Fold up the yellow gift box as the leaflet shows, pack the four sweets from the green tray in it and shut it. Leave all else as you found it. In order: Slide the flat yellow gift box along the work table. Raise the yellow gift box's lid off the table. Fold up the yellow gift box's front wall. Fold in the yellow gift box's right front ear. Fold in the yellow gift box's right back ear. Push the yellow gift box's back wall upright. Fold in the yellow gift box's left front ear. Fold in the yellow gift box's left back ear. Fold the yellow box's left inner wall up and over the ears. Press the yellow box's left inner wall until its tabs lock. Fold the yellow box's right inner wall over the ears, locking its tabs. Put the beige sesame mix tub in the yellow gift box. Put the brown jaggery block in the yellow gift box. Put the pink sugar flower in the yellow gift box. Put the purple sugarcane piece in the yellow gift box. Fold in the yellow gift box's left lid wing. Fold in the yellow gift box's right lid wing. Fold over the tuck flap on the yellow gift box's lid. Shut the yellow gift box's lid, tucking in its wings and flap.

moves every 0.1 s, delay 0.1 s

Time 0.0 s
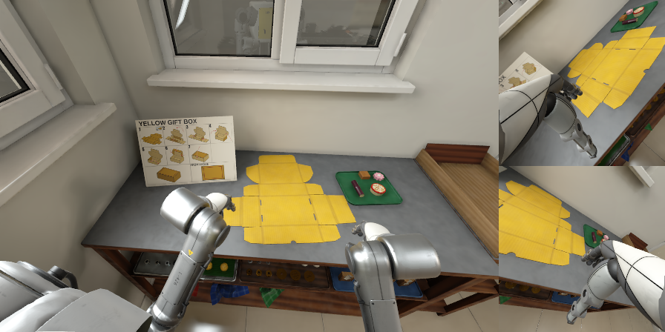C543 R579651317500600500535500594104t509490633i525612635m507613635r489613631e570653224 L477646335500600500465500406104t509510633i525388635m506387635r489387631e439655257 E521542

R500499499 L500499499
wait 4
Re506499500
Re527496497
Re549490495
Re561484496
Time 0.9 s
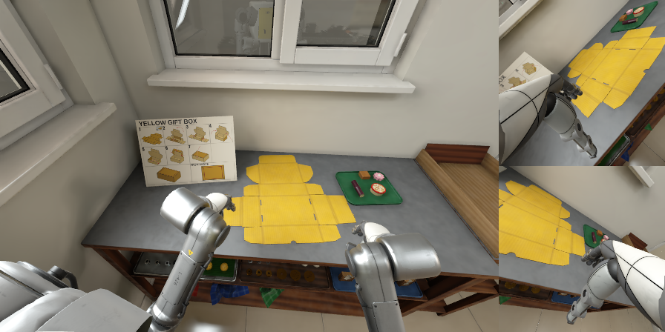C543 R579651317501600500535500594104t509490633i525612635m507613635r489613631e580651223 L478646335500600500465500406104t509510633i525388635m506387635r489387631e439655257 E521542

Re562480498
Re560475500
Re558471503
R499499499e555467505
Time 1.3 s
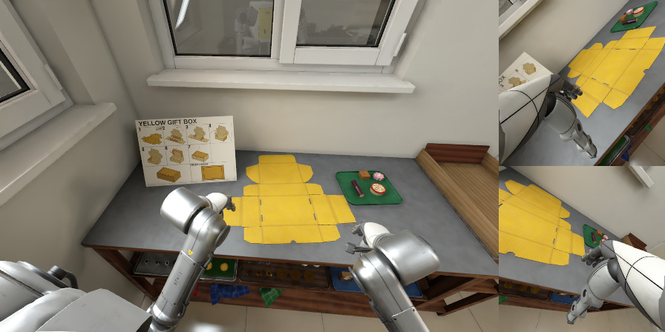C543 R579651317501600500535500594104t509490633i525612635m507613635r489613631e604642223 L477646335500600500465500406104t509510633i525388635m506387635r489387631e439655257 E521542

Re553463508
Re549460511
Re545459512
Re529470509
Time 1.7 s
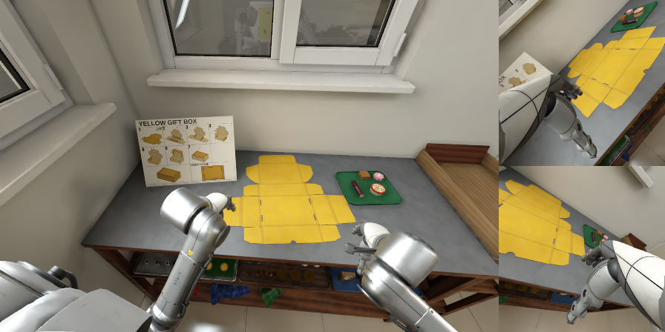C543 R578651317501600500535500594104t509490633i525612635m507613635r489613631e624627227 L477646335500600500465500406104t509510633i525388635m506387635r489387631e439655257 E521542

hold
R499499499
hold
hold
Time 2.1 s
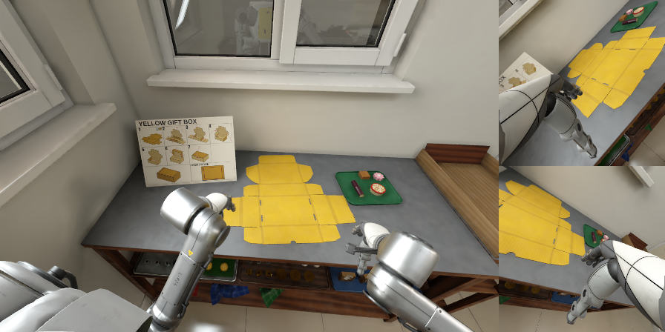C543 R579651316500600500535500594104t509490633i525612635m507613635r489613631e627623228 L477646335500600500465500406104t509510633i525388635m506387635r489387631e439655257 E521542

B500499501
B499491510
B498478525
L501499498 B498463543
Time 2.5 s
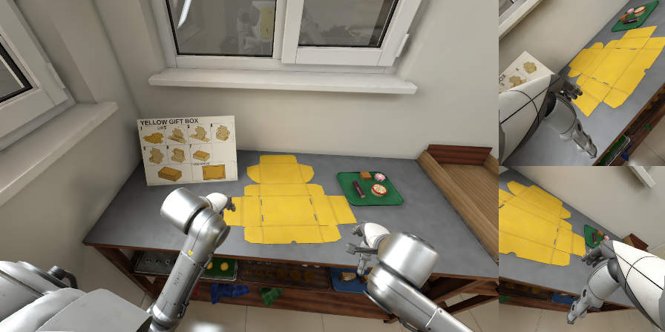C543 R579651316500600500535500594104t509490633i525612635m507613635r489613631e627623226 L478646334500600500465500406104t509510633i525388635m506387635r489387631e439654257 E521542

B498450556
B498441566
B498438570
B498439569
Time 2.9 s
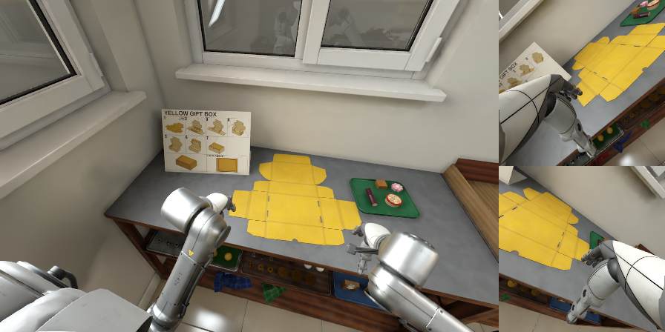C542 R579651317500600500535500594104t509490633i525612635m507613635r489613631e626623229 L477646335500600500465500406104t509510633i525388635m506387635r489387631e438655257 E521542

B498444564
B498454553
B498467538
B499481521
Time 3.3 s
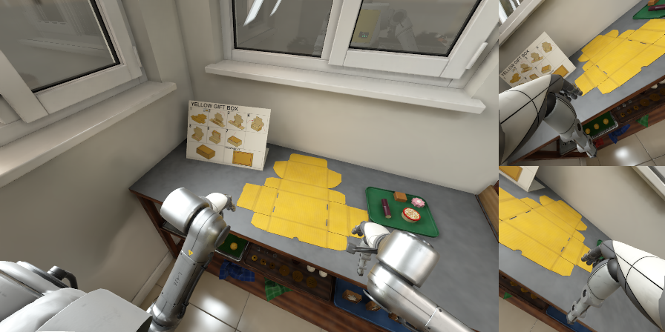C542 R578651317500600500535500594104t509490633i525612635m507613635r489613631e624623229 L477646335500600500465500406104t509510633i525388635m506387635r489387631e436655258 E521542

hold
hold
hold
hold
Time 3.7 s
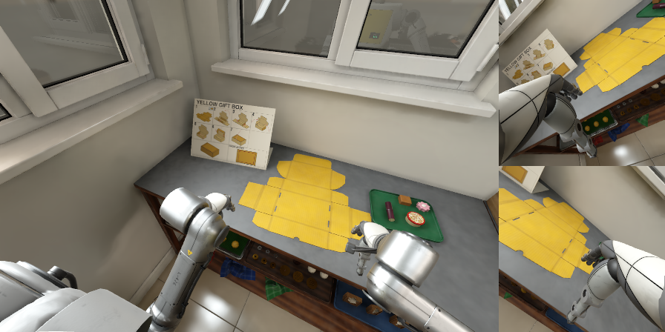C543 R579651316500600500535500594104t509490633i525612635m507613635r489613631e627623228 L477646335500600500465500406104t509510633i525388635m506387635r489387631e439654256 E521542

hold
hold
hold
hold
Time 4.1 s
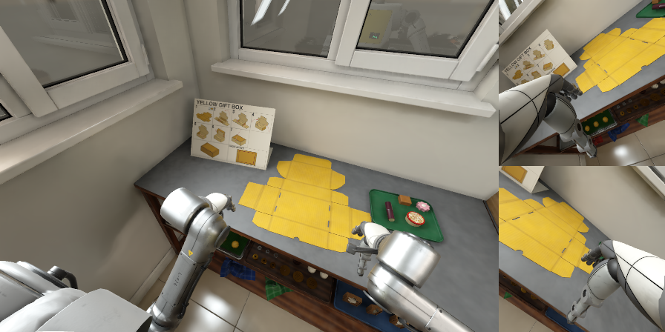C543 R578651316500600500535500594104t509490633i525612635m507613635r489613631e627623228 L477646335500600500465500406104t509510633i525388635m506387635r489387631e438655257 E521542

E497500
E479503
E450507
E421510
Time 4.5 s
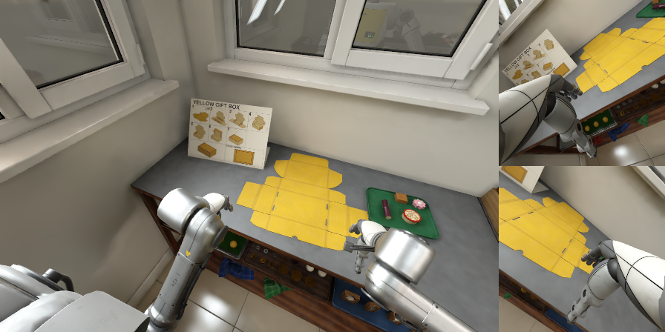C543 R572651322500600500528500596104t509490633i525612635m507613635r489613631e626623237 L470646333500600500471500404104t509510633i525388635m506387635r489387631e437654252 E517543

E407512
E417511
E445507
hold
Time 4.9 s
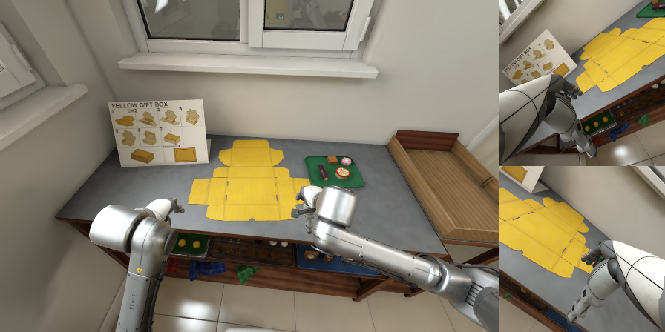C546 R536650341500600500494500600104t509490633i525612635m507613635r489613631e616622279 L436645317500600500505500400104t509510633i525388635m506387635r489387631e432653230 E498546

hold
hold
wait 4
Li498500500m499509500r500503500
Li496500500m499532493r499526500
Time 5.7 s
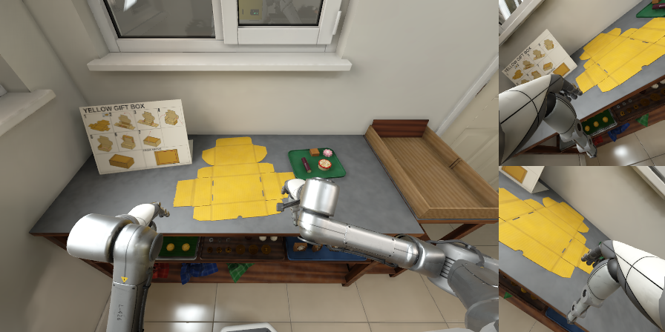C546 R532650342500600500491500600104t509490633i525612635m507613635r489613631e614622283 L433645315500600500509500400104t509510633i525388635m506388635r489387631e432653227 E495546

Li493500500m499556471r499558481
Li494500500m501551453r500562454
Li496500500m502530455r501538446
Lr502513464
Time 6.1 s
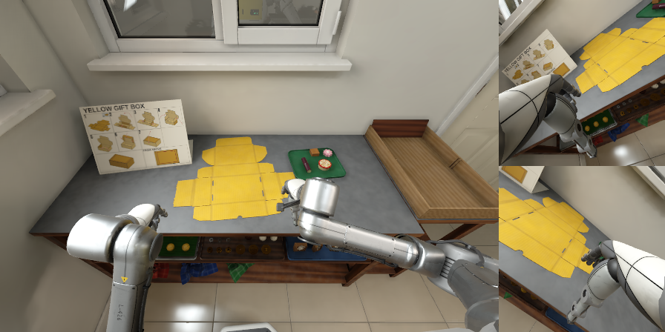C546 R532650342500600500491500600104t509490633i525612635m507613635r489613631e614622283 L433645315500600500509500400076t509510633i518388635m506448597r488452599e432653227 E495546

Li499500500m500502490
Lm500501497r501500493
hold
Ri498500500m499491500r500498500
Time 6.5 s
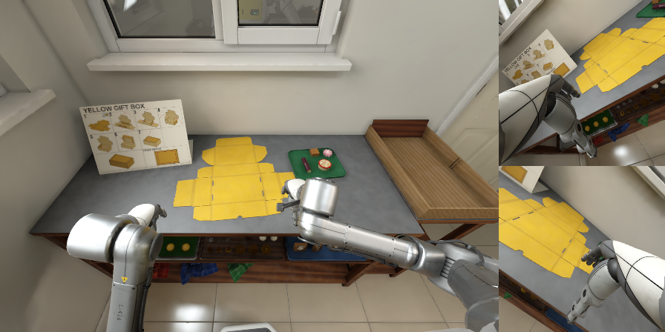C546 R532650342500600500491500600104t509490633i525612635m507613635r489613631e614622283 L433645315500600500509500400073t509510633i516388634m507453580r490457573e432653227 E495546

Ri496500500m499468493r499474500
Ri493500500m499444471r499442481
Ri494500500m501449453r500437454
Rm502470455r501462446
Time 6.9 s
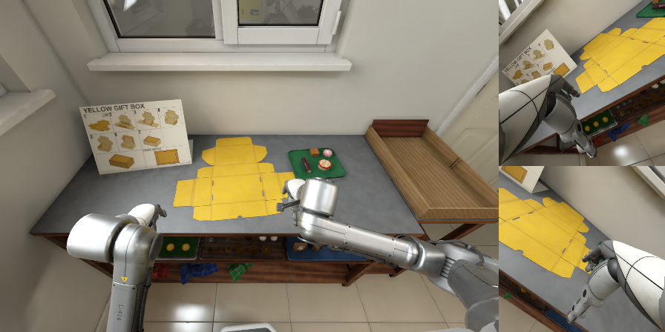C546 R532650342500600500491500600082t509490633i519612635m505565617r487567622e614622283 L433645315500600500509500400073t509510633i516388634m507453580r490456571e432653227 E495546

Ri498501500r502487464
Rm500497490
Rm500499497r501500493
R500500503t501504501i500498501 L500500504t501496501i500502501e494499505
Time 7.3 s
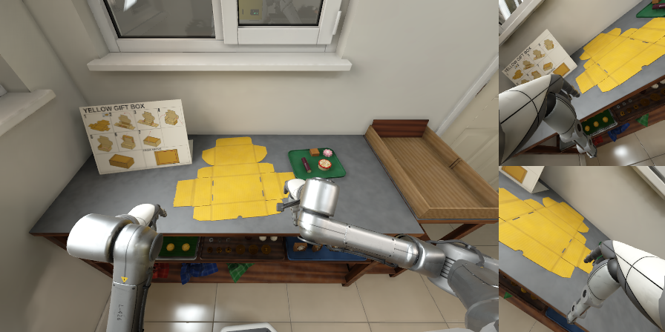C546 R532650342500600500491500600073t509490633i516611635m507547581r489542576e614622283 L433645315500600500509500400073t509510633i516388634m507453580r490456571e432653227 E495546

R500503518499498498500t501507501i500496501 L500505522499502501500t501493501i500505501e474496520
R500507534498496497500t502510501i500493501 L500510542497503502500t502490501i500508501e458491537
R500509543497496497500t502510500i500491500 L499513553496503503500t502490500i500510500e466489546
R501509545497496497500t502508500i500490500 L500513555497503503500t502492500i500510500
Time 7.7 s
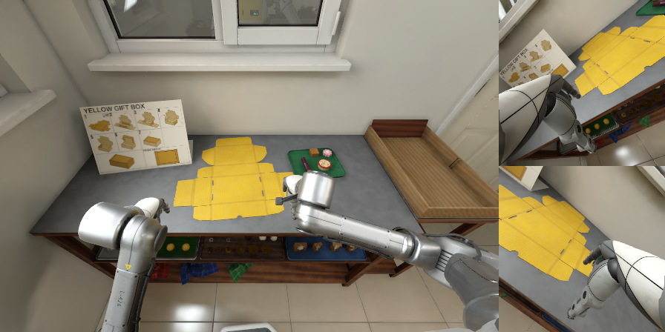C546 R532652352503600498487503599061t510499634i516605636m507547580r490544571e611619291 L433648326498600497507497400061t510501634i516396636m507453580r490456571e419650240 E495546

R502509543497495497500t500504500i500495500m500500499 L502512553498504502500t500490500i500511501m500500499r500500499
R502508541498495497500t501520499i501479500m500500497r500500497 L502511552498504502500t500501500i500501500m500499500r500501500
R501508541498495497500t500501500i500499500m500501500r499500500 L501511552498504503500t499500500i500500499m500500501
R500508543498496496500t500511499i500490499m500500499r500500499 L500512553498504503500t500487499i500513499m500500499r500500499
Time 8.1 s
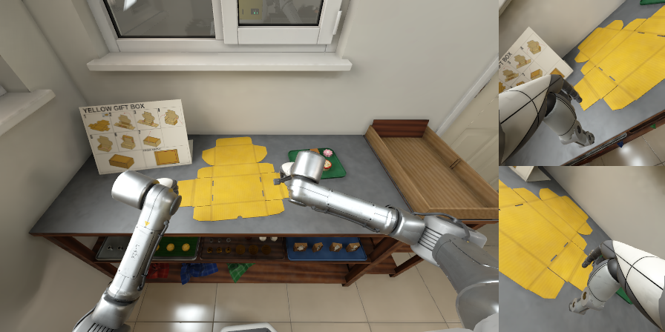C546 R533656369508599493481508598038t512513634i517588636m507547578r490544570e606614299 L433653348494599491502491400050t511494634i516405636m507453580r490457571e418646258 E495546

R500509544498496496500t498491499i499510499m500500502r500500502 L500512554498503503500t500500499i500499500m500501500r499500500
R500509543498495497500t499494500 L500512554498503503500i500496500
R501509542498495497500e479486525 L501512553499504503500i500492500m500500501r500500501
R501509541498496497500i500502500 L502512552499504502500
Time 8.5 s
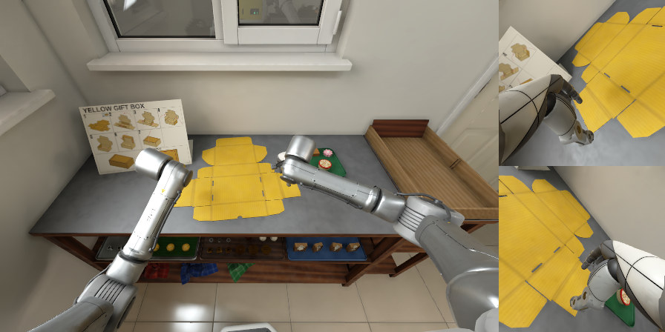C546 R533661387514598489475514596048t511507634i516596635m507547580r489544571e598609309 L433659369489598486497486401048t511493633i516405635m507454580r489457571e419638275 E495546

R501510537499496497500t500499500 L501512552498504502500
R500513530499497497500 L501514547499503502500
R500519517500498498500 L500521529500502502500
R500521505 L501525509
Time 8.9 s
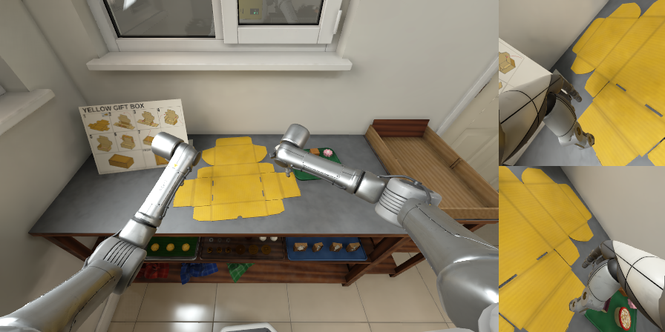C546 R534666401519597487472518594050t511505634i516596635m507547580r489544572e589606316 L433665389485597483493482402050t511495633i516404636m507453580r489457571e422628289 E495546

R500515497 L501517499
hold
hold
hold
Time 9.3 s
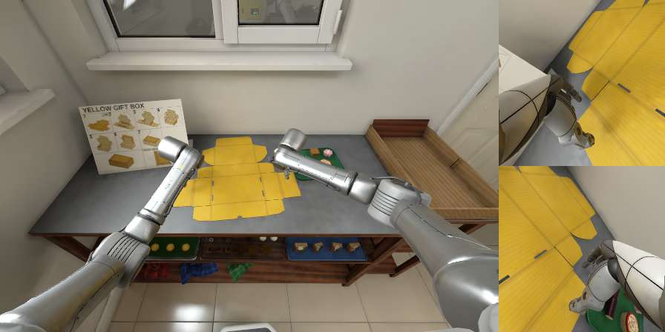C546 R534671401519597488471517594050t511505634i516596635m507547580r489544572e588608315 L433671390485597484493482402050t511495633i516404636m507453580r489457571e422629289 E495546

hold
hold
hold
R500498498 L500498498
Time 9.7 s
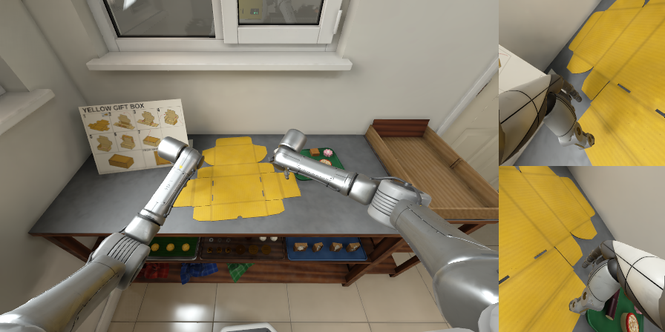C546 R534671401519597488471517594050t511505634i516596635m507547580r489544572e588608315 L433671390485598484493483402050t511495633i516404636m507453580r489457571e423629288 E495546

hold
hold
hold
Le491495504
Le479490505
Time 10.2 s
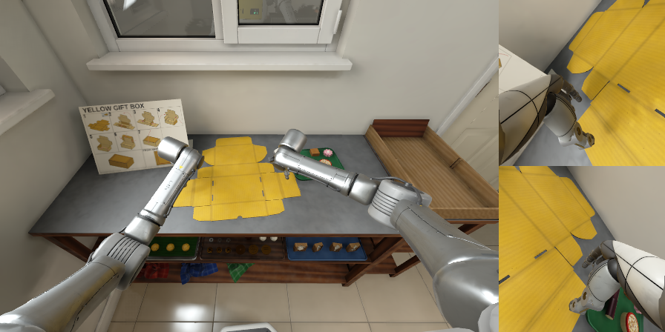C546 R534671401519597488471517594050t511505634i516596635m507547580r489544572e588608315 L433671390485598484493483402050t511495633i516404636m507453580r489457571e421629288 E495546

L499498499e471485507
Le470482508
L499499499e470480509
Le476481508
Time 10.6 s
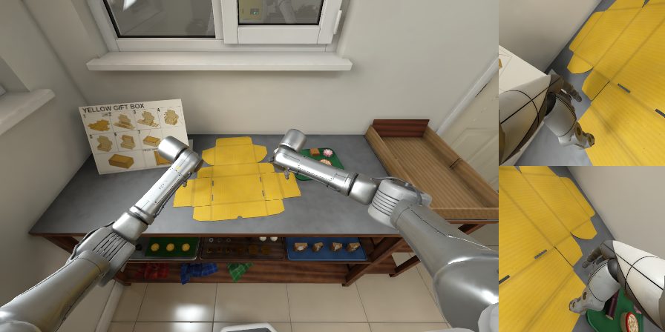C546 R534671401519597488471517594050t511505634i516596635m507547580r489544572e588608315 L433671390484597484493483402050t511495633i516404636m507453580r489457571e409623290 E495546

hold
hold
hold
hold
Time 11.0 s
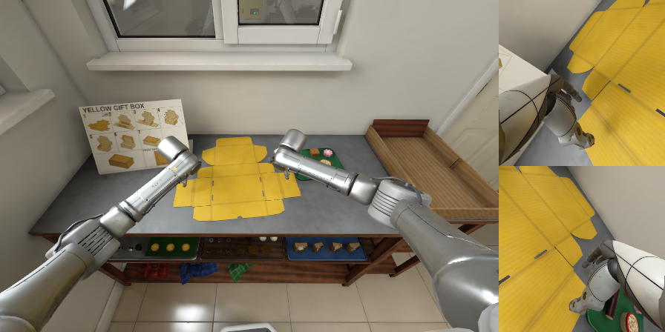C546 R534671401519597488471517594050t511505634i516596635m507547580r489544572e588608315 L433671390485598484493483402050t511495633i516404636m507453580r489457571e406620291 E495546

R500500499 L500500499
R500502499 L500503499
R500504499 L501505498
R500504498 L501505498
R500504498 L500505499
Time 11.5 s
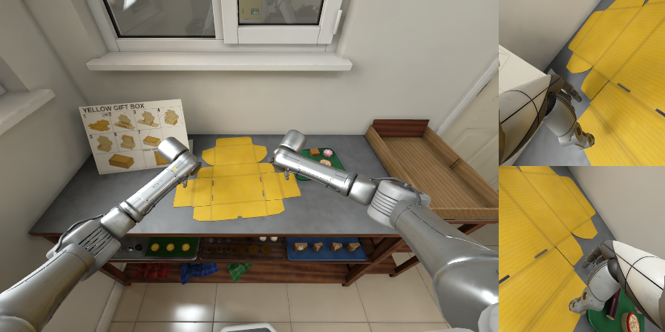C546 R534672401519597488471517594050t511505634i516596635m507547580r489544572e587609314 L433672390485598484493483402050t511495633i516404636m507453580r489457571e406621291 E495546

R500505499 L500505499
R500505499 L500505499
R500505499 L500505499
R500504499 L500505499
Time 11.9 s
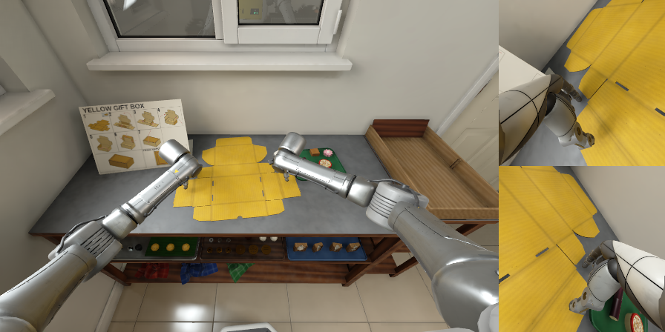C546 R534675401519597488471518594050t511505634i516596635m507547580r489544572e587610314 L433675390485598484493483402050t511495633i516404636m507453580r489457571e407622291 E495546

R500505499 L501506498
R500499499 L500499499500500500500
Ri501501500 Li501499500
hold
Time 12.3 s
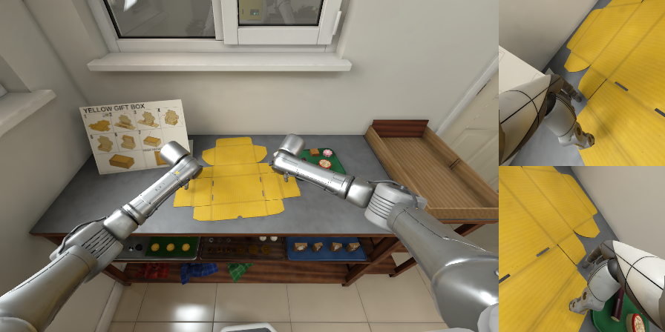C546 R534675402519598488471517594050t511505634i516596635m507547580r489544572e586610315 L433675391485598485493484402050t511495633i516404635m507453580r489457571e407622291 E495546

hold
Ri501502500
hold
L500499498
R498500496 L503500496
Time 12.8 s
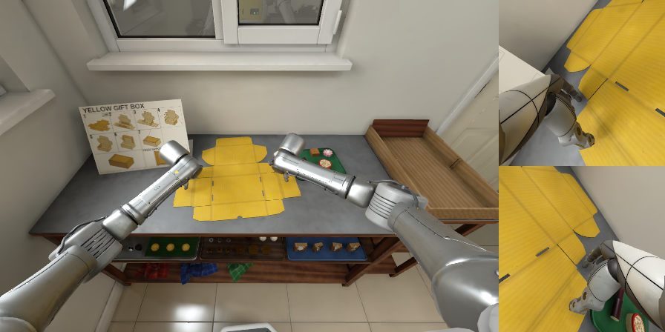C546 R534675401519597488471517594050t511505634i516596635m507547580r489544572e587610314 L433675390485598485493483402051t511495633i516403635m507453580r489457571e407622290 E495546

R496501493 L506500493499500500500
R495501492 L508501492
R496502490499500501500 L507502491
R497502483 L505502485
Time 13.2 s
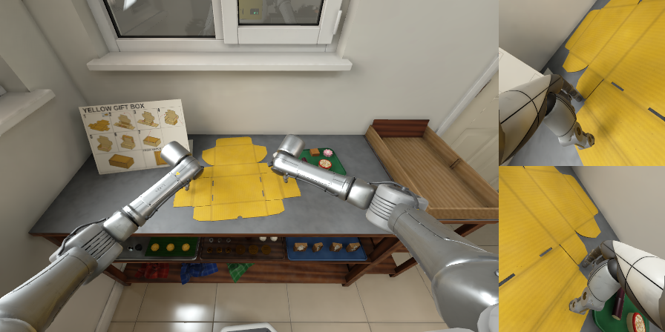C546 R532675399518598488471517594051t511505634i516598635m507547580r489544572e587611313 L436675388485598484493483402051t511495633i515402635m507453580r489457571e407623289 E495546

R499502475 L502501477
R500502471i501497501 L500501473i502503501
R500502470499501500500i501496501 L499501473499501500500i502504501
R501502470i501495501 L500501473
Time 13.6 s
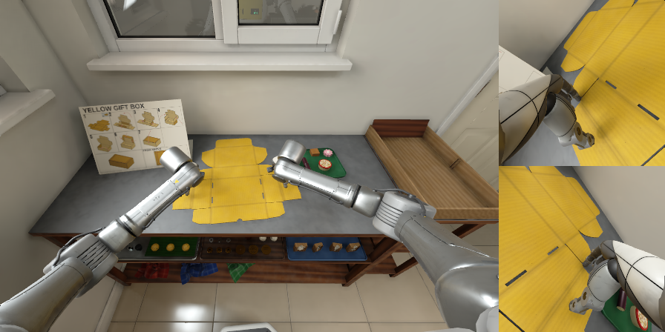C546 R532675390518598489471516594052t511505634i516600635m507547580r489544572e593614308 L436675380485598485493484402052t511495633i516401635m507453580r489457571e403627282 E495546

R500502470i501495501 L500501473498501500500i501504501
R501502470498501499500i501495501 L500501473i501504500
R501500473e510503491 L499500476i500504500
R503490484i500496500e509496498 L496490486i500504500
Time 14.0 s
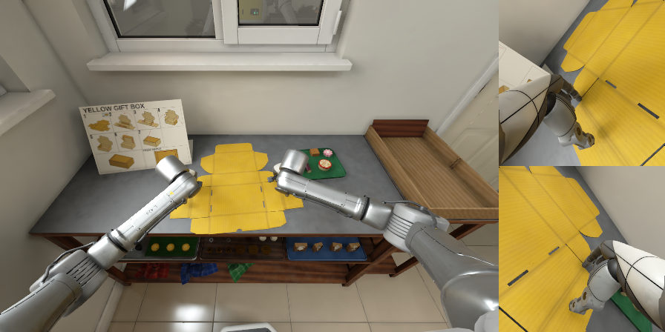C546 R532675379518598489473516595050t511505634i516597636m507547580r489544572e598617302 L437675370485598485491483402051t511495633i517403636m507453580r489457571e400631275 E495546

R506481498e507490505 L493480498499501500500
R505482504i500500499e503490507 L494482503i499500500
Ri500503500 Li499498500
Ri500503500 Li500497500
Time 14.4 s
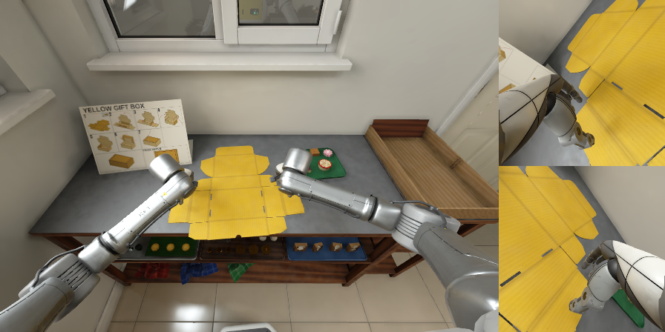C546 R534669378518598487473517595049t511505634i517594635m507547580r489544572e601614303 L435669368485598484490483402050t511495633i516406636m507453580r489457571e398629275 E495546

Li500498500
R500500500 L501500500
R500506505 L502506505
R499512508 L503512509
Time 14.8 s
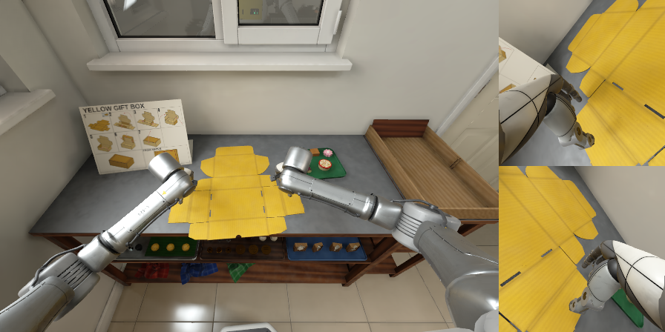C546 R534670378518597487473518595050t511505634i517596636m507547580r489544572e600614304 L435670369485598484490482402050t511495633i516404636m507453580r489457571e398629276 E495546

R498514505 L505514505
R497512498 L505512498
R500507490 L505506491
R503502485 L504502488
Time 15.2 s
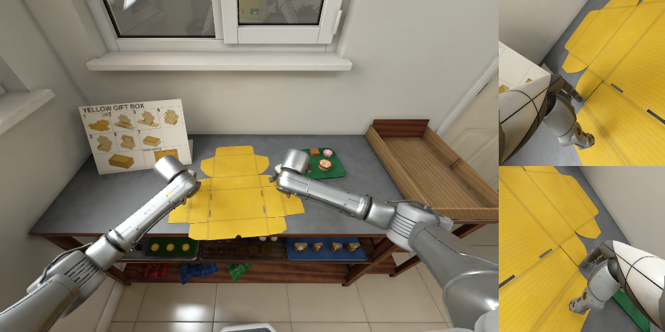C546 R533675379518598487473517595050t511505634i516597635m507547580r489544572e598616303 L436675370485597484491482402051t511495633i516403636m507453580r489457571e400630275 E495546

R505502483500501500500 L505502487
R505502484 L504501488499501500500
R505502484499501500500 L505501487i501503500
R505501485i501496500 L504500488499501500500i502503500
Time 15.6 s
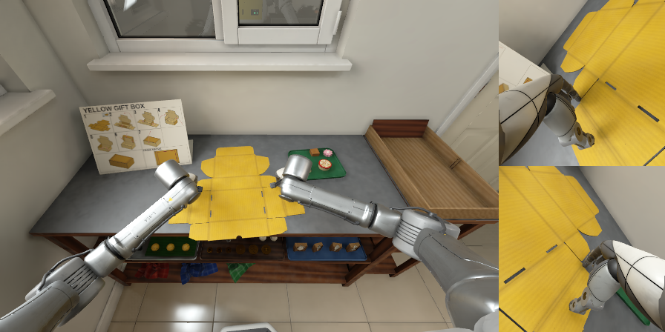C546 R534675374518598488474516595051t511505634i516599635m507547580r489544572e602618299 L438675366485598485490483402052t511495633i515402635m507453580r489457571e400632273 E495546

R506496492 L500495493
R507490501i501496500 L495489501499501500500i502502500e494493507
R506485506 L493485506e493490510
R505484507i500501500 L493485506i499499500
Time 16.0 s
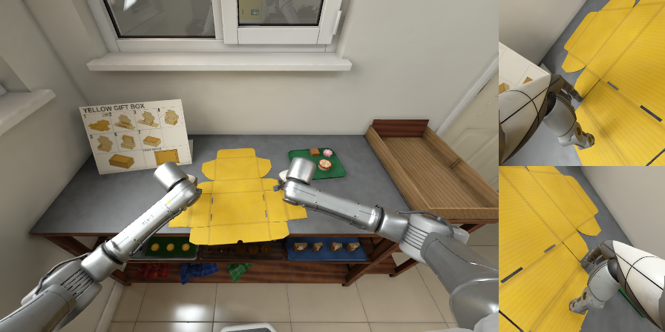C546 R537673372518598487474517595050t511505634i517595635m507547580r489544572e604616299 L438672365484598484489482402050t511495633i517405635m507453580r489457571e398630273 E495546

R504489503 L495490503
L498495500
hold
hold
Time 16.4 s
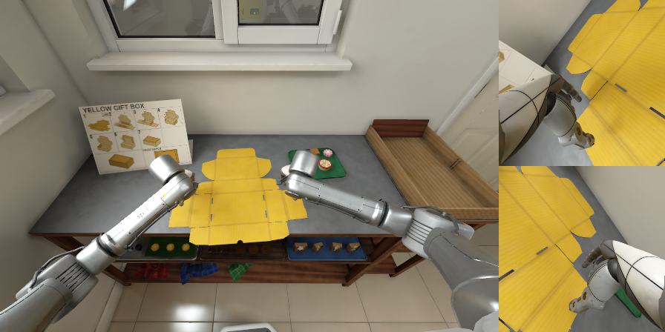C546 R538669373518598487474517595050t511505634i517596635m507547580r489544572e605615299 L436669366484597484489482402051t511495633i516403635m507453580r489457571e397629274 E495546

R488500512501500501500i499498500 L502500513502491500500t501496499i500503500
R476501523502499503500t500501500i500497500 L503501526503482499500t502492495i500506496
R470502529503498504500t500508500i500490500m500500498r500500498 L505502534504477498500t502490492i500509493
R470503529503497505500t500502500i500500499m500500499r500499500e473498518 L504503534504476498500t502490490i500510490
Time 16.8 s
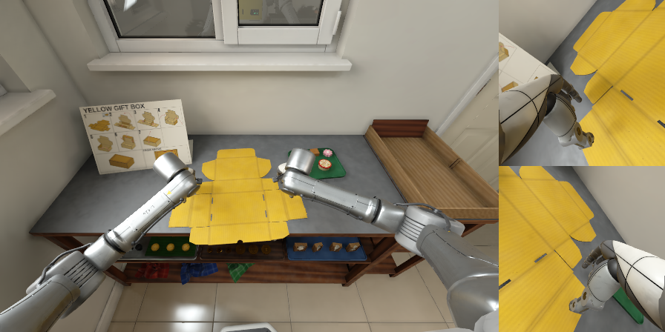C546 R532670380515598488473516595048t511506634i516594635m507547580r489544572e597616304 L437670373488598484504484401042t512489630i516409633m507453580r489457571e405630280 E495546

R470501529504497505500t500504500i500496500r500500499 L505501532504476498500t501496495i500509492
R470500529504497505500t500498499i500505500m500500501r500500501 L505500532505476498500t501498497i500504496
R470501528504498505500 L505501532505476499500t500499499i500502499
R470502528504498505500 L505502533505476499500
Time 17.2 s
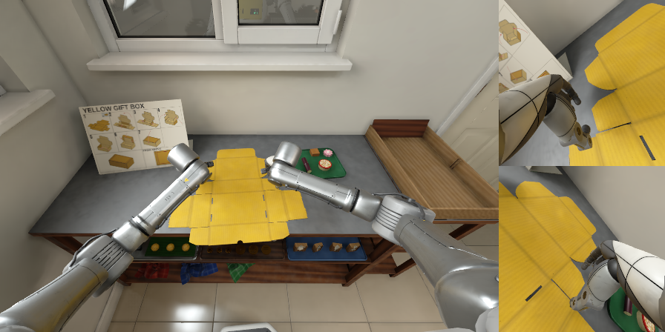C546 R520671392509599492468510594044t512509634i516592635m507547580r489544571e586615311 L439671387497599486537488408030t514482623i516419624m507453580r489457571e418627289 E495546

R470502528504498505500t500499500 L505501533504477499500t500498500
R470501529504497505500 L505501533504477498500t499501502i500502499
R470501529504497505500 L505501532505476498500t500496501i501506498m500500498r500500499
R472501527504498504500 L505501529505477499500t500500499i500500499m500500499r499500500
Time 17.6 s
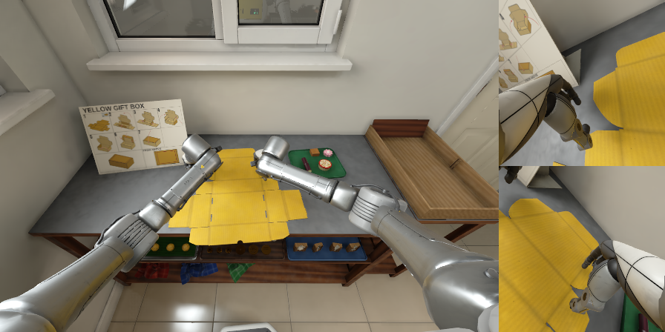C546 R507673404503600496464505593047t512508633i516594635m507547580r489544571e572613316 L441672400504599490564490424029t514482624i517420623m507453580r489457571e433618301 E495546

R482500516503499503500 L503499518504486500500t500500499i500499500r500500501
R493499505 Lt500499499i499497501m500500501r500500501
L499498499501499501500i500499501
hold
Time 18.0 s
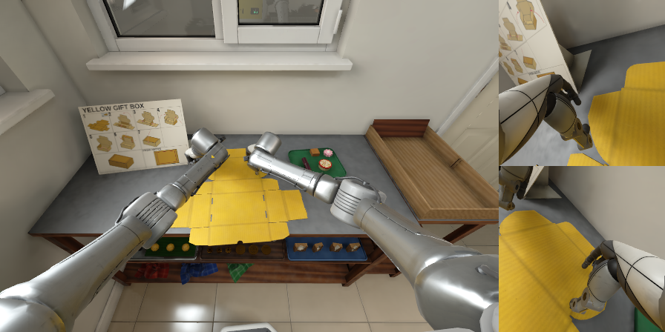C546 R501673410500600499463501593047t512508633i516594635m507547580r489544571e566611317 L442673407506600495576492435027t515480623i517420623m507453580r489457572e439613306 E495546

hold
hold
hold
R499503498t500498500i500502500 L500507497
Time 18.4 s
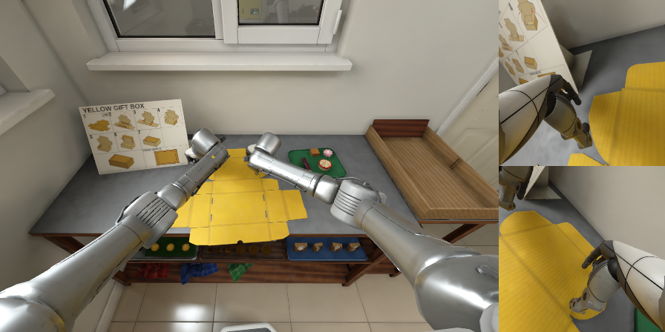C546 R501673410500600499463501593047t512508633i516594635m507547580r489544571e566612317 L442673407505600495576493436026t515479622i517420624m507453580r489457572e439613306 E495546

R499508498 L500515496
R500512499 L501517496500499500500
R500511499 L503512498
R501507499 L509506499
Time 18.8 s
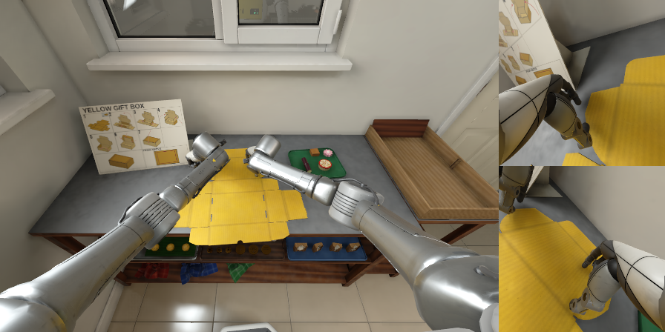C546 R501676410499600500463500593049t511506633i516595635m507547580r489544571e564613317 L443678407505600494577493436026t515479622i517420624m507453580r489457572e442613306 E495546

L513502500
Rt500499501i500502501 L511501500
Rt500499501 L504500499
Rt500499501 L503498499i500501500
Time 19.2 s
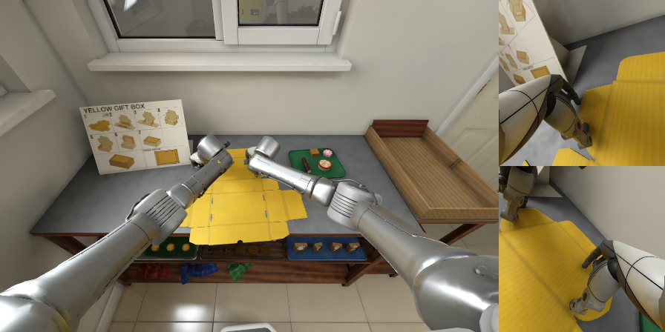C546 R501676411499600500463499593048t511506634i516595636m507547580r489544571e564613318 L446679408505600495577493436027t515479622i516418624m507453580r489457572e445611308 E495546

Rt500498500 L503496500
R501507498i501504500 L503494500
Rt500501500i501500500 L503492500i501504499
Rt500507500i501494500m500500498r500500497 L503492500
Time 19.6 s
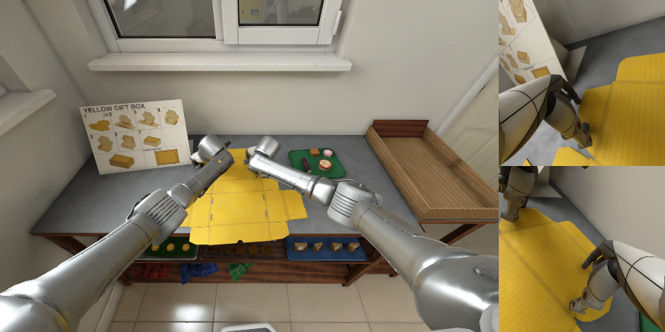C546 R501676411499600500463499593048t511506634i516594636m507547580r489544571e564613318 L447678408505600495577493437028t515479622i516416624m507453580r489457572e445612308 E495546

Rt500511500i501489500m500500496 L503492500i501506499
Rt500509500i501492500r500500497 L503492500i501506498
Rt500507500i501495500m500500497r500500497 L504492499i501507498
Rt500504500i501497500m500500497r500500497 L505490499i501508498
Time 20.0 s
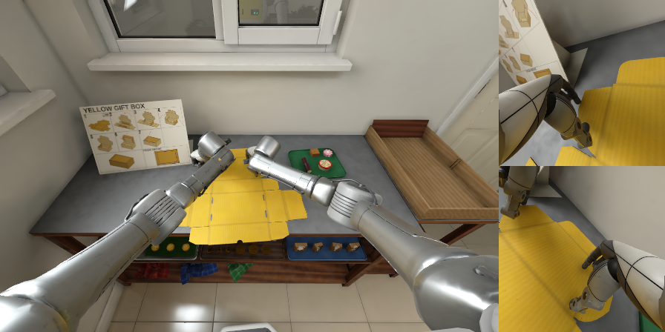C546 R501676411499600500463500593047t512508634i516593636m507547576r489544568e564613318 L447675408505600495577493437028t515478622i516417624m507453580r489457572e444612308 E495546

Rt500502500i501498500m500500497r500500497 L506488499
Rt500501500i501499500r500501498 L507488500i502509498
Ri501500500m500500501r500501500 L508489500
Rt499500500r500500502 L509490500500501499500i502509498
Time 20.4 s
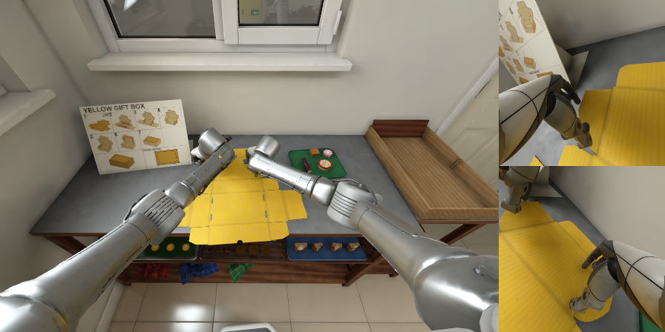C546 R501676411500600500463500593047t512508634i516594635m507547573r489544565e564613318 L449671408505600495577493437027t515478622i516418624m507453580r489457572e444611308 E495546

Rm500500503r500500503 L510491500i502509498e501495503
Rt500499500i501500501 L508495499
Rm500500502r500500502 Li502509498
Rm500500502 Li501509498
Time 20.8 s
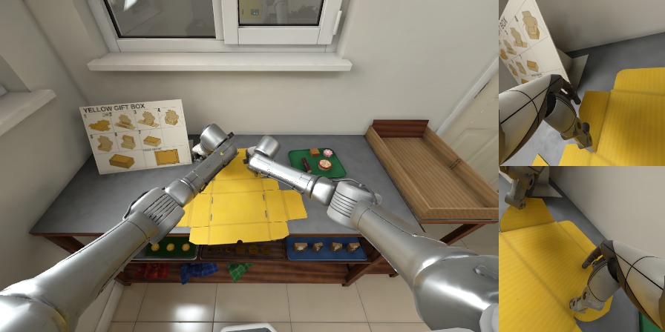C546 R501676411499600500463500593047t512508634i516594635m507547576r489544568e564613318 L451668408505600495577493437027t515479622i516419623m507453580r489457572e444611308 E495546

Ri501501500
Rr500500501 Li502510498
hold
hold
R501494496m500500501 L495501498t499504502i501505501
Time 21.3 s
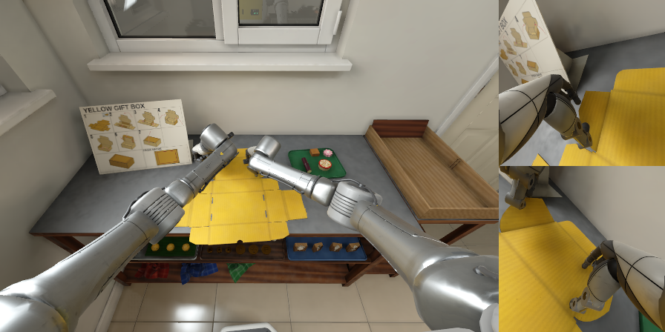C546 R501676411499600500463500593047t512508634i516594635m507547578r489544569e564613318 L450668409505600495577493436026t515479622i517419623m507453580r489457572e444611308 E495546

R500483492499501501500e511495502 L487502497t498508505i500501506
R502482477498504508500t500498500i500501500m500500502r500499502 L479501496500501500500t497511508i499488510
R505490457496506514500 L477499494t498510509i499484510
R509498445494508518500 L481498493503502496500t498508506
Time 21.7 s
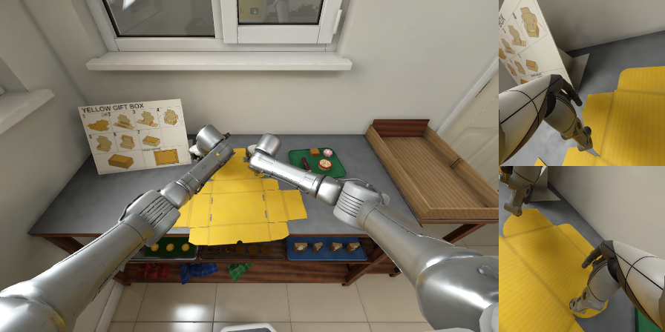C546 R501672404493600498467499594049t511507634i517596635m507547579r489543570e575616312 L445669407505600495576493436038t513488629i516415631m507453580r489457572e438613305 E495546

R509499444494508519500 L486499492506504493500t499506503i500492503
R509500445494508520500 L490501490509507489500t500502501
R508501446494508520500 L493501489511508486500i500497500
R507501445494508520500e527525449 L494501488512509484500
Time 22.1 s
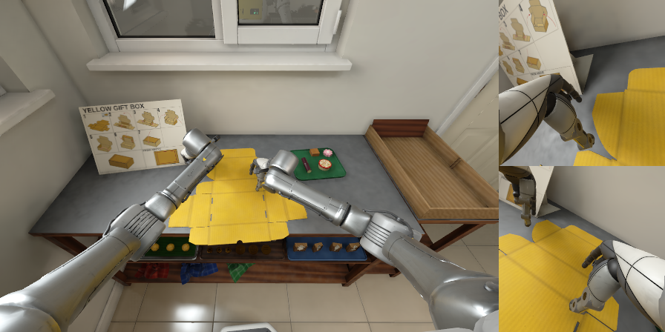C546 R504671382466594493478499598050t511506634i516596635m507547580r489543571e589629293 L440669405516599503571491430050t511494634i516404636m507453580r489457572e426623296 E495546

R507501445494508519500 L495501488513509483500
R508502445494508519500 L495501488513508483500
R508502445495508519500 L495501488513508483500
R508502445495508520500 L496502489513509484500e477514472
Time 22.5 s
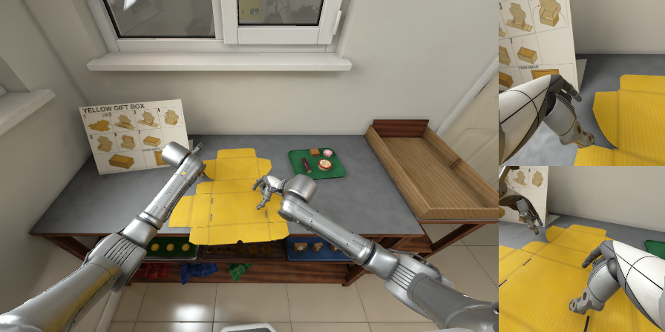C546 R506671360442581492489502599050t511506634i516596635m507547580r489543571e598639269 L439669401539591517559490420050t511494634i516403635m507453580r489457572e417632283 E495546

R507503448495507519500 L496503490513509484500
R504509465496504513500 L498507492511509483500
R501515485 L500512494508508483500
R500516498 L501513497506507486500
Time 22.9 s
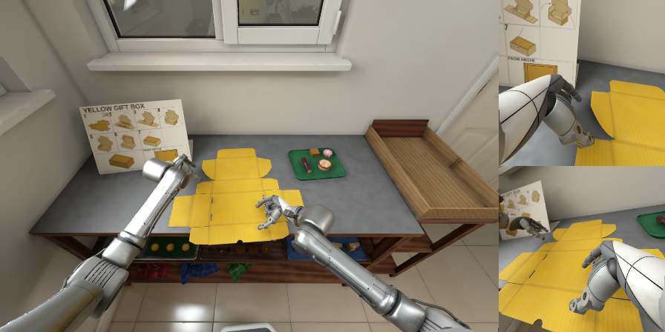C546 R508673344426567493497506600050t511506634i516596635m507547580r489543571e600643252 L439671398560576525546492412050t511494634i516403635m507453580r489457572e409636275 E495546

R500512501500500500500 L502511498504505489500
R500510499 L502508497503505491500
R500511497 L501507497503504492500
R500511498i498503500 L500505499502502494500
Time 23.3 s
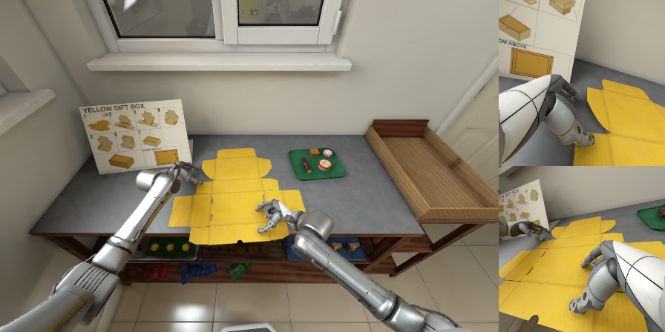C546 R508676345425566494497505600048t511506634i518595636m507547580r489543571e599643251 L440675397572565523538491408050t511494634i516403635m507453580r489457572e406635274 E495546

R499511498i497503500
R499511498t500498500
Ri496504499
hold
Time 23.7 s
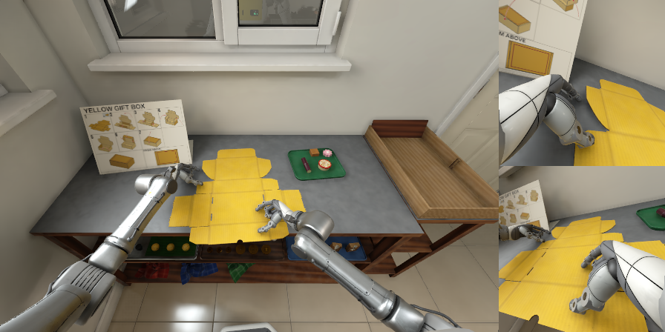C546 R508676345425566494497506600048t511506634i518594636m507547580r489543571e599644252 L441676398575562524537491408050t511494634i516403635m507453580r489457572e405634274 E495546

Ri496505499
Ri495505499
Rt500498500 L500500501
Ri494506499
hold
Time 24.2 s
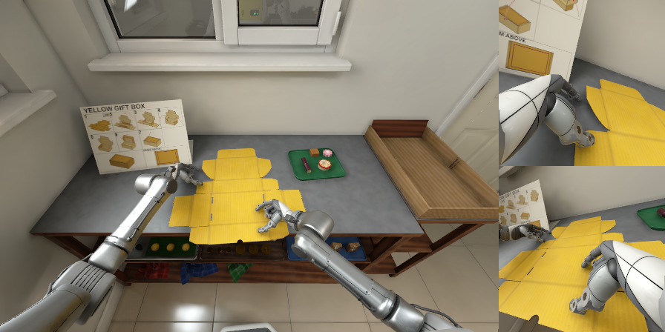C546 R508676345425566494497505600049t511506634i518594635m507547580r489543571e599643252 L440676398575562524537491408050t511494634i516403635m507453580r489457572e406634275 E495546

hold
Ri494507499 L511499500
Ri493507499 L522499500
L529499499
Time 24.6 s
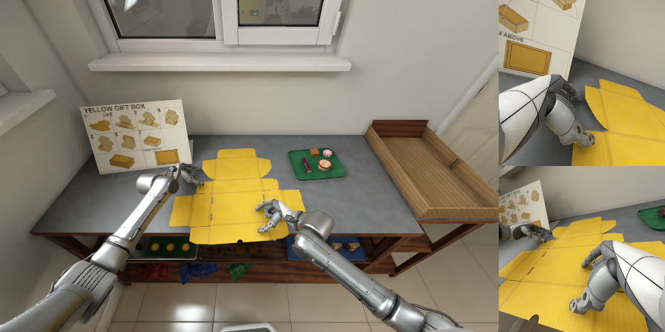C546 R508676345425566494496505600049t511506634i517595635m507547580r489543571e600643252 L445676398575562523537490407050t511494634i516403635m507453580r489457572e408635275 E495546

Ri493508499 L528498499500501500500
Rt500497501 L527493495501504499500
Ri493509499 L523486490501507497500
L515481482502509497500i501501501
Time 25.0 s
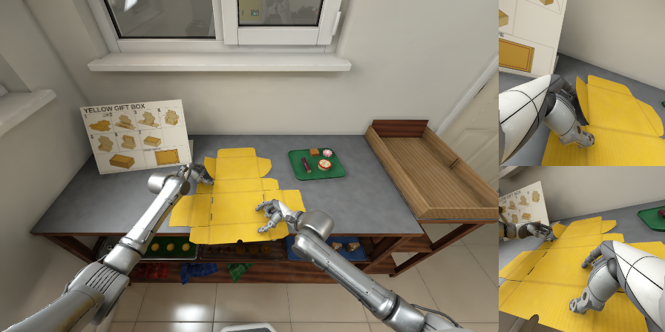C546 R508676345425566494496505600048t511506634i517594636m507547580r489543571e600643252 L455673396577560521532491406051t511494634i515402635m507453580r489457572e412637274 E495546

Ri493510498 L507477476503510498500i501502501
L502476472504511500500i502505501
Ri493511497 L500478470504511501500i502508501
Rt500496499 L499480469502510501500i503510501
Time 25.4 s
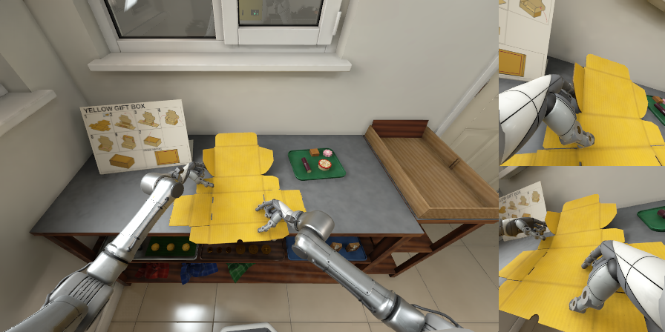C546 R508676345425566494496504600048t511506635i516594636m507547580r489543571e600643252 L457663385579560514520496402053t511494634i515397635m507453580r489457572e403637267 E495546

Ri493511497 L499482467500508501500i503512502
L500484466500505499500i502512501
Rt500495499i493512497 L501488464i502512501
L502493464497501496500i501512501
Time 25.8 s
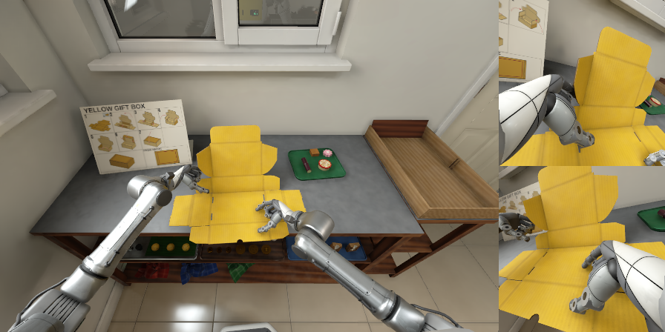C546 R508676345425566494496504600049t511506634i516595635m507547580r489543571e600643252 L456657372580560509514497401050t511494634i517402635m507453580r489457572e396638257 E495546

R500512498 L502497465494501494500e488501474
Ri493512498 L503501466489501492500e487499479
L502505467485501492500
Rt499495500 L503511469485500492500i500505500
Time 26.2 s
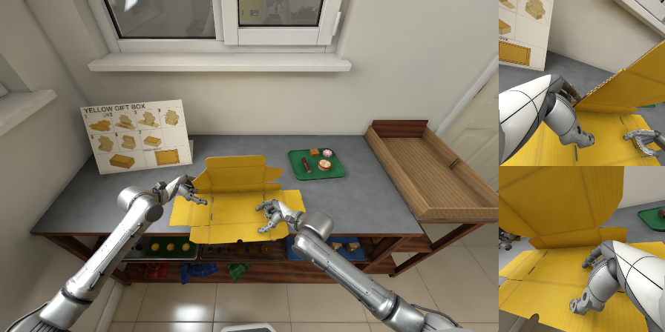C546 R508676345425566494496504600049t511506633i516595635m507547580r489543571e600643252 L457656357585553502514482403049t511494634i517405636m507453580r489457572e392638247 E495546

L503514474488500494500i500506500
Rt499495500i492513497 L504506490497498500500
Ri492514497 L504495510507496506500
L503491521511494509500
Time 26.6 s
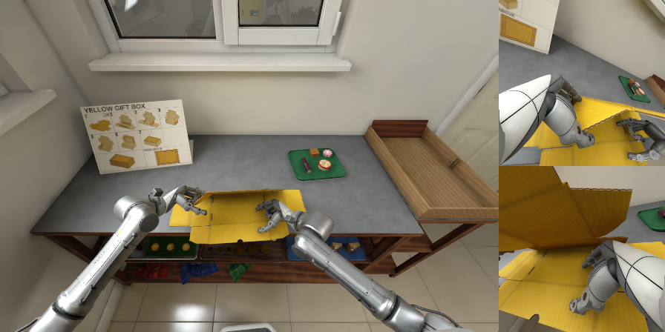C546 R508676346425566495496504600049t511506634i516595636m507547580r489543571e600643252 L458658353586551503517478404049t511494634i517406636m507453580r489457572e393640243 E495546

Ri493514497 L501492523510491510500
L497496522509488510500i500499500
L495499521507487510500i499494500
Ri493515497 L491501518503486511500
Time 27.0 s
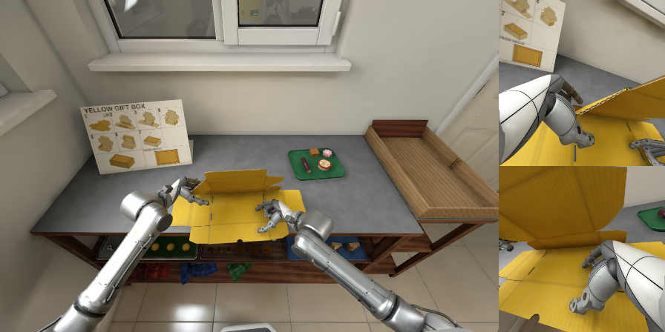C546 R508676346425566495496504600049t511506634i516595636m507547580r489543571e599644252 L456656362576561521532493406048t511494634i517408636m507453580r489457572e403645244 E495546

L487501514499486512500i500495500
L483501512497486513500
R500511499i493515496 L483501510496487513500
R500506499i493515496 L489500504496495513500
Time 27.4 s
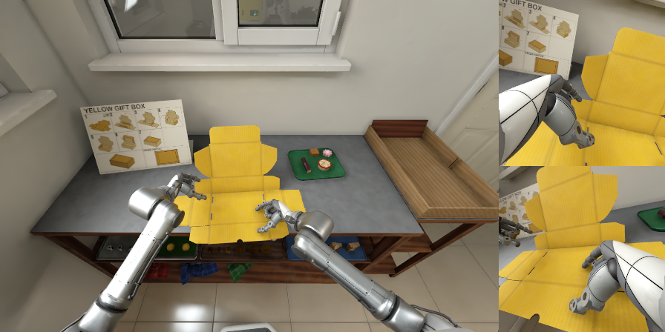C546 R508676345425566495496504600049t511506634i516596636m507547580r489543571e599644252 L450657367560573532550497413050t511494634i517403636m507453580r489457572e412647248 E495546

R500499499 L497499498495504513500
R500492499 L500498494495509513500
R500488499t500503500i495506498 L502496492495509513500
R500489499i501495501 L503495490496509513500
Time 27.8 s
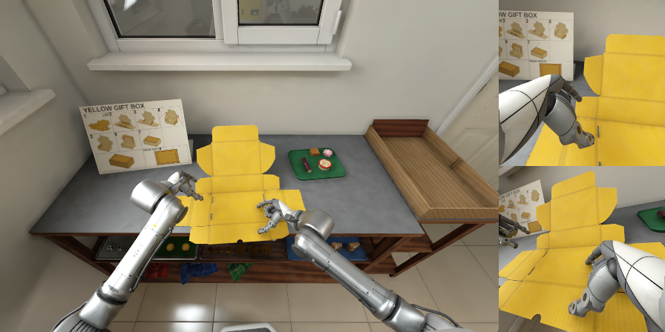C546 R508674344426567493497506600061t511502633i512610632m507547580r489543571e600643251 L449657364548585522543499410050t511494634i517403636m507453580r489457572e407644251 E495546

Ri504488503 L503496490496510513500
Rt500502500i504488502 L503497491495511512500
L502498492495510511500
L502498495497506507500
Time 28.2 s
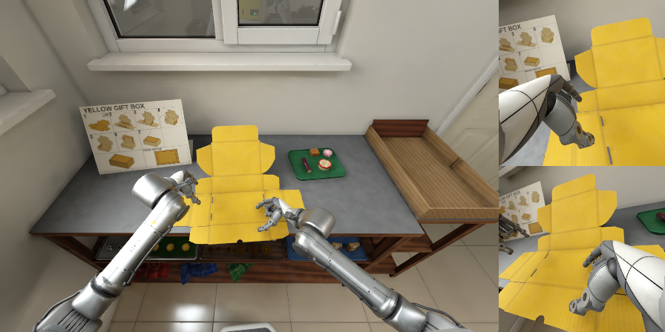C546 R508672344426567493497507600051t511505634i515597635m507547580r489543571e600643252 L449656360535593510530499405050t511494634i517403636m507453580r489457572e402641256 E495546

hold
hold
hold
hold
R496497492505501492500t501504499i501496499 L510504502501512503500
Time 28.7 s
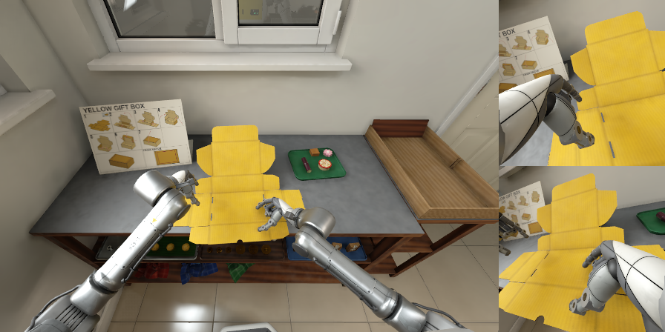C546 R508672344426567493497507600051t511505634i516597635m507547580r489543571e600643252 L449656360533594509528499404050t511494634i517403636m507453580r489457572e401640257 E495546

R491495486510502485500t502507495i501492495 L520508505503525507500
R488494482513503481500t502510492i500490492 L525511506503531508500
R488494482513503481500t503510490i500490490 L524510506503531508500
R488494482513503481500t501509495i500496499e471510479 L525510506503531507500
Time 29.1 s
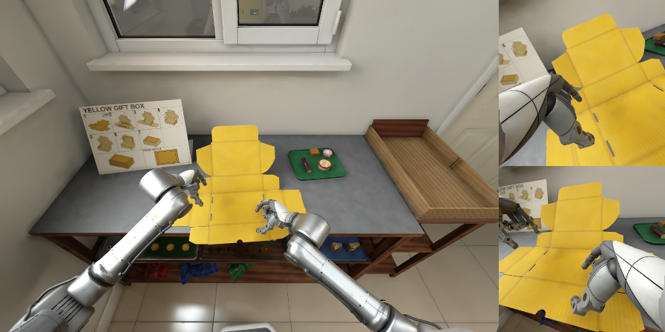C546 R505671340440580505500493600036t513515627i516587628m507547580r489543571e590648243 L457660362526597502496503400050t511494634i517403636m507453580r489457572e396634265 E495546

R488495482513503481500t501512499i502488498m500500498r500501498e472509480 L526510506504532507500
R489495481513503481500t500498501i500499498m500500501r500501500e472508481 L525510506504531507500
R489496481513503481500t500497498i500500496m500500501r500500501e472507481 L525510506504531507500
R488496482513503481500t500497497i499503498m500500501e474505483 L525510506503531507500
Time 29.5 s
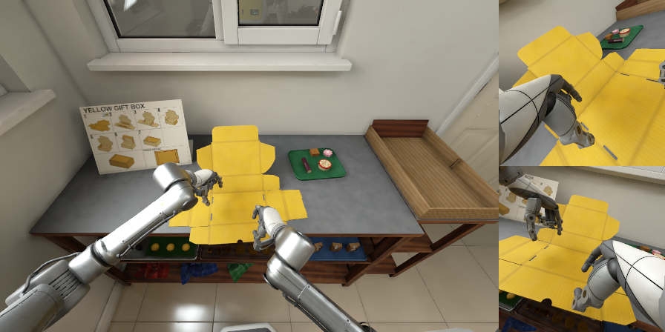C546 R502669333464590523500475597025t515521625i517579624m507547580r489544570e579651235 L467665364514599497453504412050t511494634i517403636m507453580r489457572e394626276 E495546

R488496482513503481500t500501499i500498499e477503487 L526510505503532508500
R488496482512503481500t500510501i502487497m500500497r500500498e488501499 L527510505503531508500
R489498483512503483500t500501500i500500501m500500499r500500499e494501505 L525510505503529507500
R493507490508502489500i499504501m500500501e498500504 L516511503502519504500
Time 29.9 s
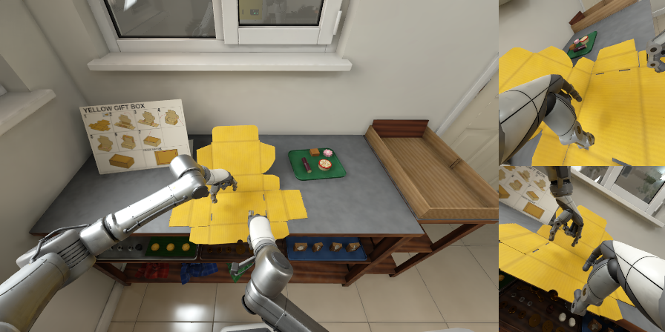C546 R499668327490591541495459591020t515524623i518573622m507547579r489543571e573652232 L477669367502600498420500441050t511494634i517403636m507453580r489457572e398617291 E495546

R498517496r500500501e500500501 L506513500501508501500
R500522500m500500501 L501514498
R500523501 L500514498
R500521502 L501514499
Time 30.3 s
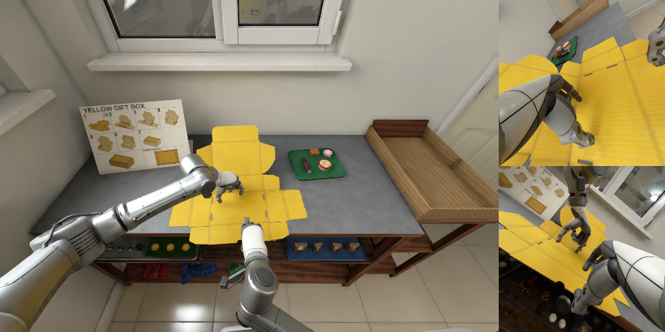C546 R497675326496589545493455589026t515521622i517580624m507547580r489543571e573652232 L479675367499600499413499451050t511494634i517403636m507453580r489457572e400617292 E495546

R501518502 L501514500
R501511501 L499513499
Li499498499
Li499497499
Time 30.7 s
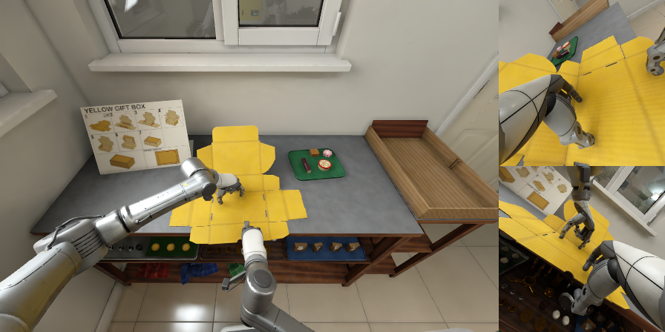C546 R497681328496589545493455589027t515521622i517580624m507547580r489543571e573652233 L480677369501600500413501451049t511495634i517405636m507453580r489457572e400618293 E495546

R500500501
hold
Li499496500
R500500501
hold
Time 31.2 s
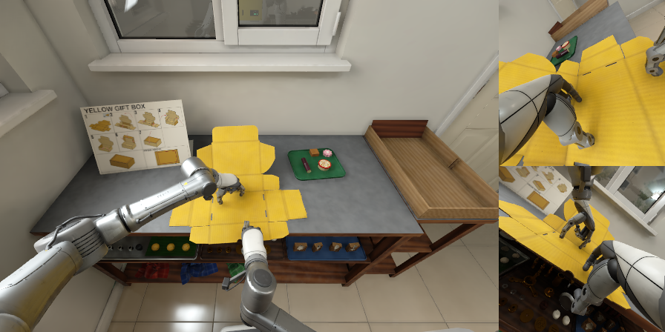C546 R497681328496589545493455589027t515521622i517580624m507547580r489543571e573652234 L480677369500600500413500451050t511495634i516405635m507453580r489457572e401618293 E495546

R500500501 Li499495500
Li499495501
hold
Li499494500
R500498506499500500500 Li499494500
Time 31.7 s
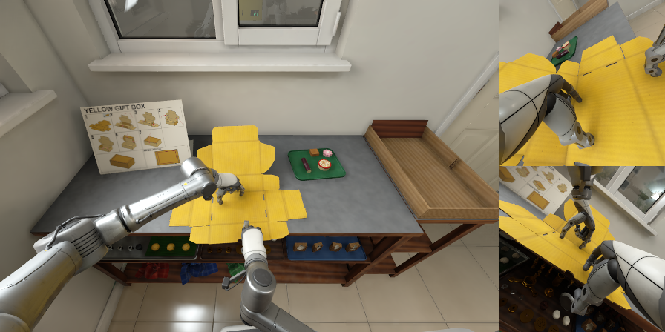C546 R497681328496589545493455589027t515521622i517580624m507547580r489543571e573653234 L480677369501600500413501451049t511494634i516405636m507453580r489457572e400618293 E495546

R500495514497500500500 L499512499
R499491520493500499500e496501525 Li499493499
R500488519489500499500e499500535
R501483518487500500500e499498537
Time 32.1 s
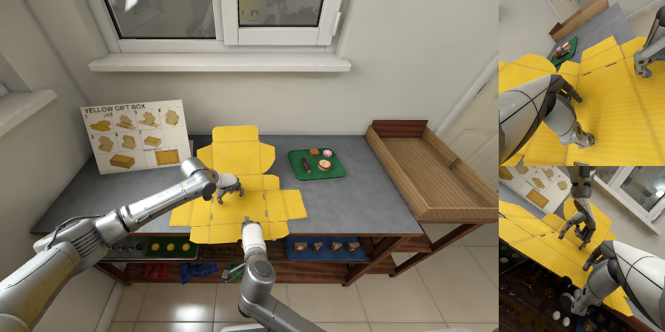C546 R497679334497593537493463592029t514519622i517581624m507547580r489543571e572653242 L480677369501600500413501451049t511494634i516405636m507453580r489457572e401618293 E495546

R503478517487500501500e499497535 Li499492499
R506475521488500504500t501504499e501495535
R510476527489499506500t501507499e504495534 Lt500501500
R513480532490499507500e506493532 Li501495500
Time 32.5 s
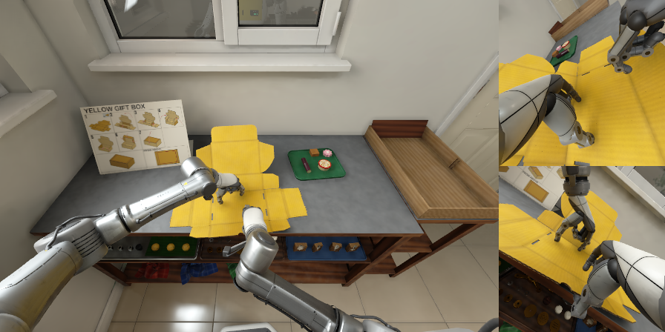C546 R498672340493597523494477597032t514516623i517581624m507547580r489543571e573651256 L480677369500600500413500451049t512492634i514401635m507453580r489457572e401618293 E495546

R516486536490499508500t501508499e508492531 Lt499503500i502497500
R517495538490499509500t501508499e510490530 Lt499505501i503501501
R516504537490499509500t501509499e511491528 Lt499504500
R512511534492499508500 Lt499498500i502508501m500500499r500500499
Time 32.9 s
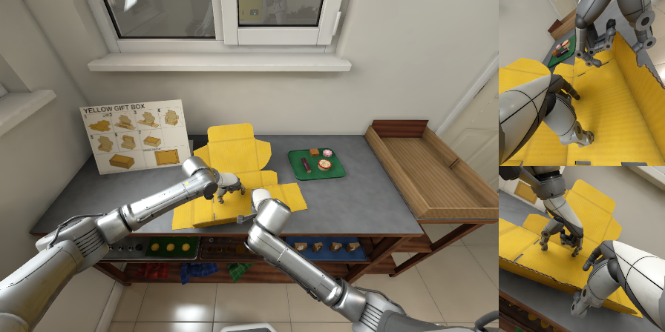C546 R503668353482598509494490599029t514519622i517581624m507547580r489543571e576648267 L480677369499600500413499450050t512490634i515396635m507453580r489457572e401618293 E495546

R508516529495499505500t501508499 Lt500493500i502514502m500500496r500500497
R505515521497500502500 Lt500487500i502520502
R503510511499500501500t501508499 Lt500488500i502519502m500500497r500500497
Lt500488500m500500497r500500497
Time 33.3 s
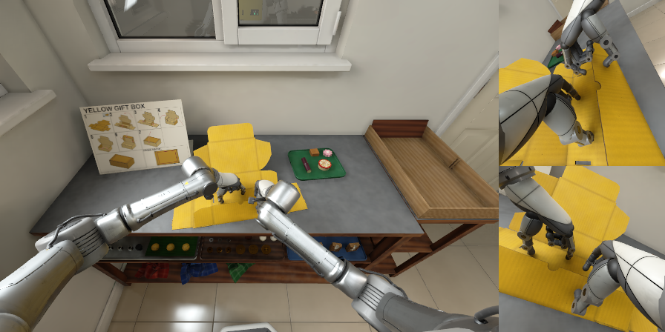C546 R505673363475597500493498600029t515519621i517581624m507547580r489544571e576646273 L480676369499600500413500451046t512489634i515401636m507453576r489457569e401618293 E495546

Lt500489499i502516500m500500497r500500497
Rt502510500 Lt500489499m500500497r500500497
Lt500489499m500500497r500499497
Lt499493500i501510501m500500497r500499497
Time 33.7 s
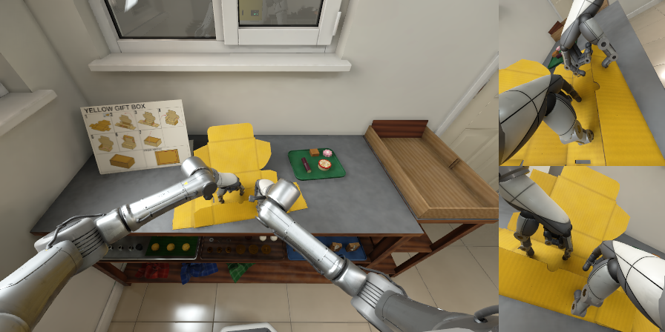C546 R505673363475597500493498600028t515519621i517581624m507547580r489544571e576646273 L480676369500600500413500451043t512488634i515404636m507453573r489457565e401618293 E495546

Rt502511500 Lt499497500i501507500m500500497r500499497
Lt499500500i501504500m500499497
Lt499502500i501502500m500499499r500499499
Rt502512500 Lt499503500i501501500m500500502r500500502
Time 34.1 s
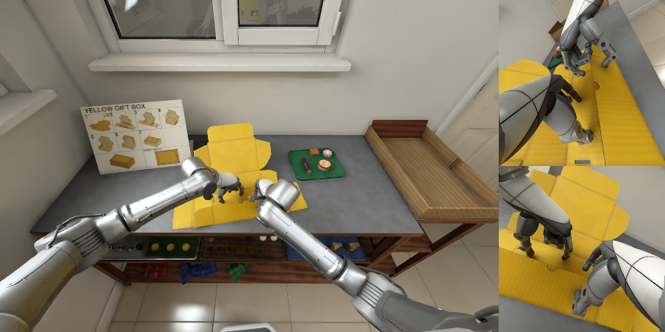C546 R505673363475597500493498600028t515519622i517581624m507547580r489544571e576646273 L480676369500600500413500451044t512488634i515405635m507452569r489455562e401618293 E495546

Lm500501504r500500503
Lt499504500m500501505r500501504
Rt502512500 Li501500500m500500504r500501503
Rt502513500 Li501500501m500500503r500501503
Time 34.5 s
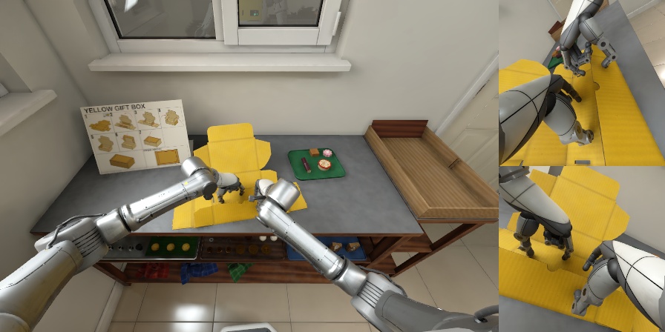C546 R505672363475597500493498600028t515520622i517581624m507547580r489544571e576646273 L480676369500600500413500451043t512488634i515405635m507453574r489456566e401618293 E495546

Lt499505501m500500503
Lr500500502
Rt502513499 Lt499505500i501499500
Lm500500501
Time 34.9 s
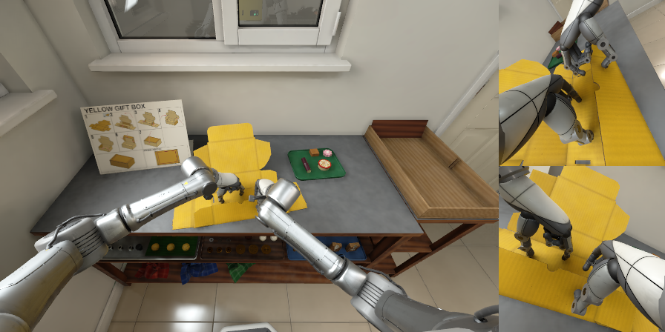C546 R505672363475597500493498600027t515520623i517581624m507547580r489544571e576646274 L480676370500600500413500451043t512488634i515405635m507453577r489456568e401618293 E495546

Lr500500501
Lm500500501
Rt502513498
hold
hold
Rt502513499
Lr500500501
Rt502513499
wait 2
R503500498t502514498
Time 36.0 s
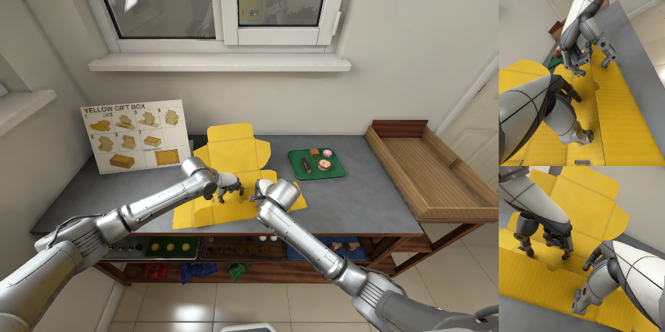C546 R505673363475597500493498600027t515521622i517581624m507547580r489544571e576646273 L480676370500600500413500451043t512488634i515404635m507453578r489456570e401618293 E495546

R505491490
R508485482
R510485476t501505499
R512492471t500499500
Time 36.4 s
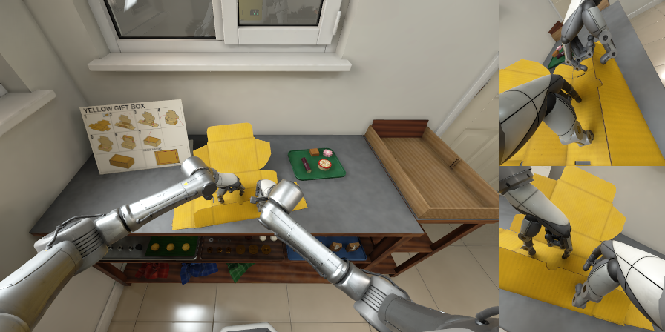C546 R507668357475597501493497600015t517532621i517581624m507547580r489544571e579646268 L480676369500600500413500451044t512489633i515405635m507453578r489456570e401618292 E495546

R513498470t499497501
R510501476t499493501
R505501487t498491501
Rt499492501
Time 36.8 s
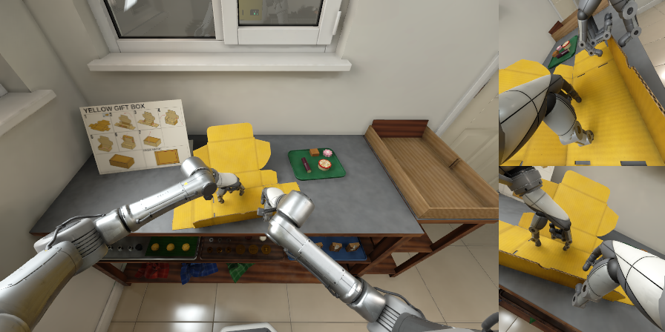C546 R511667347475597502493497600020t516528622i517581624m507547580r489544571e583648260 L480676369500600500413500451044t512489633i515405635m507453578r489456570e400618292 E495546

hold
hold
Rt500499500
R499499508501498500500
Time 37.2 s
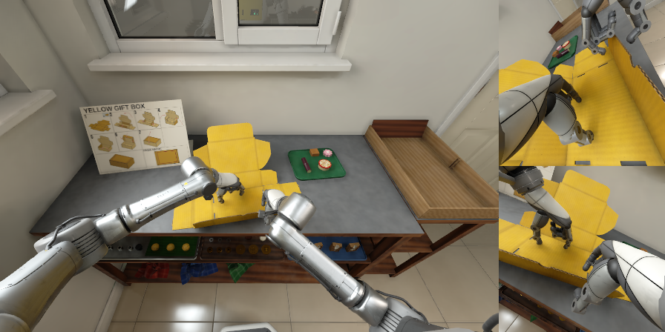C546 R512667347475597501493497600026t515522622i517581624m507547580r489544571e583648260 L480676369500600500413500451044t512489633i515405635m507453578r489456570e400618292 E495546

R496496521501493499500e506491525
R492495531501491499500e504488536
R490497534500493500500e498488537
R490502533499496501500
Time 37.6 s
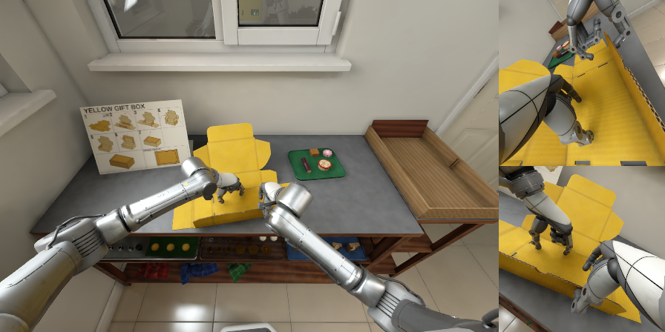C546 R509666357476597500483496599028t515520622i517581624m507547580r489544571e584644271 L480676369500600500413500451044t512489633i515405635m507453578r489456570e400618292 E495546

R491507531
R493511526
R496514518t501504499
R498512509
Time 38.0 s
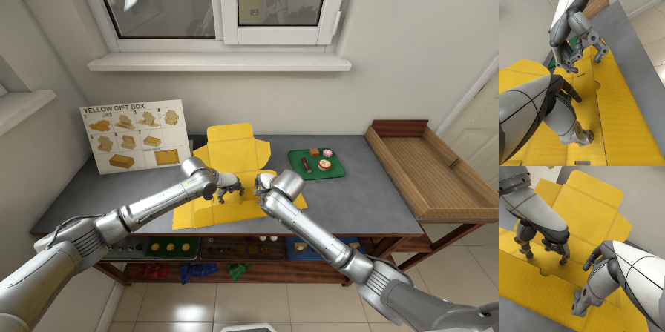C546 R506670367476597498482497598032t514516622i517581624m507547580r489544571e580642279 L480677369500600500413500451044t512489634i515405635m507453578r489456570e401618292 E495546

R499509504t501508500
Rt502511501
Rt502512501
Rt502514501
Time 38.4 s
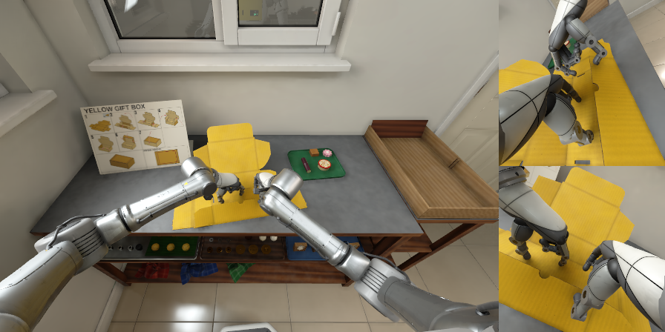C546 R506670369476597498482498598034t514514621i517581624m507547580r489544571e579642281 L480677370500600500413500451044t512488634i515404635m507453578r489456570e401618293 E495546

Rt502515501
Rt503516501
R500508501t503517500
R500510501t503518500
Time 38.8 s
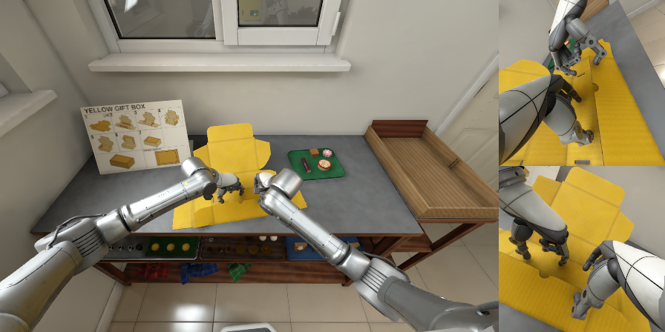C546 R506670369476597498482498598032t514515622i517581624m507547580r489544571e579642281 L479677370500600500413500451044t512488634i515404635m507453578r489456570e401618293 E495546

R500511501t503519500
Rt503520500
Rt503519499
R499508502t503519499
Rt503519499
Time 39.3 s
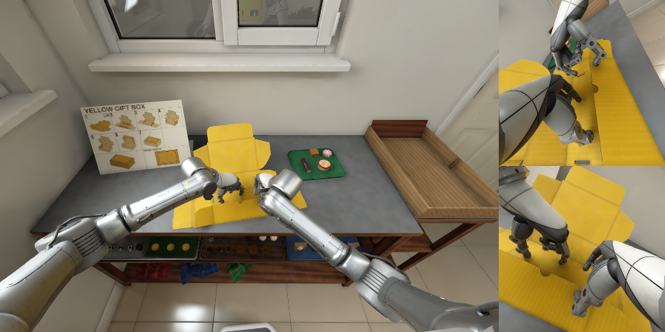C546 R506671369476597498482498598029t514519622i517581624m507547580r489544571e579642281 L479677370500600501413500451044t512488634i515404635m507453578r489456570e401618294 E495546

Rt503519499
Rt503520499
hold
Rt503520498
Rt503520498
Rt504520498
Rt504521498
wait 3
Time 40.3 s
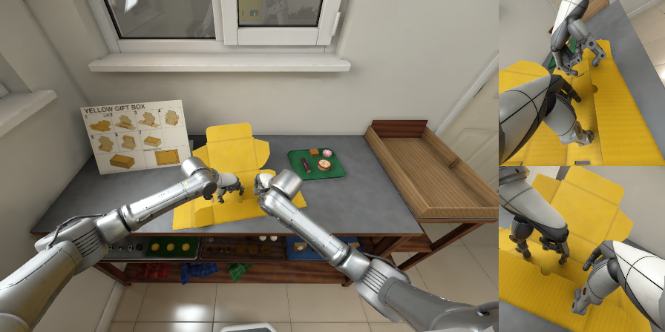C546 R506671368476597498482498598027t515521622i517581624m507547580r489544571e579642280 L479677370500600501413500451044t512489633i514404635m507453578r489456570e400618293 E495546

hold
hold
hold
Rt503519497
hold
hold
hold
hold
hold
Rt503518499
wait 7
R499506501t503517499
R503499496501499501500
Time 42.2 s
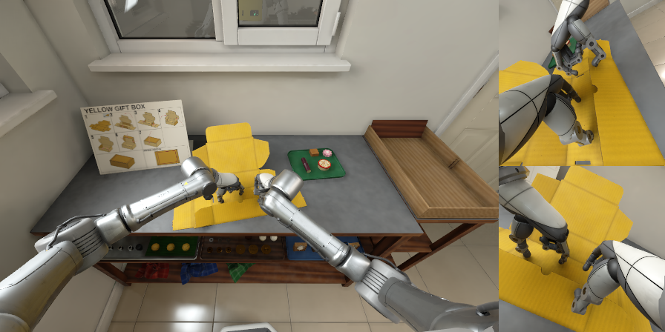C546 R506671368476597498482498598025t515522622i517581624m507547580r489544571e580642280 L479677370500600501413500450044t512489633i514404635m507453578r489456570e400618293 E495546

R508491490501498501500
R513488484t502513498
R515490477t501505499
R516496473t500498500
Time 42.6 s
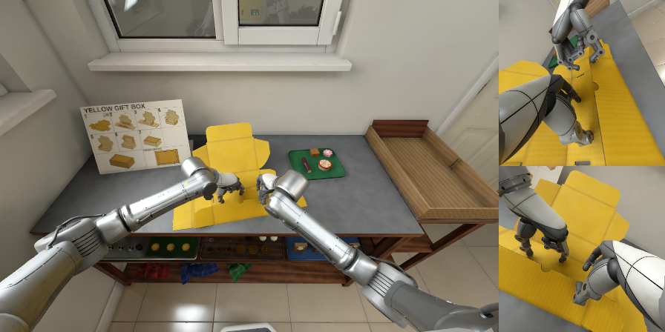C546 R510667361475597498480497598011t518537621i517581624m507547580r489544571e585642274 L480676369500600500413500450044t512489633i514405635m507453578r489456570e401618292 E495546

R515501474t499494500
R511502483t499491500
R504501493t498490501
Rt498491501
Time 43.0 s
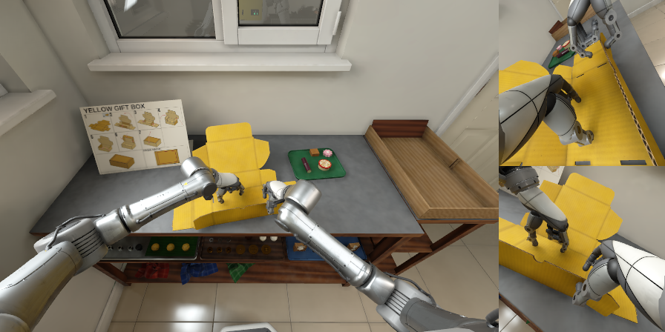C546 R515667355475597499480496598020t516528622i517581624m507547580r489544571e590643268 L479676369500600500413500450044t512489633i514405635m507453578r489456570e400618292 E495546

Rt499493501
hold
hold
R501501499
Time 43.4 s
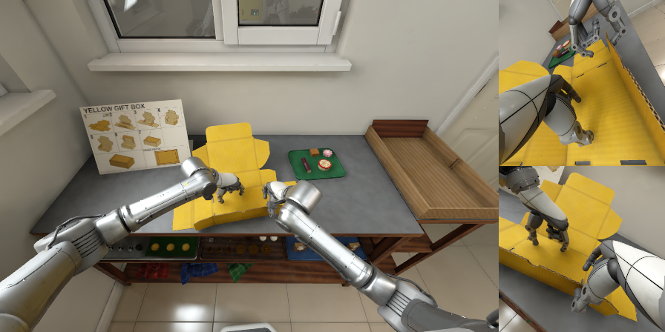C546 R515667355475597498480497598026t515522622i517581624m507547580r489544571e590643268 L480676369500600500413500450044t512489633i514405635m507453578r489456570e400618292 E495546

hold
hold
hold
R489496509501500499500
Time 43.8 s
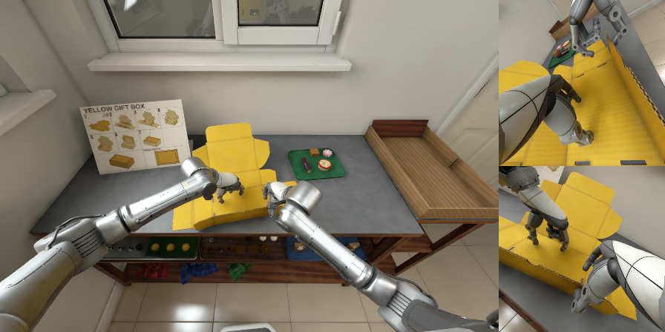C546 R515667354475597498480497598026t515521622i517581624m507547580r489544571e590643267 L480676369500600500413500450044t512489633i514405635m507453578r489456570e400618292 E495546

R480493518
R478496526
R483504529499500500500
R489510525t500502499
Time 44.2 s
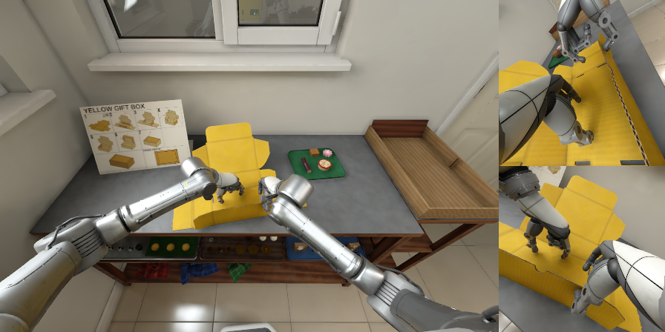C546 R508667364476597498480497598029t514519623i517581624m507547580r489544571e582642277 L480676369500600500413500450044t512489633i514405635m507453578r489456570e401618292 E495546

R495513518e494496512
R498515511t501504499
R499516508
R499513505t501506500
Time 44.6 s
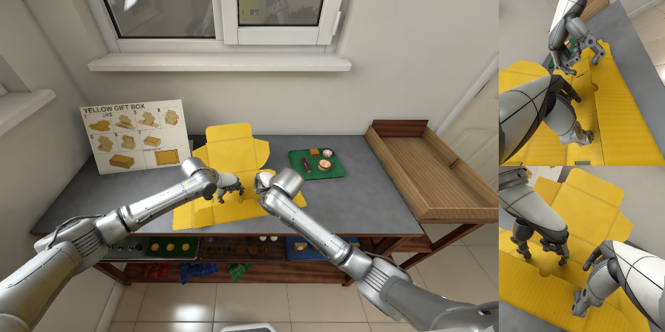C546 R506671369476597498480497598030t514517621i517581624m507547580r489544571e580641281 L479677369500600500413500450044t512489633i514404635m507453578r489456570e401618292 E495546

R500510503t501508501
Rt501510502
Rt501511503
Rt502512503
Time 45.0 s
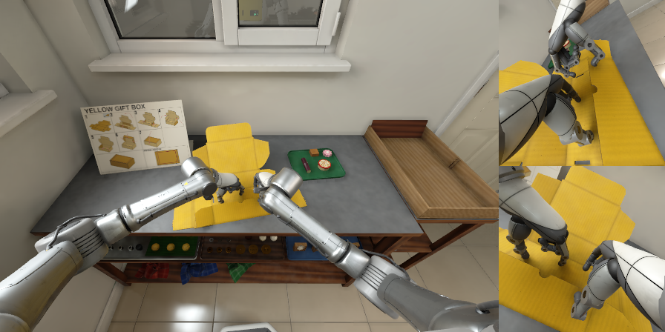C546 R505671370476597497480498598032t514515620i517581624m507547580r489544571e579641282 L479677370500600500413500450044t512489633i514404635m507453578r489456570e401618293 E495546

Rt502513503
Rt502514503
Rt502515503
Rt502516503
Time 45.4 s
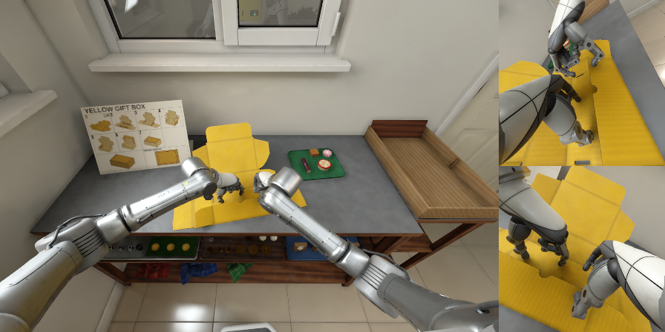C546 R505671370476597497480498598031t514516622i517581624m507547580r489544571e579641283 L479677370500600500413500450044t512489633i514404635m507453578r489456570e401618294 E495546

Rt503517502
Rt503517501
Rt503518501
Rt503518500
Rt503519500
Rt503520500
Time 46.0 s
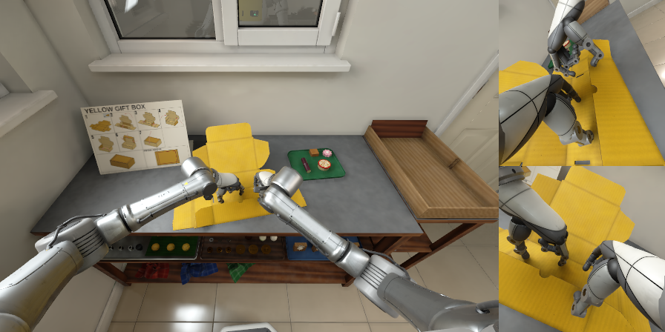C546 R506671370476597497480498598030t514518623i517581624m507547580r489544571e579641283 L479677370499600501413500450044t512489633i514404635m507453578r489456570e401618294 E495546

hold
Rt503521499
hold
Rt504521499
Rt504522498
hold
Rt504523498
Rt504523498
hold
Rt504523498
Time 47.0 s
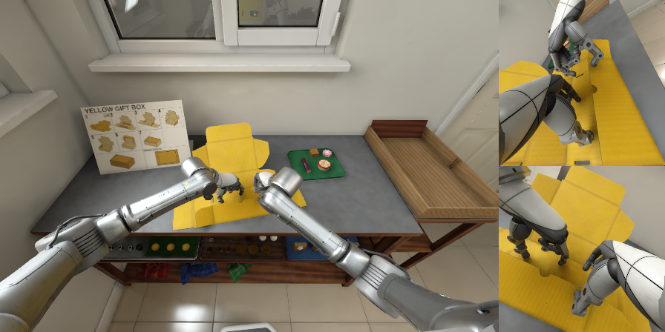C546 R506671370476597497480498598027t515521622i517581624m507547580r489544571e580641283 L479677370499600501413500450045t512489633i514403635m507453578r489456570e401618294 E495546

Rt504522498
hold
hold
hold
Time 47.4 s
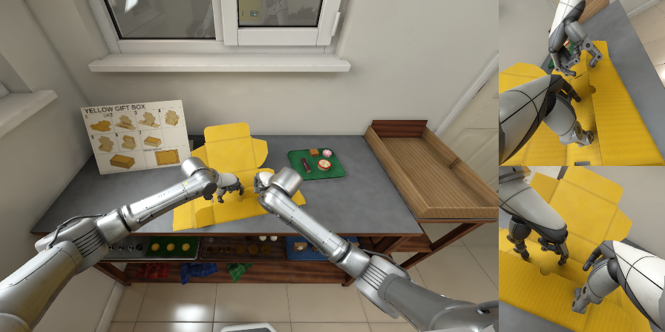C546 R506671370476597497480498598024t515523622i517581624m507547580r489544571e580641282 L479677370499600501413500450046t512490633i514403635m507453578r489456570e401618294 E495546

Rt503519498
Rt503518498
Rt503517498
Rt503516499
hold
Rt502515500
Rt502514500
Rt502513500
Rt502512501
Rt502512501
Rt502511501
hold
Rt502510501
hold
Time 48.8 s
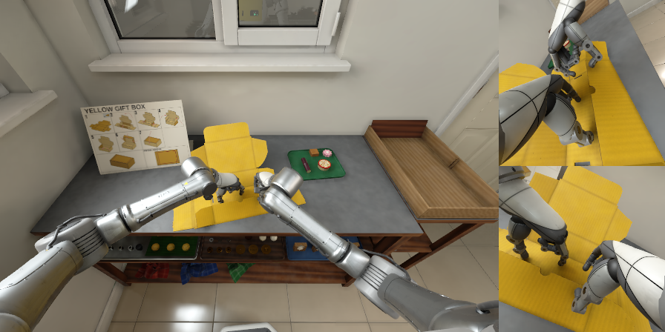C546 R506671370476597497480498598026t515522622i517581624m507547580r489544571e580641282 L479677370499600500413500451046t512490633i514403635m507453578r489456570e401618293 E495546

Rt501509501
hold
Rt501509501
R500509500t501509501
R504501493t501508501
R509493485
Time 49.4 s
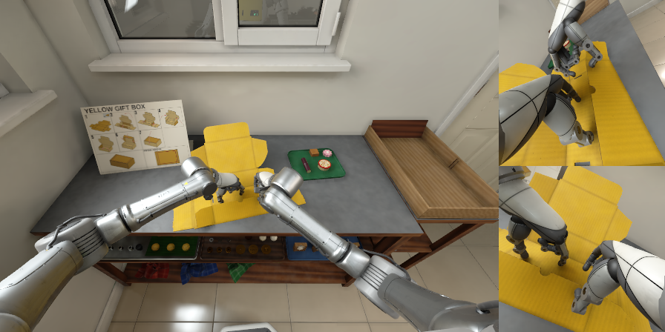C546 R506671369476597497480498598023t515525622i517581624m507547580r489544571e580641281 L480677369500600500413500451046t512490633i514403635m507453578r489456570e401618293 E495546

R514489478
R517489474t500500501
R518495471t500498500
R516500472t499496500
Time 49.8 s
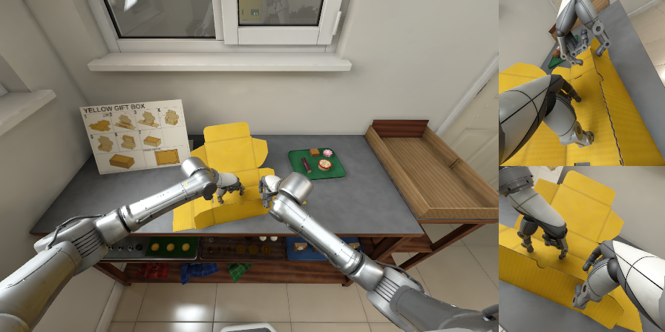C546 R512667359476597498480497598020t516528623i517581624m507547580r489544571e587643272 L480677369500600500413500450046t512491633i514404635m507453578r489456570e400618292 E495546

R511502481t499495499
Rt499495499
Rt499496499
hold
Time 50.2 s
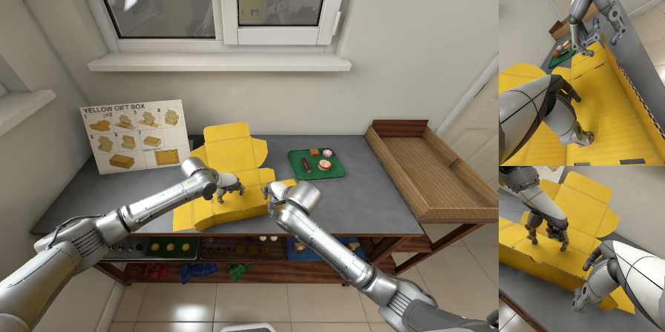C546 R515667354476597498480497598025t515522622i517581624m507547580r489544571e590643268 L480677369500600500413500450046t512491633i514404635m507453578r489456570e400618292 E495546

hold
R498501494500503500500 L499512495499503501500
R497500489500506500500 L499512493499506501500
R495500486500507500500 L499512492499508501500
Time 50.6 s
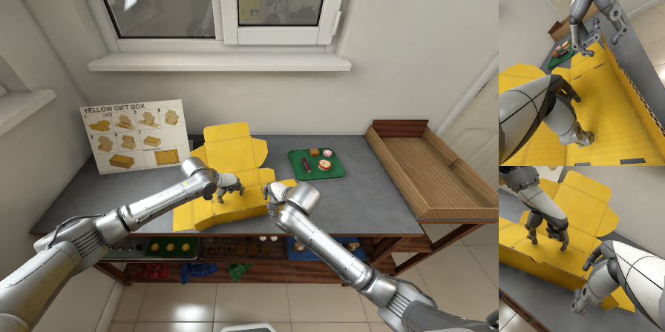C546 R515667352476597499484497599026t515521622i517581624m507547580r489544571e588645265 L480677368499600501412500453047t512491633i514403635m507453578r489456570e400617292 E495546

R495500486500507500500 L499512491498509500500
R495501486500508500500 L498511491498509500500
R495501487500508500500 L498511491498508500500
R497500492 L498511492499505500500
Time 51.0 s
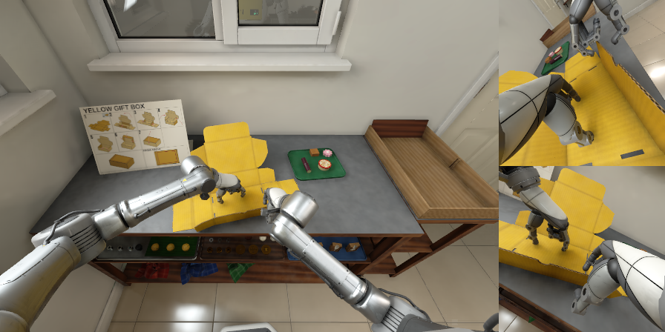C546 R513667347475597502495497600027t515521622i517581624m507547580r489544571e583648259 L480677367499600500407500464047t512490633i514401635m507453578r489456570e399615294 E495546

hold
R500500499
hold
hold
R499500499 B500499501
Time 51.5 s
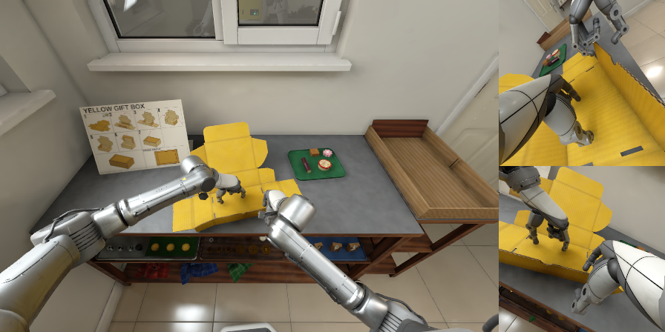C546 R513667346476597502496497600027t515521622i517581624m507547580r489544571e583648258 L480677367499600501406500465046t512489633i514401635m507453578r489456570e399615294 E495546

R499500499500501500500 L498512494498501500500 B501497502
R498500498 L497512494 B501495504
R498500497500501500500e500500501 L497512493499501500500 B501493506
R498500496500502500500 L497512493499501500500 B502491507
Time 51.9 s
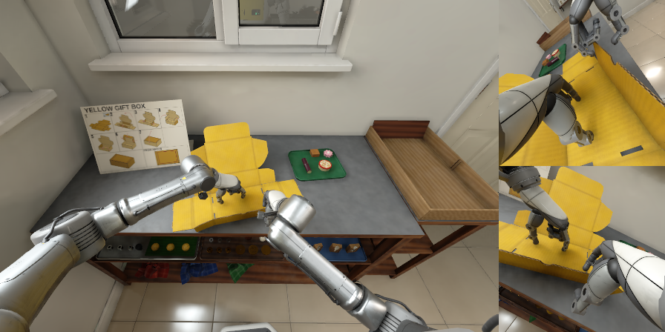C546 R512667345476597503497496600027t515521622i517581624m507547580r489544571e582648257 L480677366499600501406500467046t512489633i514400635m507453578r489456570e399614295 E495546

R497500496 L496512493499502500500 B503489508
R496500496500502500500 L496511493498502500500 B503488509
R496500496500502500500 L496511493498502500500 B502486511
R496500495500502500500 L495512493499502500500 B503485512
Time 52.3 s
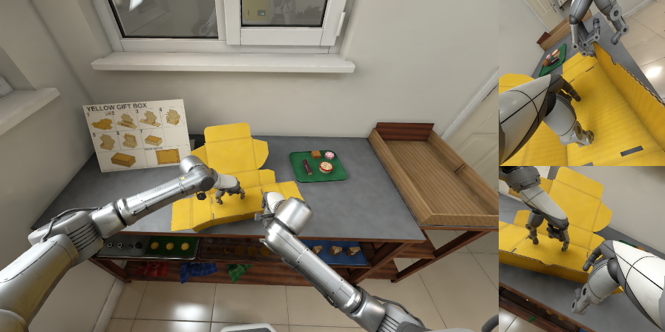C546 R511667344476597503500497600026t515521622i517581624m507547580r489544571e580649256 L479677365500600500405500469046t512489633i514401635m507453578r489456570e398614295 E495546

R496500494500502500500 L495512492499503501500 B503484512
R496500494500503500500 L495512492499503501500 B504484512
R495500494500503500500 L495512492498503500500 B503483513
R494500494500503500500 L495512492498503500500 B504483513
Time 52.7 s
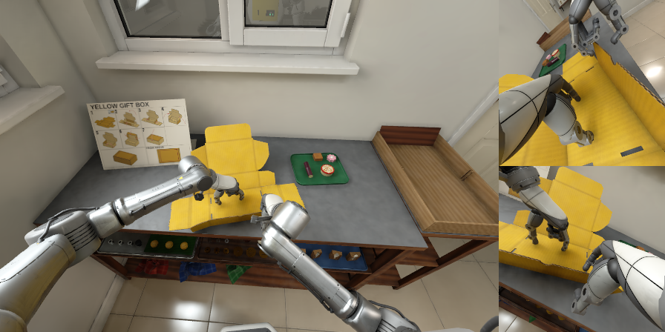C546 R509667342476597504504496600027t515521622i517581624m507547580r489544571e578650254 L478677364499600501404500472047t512490633i514401635m507453578r489456570e397613294 E495546

R495500494 L495512492 B503484513
R496500495500502500500 L495512492499502501500 B503485512
R495500495500502500500 L495512493499503501500 B503485512
R495500495500502500500 L495512492 B503486511
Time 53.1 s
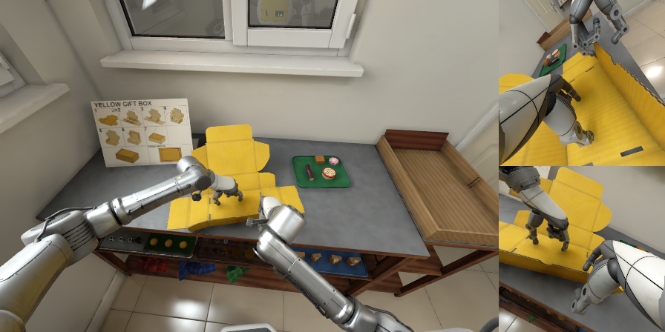C546 R507667340476597505507496600026t515521622i517581624m507547580r489544571e575651252 L477677363499600501403500476046t512490633i514401635m507453578r489456570e396613294 E495546

R496500496500502500500 L496512493498502500500 B503487510
R496500496500502500500 L495512493498502500500 B502489508
R497500497 B502491507
R497500497499501500500 B502493506
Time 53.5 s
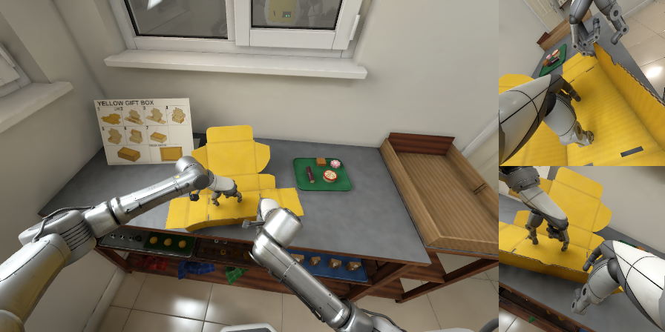C546 R506667338476597506509496600026t515521622i517581624m507547580r489544571e573652251 L476677363500600501402500478047t512490633i514401635m507453578r489456570e395612294 E495546

L497512494499501501500 B501495504
B500497502
hold
L497512495
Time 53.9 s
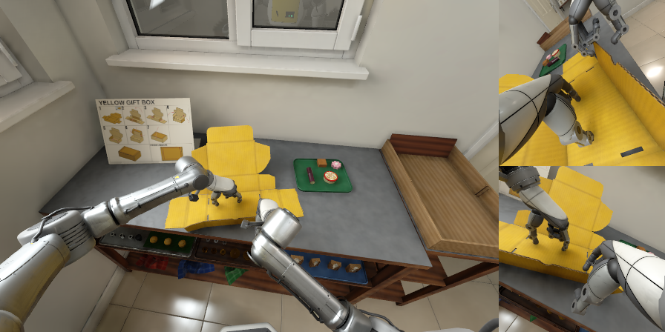C546 R505667338476597505510497599026t515521622i517581624m507547580r489544571e572652251 L476677363499600501402500479047t512490633i514402635m507453578r489456570e395612294 E495546

hold
hold
R518496510506496496500t500499500i500501500 L500500500500500500500
R537494520512493493500t499495502i500504502
R549496523513494496500t498492506i500508506
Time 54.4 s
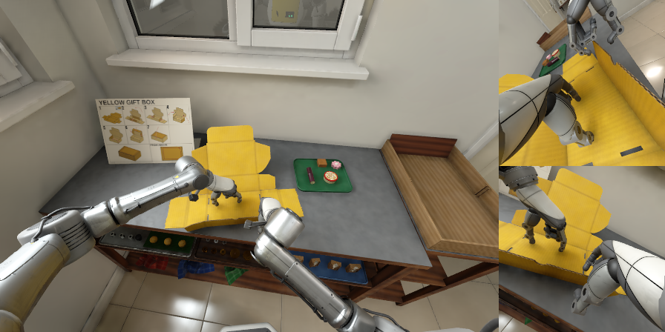C546 R515666343481597514503487599031t514518623i516583625m507547580r489544571e580650251 L476676362500600501402500479049t512493634i516403635m507453578r489456570e396612293 E495546

R547501520510497503500t497489509i500507507e545487490 Lt500502500m500500502r500500501
R532506524506499506500t497487510i500507509e529490499 Lt500502500
R514508532502501505500t498492506i500506506e509494516
R496507539497500503500i500506503e494496536
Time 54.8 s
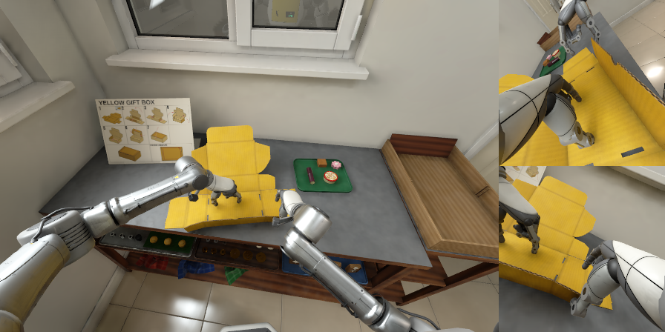C546 R525668353475595519503481598049t511504634i516593635m507547580r489544571e591647252 L476676362500600501402500479050t511494634i516404635m507453580r489456571e395612294 E495546

R484502541493499501500t500498500e486494549
R471500532490498500500t500501499e478493552
R462500520489497500500
R457502505489497500500
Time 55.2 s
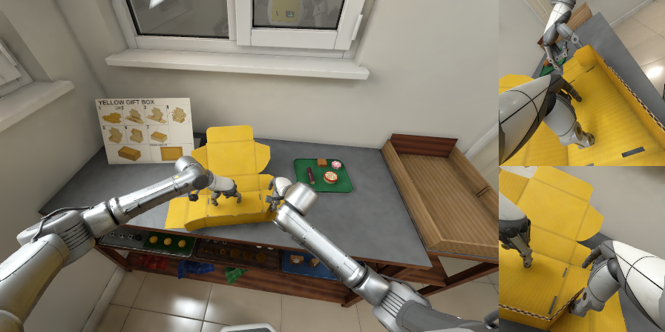C546 R515670365474596506500494600053t511503633i516596635m507547580r489544571e584644271 L476676362500600501402500479050t511494634i516404635m507453580r489456571e395612293 E495546

R458504494489497500500
R466506485490498500500
R479505484493498500500t500501500
R505501495500500500500t500501500
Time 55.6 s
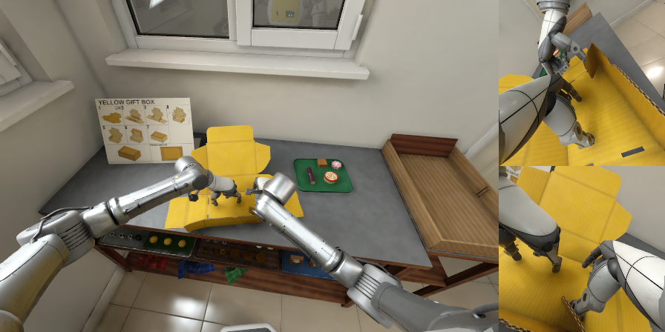C546 R501672360474596492496507600050t511506633i516596635m507547580r489544571e574644276 L476676362500600501402500479050t511494634i516403635m507453580r489456571e395612293 E495546

R530495510506502500500t500501500
R546493514506504503500t500501500e532496492 Li500501501
R549493510504504506500
R550493506502505508500t500499501
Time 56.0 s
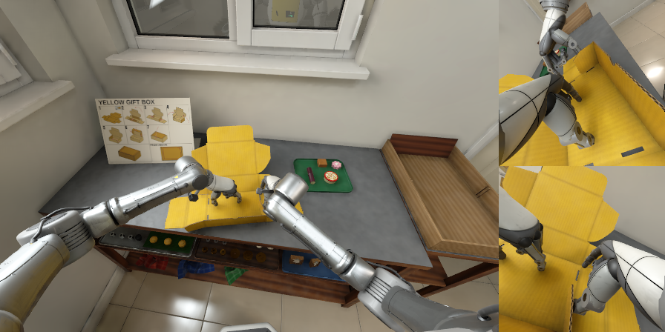C546 R516669365470596500500501600049t511507633i516596635m507547580r489544571e585643273 L476676362500600501402500479050t511495634i516404636m507453580r489456571e395612293 E495546

R549494507501505508500
R536499519500504506500
R520503534
R505505545 Li501500499
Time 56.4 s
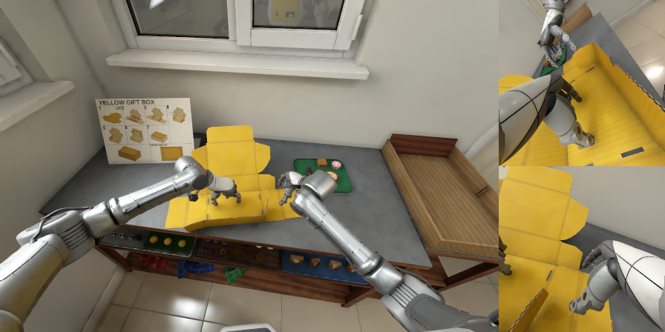C546 R530669376462593501505501600050t511505634i516596635m507547580r489544571e592640273 L476676362500600501402500479050t511495634i516404636m507453580r489456571e395612293 E495546

R496503544
R483501524501498499500
R475499499501495499500
R483497477501490498500e507499496
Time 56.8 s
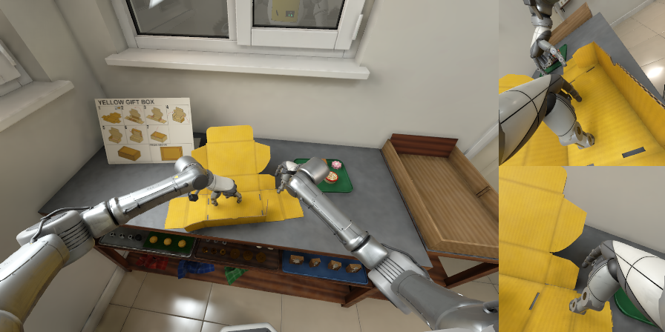C546 R524670382463593500500501600050t511505634i516596635m507547580r489544571e587638282 L476676362500600501402500479050t511495634i516404635m507453580r489456571e395612293 E495546

R497494465501485497500
R501490463501483498500
R493487466500482499500i500499501
R484489474500479500500i500498501
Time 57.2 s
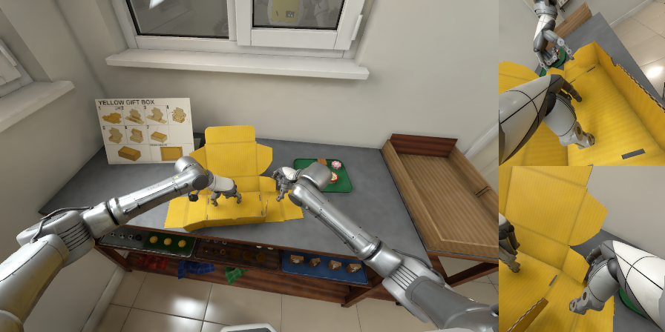C546 R523667370466594494480499598051t511505634i516598635m507547580r489544571e597636278 L476676362500600501402500479050t511495634i517404635m507453580r489456571e395612293 E495546

R478494482502477501500i501498501
R475499491506476503500
R474504499508477505500 Li500499501
R476509506508478506500i501499500 Li499499501
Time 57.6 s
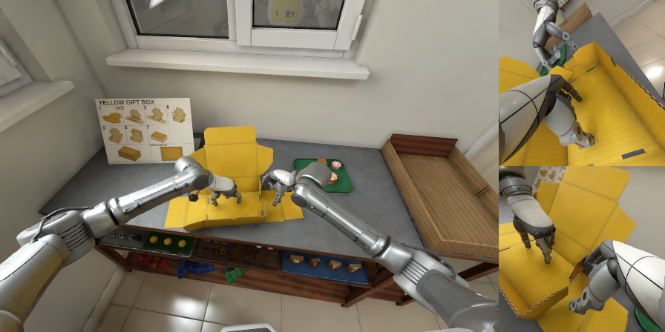C546 R514666366467594490450491586050t511505634i516595636m507547580r489544571e601632282 L476676362500600501402500479050t511495634i517404635m507453580r489456571e395612293 E495546

R479511511506480506500
R483514514505482505500
R488513514503485504500i500502500
R500503505501494501500
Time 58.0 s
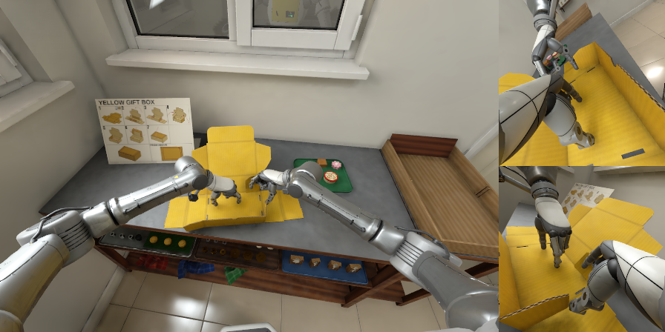C546 R507672370463592487431482570049t511505634i517594636m507547580r489544571e599626292 L476676362500600501402500479050t511495634i516405636m507453580r489456571e395612293 E495546

R512490495499502499500 Li499498499
R520484488497506497500i500502500
R520483488497507497500 Li499498499
R512490492i500501499
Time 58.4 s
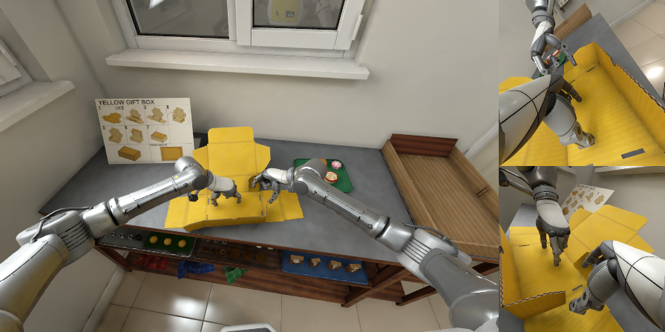C546 R513667368465593487434486574050t511505634i517597636m507547580r489544571e605624289 L476676362500600501402500479050t511495634i516404635m507453580r489456571e395612293 E495546

R504496497499502499500
hold
hold
Ri499500501
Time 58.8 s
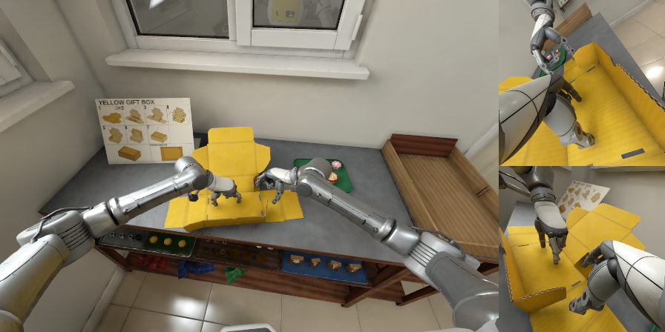C546 R514666367466593487435487575050t511505634i517596635m507547580r489544571e606624288 L476676362500600501402500479050t511495634i516403635m507453580r489456571e395612293 E495546

hold
R499499499
R499498499
hold
hold
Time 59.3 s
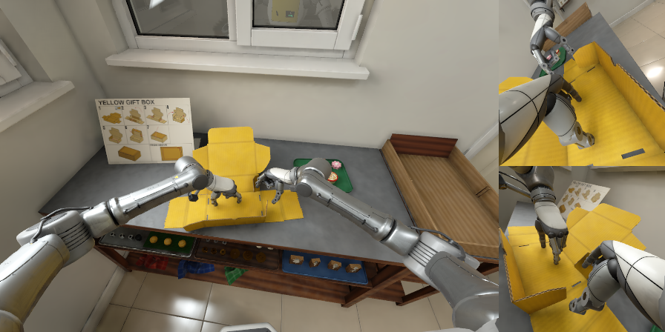C546 R514666367466593487435487575050t511505634i516596636m507547580r489544571e606624288 L476676362500600501402500479050t511495634i516403635m507453580r489456571e395612293 E495546

Li500499501
hold
R508499498498504501500t499495500i500506500
R523499496494511504500t499491500i501509500
R532500496491517507500t498489499i500511499
R531501499489518508500t498489499i500510498
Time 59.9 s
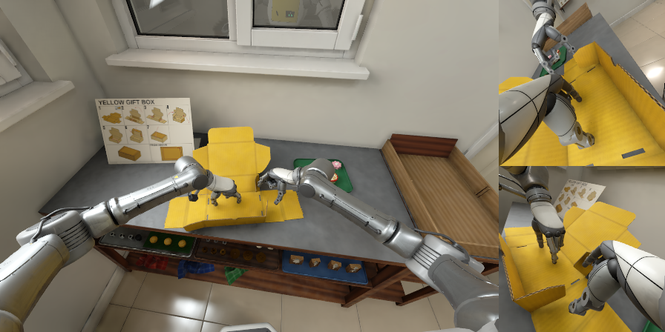C546 R520665366461591485443489582061t510499634i516604636m507547580r489544571e610625283 L476676362500600501402500479050t511495634i516404636m507453580r489456571e395612293 E495546

R520504506488515510500 Li500499499
R509508515486513513500
R499513520486510515500 Li500498499
R493514521488508516500i501501500
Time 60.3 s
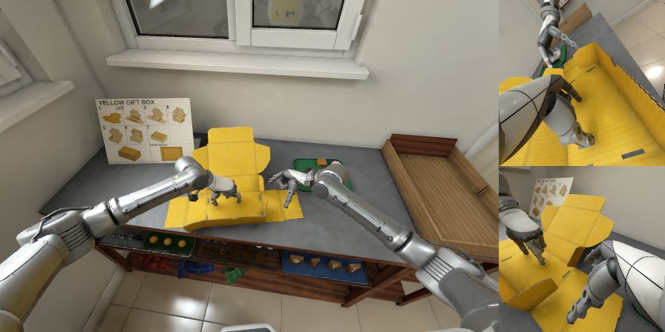C546 R526668370444580479463498593073t509490633i516611634m507547580r489544571e608627282 L476676362500600501402500479050t511495634i516404635m507453580r489456571e395612293 E495546

R486513518490505516500
R479512514493502514500
R474510508496499511500
R474505502498498506500
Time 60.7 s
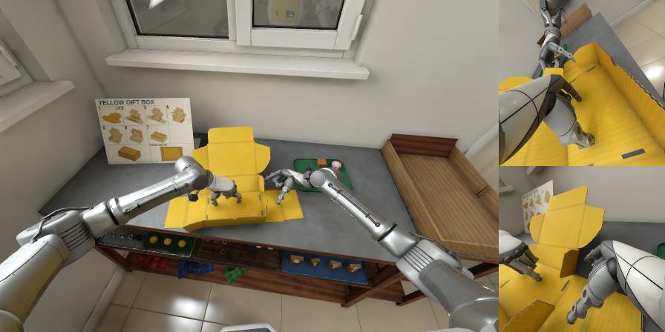C546 R517673377426561472467504594074t509490633i517612634m507547580r489544571e599629287 L476676362500600501402500479050t511495634i516403635m507453580r489456571e395612293 E495546

R480499496503496503500
R490493491510495502500
R497492489515493502500
R501492491517493502500 Li500500501
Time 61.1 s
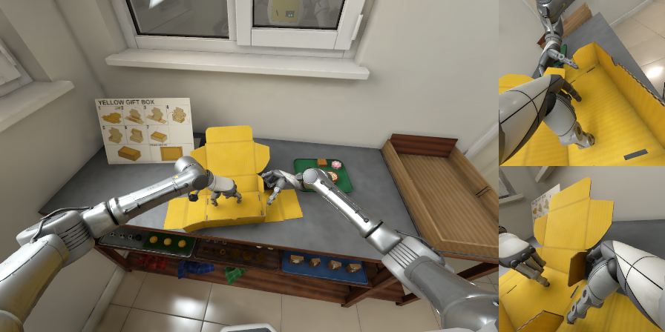C546 R512672374426561473460492591074t509490633i516613634m507547580r489544571e597631286 L476676362500600501402500479051t511495634i516403635m507453580r489456571e395612293 E495546

R502497495514494503500
R501502497509497503500i501499501
R500506498506499502500
R500507497505500501500 Li501500500
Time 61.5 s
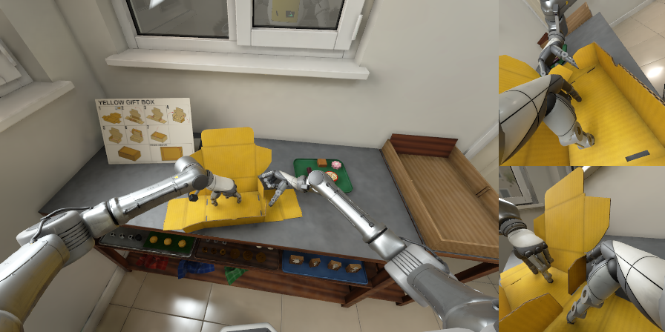C546 R512672374425562478457478587075t509490633i516614634m507547580r489544571e596633283 L476676362500600501402500479051t511495634i516403636m507453580r489456571e395612293 E495546

R501507497503500501500
Ri501500500
Li501501500
Ri501501500
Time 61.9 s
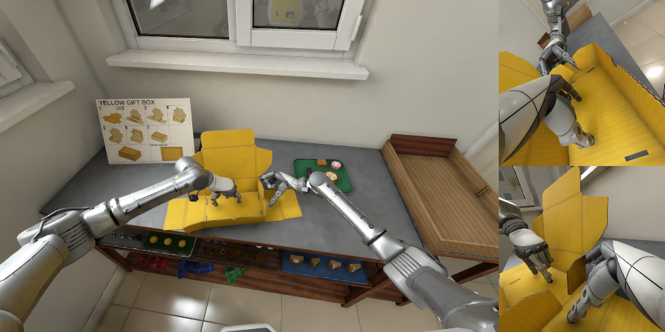C546 R513672374424562480457476587072t509490633i516611635m507547580r489544571e596633284 L476677362500600501402500479051t511495634i516402636m507453580r489456571e395612294 E495546

hold
Ri501502499 L498496499500497501500i500502500
L495490497500491501500
Ri500501500 L493487496500486500500
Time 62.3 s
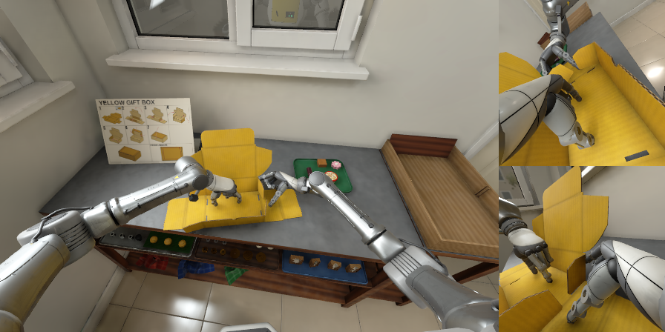C546 R513672374425562479457477587073t509490633i517610635m507547580r489544571e596633284 L475675362499600501404499474050t511495634i516404636m507453580r489456571e394612292 E495546

Ri500503499 L494490496500485500500
L494495497500486500500i500499500
L494498497500487500500
L492497496500484500500
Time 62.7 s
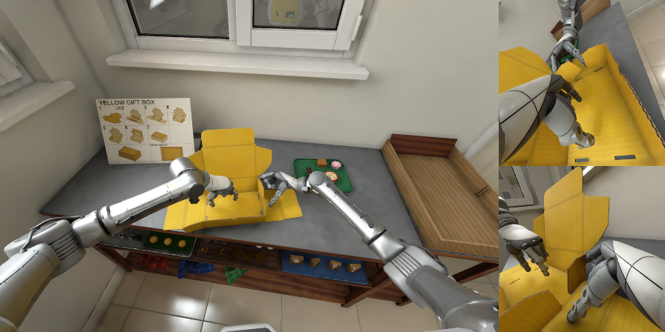C546 R513672374425562479457477587074t509490633i517613634m507547580r489544571e596633284 L472672361499600501411500455051t511495634i516404636m507453580r489456571e391616287 E495546

Rt500499499 L490496495499478500500
Rt500498499 L487496493499474500500
Ri500499500 L486496494500473499500
L482495495502474497500
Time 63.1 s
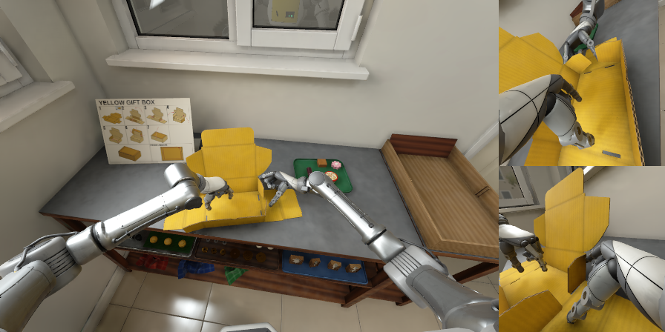C546 R513672374425562479457477587074t509490633i516613634m507547580r489544571e596633284 L467671358500600499431500428051t511495634i516403636m507453580r489456571e390623277 E495546

L478495496503474494500
L475496497504474492500
L474497497504474492500
L474496497504475492500
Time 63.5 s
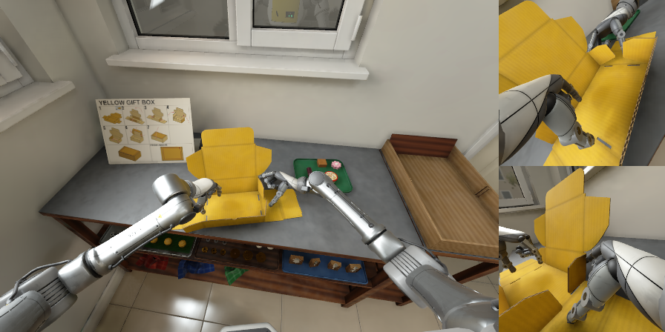C546 R513672374425562479457477587074t509490633i516613634m507547580r489544571e597633284 L458669357510599506462509408051t511495634i516403635m507453580r489456571e390632262 E495546

Rt500499499i501498500 L474496497504475492500
R500507497504500501500t500500499i501497501 L474496498505475492500
Rt500502500i500496501 L475497498505474492500
Rt501505502i501494502 L475497496504475492500
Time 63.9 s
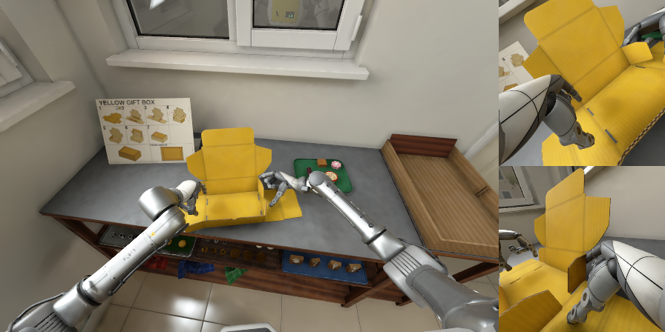C546 R513672374425563479457477587073t509490632i516611634m507547580r489544571e597633284 L448667357518597517499517402051t511495634i516403635m507453580r489456571e396641248 E495546

Rt501506502i501493502 L474497493503477493500
Ri501492502 L472499484503482495500
R499507498t500504501i500493502 L468503471
Ri500493502 L475505461
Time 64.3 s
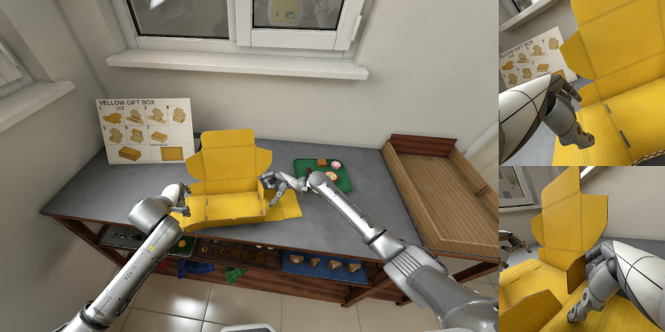C546 R513672374425563479457477587070t509491633i517606635m507547580r489544571e596633284 L438666352521594525524520405051t511495634i516403635m507453580r489456571e400645234 E495546

Ri500494502 L489504459500500500500e490497458
Ri500494501 L510503471e504502474
Ri500496501 L529503491e519508498
L531503514
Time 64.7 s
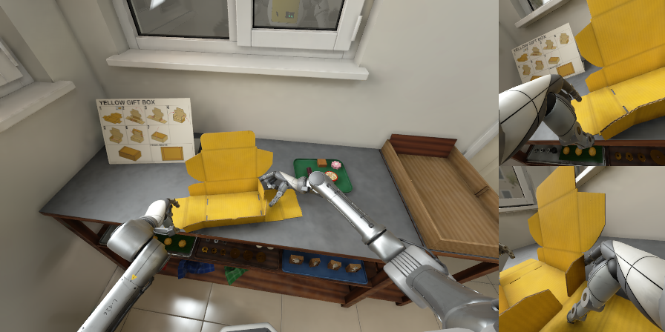C546 R513672375425563479457477587068t509491633i517602637m507547580r489544571e597633285 L436667339521594526524521405051t511495634i516403635m507453580r489456571e402646223 E495546

Ri500499500 L518505531
Ri500500499 L509505539497501500500
Ri500501499 L511502541493502499500
Ri500502500 L520499536490503498500
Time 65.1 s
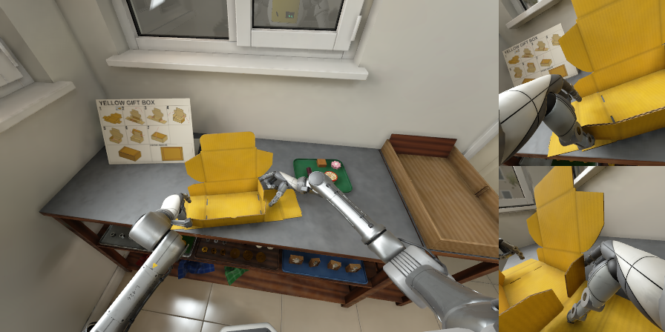C546 R513672375425563479457477587068t509490633i516602636m507547580r489544571e596633285 L444669351521595523524518404052t511496634i516403635m507453580r489456571e406647240 E495546

Ri500501500 L530499527489503498500t501497501
L537501516489503498500e517496541
L540504505489503498500e519497531
Ri501499500 L536506496490502498500t501497500
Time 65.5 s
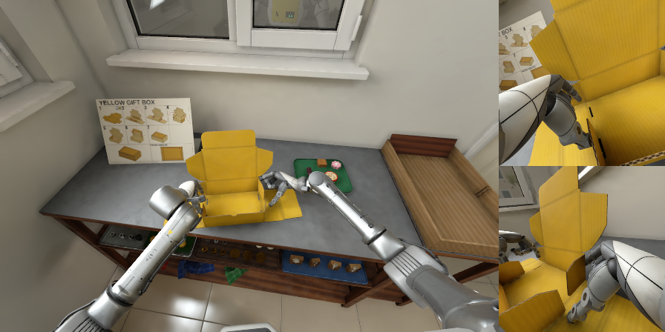C546 R513672374425563479457477587069t509490633i516605636m507547580r489544571e596633284 L456670360525597507519502402051t511495634i516403635m507453580r489456571e412645256 E495546

L528507489492502498500
L507503491497501499500
Ri501498501 L478497501504499501500t500501500
L455493507507497500500t500502500
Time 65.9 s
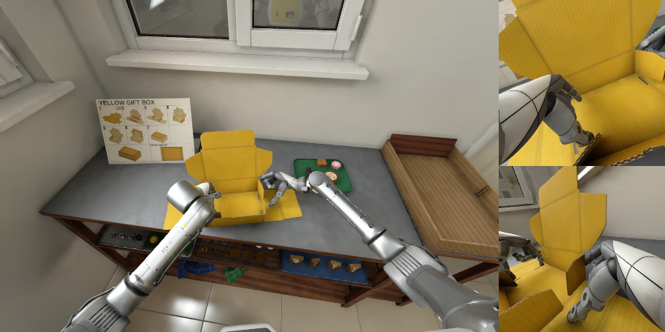C546 R513672374425563479457478587069t509491633i517605636m507547580r489544571e596633284 L463672357527596499517494402047t512492634i516403635m507453580r489456571e414645257 E495546

Ri501496501 L446493504506495496500
L446493500504495492500t500502500
L449494499503495492500e469493481
L458498511502496494500
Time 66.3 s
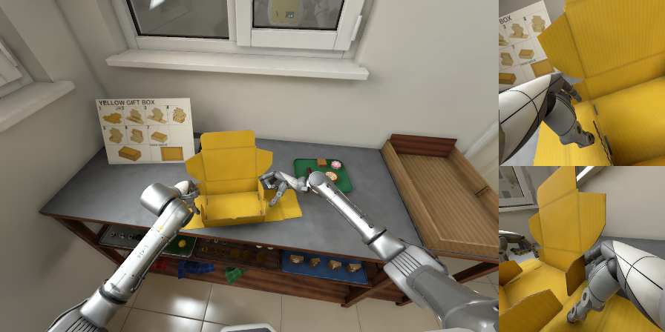C546 R513672374425563479457477587068t509491633i517603636m507547580r489544571e597633284 L441669359533594508524500403050t511494634i516403635m507453580r489456571e402643249 E495546

L473504531
Ri500498500 L494505534500501499500
L516503518500503501500
L523499494500508502500
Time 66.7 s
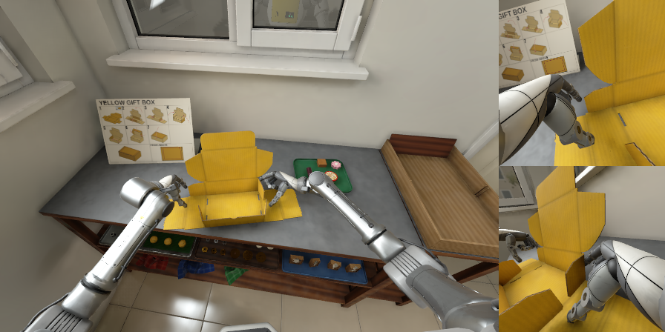C546 R513672374425563479457478587069t509490632i517602636m507547580r489544571e597633284 L436670369536593508524500403050t511494634i516403635m507453580r489456571e401640256 E495546

L516494475500514503500
Ri500498501 L509493467500519503500
L511495468500520501500
Ri500497501 L518499476501521500500i500502500
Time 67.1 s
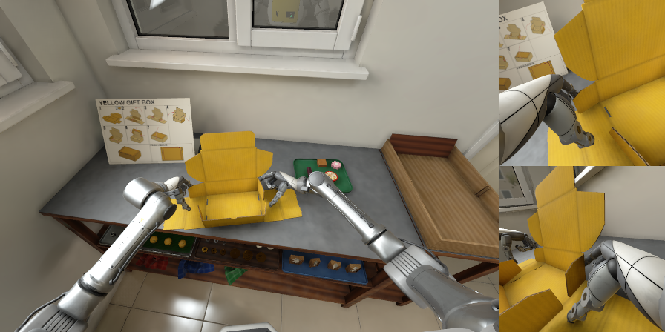C546 R513672374425563479457477587068t509491633i517602637m507547580r489544571e597633285 L441668359534594502505501400051t511494634i516402635m507453580r489456571e394638251 E495546

Ri500498500 L523503484503522499500
L525506493505523498500
Ri499500500 L525507500508523497500
L523507508509521496500
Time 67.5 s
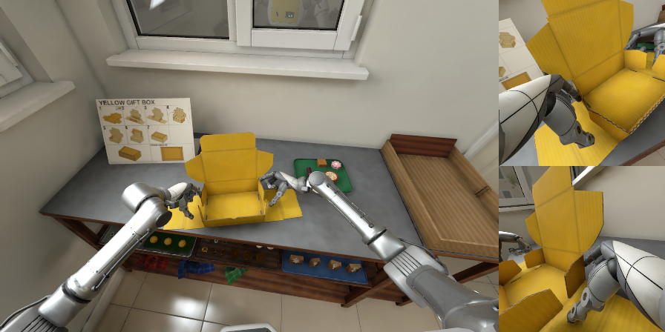C546 R513672374425563479456477587067t509491633i517601637m507547580r489544571e597633285 L451670354534594497474506404050t511494634i516404635m507453580r489456571e389635253 E495546

L519506515507519496500
Ri501499500 L514504521505517496500i501500500
Ri501500500 L511502524504516497500
L501499512i501499500
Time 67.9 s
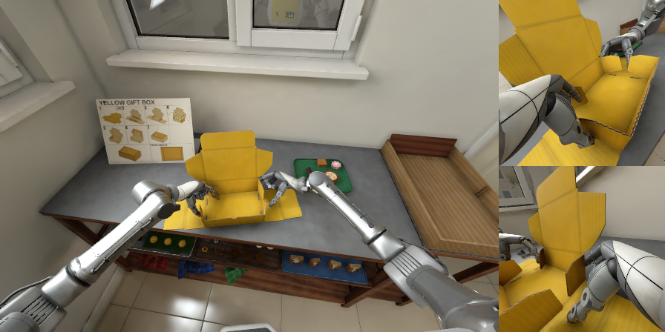C546 R513672374425563479457477587068t509491633i516603636m507547580r489544571e597633284 L458672361538592496448518417049t511495634i517406635m507453580r489456571e387628265 E495546

L486495488498498501500i500498500
L476494472495488504500i500498500
L475494474495482507500i500498500
Ri501499500 L478496482496478509500i500499500
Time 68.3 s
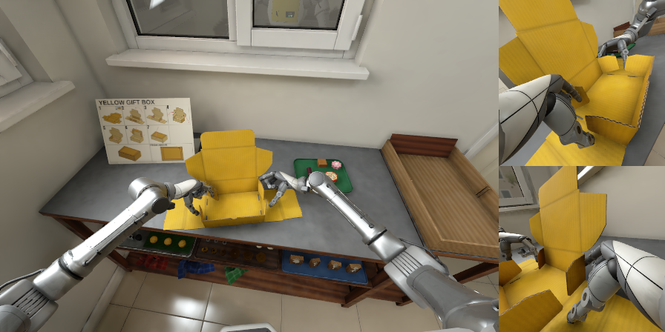C546 R513672374425563479457478587069t509491633i516604636m507547580r489544571e597633284 L452670355535593495454513412050t511495634i517404635m507453580r489456571e383629256 E495546

L480498487496475510500
L480498488496474511500i499500500
L480497489496474511500
Ri501499501 L484497491497479509500
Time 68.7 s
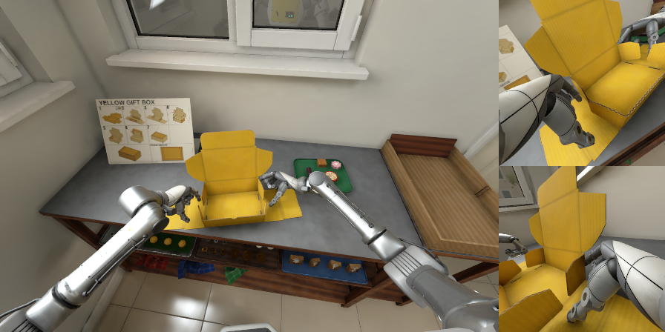C546 R513672374425563479457477587068t509491633i516604636m507547580r489544571e597633285 L443669350523597500485503401050t511495634i516403635m507453580r489456571e388636247 E495546

Ri501498501 L492499495499488505500
L497500499
hold
hold
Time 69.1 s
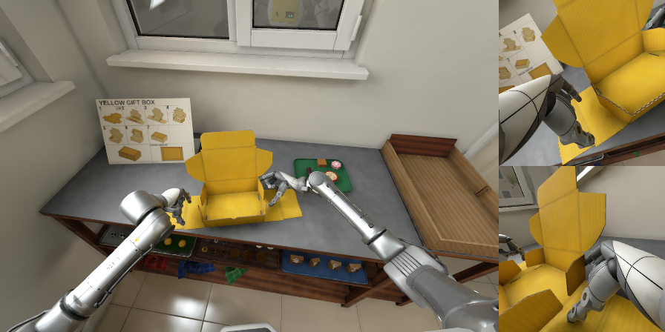C546 R513672374425563479457477587069t509491633i517604636m507547580r489544571e597633285 L440669348517598501500501400050t511495634i516403635m507453580r489456571e391638245 E495546

Ri501499500
Ri501500500
L501500500
hold
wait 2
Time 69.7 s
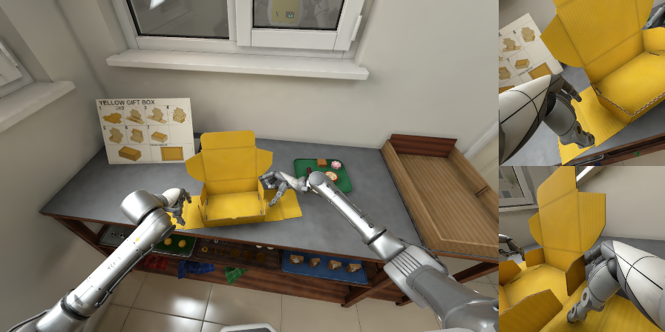C546 R513672374425563479457477587069t509491633i517604636m507547580r489544571e597633285 L440669348517599501500501400050t511495634i516403635m507453580r489456571e391638245 E495546

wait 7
Ri500500499
Ri499500500
hold
hold
Ri501498501
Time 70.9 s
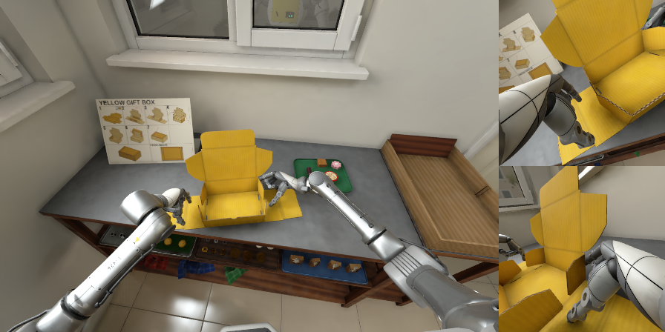C546 R513672374425563479457477587070t509491633i516606636m507547580r489544571e597633285 L440669348517599501500501400050t511495634i516403635m507453580r489456571e391638245 E495546

hold
hold
Ri501498500 L492503497498491501500i500501500
Ri501499500 L484505495496481503500t501496498i500505497
Ri501500500 L481506493495475504500t501493494i500508493
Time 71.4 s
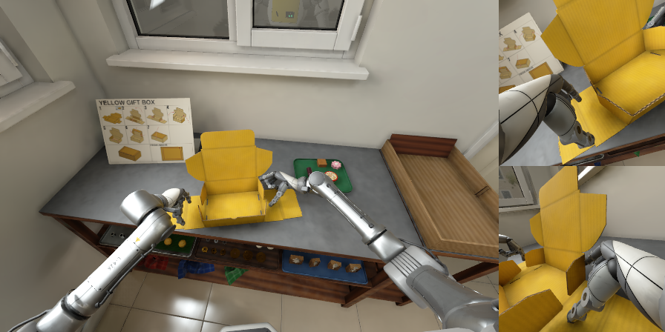C546 R513672374425563479457477587070t509491633i516605636m507547580r489544571e597633284 L438670347516599501508500400050t511494634i516404635m507453580r489456571e394640244 E495546

L481505493496474504500t502491491i500510490
Ri501500500 L481506493496474504500t502491490i500509491
L480506494496474504500t501496495i500504495
L480506494495474505500t501497497i501504498
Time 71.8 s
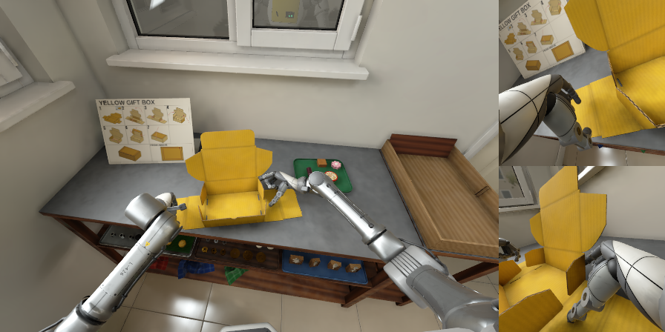C546 R513672374425563479457477587070t509491633i517606636m507547580r489544571e596633285 L429672344512599500542495409032t514483624i516417624m507453580r489456571e403645243 E495546

L480506494495474505500i500502500e518506507
Ri500499500 L480506494496474505500t500498499e516504509
L481505494496476504500t501497500
L488503496497485503500t500499501i501503499
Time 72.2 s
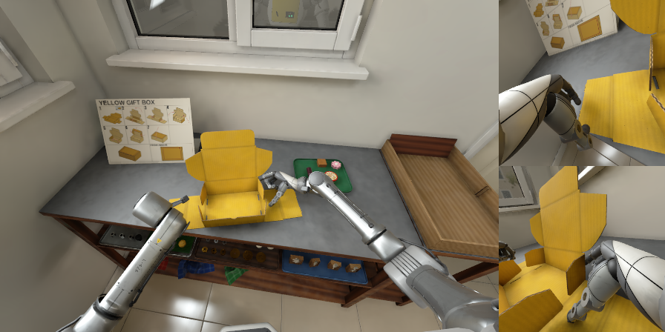C546 R513672374425563479457477587069t509491633i517606636m507547580r489544571e596633285 L420675341507600497574493434028t515481622i517419624m507453580r489456571e409647245 E495546

Ri500498500 Lt500495500i501507498m500500497r500500498
Ri500498501 L499500500t500499500i500499500m500499500r500501500
Ri500497501 Li499497501m500500501r500500501
L499500500500499500500
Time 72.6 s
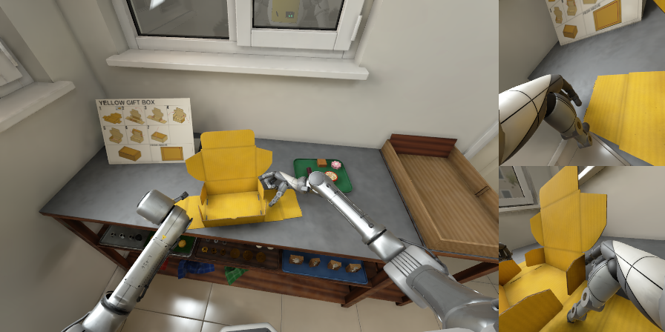C546 R513672374425563479457477587069t509491633i516606636m507547580r489544571e596633285 L419675341505600496578493437025t515478623i517421623m507453580r489457571e411647246 E495546

Ri501496501 Li500499500
hold
hold
hold
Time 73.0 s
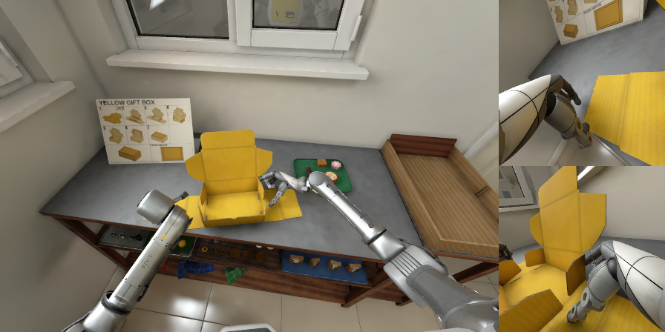C546 R513672374425563479457477587069t509491633i517604636m507547580r489544571e596633284 L419675341506600496578493438026t515479623i517420623m507453581r489456572e411647246 E495546

hold
Ri500498500
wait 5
Ri500498501
Ri500497501
hold
hold
hold
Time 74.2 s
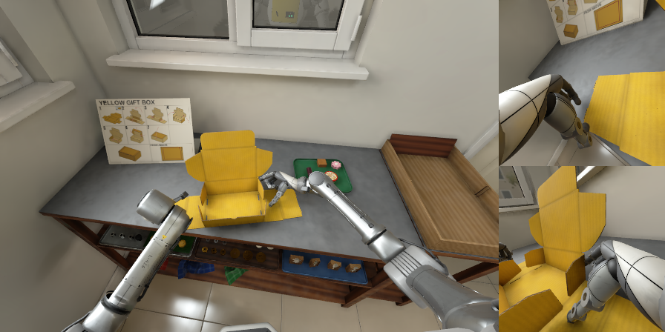C546 R513672374425563479457477587069t509491633i517604636m507547580r489544571e596633285 L419675341506600496578493438026t515479623i517420623m507453581r489456572e411647246 E495546

Ri501498500
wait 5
Ri500498501 L502505499
Ri500497501 L503510498
L504512498
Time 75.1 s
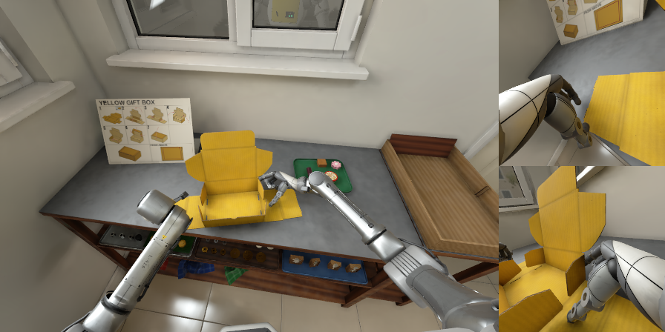C546 R513672374425563479457477587069t509491633i517604636m507547580r489544571e596633285 L419677341506600496578493438026t515479623i517420623m507453581r489456572e411647245 E495546

L503509499
L505505500
L507502501
Ri500498500 L509501501
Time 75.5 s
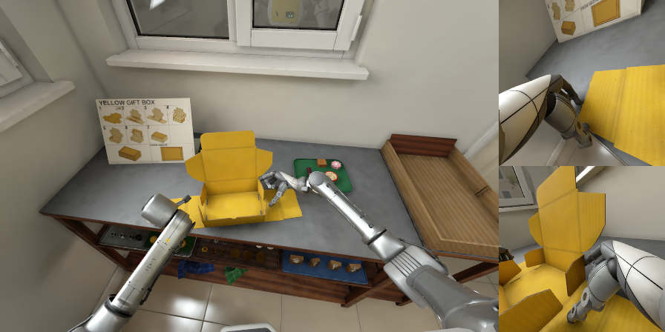C546 R513672374425563479457477587068t509491633i517603636m507547580r489544571e596633285 L421680341506600496578493438026t515479623i517420623m507453581r489456572e413648245 E495546

L509500501
L506501500
L504501501
L503498501i501505500
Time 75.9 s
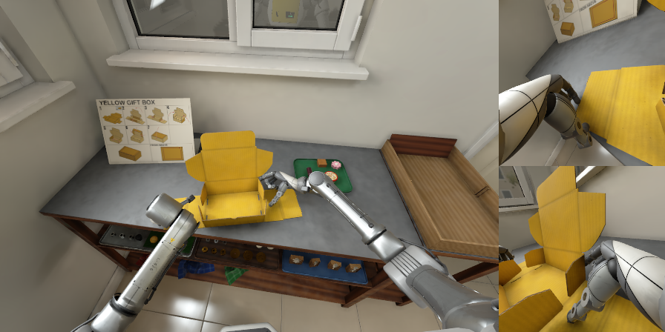C546 R513672374425563479456477587068t509491633i517603636m507547580r489544571e597633285 L423679341505600496579494439028t515479623i516416624m507453581r489456572e414648246 E495546

L503494501i501506500
Ri500498501 L503492501
L503490501i501508499
Ri501497501 L504490501i501509498
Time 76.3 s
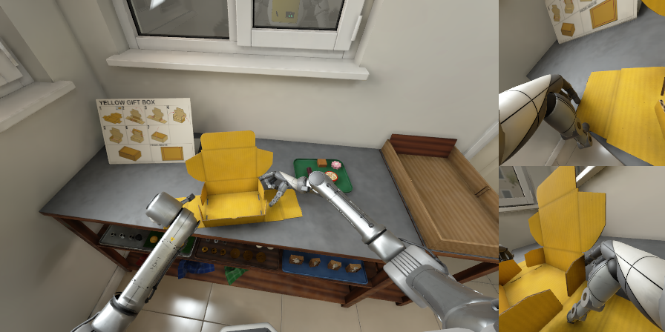C546 R513672374425563479456477587069t509490633i516603636m507547580r489544571e597633285 L424677341505600496579493439029t515479623i516415625m507453581r489456572e415648246 E495546

L505490501i502510498
Ri501498500 L506488501i502510497
Ri500499500 L507485501i502511497
Ri500500499 L510485501i502512497e501498509
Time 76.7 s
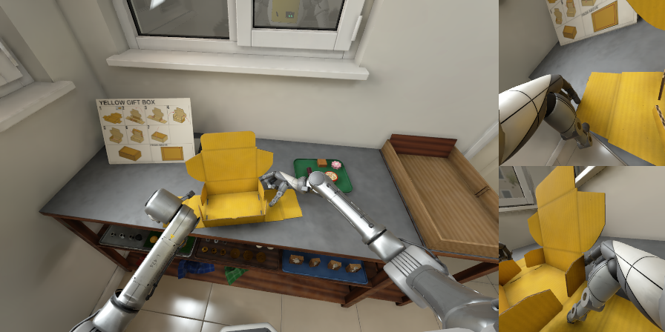C546 R513672374425563479457477587068t509490633i517602637m507547580r489544571e597633285 L424673341505600496579494439028t515479623i516416624m507453581r489456572e416648248 E495546

Ri500501500 L512486501i502512497
L514487501
Ri500499501 L514490502i502512497
L511495501
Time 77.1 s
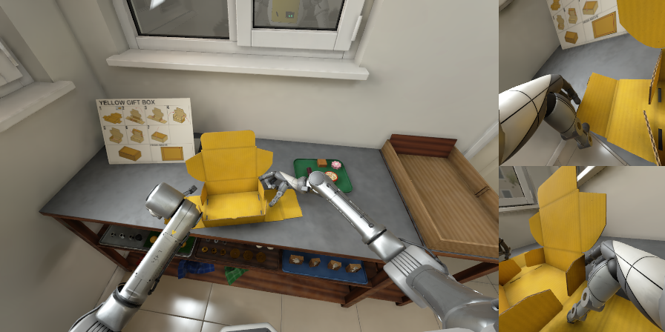C546 R513672374425563479456477587069t509490633i516605636m507547580r489544571e597633285 L428667342505600497579494439027t515479623i516418623m507453581r489456572e417648252 E495546

Li502512498
Ri501498500
Ri501499500
hold
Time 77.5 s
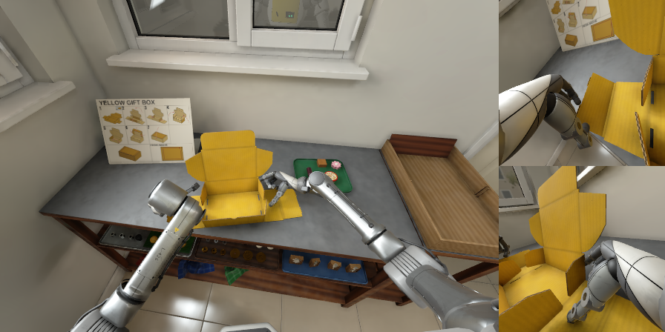C546 R513672374425563479457477587069t509491633i517604636m507547580r489544571e597633285 L429665342505600497579494439026t515479623i517420622m507453581r489456572e417647252 E495546

Li501510499
hold
Li501509500
hold
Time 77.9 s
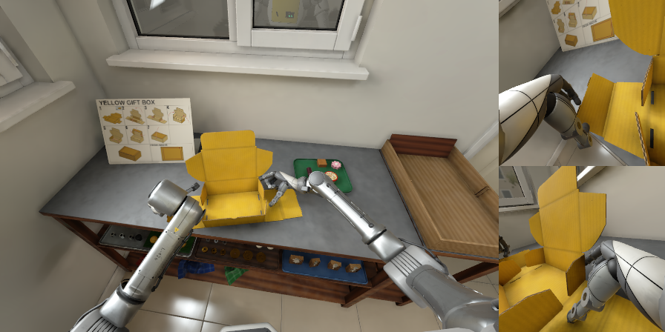C546 R513672374425563479456477587069t509491633i517605636m507547580r489544571e597633285 L429665342505600497579494439026t515479623i517420623m507453581r489456572e417647252 E495546

hold
hold
hold
hold
Ri500499500
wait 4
Ri500499500
Ri500498501 Li502509498
hold
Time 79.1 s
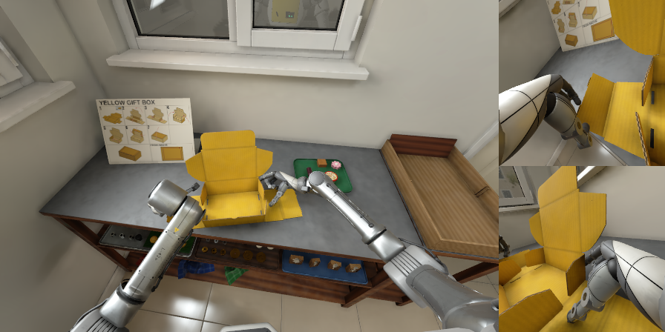C546 R513672374425563479456477587069t509491633i516604636m507547580r489544571e597633285 L429665342505600497579494439026t515479623i517420624m507453581r489456572e417647253 E495546

hold
Ri501497500
Ri501498500
Ri501499500 L503504499
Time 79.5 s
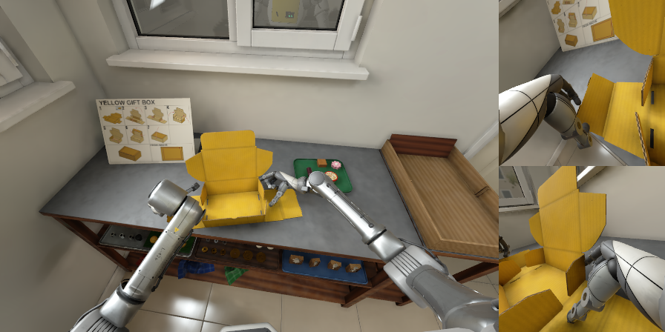C546 R513672374425563479456477587069t509491633i517604636m507547580r489544571e597633285 L429665342505600497579494439026t515479623i517420623m507453581r489456572e417647252 E495546

L495507496501501498500i501508499
L484512493503502497500
L478518489507505496500
L479521488511507494500i501504500
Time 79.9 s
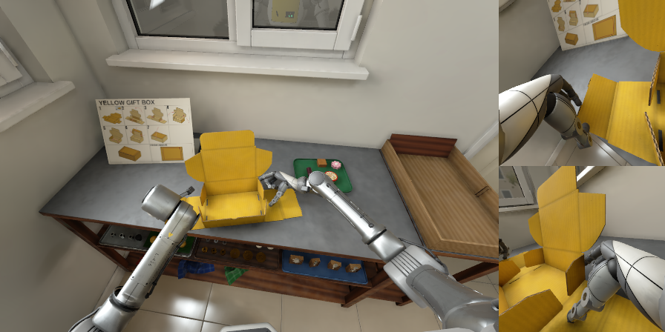C546 R513672374425563479456477587069t509491633i517604636m507547580r489544571e596633284 L424669340508600501577495436024t515479623i517425623m507453581r489456572e413648244 E495546

Ri500498500 L485520489513508491500i500501500
L491516492513509489500i500497501e479496456
L495513495512509488500i499494501
Ri500498501 L496512497511509488500i499494501
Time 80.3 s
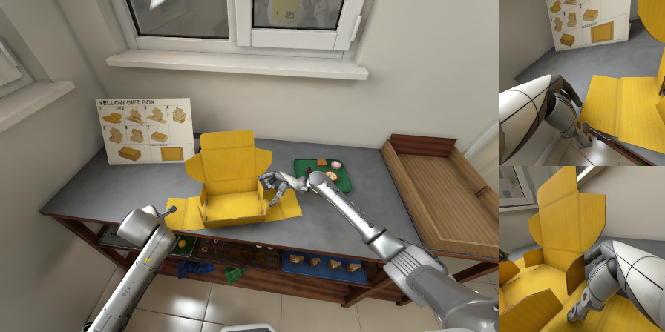C546 R513672374425563479456477587068t509491633i517604636m507547580r489544571e596633285 L420677337524595517567496425025t515479623i517423624m507453581r489456572e405647227 E495546

Ri500497501 L501510498508506491500i499496500
L509507500
Ri501496501 L515503501
L517501502
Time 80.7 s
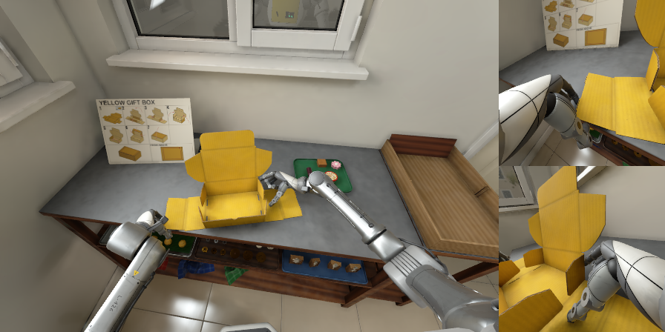C546 R513672374425563479456477587068t509491633i516604636m507547580r489544571e596633285 L424679338530593521563497423026t515479623i517420624m507453581r489456572e406647222 E495546

L514494501500501500500
L512487501501503499500
Ri500498500 L513481501501507499500i501503499
L514477501501510499500i501504499
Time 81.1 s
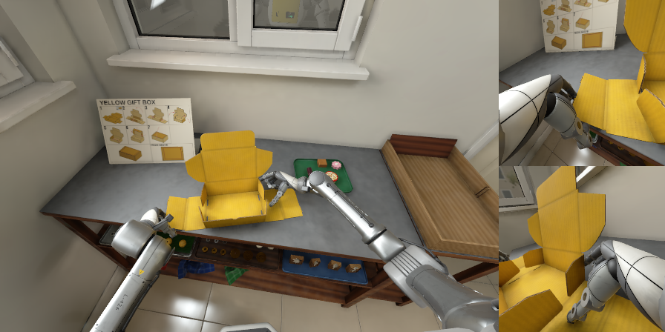C546 R513672375425563479456477587068t509491633i517603636m507547580r489544571e597633285 L428673338532593520560497420028t515479623i516417624m507453579r489456572e406647224 E495546

Ri500499500 L516474501500513500500i501505499e479492513
L516472502500515500500
L516472501500517500500i501504500
L516474501500517501500i500503500
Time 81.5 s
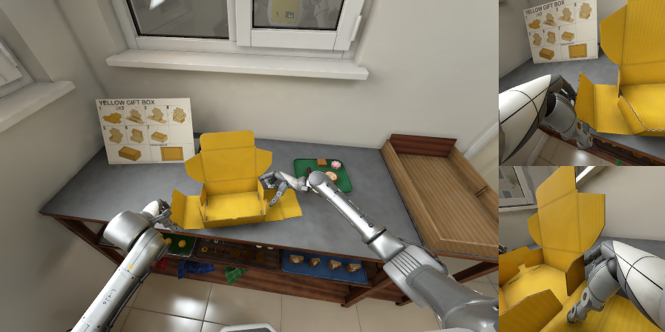C546 R513672374425563479456477587068t509491633i517603636m507547580r489544571e597633285 L434663338535593515545497411026t515479623i517420623m507453580r489456572e398644229 E495546

L517477501501516503500
L517480501503514504500
L512487500503510504500
L506494500
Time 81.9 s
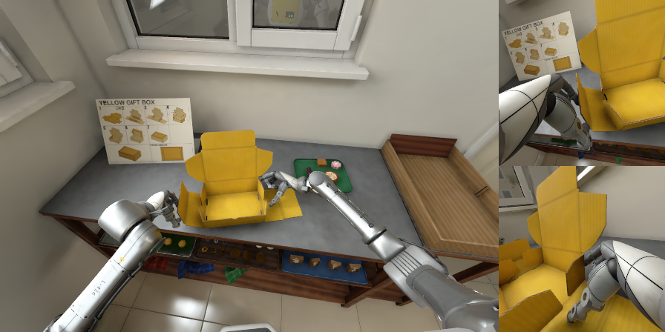C546 R513672374425563479457477587068t509491633i516603636m507547580r489544571e597633285 L440656338532594511527502404026t515479623i517421624m507453581r489456572e393641235 E495546

Ri501498501
hold
Li500501500
hold
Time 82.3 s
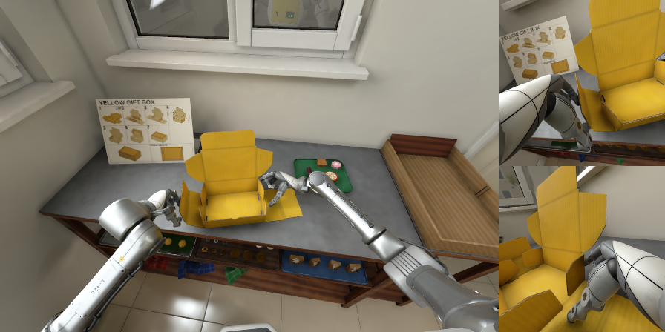C546 R513672374425563479457477587068t509491633i517603637m507547580r489544571e597633285 L440655338532594511526502404026t515479623i517421624m507453581r489456572e392641235 E495546

Ri500498500 Li500500499
Ri500499500
hold
Ri501500500 Li500499500
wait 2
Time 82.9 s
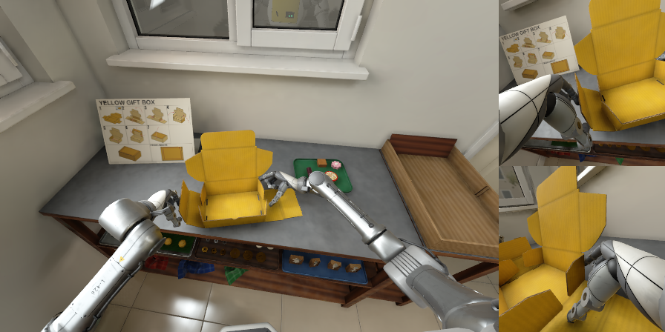C546 R513672374425563479456477587068t509491633i517604636m507547580r489544571e597633285 L440655338532594511526502404026t515479623i517420623m507453581r489456572e392641235 E495546

Li500500501
hold
Ri499500500 Li500500501
hold
Ri500499500
Li500499500
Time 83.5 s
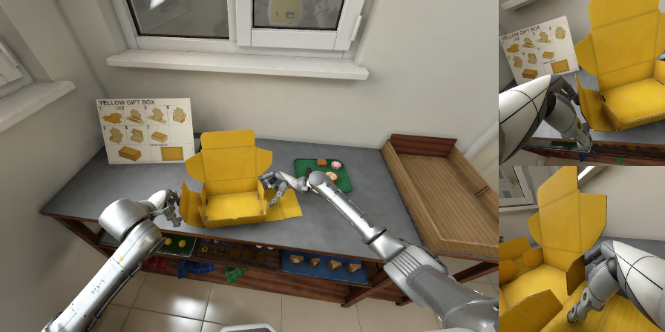C546 R513672374425563479456477587069t509491633i516605636m507547580r489544571e597633285 L440655338532594511526502404026t515479623i517420624m507453581r489456572e392641235 E495546

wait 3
Ri501498501
hold
Ri501497501
hold
hold
Ri501498500
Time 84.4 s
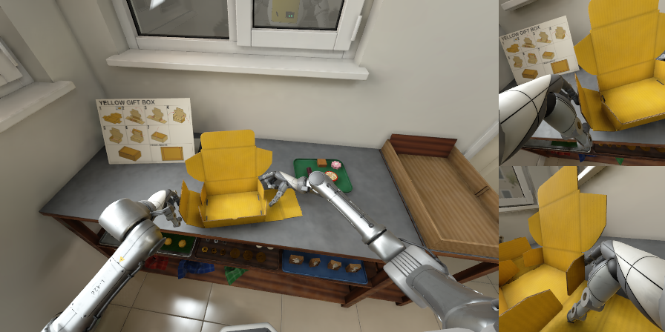C546 R513672374425563479457477587068t509491633i517604636m507547580r489544571e597633285 L440655338532594511526502404027t515479623i517420624m507453581r489456572e392641235 E495546

hold
Ri501499500
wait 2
Ri500498501
hold
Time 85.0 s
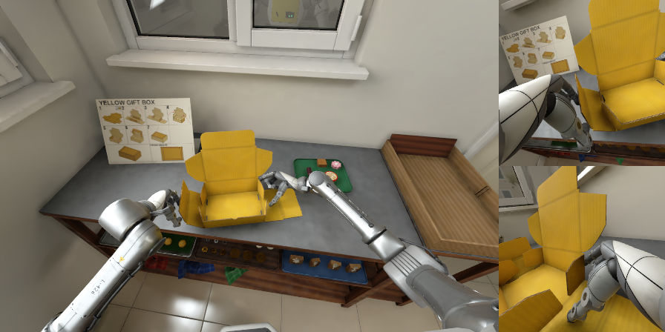C546 R513672374425563479456477587068t509491633i517604636m507547580r489544571e597633285 L440655338532594511526502404027t515479623i517420624m507453581r489456572e392641235 E495546

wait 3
Ri501499500
hold
hold
Ri501500500 Li500499501
Ri500499500 Lt499505505i500493507m500499509r500501504
Ri500499500 Lt497515511i500482511m499487534r499501522
Lt495525510i504474509m499465549r498475551
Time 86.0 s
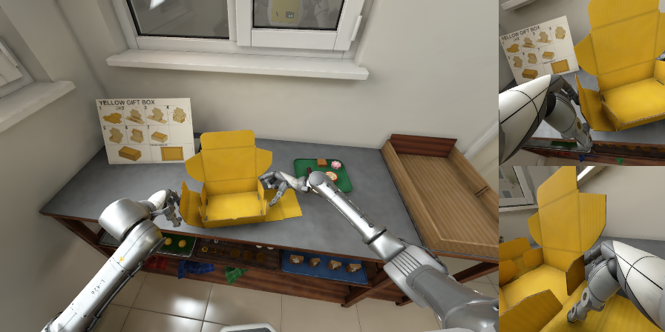C546 R513672374425563479456477587068t509491633i517604636m507547580r489544571e597633285 L440655338532594511526502404032t514482626i516415628m507453586r489457575e392641235 E495546

Lt495525505i507480505m499441542r498446554
Li504489501m501448520r500433533
Li503495499r501459509
Ri500498500 Li504495499m501488500r502482499
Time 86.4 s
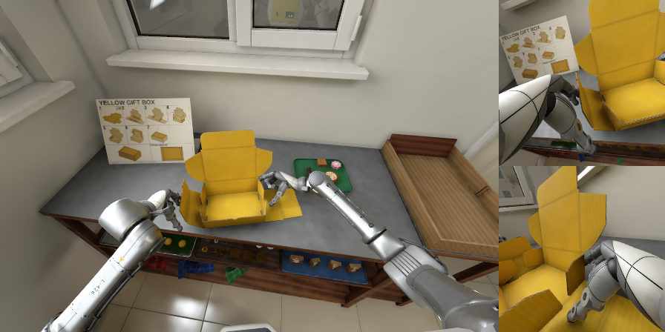C546 R513672374425563479456477587068t509491633i517604636m507547580r489544571e597633285 L440655338532594511527502404100t509509633i521391636m506394636r488399633e392641235 E495546

Ri500498501 Lt500501500r501492499
Li505496499
Ri500498501 Li504498500
Li504499500
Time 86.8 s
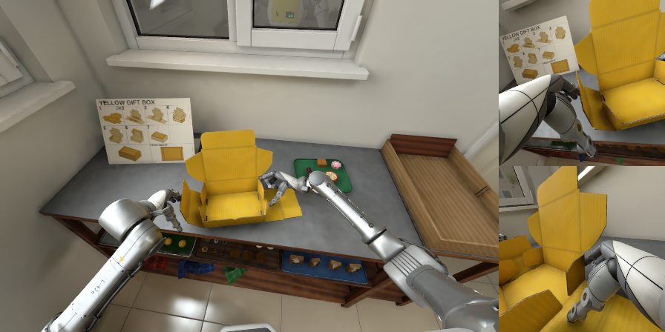C546 R513672374425563479457477587068t509491633i516604636m507547580r489544571e597633285 L440655338532594511527502404104t509510633i525386634m506387636r489387632e392641235 E495546

Ri501498500
hold
Ri501499500 L502499499501501500500t501497501i500502501m500502500r500501500
Ri501500500 L508496495507504500500t501493501i498506501m500505500r500505500
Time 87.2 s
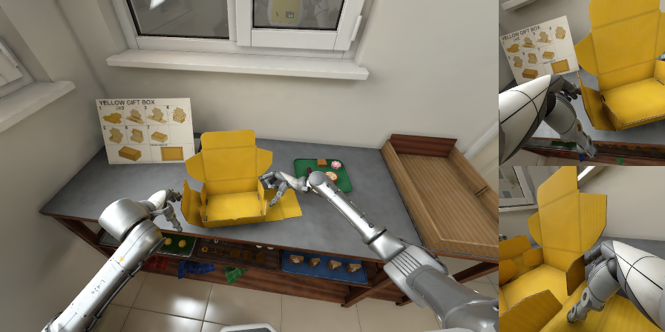C546 R513672374425563479457477587068t509491633i517604636m507547580r489544571e597633285 L440655338532594511527502404104t509510633i527386634m506387636r489387632e392641235 E495546

L516493492513506500500i498510501m500508500r500508500
L520495494517505500500i499507501m500504500r500504500
Ri500499500 L521499499518503500500t500497499i500505500m500504499r500504500
L522505503518500499500i501504500m500504500r500504500
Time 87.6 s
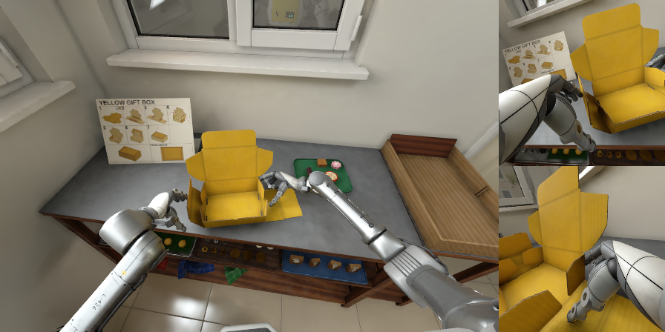C546 R513672374425563479456477587068t509491633i517605636m507547580r489544571e597633285 L446653337533591526521520404093t510503634i524394635m506394636r489394632e398644225 E495546

Ri500498500 L523508503518497499500t500497501i501503501m500501500
Ri501498501 L524511501517495499500t500483501i500511501m500506500
Ri501497501 L526512498516494500500t500499500i501502500m500501500e562513466
L525512497514492502500e562509470
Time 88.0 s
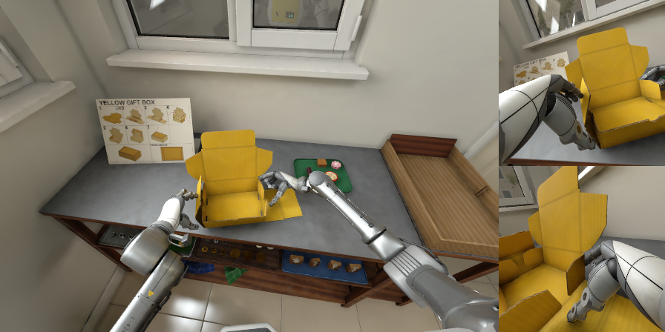C546 R513672374425563479456477587068t509491633i517604636m507547580r489544571e596633285 L455655339531582548525542413077t511493635i524401636m506399635r489398632e419650213 E495546

R499507498503499502500 L522511497511492504500t499509499i501497499e554505478
R497507497503495502500i500497501 L516508502506497505500e524503496
R495507497503492502500 L509505507501503506500t500501500e491501513
R493506497504489501500 L504502511498505506500e476501523
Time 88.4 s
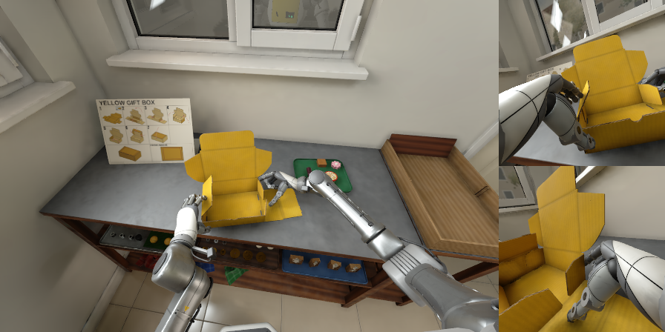C546 R512672374426562476453477585067t509492633i516604636m507547580r489544571e594632288 L462659340522577560528554421086t510500634i525398635m506398636r489398632e429652210 E495546

R493506497504489501500 L502502511497505506500
R495506497504492501500 L502502511496505506500
Ri502499500 L501501510496504506500
Ri502500500 L501500507
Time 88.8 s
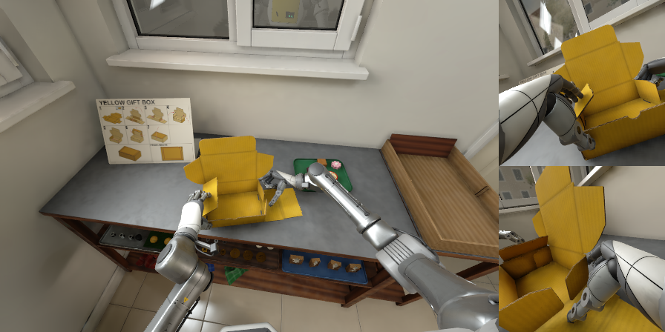C546 R511672373429562468444477580068t509491633i516603637m507547580r489544571e593630291 L463659344519581556518553417087t510501634i525398635m506398636r489398632e421652219 E495546

Li501500501
R499506498503499502500i501500500 Lt500498500
Ri501500500
hold
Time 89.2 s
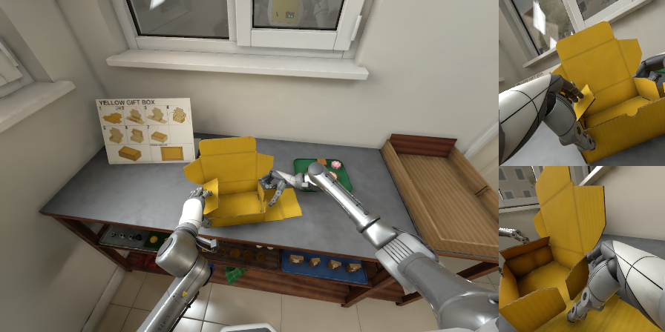C546 R511672373429562468444477579068t509492633i517604636m507547580r489544571e593630292 L463659345518582554516552416087t510501634i525398636m506398636r489398632e421652220 E495546

Lt500497500
Li501501500
Ri500499500
hold
Ri500498500
Li500501500
Lt500497501
Ri500498501
R499506498i500497501 Lt501496501
Ri500496501
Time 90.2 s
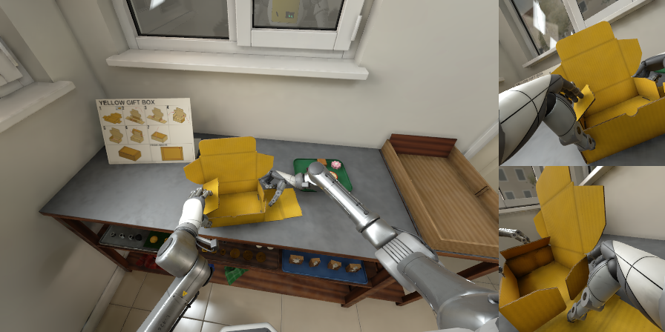C546 R511672373429562467443477579068t509492633i517604636m507547580r489544571e593630292 L463659345518582554516552416086t510500634i525398635m506398636r489398632e421652220 E495546

hold
Li500502500
hold
hold
Ri500496501
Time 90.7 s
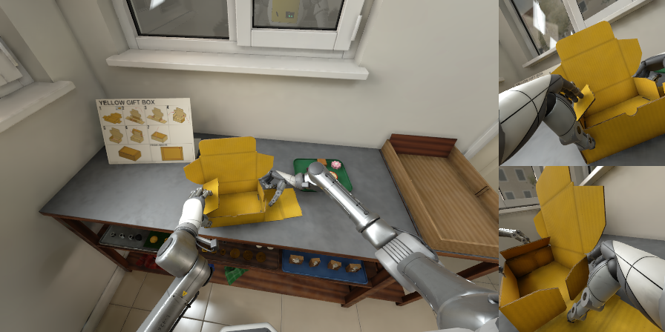C546 R511672373429562468443477579068t509491633i517604636m507547580r489544571e593630292 L463659345518582554516552416085t510500634i525398635m506398636r489398632e421652220 E495546

hold
hold
hold
Lt500498500
L501501502497503503500
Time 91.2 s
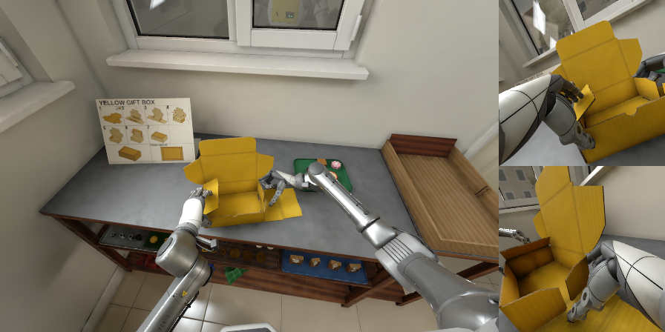C546 R511672373429562468444477579068t509491633i516603636m507547580r489544571e593630292 L463659345518582554516552416085t510499634i525398635m506398636r489398632e421652220 E495546

Ri500497500 L503502505493506508500
L505503506489507512500
Ri501498500 L506503506487506514500t500498500i501501501
Ri501498501 L506503505487505516500
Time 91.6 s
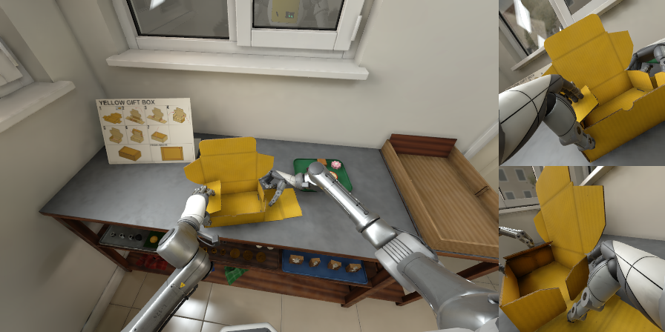C546 R511672373429562468443477579068t509491633i516603636m507547580r489544571e593630292 L464661347510590542503542409085t510500634i524399635m506398635r489398632e414650232 E495546

L505504504488503517500
Ri501497501 L503504500491504515500i501500500
L500503494493509511500m501501500
L497502489494514507500i500499500
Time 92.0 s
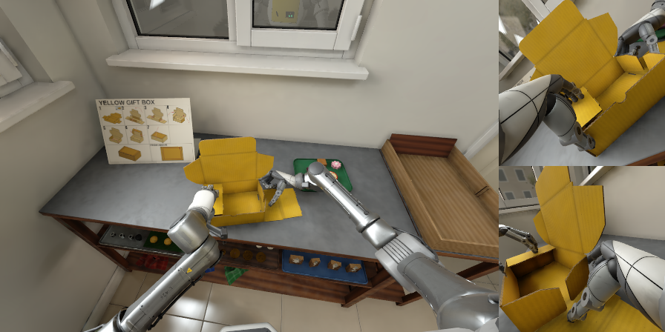C546 R511672373429562468444477579068t509491633i517604636m507547580r489544571e593630291 L465662346494595531489530405085t511498634i526399636m506396635r489398632e411648242 E495546

L494501487495517502500t500501500m501503500e462485504
L492501490496519499500m501504500
L491501495496520497500i500501500m500505500
Ri500498500 L492501500496520497500t500501500
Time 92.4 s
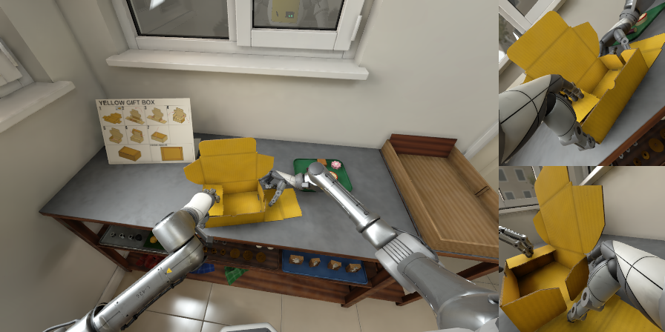C546 R511672373429562468444477579068t509491633i517603636m507547580r489544571e593630291 L463662342500596527464525410086t510499634i525398636m507396635r489398632e395641244 E495546

L493501504496520497500m500505500
L494501506496520497500m500505501
L494501508495520497500i500499500m500504501
L494501509496520498500
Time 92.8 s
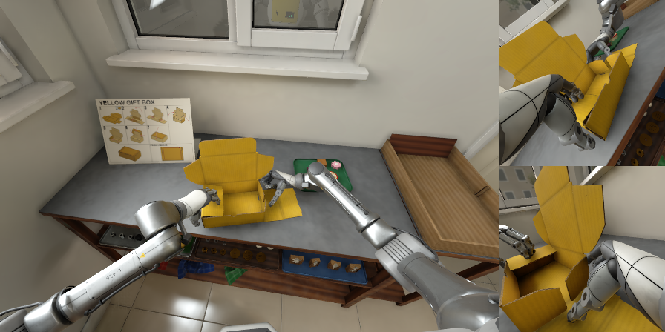C546 R511672373429562467443477579068t509492633i517603636m507547580r489544571e593630291 L461663344510597521441522422084t510500634i525399636m507400635r489398632e380629252 E495546

Ri500497501 L494500509496520498500
L495500508497515498500
Lm500499500
hold
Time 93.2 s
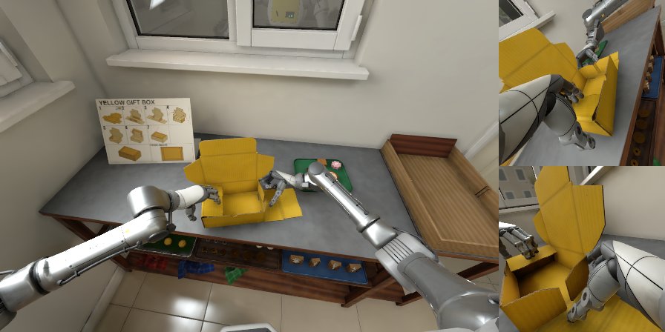C546 R511672373429562467443477579068t509491633i517603636m507547580r489544571e593630291 L459663346515598515427521435084t510500634i525398636m507401635r489398632e371616261 E495546

hold
L500500500499500500500m500499500
Ri500498500
hold
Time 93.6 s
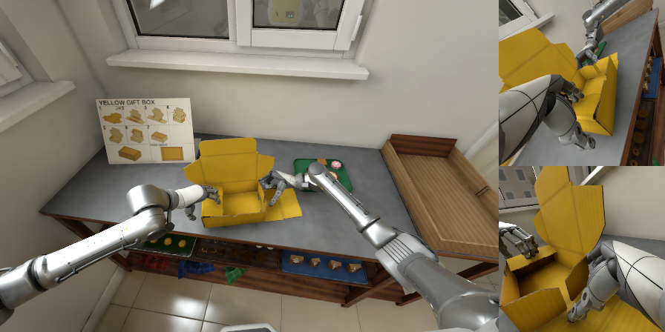C546 R511672373429562468443477579068t509491633i516603636m507547580r489544571e593630291 L459663346515598514427521435085t510500634i525398636m507399635r489398632e371616261 E495546

Lm499499501
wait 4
Lm500501500
Ri501497501
hold
hold
Lm500501499
hold
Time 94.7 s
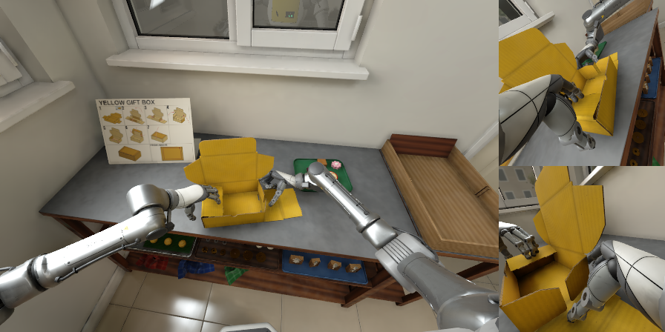C546 R511672373429562468443477579068t509491633i517603636m507547580r489544571e593630291 L459663346515598514427521435086t510500634i525398636m506398636r489398632e371616261 E495546

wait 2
Ri500498500
hold
Lm500502501
hold
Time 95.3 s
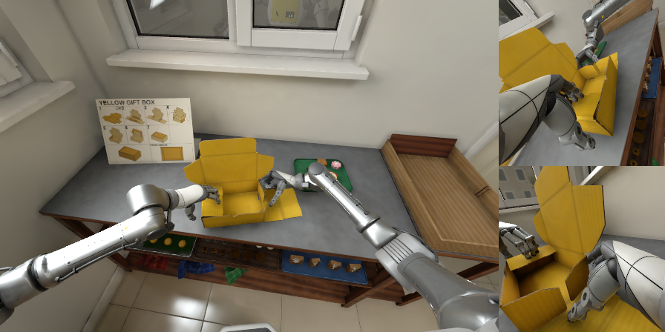C546 R511672373429562467443477579068t509491633i516603636m507547580r489544571e593630291 L459663346515598514427521435086t510500634i525398636m506397635r489398632e371616261 E495546

hold
hold
Ri501497501 L501501504499501500500t500498500m500503500r500501500
L501502508499502501500t501495500i500503499m500505500r500504500
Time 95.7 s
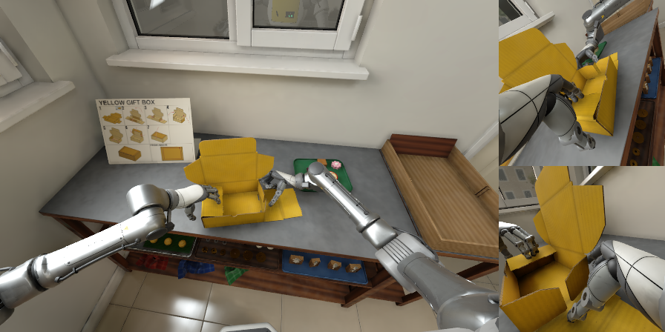C546 R511672373429563467443477579068t509491633i517603636m507547580r489544571e593630291 L459663347516598514427521435085t510499634i525398636m507399635r489398632e371615262 E495546

L501502511499503501500m500505500r500504500
Ri501496501 L501502511499503501500t501495500i500504500m500505500r500504500
L501502510499503501500t501495500i500505500m500505500r500504500
L501502510499502502500t501495500i500506500m499505500r500504500
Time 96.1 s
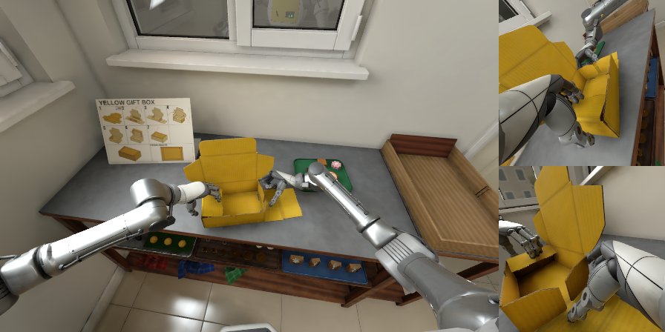C546 R511672373429562468443477579068t509491633i517603637m507547580r489544571e593630291 L459664351515598512424519438074t511493634i525403635m507404635r489403632e371612267 E495546

Ri500497500 L502501510499502501500t501495500i500505500m499505500r500504500
Ri500498500 L502502510499503501500t501496500i500506500m499499500r500505500
L500505507499506502500t501496500i500506500r500505500
L499508503498509503500t501496500i500505500r500505500
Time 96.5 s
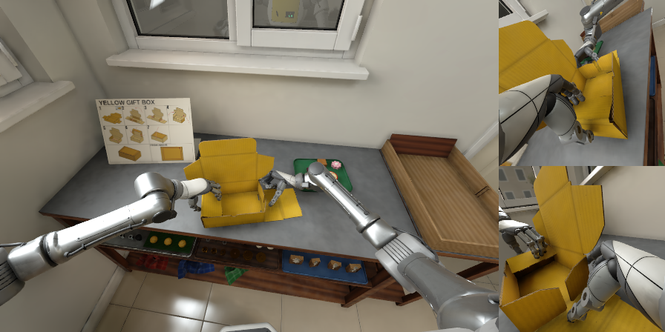C546 R511672373429562467443477579067t509491633i517603636m507547580r489544571e593630291 L460665355513599510419517444063t512487634i525412635m506405635r489409631e372609273 E495546

L498509501497510504500t501496500i500505500r499499500
L498509501497510504500t501496500i500505500
Ri500497501 L498508501498510504500t501496500i500505500
L498508501498510504500i499500500
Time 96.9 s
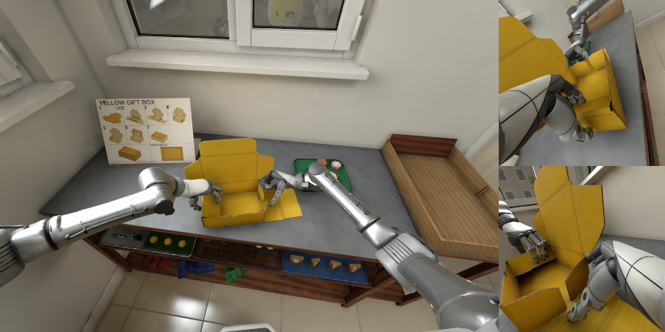C546 R511672373429562467443477579068t509491633i517603636m507547580r489544571e593630291 L459669355509599505411510456056t513482634i525416635m506404635r488407631e372603280 E495546

L499507500498507503500t500497500i500499500
L499507500498504503500t500497500i500499500
L498506499
Ri500498500 L498505500499502502500t500498500
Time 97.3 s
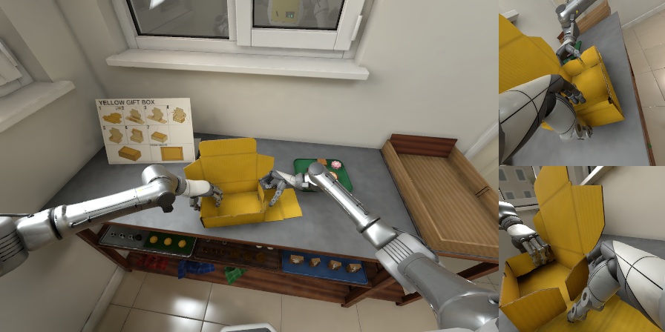C546 R511672373429562468443477579068t509491633i517603637m507547580r489544571e593630291 L458671355506600503408507461054t514480634i525415635m506404635r488407631e374600283 E495546

L498506500499501503500t500498500
L498505500499501503500t500498500
Ri500499500 L498503499t500498500
L497501499t500498500
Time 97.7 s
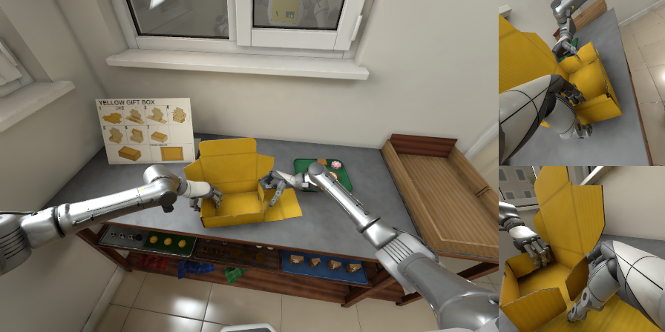C546 R511672373429562467443477579068t509491633i516603636m507547580r489544571e593630291 L457673355503600502408504462052t514477634i525415635m506404635r488407631e374600284 E495546

L497501499
Ri500498501 L497500499t500498500
Ri501497501 L497500499501500498500i500501500
L498499500502500496500i500501500
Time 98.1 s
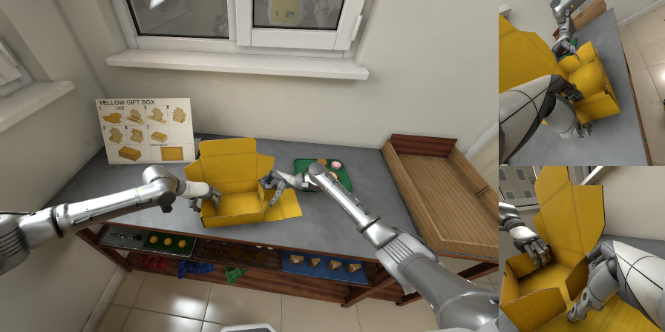C546 R511672373429562467443477579068t509491633i517603636m507547580r489544571e593630291 L456673354505600503408506462050t514475634i525414635m506404635r488406631e373600283 E495546

L498499500502500494500t500499500i500501500
Ri500498500 L499498499502500494500t500499500
L499498499502500494500t500499500i500501500
L499498499502500494500t500499500
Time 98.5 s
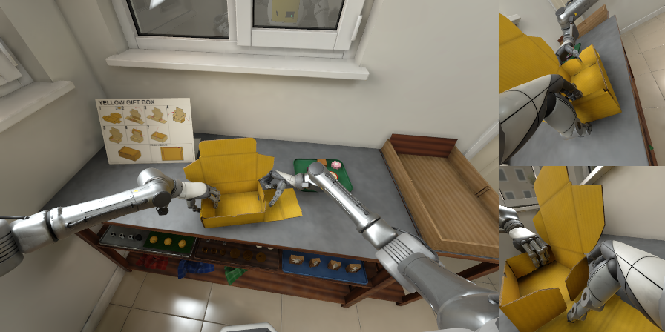C546 R511672373429562467443477579067t509491633i517603636m507547580r489544571e593630291 L456673354512599505408513463050t514475634i525413635m506404635r488406631e372600281 E495546

L499499500502500494500t500499500i499500500
L499499500502500494500t500499500
Ri501498501 L498499499502500495500i499502500m500501501
L498499499503500495500t501487497i499510499m500505500r500502500
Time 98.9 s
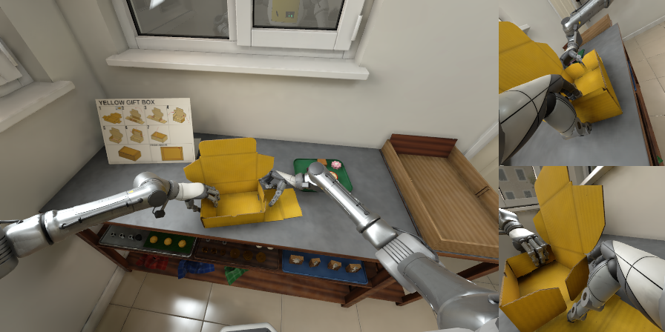C546 R511672373429562467443477579068t509491633i517603636m507547580r489544571e593630291 L456672354520598508410522463049t515474634i525412636m506404635r488406631e370601278 E495546

Ri501497501 L499499499502500494500t502472491i499519497m500510499r500505500
L499499500502500494500t504463485i499525495m500513498r500506500
Ri500498500 L500499500t502472487r500506500
Lt502473487i499516495m500510498r500506499
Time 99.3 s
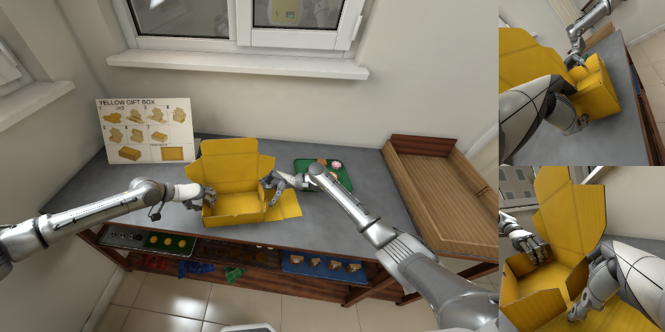C546 R512672373429563468443477579068t509491633i517603637m507547580r489544571e594630291 L455672354526596511411529464014t518454629i524430633m506417634r488412631e370602276 E495546

Lt501476489i499515496m500509499r500506499
Ri501500500 Lt501476489r500506499
Lt501475488i499516495m500505499r500505500
Lt501473487i498517494m500505499r500505500
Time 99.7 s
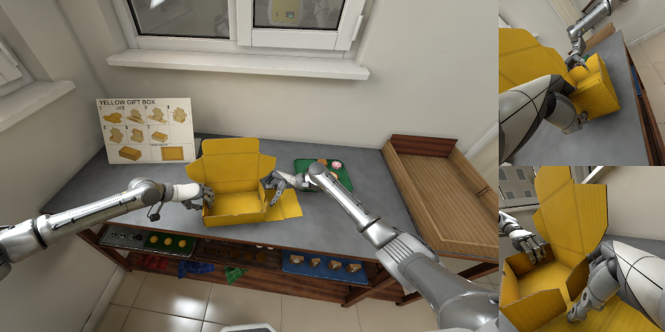C546 R512672373429563467443477579068t509491633i517603636m507547580r489544571e594630291 L455672354526596511411529464008t518453629i524432633m506426633r488420630e370602276 E495546

Ri500499500 Lt501473486r500505500
L506499499501500497500t501473486
Ri500498501 L506497499503500492500t501473486r500505500
L505496499504500490500t501473486e501509492
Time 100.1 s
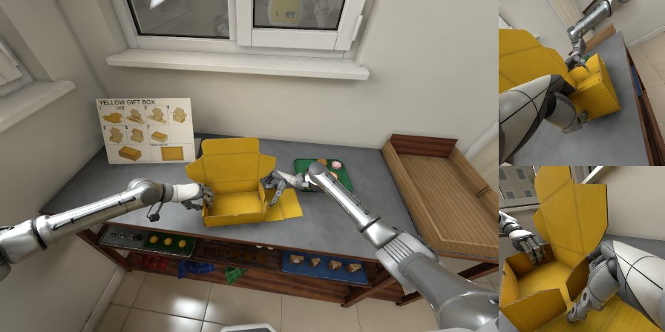C546 R512672373429563467443477579068t509491633i517603636m507547580r489544571e594630291 L454672354530594513413533465007t518453630i523433634m506426633r488421631e369603274 E495546

L505497499t500473486
L505498500501500497500t500473486r500506498
Ri500499500 Lt500474486r500507498
Lt500474486
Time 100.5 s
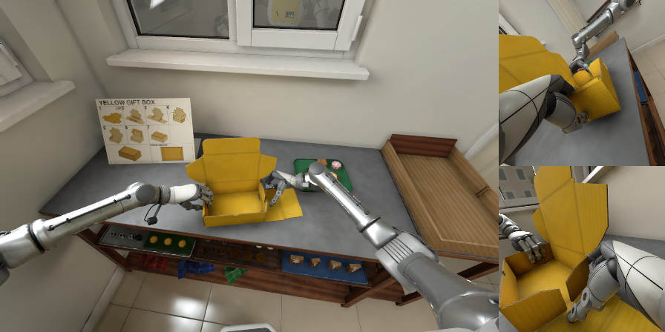C546 R511672373429563467443477579069t509491633i517604636m507547580r489544571e594630291 L454672354535593514414538465007t518453630i524433634m506426633r488422631e369604273 E495546

Ri501500500 Lt499474486i499515494
Ri501501500 Lt499474486
Lt499474487
Lt499474487m500504498
Ri500501499 Lt498475487
L506497500t498475487i499515495
L506496500t498475487r501507498
Ri499501500 L505495499t498475487
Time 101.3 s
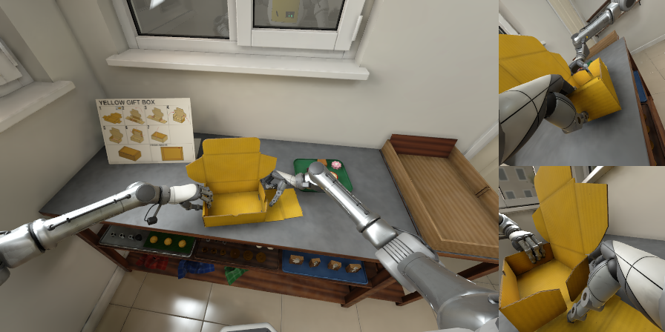C546 R512672373429563467443477579069t509491633i517605636m507547580r489544571e594630291 L455671354535593514414538465007t518453630i524433634m506427633r488422631e369603273 E495546

Ri499500500 L505495499t497475487
Ri499498501 L505495500t497475487
Lt497475487
Ri500498501 Lt497475488
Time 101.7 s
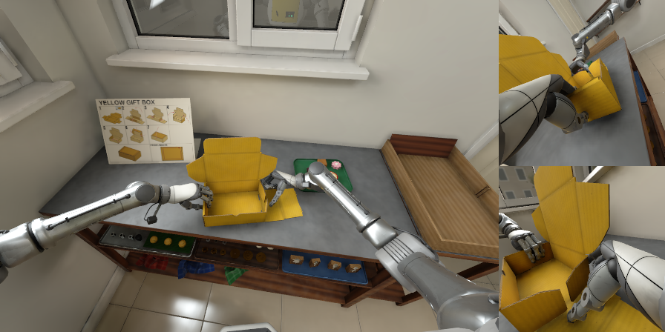C546 R511672373429563467443477579069t509491633i516605636m507547580r489544571e593630291 L455670354534593514414537465008t518453630i524433634m506427633r489422631e368603273 E495546

Ri501498500 Lt497475488
Ri501499500 Lt497475488i499514495
Ri501500500 Lt496475487
Lt496475487
Ri500501500 Lt496475487i498513495m500504498
Lt496475487
Lt496475488
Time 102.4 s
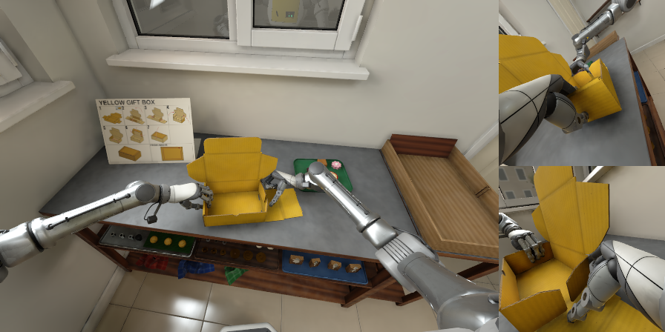C546 R511672373429563467443477579069t509491633i517605636m507547580r489544571e593630291 L455670354535593514414537465008t518454630i525433634m506427633r489422631e368603273 E495546

L505499500499500503500t496475488
L506500500497500508500t495475488
Ri500501500 L507501500495500512500t495476488r500507498
L508502500495500513500t495476488
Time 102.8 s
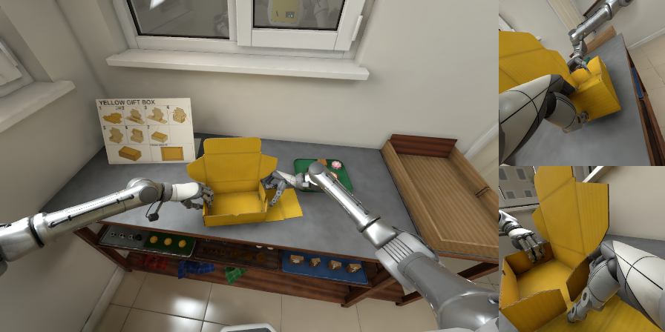C546 R512672373429563467443477579069t509491633i516605636m507547580r489544571e594630291 L455671354525596510411527464007t518453631i525434634m506427632r489423631e369599278 E495546

L508502501495500514500t496473487i498514495m500506498
Ri501501499 L508502501495499514500t496472487m500505499
L507501500496499510500t496471485
Ri500503499 L506500500t496470484i499513496m500504499
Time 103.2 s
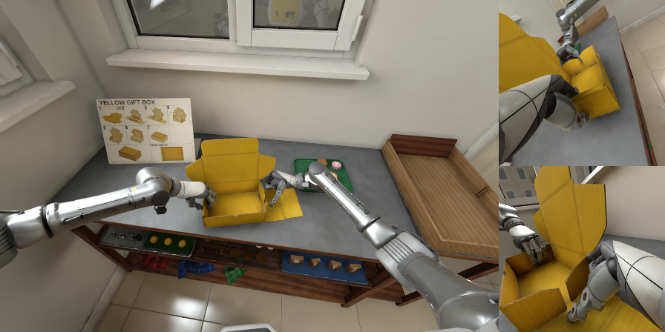C546 R511672373430563467443477579070t509491633i517606636m507547580r489544571e593630291 L455672354507600503408508462006t518455632i524436633m506430632r489426630e372597284 E495546

Ri499505499 Lt496469484
Ri499505499 Lt496468484m500504499
Lt496468483i498513495r500504499
Lt496467483m500505499
L505499500500500500500t496467482
L506502500499500502500t496467482
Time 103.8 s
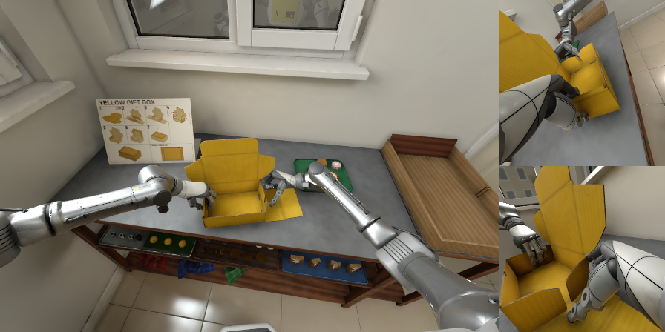C546 R512672373430563467443477579073t509491633i516612634m507547580r489544571e594630291 L455672354506600503408507462005t518455632i525437634m507431632r489426630e372597284 E495546

L506505500498500505500t496467482
L507507500497500507500t496467482
L507510500497500508500t496467482
L506514500496500508500t504465480i497517492r499502500
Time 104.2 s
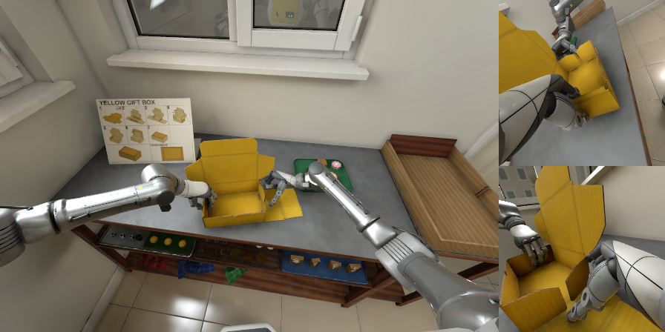C546 R512672373430563467443476578072t509492633i516612634m507547580r489544571e593630292 L455673355499600500407499462005t518455632i525437634m507432632r489427629e375597288 E495546

L506516500496500508500t505464480m499503500
L505517500497500506500t505464480r500502501
Lt505463480i498516494r500503500
Lt505463479
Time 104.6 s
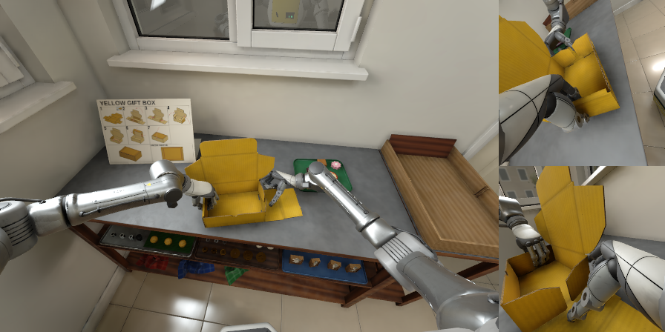C546 R511672374429563468442476578072t509492633i516612634m507547580r489544571e593630293 L455674356491600497408490463005t517457633i524439632m506433632r489428630e377597292 E495546

Lt505462479r500504500
Lt505462479
Lt505462479
Lt505462479r500505499
Lt505462479
Lt505462479
L504515499497499505500t505462479
L505518499495499511500t505462479
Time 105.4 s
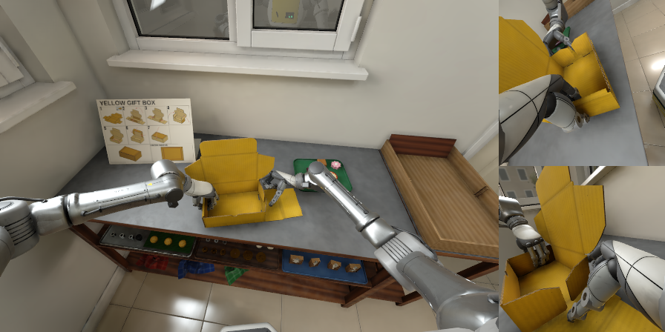C546 R511672374430563468443476578072t509492633i516612634m507547580r489544571e593630293 L455675356489599496408488463005t517457633i524440632m506433632r489430631e378596293 E495546

L504518499495500511500t505462479
Lt505462479
Lt505461478
Lt505461478
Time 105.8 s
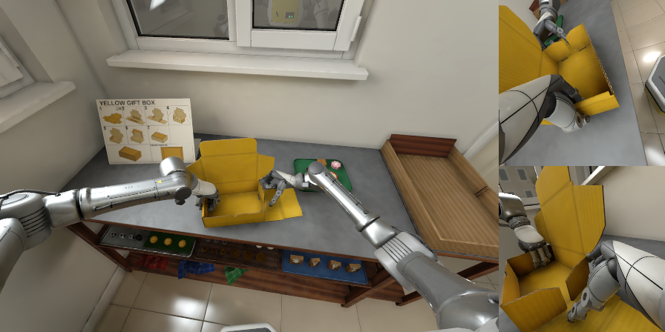C546 R511672374429563467443476578072t509492633i516612634m507547580r489544571e592630292 L455676356479598493409478464005t517458633i523440632m506434632r489431630e381596296 E495546

Lt505461478
Lt505461478
Lt505461478
Lt505461478
Rt501505502i500499500 Lt505461478
R499500499501501501500t501508501i500496501 Lt505461478
R500493499500503500500t502510501i500493501 Lt505461478
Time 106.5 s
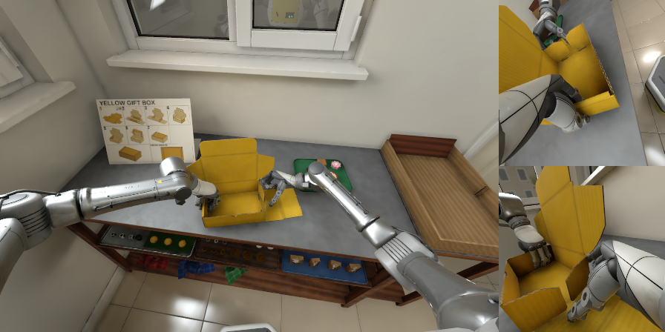C546 R511672374430563467443476578071t509492634i516611634m507547580r489544571e593630292 L456676356479598493409478464005t517458633i523440632m506434632r489431630e381596296 E495546

R504489501497506498500t502511500i500491501 Lt505461478
R510490503493509495500t501509499i500490500 Lt505461478
R513492504491511493500t502509496i500490500 Lt505461478
R513494504490512493500t502509493i500489496 Lt505461478
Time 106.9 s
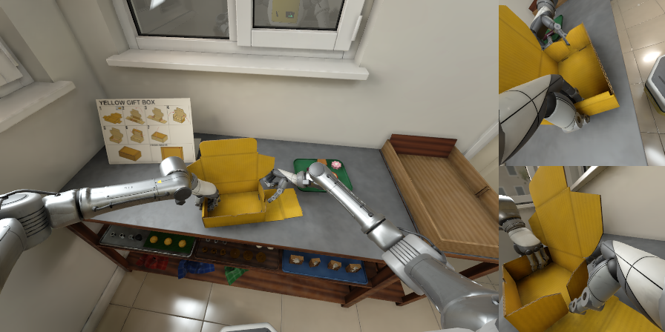C546 R514669374430565469449485585051t511507634i516600635m507547580r489544571e599628290 L456676355480598493409478464005t517458633i523441632m506434632r489431630e381596295 E495546

R512494504490512492500t501505495i500495498 Lt505461478
R512494503491512492500t501504495i500505501 Lt505461478
R510491497495511491500t500506500i500493500 Lt505461478
R507488488500510490500t500499500i500498499 Lt505461478
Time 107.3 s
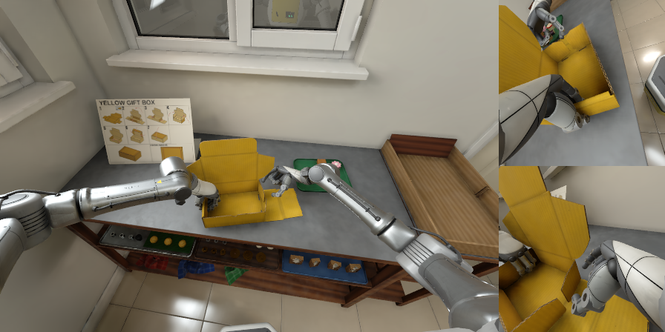C546 R519666375433570473465503594039t514516627i516595635m507547580r489544571e605626288 L456676355480598493409478464005t517458633i523441632m506434632r489431630e381596295 E495546

R503485482503509489500t500500498i500494495 Lt505461478
R501486480503509490500i500499495 Lt505461478
R498485478504510490500i500497495 Lt505461478
R493485474505511491500t500505501i501494500 Lt505461478
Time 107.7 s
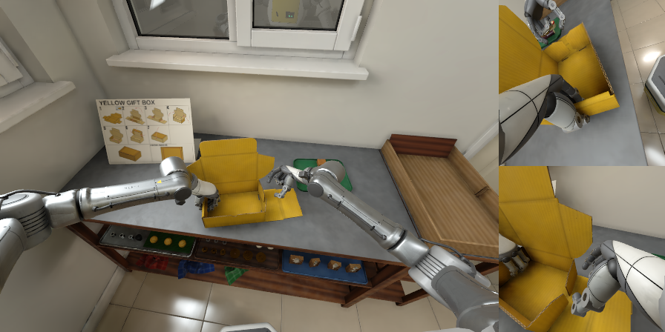C546 R521661369441579484477503597035t514516625i516588629m507547580r489544571e607630279 L456676356479598493409478464005t517458633i523441632m506434632r489431630e381596295 E495546

R482488470506511496500t501517498i502482498m500500497r500500497 Lt505461478
R470492468506511502500t500500501i500500499m500500501r499500500 Lt505461478
R463495466506510505500t499504500i500495497m500500499r500500499 Lt505461478
R461496466506510505500t499508499i501491496m500500497r500500497e457531458 Lt505461478
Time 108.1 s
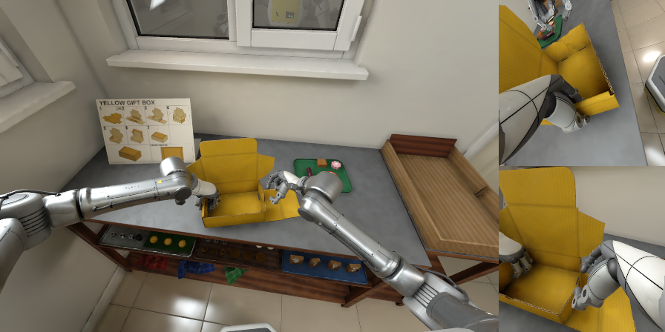C546 R513656357442581500493495600024t515523625i517579628m507547580r489543570e597642264 L456676356479598493409478464005t517458633i523441632m506434632r489431630e381596295 E495546

R461496466507510505500t499494499i499505499m500500501r500500501 Lt505461478
R461497466507510506500m500500502r500500502 Lt505461478
R458498472505507504500 Lt505461478
R453500482503504502500e462509489 Lt505461478
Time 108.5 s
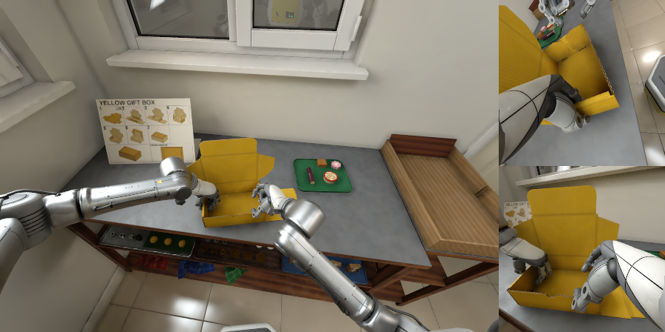C546 R498653344437576516508486599031t514518625i516583626m507547580r489543571e577652246 L456676356480598493409478464005t517458633i523441632m506434632r489431630e382596296 E495546

R450502490501501501500e480502515 Lt505461478
R450504494e490498530 L502512498499499501500t505461478
R451503494e491496537 Lt505461478
R452503494e490494540 Lt505461478e503503501
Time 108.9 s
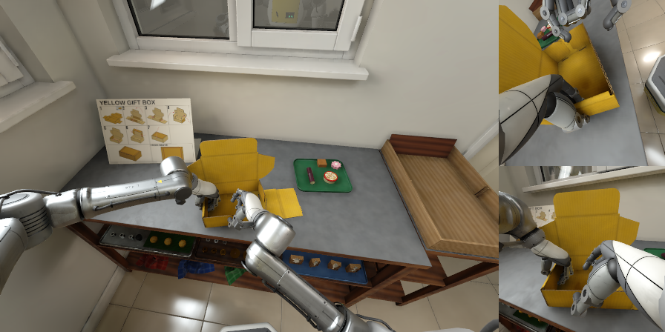C546 R477654340437575519510484598034t514516625i516585626m507547580r489544571e570652255 L456676356479598493410478464005t517458633i523441632m506434632r489431630e382596296 E495546

R460504495e491493535 Lt505461478
R470506497e492494527 Lt505461478
R477508497e490497516 Lt505461478
R480508497e487500507 Lt505461478
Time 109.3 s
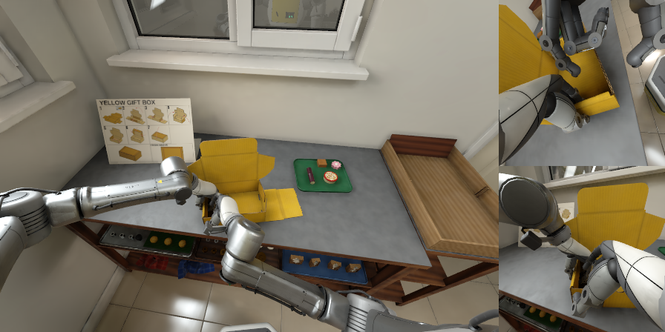C546 R462656338437575519510484598034t514516625i516585626m507547580r489544571e566649266 L456676356479598493410478463005t517458633i523441632m506434632r489431630e382595296 E495546

R487505499 Lt505461478
R495502500 Lt505461478
R500500500 Lt505461479
Lt505461479
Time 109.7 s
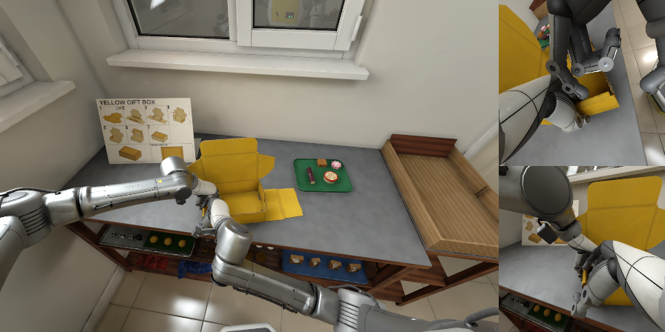C546 R457657337437575518510484598034t514516625i516585626m507547580r489544571e563649267 L456676356479598493410478463005t517458633i523441632m506434632r489431630e382595296 E495546

Lt505461478
Lt505461478
R502500501 Lt505461478
R502501502 Lt505461478
R502501502 Lt505461478
Lt505461478
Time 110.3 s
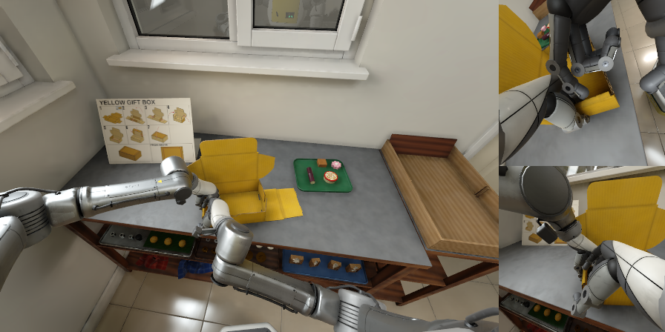C546 R457658337437575518510484598034t514516625i516585626m507547580r489544571e563649267 L456676356479598493410478463005t517458633i523441632m506434632r489431630e382595296 E495546

Lt505461478
Lt505461478
R501501500 Lt504465483i499510496m500499500
R502503500 Lt503472488i499506498m500497501r500502500
R503505500 Lt502477491i500503499m500496501r500501500
R503506500 Lt502481493i500501500m500496502
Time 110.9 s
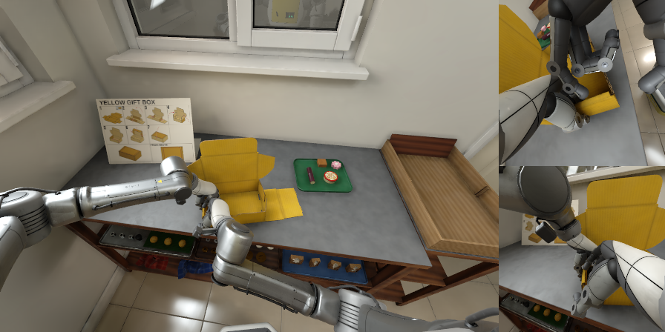C546 R458658337437575518510484598034t514516625i516585626m507547580r489544571e564650266 L456676356479598492410478463007t517459634i523440632m506432632r489431630e382595296 E495546

R502505500 Lt502483494i500501500m500495502r500501500
R501506500 Lt501485495i500500501
R501506500 Lt501486495i500499501
R501506500 Lt501486496m500494503
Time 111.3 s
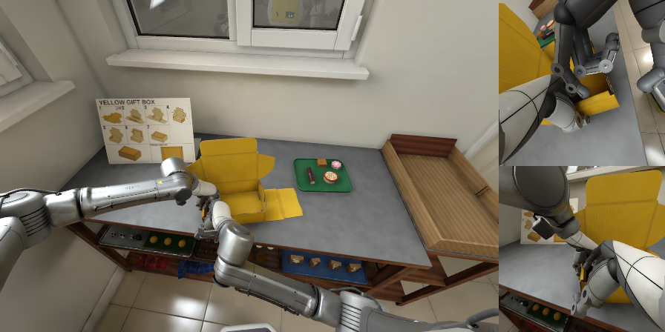C546 R458661337437575518510484598034t514516625i516585626m507547580r489544571e564650264 L456677355479598493410478463007t517460634i524440632m506432632r489431631e382595296 E495546

R501506500 Lt501487496i500498501
R500508500 Lt501487496r500500501
R500509499 Lt501488496
Lt501488496
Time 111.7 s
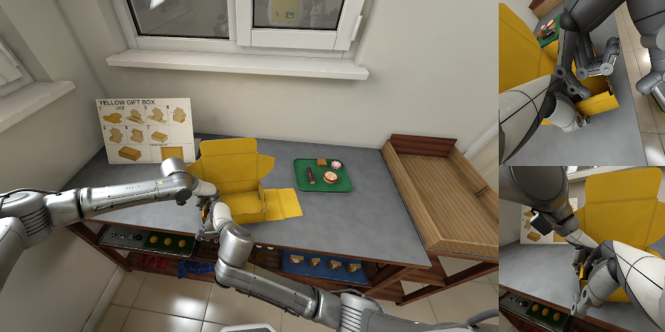C546 R458662337436575519510483598035t514516625i517586625m507547580r489544571e564650264 L456677356479598493410478463008t517460634i524440632m506432632r489431631e382596296 E495546

hold
R499506500i499499502 Lt501488496r500501500
Lt501488497i500497502
R499506500 Lt501488497
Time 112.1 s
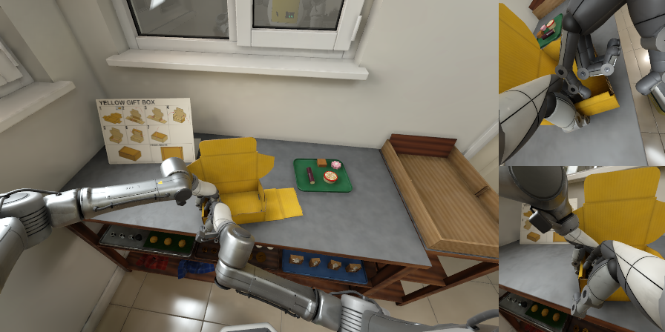C546 R458662337436574520511483598035t514516625i517586626m507547580r489544571e564650263 L456677356479598493410478463008t517460634i524440632m506433632r489431631e382596296 E495546

R499509500i499499502 Lt501488497
R499511500 Lt501488496
R498512500i499499502
R498513500i498498502
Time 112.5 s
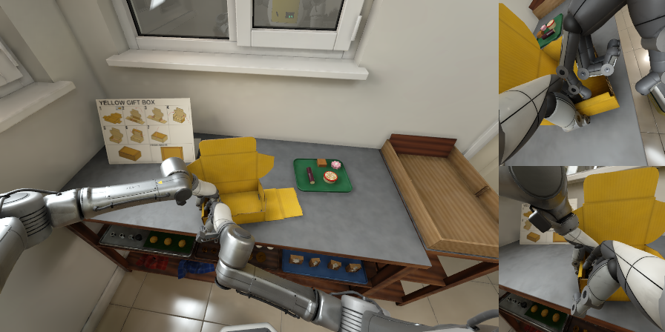C546 R458663337436574521511482598035t514516625i517586626m507547580r489544571e564650263 L456677356479598493410478463008t517460635i523440632m506432632r489431631e382596296 E495546

hold
hold
hold
hold
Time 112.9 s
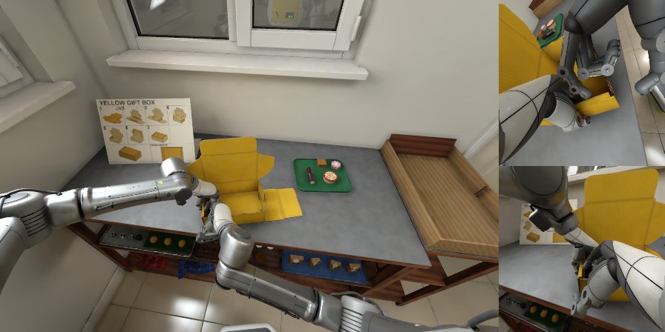C546 R458663338436574521511481598035t514516625i517586626m507547580r489544571e564650263 L456677356479598493410478463008t517460635i523440632m506432632r489431631e382596296 E495546

Ri497498502
hold
R498514500r500500501
R498515500
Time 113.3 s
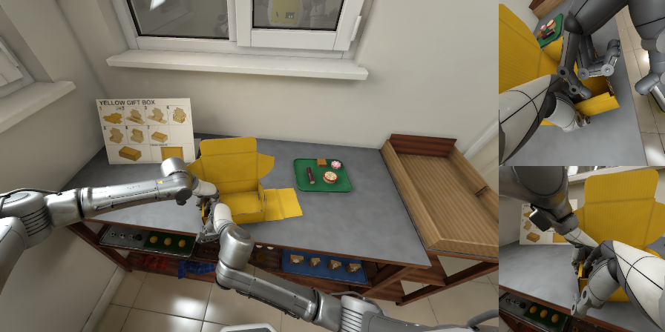C546 R458663338436574521511481598035t514516625i517586626m507547580r489544571e564650263 L456677356479598493410478463008t517460635i523440632m506433632r489431631e382596296 E495546

R498517500e500499502
R498518500e500499502
Rr501499502e500500501
Ri497498502
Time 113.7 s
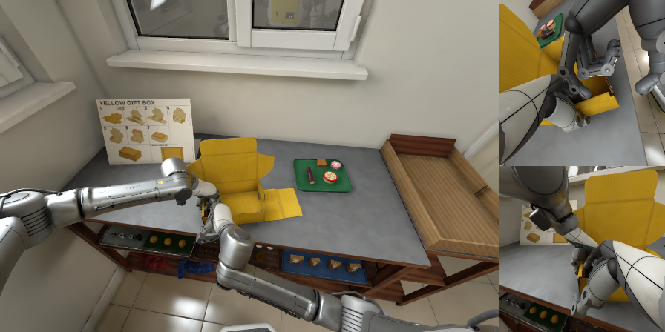C546 R458663338436574522511480597035t514516625i517586626m507547580r489544571e564650264 L456677356479598493410478463008t517460634i523440632m506432632r489431631e382596297 E495546

R498518500
hold
Rt500500501r500500501
R498512500t499497503i496503506
R498502500t498493507i496507509
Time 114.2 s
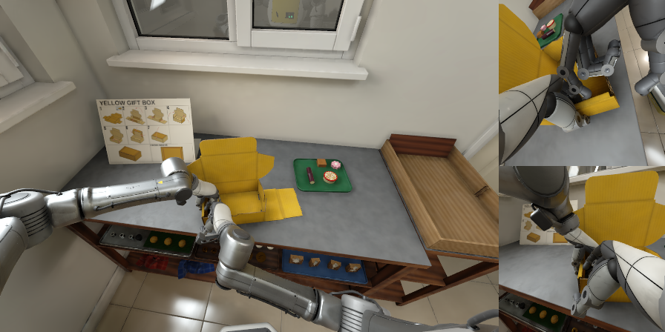C546 R459662338437574522510481598036t513514627i516586628m507547580r490543572e564650264 L456677356479598493410478463008t517460635i523440632m506433632r489431631e382596297 E495546

R498491500t498492508i497506510
R497484501r500501499e497497511
R507479502i501502503e507495511
R527483502i502503500e523495506 L500508497
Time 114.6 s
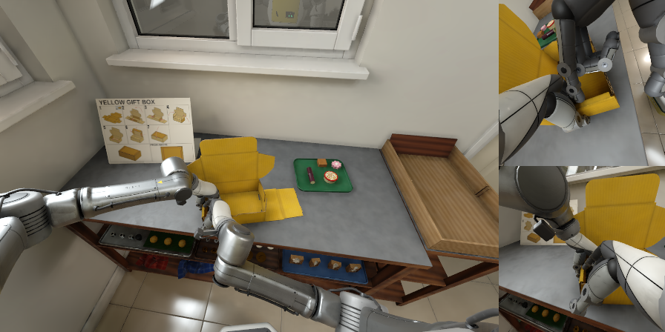C546 R460657337437575519510484598047t511507634i514594637m507547580r490544571e565649266 L457676355480598492410478463008t517460634i523440632m506433632r489431631e382595296 E495546

R544489504t500498500i503503499e538495500
R551493506i502502498e545493498
R552495509499500498500e546489503
R550497514498499495500e545484511
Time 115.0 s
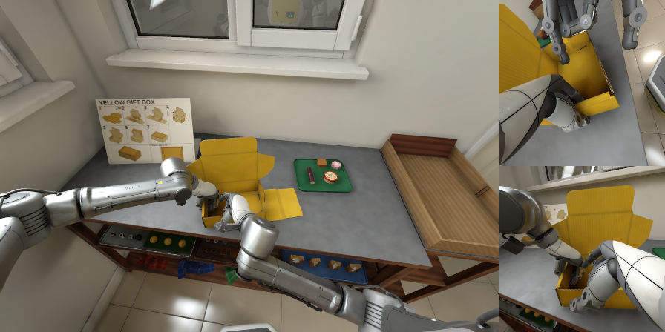C546 R478654340437576518510484598050t511506634i516596636m507547580r490544571e581647266 L456677355479598493410478463008t517460634i523440632m506432632r489431631e382595295 E495546

R548498520497497491500e543478524
R545498527495496487500e539471536
R543498530494495484500
R542498532494495483500
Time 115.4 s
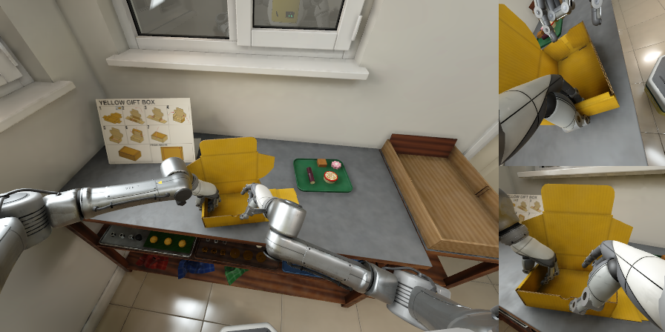C546 R497653349449586511503489599050t511505634i516597635m507547580r490544571e597636278 L456677355479598492410478463008t517460634i523440632m506432632r489431631e382596295 E495546

R542499531494495483500
R542499531494495482500
R538506527495495484500e519466529
R532518521496497487500
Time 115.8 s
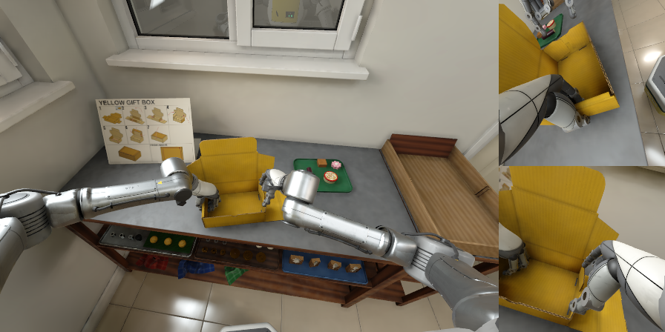C546 R514654361471596501494497600050t511505634i516597635m507547580r490544571e607622291 L456677355479598493410478463008t517460634i523440632m506433632r489431631e381595295 E495546

R524532513497498490500
R517543506499499492500
R501538500500500494500
R481522497
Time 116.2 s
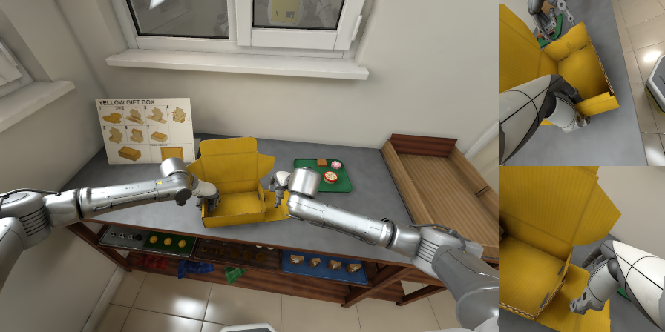C546 R522669365482598498492501600050t511505634i516597635m507547580r490544571e607622291 L456677355479598493410478463008t517460634i523440632m506433632r489431631e381595295 E495546

R467507496e474511509
R463502495501500500500e472510510
R463501495e471509509
R463500495e469509509
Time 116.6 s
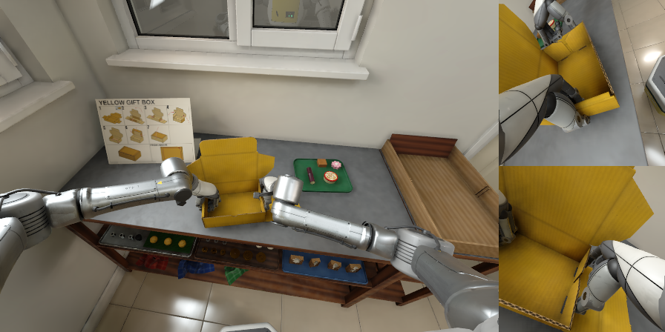C546 R508671363483599498492500600051t511505634i516597635m507547580r490544571e596627294 L456677355479598493410478463008t517460634i523440632m506432632r489431631e381595295 E495546

R471499496e476507508
R485500497e488504504
hold
hold
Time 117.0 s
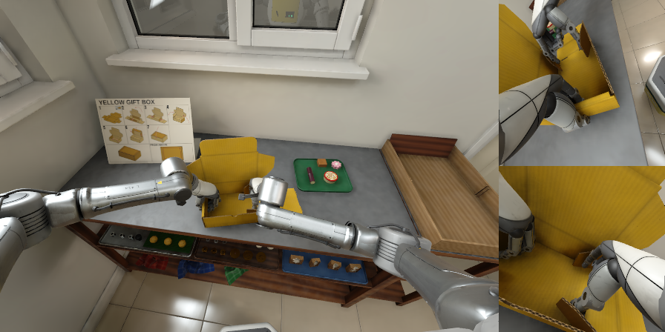C546 R501671362483598499492500600050t511506634i516596636m507547580r490544571e590628296 L456677355480598493410478463008t517460634i523440632m506433632r489431631e382595295 E495546

hold
R500500500
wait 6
R509499501
R524499503
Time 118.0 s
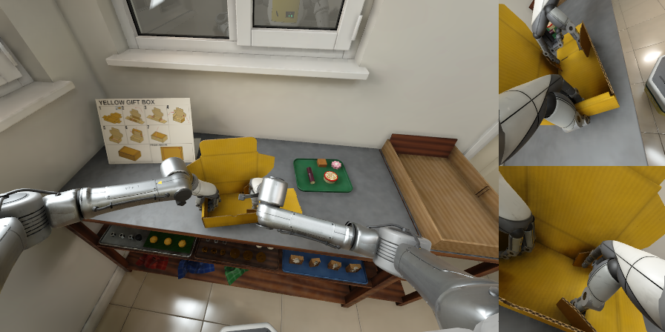C546 R501671362483598499492500600050t511506634i516596636m507547580r490544571e591628296 L456677355480598493410478463008t517460634i523440632m506433632r489431631e382595295 E495546

R536499504t500499499
R540499504
R539498505t500499500e530487492
R539498505e530485493
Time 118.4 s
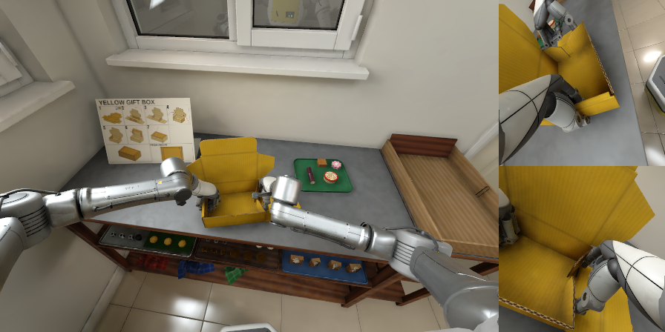C546 R515671364483598499492500600051t511505633i516596635m507547580r490544571e603624292 L456677355479598493410478463008t517460634i523440632m506433632r489431631e381595295 E495546

R529499503t500500501
R514499501t500501500
hold
hold
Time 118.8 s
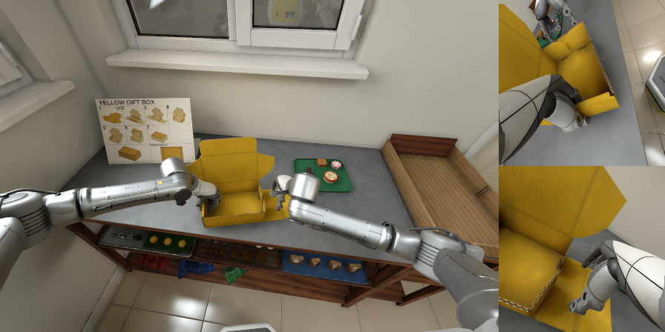C546 R524670365482598499492500600050t511505634i516596635m507547580r490544571e609621290 L456677355479598493410478463008t517460634i523440632m506433632r489431631e381595295 E495546

hold
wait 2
R499500500
hold
hold
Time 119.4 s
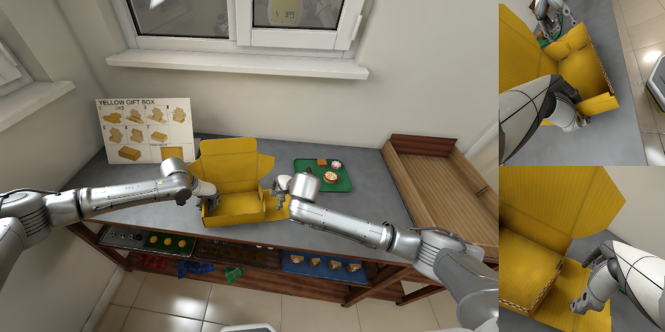C546 R524670365483598499492500600050t511506634i516596635m507547580r490544571e608621290 L456677355479598493410478463008t517460634i523440632m506433632r489431631e381595295 E495546

R501500499500501500500t501502500 L500507497499500500500t501489496
R507500497499506499500t501505496i500496498 L500501497501500495500t500495498i500499500m500497501
R513499495498511498500t502508493i500493495 L499494497504500489500t500501500i500501500m500500499r500501500
R516499493498514497500t503510490i500491491 L498487497506499486500i500501500m500500499r500500499
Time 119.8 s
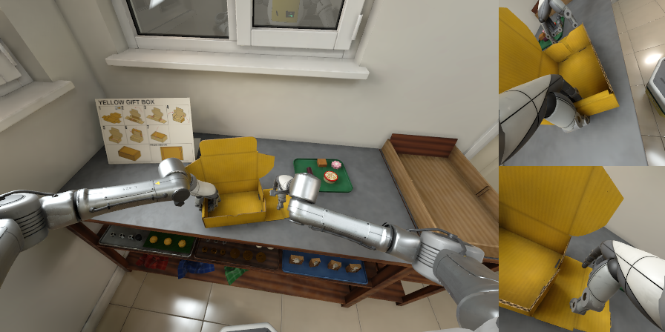C546 R527670364484599498500501600042t512511630i517592633m507547580r490544571e608622288 L456676354487599495408486463010t517460634i524438633m506431632r489430631e378596291 E495546

R517498492498515496500t502510492i500491490 L498482497506499486500i500501499r500499500
R517498492498515496500t501504496i500496495 L499488497503500491500t500501500i500499500m500499501r500498500
R517500493497515497500t500501498i500496497 L500493499501500496500t500501500i500498500m500498501r500498500
R518501494497514497500i500497499e497502499 L501484500500498499500t499506499i500494500m500494501r500495500
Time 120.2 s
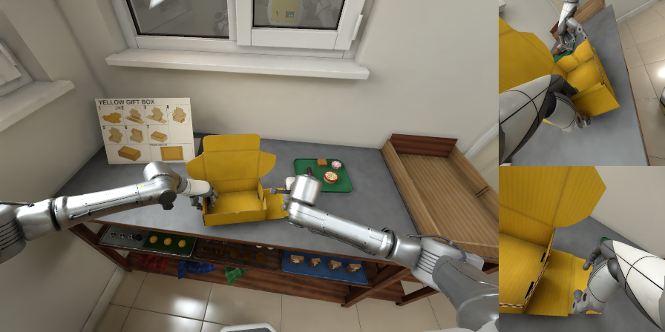C546 R534670361488599498521504598030t514519623i517583625m507547580r490544571e608625286 L456671354500600500407500462012t516463635i524438633m506431632r489429631e374595287 E495546

R518500494497514496500e497502500 L501469500500497500500t498512499i500488501m500488502r500492500
R517499493498515496500t500502500e496503500 L500460499500497500500t498513500i501487502m500488502r500492500
R516499492498515497500t500501501i501497499e494505499 L501461498500496500500i501491502m501492502
R513499494498512497500t500506500i501492498m500500498r500500498 L505475500500493500500r500499500
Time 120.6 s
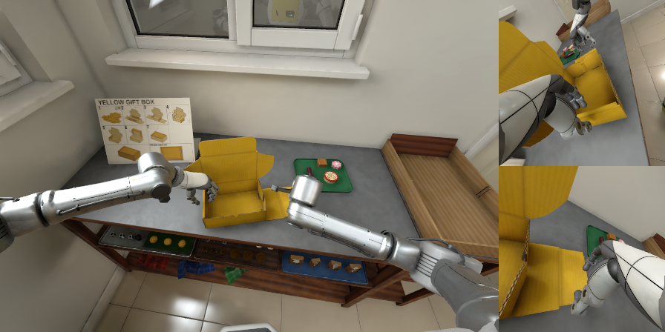C546 R541670359491600497541506591028t515520622i517580623m507547580r490544571e607626284 L456657354500600500409500458038t514475634i524424635m506418634r489420631e370589286 E495546

R511500496498509497500t500501500i500500501m499500500r499500500 L510491502500491500500t500501500m500500501r500502500
R509500497498507498500t500503499i500498500m500500499r499500500 L513500502500489500500m500501501
R509500497498507498500t500499500i499504501m500500501r500500501 L514501502500488500500i500499500m500502500
R512499495498510497500 L518501503500484500500m500503500
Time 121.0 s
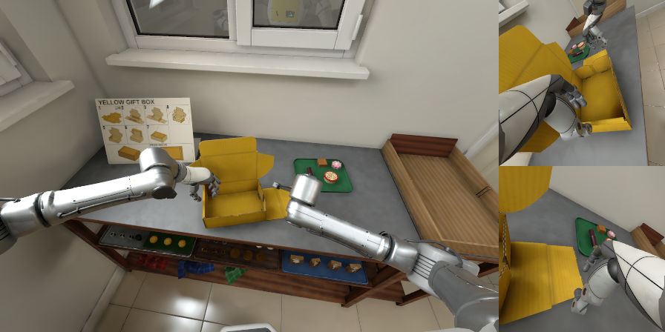C546 R545670358493600496551507586024t515522622i517577623m506547579r489544571e606627284 L461655355500600500417500445039t514476634i525423635m507418635r489422631e372593286 E495546

R514499494498512497500 L522503504500480500500m500503500
R510499495499509498500 L521512503501478500500m500503500
Ri500501500 L516524502501477500500
L511536501501477500500
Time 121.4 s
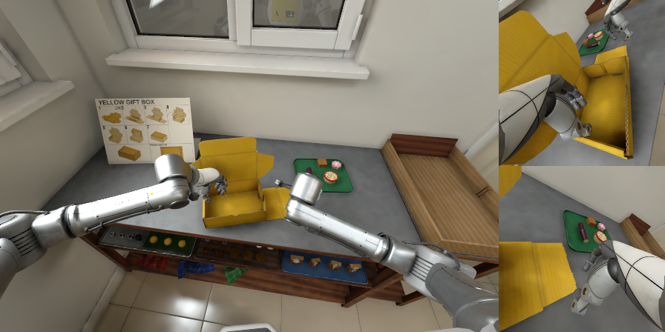C546 R549670356495600495561507579026t515521622i517580624m506547580r489544571e604629283 L468660357500600500437500423038t514476634i525423635m507422635r489422631e381608285 E495546

R500501500 L507542500501479501500
R500509499 L504537498501487501500
R500517499 L502527498
R500514499 L500521499501499500500
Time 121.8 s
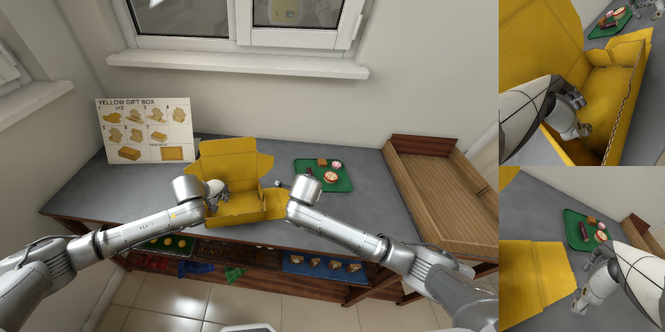C546 R549674356496600494561507579026t515521622i517580624m506547580r489544571e604630282 L470675358500600500453500412038t514476634i525423635m507422635r489422631e389621279 E495546

L500519499
L499512499
L499513498
Lt500496500i500501500m500501500
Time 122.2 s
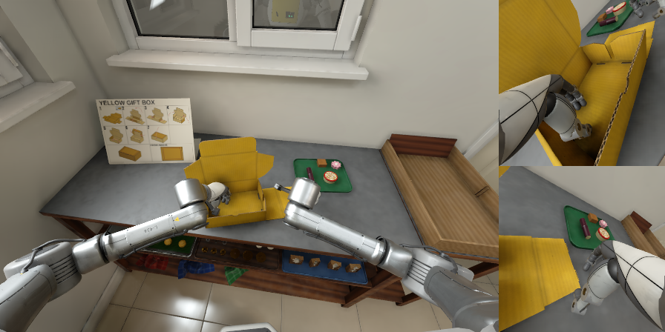C546 R549675357496600495561507579026t515521622i517580624m506547580r489544571e603630283 L470676359500600500453500411039t514477634i525423635m507422635r489422631e391622280 E495546

Lt501490499i500504500m500502500
Lt501484497i500507499m500504499
Lt501483497i499508499
R499502502500499500500 L498512498500500500500t501485497i500507499
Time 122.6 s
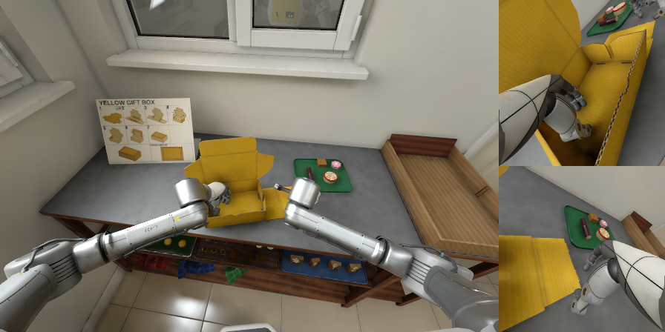C546 R549675357496600495561507579026t515521622i517580624m506547580r489544571e604630283 L470676359500600500454500411033t514476634i524427634m506426634r489422631e391622280 E495546

R499507507500497500500 L499512498t501488498i500504499m500499500
R499511508500497500500e501497504 Lt500492499i500499500
R499510504 Lt500496500i500498501m500498501
R497507500 Lt500497500i500497501m500498501
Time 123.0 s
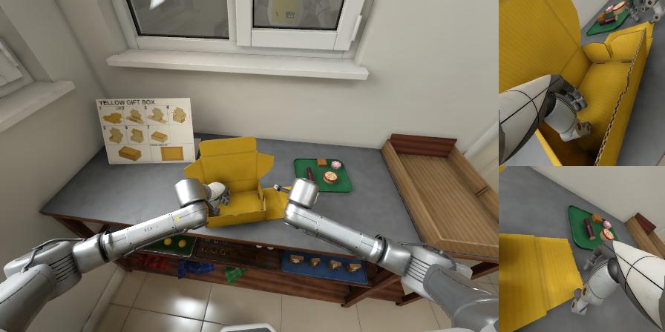C546 R549679359496600494559507581026t515521622i517580624m506547580r489544571e603629284 L470677359500600499453499411031t515474633i524428634m506426634r489422631e391622280 E495546

R494503499 Lt500498501i500496501
R492500499 Lt500499501
R490500499 Lt500500501m500497501
R492500499 Li501496501
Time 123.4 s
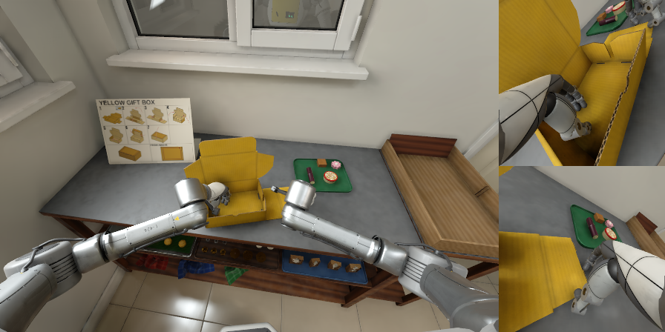C546 R546679359496600495559506581027t515521622i516582623m506547580r489544571e601631284 L470676359499600500453499412032t515474633i524428634m506425634r489422631e391622281 E495546

Ri500499500
R497499500
R498495500 Lt500501501i500496501
R498492500i501496500
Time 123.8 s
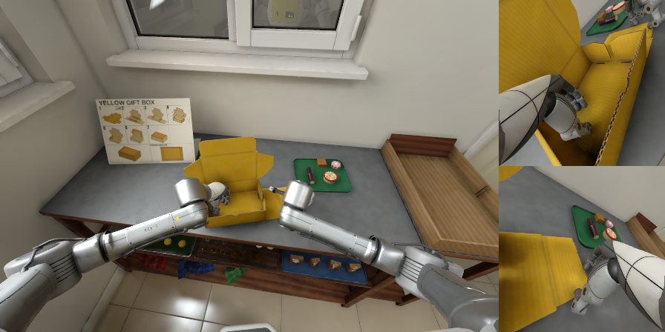C546 R545679359496600495559507581028t515521622i516583624m506547580r489544571e600631285 L470676359499600500453499412032t515474634i525427634m506425635r489422631e390622281 E495546

R497491500
R497491500i501495499
R496490500i501494499
R495489500i501493498
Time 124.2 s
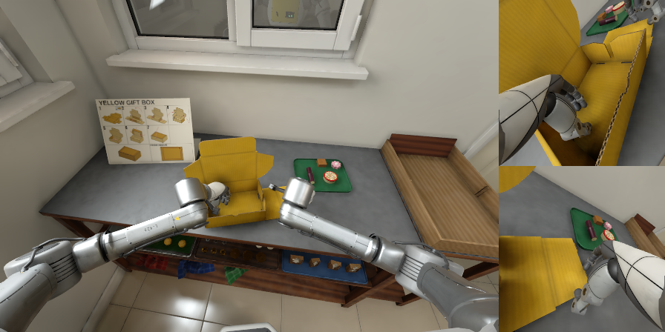C546 R545675359496600495559506580028t515521622i516583624m506547580r489544571e600630285 L470676359499600500453499412033t514475634i524427634m506424635r489422631e390621281 E495546

R494486500
R492485500i501492498
R490485499e497496508
R488487498i501492498
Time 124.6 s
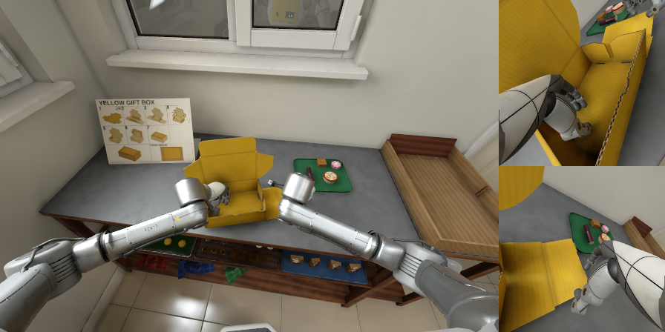C546 R543670358496600495559506580027t515521622i516582624m506547580r489544571e599630287 L470676359499600500453499412033t514475634i524427634m506424635r489422631e390621281 E495546

R486488498
R487491498
Ri501492498
R496500499
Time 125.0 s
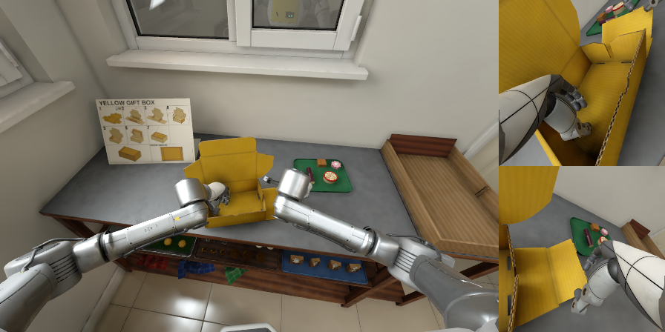C546 R540666358496600495559506580027t515521622i517581623m506547580r489544571e597629289 L470677359499600500453499412033t514474634i524427634m506424635r489422631e391622281 E495546

Ri501492499
Ri501492499
hold
Ri501492499
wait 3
R509507499501498502500i501492499
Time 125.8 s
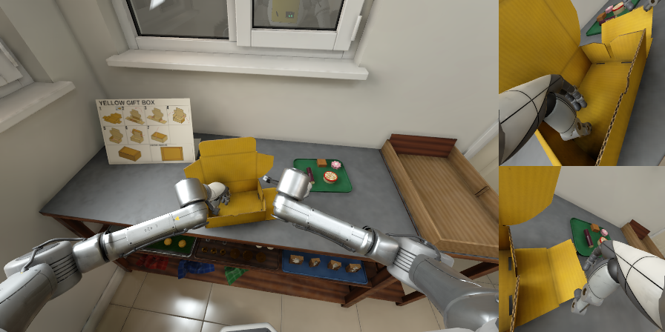C546 R539665358496600495559506580026t515521622i517580623m506547580r489544571e597629289 L470677359499600500453499412033t514474634i524427634m506424635r489422631e390622281 E495546

R520512498503497504500
R526519495507495507500
R523520493510493510500i499504501
R516519494511492512500i499506501e535495462
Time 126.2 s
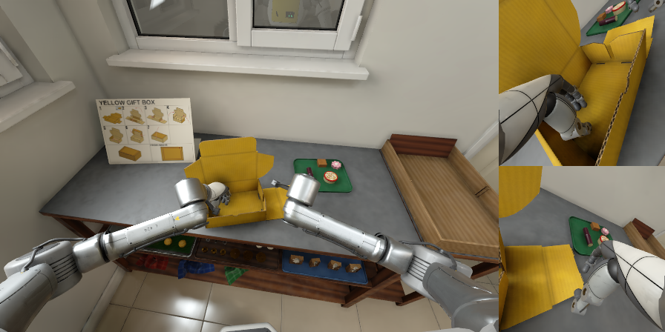C546 R548672357488599503553504585023t515521622i518574622m507547580r489544571e609629278 L470677359499600500453499412033t515474634i524427635m506424635r489422631e391622280 E495546

R510515496509491514500i499506501e530494467
R506513498508491515500e525494469
R503511498507491514500
R497508498505494509500
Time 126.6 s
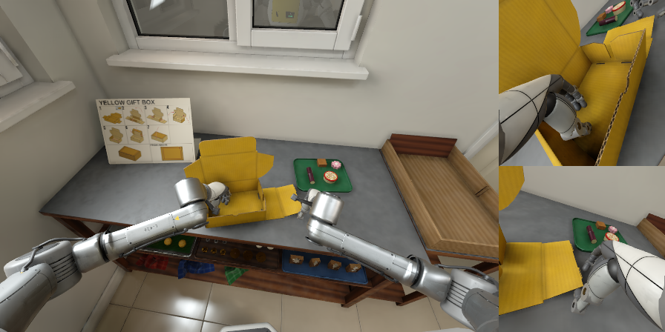C546 R549677356471595510543504590026t515521622i517580623m507547580r489544571e619627266 L470676359499600500453499412033t515474634i524427635m506424635r489422631e390621281 E495546

R489506498
R484503498
R483500498
R487493498500499501500
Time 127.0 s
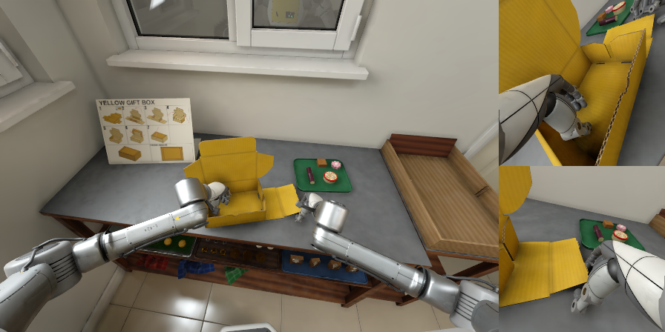C546 R545679355465593512539503592026t515521622i517580624m507547580r489544571e617629265 L470676359499600500453499412033t515474634i524427635m506424635r489422631e391622281 E495546

R489485498500497501500
R488479497500493501500
R487476497500490500500e510486513
R486473497500487500500m500500501e513481516
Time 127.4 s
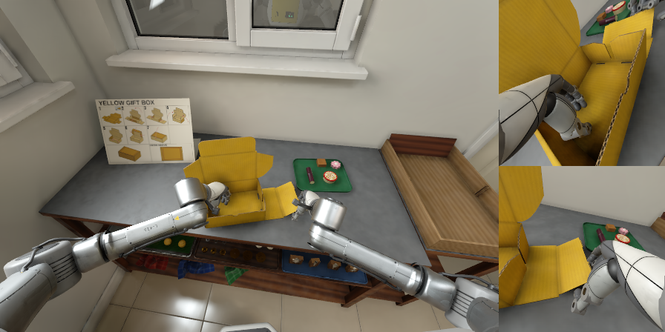C546 R541671354463593509532503595027t515521622i516582624m507547579r489544571e618626268 L470676359499600500453499412033t514475634i524427635m506424635r489422631e390621281 E495546

R485471498500485500500i501497499e514479519
R483472497500484500500i501497499m500500502e512479520
R482474497500483499500i501497500
R482477497502484498500i500497500m501500500
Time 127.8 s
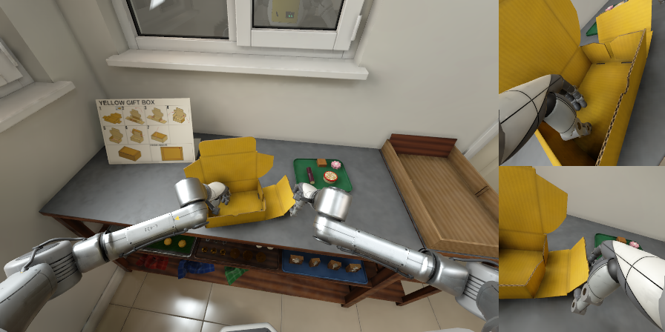C546 R534660353463593502512503599026t515521622i517581623m507547581r489544571e623618276 L470676359499600500453499412033t514475634i524427635m506424635r489422631e390621281 E495546

R484481497505486497500i500497500m500500499
R489489498504492497500
R495495499
R499500499500499500500
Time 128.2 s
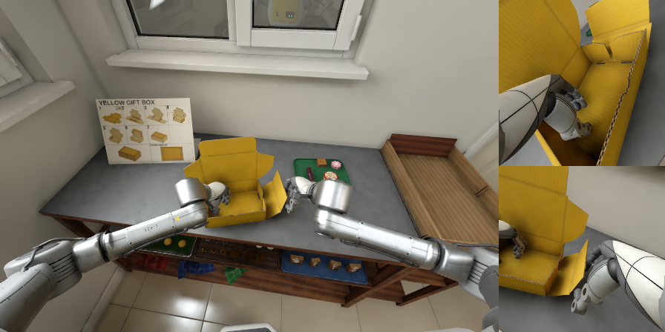C546 R530655352466594502499498600026t515521622i517579623m507547580r489544571e623616279 L470676359499600500453499412033t514475634i524426635m506424635r489422631e390621281 E495546

hold
R500500500i500499500
Ri500501500
Rt499498503i500505504m500500504r500499501
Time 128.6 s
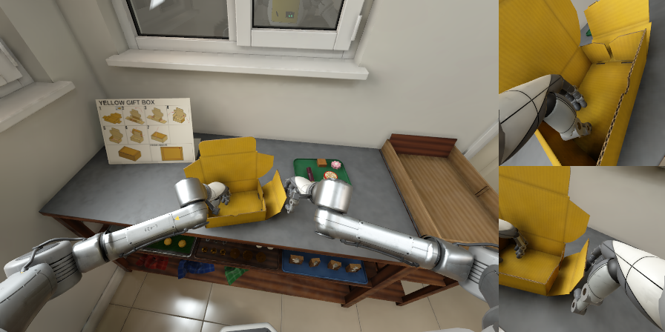C546 R530655352466594502498498600026t515521622i517579624m507547580r489544571e624615279 L470676359499600500453499412033t514475634i524426635m506424635r489422631e390621281 E495546

Rt497490509i501515510m499501521r499498514
Rt495478511i503524511m499523544r498508540
Rt495474507i505525506m500558548r498548557
Rt497480502i504515502m501561531r498567544
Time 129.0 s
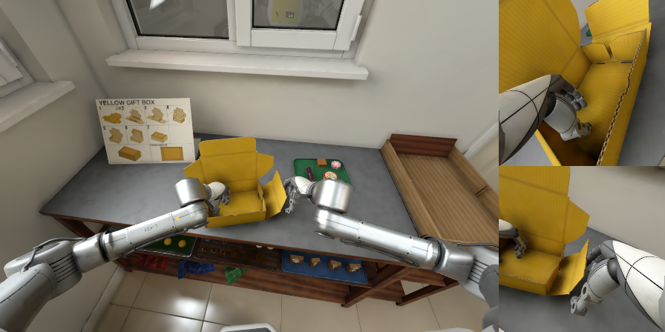C546 R530655352466594502499498600070t510501634i519604635m505569626r487553614e624615279 L470676359499600500453499412033t514475634i524426635m506424635r489422631e390621281 E495546

Ri503508500r499558518
Rt499496499i503504499m501517500r502528500
Ri504502499r502510498
Ri504502500
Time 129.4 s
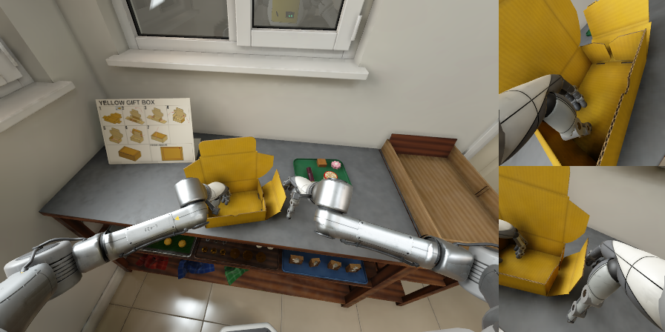C546 R530655352466594502499498600104t509490633i522611635m507612635r488611632e624615279 L470676359499600500453499412033t514475634i524426635m506424635r489422631e390621281 E495546

Ri505503499
hold
R499501500502499501500t501504501i502499500m500498500r500498500
R500503502507498504500t501507501i499494501m500494500r500495500
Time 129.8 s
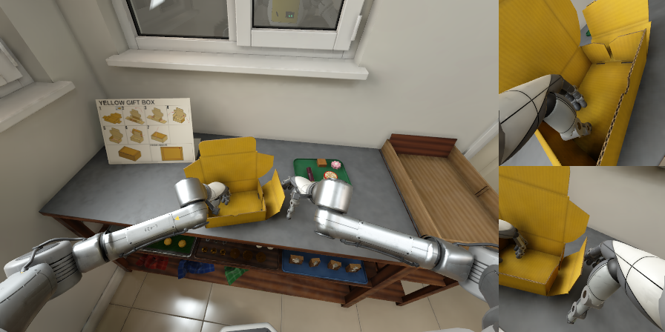C546 R530655352465594502498497600104t509491633i526612635m507612635r489613631e624616278 L470676359499600500453499412033t514475634i524426635m506424635r489422631e390621281 E495546

R502506503513496506500i499492501m500491500r500492500
R502508503517495508500t501504500m500495500r500495500
R502508502518494508500t501503500i500495500m500495500r500495500
R502508502518494508500t500501500i500499500m500499500
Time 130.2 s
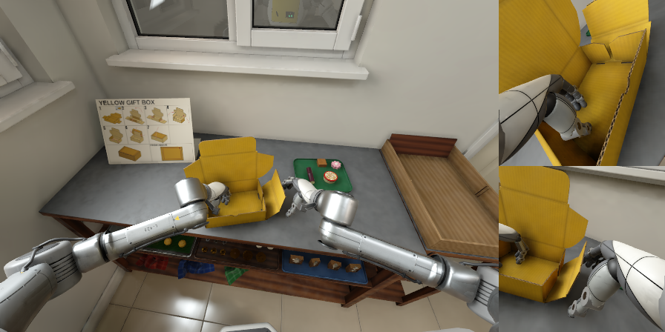C546 R531657354456588518493476597090t510498634i524605636m507605635r489605631e624622266 L470676359499600500453499412033t514475634i524426635m506424635r489422631e390621281 E495546

R502508503518495508500t500512501i500493501m500495500
R500509505518497509500t501525500i500486501m500492500r500499500
R497509507517501509500t501531499i500483501m500490500
R491509511514507509500t499491499i501504499m500502500
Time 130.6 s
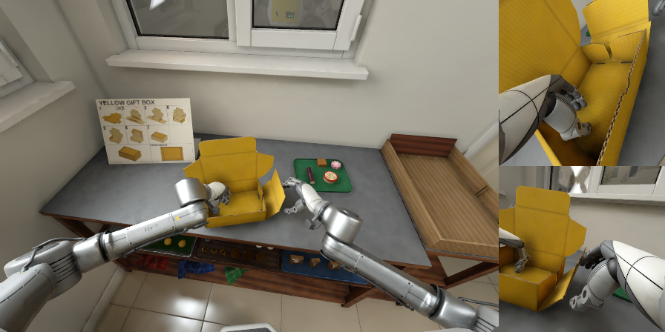C546 R531660357445576536493453588057t514520635i524592637m507596635r489603631e615634249 L470676359499600500453499412033t514475634i524426635m506424635r489422631e390621281 E495546

R486507513512510508500i502512498
R482503513509508506500i502516498
R481499510506502503500i502509499
R479493507502494499500i501505499
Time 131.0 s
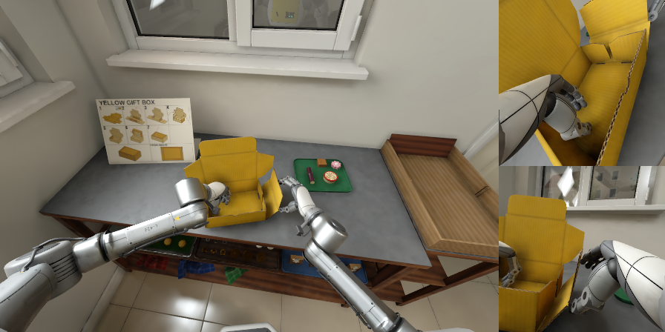C546 R525661362443565550505442582086t510501634i525605635m507601635r489603631e592648241 L471676359500600500453500412033t515474634i524426635m506423635r489422631e391622281 E495546

R479491503499488495500
R479491500498485490500i501500500
R479494498499485487500i500499501
R481496498499485486500i500497501e539463555
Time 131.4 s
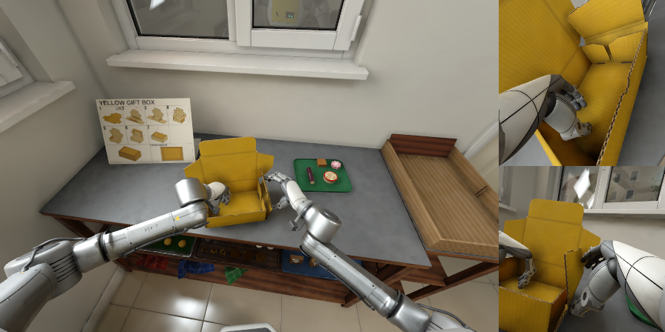C546 R515658362443573539484444581088t510500634i525607634m507602635r489603631e605639257 L470676359499600500453499412033t514475634i524426635m506424635r489422631e390622281 E495546

R483498498498486486500i500496501e533459557
R487499499498487485500i500495501
R489501499498488484500i500495501
R491502499498488483500
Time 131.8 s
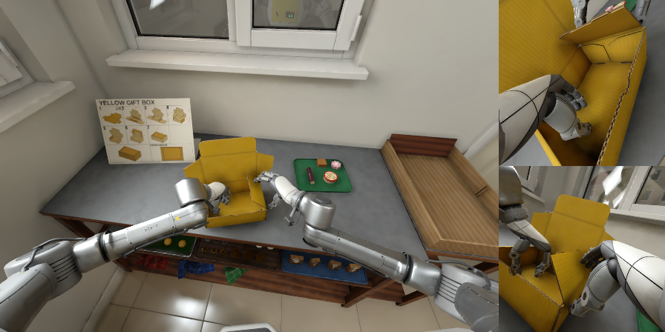C546 R510658361454584529459451577087t510500634i524604635m507602635r489603631e616624278 L470676359499600500453499412033t514475634i524426635m506424635r489422631e390622281 E495546

R491503499498489482500i501495500
R491503500497490482500
R491504499496492481500
R493505499497494480500
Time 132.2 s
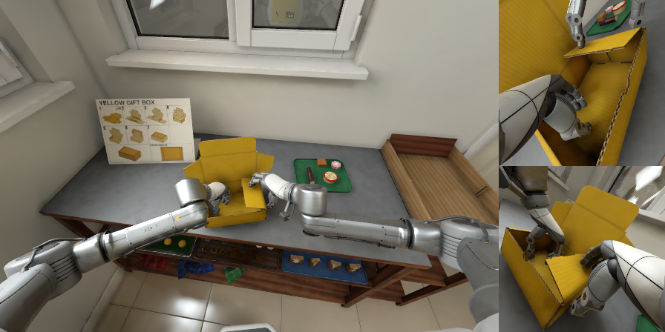C546 R508660360473594521439466571085t510500634i525601635m506602635r489603631e616607297 L470676359499600500453499412033t514475634i524426635m506424635r489422631e390622281 E495546

R496506499498495482500
R498504500499497489500i500501500
R499502500499499495500i500502500
hold
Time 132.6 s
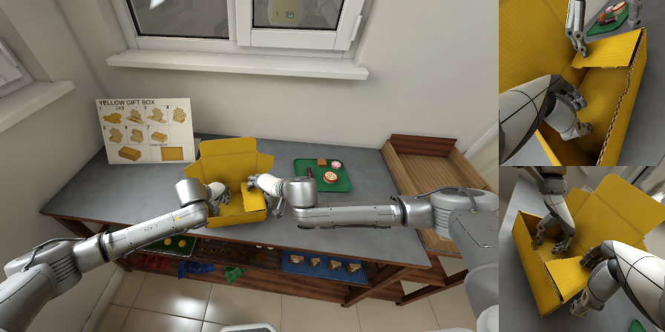C546 R508662360488597520431478569086t510500634i525601635m506603635r489603631e613600306 L470676359499600500453499412033t514475634i524426635m506424635r489422631e391622281 E495546

R499500500
hold
R499501500499498500500t500501500i500497500m500497501r500498500
R499502501498493500500t501504500i500494500m500494500r500495500
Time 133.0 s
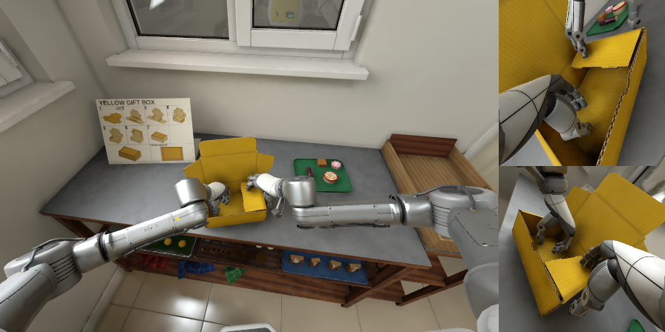C546 R507662360488597519430478568084t510501634i525600635m506603635r489602631e613600307 L470676359499600500453499412033t514474634i524426635m506424635r489422631e391622281 E495546

R499503503497488500500m500495500
R499503504497485500500t501504500i500494500m501495500r500495500
R499503503497485500500t501504500i500494500m501495500r500495500
R500503503497485500500t501504500i500494500m500495500r500495500
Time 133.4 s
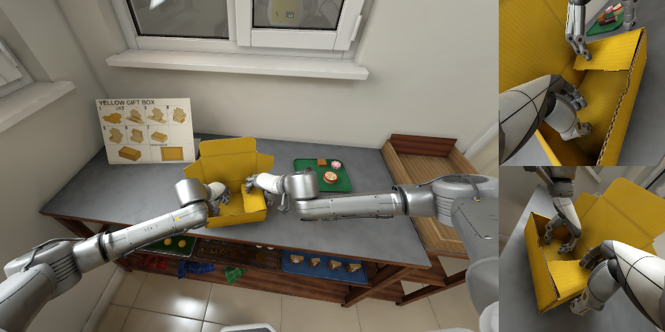C546 R507663361486598514419480555074t511506634i525593635m507598635r489596631e613592311 L470676359499600500453499412033t514474634i524426635m506424635r489422631e391622280 E495546

R499503503497485500500t501504500i500494500m500495500r500495500
R499503504497485500500t501504500i500495500m500495500r500495500
R499503503497485499500t501504500i500495500m500495500r500495500
R500505503497487498500t501504500i500495500m500495500r500495500
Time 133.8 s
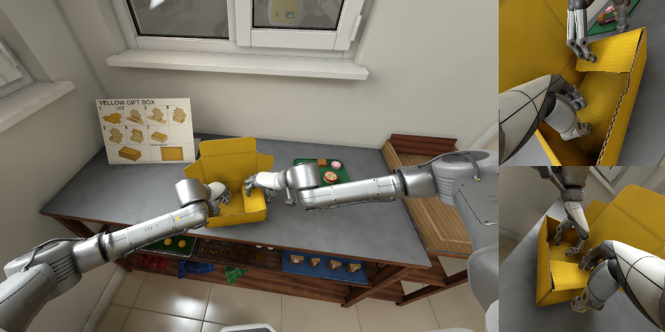C546 R507664362483598508409482537063t512511634i525586635m506592635r489591631e610580319 L470676359499600500453499412033t514474634i524426635m506424635r489422631e391622280 E495546

R501508502498489496500t501504500i500495500m500495500r500495500
R501509502498489495500t501504500i500495500m500495500r500501500
R501509502498489495500t501504500i500495500m500495500
R501509502498490496500t501504500i500495500m500500501
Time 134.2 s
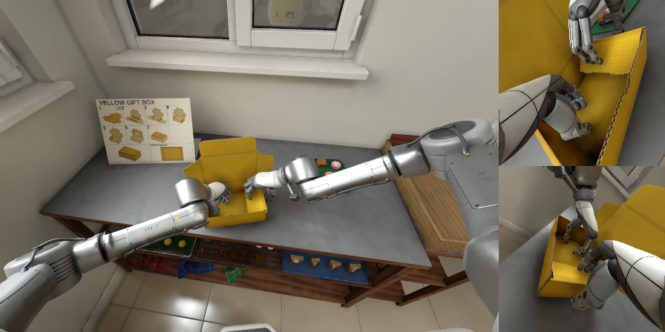C546 R507668362488599503403488520051t513516634i525579635m506587635r489590631e601569327 L471676359499600500453499412033t514474634i524426635m506424635r489422631e391622280 E495546

R502509501499491496500t501504500i499500500
R502508501499494496500t501504500i500501500m500502500
R502507501499496496500t501504500
R501506500499498497500t501504500
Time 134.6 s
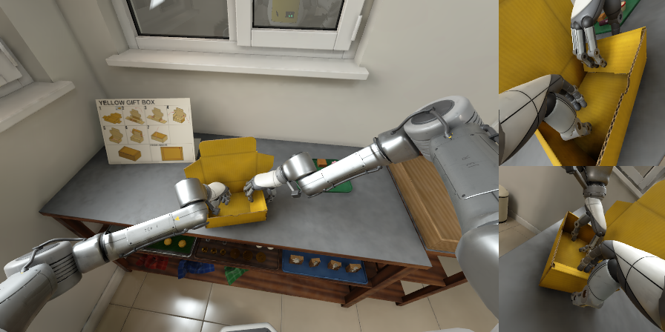C546 R508670363492600501401492513048t514520634i525581635m506588635r489591631e593563331 L471676359499600500453499412033t514474634i524426635m506424635r489422631e391622280 E495546

R502506500500499497500i499500500
R502507500500499497500t500503500i499500500
R502506500500498497500t500503500
R502504501i501500500
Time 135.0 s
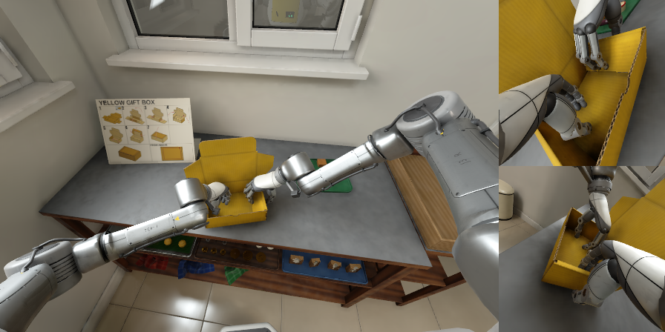C546 R509673363496600501401496510045t514524634i524582635m506589635r489591631e590562332 L471676359499600500453499412033t514474634i524426635m506424635r489422631e391622280 E495546

R503502501t500502500
R503501500t500502500
R503500500t500502500
R502500500500500503500t500502500i499500500
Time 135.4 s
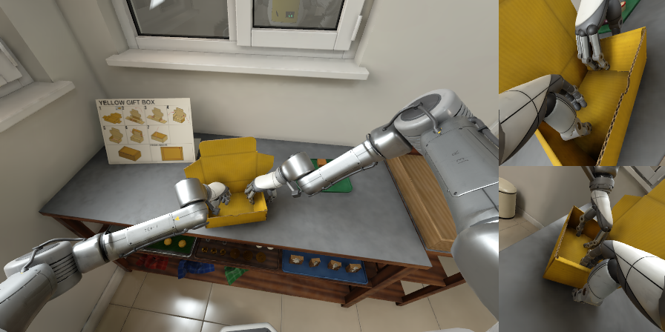C546 R510673363496600501401496510044t515526634i526583635m506589635r489591631e590561332 L471676358500600500453499412033t514474634i524426635m506424635r489422631e391622280 E495546

R502499500500500505500t500502500
R502499500500500506500t500502500
R502499500501500506500t500502500
R502499500501500506500t500502500
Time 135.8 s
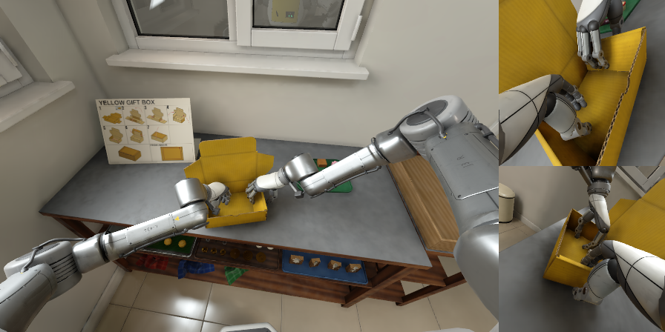C546 R510673363489599501401489510042t515529634i525584635m506589635r489592631e594565330 L471676358500600500453499412033t514474634i524426635m506424635r489422631e391622280 E495546

R502499500501500506500
R501499500500500507500t500502500i500499500
R501499500500501507500
R502499500501501506500
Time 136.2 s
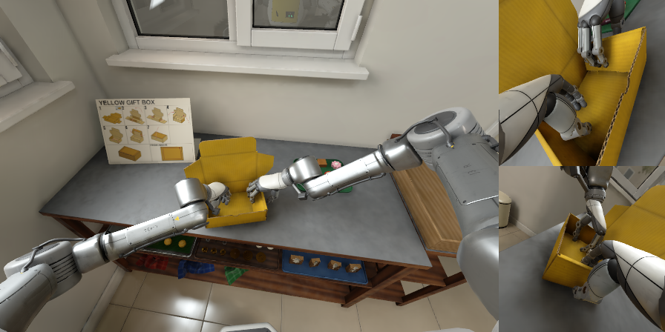C546 R510672363480598501402480510040t515531634i525585636m506589635r489592631e599570327 L471676358500600500453499412033t514474634i524426635m506424635r489422631e391622280 E495546

R502499500501500506500t500501500i500499500
R501499500501500507500t500501500
R501499500501500506500t500501500
Rt500501500i500499500
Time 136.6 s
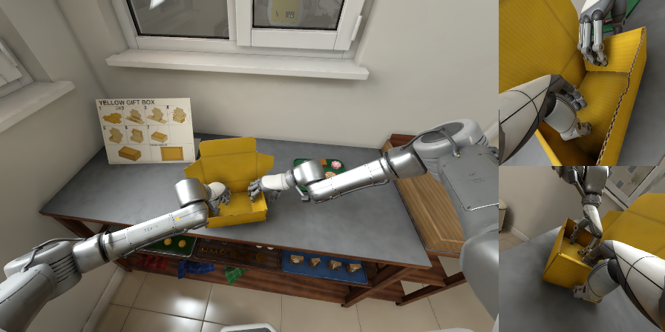C546 R510672363472596503405472509039t515532634i525585636m507589635r489592631e603574324 L471676358500600500453499412033t514474634i524426635m506424635r489422631e391622280 E495546

Rt500501500
hold
Rt499498500
Rt500509497i499492499m500496500r500498500
Rt502524491i499483497m500492499r500496500
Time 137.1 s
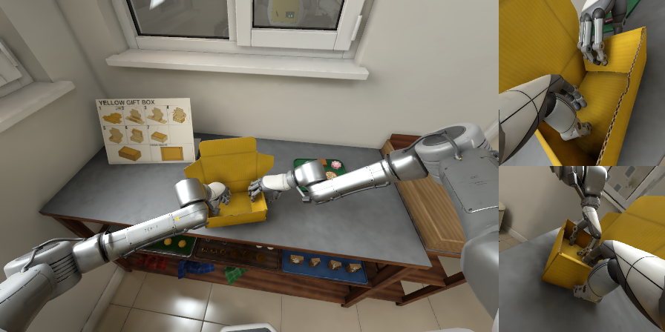C546 R511672363471596503405471509033t516536633i525583635m506588635r489591631e603574324 L471676359500600500453499412033t514474634i524426635m506424635r489422631e391622280 E495546

Rt504536483i498476494m500487497r500494500
R500499500500500503500t503530486r500494500e503509496
R499496499501500509500t502528486i499484495m500493498r500494500e509516490
R499495499501500511500t503529485i499482495r500494499e510517489
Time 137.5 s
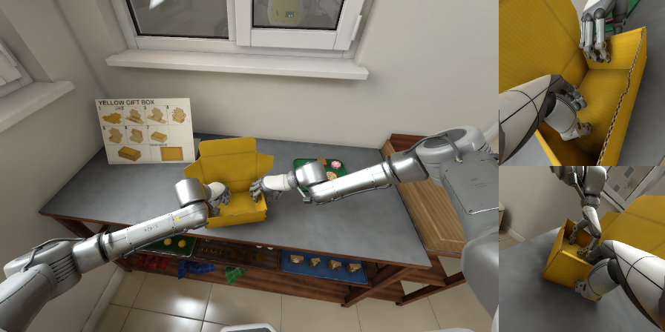C546 R511672363467594503406467509019t518543631i524575634m507580634r489585631e605578322 L470676358499600500453499412034t514475634i524427635m506424635r489422631e390622280 E495546

Rt503531485i498481495m500492499r500494499
Rt503531484m499491498
R497495499t503531484i498480494
Rt503532484
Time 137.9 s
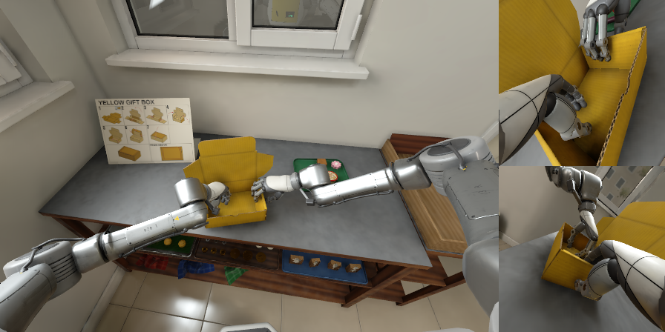C546 R511672363462593504408462509017t518543631i524574635m506579634r489584631e606579320 L470676358499600500453499412034t514475634i524427634m506424635r489422631e390621280 E495546

Rt503532484r500495499
Rt502531483i498483494m500493498r500495499
Rt502531483
Rt503533482i499482494m500492498r500495500
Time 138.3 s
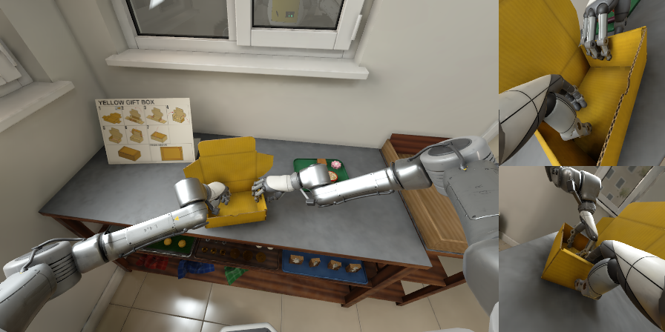C546 R511672363462593504408462509014t518544632i524571634m506577634r489582631e606579320 L470676358499600500453499412034t514475634i524427634m506424635r489422631e390621280 E495546

Rt502533482i499482494
R496495499t502534482
R496494499t502534481r500495499
R496493499t502534481r500495499
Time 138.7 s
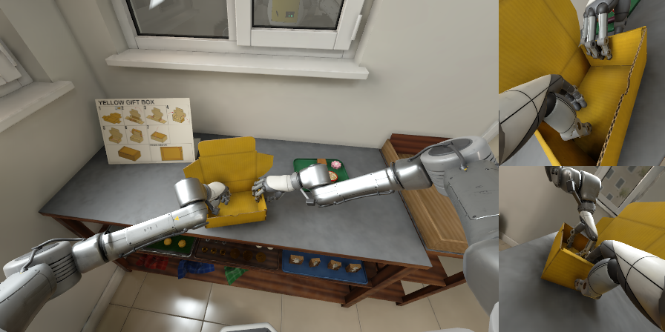C546 R511671363462593504408462509012t518545632i524570634m506576634r489581631e607579320 L470676358499600500453500412034t514475634i524427634m506424635r489422631e390621280 E495546

R496493499t502533481
R496493499t502534481m500493498r500495499
Rt502534481
Rt502534481
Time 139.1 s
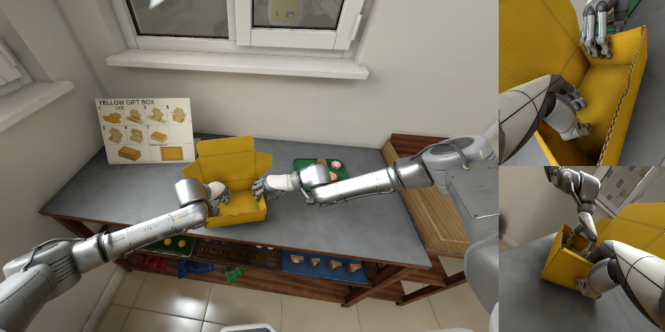C546 R511670363462593504408462509010t518545632i524568634m506574633r488580631e607579320 L470676358500600500453500412034t514476634i524427634m506424635r489422631e390622280 E495546

Rt502534481m500493498
Rt501534481r501495499
Rt501534481
Rt501534481i499486495
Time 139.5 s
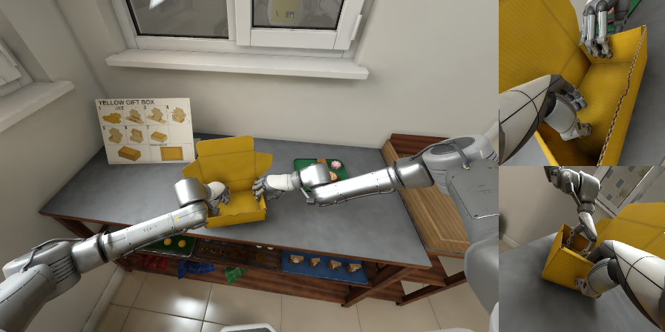C546 R512670363462593504408462509007t518546632i524566633m506573633r489579631e607579320 L470676359500600500453500412034t514476634i524427634m506424635r489422631e390621280 E495546

Rt501534481
Rt501534481
Rt500533481
R494497500499500495500t500533480m500494498
R493498500499500489500t500533480
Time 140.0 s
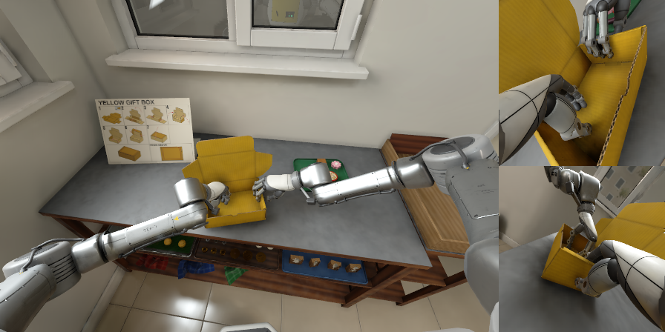C546 R512671363465593503407465510006t518547632i525566634m506573633r489579631e606577321 L470676359500600500453500412034t514476634i524427634m506424635r489422631e390621280 E495546

R492498499499500486500t500534480i498486495
R491499499498500485500t500534480
R492500499498500485500t500534480r499496500
R492500499498500486500t500535480
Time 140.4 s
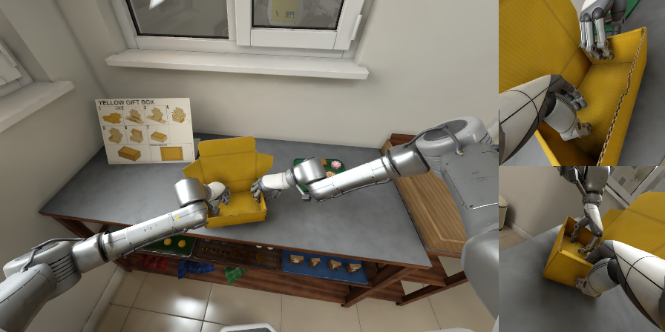C546 R511672363482598502402482510006t518546632i524565633m507571633r489577630e598567328 L470676358499600500453499412034t514475634i524426635m506424635r489422631e390621280 E495546

R493499499498500491500t500535480
R494500499499500496500t500535479i499488496r500497500
Rt500536479r500497499
R496500499t500536479m500497500
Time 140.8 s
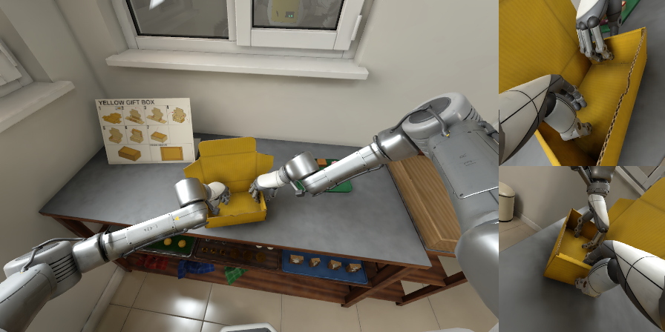C546 R511672363493600501401493510005t518546632i525564633m507570632r489576631e593562331 L470676359499600500453499412034t514475634i524426635m506423635r489422631e390621280 E495546

Rt500536479r500496499
Rt499536479i498489496r500497500
R495500499499500499500t499536479m500496499
R494503499499500497500t499536479
R494507499499500494500t499536479r500496499
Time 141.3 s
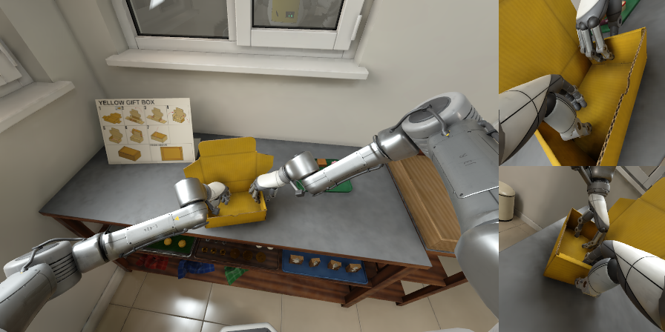C546 R511672363494600501401494510005t518546632i525565633m507571633r489576631e591561331 L470676359499600500453499412034t514475634i524426635m506423635r489422631e390621280 E495546

R493510499499500492500t499536479
R494513499498500491500t504534480i498484494m499494498r500495499
R494516499498500491500t504534480
R494519499498500491500t504534480
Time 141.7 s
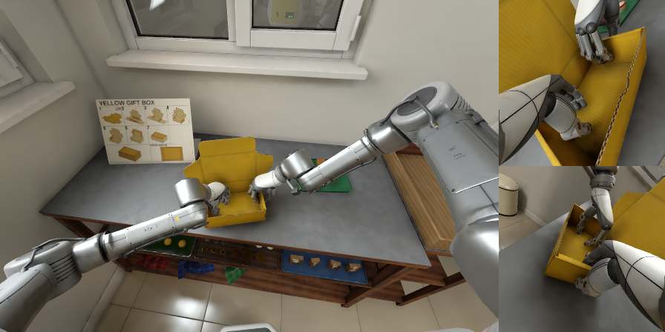C546 R511673364503600500401503510005t518546632i525564633m507570633r489575630e582556336 L470676359499600500453500412034t514474634i524426635m506423635r489422631e390622281 E495546

Rt504535480
Rt505536480i497486494m500496499
Rt505536480r500496500
Rt505536480
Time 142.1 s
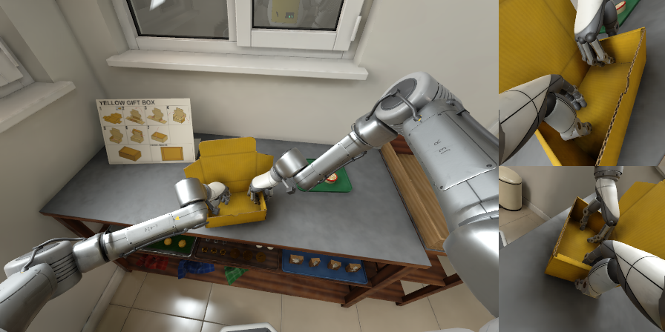C546 R511674364509600499401509510005t518545633i525563632m506569632r489573630e578555337 L470676359499600500453500412034t514474634i524426635m506423635r489422631e390622281 E495546

Rt505536480
Rt505536480i498487495r500495499
Rt505536480
R497511498500501499500t505536480
Rt505536480
Rt505536480
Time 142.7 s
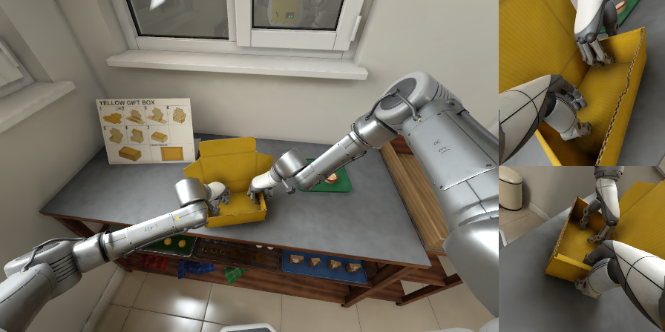C546 R511674364510600500401510510005t518545633i525562632m506569632r489573631e578555337 L470676359499600500453500412034t514474634i524426635m506423635r489422631e390622281 E495546

R497512498499500498500t505536480
R496514498498500493500t505536480
R495516498498500487500t505536480
R495516498498501489500t505537479
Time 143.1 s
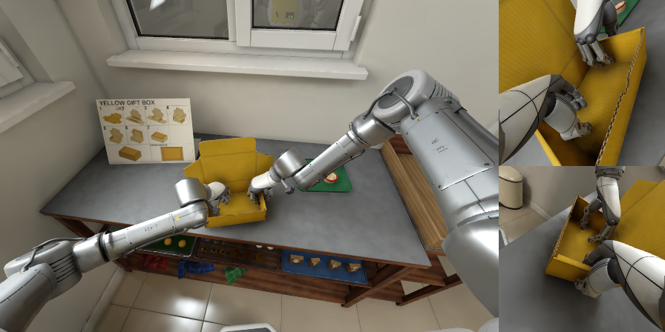C546 R510675364515599499402515510005t518544633i525562632m506568632r489572630e569551339 L470676359499600500453500412034t514474634i524426635m506423635r489422631e390622281 E495546

Rt505537479
Rt505538479
R499512498500500499500t505538479
R499512498t505538479
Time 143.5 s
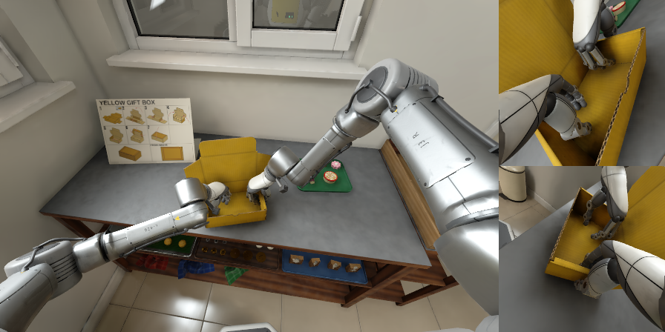C546 R510676364521598498403522510005t517543633i524561632m506567632r489571630e565549339 L470676359499600500453500412034t514474634i524426635m506423635r489422631e390622281 E495546

Rt505538479
Rt505538479
Rt505538479
R499511498499500501500t503530486i499491497m500498500r500497500
R500505497500500506500t501511496i499497499m500499500r500499500
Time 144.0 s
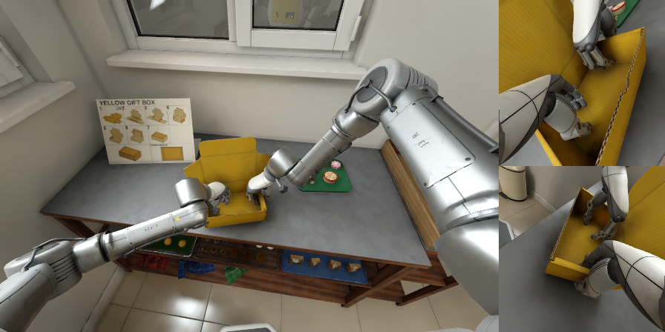C546 R510676364521598498403521510005t517543633i524561632m506567632r489571630e566550339 L470676359499600500453500412034t515474634i524425635m506423635r489422631e391622281 E495546

R501498497500500511500t500499500i500501500m500501500r500501500
R503491498501500515500
R503486498502500515500i500501500m500501500r500501500
R502488499501501510500t500501499i500501500m500502500r500502500
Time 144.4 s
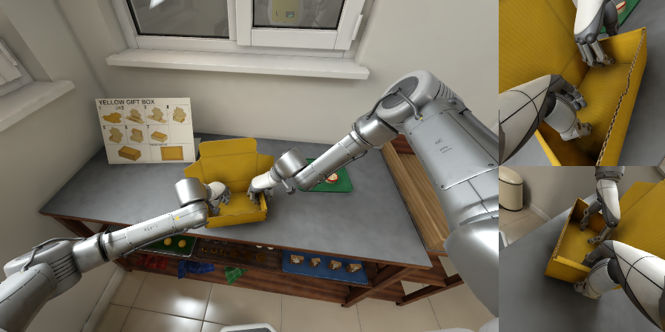C546 R511671363502600500400502510010t517540634i524563632m506569632r489573630e584556334 L470676358499600500453499412034t514475634i524426635m506423635r489422631e390621280 E495546

R500495499500501505500t500499499i500502500m500503500r500503500
R499499500t499491499i500509501m500508501r500507500
Rt497483500i500514503m500512503r500509501
Ri500513503
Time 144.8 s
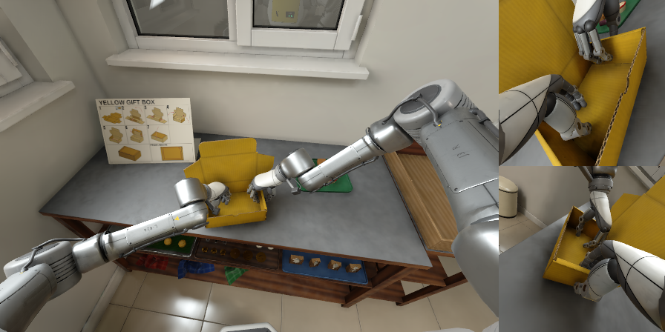C546 R511671363500600500401500510026t516532633i524572633m507577633r489579631e588557333 L471676358500600500453500412034t514475634i524426635m506423635r489422631e391622280 E495546

Rt499492501r500503500
Ri500502501m500501501r500499500
Ri500499500m500499500r500498500
R500492500500501500500t499496500i500503500m500503500r500502500 L499505497t500501500i501496500m500499500r500499500
R500477500500503500500m500502500r500502500 L500491497500498500500t499505500i501493500m500495500r500496501e497496501
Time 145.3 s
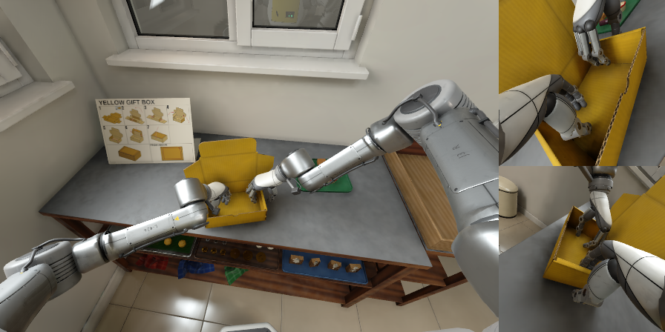C546 R511671363500600500401500510040t514524634i524578635m507581635r489581631e588557333 L470676358499600500453499412034t514475634i524426635m506423635r489422631e390621280 E495546

R500463500500505500500m500501500r500501500 L500477497t498509500i500490501m500492500r500492500
R500458498500506500500m500499500 L501465498501498499500t498509500i500491500m500492500r500492500
R515466499501504500500m500498500 L500463494502495499500i500495500
R541482504504501500500m500499500 L497464491502489499500
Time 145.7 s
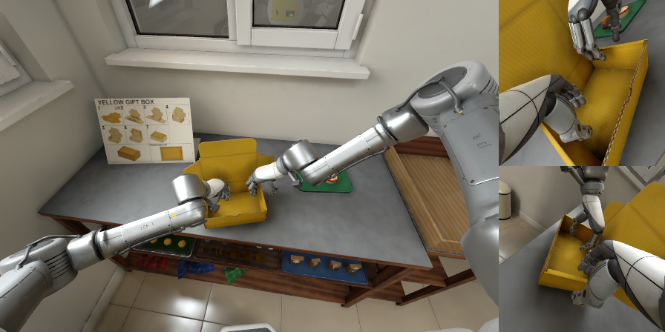C546 R513656362500600501402500517046t514520634i525582635m507582635r489583631e594545330 L471665356501600501457501410054t513484634i525414635m506414635r489414631e388618280 E495546

R562494508505498501500 L493466487503483499500
R570499509505496501500 L489468483503480499500
R568500513505496501500 L480475481503481497500e491506483
R562500520506497501500 L467485482502485495500
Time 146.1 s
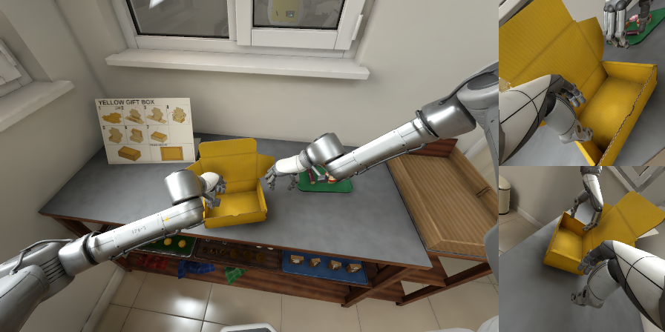C546 R535654366498600507401497514046t514520634i525582635m507582635r489582631e609542321 L467653352502600505478505403055t513484634i525414635m506413635r489413631e386621275 E495546

R553502531506497501500 L457494483501489494500
R545503545506497500500e497514504 L453496484500491494500
R539505554506497500500e493529508 L454496484500492494500
R537505557506497500500e494542508 L455496484500492493500
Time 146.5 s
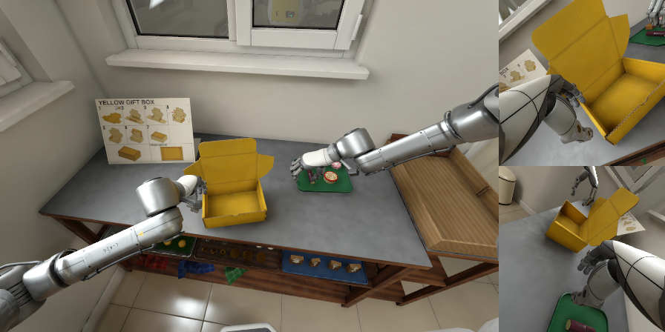C546 R556654382496599516401494509046t514520634i525582635m507582635r489582631e612547320 L451650345510599508495508400055t513484634i525414635m506413635r489413631e374619260 E495546

R533513546505498500500e492548506 L456496483500491493500
R522524528503499500500 L456494483501491493500
R510526512502500500500 L465496486501493495500
R502515504502500500500 L482499493
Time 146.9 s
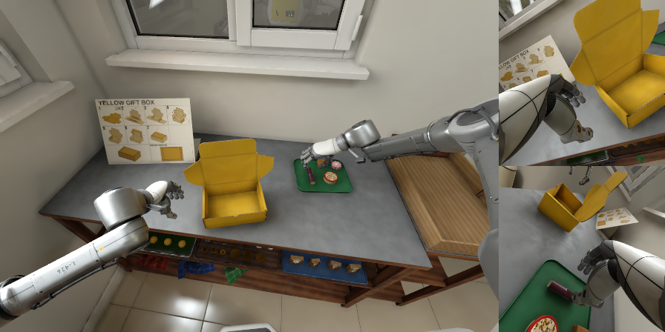C546 R567663399494598520400493505046t514520634i525582635m507582635r489582631e608564322 L432648338520598510508509401055t513484634i525414635m506413635r489413631e364614243 E495546

L495500498
hold
hold
hold
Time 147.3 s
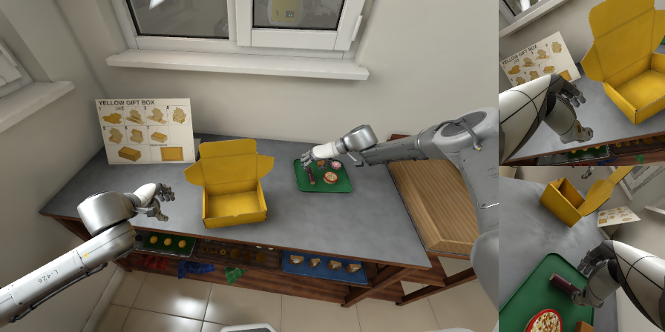C546 R567665400494598521400493506046t514520634i525582635m507582635r489582631e608565322 L431648338520597510509509401055t513484634i525414635m506413635r489413631e363614242 E495546

hold
R499498498 L500499498
hold
hold
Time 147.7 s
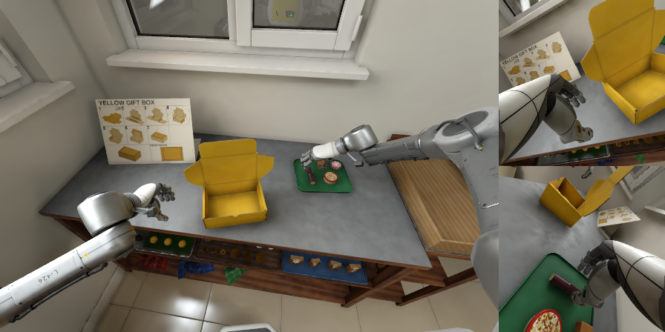C546 R567664399494598521400493506046t514520634i525582635m507582635r489582631e608565322 L431648338520597510509509401055t513484634i525414635m506413635r489413631e363614242 E495546

R500499498
hold
R500500499499500500500
R499507501495497497500
R498513502491495495500e470523514
R497516502492495495500e473531509
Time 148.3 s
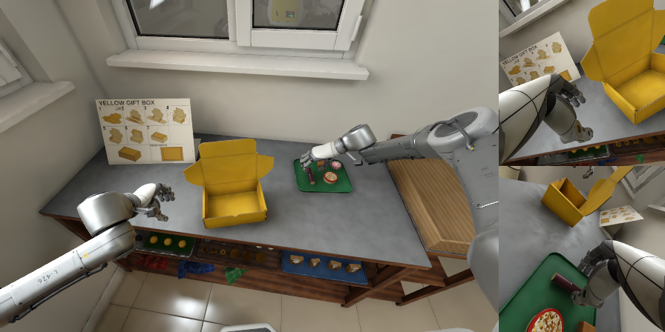C546 R567667400497599515400496502046t514520634i525582635m507582635r489582631e602568325 L431648338520598511509509401055t513484634i525414635m506413635r489413631e363614242 E495546

R499517500495498496500e481531505
R500517498498499498500
R501515498
R501510498
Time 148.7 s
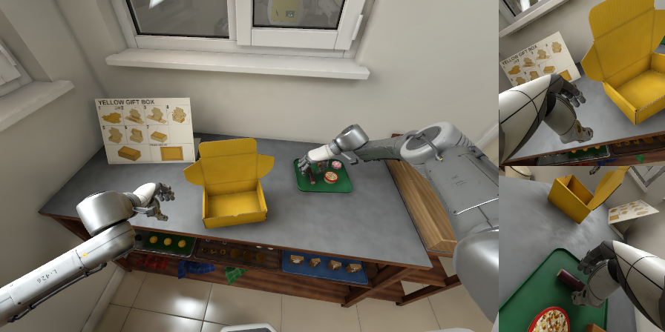C546 R567674400500599510400500500046t514520634i525582635m507582635r489582631e597578325 L431647337520597510509509401055t513484634i525414635m506413635r489413631e363613242 E495546

hold
hold
hold
Rt500501500i500498500m500499500r500498500
Rt501504500i500495500m500495500r500495500
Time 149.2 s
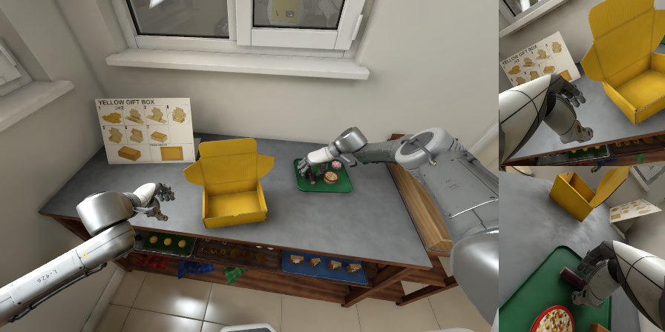C546 R567675400500599510400500500046t514520634i525582635m507582635r489582631e597579325 L431647338520597510509509401055t513484634i525414635m506413635r489413631e363614242 E495546

hold
Rt501504500i500495500m500495500r500495500
Rt501503500i500495500m500495500r500495500
Rt501503500i500495500m500495500r500495500
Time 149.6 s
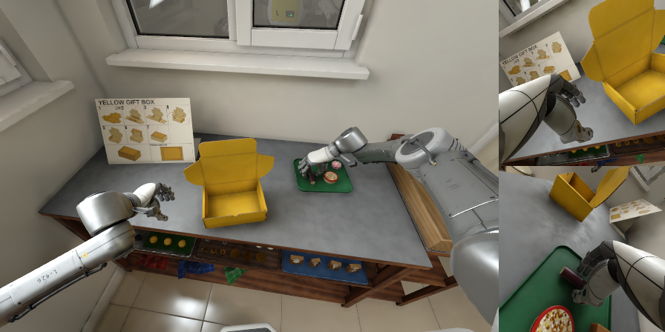C546 R567675400500599510400500500036t514524634i525576635m507576635r489576631e597579325 L431647338520597510509509401055t513484634i525414635m506413635r489413631e363614242 E495546

Rt501503500i500495500m500495500r500495500
Rt501503500i500495500m500495500r500495500
Rt501503500i500495500m500495500r500495500
Rt501503500i500495500m500495500r500495500
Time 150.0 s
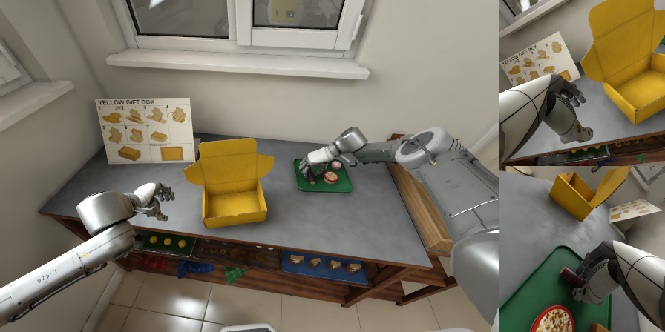C546 R567675400500599510400500500025t515528634i525569635m506569635r489569631e597579325 L431647338520597510509509401055t513484634i525414635m506413635r489413631e363614242 E495546

Rt501504500i500495500m500495500r500495500
Ri500495500m500495500r500495500
Rt500500501i500499500m500499500r500495500
Rt500505499i500497499r500496500
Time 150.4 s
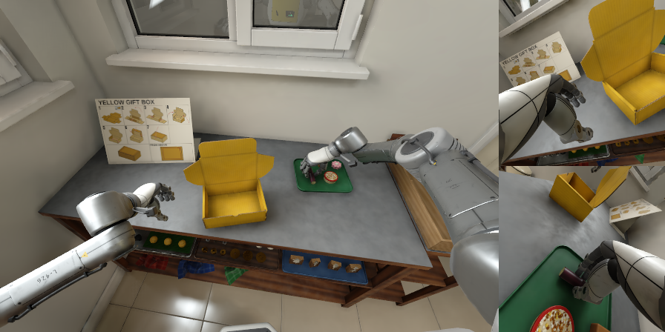C546 R567675400500599510400500500020t515529634i525565636m507565636r489563631e597579325 L431647338520597510509509401055t513484634i525414635m506413635r489413631e363614242 E495546

Rt501511497i499496498m500499499
Rt501515496i499494498m500497499
Rt501513497
Rt501513497i499491498m500495499r500497499
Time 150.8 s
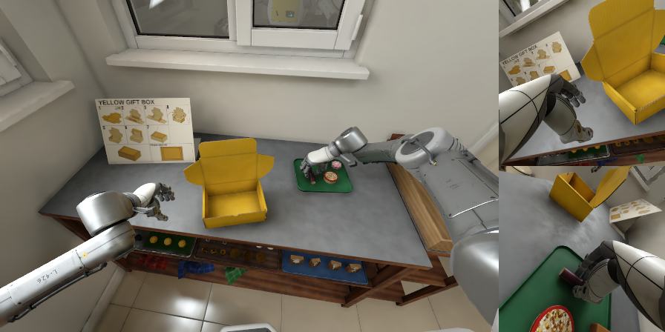C546 R567675400500599511400500500018t515531634i524565636m507564636r489562632e597579325 L431647338520597510509509401055t513484634i525414635m506413635r489413631e363614242 E495546

Rt501513497
Rt501513496m500496498
Rt501514496i499492497
R500497498t501514496 L500499499
R500481498t501514497
R498465497t501514497
R491465489t501514497
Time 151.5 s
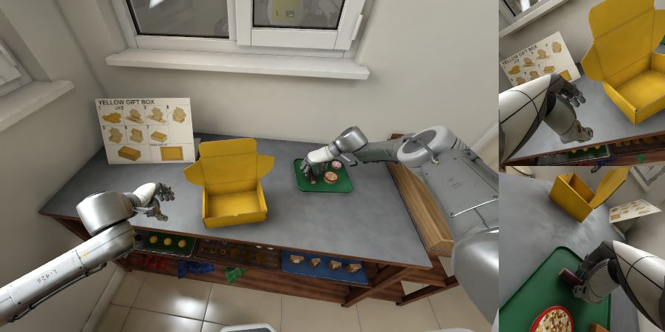C546 R567668400500599511400500500015t516532634i524563635m507564635r489561631e600572325 L431647337520597510509509401055t513484634i525414635m506413635r489413631e363613242 E495546

R481477479t501513497i499492498m499496499
R474485473t500504499m500498500r500499500
R471486471t498492503i501505502m500502502
R475489474t499495503i501502502m500499502r500496500
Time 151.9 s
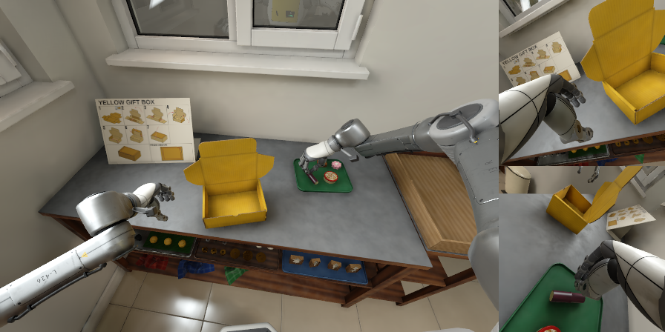C546 R559661392501599511400501500000t518543632i524557634m506560634r489559631e607559324 L431647338520597510509509401055t513484634i525414635m506413635r489413631e363613242 E495546

R486493485t500498502i501499501m500497501
Rt501504501m500495500
Rt501505500i500496500m500495500
R500499499500500500500t500501500i500501501m500502500r500504500
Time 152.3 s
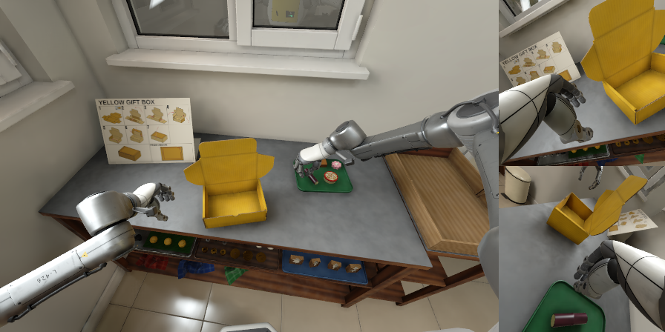C546 R554659387500599511400500500000t517541635i525556635m506556636r489556631e608556323 L431647338520597510509509401055t513484634i525414635m506413635r489413631e363613242 E495546

R506498501500509500500t499496500i500507500m500507500r500509500
R515497504499522501500t499492500i500512500m500511500r500510500
R523497505499530502500t498490500i500513500m500512500r500511500
R524497506499532502500t498489500i500512500m500511500r500511501
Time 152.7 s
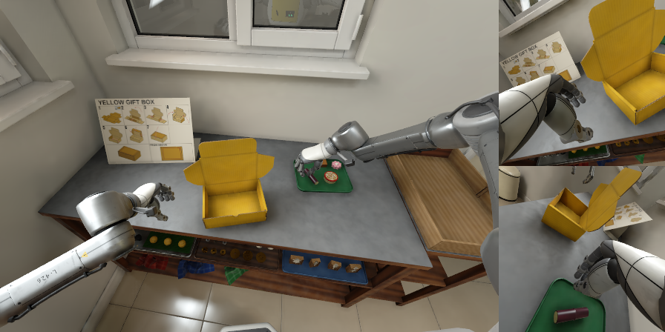C546 R558659388502600509402500519012t516537634i525565635m506565636r489565631e613555319 L431647337520597510509509401055t513484634i525414635m506413635r489413631e364613242 E495546

R524497507499532502500t498489500i500511500m500511500r500512501
R523498507499532502500t498489500i500511500m500511500r500512500
R523498506499533502500t498489500i500511500m500511500r500511500
R523497506499533502500t498489500i500511500m500511500r500511500
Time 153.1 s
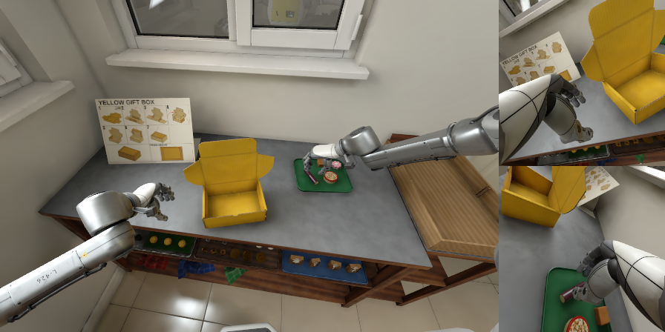C546 R568658391502600506420498560040t514523635i525579636m506579635r489580631e620553314 L431647338520597510509509401055t513484634i525414635m506413635r489413631e363613242 E495546

R523496506499533502500t498489500i500511500m500511500r500511500
R523497506499532501500t498489499i500511500m500511500r500511500
R523498506499532501500t498489499i500510500m500510500r500510500
R523498507499532501500r500507500
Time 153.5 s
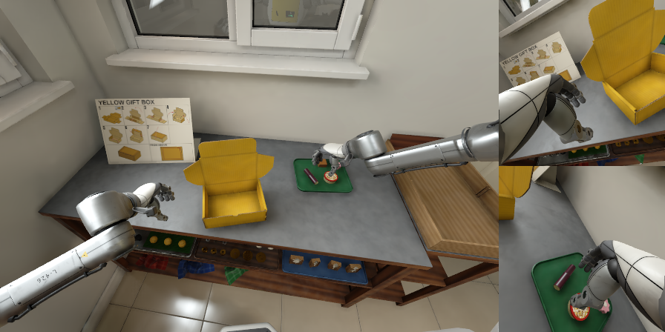C546 R577657394502600503455498590068t512510634i525593636m506593636r489594632e623552311 L431647338520597510509509401055t513484634i525414635m506413635r489413631e363613242 E495546

R524497507499532501500
R523497507499532501500
R518508505499525501500
R509523502500514500500
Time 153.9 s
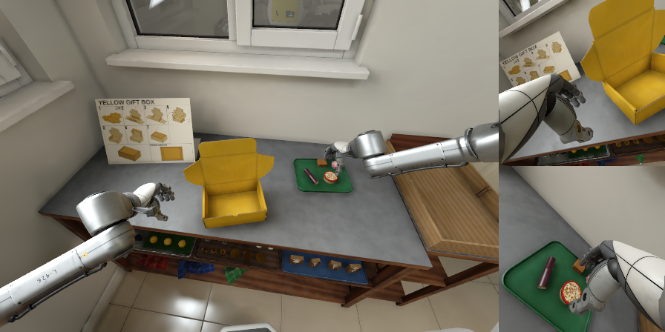C546 R587657398500600500499500600078t511504634i525598636m506598636r489599632e623553311 L431647338520598510509509401055t513484634i525414635m506413635r489413631e363613242 E495546

R503523500500506499500
R501512499
hold
hold
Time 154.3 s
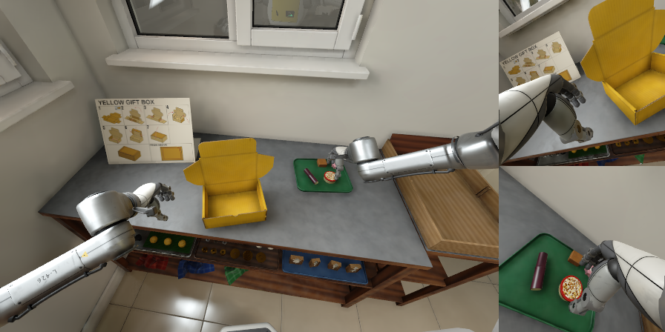C546 R588664398500600500507500600078t511504634i525598636m506598636r489599632e622558312 L431647338520598510509509401055t513484634i525414635m506413635r489413631e363613242 E495546

R501507498e496505503
R502516498
R501519499
R501517499
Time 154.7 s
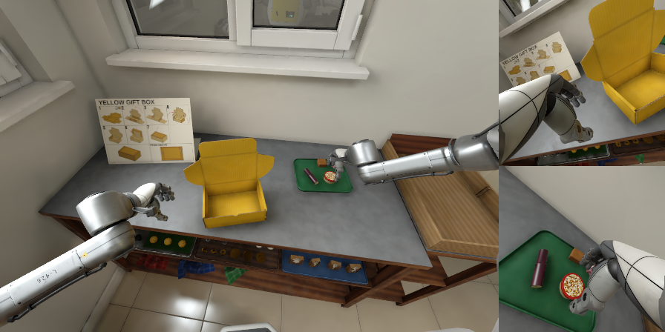C546 R589668398500600500507500600078t511504634i525598636m506598636r489599632e621562313 L431647338520597510509509401055t513484634i525414635m506413635r489413631e363613242 E495546

R500515499
R500515498
R499509499
hold
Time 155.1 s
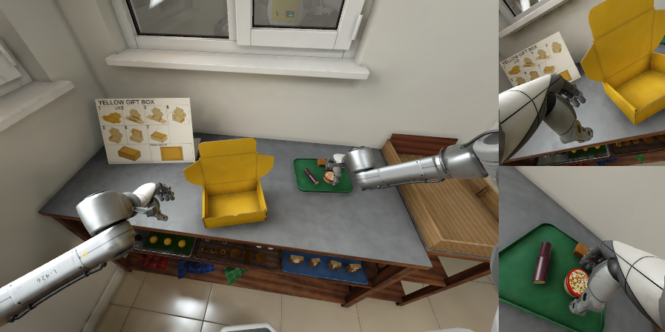C546 R589675398500600500507500600078t511504634i525598636m506598636r489599632e620567313 L431647338520597510509509401055t513484634i525414635m506413635r489413631e363613242 E495546

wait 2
Rt501505500i500498500m500497500r500497500
Rt501506500i500496500m500495500r500496500
Rt501506500r500496500
Rt501505500i500496500m500495500r500495500
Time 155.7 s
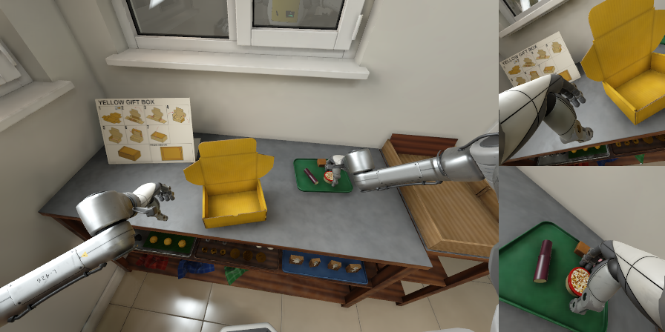C546 R589675398500600500507500600070t512508634i525595636m506594636r489596632e620567313 L431647338520598510509509401055t513484634i525414635m506413635r489413631e363613242 E495546

Rt501505501i500496500m500495500r500495500
Rt501505501i500496500m500495500r500495500
Rt501504500i500496500m500495500r500495500
Ri500496500m500495500r500495500
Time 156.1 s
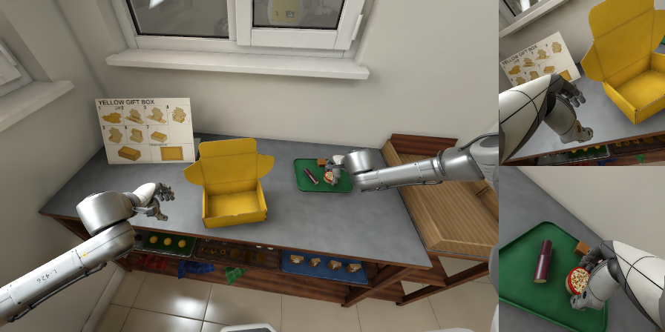C546 R589675398500600500507500600058t513515634i525590636m506588636r489589632e620567313 L431647338520597510509509401055t513484634i525414635m506413635r489413631e363613242 E495546

Rt500503500i500495500m500495500r500495500
Rt501504500i500495500m500495500r500495500
Ri500495500m500494500r500495500
Rt500499500i500495500m500500499r500495500
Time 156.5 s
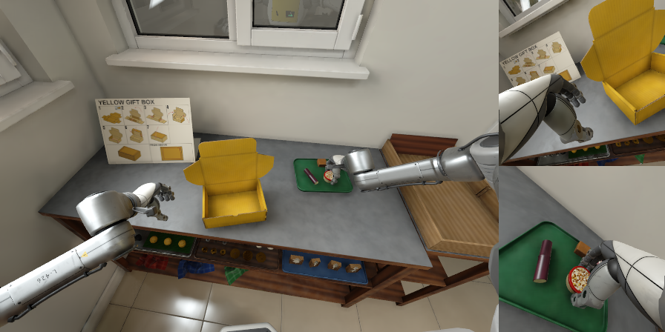C546 R589675398500600500507500600051t513517634i525585636m506583636r489584632e620567313 L431647338520597510509509401055t513484634i525414635m506413635r489413631e363613242 E495546

Rt500501500i500499500m500499500r500495500
Rt501507499i500498499m500498499
Rt501513498i500496499m500496499
Rt501515498i500494499m500495499
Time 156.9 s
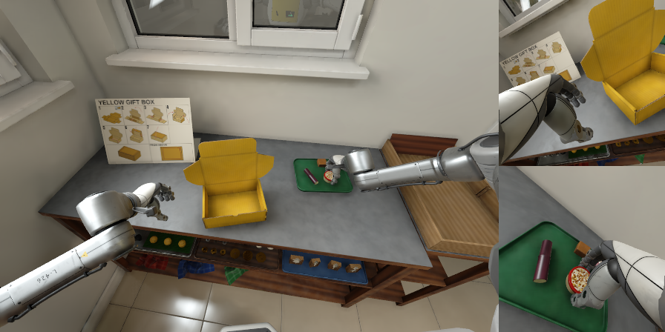C546 R589675398500600500507500600049t513518634i525583635m506583635r489578632e620567313 L431647338520598510509509401055t513484634i525414635m506413635r489413631e363613242 E495546

Rt501512499
Rt501512499i499492499m500494499r500499500
Rt501512498
Rt501512498
Rt501512498
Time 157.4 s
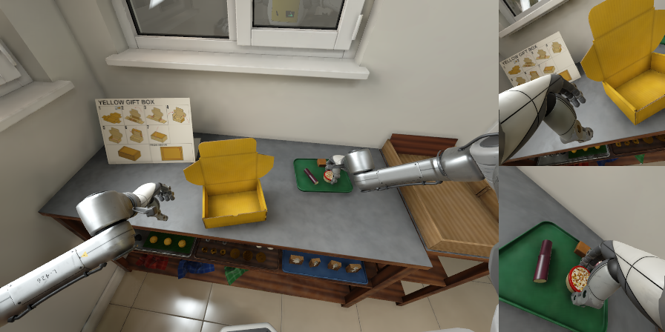C546 R589675398500600500507500600048t513519634i525583635m506583636r489577631e620567313 L431647338520598510509509401055t513484634i525414635m506413635r489413631e363613242 E495546

R500489499t501512498
R500471499t501512498
R490463493t501512498e504470500
R471469481500498500500t500512498e502473500
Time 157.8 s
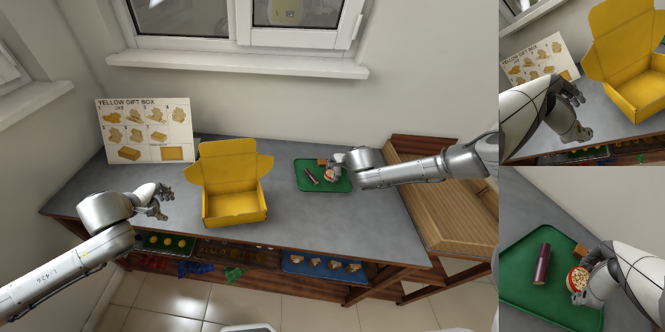C546 R589668397500600500507500600048t513519634i525583635m506583636r489577631e622560312 L431647338520598510509509401055t513484634i525414635m506413635r489413631e363613242 E495546

R454480471500496500500t500512498e498483503
R445486467500495500500t500512498
R441490465499495500500t500512498
R439490464499496500500t500512498e487500512
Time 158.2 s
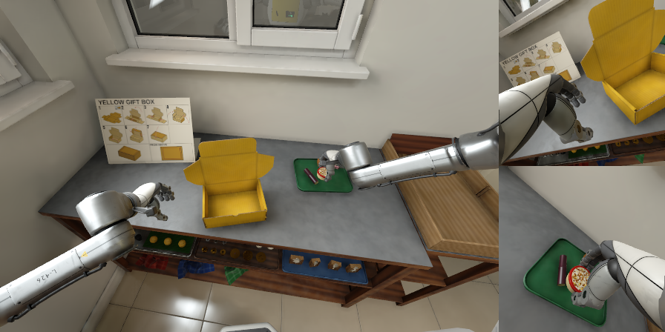C546 R570660386500600501502499600048t513519634i525583635m506583636r489577631e621555313 L431647338520597510509509401055t513484634i525414635m506413635r489413631e363613242 E495546

R439490463499496500500t500512498e483500515
R440490463499495500500t500512498e479501518
R440489463499495500500t500512498e477503518
R440489463499495500500t500512498e471504521
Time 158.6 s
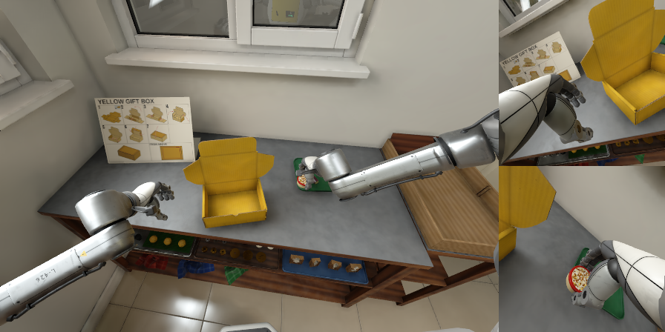C546 R546656371500600501496499600048t513519633i525583635m506583636r489577631e614555319 L431646338520597510509509401055t513484634i525414635m506413635r489413631e363613242 E495546

R439490467500495501500t500512499m500494498e465506523
R437491473500495501500t500512499e458507525
R435492479499495500500t500512499e451507526
R433492483499495500500t500513498e446505525
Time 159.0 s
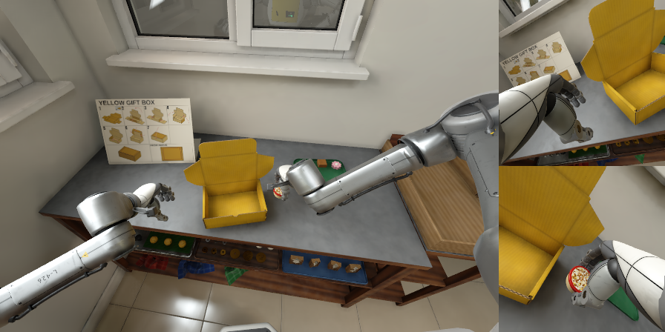C546 R521653359500600501490499599048t513518634i525583635m506582635r489577631e598559328 L431648338520598510509509401055t513484634i525414635m506413635r489413631e363614242 E495546

R432492487500496500500t500513498e443507522
R432494490500497500500t500513498e438506519
R431495494500498500500t500513498m500494499e437507515
R431497498t500513498e436509510
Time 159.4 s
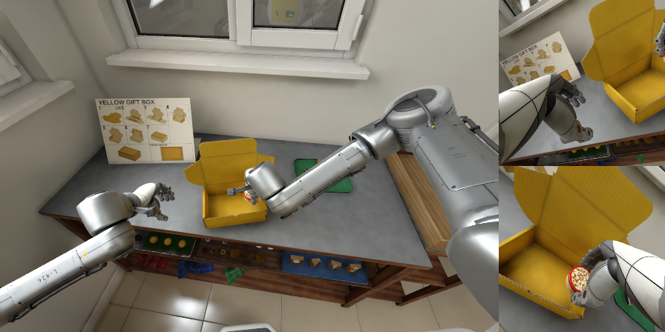C546 R493651354500600500485500599048t513518634i525583635m506582635r489577631e574561336 L431648338520598510509509401055t513484634i525414635m506413635r489413631e364614242 E495546

R438503503t500513498e441513505
R448511507t500513498e449514501
R466523507t500513498e465523497
R485533504t500513498e481528495
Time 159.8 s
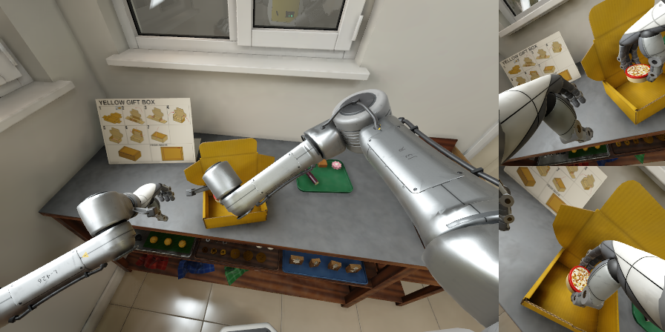C546 R468655356501600499484501599048t513518634i525583635m507582635r489577631e553567337 L432648338520597510509509401055t513484634i525414635m506413635r489413631e364614242 E495546

R499539501t500513498e492530494
R504538500t500513498e496529494
R503532500t500513498e497525494
R502526500t500513498e498522494
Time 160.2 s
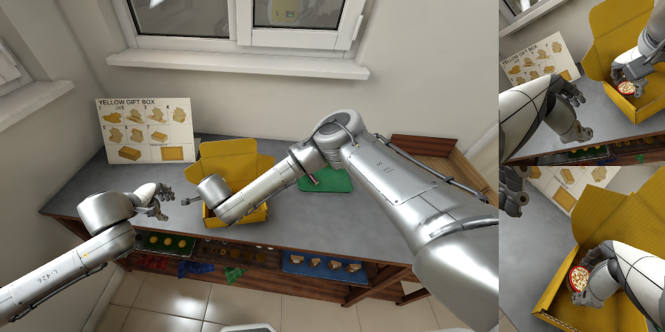C546 R467669356501600499484501599048t513518634i525583635m507582635r489577631e550578334 L431647338520597510509509401055t513484634i525414635m506413635r489413631e364614242 E495546

R501517499t500513498e497513496
R502508499t500513498e499507498
Rt500513498
Rt500513498
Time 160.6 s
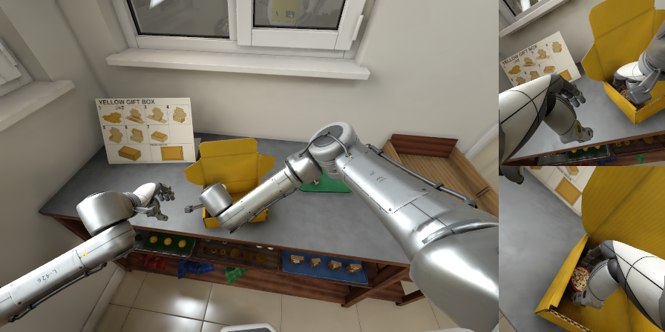C546 R467675356500600500484500599048t513518634i525583635m507582635r489577631e550581333 L432647338520597510509509401055t513484634i525414635m506413635r489413631e364613242 E495546

Rt500513498
Rt500513498
Rt500513498
R502499500t500513498
Rt500513498
Rt500513498
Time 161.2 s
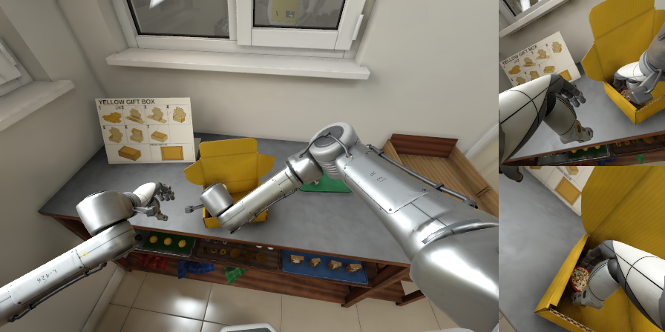C546 R467675356500600500484500599048t513518634i525583635m507582635r489577631e550581333 L431647338520597510509509401055t513484634i525414635m506413635r489413631e364613242 E495546

Rt500513498
Rt500513498
Rt500509499i500495500m500495499
Rt500503500i500498500m500498500
Rt500499500i500501500m500501500
Rr500501500
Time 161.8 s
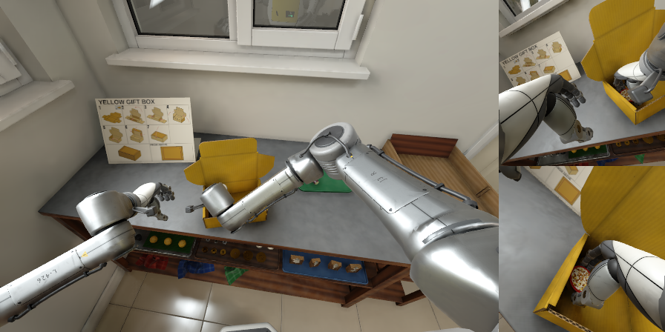C546 R467675356500600500484500599050t513517634i525583636m507583636r489577631e550581333 L431647338520597510509509401055t513484634i525414635m506413635r489413631e364613242 E495546

Ri500501500m500501500r500502500
Rt500499500i500501500m500501500
Rt500497500i500503500m500503500r500504500
Rt499493500i500506500m500507500r500508500
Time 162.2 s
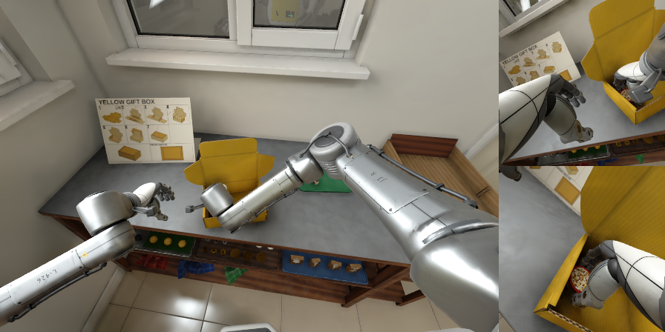C546 R467675356500600500484500599054t513515634i525586635m507585636r489579632e550581333 L431647338520597510509509401055t513484634i525414635m506413635r489413631e364613242 E495546

Rt499495500r500511500
Rr500510500
hold
hold
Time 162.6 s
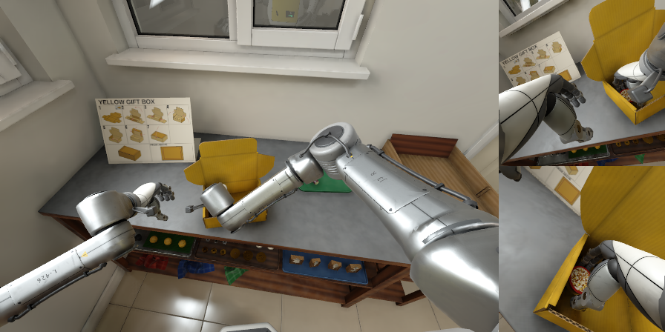C546 R467675356500600500484500599064t512511634i525591635m507591636r489591632e550581333 L431647338520597510509509401055t513484634i525414635m506413635r489413631e364613242 E495546

hold
hold
R501480499t500502500i500499500m500499500r500499500
R501461499e506473507
R501450499e506463509
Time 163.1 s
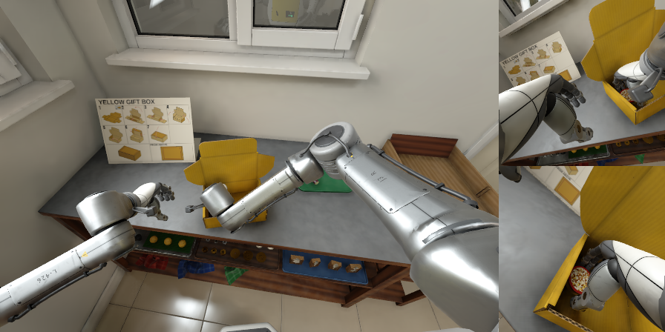C546 R467668356500600500484500599063t512512634i525590635m507591636r489591632e551576334 L431647338520597510509509401055t513484634i525414635m506413635r489413631e364613242 E495546

R505452498r500499500e510466507
R528465496e529473505
R554478495e549477502
R569487493e562483497
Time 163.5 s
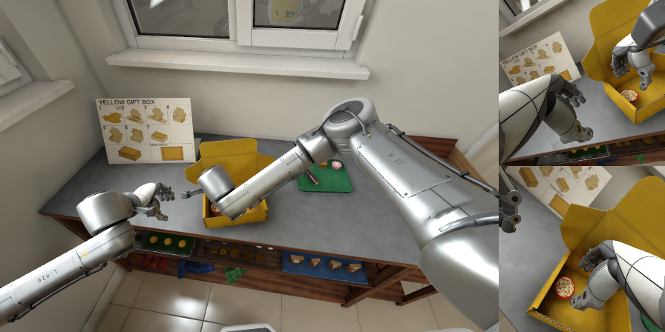C546 R475654356500600500484500599062t512512634i525590635m507590636r489590632e563565337 L432648338520597510509509401055t513484634i525414635m506413635r489413631e365614242 E495546

R572488494e564483492
R570494499500501500500e562488487
R569501506e562492482
R569505511500502499500e558493479
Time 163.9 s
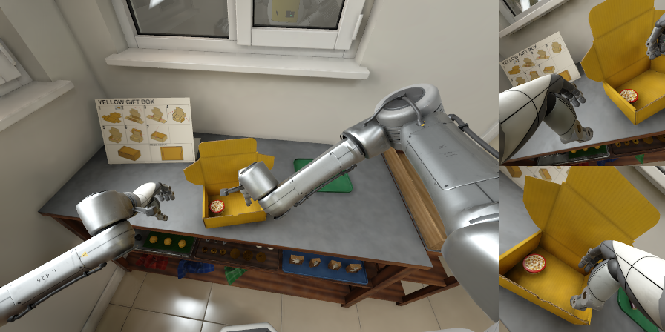C546 R502651355499600501485499599062t512512634i525590635m507590636r489590632e588560332 L431647338520597510509509401055t513484634i525414635m506413635r489413631e363613242 E495546

R570506514501503499500e555492476
R567505517501504500500e550494474
R564504523501503500500e544492474
R557503534501503500500e530491481
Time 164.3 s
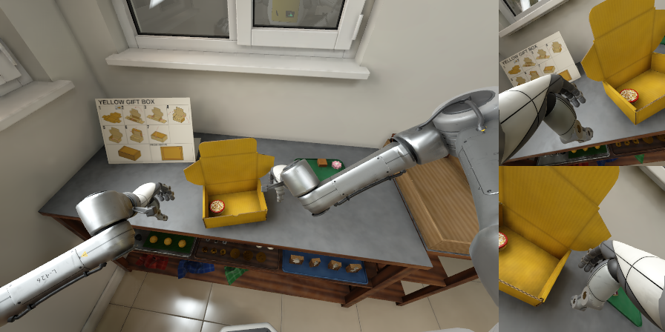C546 R529654362500600502489498599062t512512634i525590635m507590636r489590632e609557322 L431648338520597510509509401055t513484634i525414635m506413635r489413631e364614242 E495546

R551502545501503500500e520493486
R548500550502503500500e513494491
R548500550502503500500e509496494
R548500550502503500500e504498498
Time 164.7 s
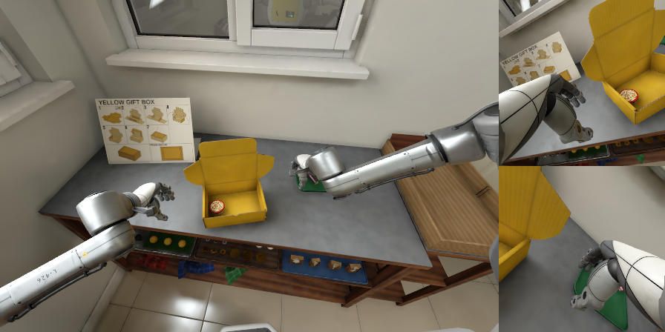C546 R550655381500600503492497600062t512512634i525590635m507590636r489590632e616554317 L431647338520597510509509401055t513484634i525414635m506413635r489413631e364613242 E495546

R547500550502503500500
R547499550502503500500
R547500550502503500500
R547500551502504500500e486507510
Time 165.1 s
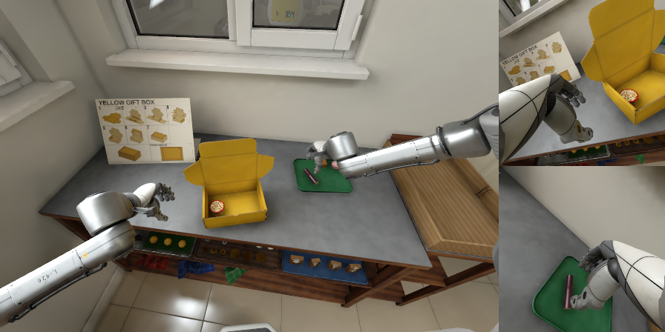C546 R569655402500600504496496600062t512512634i525590635m507590636r489590632e616555318 L431648338520597511509509401055t513484634i525414635m506413635r489413631e363614242 E495546

R544502548503503500500e482512513
R531513535503502500500
R517524518
R506522506
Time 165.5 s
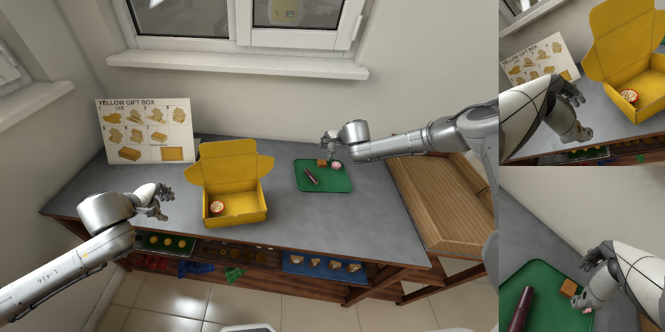C546 R584660419499600506499494600062t512512634i525590635m507590636r489590632e610562321 L431648338520598510509509401055t513484634i525414635m506413635r489413631e364614241 E495546

hold
hold
hold
hold
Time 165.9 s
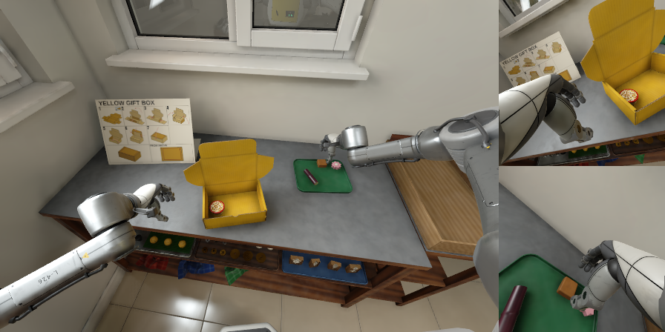C546 R585663420500600507500493600062t512512634i525590635m507590636r489590632e609565322 L431648338520597510509509401055t513484634i525414635m506413635r489413631e364614242 E495546

hold
R499500499
R498500498
hold
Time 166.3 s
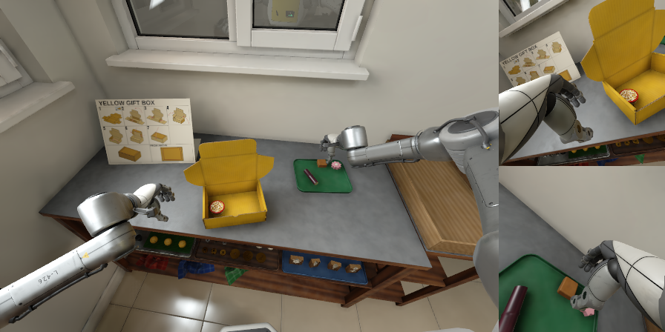C546 R585664420500600507500493600062t512512634i525590635m507590636r489590632e609565321 L431648338520598510509509401055t513484634i525414635m506413635r489413631e364614242 E495546

hold
hold
R499507500
R497516501
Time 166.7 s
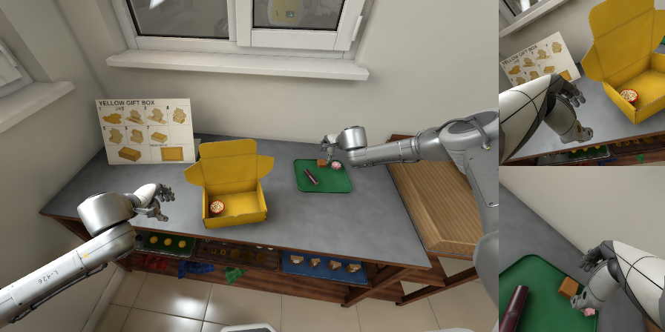C546 R585666420500600507500493600062t512512634i525590635m507590636r489590632e609566322 L431648338520597511509509401055t513484634i525414635m506413635r489413631e364614242 E495546

R497519501
R498517500
R500515499
R500515498
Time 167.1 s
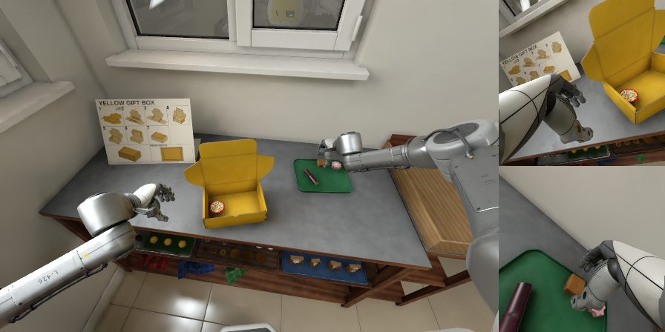C546 R584673420500600507500493600062t512512634i525590635m507590636r489590632e606573322 L431648337520597510509509401055t513484634i525414635m506413635r489413631e364614242 E495546

R500508499
hold
R500499499
hold
hold
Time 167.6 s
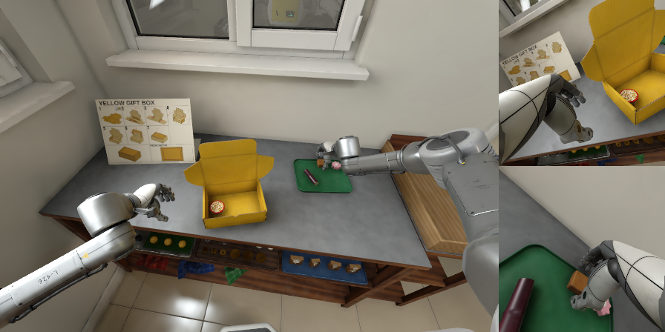C546 R584675421500600507500493600062t512512634i525590635m507590636r489590632e605576322 L431648338520597510509509401055t513484634i525414635m506413635r489413631e364614242 E495546

hold
R500498499
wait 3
Rt501503500i500497500m500496500r500497500
Rt501505500i500495500m500495500r500495500
Ri500495500m500495500r500495500
Rt501504500i500495500m500494500r500495500
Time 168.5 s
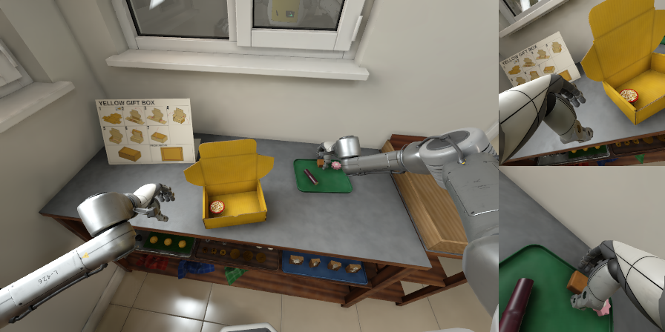C546 R584675421500600507500493600055t513516634i525586636m507586636r489587632e605576322 L431648338520597510509509401055t513484634i525414635m506413635r489413631e364614242 E495546

Rt501504500i500495500m500494500r500495500
Ri500495500m500494500r500495500
Rt501503500i500495500m500494500r500494500
Rt501504500i500495500m500494500r500494500
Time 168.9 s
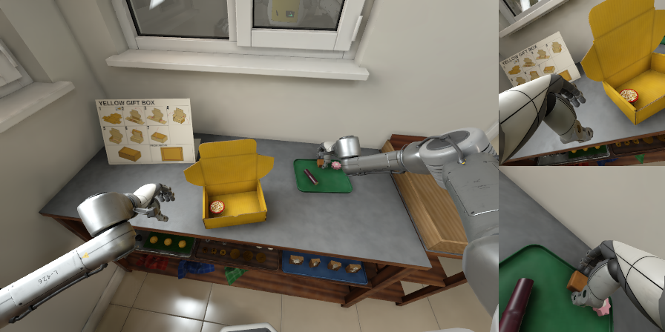C546 R584675421500600507500493600044t514520634i525580636m507579636r489581632e605576322 L431648338520597510509509401055t513484634i525414635m506413635r489413631e364614242 E495546

Ri500495500m500494500r500494500
Rt501504500i500495500m500494500r500494500
Rt500499500i500494500m500500499r500494500
Rt500504500i500498500m500498499r500495500
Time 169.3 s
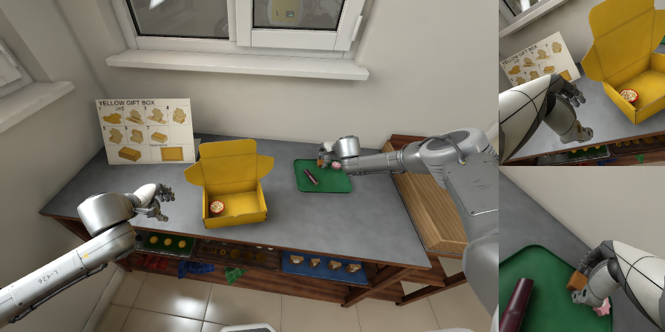C546 R584675421500600507500493600037t514521634i525575636m507574636r489573632e605576322 L431648338520597510509509401055t513484634i525414635m506413635r489413631e364614242 E495546

Rt501510499i499497499m500498499r500498499
R500499498t501514498i499497499m500496499r500498499
Rt501511498m500497499
Rt501510498r500499500
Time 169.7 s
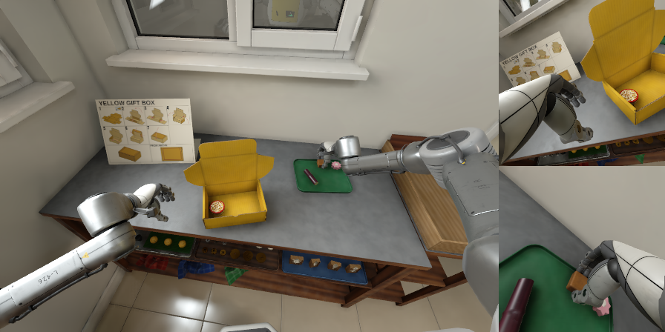C546 R584675421500600507500493600036t514522634i525574636m507574635r489572632e605576322 L431648338520597510509509401055t513484634i525414635m506413635r489413631e364614242 E495546

Rt501509498i500496499
Rt500509499r500498499
Rt500509499
R500488499t500510499
R500470499t501510498r500499500
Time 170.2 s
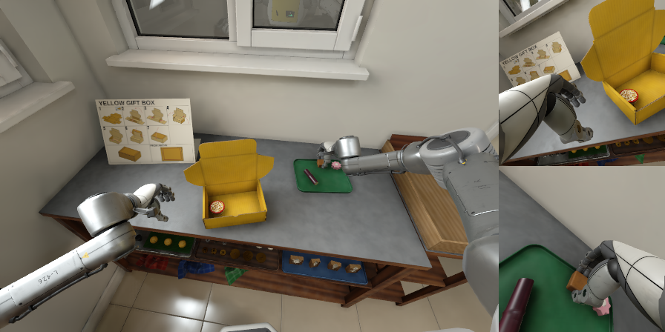C546 R584675420500600507500493600036t514522634i525574635m507574635r489572631e606575322 L431648338520597510509509401055t513484634i525414635m506413635r489413631e364614242 E495546

R491463489t501511498e511464501
R475470470500499500500t501511498i499496499m500496499
R460482455499498500500t501512498i499494499r500498499
R453488448499497500500t501513497
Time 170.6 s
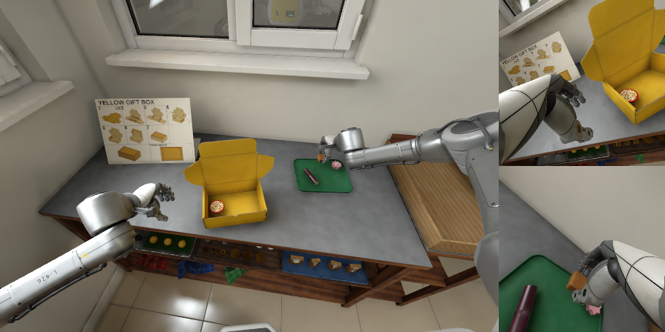C546 R578662413500600508499492600036t514522634i525574635m507574635r489572632e614562319 L431647337520597510509509401055t513484634i525414635m506413635r489413631e363613242 E495546

R451491445499497500500t501513497e509490494
R450492445499496500500t500513497i500494498r500499500e503492499
R450492446499496500500t500512497e499494501
R449492445499497500500t500512498e495499504
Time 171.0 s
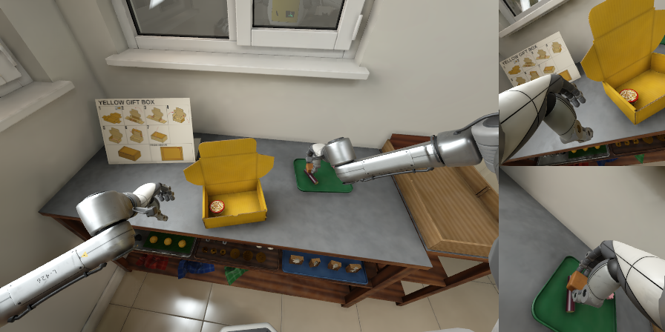C546 R556657389500600508494492600035t514523634i525574635m507574635r489572631e617558317 L431647338520597510509509401055t513484634i525414635m506413635r489413631e363613242 E495546

R449490445499497500500t500512498e491500507
R449492444499496500500t500512498r500498499e488506509
R446491450499496501500t500513498e480507514
R442493459499497500500t500513498e468510521
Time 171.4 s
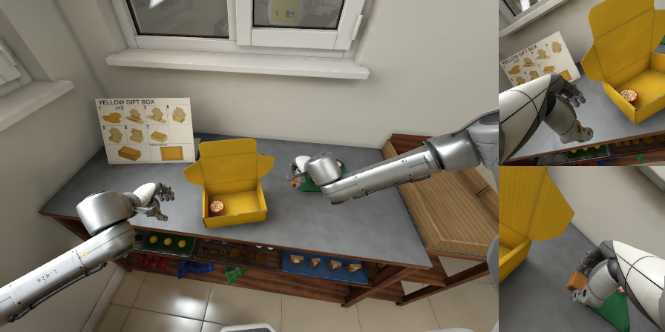C546 R538654370500600508490492599035t514523634i525574635m507574635r489572631e613560320 L431647338520597510509509401055t513484634i525414635m506413635r489413631e363613242 E495546

R436493470499497500500t500513498r500499500e455510527
R431493478499497500500t500513498e448510528
R429493484499497500500t500513497m499495498e441509527
R428493488499497500500t500513497e438507524
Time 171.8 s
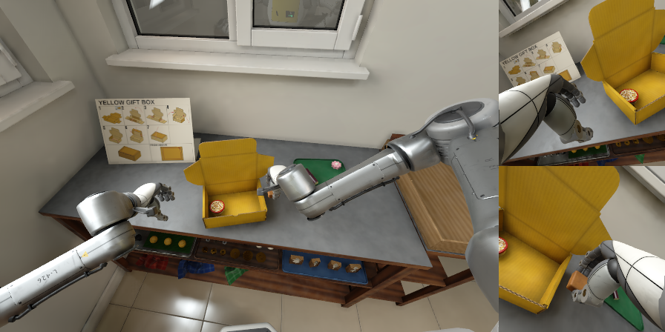C546 R512652359499600507487492599035t514523634i525574635m507574635r489572631e593564330 L431648338520598510509509401055t513484634i525414635m506413635r489413631e364614242 E495546

R436499498500497500500t500513497e441509518
R447509510t500512498e449515511
R465522514t500512498e462519505
R485531509t500513498
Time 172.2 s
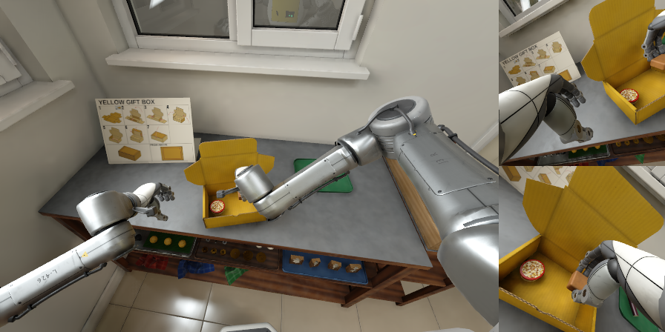C546 R488654359499600507484493598035t514523634i525574635m506574635r489572631e572569335 L431647338520597510509509401055t513484634i525414635m506413635r489413631e364614242 E495546

R498536502t500513498i499495499
R503536499t500513498
R503531499t500513497e496525494
R502525500t500513497e496516496
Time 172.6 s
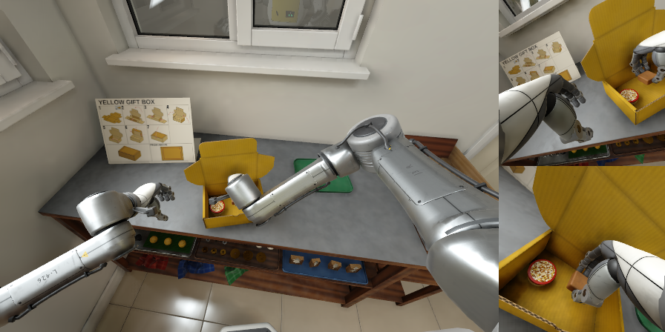C546 R485668361499600507484493598035t514523634i525574635m506574635r489572631e569580333 L431647338520597510509509401055t513484634i525414635m506413635r489413631e364613242 E495546

R501517499t500513498
Rt499512498
Rt499512498
R502498500t499513498
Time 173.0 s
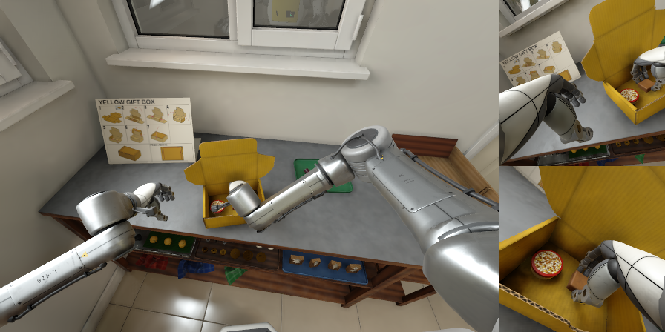C546 R485674361499600507484493598035t514523634i525574635m506574635r489572631e569583332 L431647338520597510509509401055t513484634i525414635m506413635r489413631e364613242 E495546

Rt499513497
Rt499513497
Rt499513497
R502499500t499512498
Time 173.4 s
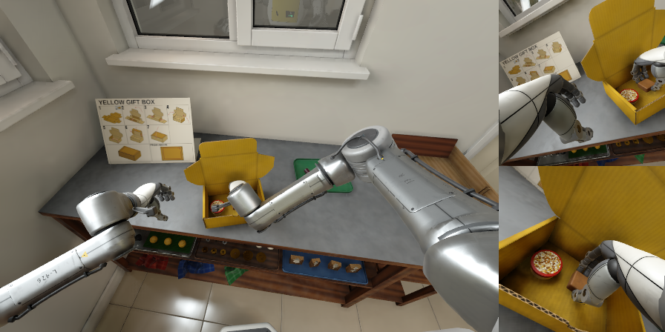C546 R486674361499600507484493598035t514523634i525574635m506574635r489572631e569583332 L431647338520597510509509401055t513484634i525414635m506413635r489413631e364613242 E495546

Rt499512498
Rt499512498
Rt499513498
Rt499513497
Rt499510498i500496499m500497499
Rt500503500i500499500m500499500
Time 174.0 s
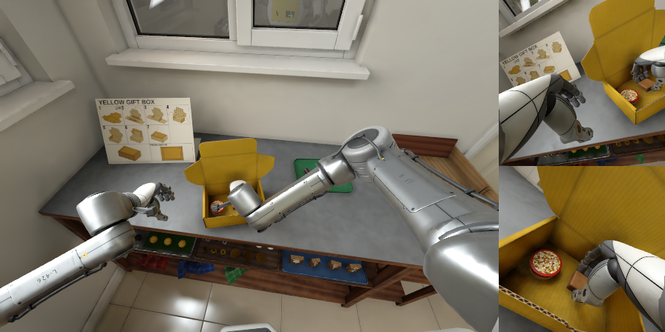C546 R486674361499600507484493598035t514523634i525574635m506574635r489572631e569583332 L431647338520597510509509401055t513484634i525414635m506413635r489413631e364613242 E495546

Rt500499500i500501500m500501500r500501500
hold
Rt500499500i500501500m500501500r500502500
Ri500501500m500501500
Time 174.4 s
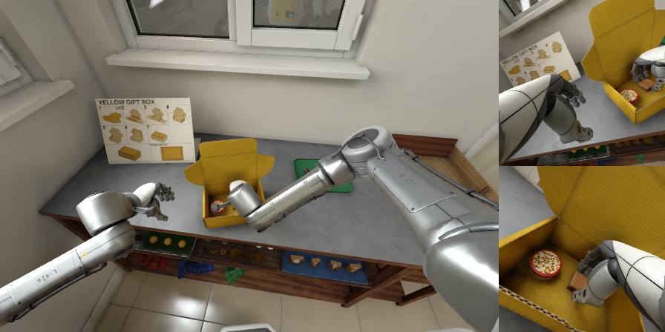C546 R486674361499600507484493598039t514520634i525576635m506575635r489573631e569583332 L431647338520597510509509401055t513484634i525414635m506413635r489413631e364613242 E495546

Rt500498500i500503500m500503500r500503500
Rt499496500i500506500m500507500r500507500
R501500499t500497500r500509500
Rt500499500i500504500
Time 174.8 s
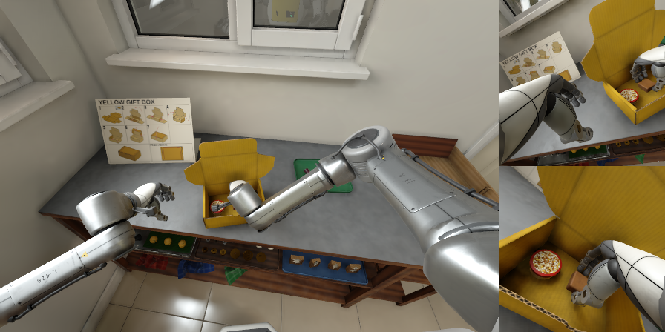C546 R486674361499600507484493598048t513517634i525581635m506581635r489580631e569583332 L431647338520597510509509401055t513484634i525414635m506413635r489413631e364614242 E495546

Rt500501500r500503500
Rt500502500
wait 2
R501481499t500497500i500503500m500503500r500503500
R501462499t499494500i500507500m500507500r500507500e505476506
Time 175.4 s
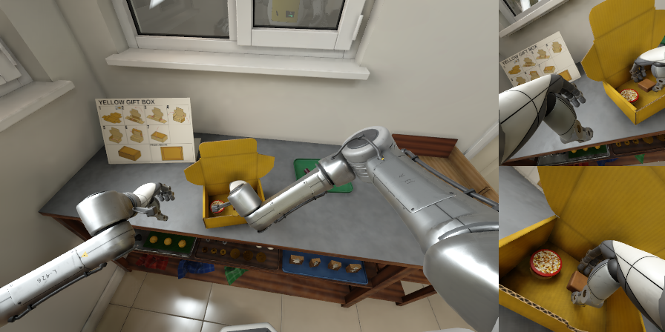C546 R486672361499600507484493598048t513519634i525583635m506583635r489584631e570582333 L431647338520597510509509401055t513484634i525414635m506413635r489413631e364613242 E495546

R501452499i500506500r500506500e506465508
R504455497
R522462488
R544472480e543477494
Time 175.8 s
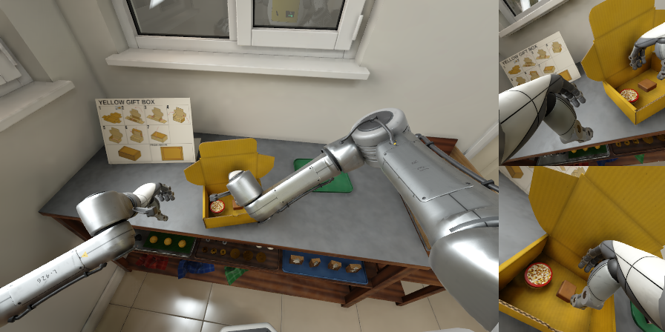C546 R487656360499600507484492598060t512513634i525589635m506589635r489589631e575569335 L431647338520597510509509401055t513484634i525414635m506413635r489413631e364613242 E495546

R560486486500502500500e552483488
R567498498499503500500t500499500e556489482
R568506506499504500500e556492478
R567506509499504500500e553491475
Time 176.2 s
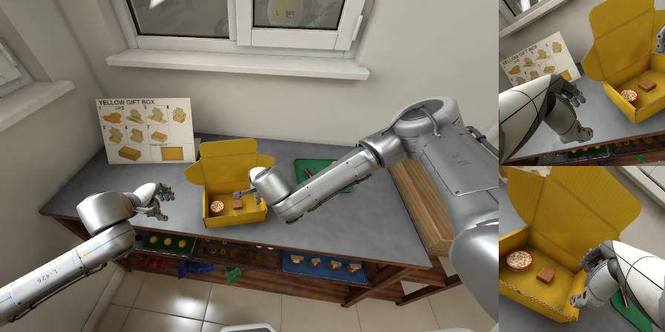C546 R510651357499600507486493599060t512513634i525589635m506589635r489590631e598564328 L431647338520597511509509401055t513484634i525414635m506413635r489413631e364614242 E495546

R566505510500504499500e550489473
R565505513500503499500e545488472
R560503524500503500500e536488475
R556502536500504500500e525488481
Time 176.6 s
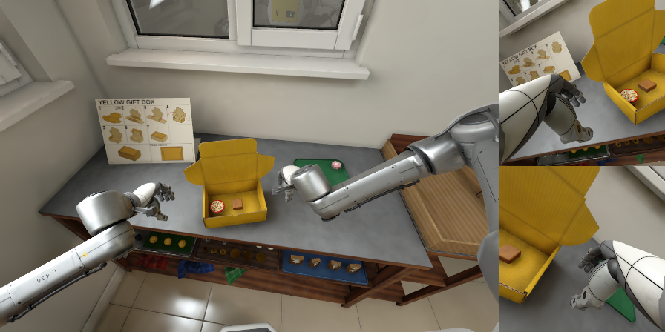C546 R539654365499600507492493599061t512512634i525589635m506589635r489590631e616559318 L431647338520597511509509401055t513484634i525414635m506413635r489413631e363614242 E495546

R552501542500504500500e517490487
R551500543500504500500e512491490
R551500542500504500500e509494492
R551497542501504500500e506495495
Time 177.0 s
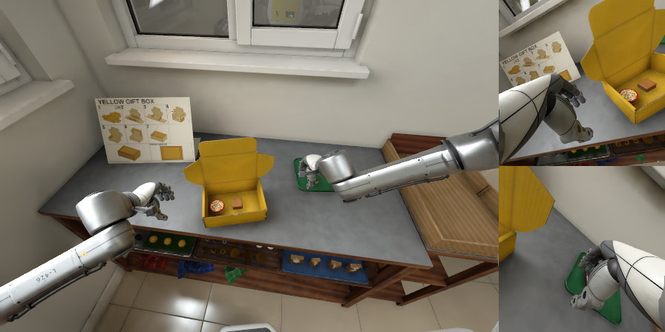C546 R558654380500600507496493600061t512512634i525589635m506589635r489590631e622554312 L431647338520597510509509401055t513484634i525414635m506413635r489413631e363613242 E495546

R552501540501504500500e503500498
R552500542501504500500
R551500543501504500500
R551500542501504500500
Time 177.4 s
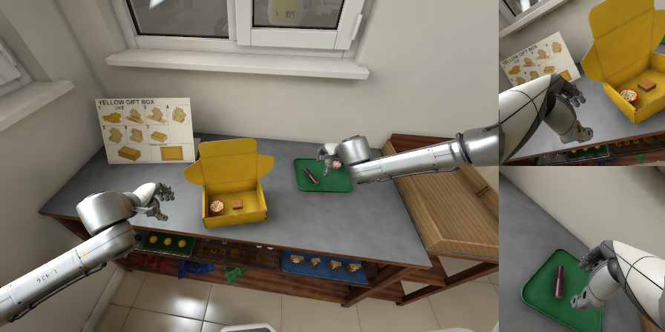C546 R579655398500600507502493600061t512512634i525589635m506589635r489590631e622554312 L431647338520597510509509401055t513484634i525414635m506413635r489413631e363613242 E495546

R550500541501504499500
R548502539501503499500e481508517
R534514528501502499500
R517524515
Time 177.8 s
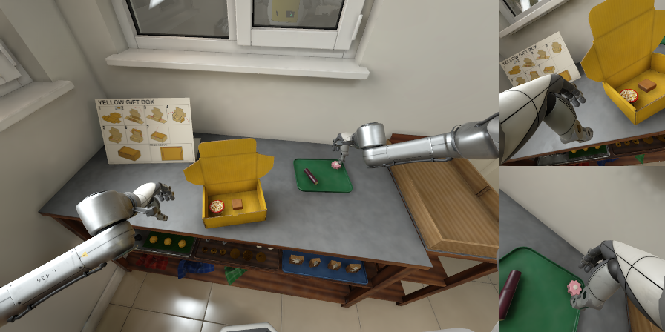C546 R599656415500600506506494600061t512512634i525589635m506589635r489590631e617558317 L431647338520598511509509401055t513484634i525414635m506413635r489413631e363613242 E495546

R505521504
R501509500501501500500
hold
hold
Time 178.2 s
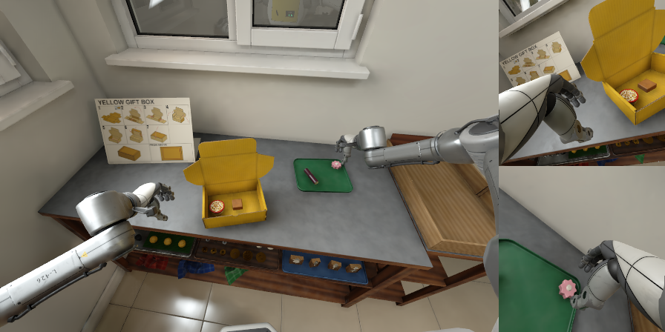C546 R601663417500600507507493600061t512512634i525589635m506589635r489590631e615563317 L431647337520598510509509401055t513484634i525414635m506413635r489413631e363613242 E495546

hold
hold
R498500499
hold
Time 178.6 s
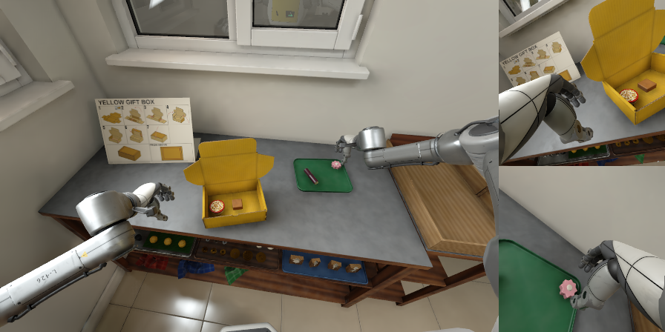C546 R601663418500600507507493599061t512512634i525589635m506589635r489590631e615564317 L431647338520598510509509401055t513484634i525414635m506413635r489413631e363613242 E495546

R498499498
hold
hold
hold
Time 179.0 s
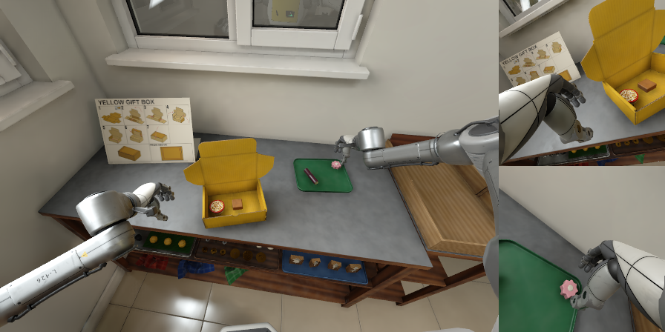C546 R601663417500600507507493599061t512512634i525589635m506589635r489590631e615564317 L431647338520597510509509401055t513484634i525414635m506413635r489413631e363613242 E495546

R500508499
R499516500
R499520500
R500516500
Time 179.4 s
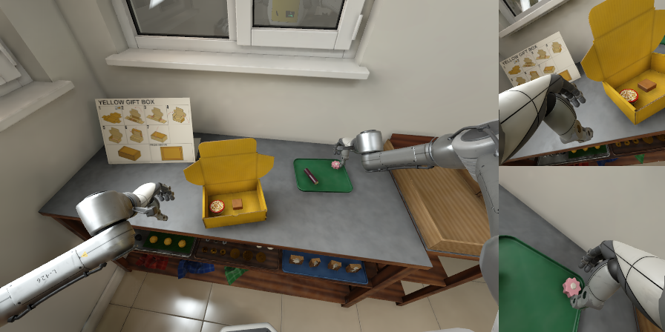C546 R601668418500600507507493600061t512512634i525589635m506589635r489590631e614569318 L431647338520598510509509401055t513484634i525414635m506413635r489413631e363613242 E495546

R500516498
R500514498
R499508499
hold
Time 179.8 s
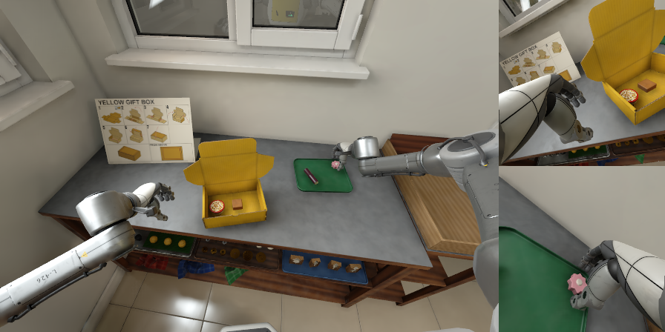C546 R601674418500600507507493600061t512512634i525589635m506589635r489590631e612575317 L431647338520598510509509401055t513484634i525414635m506413635r489413631e363613242 E495546

R500499499
hold
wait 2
R500498499
R500497499
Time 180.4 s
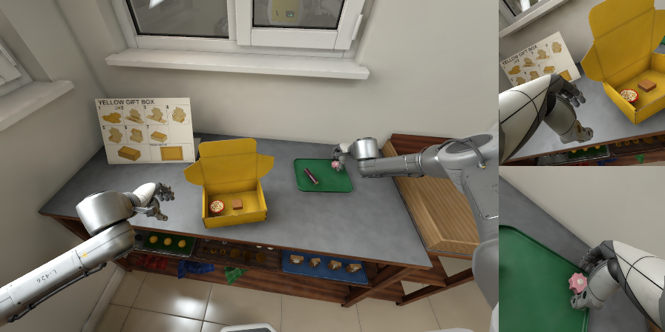C546 R601674418500600507507493599061t512512634i525589635m506589635r489590631e612575317 L431647338520598510509509401055t513484634i525414635m506413635r489413631e363613242 E495546

hold
R500498498
hold
hold
Rt501503500i500496500m500496500r500497500
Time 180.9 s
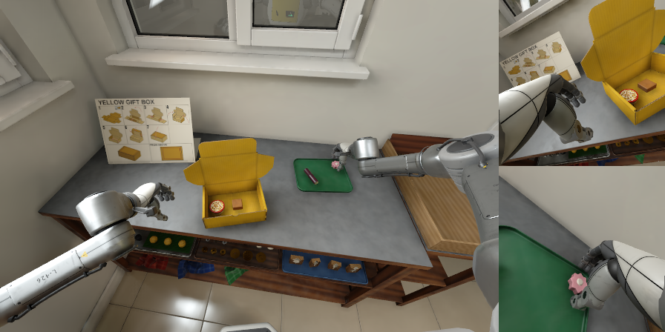C546 R601674418500600507507493599061t512512634i525589635m506589635r489590631e612575317 L431647338520598510509509401055t513484634i525414635m506413635r489413631e363613242 E495546

Rt501505500i500495500m500495500r500495500
Ri500495500m500495500r500495500
Rt501504500i500495500m500495500r500495500
Rt501504500i500495500m500495500r500495500
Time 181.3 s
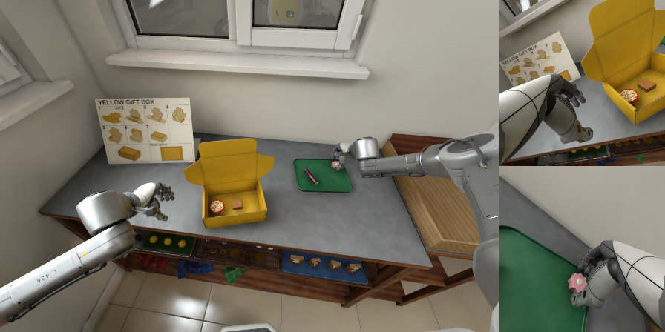C546 R601674418500600507507493599049t513518634i525582635m506583635r489583631e612575317 L431647338520598510509509401055t513484634i525414635m506413635r489413631e363613242 E495546

Rt501504500i500495500m500495500r500495500
Rt501504500i500495500m500495500r500495500
Rt501504500i500495500m500495500r500495500
Rt501504500i500495500m500495500r500495500
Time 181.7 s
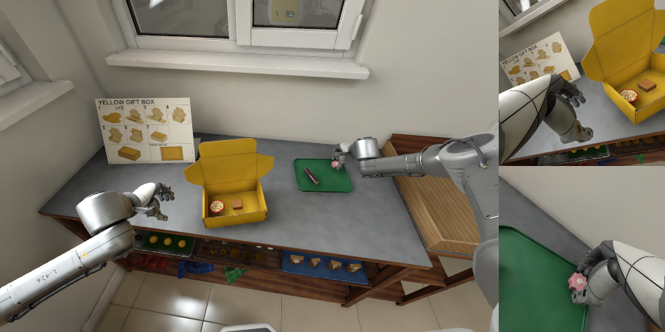C546 R601674418500600507507493599039t514522634i525576635m506577636r489577631e612575317 L431647338520598510509509401055t513484634i525414635m506413635r489413631e363613242 E495546

Rt500499500i500495500m501500500r500495500
Rt500503499i500499499m500499499r500495500
Rt501509498i499498499m500498499
Rt501514498i499496499m500496499
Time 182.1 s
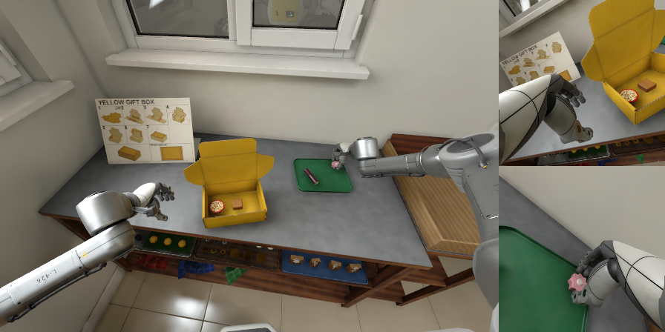C546 R601674418500600507507493599038t514522634i525575635m506577635r489572631e612575317 L431647338520598510509509401055t513484634i525414635m506413635r489413631e363613242 E495546

Rt501510499i499496500m500497500
Rt500508499i500495499m500496499
Rt500507499
Rt500507499
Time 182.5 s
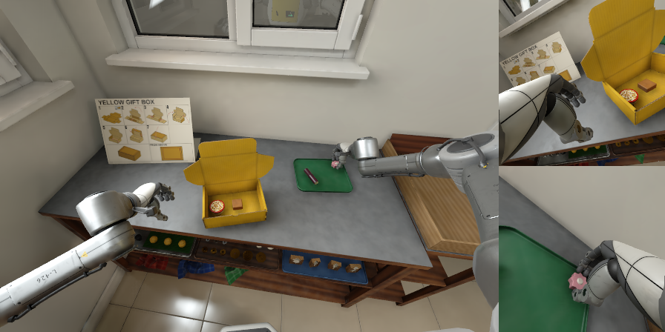C546 R601674418500600507507493599036t514524634i525575635m506577635r489571631e612575317 L431647338520597510509509401055t513484634i525414635m506413635r489413631e363613242 E495546

Rt500507499
Rt500508498
R500500498t500508498
R500502499t500508498
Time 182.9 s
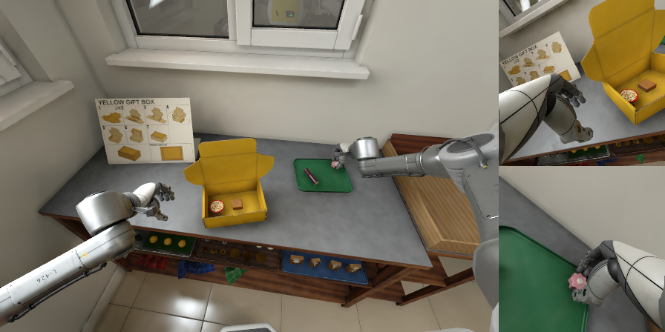C546 R601674418500600507507493599035t514524634i525575635m506576635r489571631e612575317 L431647338520597510509509401055t513484634i525414635m506413635r489413631e363613242 E495546

R500503499t500507499
Rt500508498
Rt500510498
R500502498t500512498i499495499m500496499
Rt500512498
R500492498t500512498
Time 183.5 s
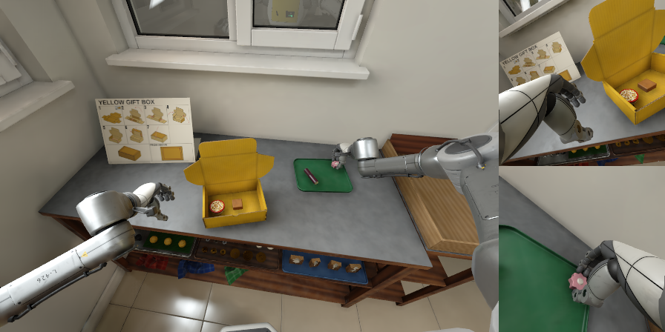C546 R601674418500600508507492599035t514524634i525574635m506576635r489571631e612576318 L431647338520597510509509401055t513484634i525414635m506413635r489413631e363613242 E495546

R500473498t500511498
R490464491500499500500t500511498i499493499m500495499r500499500
R471470475500496500500t499509498m500493498r500498500e515467494
R454481462499493500500t499509498i499494499e515477491
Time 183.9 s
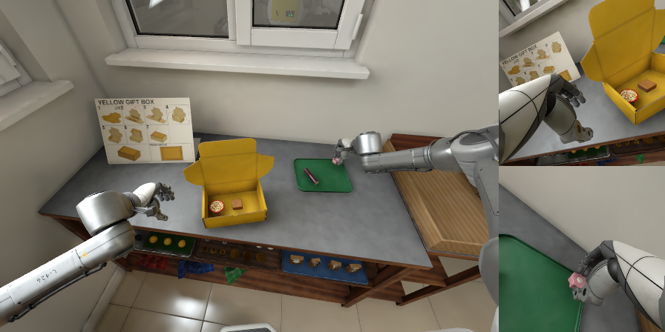C546 R598665415500600508506492600031t515527633i525573635m506576635r489571631e618565315 L431647337520598510509509401055t513484634i525414635m506413635r489413631e363613242 E495546

R446487457499492500500t499509498e512484491
R443490455499492500500t499510498r500499500e508490494
R442491454499492500500t499510498e504491497
R442491454499492500500t499510498e501493499
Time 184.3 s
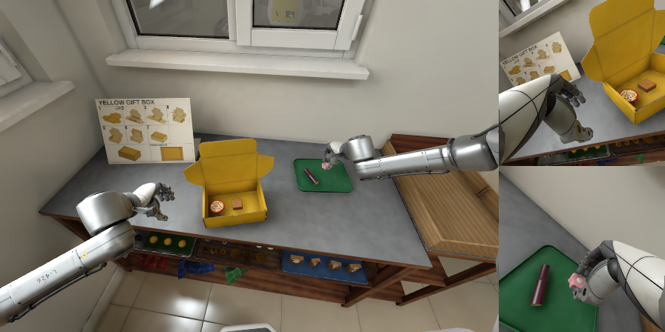C546 R574659396500600508494492600030t515527633i524572635m506575635r489569631e623560312 L431647338520598510509509401055t513484634i525414635m506413635r489413631e363614242 E495546

R442490454499492501500t499510498e498496502
R442491454499491501500t498510498e493498507
R442491454499491500500t498510498e489500510
R441490456499492500500t498510498i500494498m500493498r500499500e485503513
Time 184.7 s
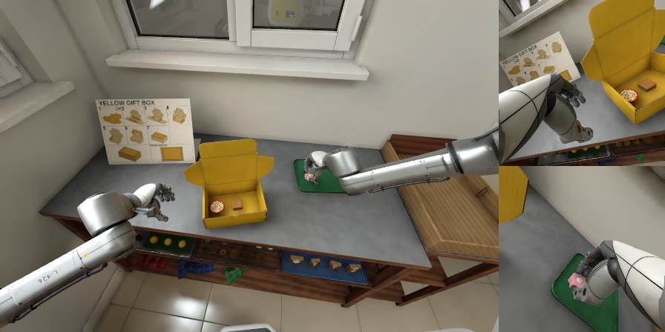C546 R554656380499600508484492598030t515527634i524572635m506575635r489568631e621558313 L431648338520597510509509401055t513484634i525414635m506413635r489413631e363613242 E495546

R440490459499492501500t498510498e481504516
R438493463499492501500t498510498e472507522
R435492469500492500500t498511498i499494499e464508526
R433493472500491500500t498511498e459508527
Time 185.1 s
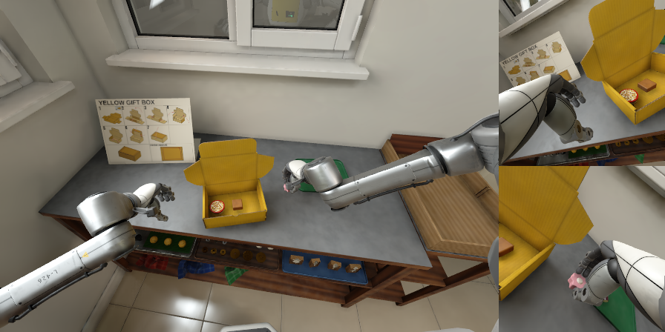C546 R529653364498600507474493596030t515527634i525571635m507575635r489568631e611561321 L431647338520597510509509401055t513484634i525414635m506413635r489413631e363614242 E495546

R432492474500491500500t498511498e454506527
R440499485499493500500t498511498
R453509507t498511497
R471522518t498511497
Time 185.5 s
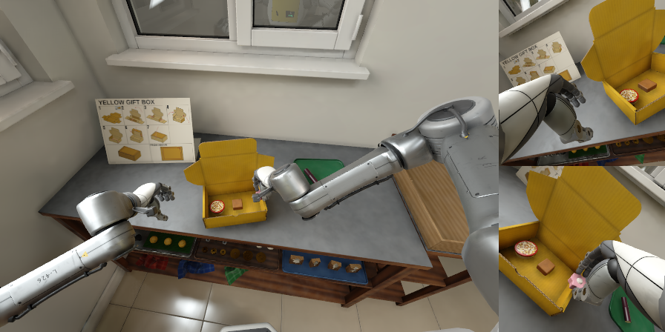C546 R504652357498600507464493593030t515527634i525571635m506575635r489567631e593565330 L431647338520597510509509401055t513484634i525414635m506413635r489413631e364614242 E495546

R489532512t498511497e482524503
R499537503t497510498e491528498
R503536499t497510498e496529495
R502531499t497510498e496526495
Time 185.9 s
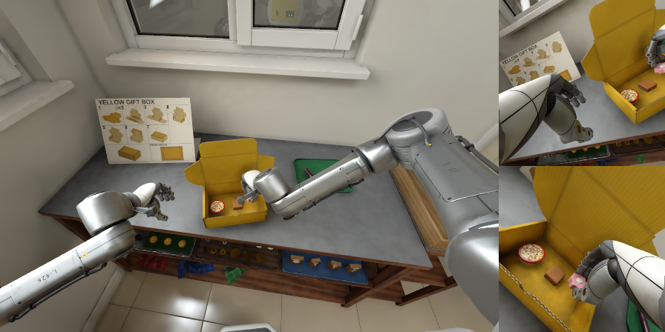C546 R498665361498600506464494593030t515527634i525571635m506575635r489567631e587575330 L431647338520597510509509401055t513484634i525414635m506413635r489413631e364613242 E495546

R502525499t497511498e495521496
R501517500t501512498m500495499
R501508500t501512498
Rt501513497i499496499
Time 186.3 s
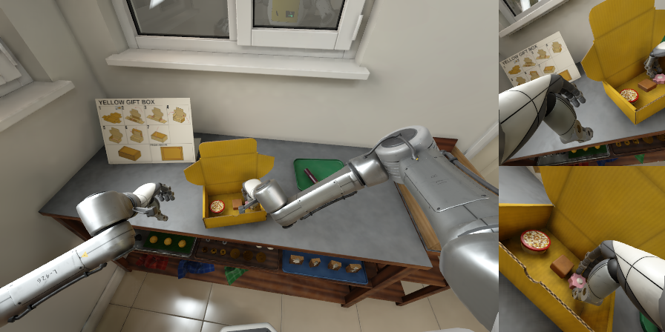C546 R499673361497600507464493593030t514526634i525570635m506574635r489567631e586581329 L431647338520597511509509401055t513484634i525414635m506413635r489413631e364614242 E495546

Rt501513497
Rt501513497i499495499
R501500500500500500500t501513497
Rt501513497
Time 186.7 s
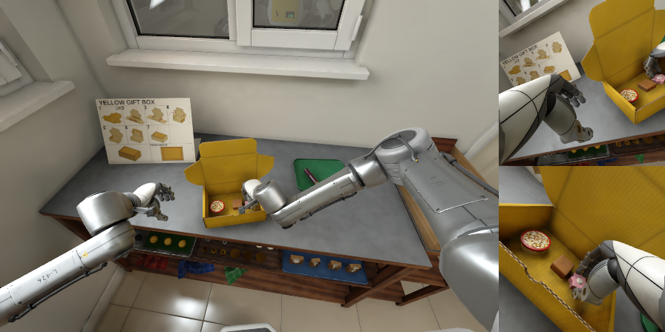C546 R498673362497600507464492593031t515526634i525571635m506575636r489567631e587581329 L431648338520597510509509401055t513484634i525414635m506413635r489413631e364614243 E495546

Rt501512497
R501500499t501512497
Rt501512497
R501499499500500500500t501511497m500494498
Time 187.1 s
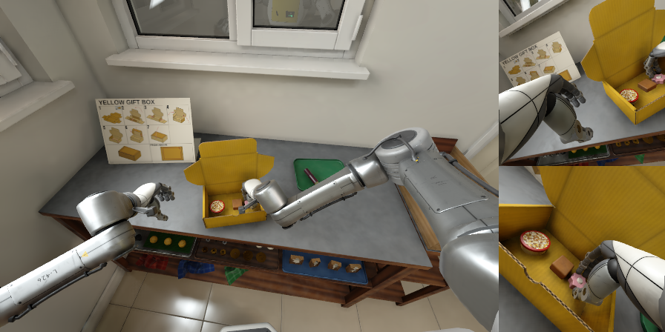C546 R498673362497600508464492593030t515527634i525571635m506575636r489567631e587581329 L431647338520597510509509401055t513484634i525414635m506413635r489413631e364614242 E495546

Rt501511498
Rt500511498
Rt500511498
R501499499t500511498
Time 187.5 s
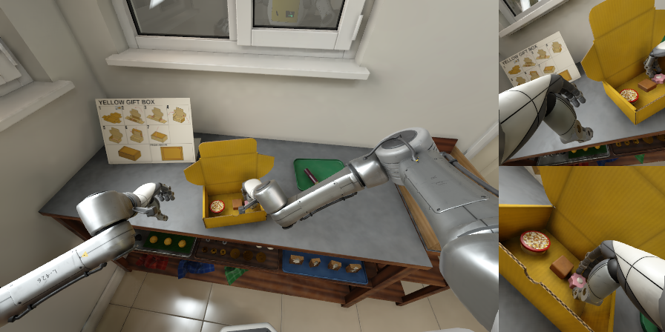C546 R498673361497600508464492593030t515528634i525571635m506575636r489567631e587581329 L431647338520597510509509401055t513484634i525414635m506413635r489413631e364614242 E495546

Rt500511498
Rt500511497
Rt500511497
Rt500510498m500495498
Rt500504499i500497499m500498499
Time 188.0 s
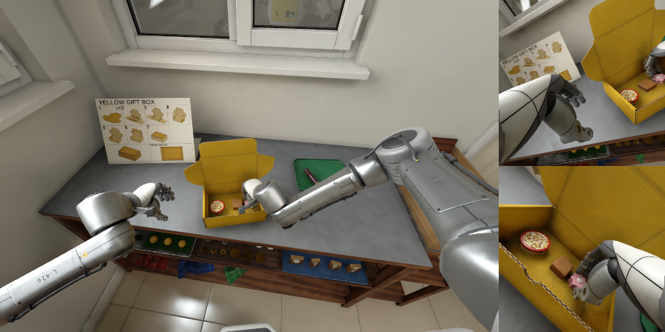C546 R498673361497600508464492593030t515528634i525572635m506575636r489567631e587581329 L431647338520597510509509401055t513484634i525414635m506413635r489413631e364614242 E495546

Rt500499500i500501500m500501500
Rr500501500
Rt500499500i500501500m500501500
Rt500499500i500501500m500501500r500502500
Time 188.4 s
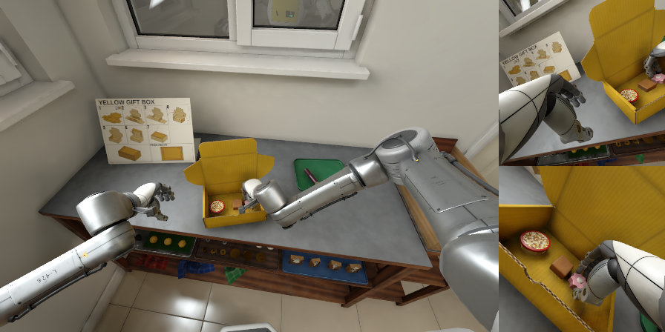C546 R498673361497600508464492593032t515526634i525572635m506576636r489568631e587581329 L431647338520597510509509401055t513484634i525414635m506413635r489413631e364614242 E495546

Rt500498500i500503500m500502500r500503500
Rt499495500i500508500m500505500r500507500
Rt499494500i500509500m500506500r500512500
Rr500511500
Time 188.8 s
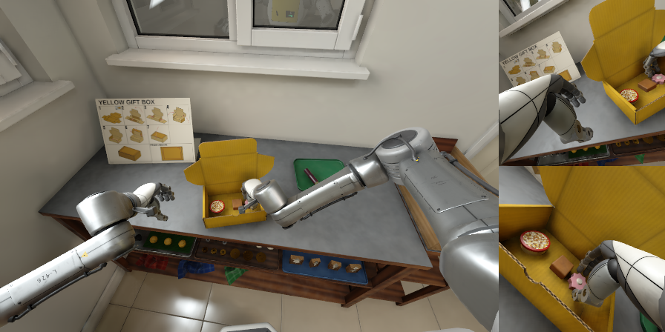C546 R499673361497600508464492593042t514522634i525580635m506581636r489576631e587581329 L431647338520597510509509401055t513484634i525414635m506413635r489413631e364614242 E495546

hold
Rr500503500
Rm500500499
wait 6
R501500500499500500500
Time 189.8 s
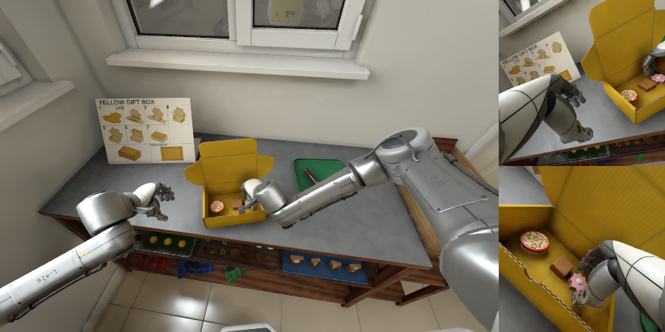C546 R498673361497600507464492593047t513519634i525582635m506583635r489583631e587581329 L431647338520597510509509401055t513484634i525414635m506413635r489413631e364614242 E495546

hold
hold
R502485498t500499500i500501500m500501500r500501500
R503470496t499495500i500505500m500504500r500505500
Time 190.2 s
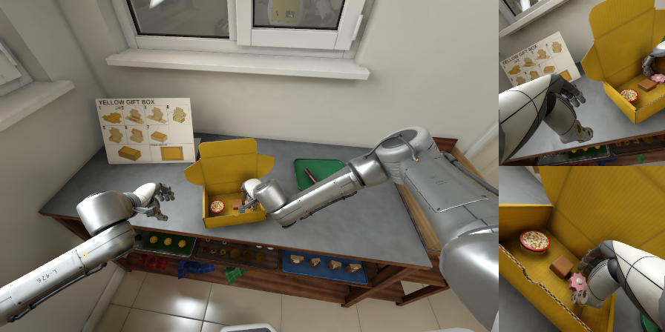C546 R499670361497600507464493593048t513519634i525583635m506583635r489583631e587580329 L431647338520597510509509401055t513484634i525414635m506413635r489413631e364614242 E495546

R503459496t499492500i500508500m500508500r500508500e506470505
R505458495t498490500i500510500m500510500r500510500e507465505
R522464488t498489500i500510500m500511500r500511500
R541474482499500499500t498489500i500511500m500511500r500511500
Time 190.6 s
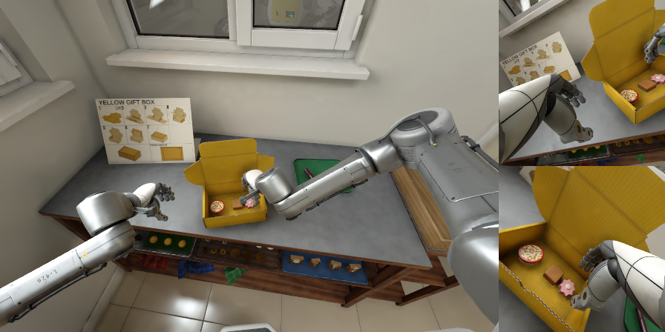C546 R502656359497600507464492593069t512509634i525594635m506594635r489594632e593567330 L431648338520597510509509401055t513484634i525414635m506413635r489413631e364613242 E495546

R559488491t498489500i500511500m500511500r500511500e549480478
R568498505498500499500t498489500i500511500m500511500r500511500e552482472
R572505515t498489499i500510499m500511500r500510500e549484469
R571506518498500499500i500507499r500508500e543484469
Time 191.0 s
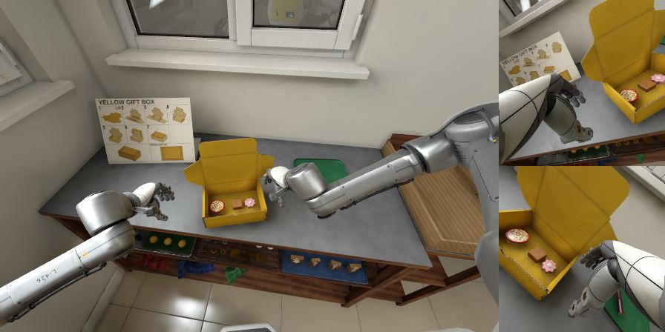C546 R531654361498600505464495593101t509492633i525609635m507610635r489610632e613560319 L431647338520597510509509401055t513484634i525414635m506413635r489413631e363613242 E495546

R565505526498501499500e531486475
R558504535498501499500e519487484
R550504547498500500500
R544505554498500500500
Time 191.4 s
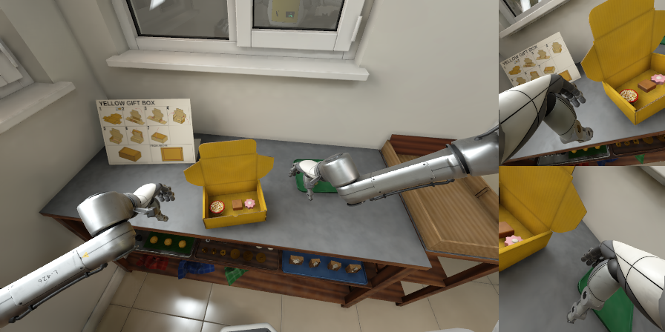C546 R554656377499600502464498593104t509491633i525612635m507612635r489613632e623555312 L431647338520597510509509401055t513484634i525414635m506413635r489413631e363614242 E495546

R539502560499500499500
R537506557499501499500
R528516542
R516526523
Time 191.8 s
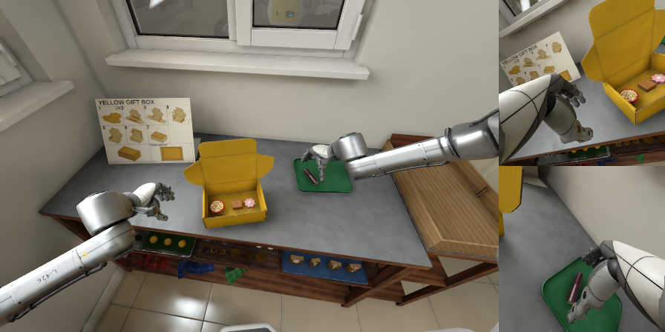C546 R567661397499600499464500593104t509491633i525612635m506612635r488613632e617555316 L431647338520598510509509401055t513484634i525414635m506413635r489413631e363613242 E495546

R506521508
hold
hold
hold
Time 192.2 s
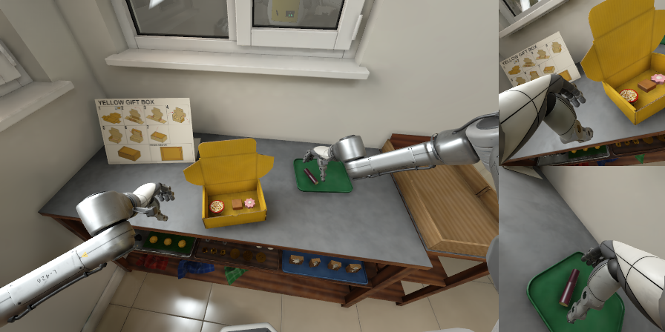C546 R568665398500600500464500593104t509491633i525612635m507612635r489613632e616560317 L431647338520597510509509401055t513484634i525414635m506413635r489413631e363614242 E495546

hold
R500500499
hold
R499500499
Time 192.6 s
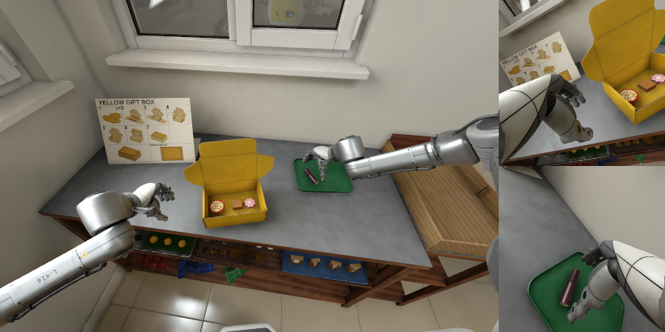C546 R568665398500600500464500593104t509491633i525612635m506612635r489613632e616560317 L431647338520598510509509401055t513484634i525414635m506413635r489413631e363613242 E495546

hold
hold
hold
R500509500500497499500
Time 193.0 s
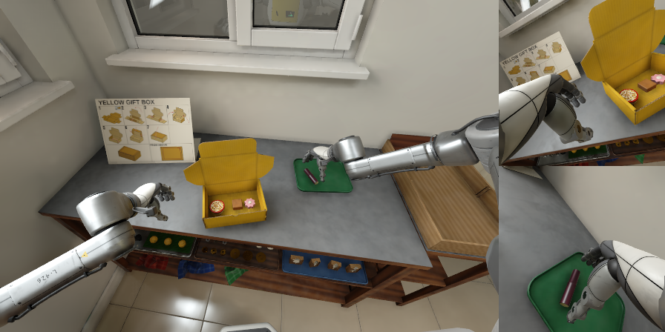C546 R567665399500600500464500593104t509491633i525612635m507612635r489613632e616561317 L431647338520597510509509401055t513484634i525414635m506413635r489413631e363614242 E495546

R499519500500494499500
R498524500
R499520500
R500512499
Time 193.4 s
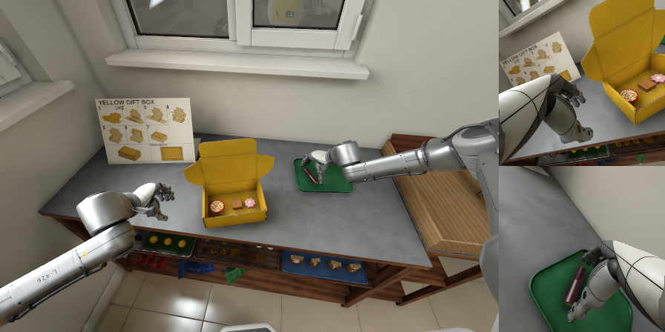C546 R567674399501600500459500591104t509491633i525612635m507612635r489613632e614568318 L431647338520598510509509401055t513484634i525414635m506413635r489413631e363613242 E495546

R500504498500500500500
hold
hold
hold
hold
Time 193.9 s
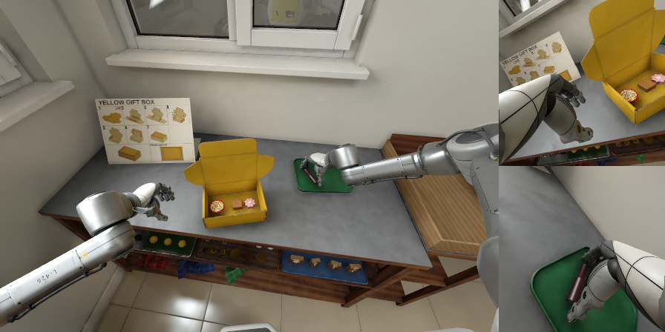C546 R567675399501600500459501591104t509491633i525612635m507612635r489613632e613569318 L431647338520597510509509401055t513484634i525414635m506413635r489413631e363614242 E495546

R500498499
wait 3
Rt501506501i500494501m500496500r500497500
Rt501507501i500492501m500495500r500495500
Rm500495500
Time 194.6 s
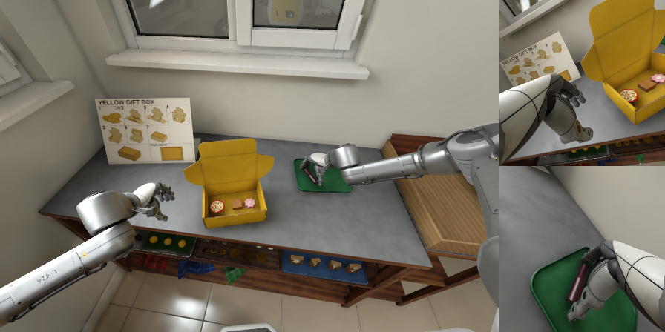C546 R567675399501600500459501591096t510495634i525607635m506609635r489610632e613569318 L431647338520597510509509401055t513484634i525414635m506413635r489413631e363614242 E495546

Rt501504500i500495500m500495500r500496500
Rt501504500i500496500m500495500r500496500
Ri500496500m500495500r500496500
Rt501504500i500495500m500495500r500496500
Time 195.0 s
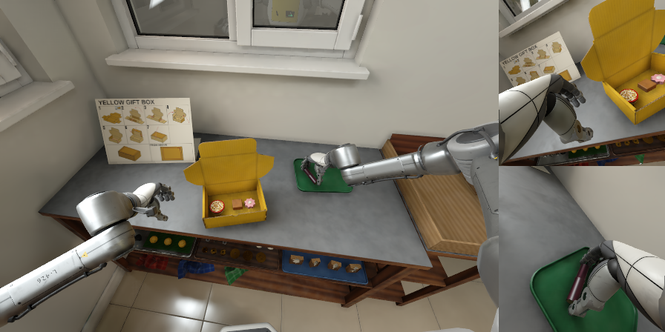C546 R567675399501600500459501591085t510500634i525601635m506602635r489605632e613569318 L431647338520597510509509401055t513484634i525414635m506413635r489413631e363614242 E495546

Rt501504500m500495500r500496500
Rt500499500i500501500m500495500r500496500
Rt500501500i500499500m500499500r500496500
Rt500507500i500496500r500493500
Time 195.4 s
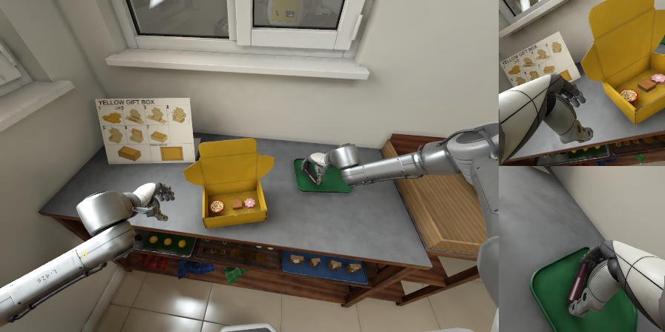C546 R567675399501600500459501591083t510500634i525599635m506599635r489599632e613569318 L431647338520597510509509401055t513484634i525414635m506413635r489413631e363614242 E495546

Rt501513501i500493500m500499500
Rt501516501i499492501m500496500
Rt500514501
Rt500514501i499490501m500494500r500498500
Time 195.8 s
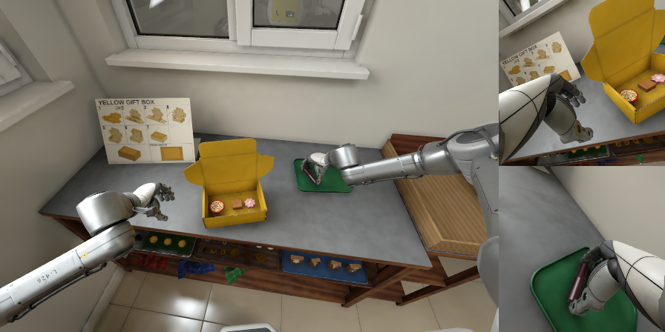C546 R567675399501600500459501591081t511503634i525599636m506600635r489594632e613569318 L431647338520597510509509401055t513484634i525414635m506413635r489413631e363614242 E495546

Rt500514500
Rt500514500
R500499499t500514500
Rt500514500
R500489499t500514500
R500472499t500514500
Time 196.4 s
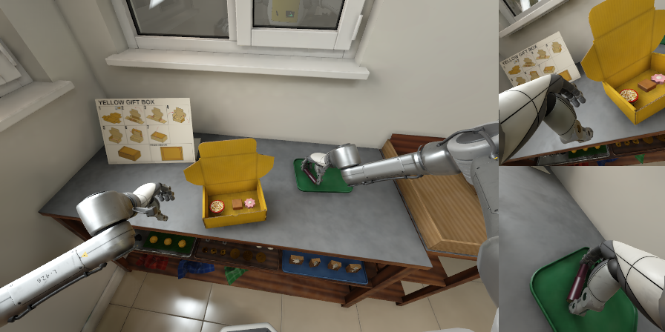C546 R567675399501600500459501591081t511502634i525599636m507599635r489593632e614568318 L431647338520597510509509401055t513484634i525414635m506413635r489413631e363614242 E495546

R493463491500495500500t500514500
R480468476500487500500t500514500m500495500
R467476462500480500500t500514501
R460481454499475500500t500514501
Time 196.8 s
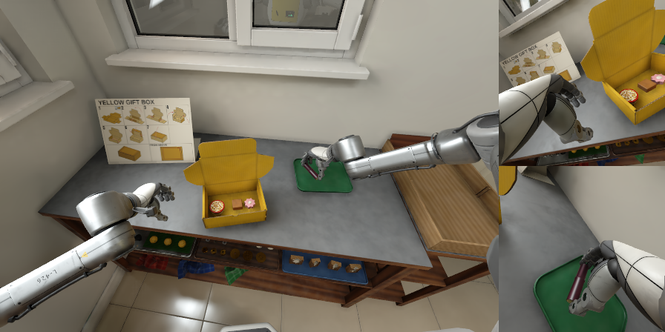C546 R560661391501600501446500584081t511502634i525599636m507599635r489593632e617556316 L431647338520597510509509401055t513484634i525414635m506413635r489413631e363614242 E495546

R457484451499473501500t500514501
R456485450499472501500t500515500
R455486450499472500500t500515500
R453487453498471500500t500515500
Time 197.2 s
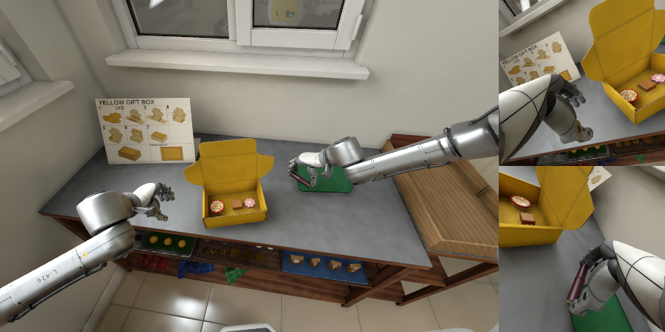C546 R545656374501600501421500562081t511502634i525599636m507599635r489593632e617548317 L431647338520597510509509401055t513484634i525414635m506413635r489413631e363614242 E495546

R449490457498472500500t500514500
R444492462499472500500t500514500
R441494464499472500500t500514500
R440494465499471501500t500514501
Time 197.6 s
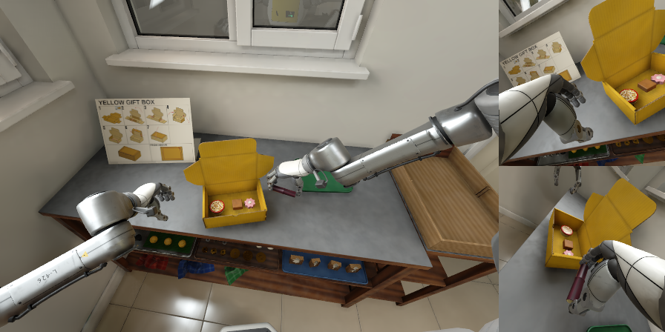C546 R524652357501600501404501527081t511502634i525599636m507599635r489593632e604542325 L431647338520598510509509401055t513484634i525414635m506413635r489413631e363614242 E495546

R441495467499472501500t500514501i500491500e449493524
R441495471499474500500t500515501e443496523
R447501484499481500500t500515500
R457510505499490500500t500515500
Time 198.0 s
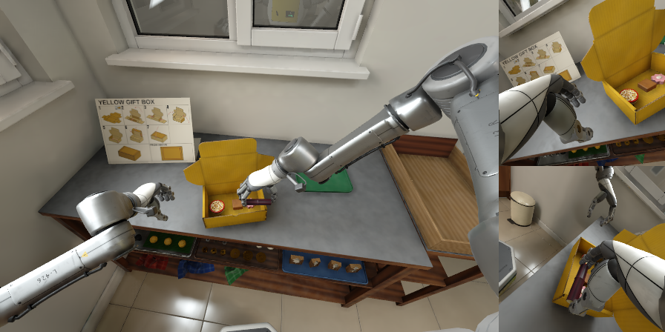C546 R500651345501600500401501490081t511502634i526598635m507599635r489593632e583540334 L431647338520598510509509401055t513484634i525414635m506413635r489413631e364613242 E495546

R472523514t500515500
R487534509t500515500
R498539502t500515500
R502537499t500515500
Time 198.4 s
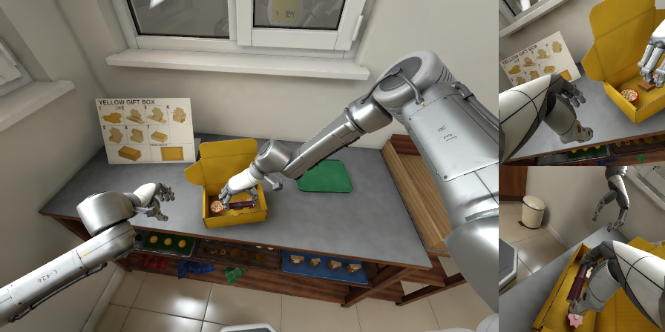C546 R491662348501600499401501484080t511502634i526599635m507599635r489593632e574553336 L431648338520597510509509401055t513484634i525414635m506413635r489413631e364614242 E495546

R502531499t500515500
R501526499t500515500
R501518499t500515500
R501508499t500515501
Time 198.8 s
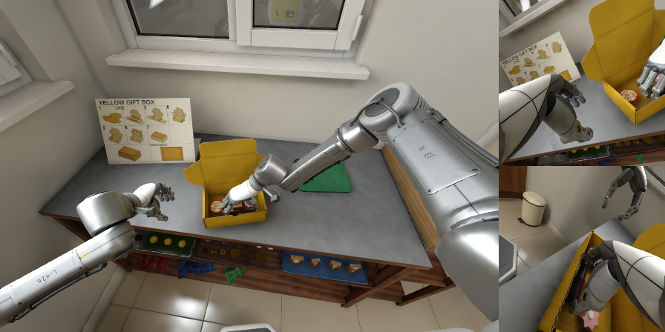C546 R490674348501600499401501484080t511502634i526599635m507599635r489593632e573563336 L431648338520597510509509401055t513484634i525414635m506413635r489413631e364614242 E495546

Rt500515501
Rt500515501
Rt500515500i499491500
Rt501515500
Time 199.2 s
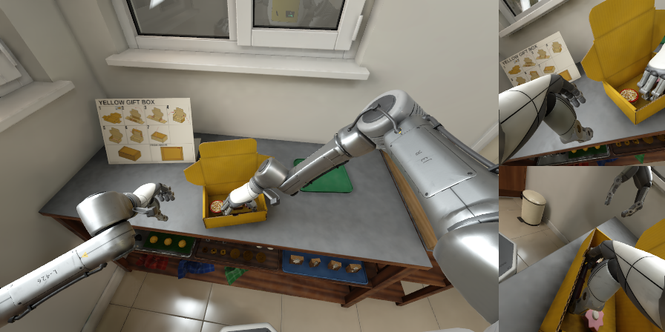C546 R491675348501600499401500485080t511502634i525598635m507599635r489593632e573564336 L431648338520597510509509401055t513484634i525414635m506413635r489413631e364614242 E495546

Rt501515500
Rt501515501
R502499499t501515501
Rt501515501
Rt501515500
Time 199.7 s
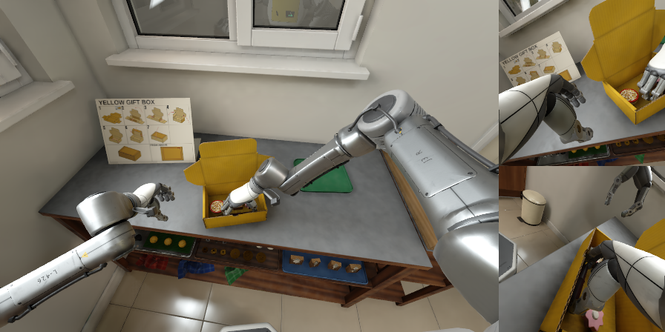C546 R491675348501600499401500485080t511502634i525599635m507599635r489593632e573564336 L431648338520597510509509401055t513484634i525414635m506413635r489413631e364614242 E495546

Rt501515500
Rt500511501i499493501m500496500
Rt500504500i500498500m500499500
Rt500499500i500501500m500501500
Rr500501500
Rt500499500i500501500m500501500r500502500
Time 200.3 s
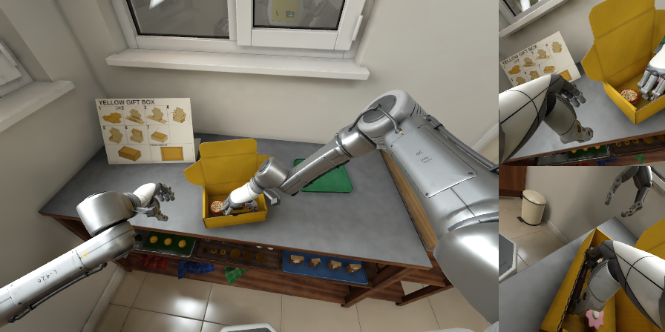C546 R491675348501600499401500485083t510501634i525600635m507600635r489593632e573564336 L431648338520597510509509401055t513484634i525414635m506413635r489413631e364614242 E495546

Ri500501500m500501500
Rt500497500i500503500m500503500r500504500
Ri500503500m500504500r500504500
Ri500504500m500504500r500504500
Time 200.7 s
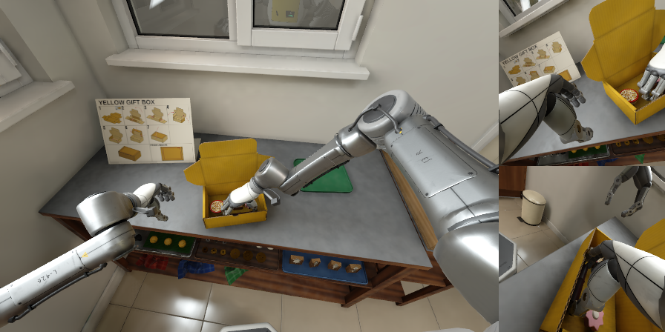C546 R491675348501600499401500485089t510498634i525603635m507603635r489597632e573564336 L431648338520597510509509401055t513484634i525414635m506413635r489413631e364614242 E495546

Rr500506500
Rr500508500
hold
Ri499500500
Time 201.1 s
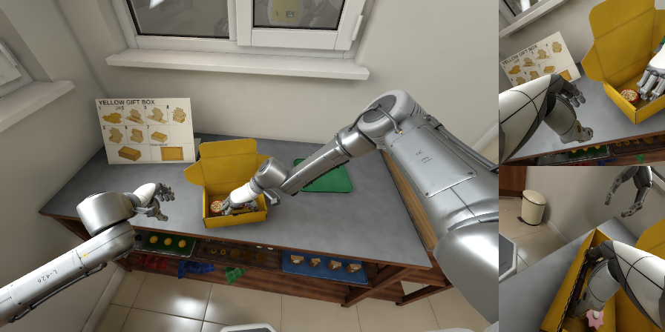C546 R491675348501600499401500485092t510497634i525605635m507605635r489604632e573564336 L431648338520597510509509401055t513484634i525414635m506413635r489413631e364614242 E495546

hold
hold
R501480500
R500461500
R500449500
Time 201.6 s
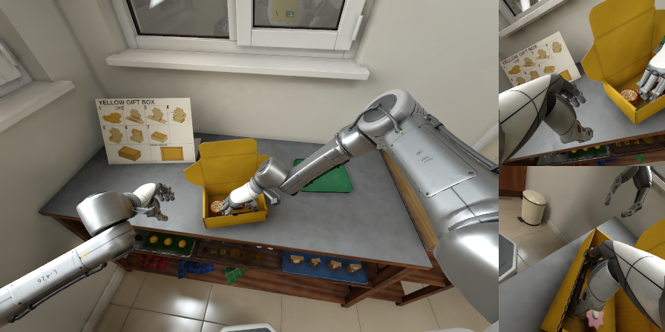C546 R491670348500600500401500485092t510497634i525605635m507605635r489606632e574557336 L431648337520597510509509401055t513484634i525414635m506413635r489413631e364614242 E495546

R501454498
R501469499500500500500
hold
hold
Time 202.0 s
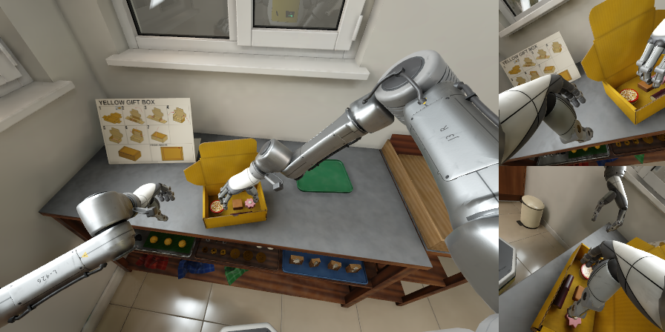C546 R491655349500600500401500485092t510497634i525605635m507605635r489606632e575545336 L431648338520597511509509401055t513484634i525414635m506413635r489413631e364614242 E495546

R501500499
R501499499500502500500t500502500i500497500m500499500r500499500 L501499500500500499500
R500498502498511502500t501505500i500494500m500495500r500496500 L501499507500500494500
R498498506496522504500t501508500i500491500m500492500r500492500 L500498514500499488500
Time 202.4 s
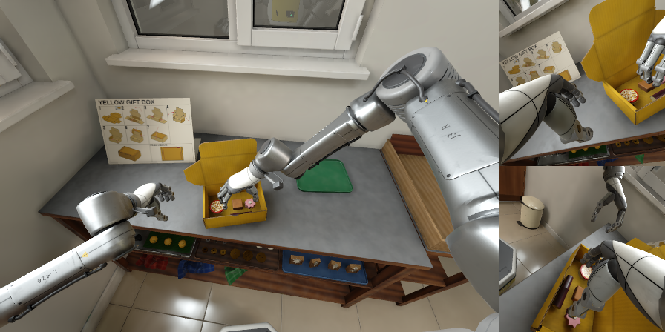C546 R491655348500600500401500487090t510498634i524603635m507605635r489605632e576546335 L431648338521597510509509401055t513484634i525414635m506413635r489413631e364614242 E495546

R497498508495528504500t502510500i500490500m500489500r500490500 L501498519499498484500
R498498508496529504500t502511500i500489500m500489500r500489500 L501498520500498483500
R497497508496529505500t502511500i500489500m500489500r500490500 L500499520500499483500
R498497508496529505500t501504500i500494500m500495500r500490500 L500499519500499484500
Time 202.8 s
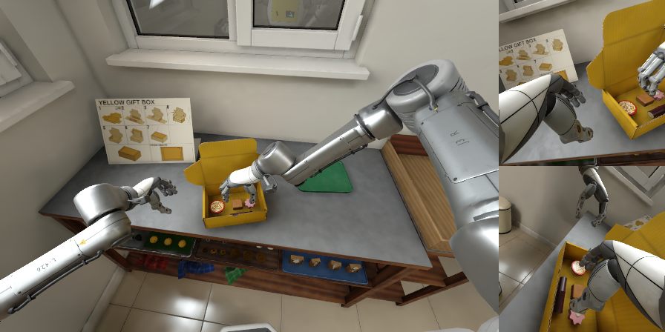C546 R489655352494600494403496525065t512510634i524590635m507592635r489593632e585553334 L432647346541590510512505401055t513484634i525414635m506413635r489413631e364614242 E495546

R497497507496529505500t501504500i500496500m500495500r500495500 L501498519500498484500
R497498507496529504500t500503500r500497500 L501499519500498484500
R497498507496529504500t500502500m500499500e510527494 L500499519500498483500
R497498507496529505500t500507500i500495500m500498500e505526495 L500499517500498484500
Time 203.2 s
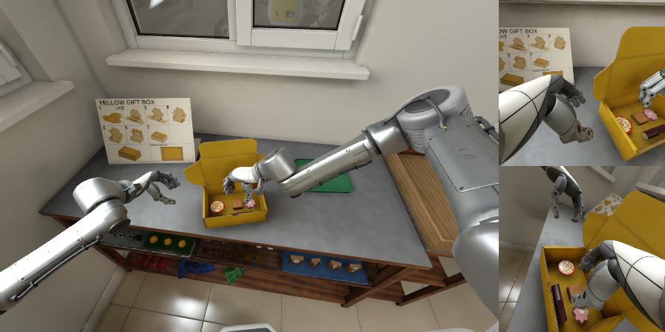C546 R487654355485598491422494562053t513516634i524585635m507585636r489586632e591563331 L433647354561579511515502401055t513484634i525414635m506413635r489413631e365614245 E495546

R497498507496529505500t500501500i500499500m500499500 L500499511500499490500
R497497507496529504500t500504500i500498500m500497500
R497497506496529504500t500498500i500502500m499500500
R496499506496528504500e490522499
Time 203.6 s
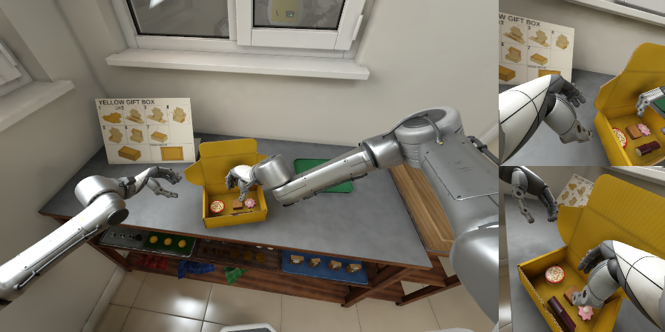C546 R485653358476597493453495588048t513519634i524583635m507584635r489586632e591572329 L433646358570571511516500401055t513484634i525414635m506413635r489413631e365614246 E495546

R494508505497524504500m500501500e484524500
R491519503498519503500
R487535500499511501500
R485544497e476538494 L502499500
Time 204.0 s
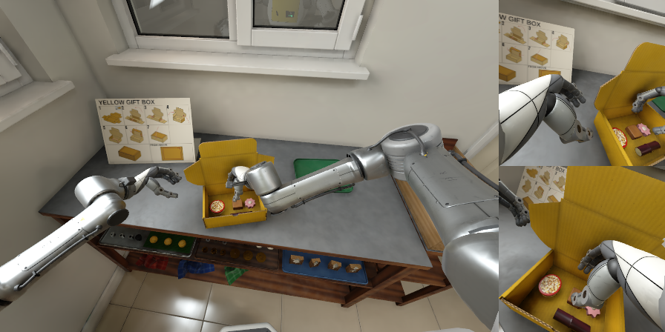C546 R482658361469595496483498599051t513517634i525584635m506584635r489585632e585584329 L433646358570571511516500401055t513484634i525414635m506413635r489413631e365614246 E495546

R488537497e481528495 L507500502
R493524498 L513501504
R496515498 L516502505
R497514498 L516501506
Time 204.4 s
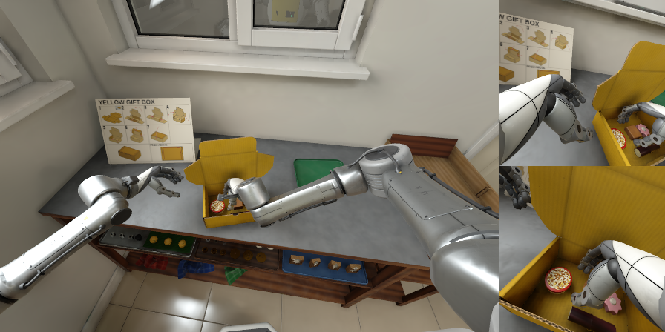C546 R477672360470595497484498599051t513517634i525584635m507584635r489585632e579593327 L436647360570571511516500401055t513484634i525414635m506413635r489413631e368617248 E495546

R497513498 L515501506
R496512498 L515501504
R497509498 L515502495
Rr500500501 L514503485
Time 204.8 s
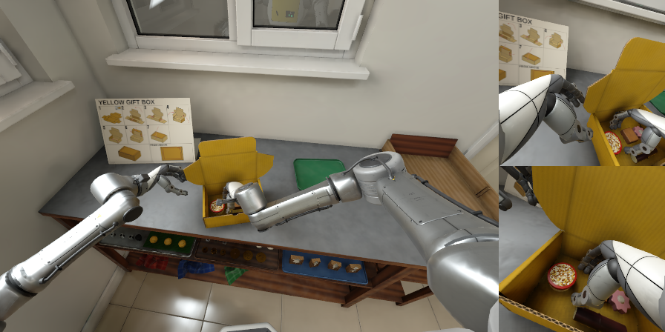C546 R476676360470595499485497599050t513517634i525584635m506584635r488585630e577596326 L442648362570571511516500401055t513484634i525414635m506413635r489413631e372621251 E495546

L513504479
L514504479
L518503484
L523501489
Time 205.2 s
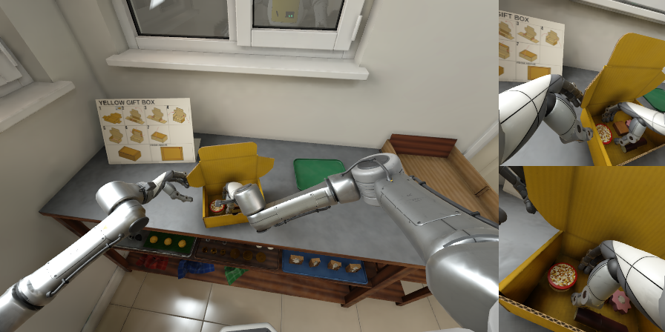C546 R476676361470596499485496599050t513517634i525584635m506584635r488585630e576597326 L447649355569571512517500401056t513484634i525411635m506413635r489413631e375626246 E495546

Rm500502500r500501502 L526498497i500503501
L523497502i500504501
L501497501i500505500
Rt500500501r501501502 L477499496e480484493
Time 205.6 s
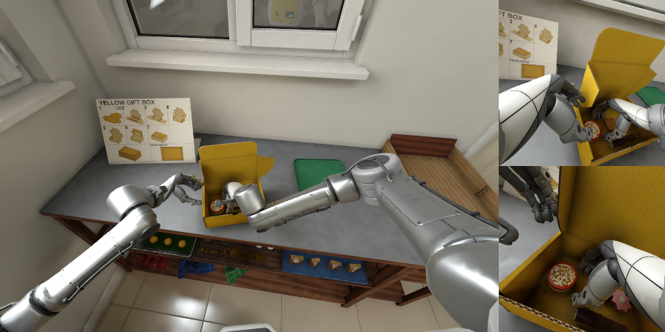C546 R476676361470596500485496599051t513517634i525584635m506583635r488584630e576596326 L455649354570571512517500401055t513485634i524414636m506413635r489413631e379629247 E495546

L462500490i501501500e470477483
Rm500503500 L464500486e473478480
Rr500502502 L477500489i500499500e483486486
Li500498500e493494495
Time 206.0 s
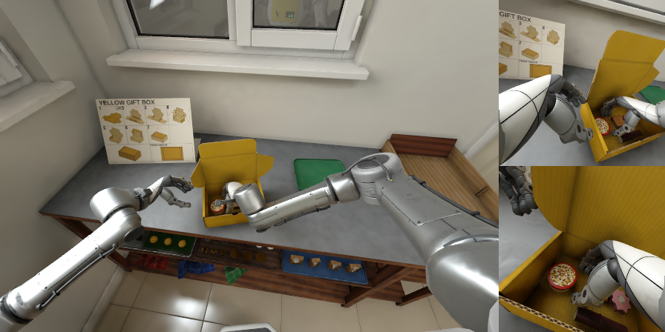C546 R476676361471596499485496599050t513518634i525584635m506584635r489584631e576596327 L442649350570571512516500401054t513485634i525415636m506413635r489413631e369621240 E495546

hold
hold
Rt500499500m501503500r500502502
hold
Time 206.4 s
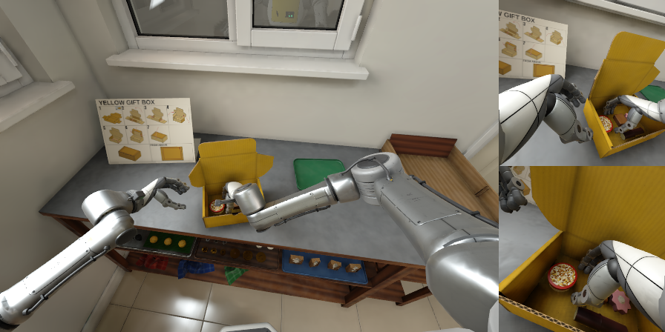C546 R476675361471596499485496599051t513518634i525584635m507584635r489584631e576596327 L441649349570571511516500401055t513485634i525414636m506413635r489413631e369621240 E495546

Rt500499499
L500500501
hold
Rr499503502
Rm500502500
Rt500501500
Re502509495
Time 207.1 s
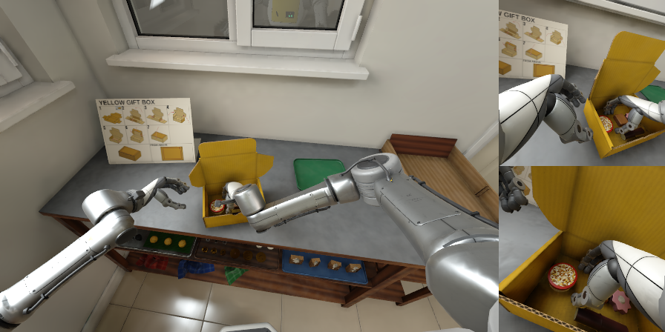C546 R475675361471596500485495599052t513517634i525584635m507585635r489584631e576597326 L441649350570571511516500401055t513485634i525414636m506413635r489413631e369621240 E495546

Re506522486
Re508534478
Rm500501500r500504502e507539474
Re504540472
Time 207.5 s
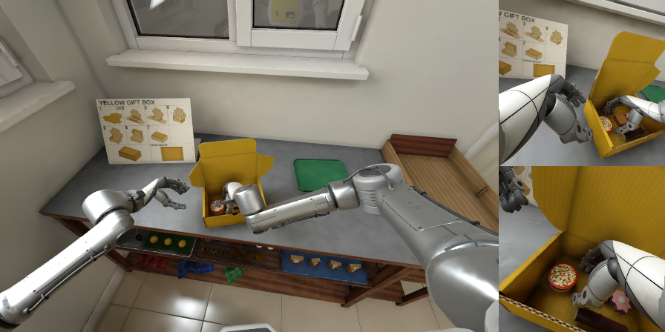C546 R475676361471596500485496599051t513517634i525584635m507585635r489584631e579607320 L441649350570571511516500401055t513485634i525414636m506413635r489413631e369621240 E495546

Re501539470 L500499500
Re499528478
hold
hold
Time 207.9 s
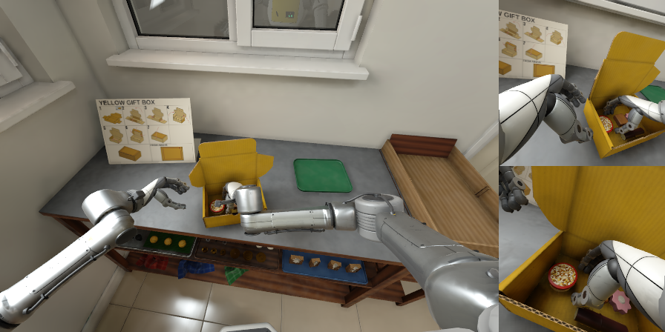C546 R476676361471596500485496599051t513517634i525584635m507585635r489585631e579617312 L441649350570571511516500401055t513485634i525414636m506413635r489413631e369621240 E495546

hold
R506490499497499502500t500498500i500502500m500503500r499507502 L511498494500499508500t500499500i500501500r500502500
R512472501496499502500 L522495488500498515500t500493499i500504499m500502500
R516457504497499503500m500501500r500503500e523473513 L530491484500498519500t500499500i500502500m500501500r500501500
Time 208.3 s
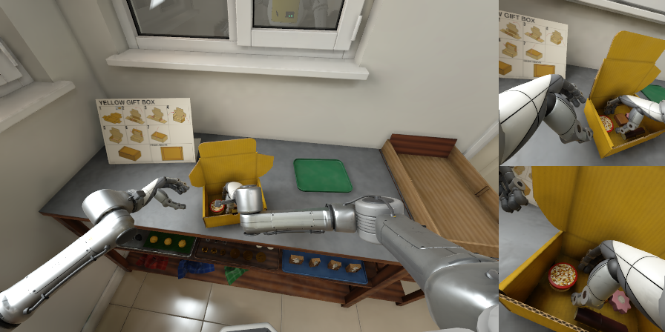C546 R477673360470595499485497599053t513517634i525585635m507587635r488589633e583615312 L444649348565575512517501401055t513484634i525414636m506413635r489414631e372624241 E495546

R519453503497499503500r501498499 L531491484500498519500t500495500i500503500m500502500r500501500
R524457502497499503500r501496498 L531495492500498516500t500502500i500499500
R531465501497499504500 L532501502499499512500t500501500
R544477500497499507500 L534505510499500509500i500499500
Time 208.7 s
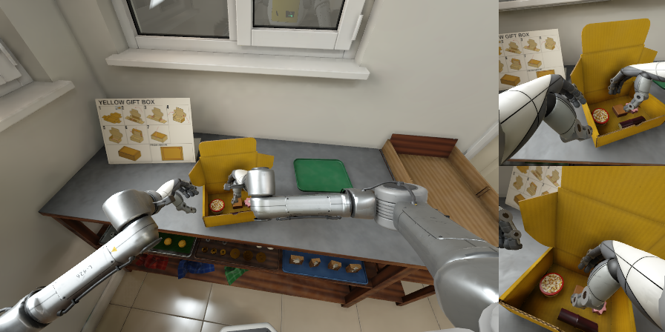C546 R485656362467594495484500599055t513516634i525586635m507587635r489588632e594605315 L454647344545588513520505402049t513481634i525416635m506416635r489415631e382630250 E495546

R556487499497499510500e559483474 L533507514499500508500
R563491497497499512500e562481467 L526508520498501508500
R563491496497499512500e559478464 L516508525497501507500
R562493496497500512500e553475463 L508510527497501506500
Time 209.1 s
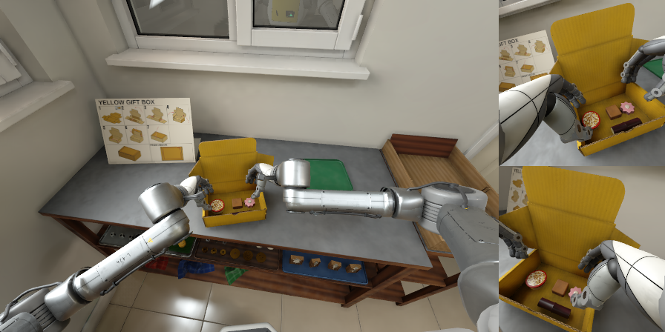C546 R506650361454588491483501598055t513516634i525586635m507587635r489587631e618598302 L465651351535593510518504402050t513482634i525416635m506416635r489415631e391632264 E495546

R558494500497500512500 L506514524498500504500
R543497517497500512500 L507522515499500502500
R526501537497500513500 L509529506500500501500e511507501
R513504552497500513500 L510534501e511509495
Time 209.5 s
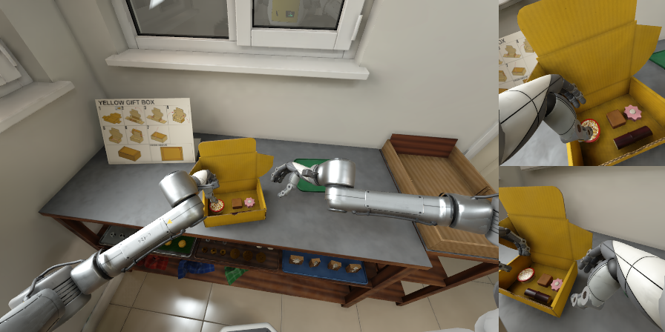C546 R526649366440579487482502598055t513516634i525586635m507587635r489587631e629589296 L468658360530595507518502402050t513482634i525416635m506416635r489415631e396632269 E495546

R506504554498501512500 L509533501e512510494
R498502536500501507500 L508526500e511509494
R490501511 L505518499e508506496
R484501496 L504514499
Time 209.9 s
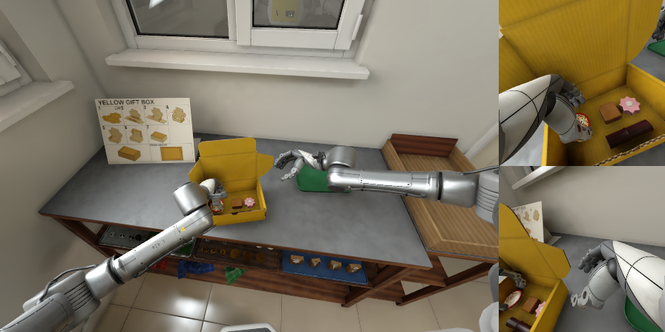C546 R526650382429569485482502598055t513516634i525586635m507587635r489587631e624584304 L472671360530595507518502402050t513482634i525416635m506416635r489415631e401636266 E495546

R483501494 L504514499
R483502496500500500500 L504514500
R484502495 L504513500
R489501488 L503509499
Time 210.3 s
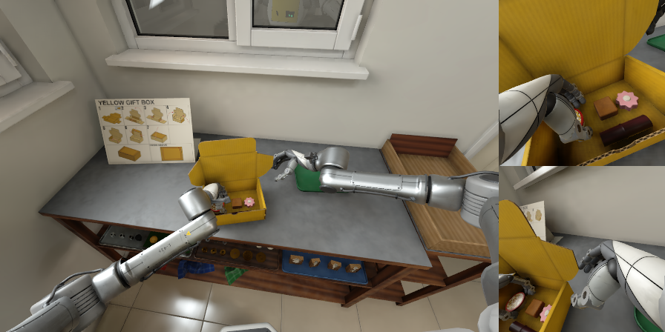C546 R521651381429569485482502598055t513516634i525586635m507587635r489587631e621590304 L473676361529595508518503402050t513482634i525416635m506416635r489416630e403637266 E495546

R495500480
R500502476 Lr500498502
R499503476 Lm500499501
R496504476 Lt500501501
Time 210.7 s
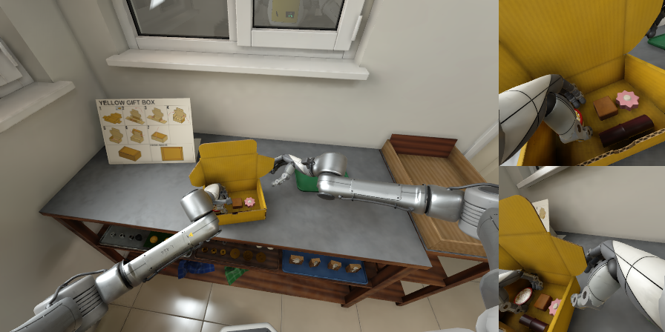C546 R519651374430570486482502598056t513516634i525589635m507587635r489587631e624596298 L474676361528595509518504402050t513482634i525416635m506416635r489416630e404638267 E495546

R492504476 Lt500502501r499498502
R486502479i501495500 Lr499497502
R481500484i501494500
R477498490 Lr500497502
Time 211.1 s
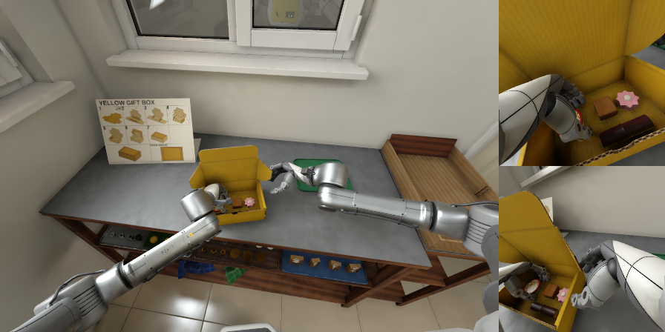C546 R516652366430570486483502598057t513516634i524590635m507587635r489587631e624602293 L474676361528595509518504402049t513482634i525416635m506417636r489416631e404638267 E495546

R479496495i501493500 Lm501498500
R501497500i501494500e502493504 Lt500503500
R526498504e516478499 Lm501497500r500496503
R539496505500500500500i500499500e522471496
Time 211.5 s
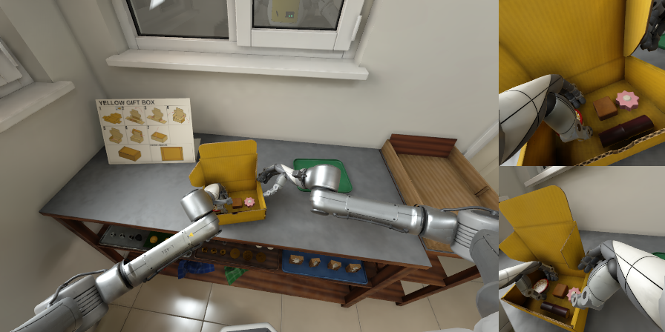C546 R514651365430570486483502598053t513516634i525583635m507587635r489587631e625601294 L474676361528595509518504402050t513482634i525416635m507416636r489416631e404638267 E495546

R535490507501500499500i500501500 Lr500495503
R519476517502501497500i499503500 Lm500498500
R505462528502501495500i500503500 Lr500495502
R496454535502501494500i500503500 Lr500495502
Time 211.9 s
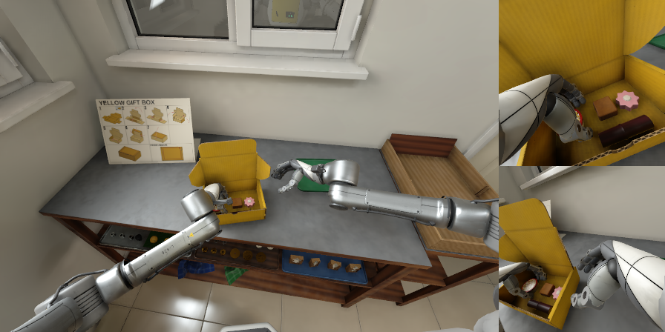C546 R525643372432572488484501599054t513516634i525585635m507587635r489587631e629589297 L474675362528596510518505402053t513484634i525416635m507414636r489416632e404638267 E495546

R494452536503501493500 Lm499500500r500494502
R489454530503502493500
R482453523503502493500e485471526
R472454513504501492500e481475527 Lt500500499m500501499
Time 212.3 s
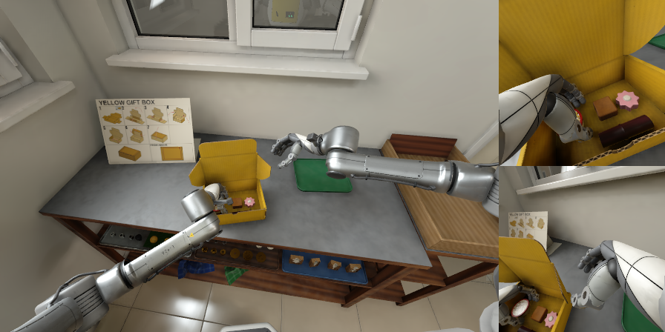C546 R522626383437578492485499599055t513516634i525586635m507587635r489587631e625575307 L474675361528596510518505402053t513484634i525416635m506415636r488416631e404638267 E495546

R464455506504501491500e477477528 Lr500493501
R458460499503501491500
R455465495503501492500 Lt500499500r500493502
R451476489502500494500 L501508499t500499501m500500501r500493502
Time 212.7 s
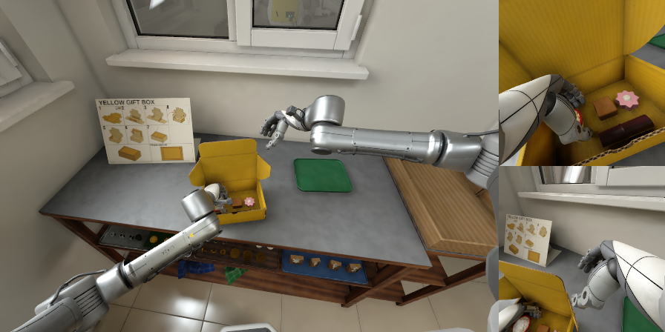C546 R508609385447585497487496599055t513516634i525586635m507587635r489587631e614567318 L474676361528596510518505402052t513484633i525416635m506416635r489416631e404638267 E495546

R451487485501500496500 Lr500492502
R467504487 Lt500499501
R487517493
R499524497e499513498 Lt500499500
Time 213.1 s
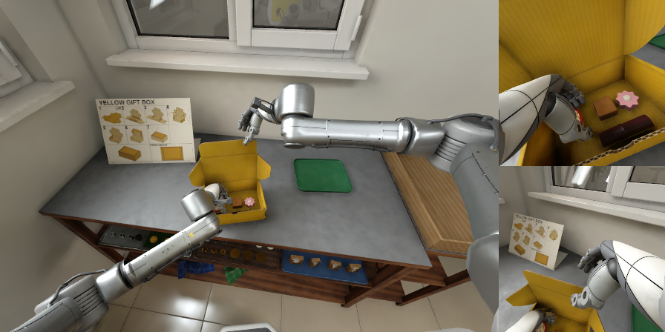C546 R493606380451587498487495599055t513516634i525586635m507587635r489587631e605571324 L474675361528595509518504402051t513483634i525416635m506416636r489416631e405638267 E495546

R502524496e500513497 Lr500492503
R503518485
R504511472
R505506466 Lt500498500r500491502
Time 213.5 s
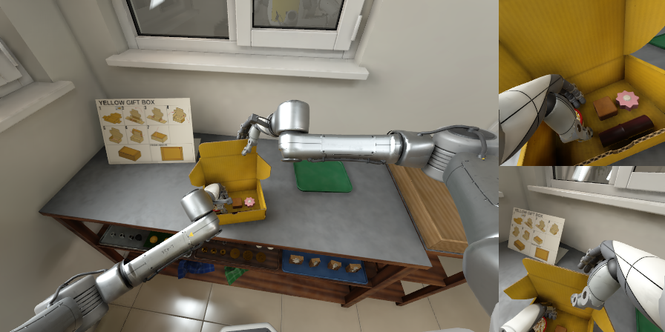C546 R493615376451587498487495599055t513516634i525587635m507587635r489587631e607576322 L474675361528596509518504402051t513483634i525416635m506416636r489416631e404638267 E495546

R506506465
R506507465 Lr499490502
R505507466m500499500e511508490
R505511467e509509490
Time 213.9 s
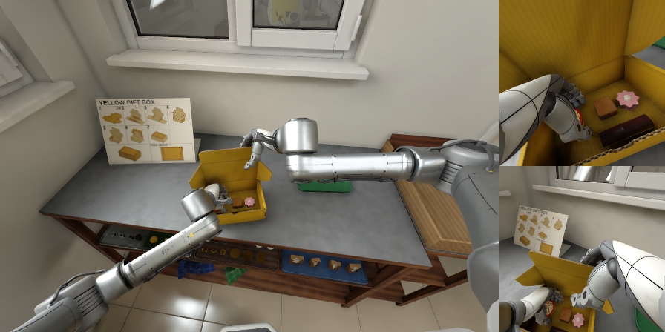C546 R496617362451587499487494599056t513516634i525587635m507588635r489589631e611581317 L474676361528596509518504402051t513482634i525416635m506416636r489416631e404638267 E495546

R505516469
R503523475m500497499r499495500
R502530483m500496499r499494500 Lr499490502
R499537495m499493499r498491501
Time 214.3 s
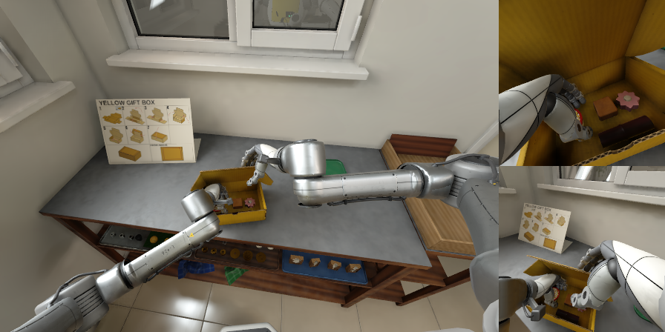C546 R497622352451587501487492599057t513516634i525587635m508591635r490594631e614587313 L474676361528596509518504402050t513482634i525416635m506416636r489415631e404638267 E495546

R497536507m499494500r497488501 Lt500501500r499490502
R497513509m499500500r497486501e496499504
R499480507r498497501e500478510
R499462509m500502500r498500501
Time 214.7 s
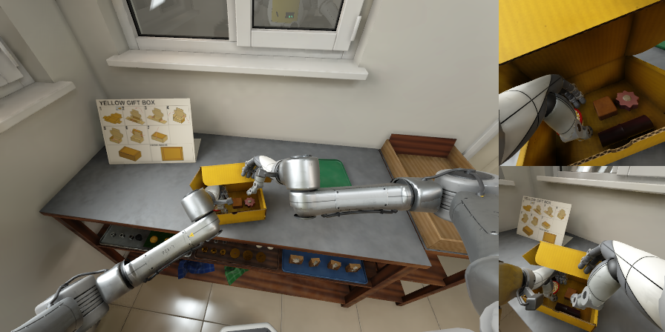C546 R497629353451587499487494599054t513515634i525587635m506585635r489581631e613588313 L474675362528596509518504402050t513482634i525416635m506416636r489416631e404638267 E495546

R498463514r499503501
R498476512r499505500
Rr500505500 Lt500501500
Rr501504500
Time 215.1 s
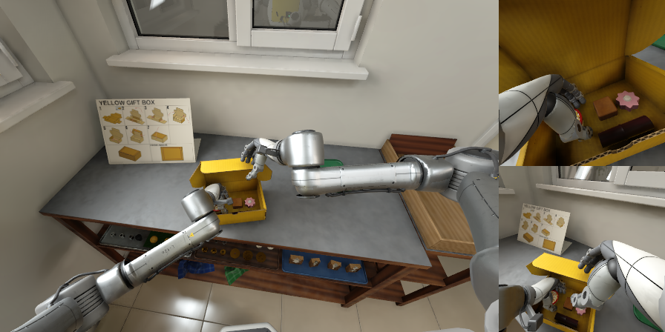C546 R497617357451587498487495599055t513516634i525587635m506586635r487584632e612580317 L474676361528595509518504402050t513482634i525416635m506416636r489416631e404638267 E495546

Rr501503500 Lr498489502
Rr501503500
Lt500502500
R498501500
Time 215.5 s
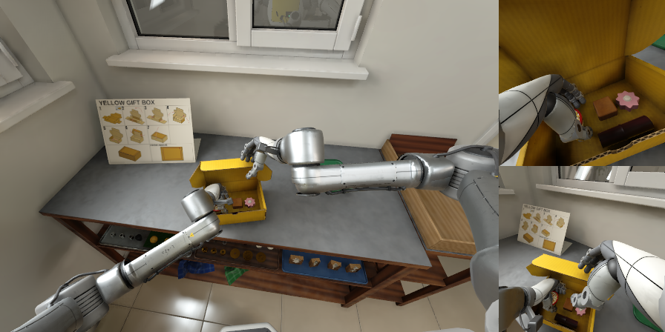C546 R496617357451587498487495599055t513516634i525587635m506586635r489588631e612580317 L474676361528596510518504402051t513482634i525416635m506416636r489416631e404638267 E495546

R498502501
hold
hold
Lr499488503
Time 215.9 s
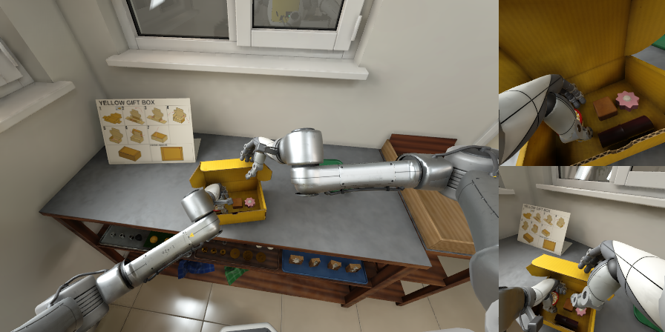C546 R496618357451587498487495599055t513516634i525587635m506586635r489588631e612581317 L474676361528596510518505402051t513483634i525416635m506416636r489416631e404638267 E495546

Rr500499500
R505500502502499499500t500497500i500502500m500503500r500502500 L497500500498501498500t499504500i500497500m500497500r499485502
R518500506506496499500 L492484501498503498500t499504500i500495500m500495500r499482501
R529500508509493498500 L491466499i500496500r499484500e481486510
R535500508511492498500 L498451488500502499500t500501500r500502499e483487509
R535499507511492498500 L501451475502502500500r501509499e485491501
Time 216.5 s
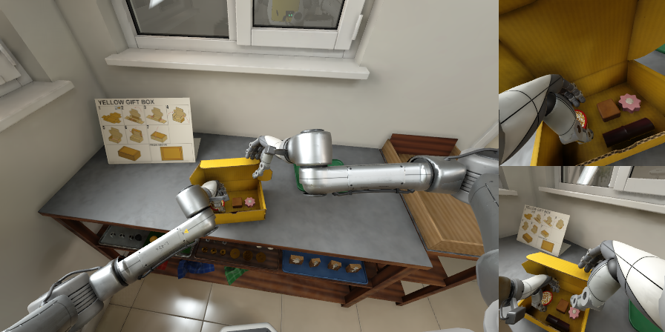C546 R504618359453588503480486597059t512513634i525588635m506589635r489590631e621578308 L472667360529595508516503401060t512487634i525412635m506412636r488398633e399634267 E495546

R535500507511492498500 L496460464503504501500r501511499
R531500509511492499500 L487471458504506502500
R525503509512491500500 L477480456505508503500
R517506509512491501500 L467484461509510503500r500501500
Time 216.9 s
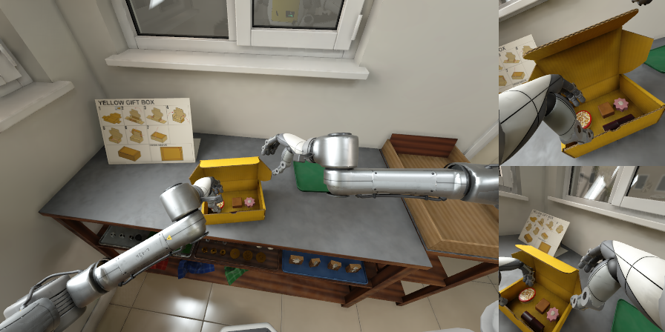C546 R518618364454588511468472591060t512513634i525588635m506589635r489590631e631576299 L469652346528595512510509401060t512487634i525411635m506411636r489409632e389632260 E495546

R508509507512492503500 L459486471513512502500e448477453
R502510506512492504500 L456487482516513501500
R499510505512492504500 L460486493516514500500
R500509505511493504500 L467484500516513499500
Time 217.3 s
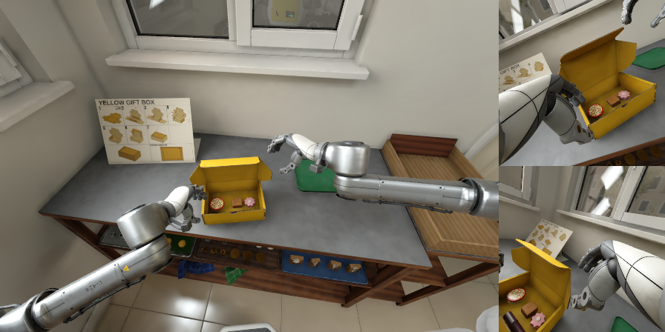C546 R521621368449584520459456580060t512513634i525588635m506589635r489590631e633585293 L454647337528593525493528404060t512487634i525411635m506411636r489410632e370622241 E495546

R500509505511493504500 L472482505516513499500
R500509505511493504500 L473483508517513498500
R500509505510494503500 L474482510517513498500
R499509505511493504500 L481482518517513497500
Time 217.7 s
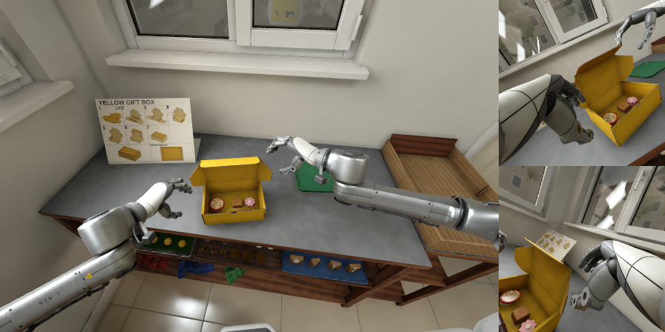C546 R521625370443577527454442567060t512513634i525588635m506589635r489590631e631597287 L443640340535585539477548416060t512487634i525411635m506411636r489410632e361613231 E495546

R499510506512492504500 L494480532518514496500
R501513508514491505500 L505479545519515495500
R502513509514490505500 L509479551519516494500
R497511506512491504500 L513482543516514495500
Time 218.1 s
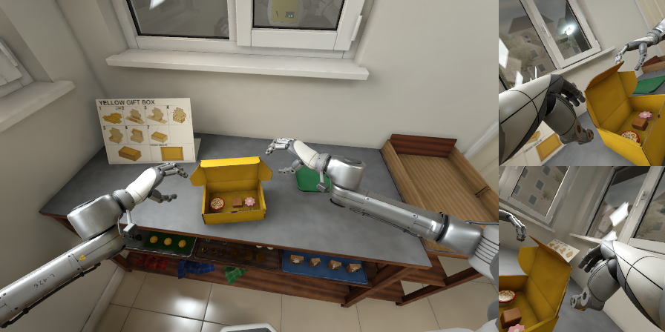C546 R521630374434567533450427547060t512513634i525588635m506589635r489590631e624612282 L442630358550570551463571440060t512487634i525411635m506411636r489410632e363612243 E495546

R485504502506494503500 L519489525508509497500
R476499498501496501500 L525495509502505498500
R473497496498496500500 L527497503499504499500
R473497496498496500500 L527498503498504499500
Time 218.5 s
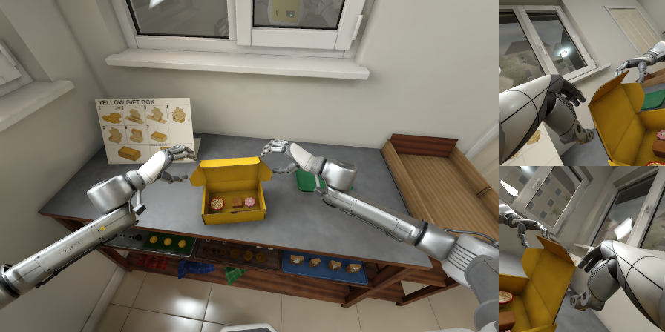C546 R514631374430564531449424540060t512513634i525588635m506589635r489590631e619615286 L450627364557564551460576449060t512487634i525411635m506411636r489410632e366613254 E495546

R473498497498496501500 L527498505498504499500
R477500494503495500500 L524501500503504502500
R487503485512494497500 L516504489511506507500
R495508477521494495500r500499500e493521482 L509508478519507510500
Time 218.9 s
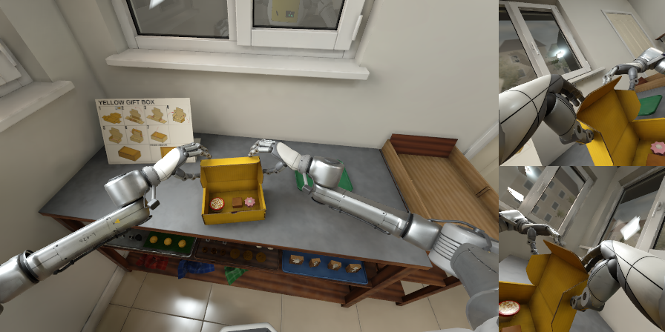C546 R504630372428564528446424535062t512511634i525590635m506589635r489590631e615616289 L460628365559565548456576453061t512488634i525411635m506411636r489410632e369614258 E495546

R499512472526494494500t500502501e491529472 L506512473523506511500
R500516470527494495500t500503501e488532467 L506516472525505511500t500498500
R501520470527495496500i500499500e486532464 L506519473526505510500t501496500
R501523472527496498500t501508499i500496500m500499500r500496500e483532462 L506522474526505509500
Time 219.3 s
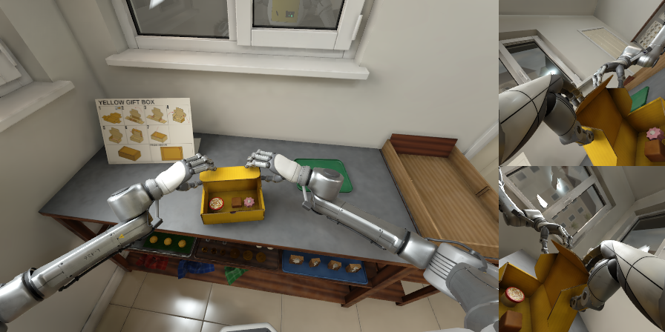C546 R504636361430554546438421499064t512511634i524592635m506589635r489589631e612628276 L463633355553554565438578486063t512490634i525411635m506411636r489410632e373624248 E495546

R501526473527497499500t501509499i500494500m500498500e479530462 L505525475525504508500t501495500
R501528475526497499500t500508499i501493500r500496500e476528464 L504526477524503507500
R501530478526498500500t500505500i501494500e473525468 L503529479525502505500t501494500
R501526483521499501500t499504500e477519476 L503525484521502504500
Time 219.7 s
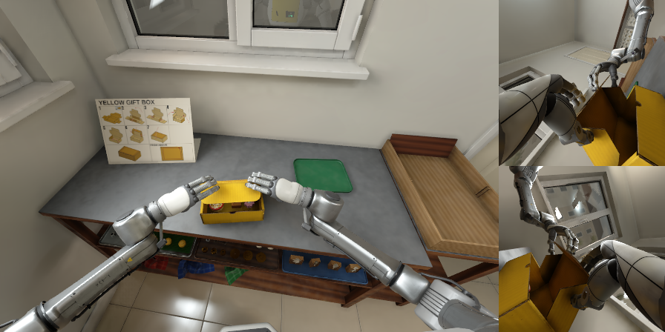C546 R505644353428537559438426472059t513514634i524591635m506587635r489585631e603640261 L464642347551538577431571511063t512490634i525411635m506411636r489410632e384635235 E495546

R501515491511499501500t499504500e487510489 L502513491511501502500t501493500
Rt499504500m500499500r500499500e496503498
R500501500500500499500t499503500i501497500 Lt501493500
Rt499502500r500499500 Lt501493500
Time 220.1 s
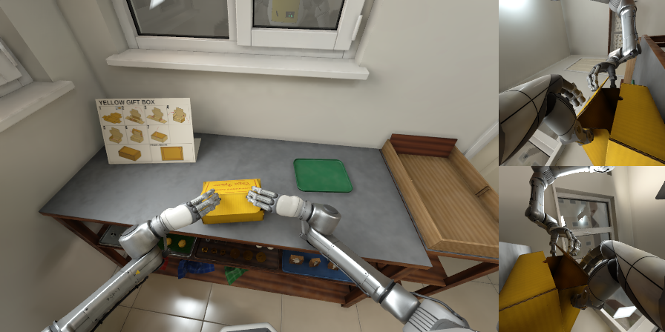C546 R505649350427527563440431461058t513515634i524590635m506587635r489584632e599642258 L465647344551528581429567522061t512489634i525411635m506411636r489410632e387637233 E495546

R500501499t499501499m500501500
Rt499501499i501498500 Lt501493499
R505497501497500502500t499501500 L495496502499503498500t501497500i500496500m500497500r500497500
R514488506491500508500t499501500 L484490507496507493500t500499500i500495500m500495500r500496500
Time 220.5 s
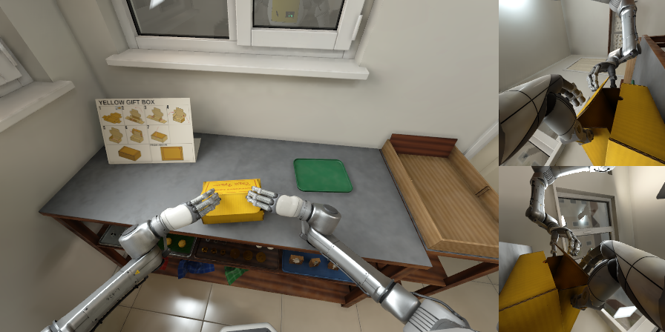C546 R505649350427528563440430461059t513513633i525590635m506587635r489584632e600642258 L465647344552528581430568522060t512487634i525411635m506411636r489410632e386637233 E495546

R522481510484502512500t499501500 L472484512491509488500t500501500
R526478513480503512500 L464479514486506484500t500502500
R523478510478505507500t500499500i499499500m500501500r500506500 L464481515481501487500t499504500
R513479504477507501500 L471491517477497496500t499504500
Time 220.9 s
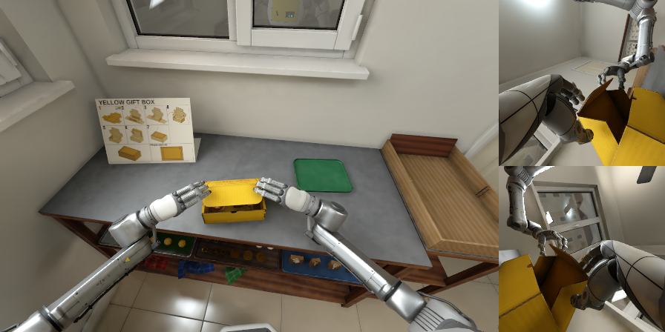C546 R513642354424531558450416480058t513514634i525589635m506588635r489584632e605639257 L453640348564528571445582517065t512488634i525407635m506406636r489406632e379630239 E495546

R504481498476509496500t500499500 L477501519475495505500
R500482497476509494500 L479505520474495509500t500502500
R499483497476508493500 L479507521473495509500
R499483498476508493500 L479507521473495509500
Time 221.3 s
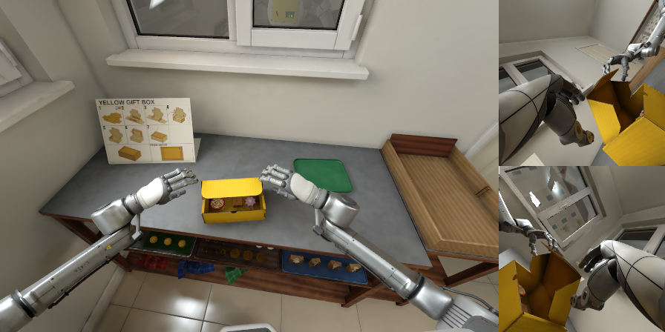C546 R515635354433554551445418515059t513513634i525589635m506589635r489589632e619629262 L443642356558555560441579484069t512491634i525407635m506406636r489406632e366616248 E495546

R499482498476508493500 L479507521473495510500
R500482497476508494500 L479506521473495510500
R500485497478508494500 L480506520476496509500
R501488498482506495500 L484504515481497507500
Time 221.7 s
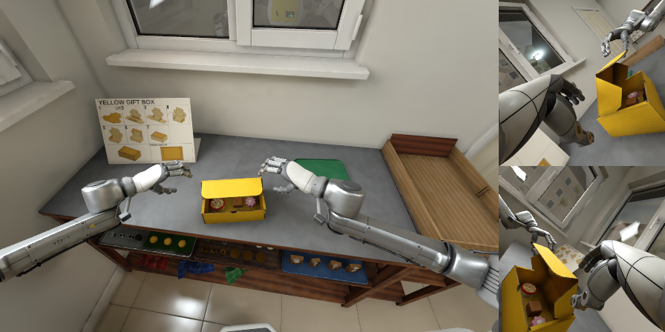C546 R515630353444575535441434547059t513513634i525589635m506589635r489590632e632605279 L434646364546581537435559453069t512492634i525407635m506406636r489406632e358594263 E495546

R501490498486505495500 L487503512485497506500
R500491498488504496500 L490502510486497506500
R496490499486504496500 L491504512485498506500
R489490503482506494500 L490509517482497507500
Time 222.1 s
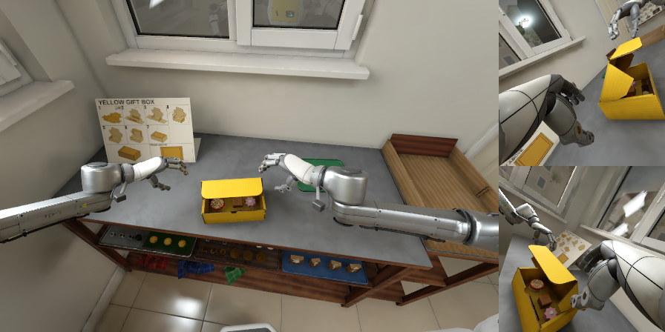C546 R515627352452584523442449564059t513513634i525589635m506589635r489590632e634589290 L429649369539590519433542439069t512492634i525407635m506406636r489406632e359579275 E495546

R481491507479508492500 L495515519483497506500
R474494509480508491500 L509521517490498504500
R470496509482508491500 L521525512
R469497509484508491500 L528526509
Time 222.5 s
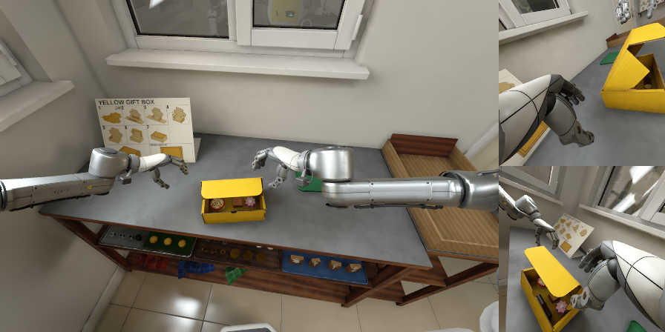C546 R507625354462593502446476580059t512513634i524589635m506589635r489590632e623575308 L429656375533594502433525430069t512492634i525407635m506406636r489406632e367576288 E495546

R470497509484508492500 L530523508
R470497510484507492500e455475538 L532521506
R470498510484507492500e453474535 L534517505
R470497510484507492500 L537513503
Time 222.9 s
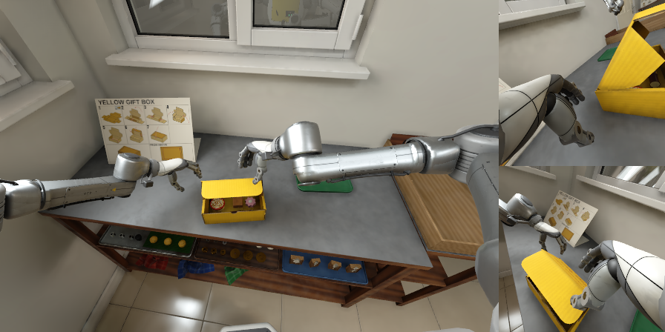C546 R495625357472595484453502588059t512513634i525589635m506589635r489590632e605566324 L441666379533594502433525430069t512492634i525407635m506406636r489406632e375585294 E495546

R476498508487506493500 L532508501
R487497503493504496500 L519503499
hold
hold
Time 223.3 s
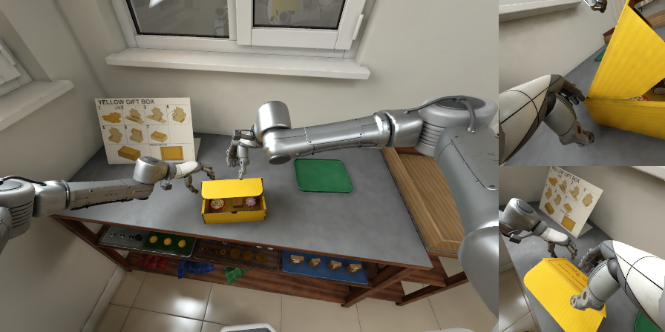C546 R487624359478593471461519590059t513513634i524589635m506589635r489590632e595561329 L452670379533595503433525430069t512492634i525407635m506406636r489406632e379587296 E495546

R501499499
hold
R499500499 L501499499
R490503494501499500500 L507500496
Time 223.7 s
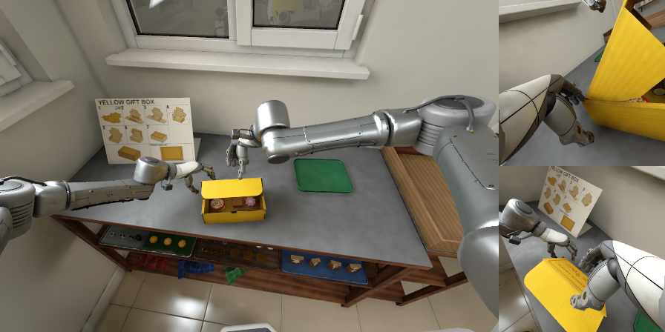C546 R487624360478593471461519590059t513513634i524589635m506589635r489590632e595561329 L451669380533595503433525430069t512492634i525407635m506406636r489406632e379587296 E495546

R479506489502499500500 L513501492
R471508486502500500500 L516502490
R471509486503500499500 L514502490500499500500
R479514484506500500500 L510501489
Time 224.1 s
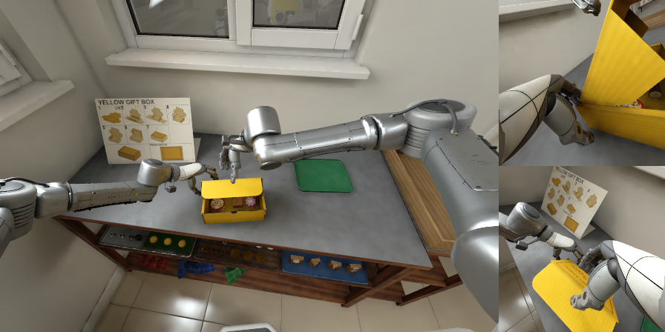C546 R478627356478594473461517590059t512513634i524589635m506589635r489590632e586566332 L456670377532595503433525430069t512492634i525407635m506406636r489406632e379588296 E495546

R489520483509500501500 L505500488
R497518486512500501500e499527495 L502499491
R500511492515500501500e500522495
R502507496516500502500e502520494 L501499498
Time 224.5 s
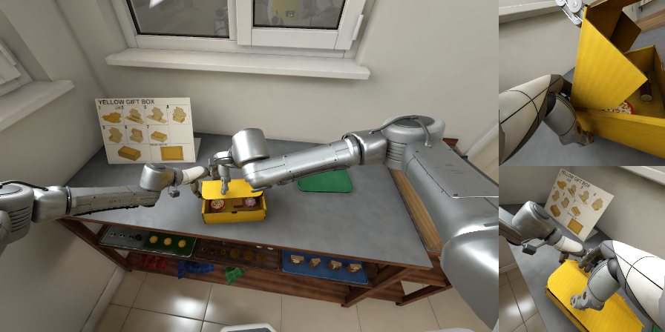C546 R474634351478597486460504592059t512513634i524589635m506589635r489590632e584576331 L458671374532595503433525430069t512492634i525406635m506406636r489406632e378589295 E495546

R501508497515500502500
R501514503512500501500
R500520510508500501500
R500523518496500500500
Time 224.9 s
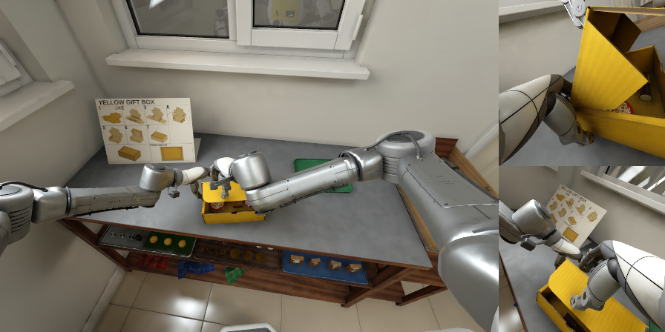C546 R473638352476597504460486591060t512512634i525589635m506589635r489590632e584585328 L458671374533595503433525430070t512492634i525406635m506406636r489406632e378589295 E495546

R500522521486500499500t500500501
R500517514491500500500t500501501
R502513501504500501500e499512496
R503511492512500501500t501505500e502521492
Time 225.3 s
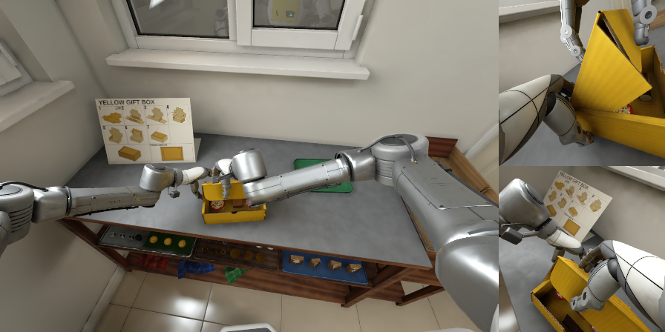C546 R473646358477597494460496592064t512508634i525589635m506589635r489590632e583586328 L458671374533594503433525430070t512492634i525406635m506406636r489406632e378589295 E495546

R503512489514500501500t501506500 Li501501500
R502516487516500501500t501506500
R503521485517500501500t501506500 Li501502500
R502520485513500501500i500497501m500499501
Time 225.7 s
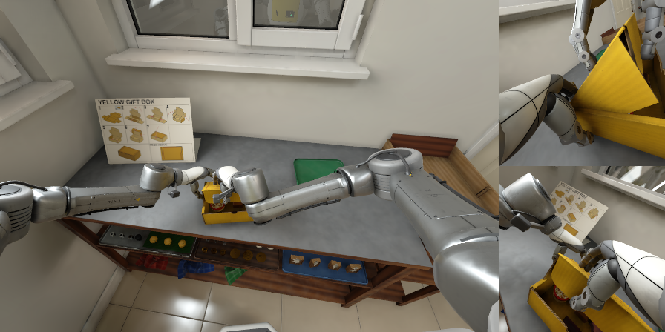C546 R473652354475595518461473588064t512511634i525592635m506591635r489590632e584598323 L458671374533595503433525430070t512492634i525406635m506406636r489406632e378589295 E495546

R502518487508500501500t501506500m500497501
R501512492i500495501e499510494
R501507496501500500500t501506500i500493500m501494500e499502499
Rt501506500m501492500e499499501
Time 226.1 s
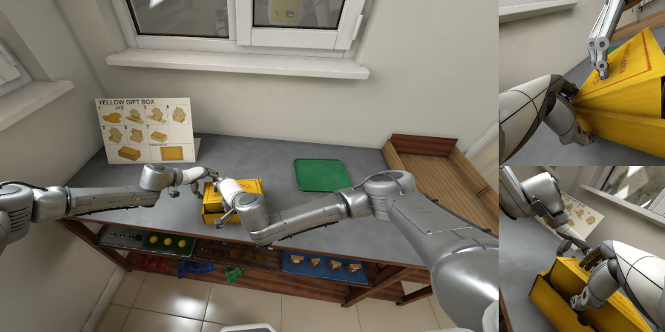C546 R473656351474593526462465586065t512512634i525592636m506594636r489590632e584604319 L458671374532595503433525430069t512492634i525407635m506406636r489406632e378589295 E495546

Ri500493499m501491499
Rt501506499i500492499 Li500500501
Rm500490499
Ri500493499m500490499 L501498498i500499500
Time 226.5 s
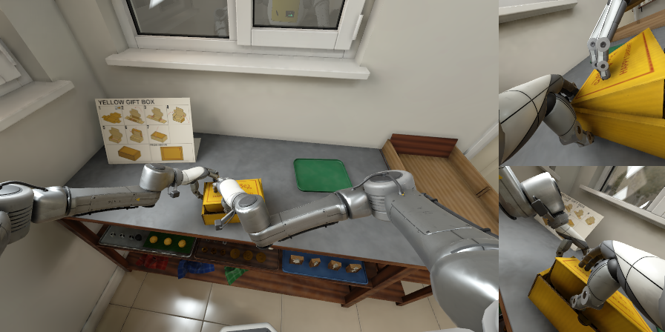C546 R474656351474593527462465585064t512512634i525590635m507593636r489590632e584604319 L458671374533594503433525430069t512492634i525407636m506406636r489406632e378589295 E495546

Rm500489499
Rt501507500i500493500
Rt501508500m500489499
Ri499494500m500488499
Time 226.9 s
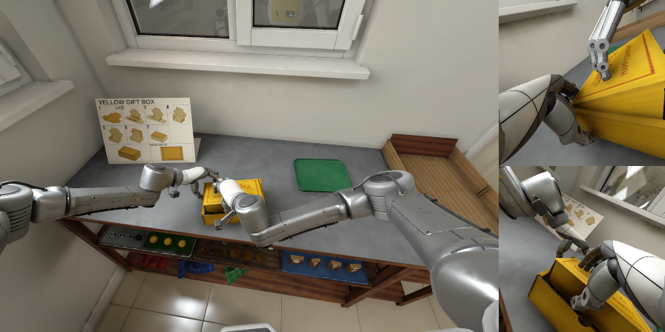C546 R473656351474593527462464585063t512511634i526589635m507592636r489590632e584604319 L458671373533594503433525430069t512492634i525406636m506406636r489406632e378588295 E495546

hold
Rt501509500
Ri499495500m500488498
R502501497495499499500t501505499i499499500m500491498r500504500
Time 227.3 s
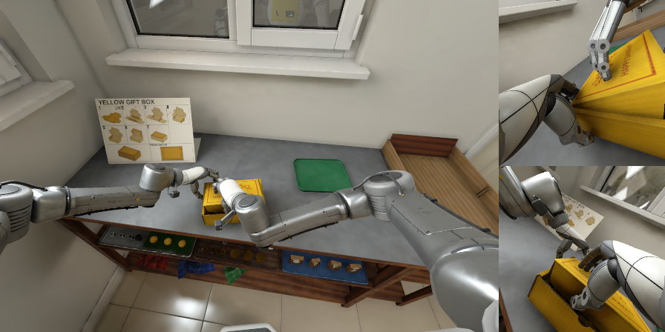C546 R473656351474593527462464585061t512512634i525588635m507591636r489590632e584604319 L458671373533595503433525430069t512492634i525406636m506406636r489406632e378588295 E495546

R503498495487499498500t500500499i499504501m500495499r500507500
R504495494481500498500t499495500i500510500m500501499r500510500
R504493494478500498500t499493501i500512500m499503500r500508500
R504496495481500498500t499494500m499501500e501474513
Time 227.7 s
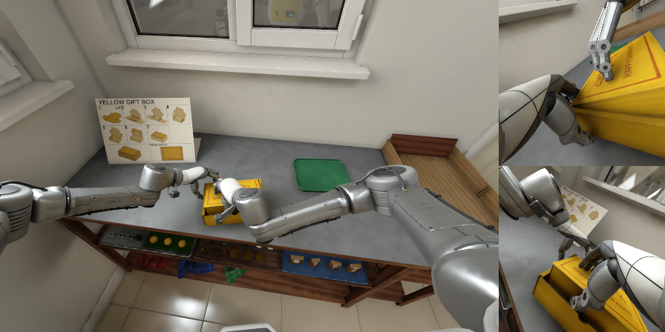C546 R474655349475596510461480590071t512508634i524594636m507596635r489598632e585598323 L458671373533595503433525430069t512492634i525406636m506406636r489406632e378588295 E495546

R503501496486500499500t499495500i500504500m499501501
R502506497491500499500
R501508498494500499500m500499500
R501508498496500499500
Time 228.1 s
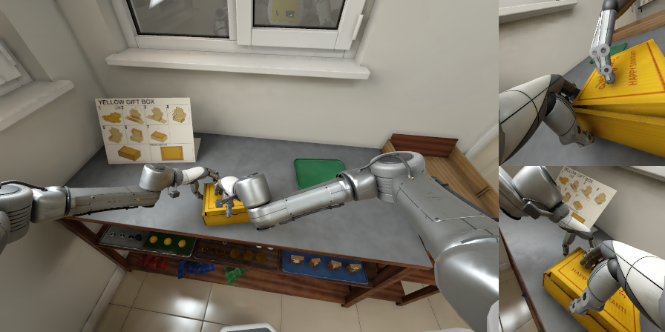C546 R475656347477597493461497592082t511502634i524601636m506600635r489601632e585593325 L458670373533594503433525430069t512492634i525406636m506406636r489406632e378588295 E495546

R501509499m500498500
R501508499498500500500
Rm500501501
hold
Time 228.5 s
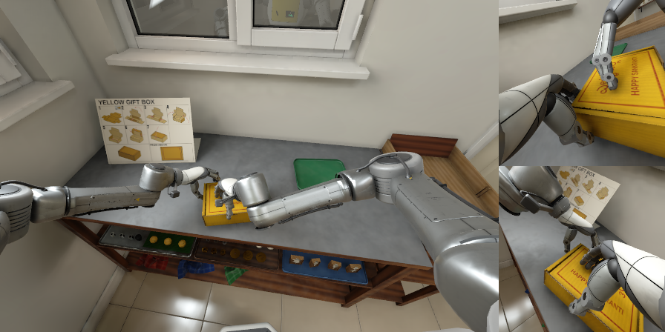C546 R475658347477597491461499592082t511502634i524601636m507598635r489602631e585594325 L458670374533595503433525430069t512492634i525406636m506406636r489406632e378589295 E495546

Rm500502501
Rr499499500
R500500498t499496500i500503500m499507501r499503500 L498497502t499503500i500497500m500497500r500496500
R500490498t499493500i500506500m499512501r498506500 L494491506500498500500t499507500i500493500m500493500r500493500
R502480499m499513500r499507500 L487482507500497500500t499508500i500493500m500493500r500492500
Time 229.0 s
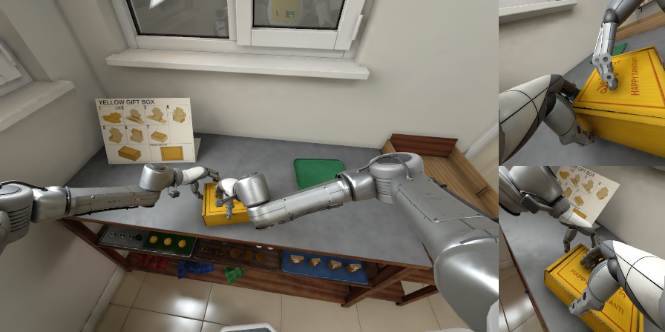C546 R475657347477597491461500592086t510499634i524603636m506601636r489603631e585593325 L457670374533595503433525430073t511493634i525405636m506404636r489404632e378587295 E495546

R505474500m500506499r500504500e504479507 L480472502
R513476498501500498500m501499499 L475464498
R527481496503500496500m501497500 L474462495500499500500
R539486496504501495500 L477466488500497502500
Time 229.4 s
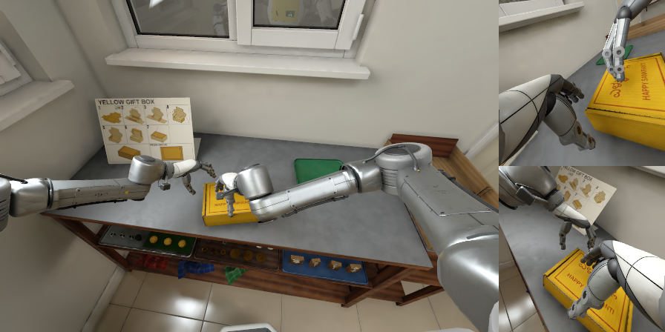C546 R481648346480598492461500592097t509495634i525607636m507609635r488608631e590586326 L448657375532594504436526428085t510500634i525399636m506399636r489398632e371576292 E495546

R543489497505501495500e532484492 L484473475499491506500
R544489497505501495500m500499500e531482491 L490477464498487509500
R543488496505500494500e531483489 L491479460498485509500
R543488496505500494500e531483487 L491480459499485509500e493450493
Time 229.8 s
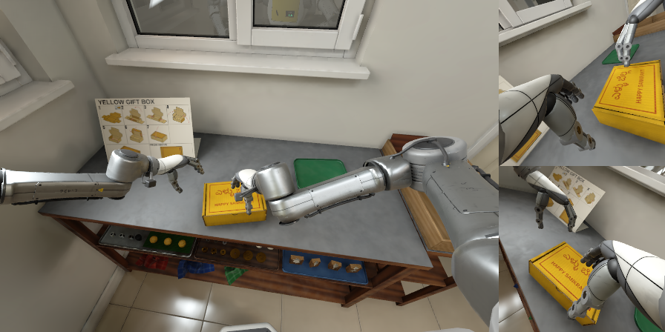C546 R496644346485599498462496592096t509495634i524607636m507608635r488608631e603579322 L442648365524597507444519419085t510500634i525399636m506399636r489397632e362558286 E495546

R543489496505501494500e530483486 L491481459498485510500e498452497
R543489497505501494500e530482484 L491480460498485510500e502456497
R542489497505501495500e530483482 L490481460498485510500e502463496
R534491497504500496500 L492484467498487509500e501473497
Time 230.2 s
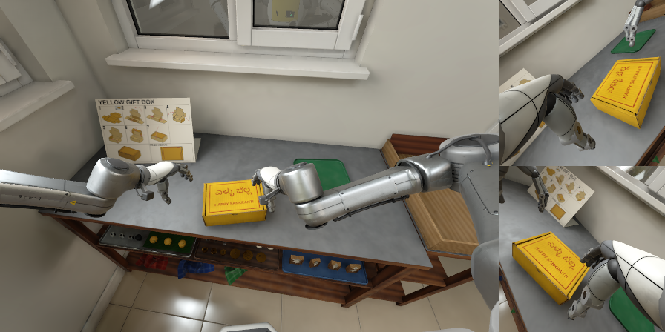C546 R513639346493600506462492592096t509495634i524607636m507607635r488608631e616573315 L437640349510599509462512409085t510500634i525399636m506399636r489397632e361541282 E495546

R519495497502500497500 L496492481e503487501
L499498494e504495504
hold
hold
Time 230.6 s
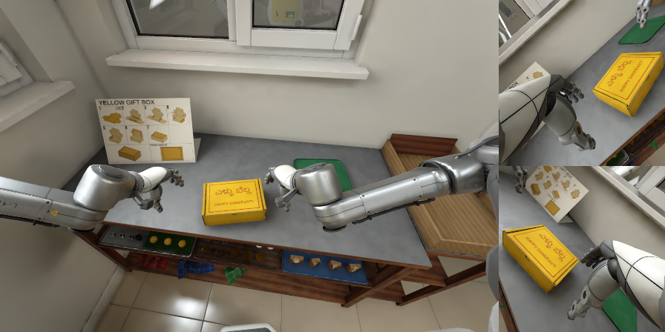C546 R520638345496600509462490592096t509495634i524607636m507607635r488608631e619570314 L435637342503600508469509405085t510500634i525399636m506399636r489397632e361538283 E495546

hold
hold
R502498497
R502498497
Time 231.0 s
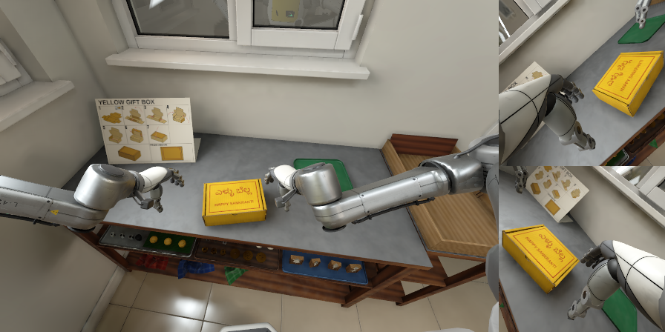C546 R520638345496600509462491592096t509495634i524607636m507607635r488608631e619570313 L435637342503600508469508405085t510500634i525399636m506399636r489397632e361538282 E495546

hold
hold
hold
hold
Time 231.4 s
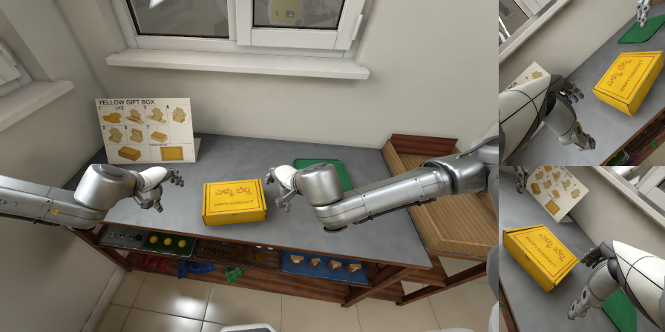C546 R521637345496600509462491592096t509495634i524607636m507607635r488608631e620570313 L435637342503600508469508405085t510500634i525399636m506399636r489397632e361538282 E495546

hold
hold
hold
hold
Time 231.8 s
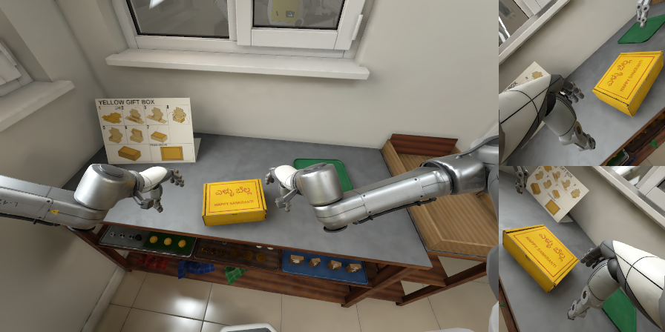C546 R521637345496600509462491592096t509495634i524607636m507607635r488608631e620570313 L435637342503600508469508405085t510500634i525399636m506399636r489397632e361538282 E495546

hold
hold
hold
hold
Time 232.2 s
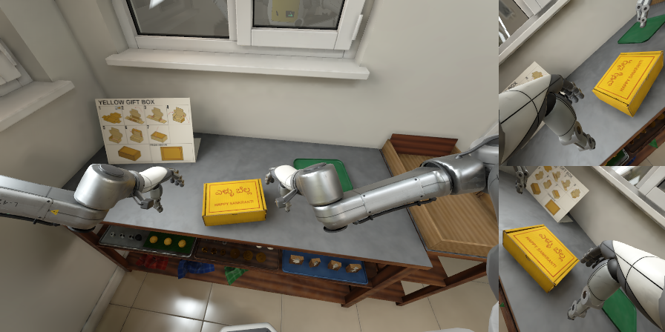C546 R521637345496600509462491592096t509495634i524607636m507607635r488608631e620570313 L435637342503600508469508405085t510500634i525399636m506399636r489397632e361538282 E495546

done
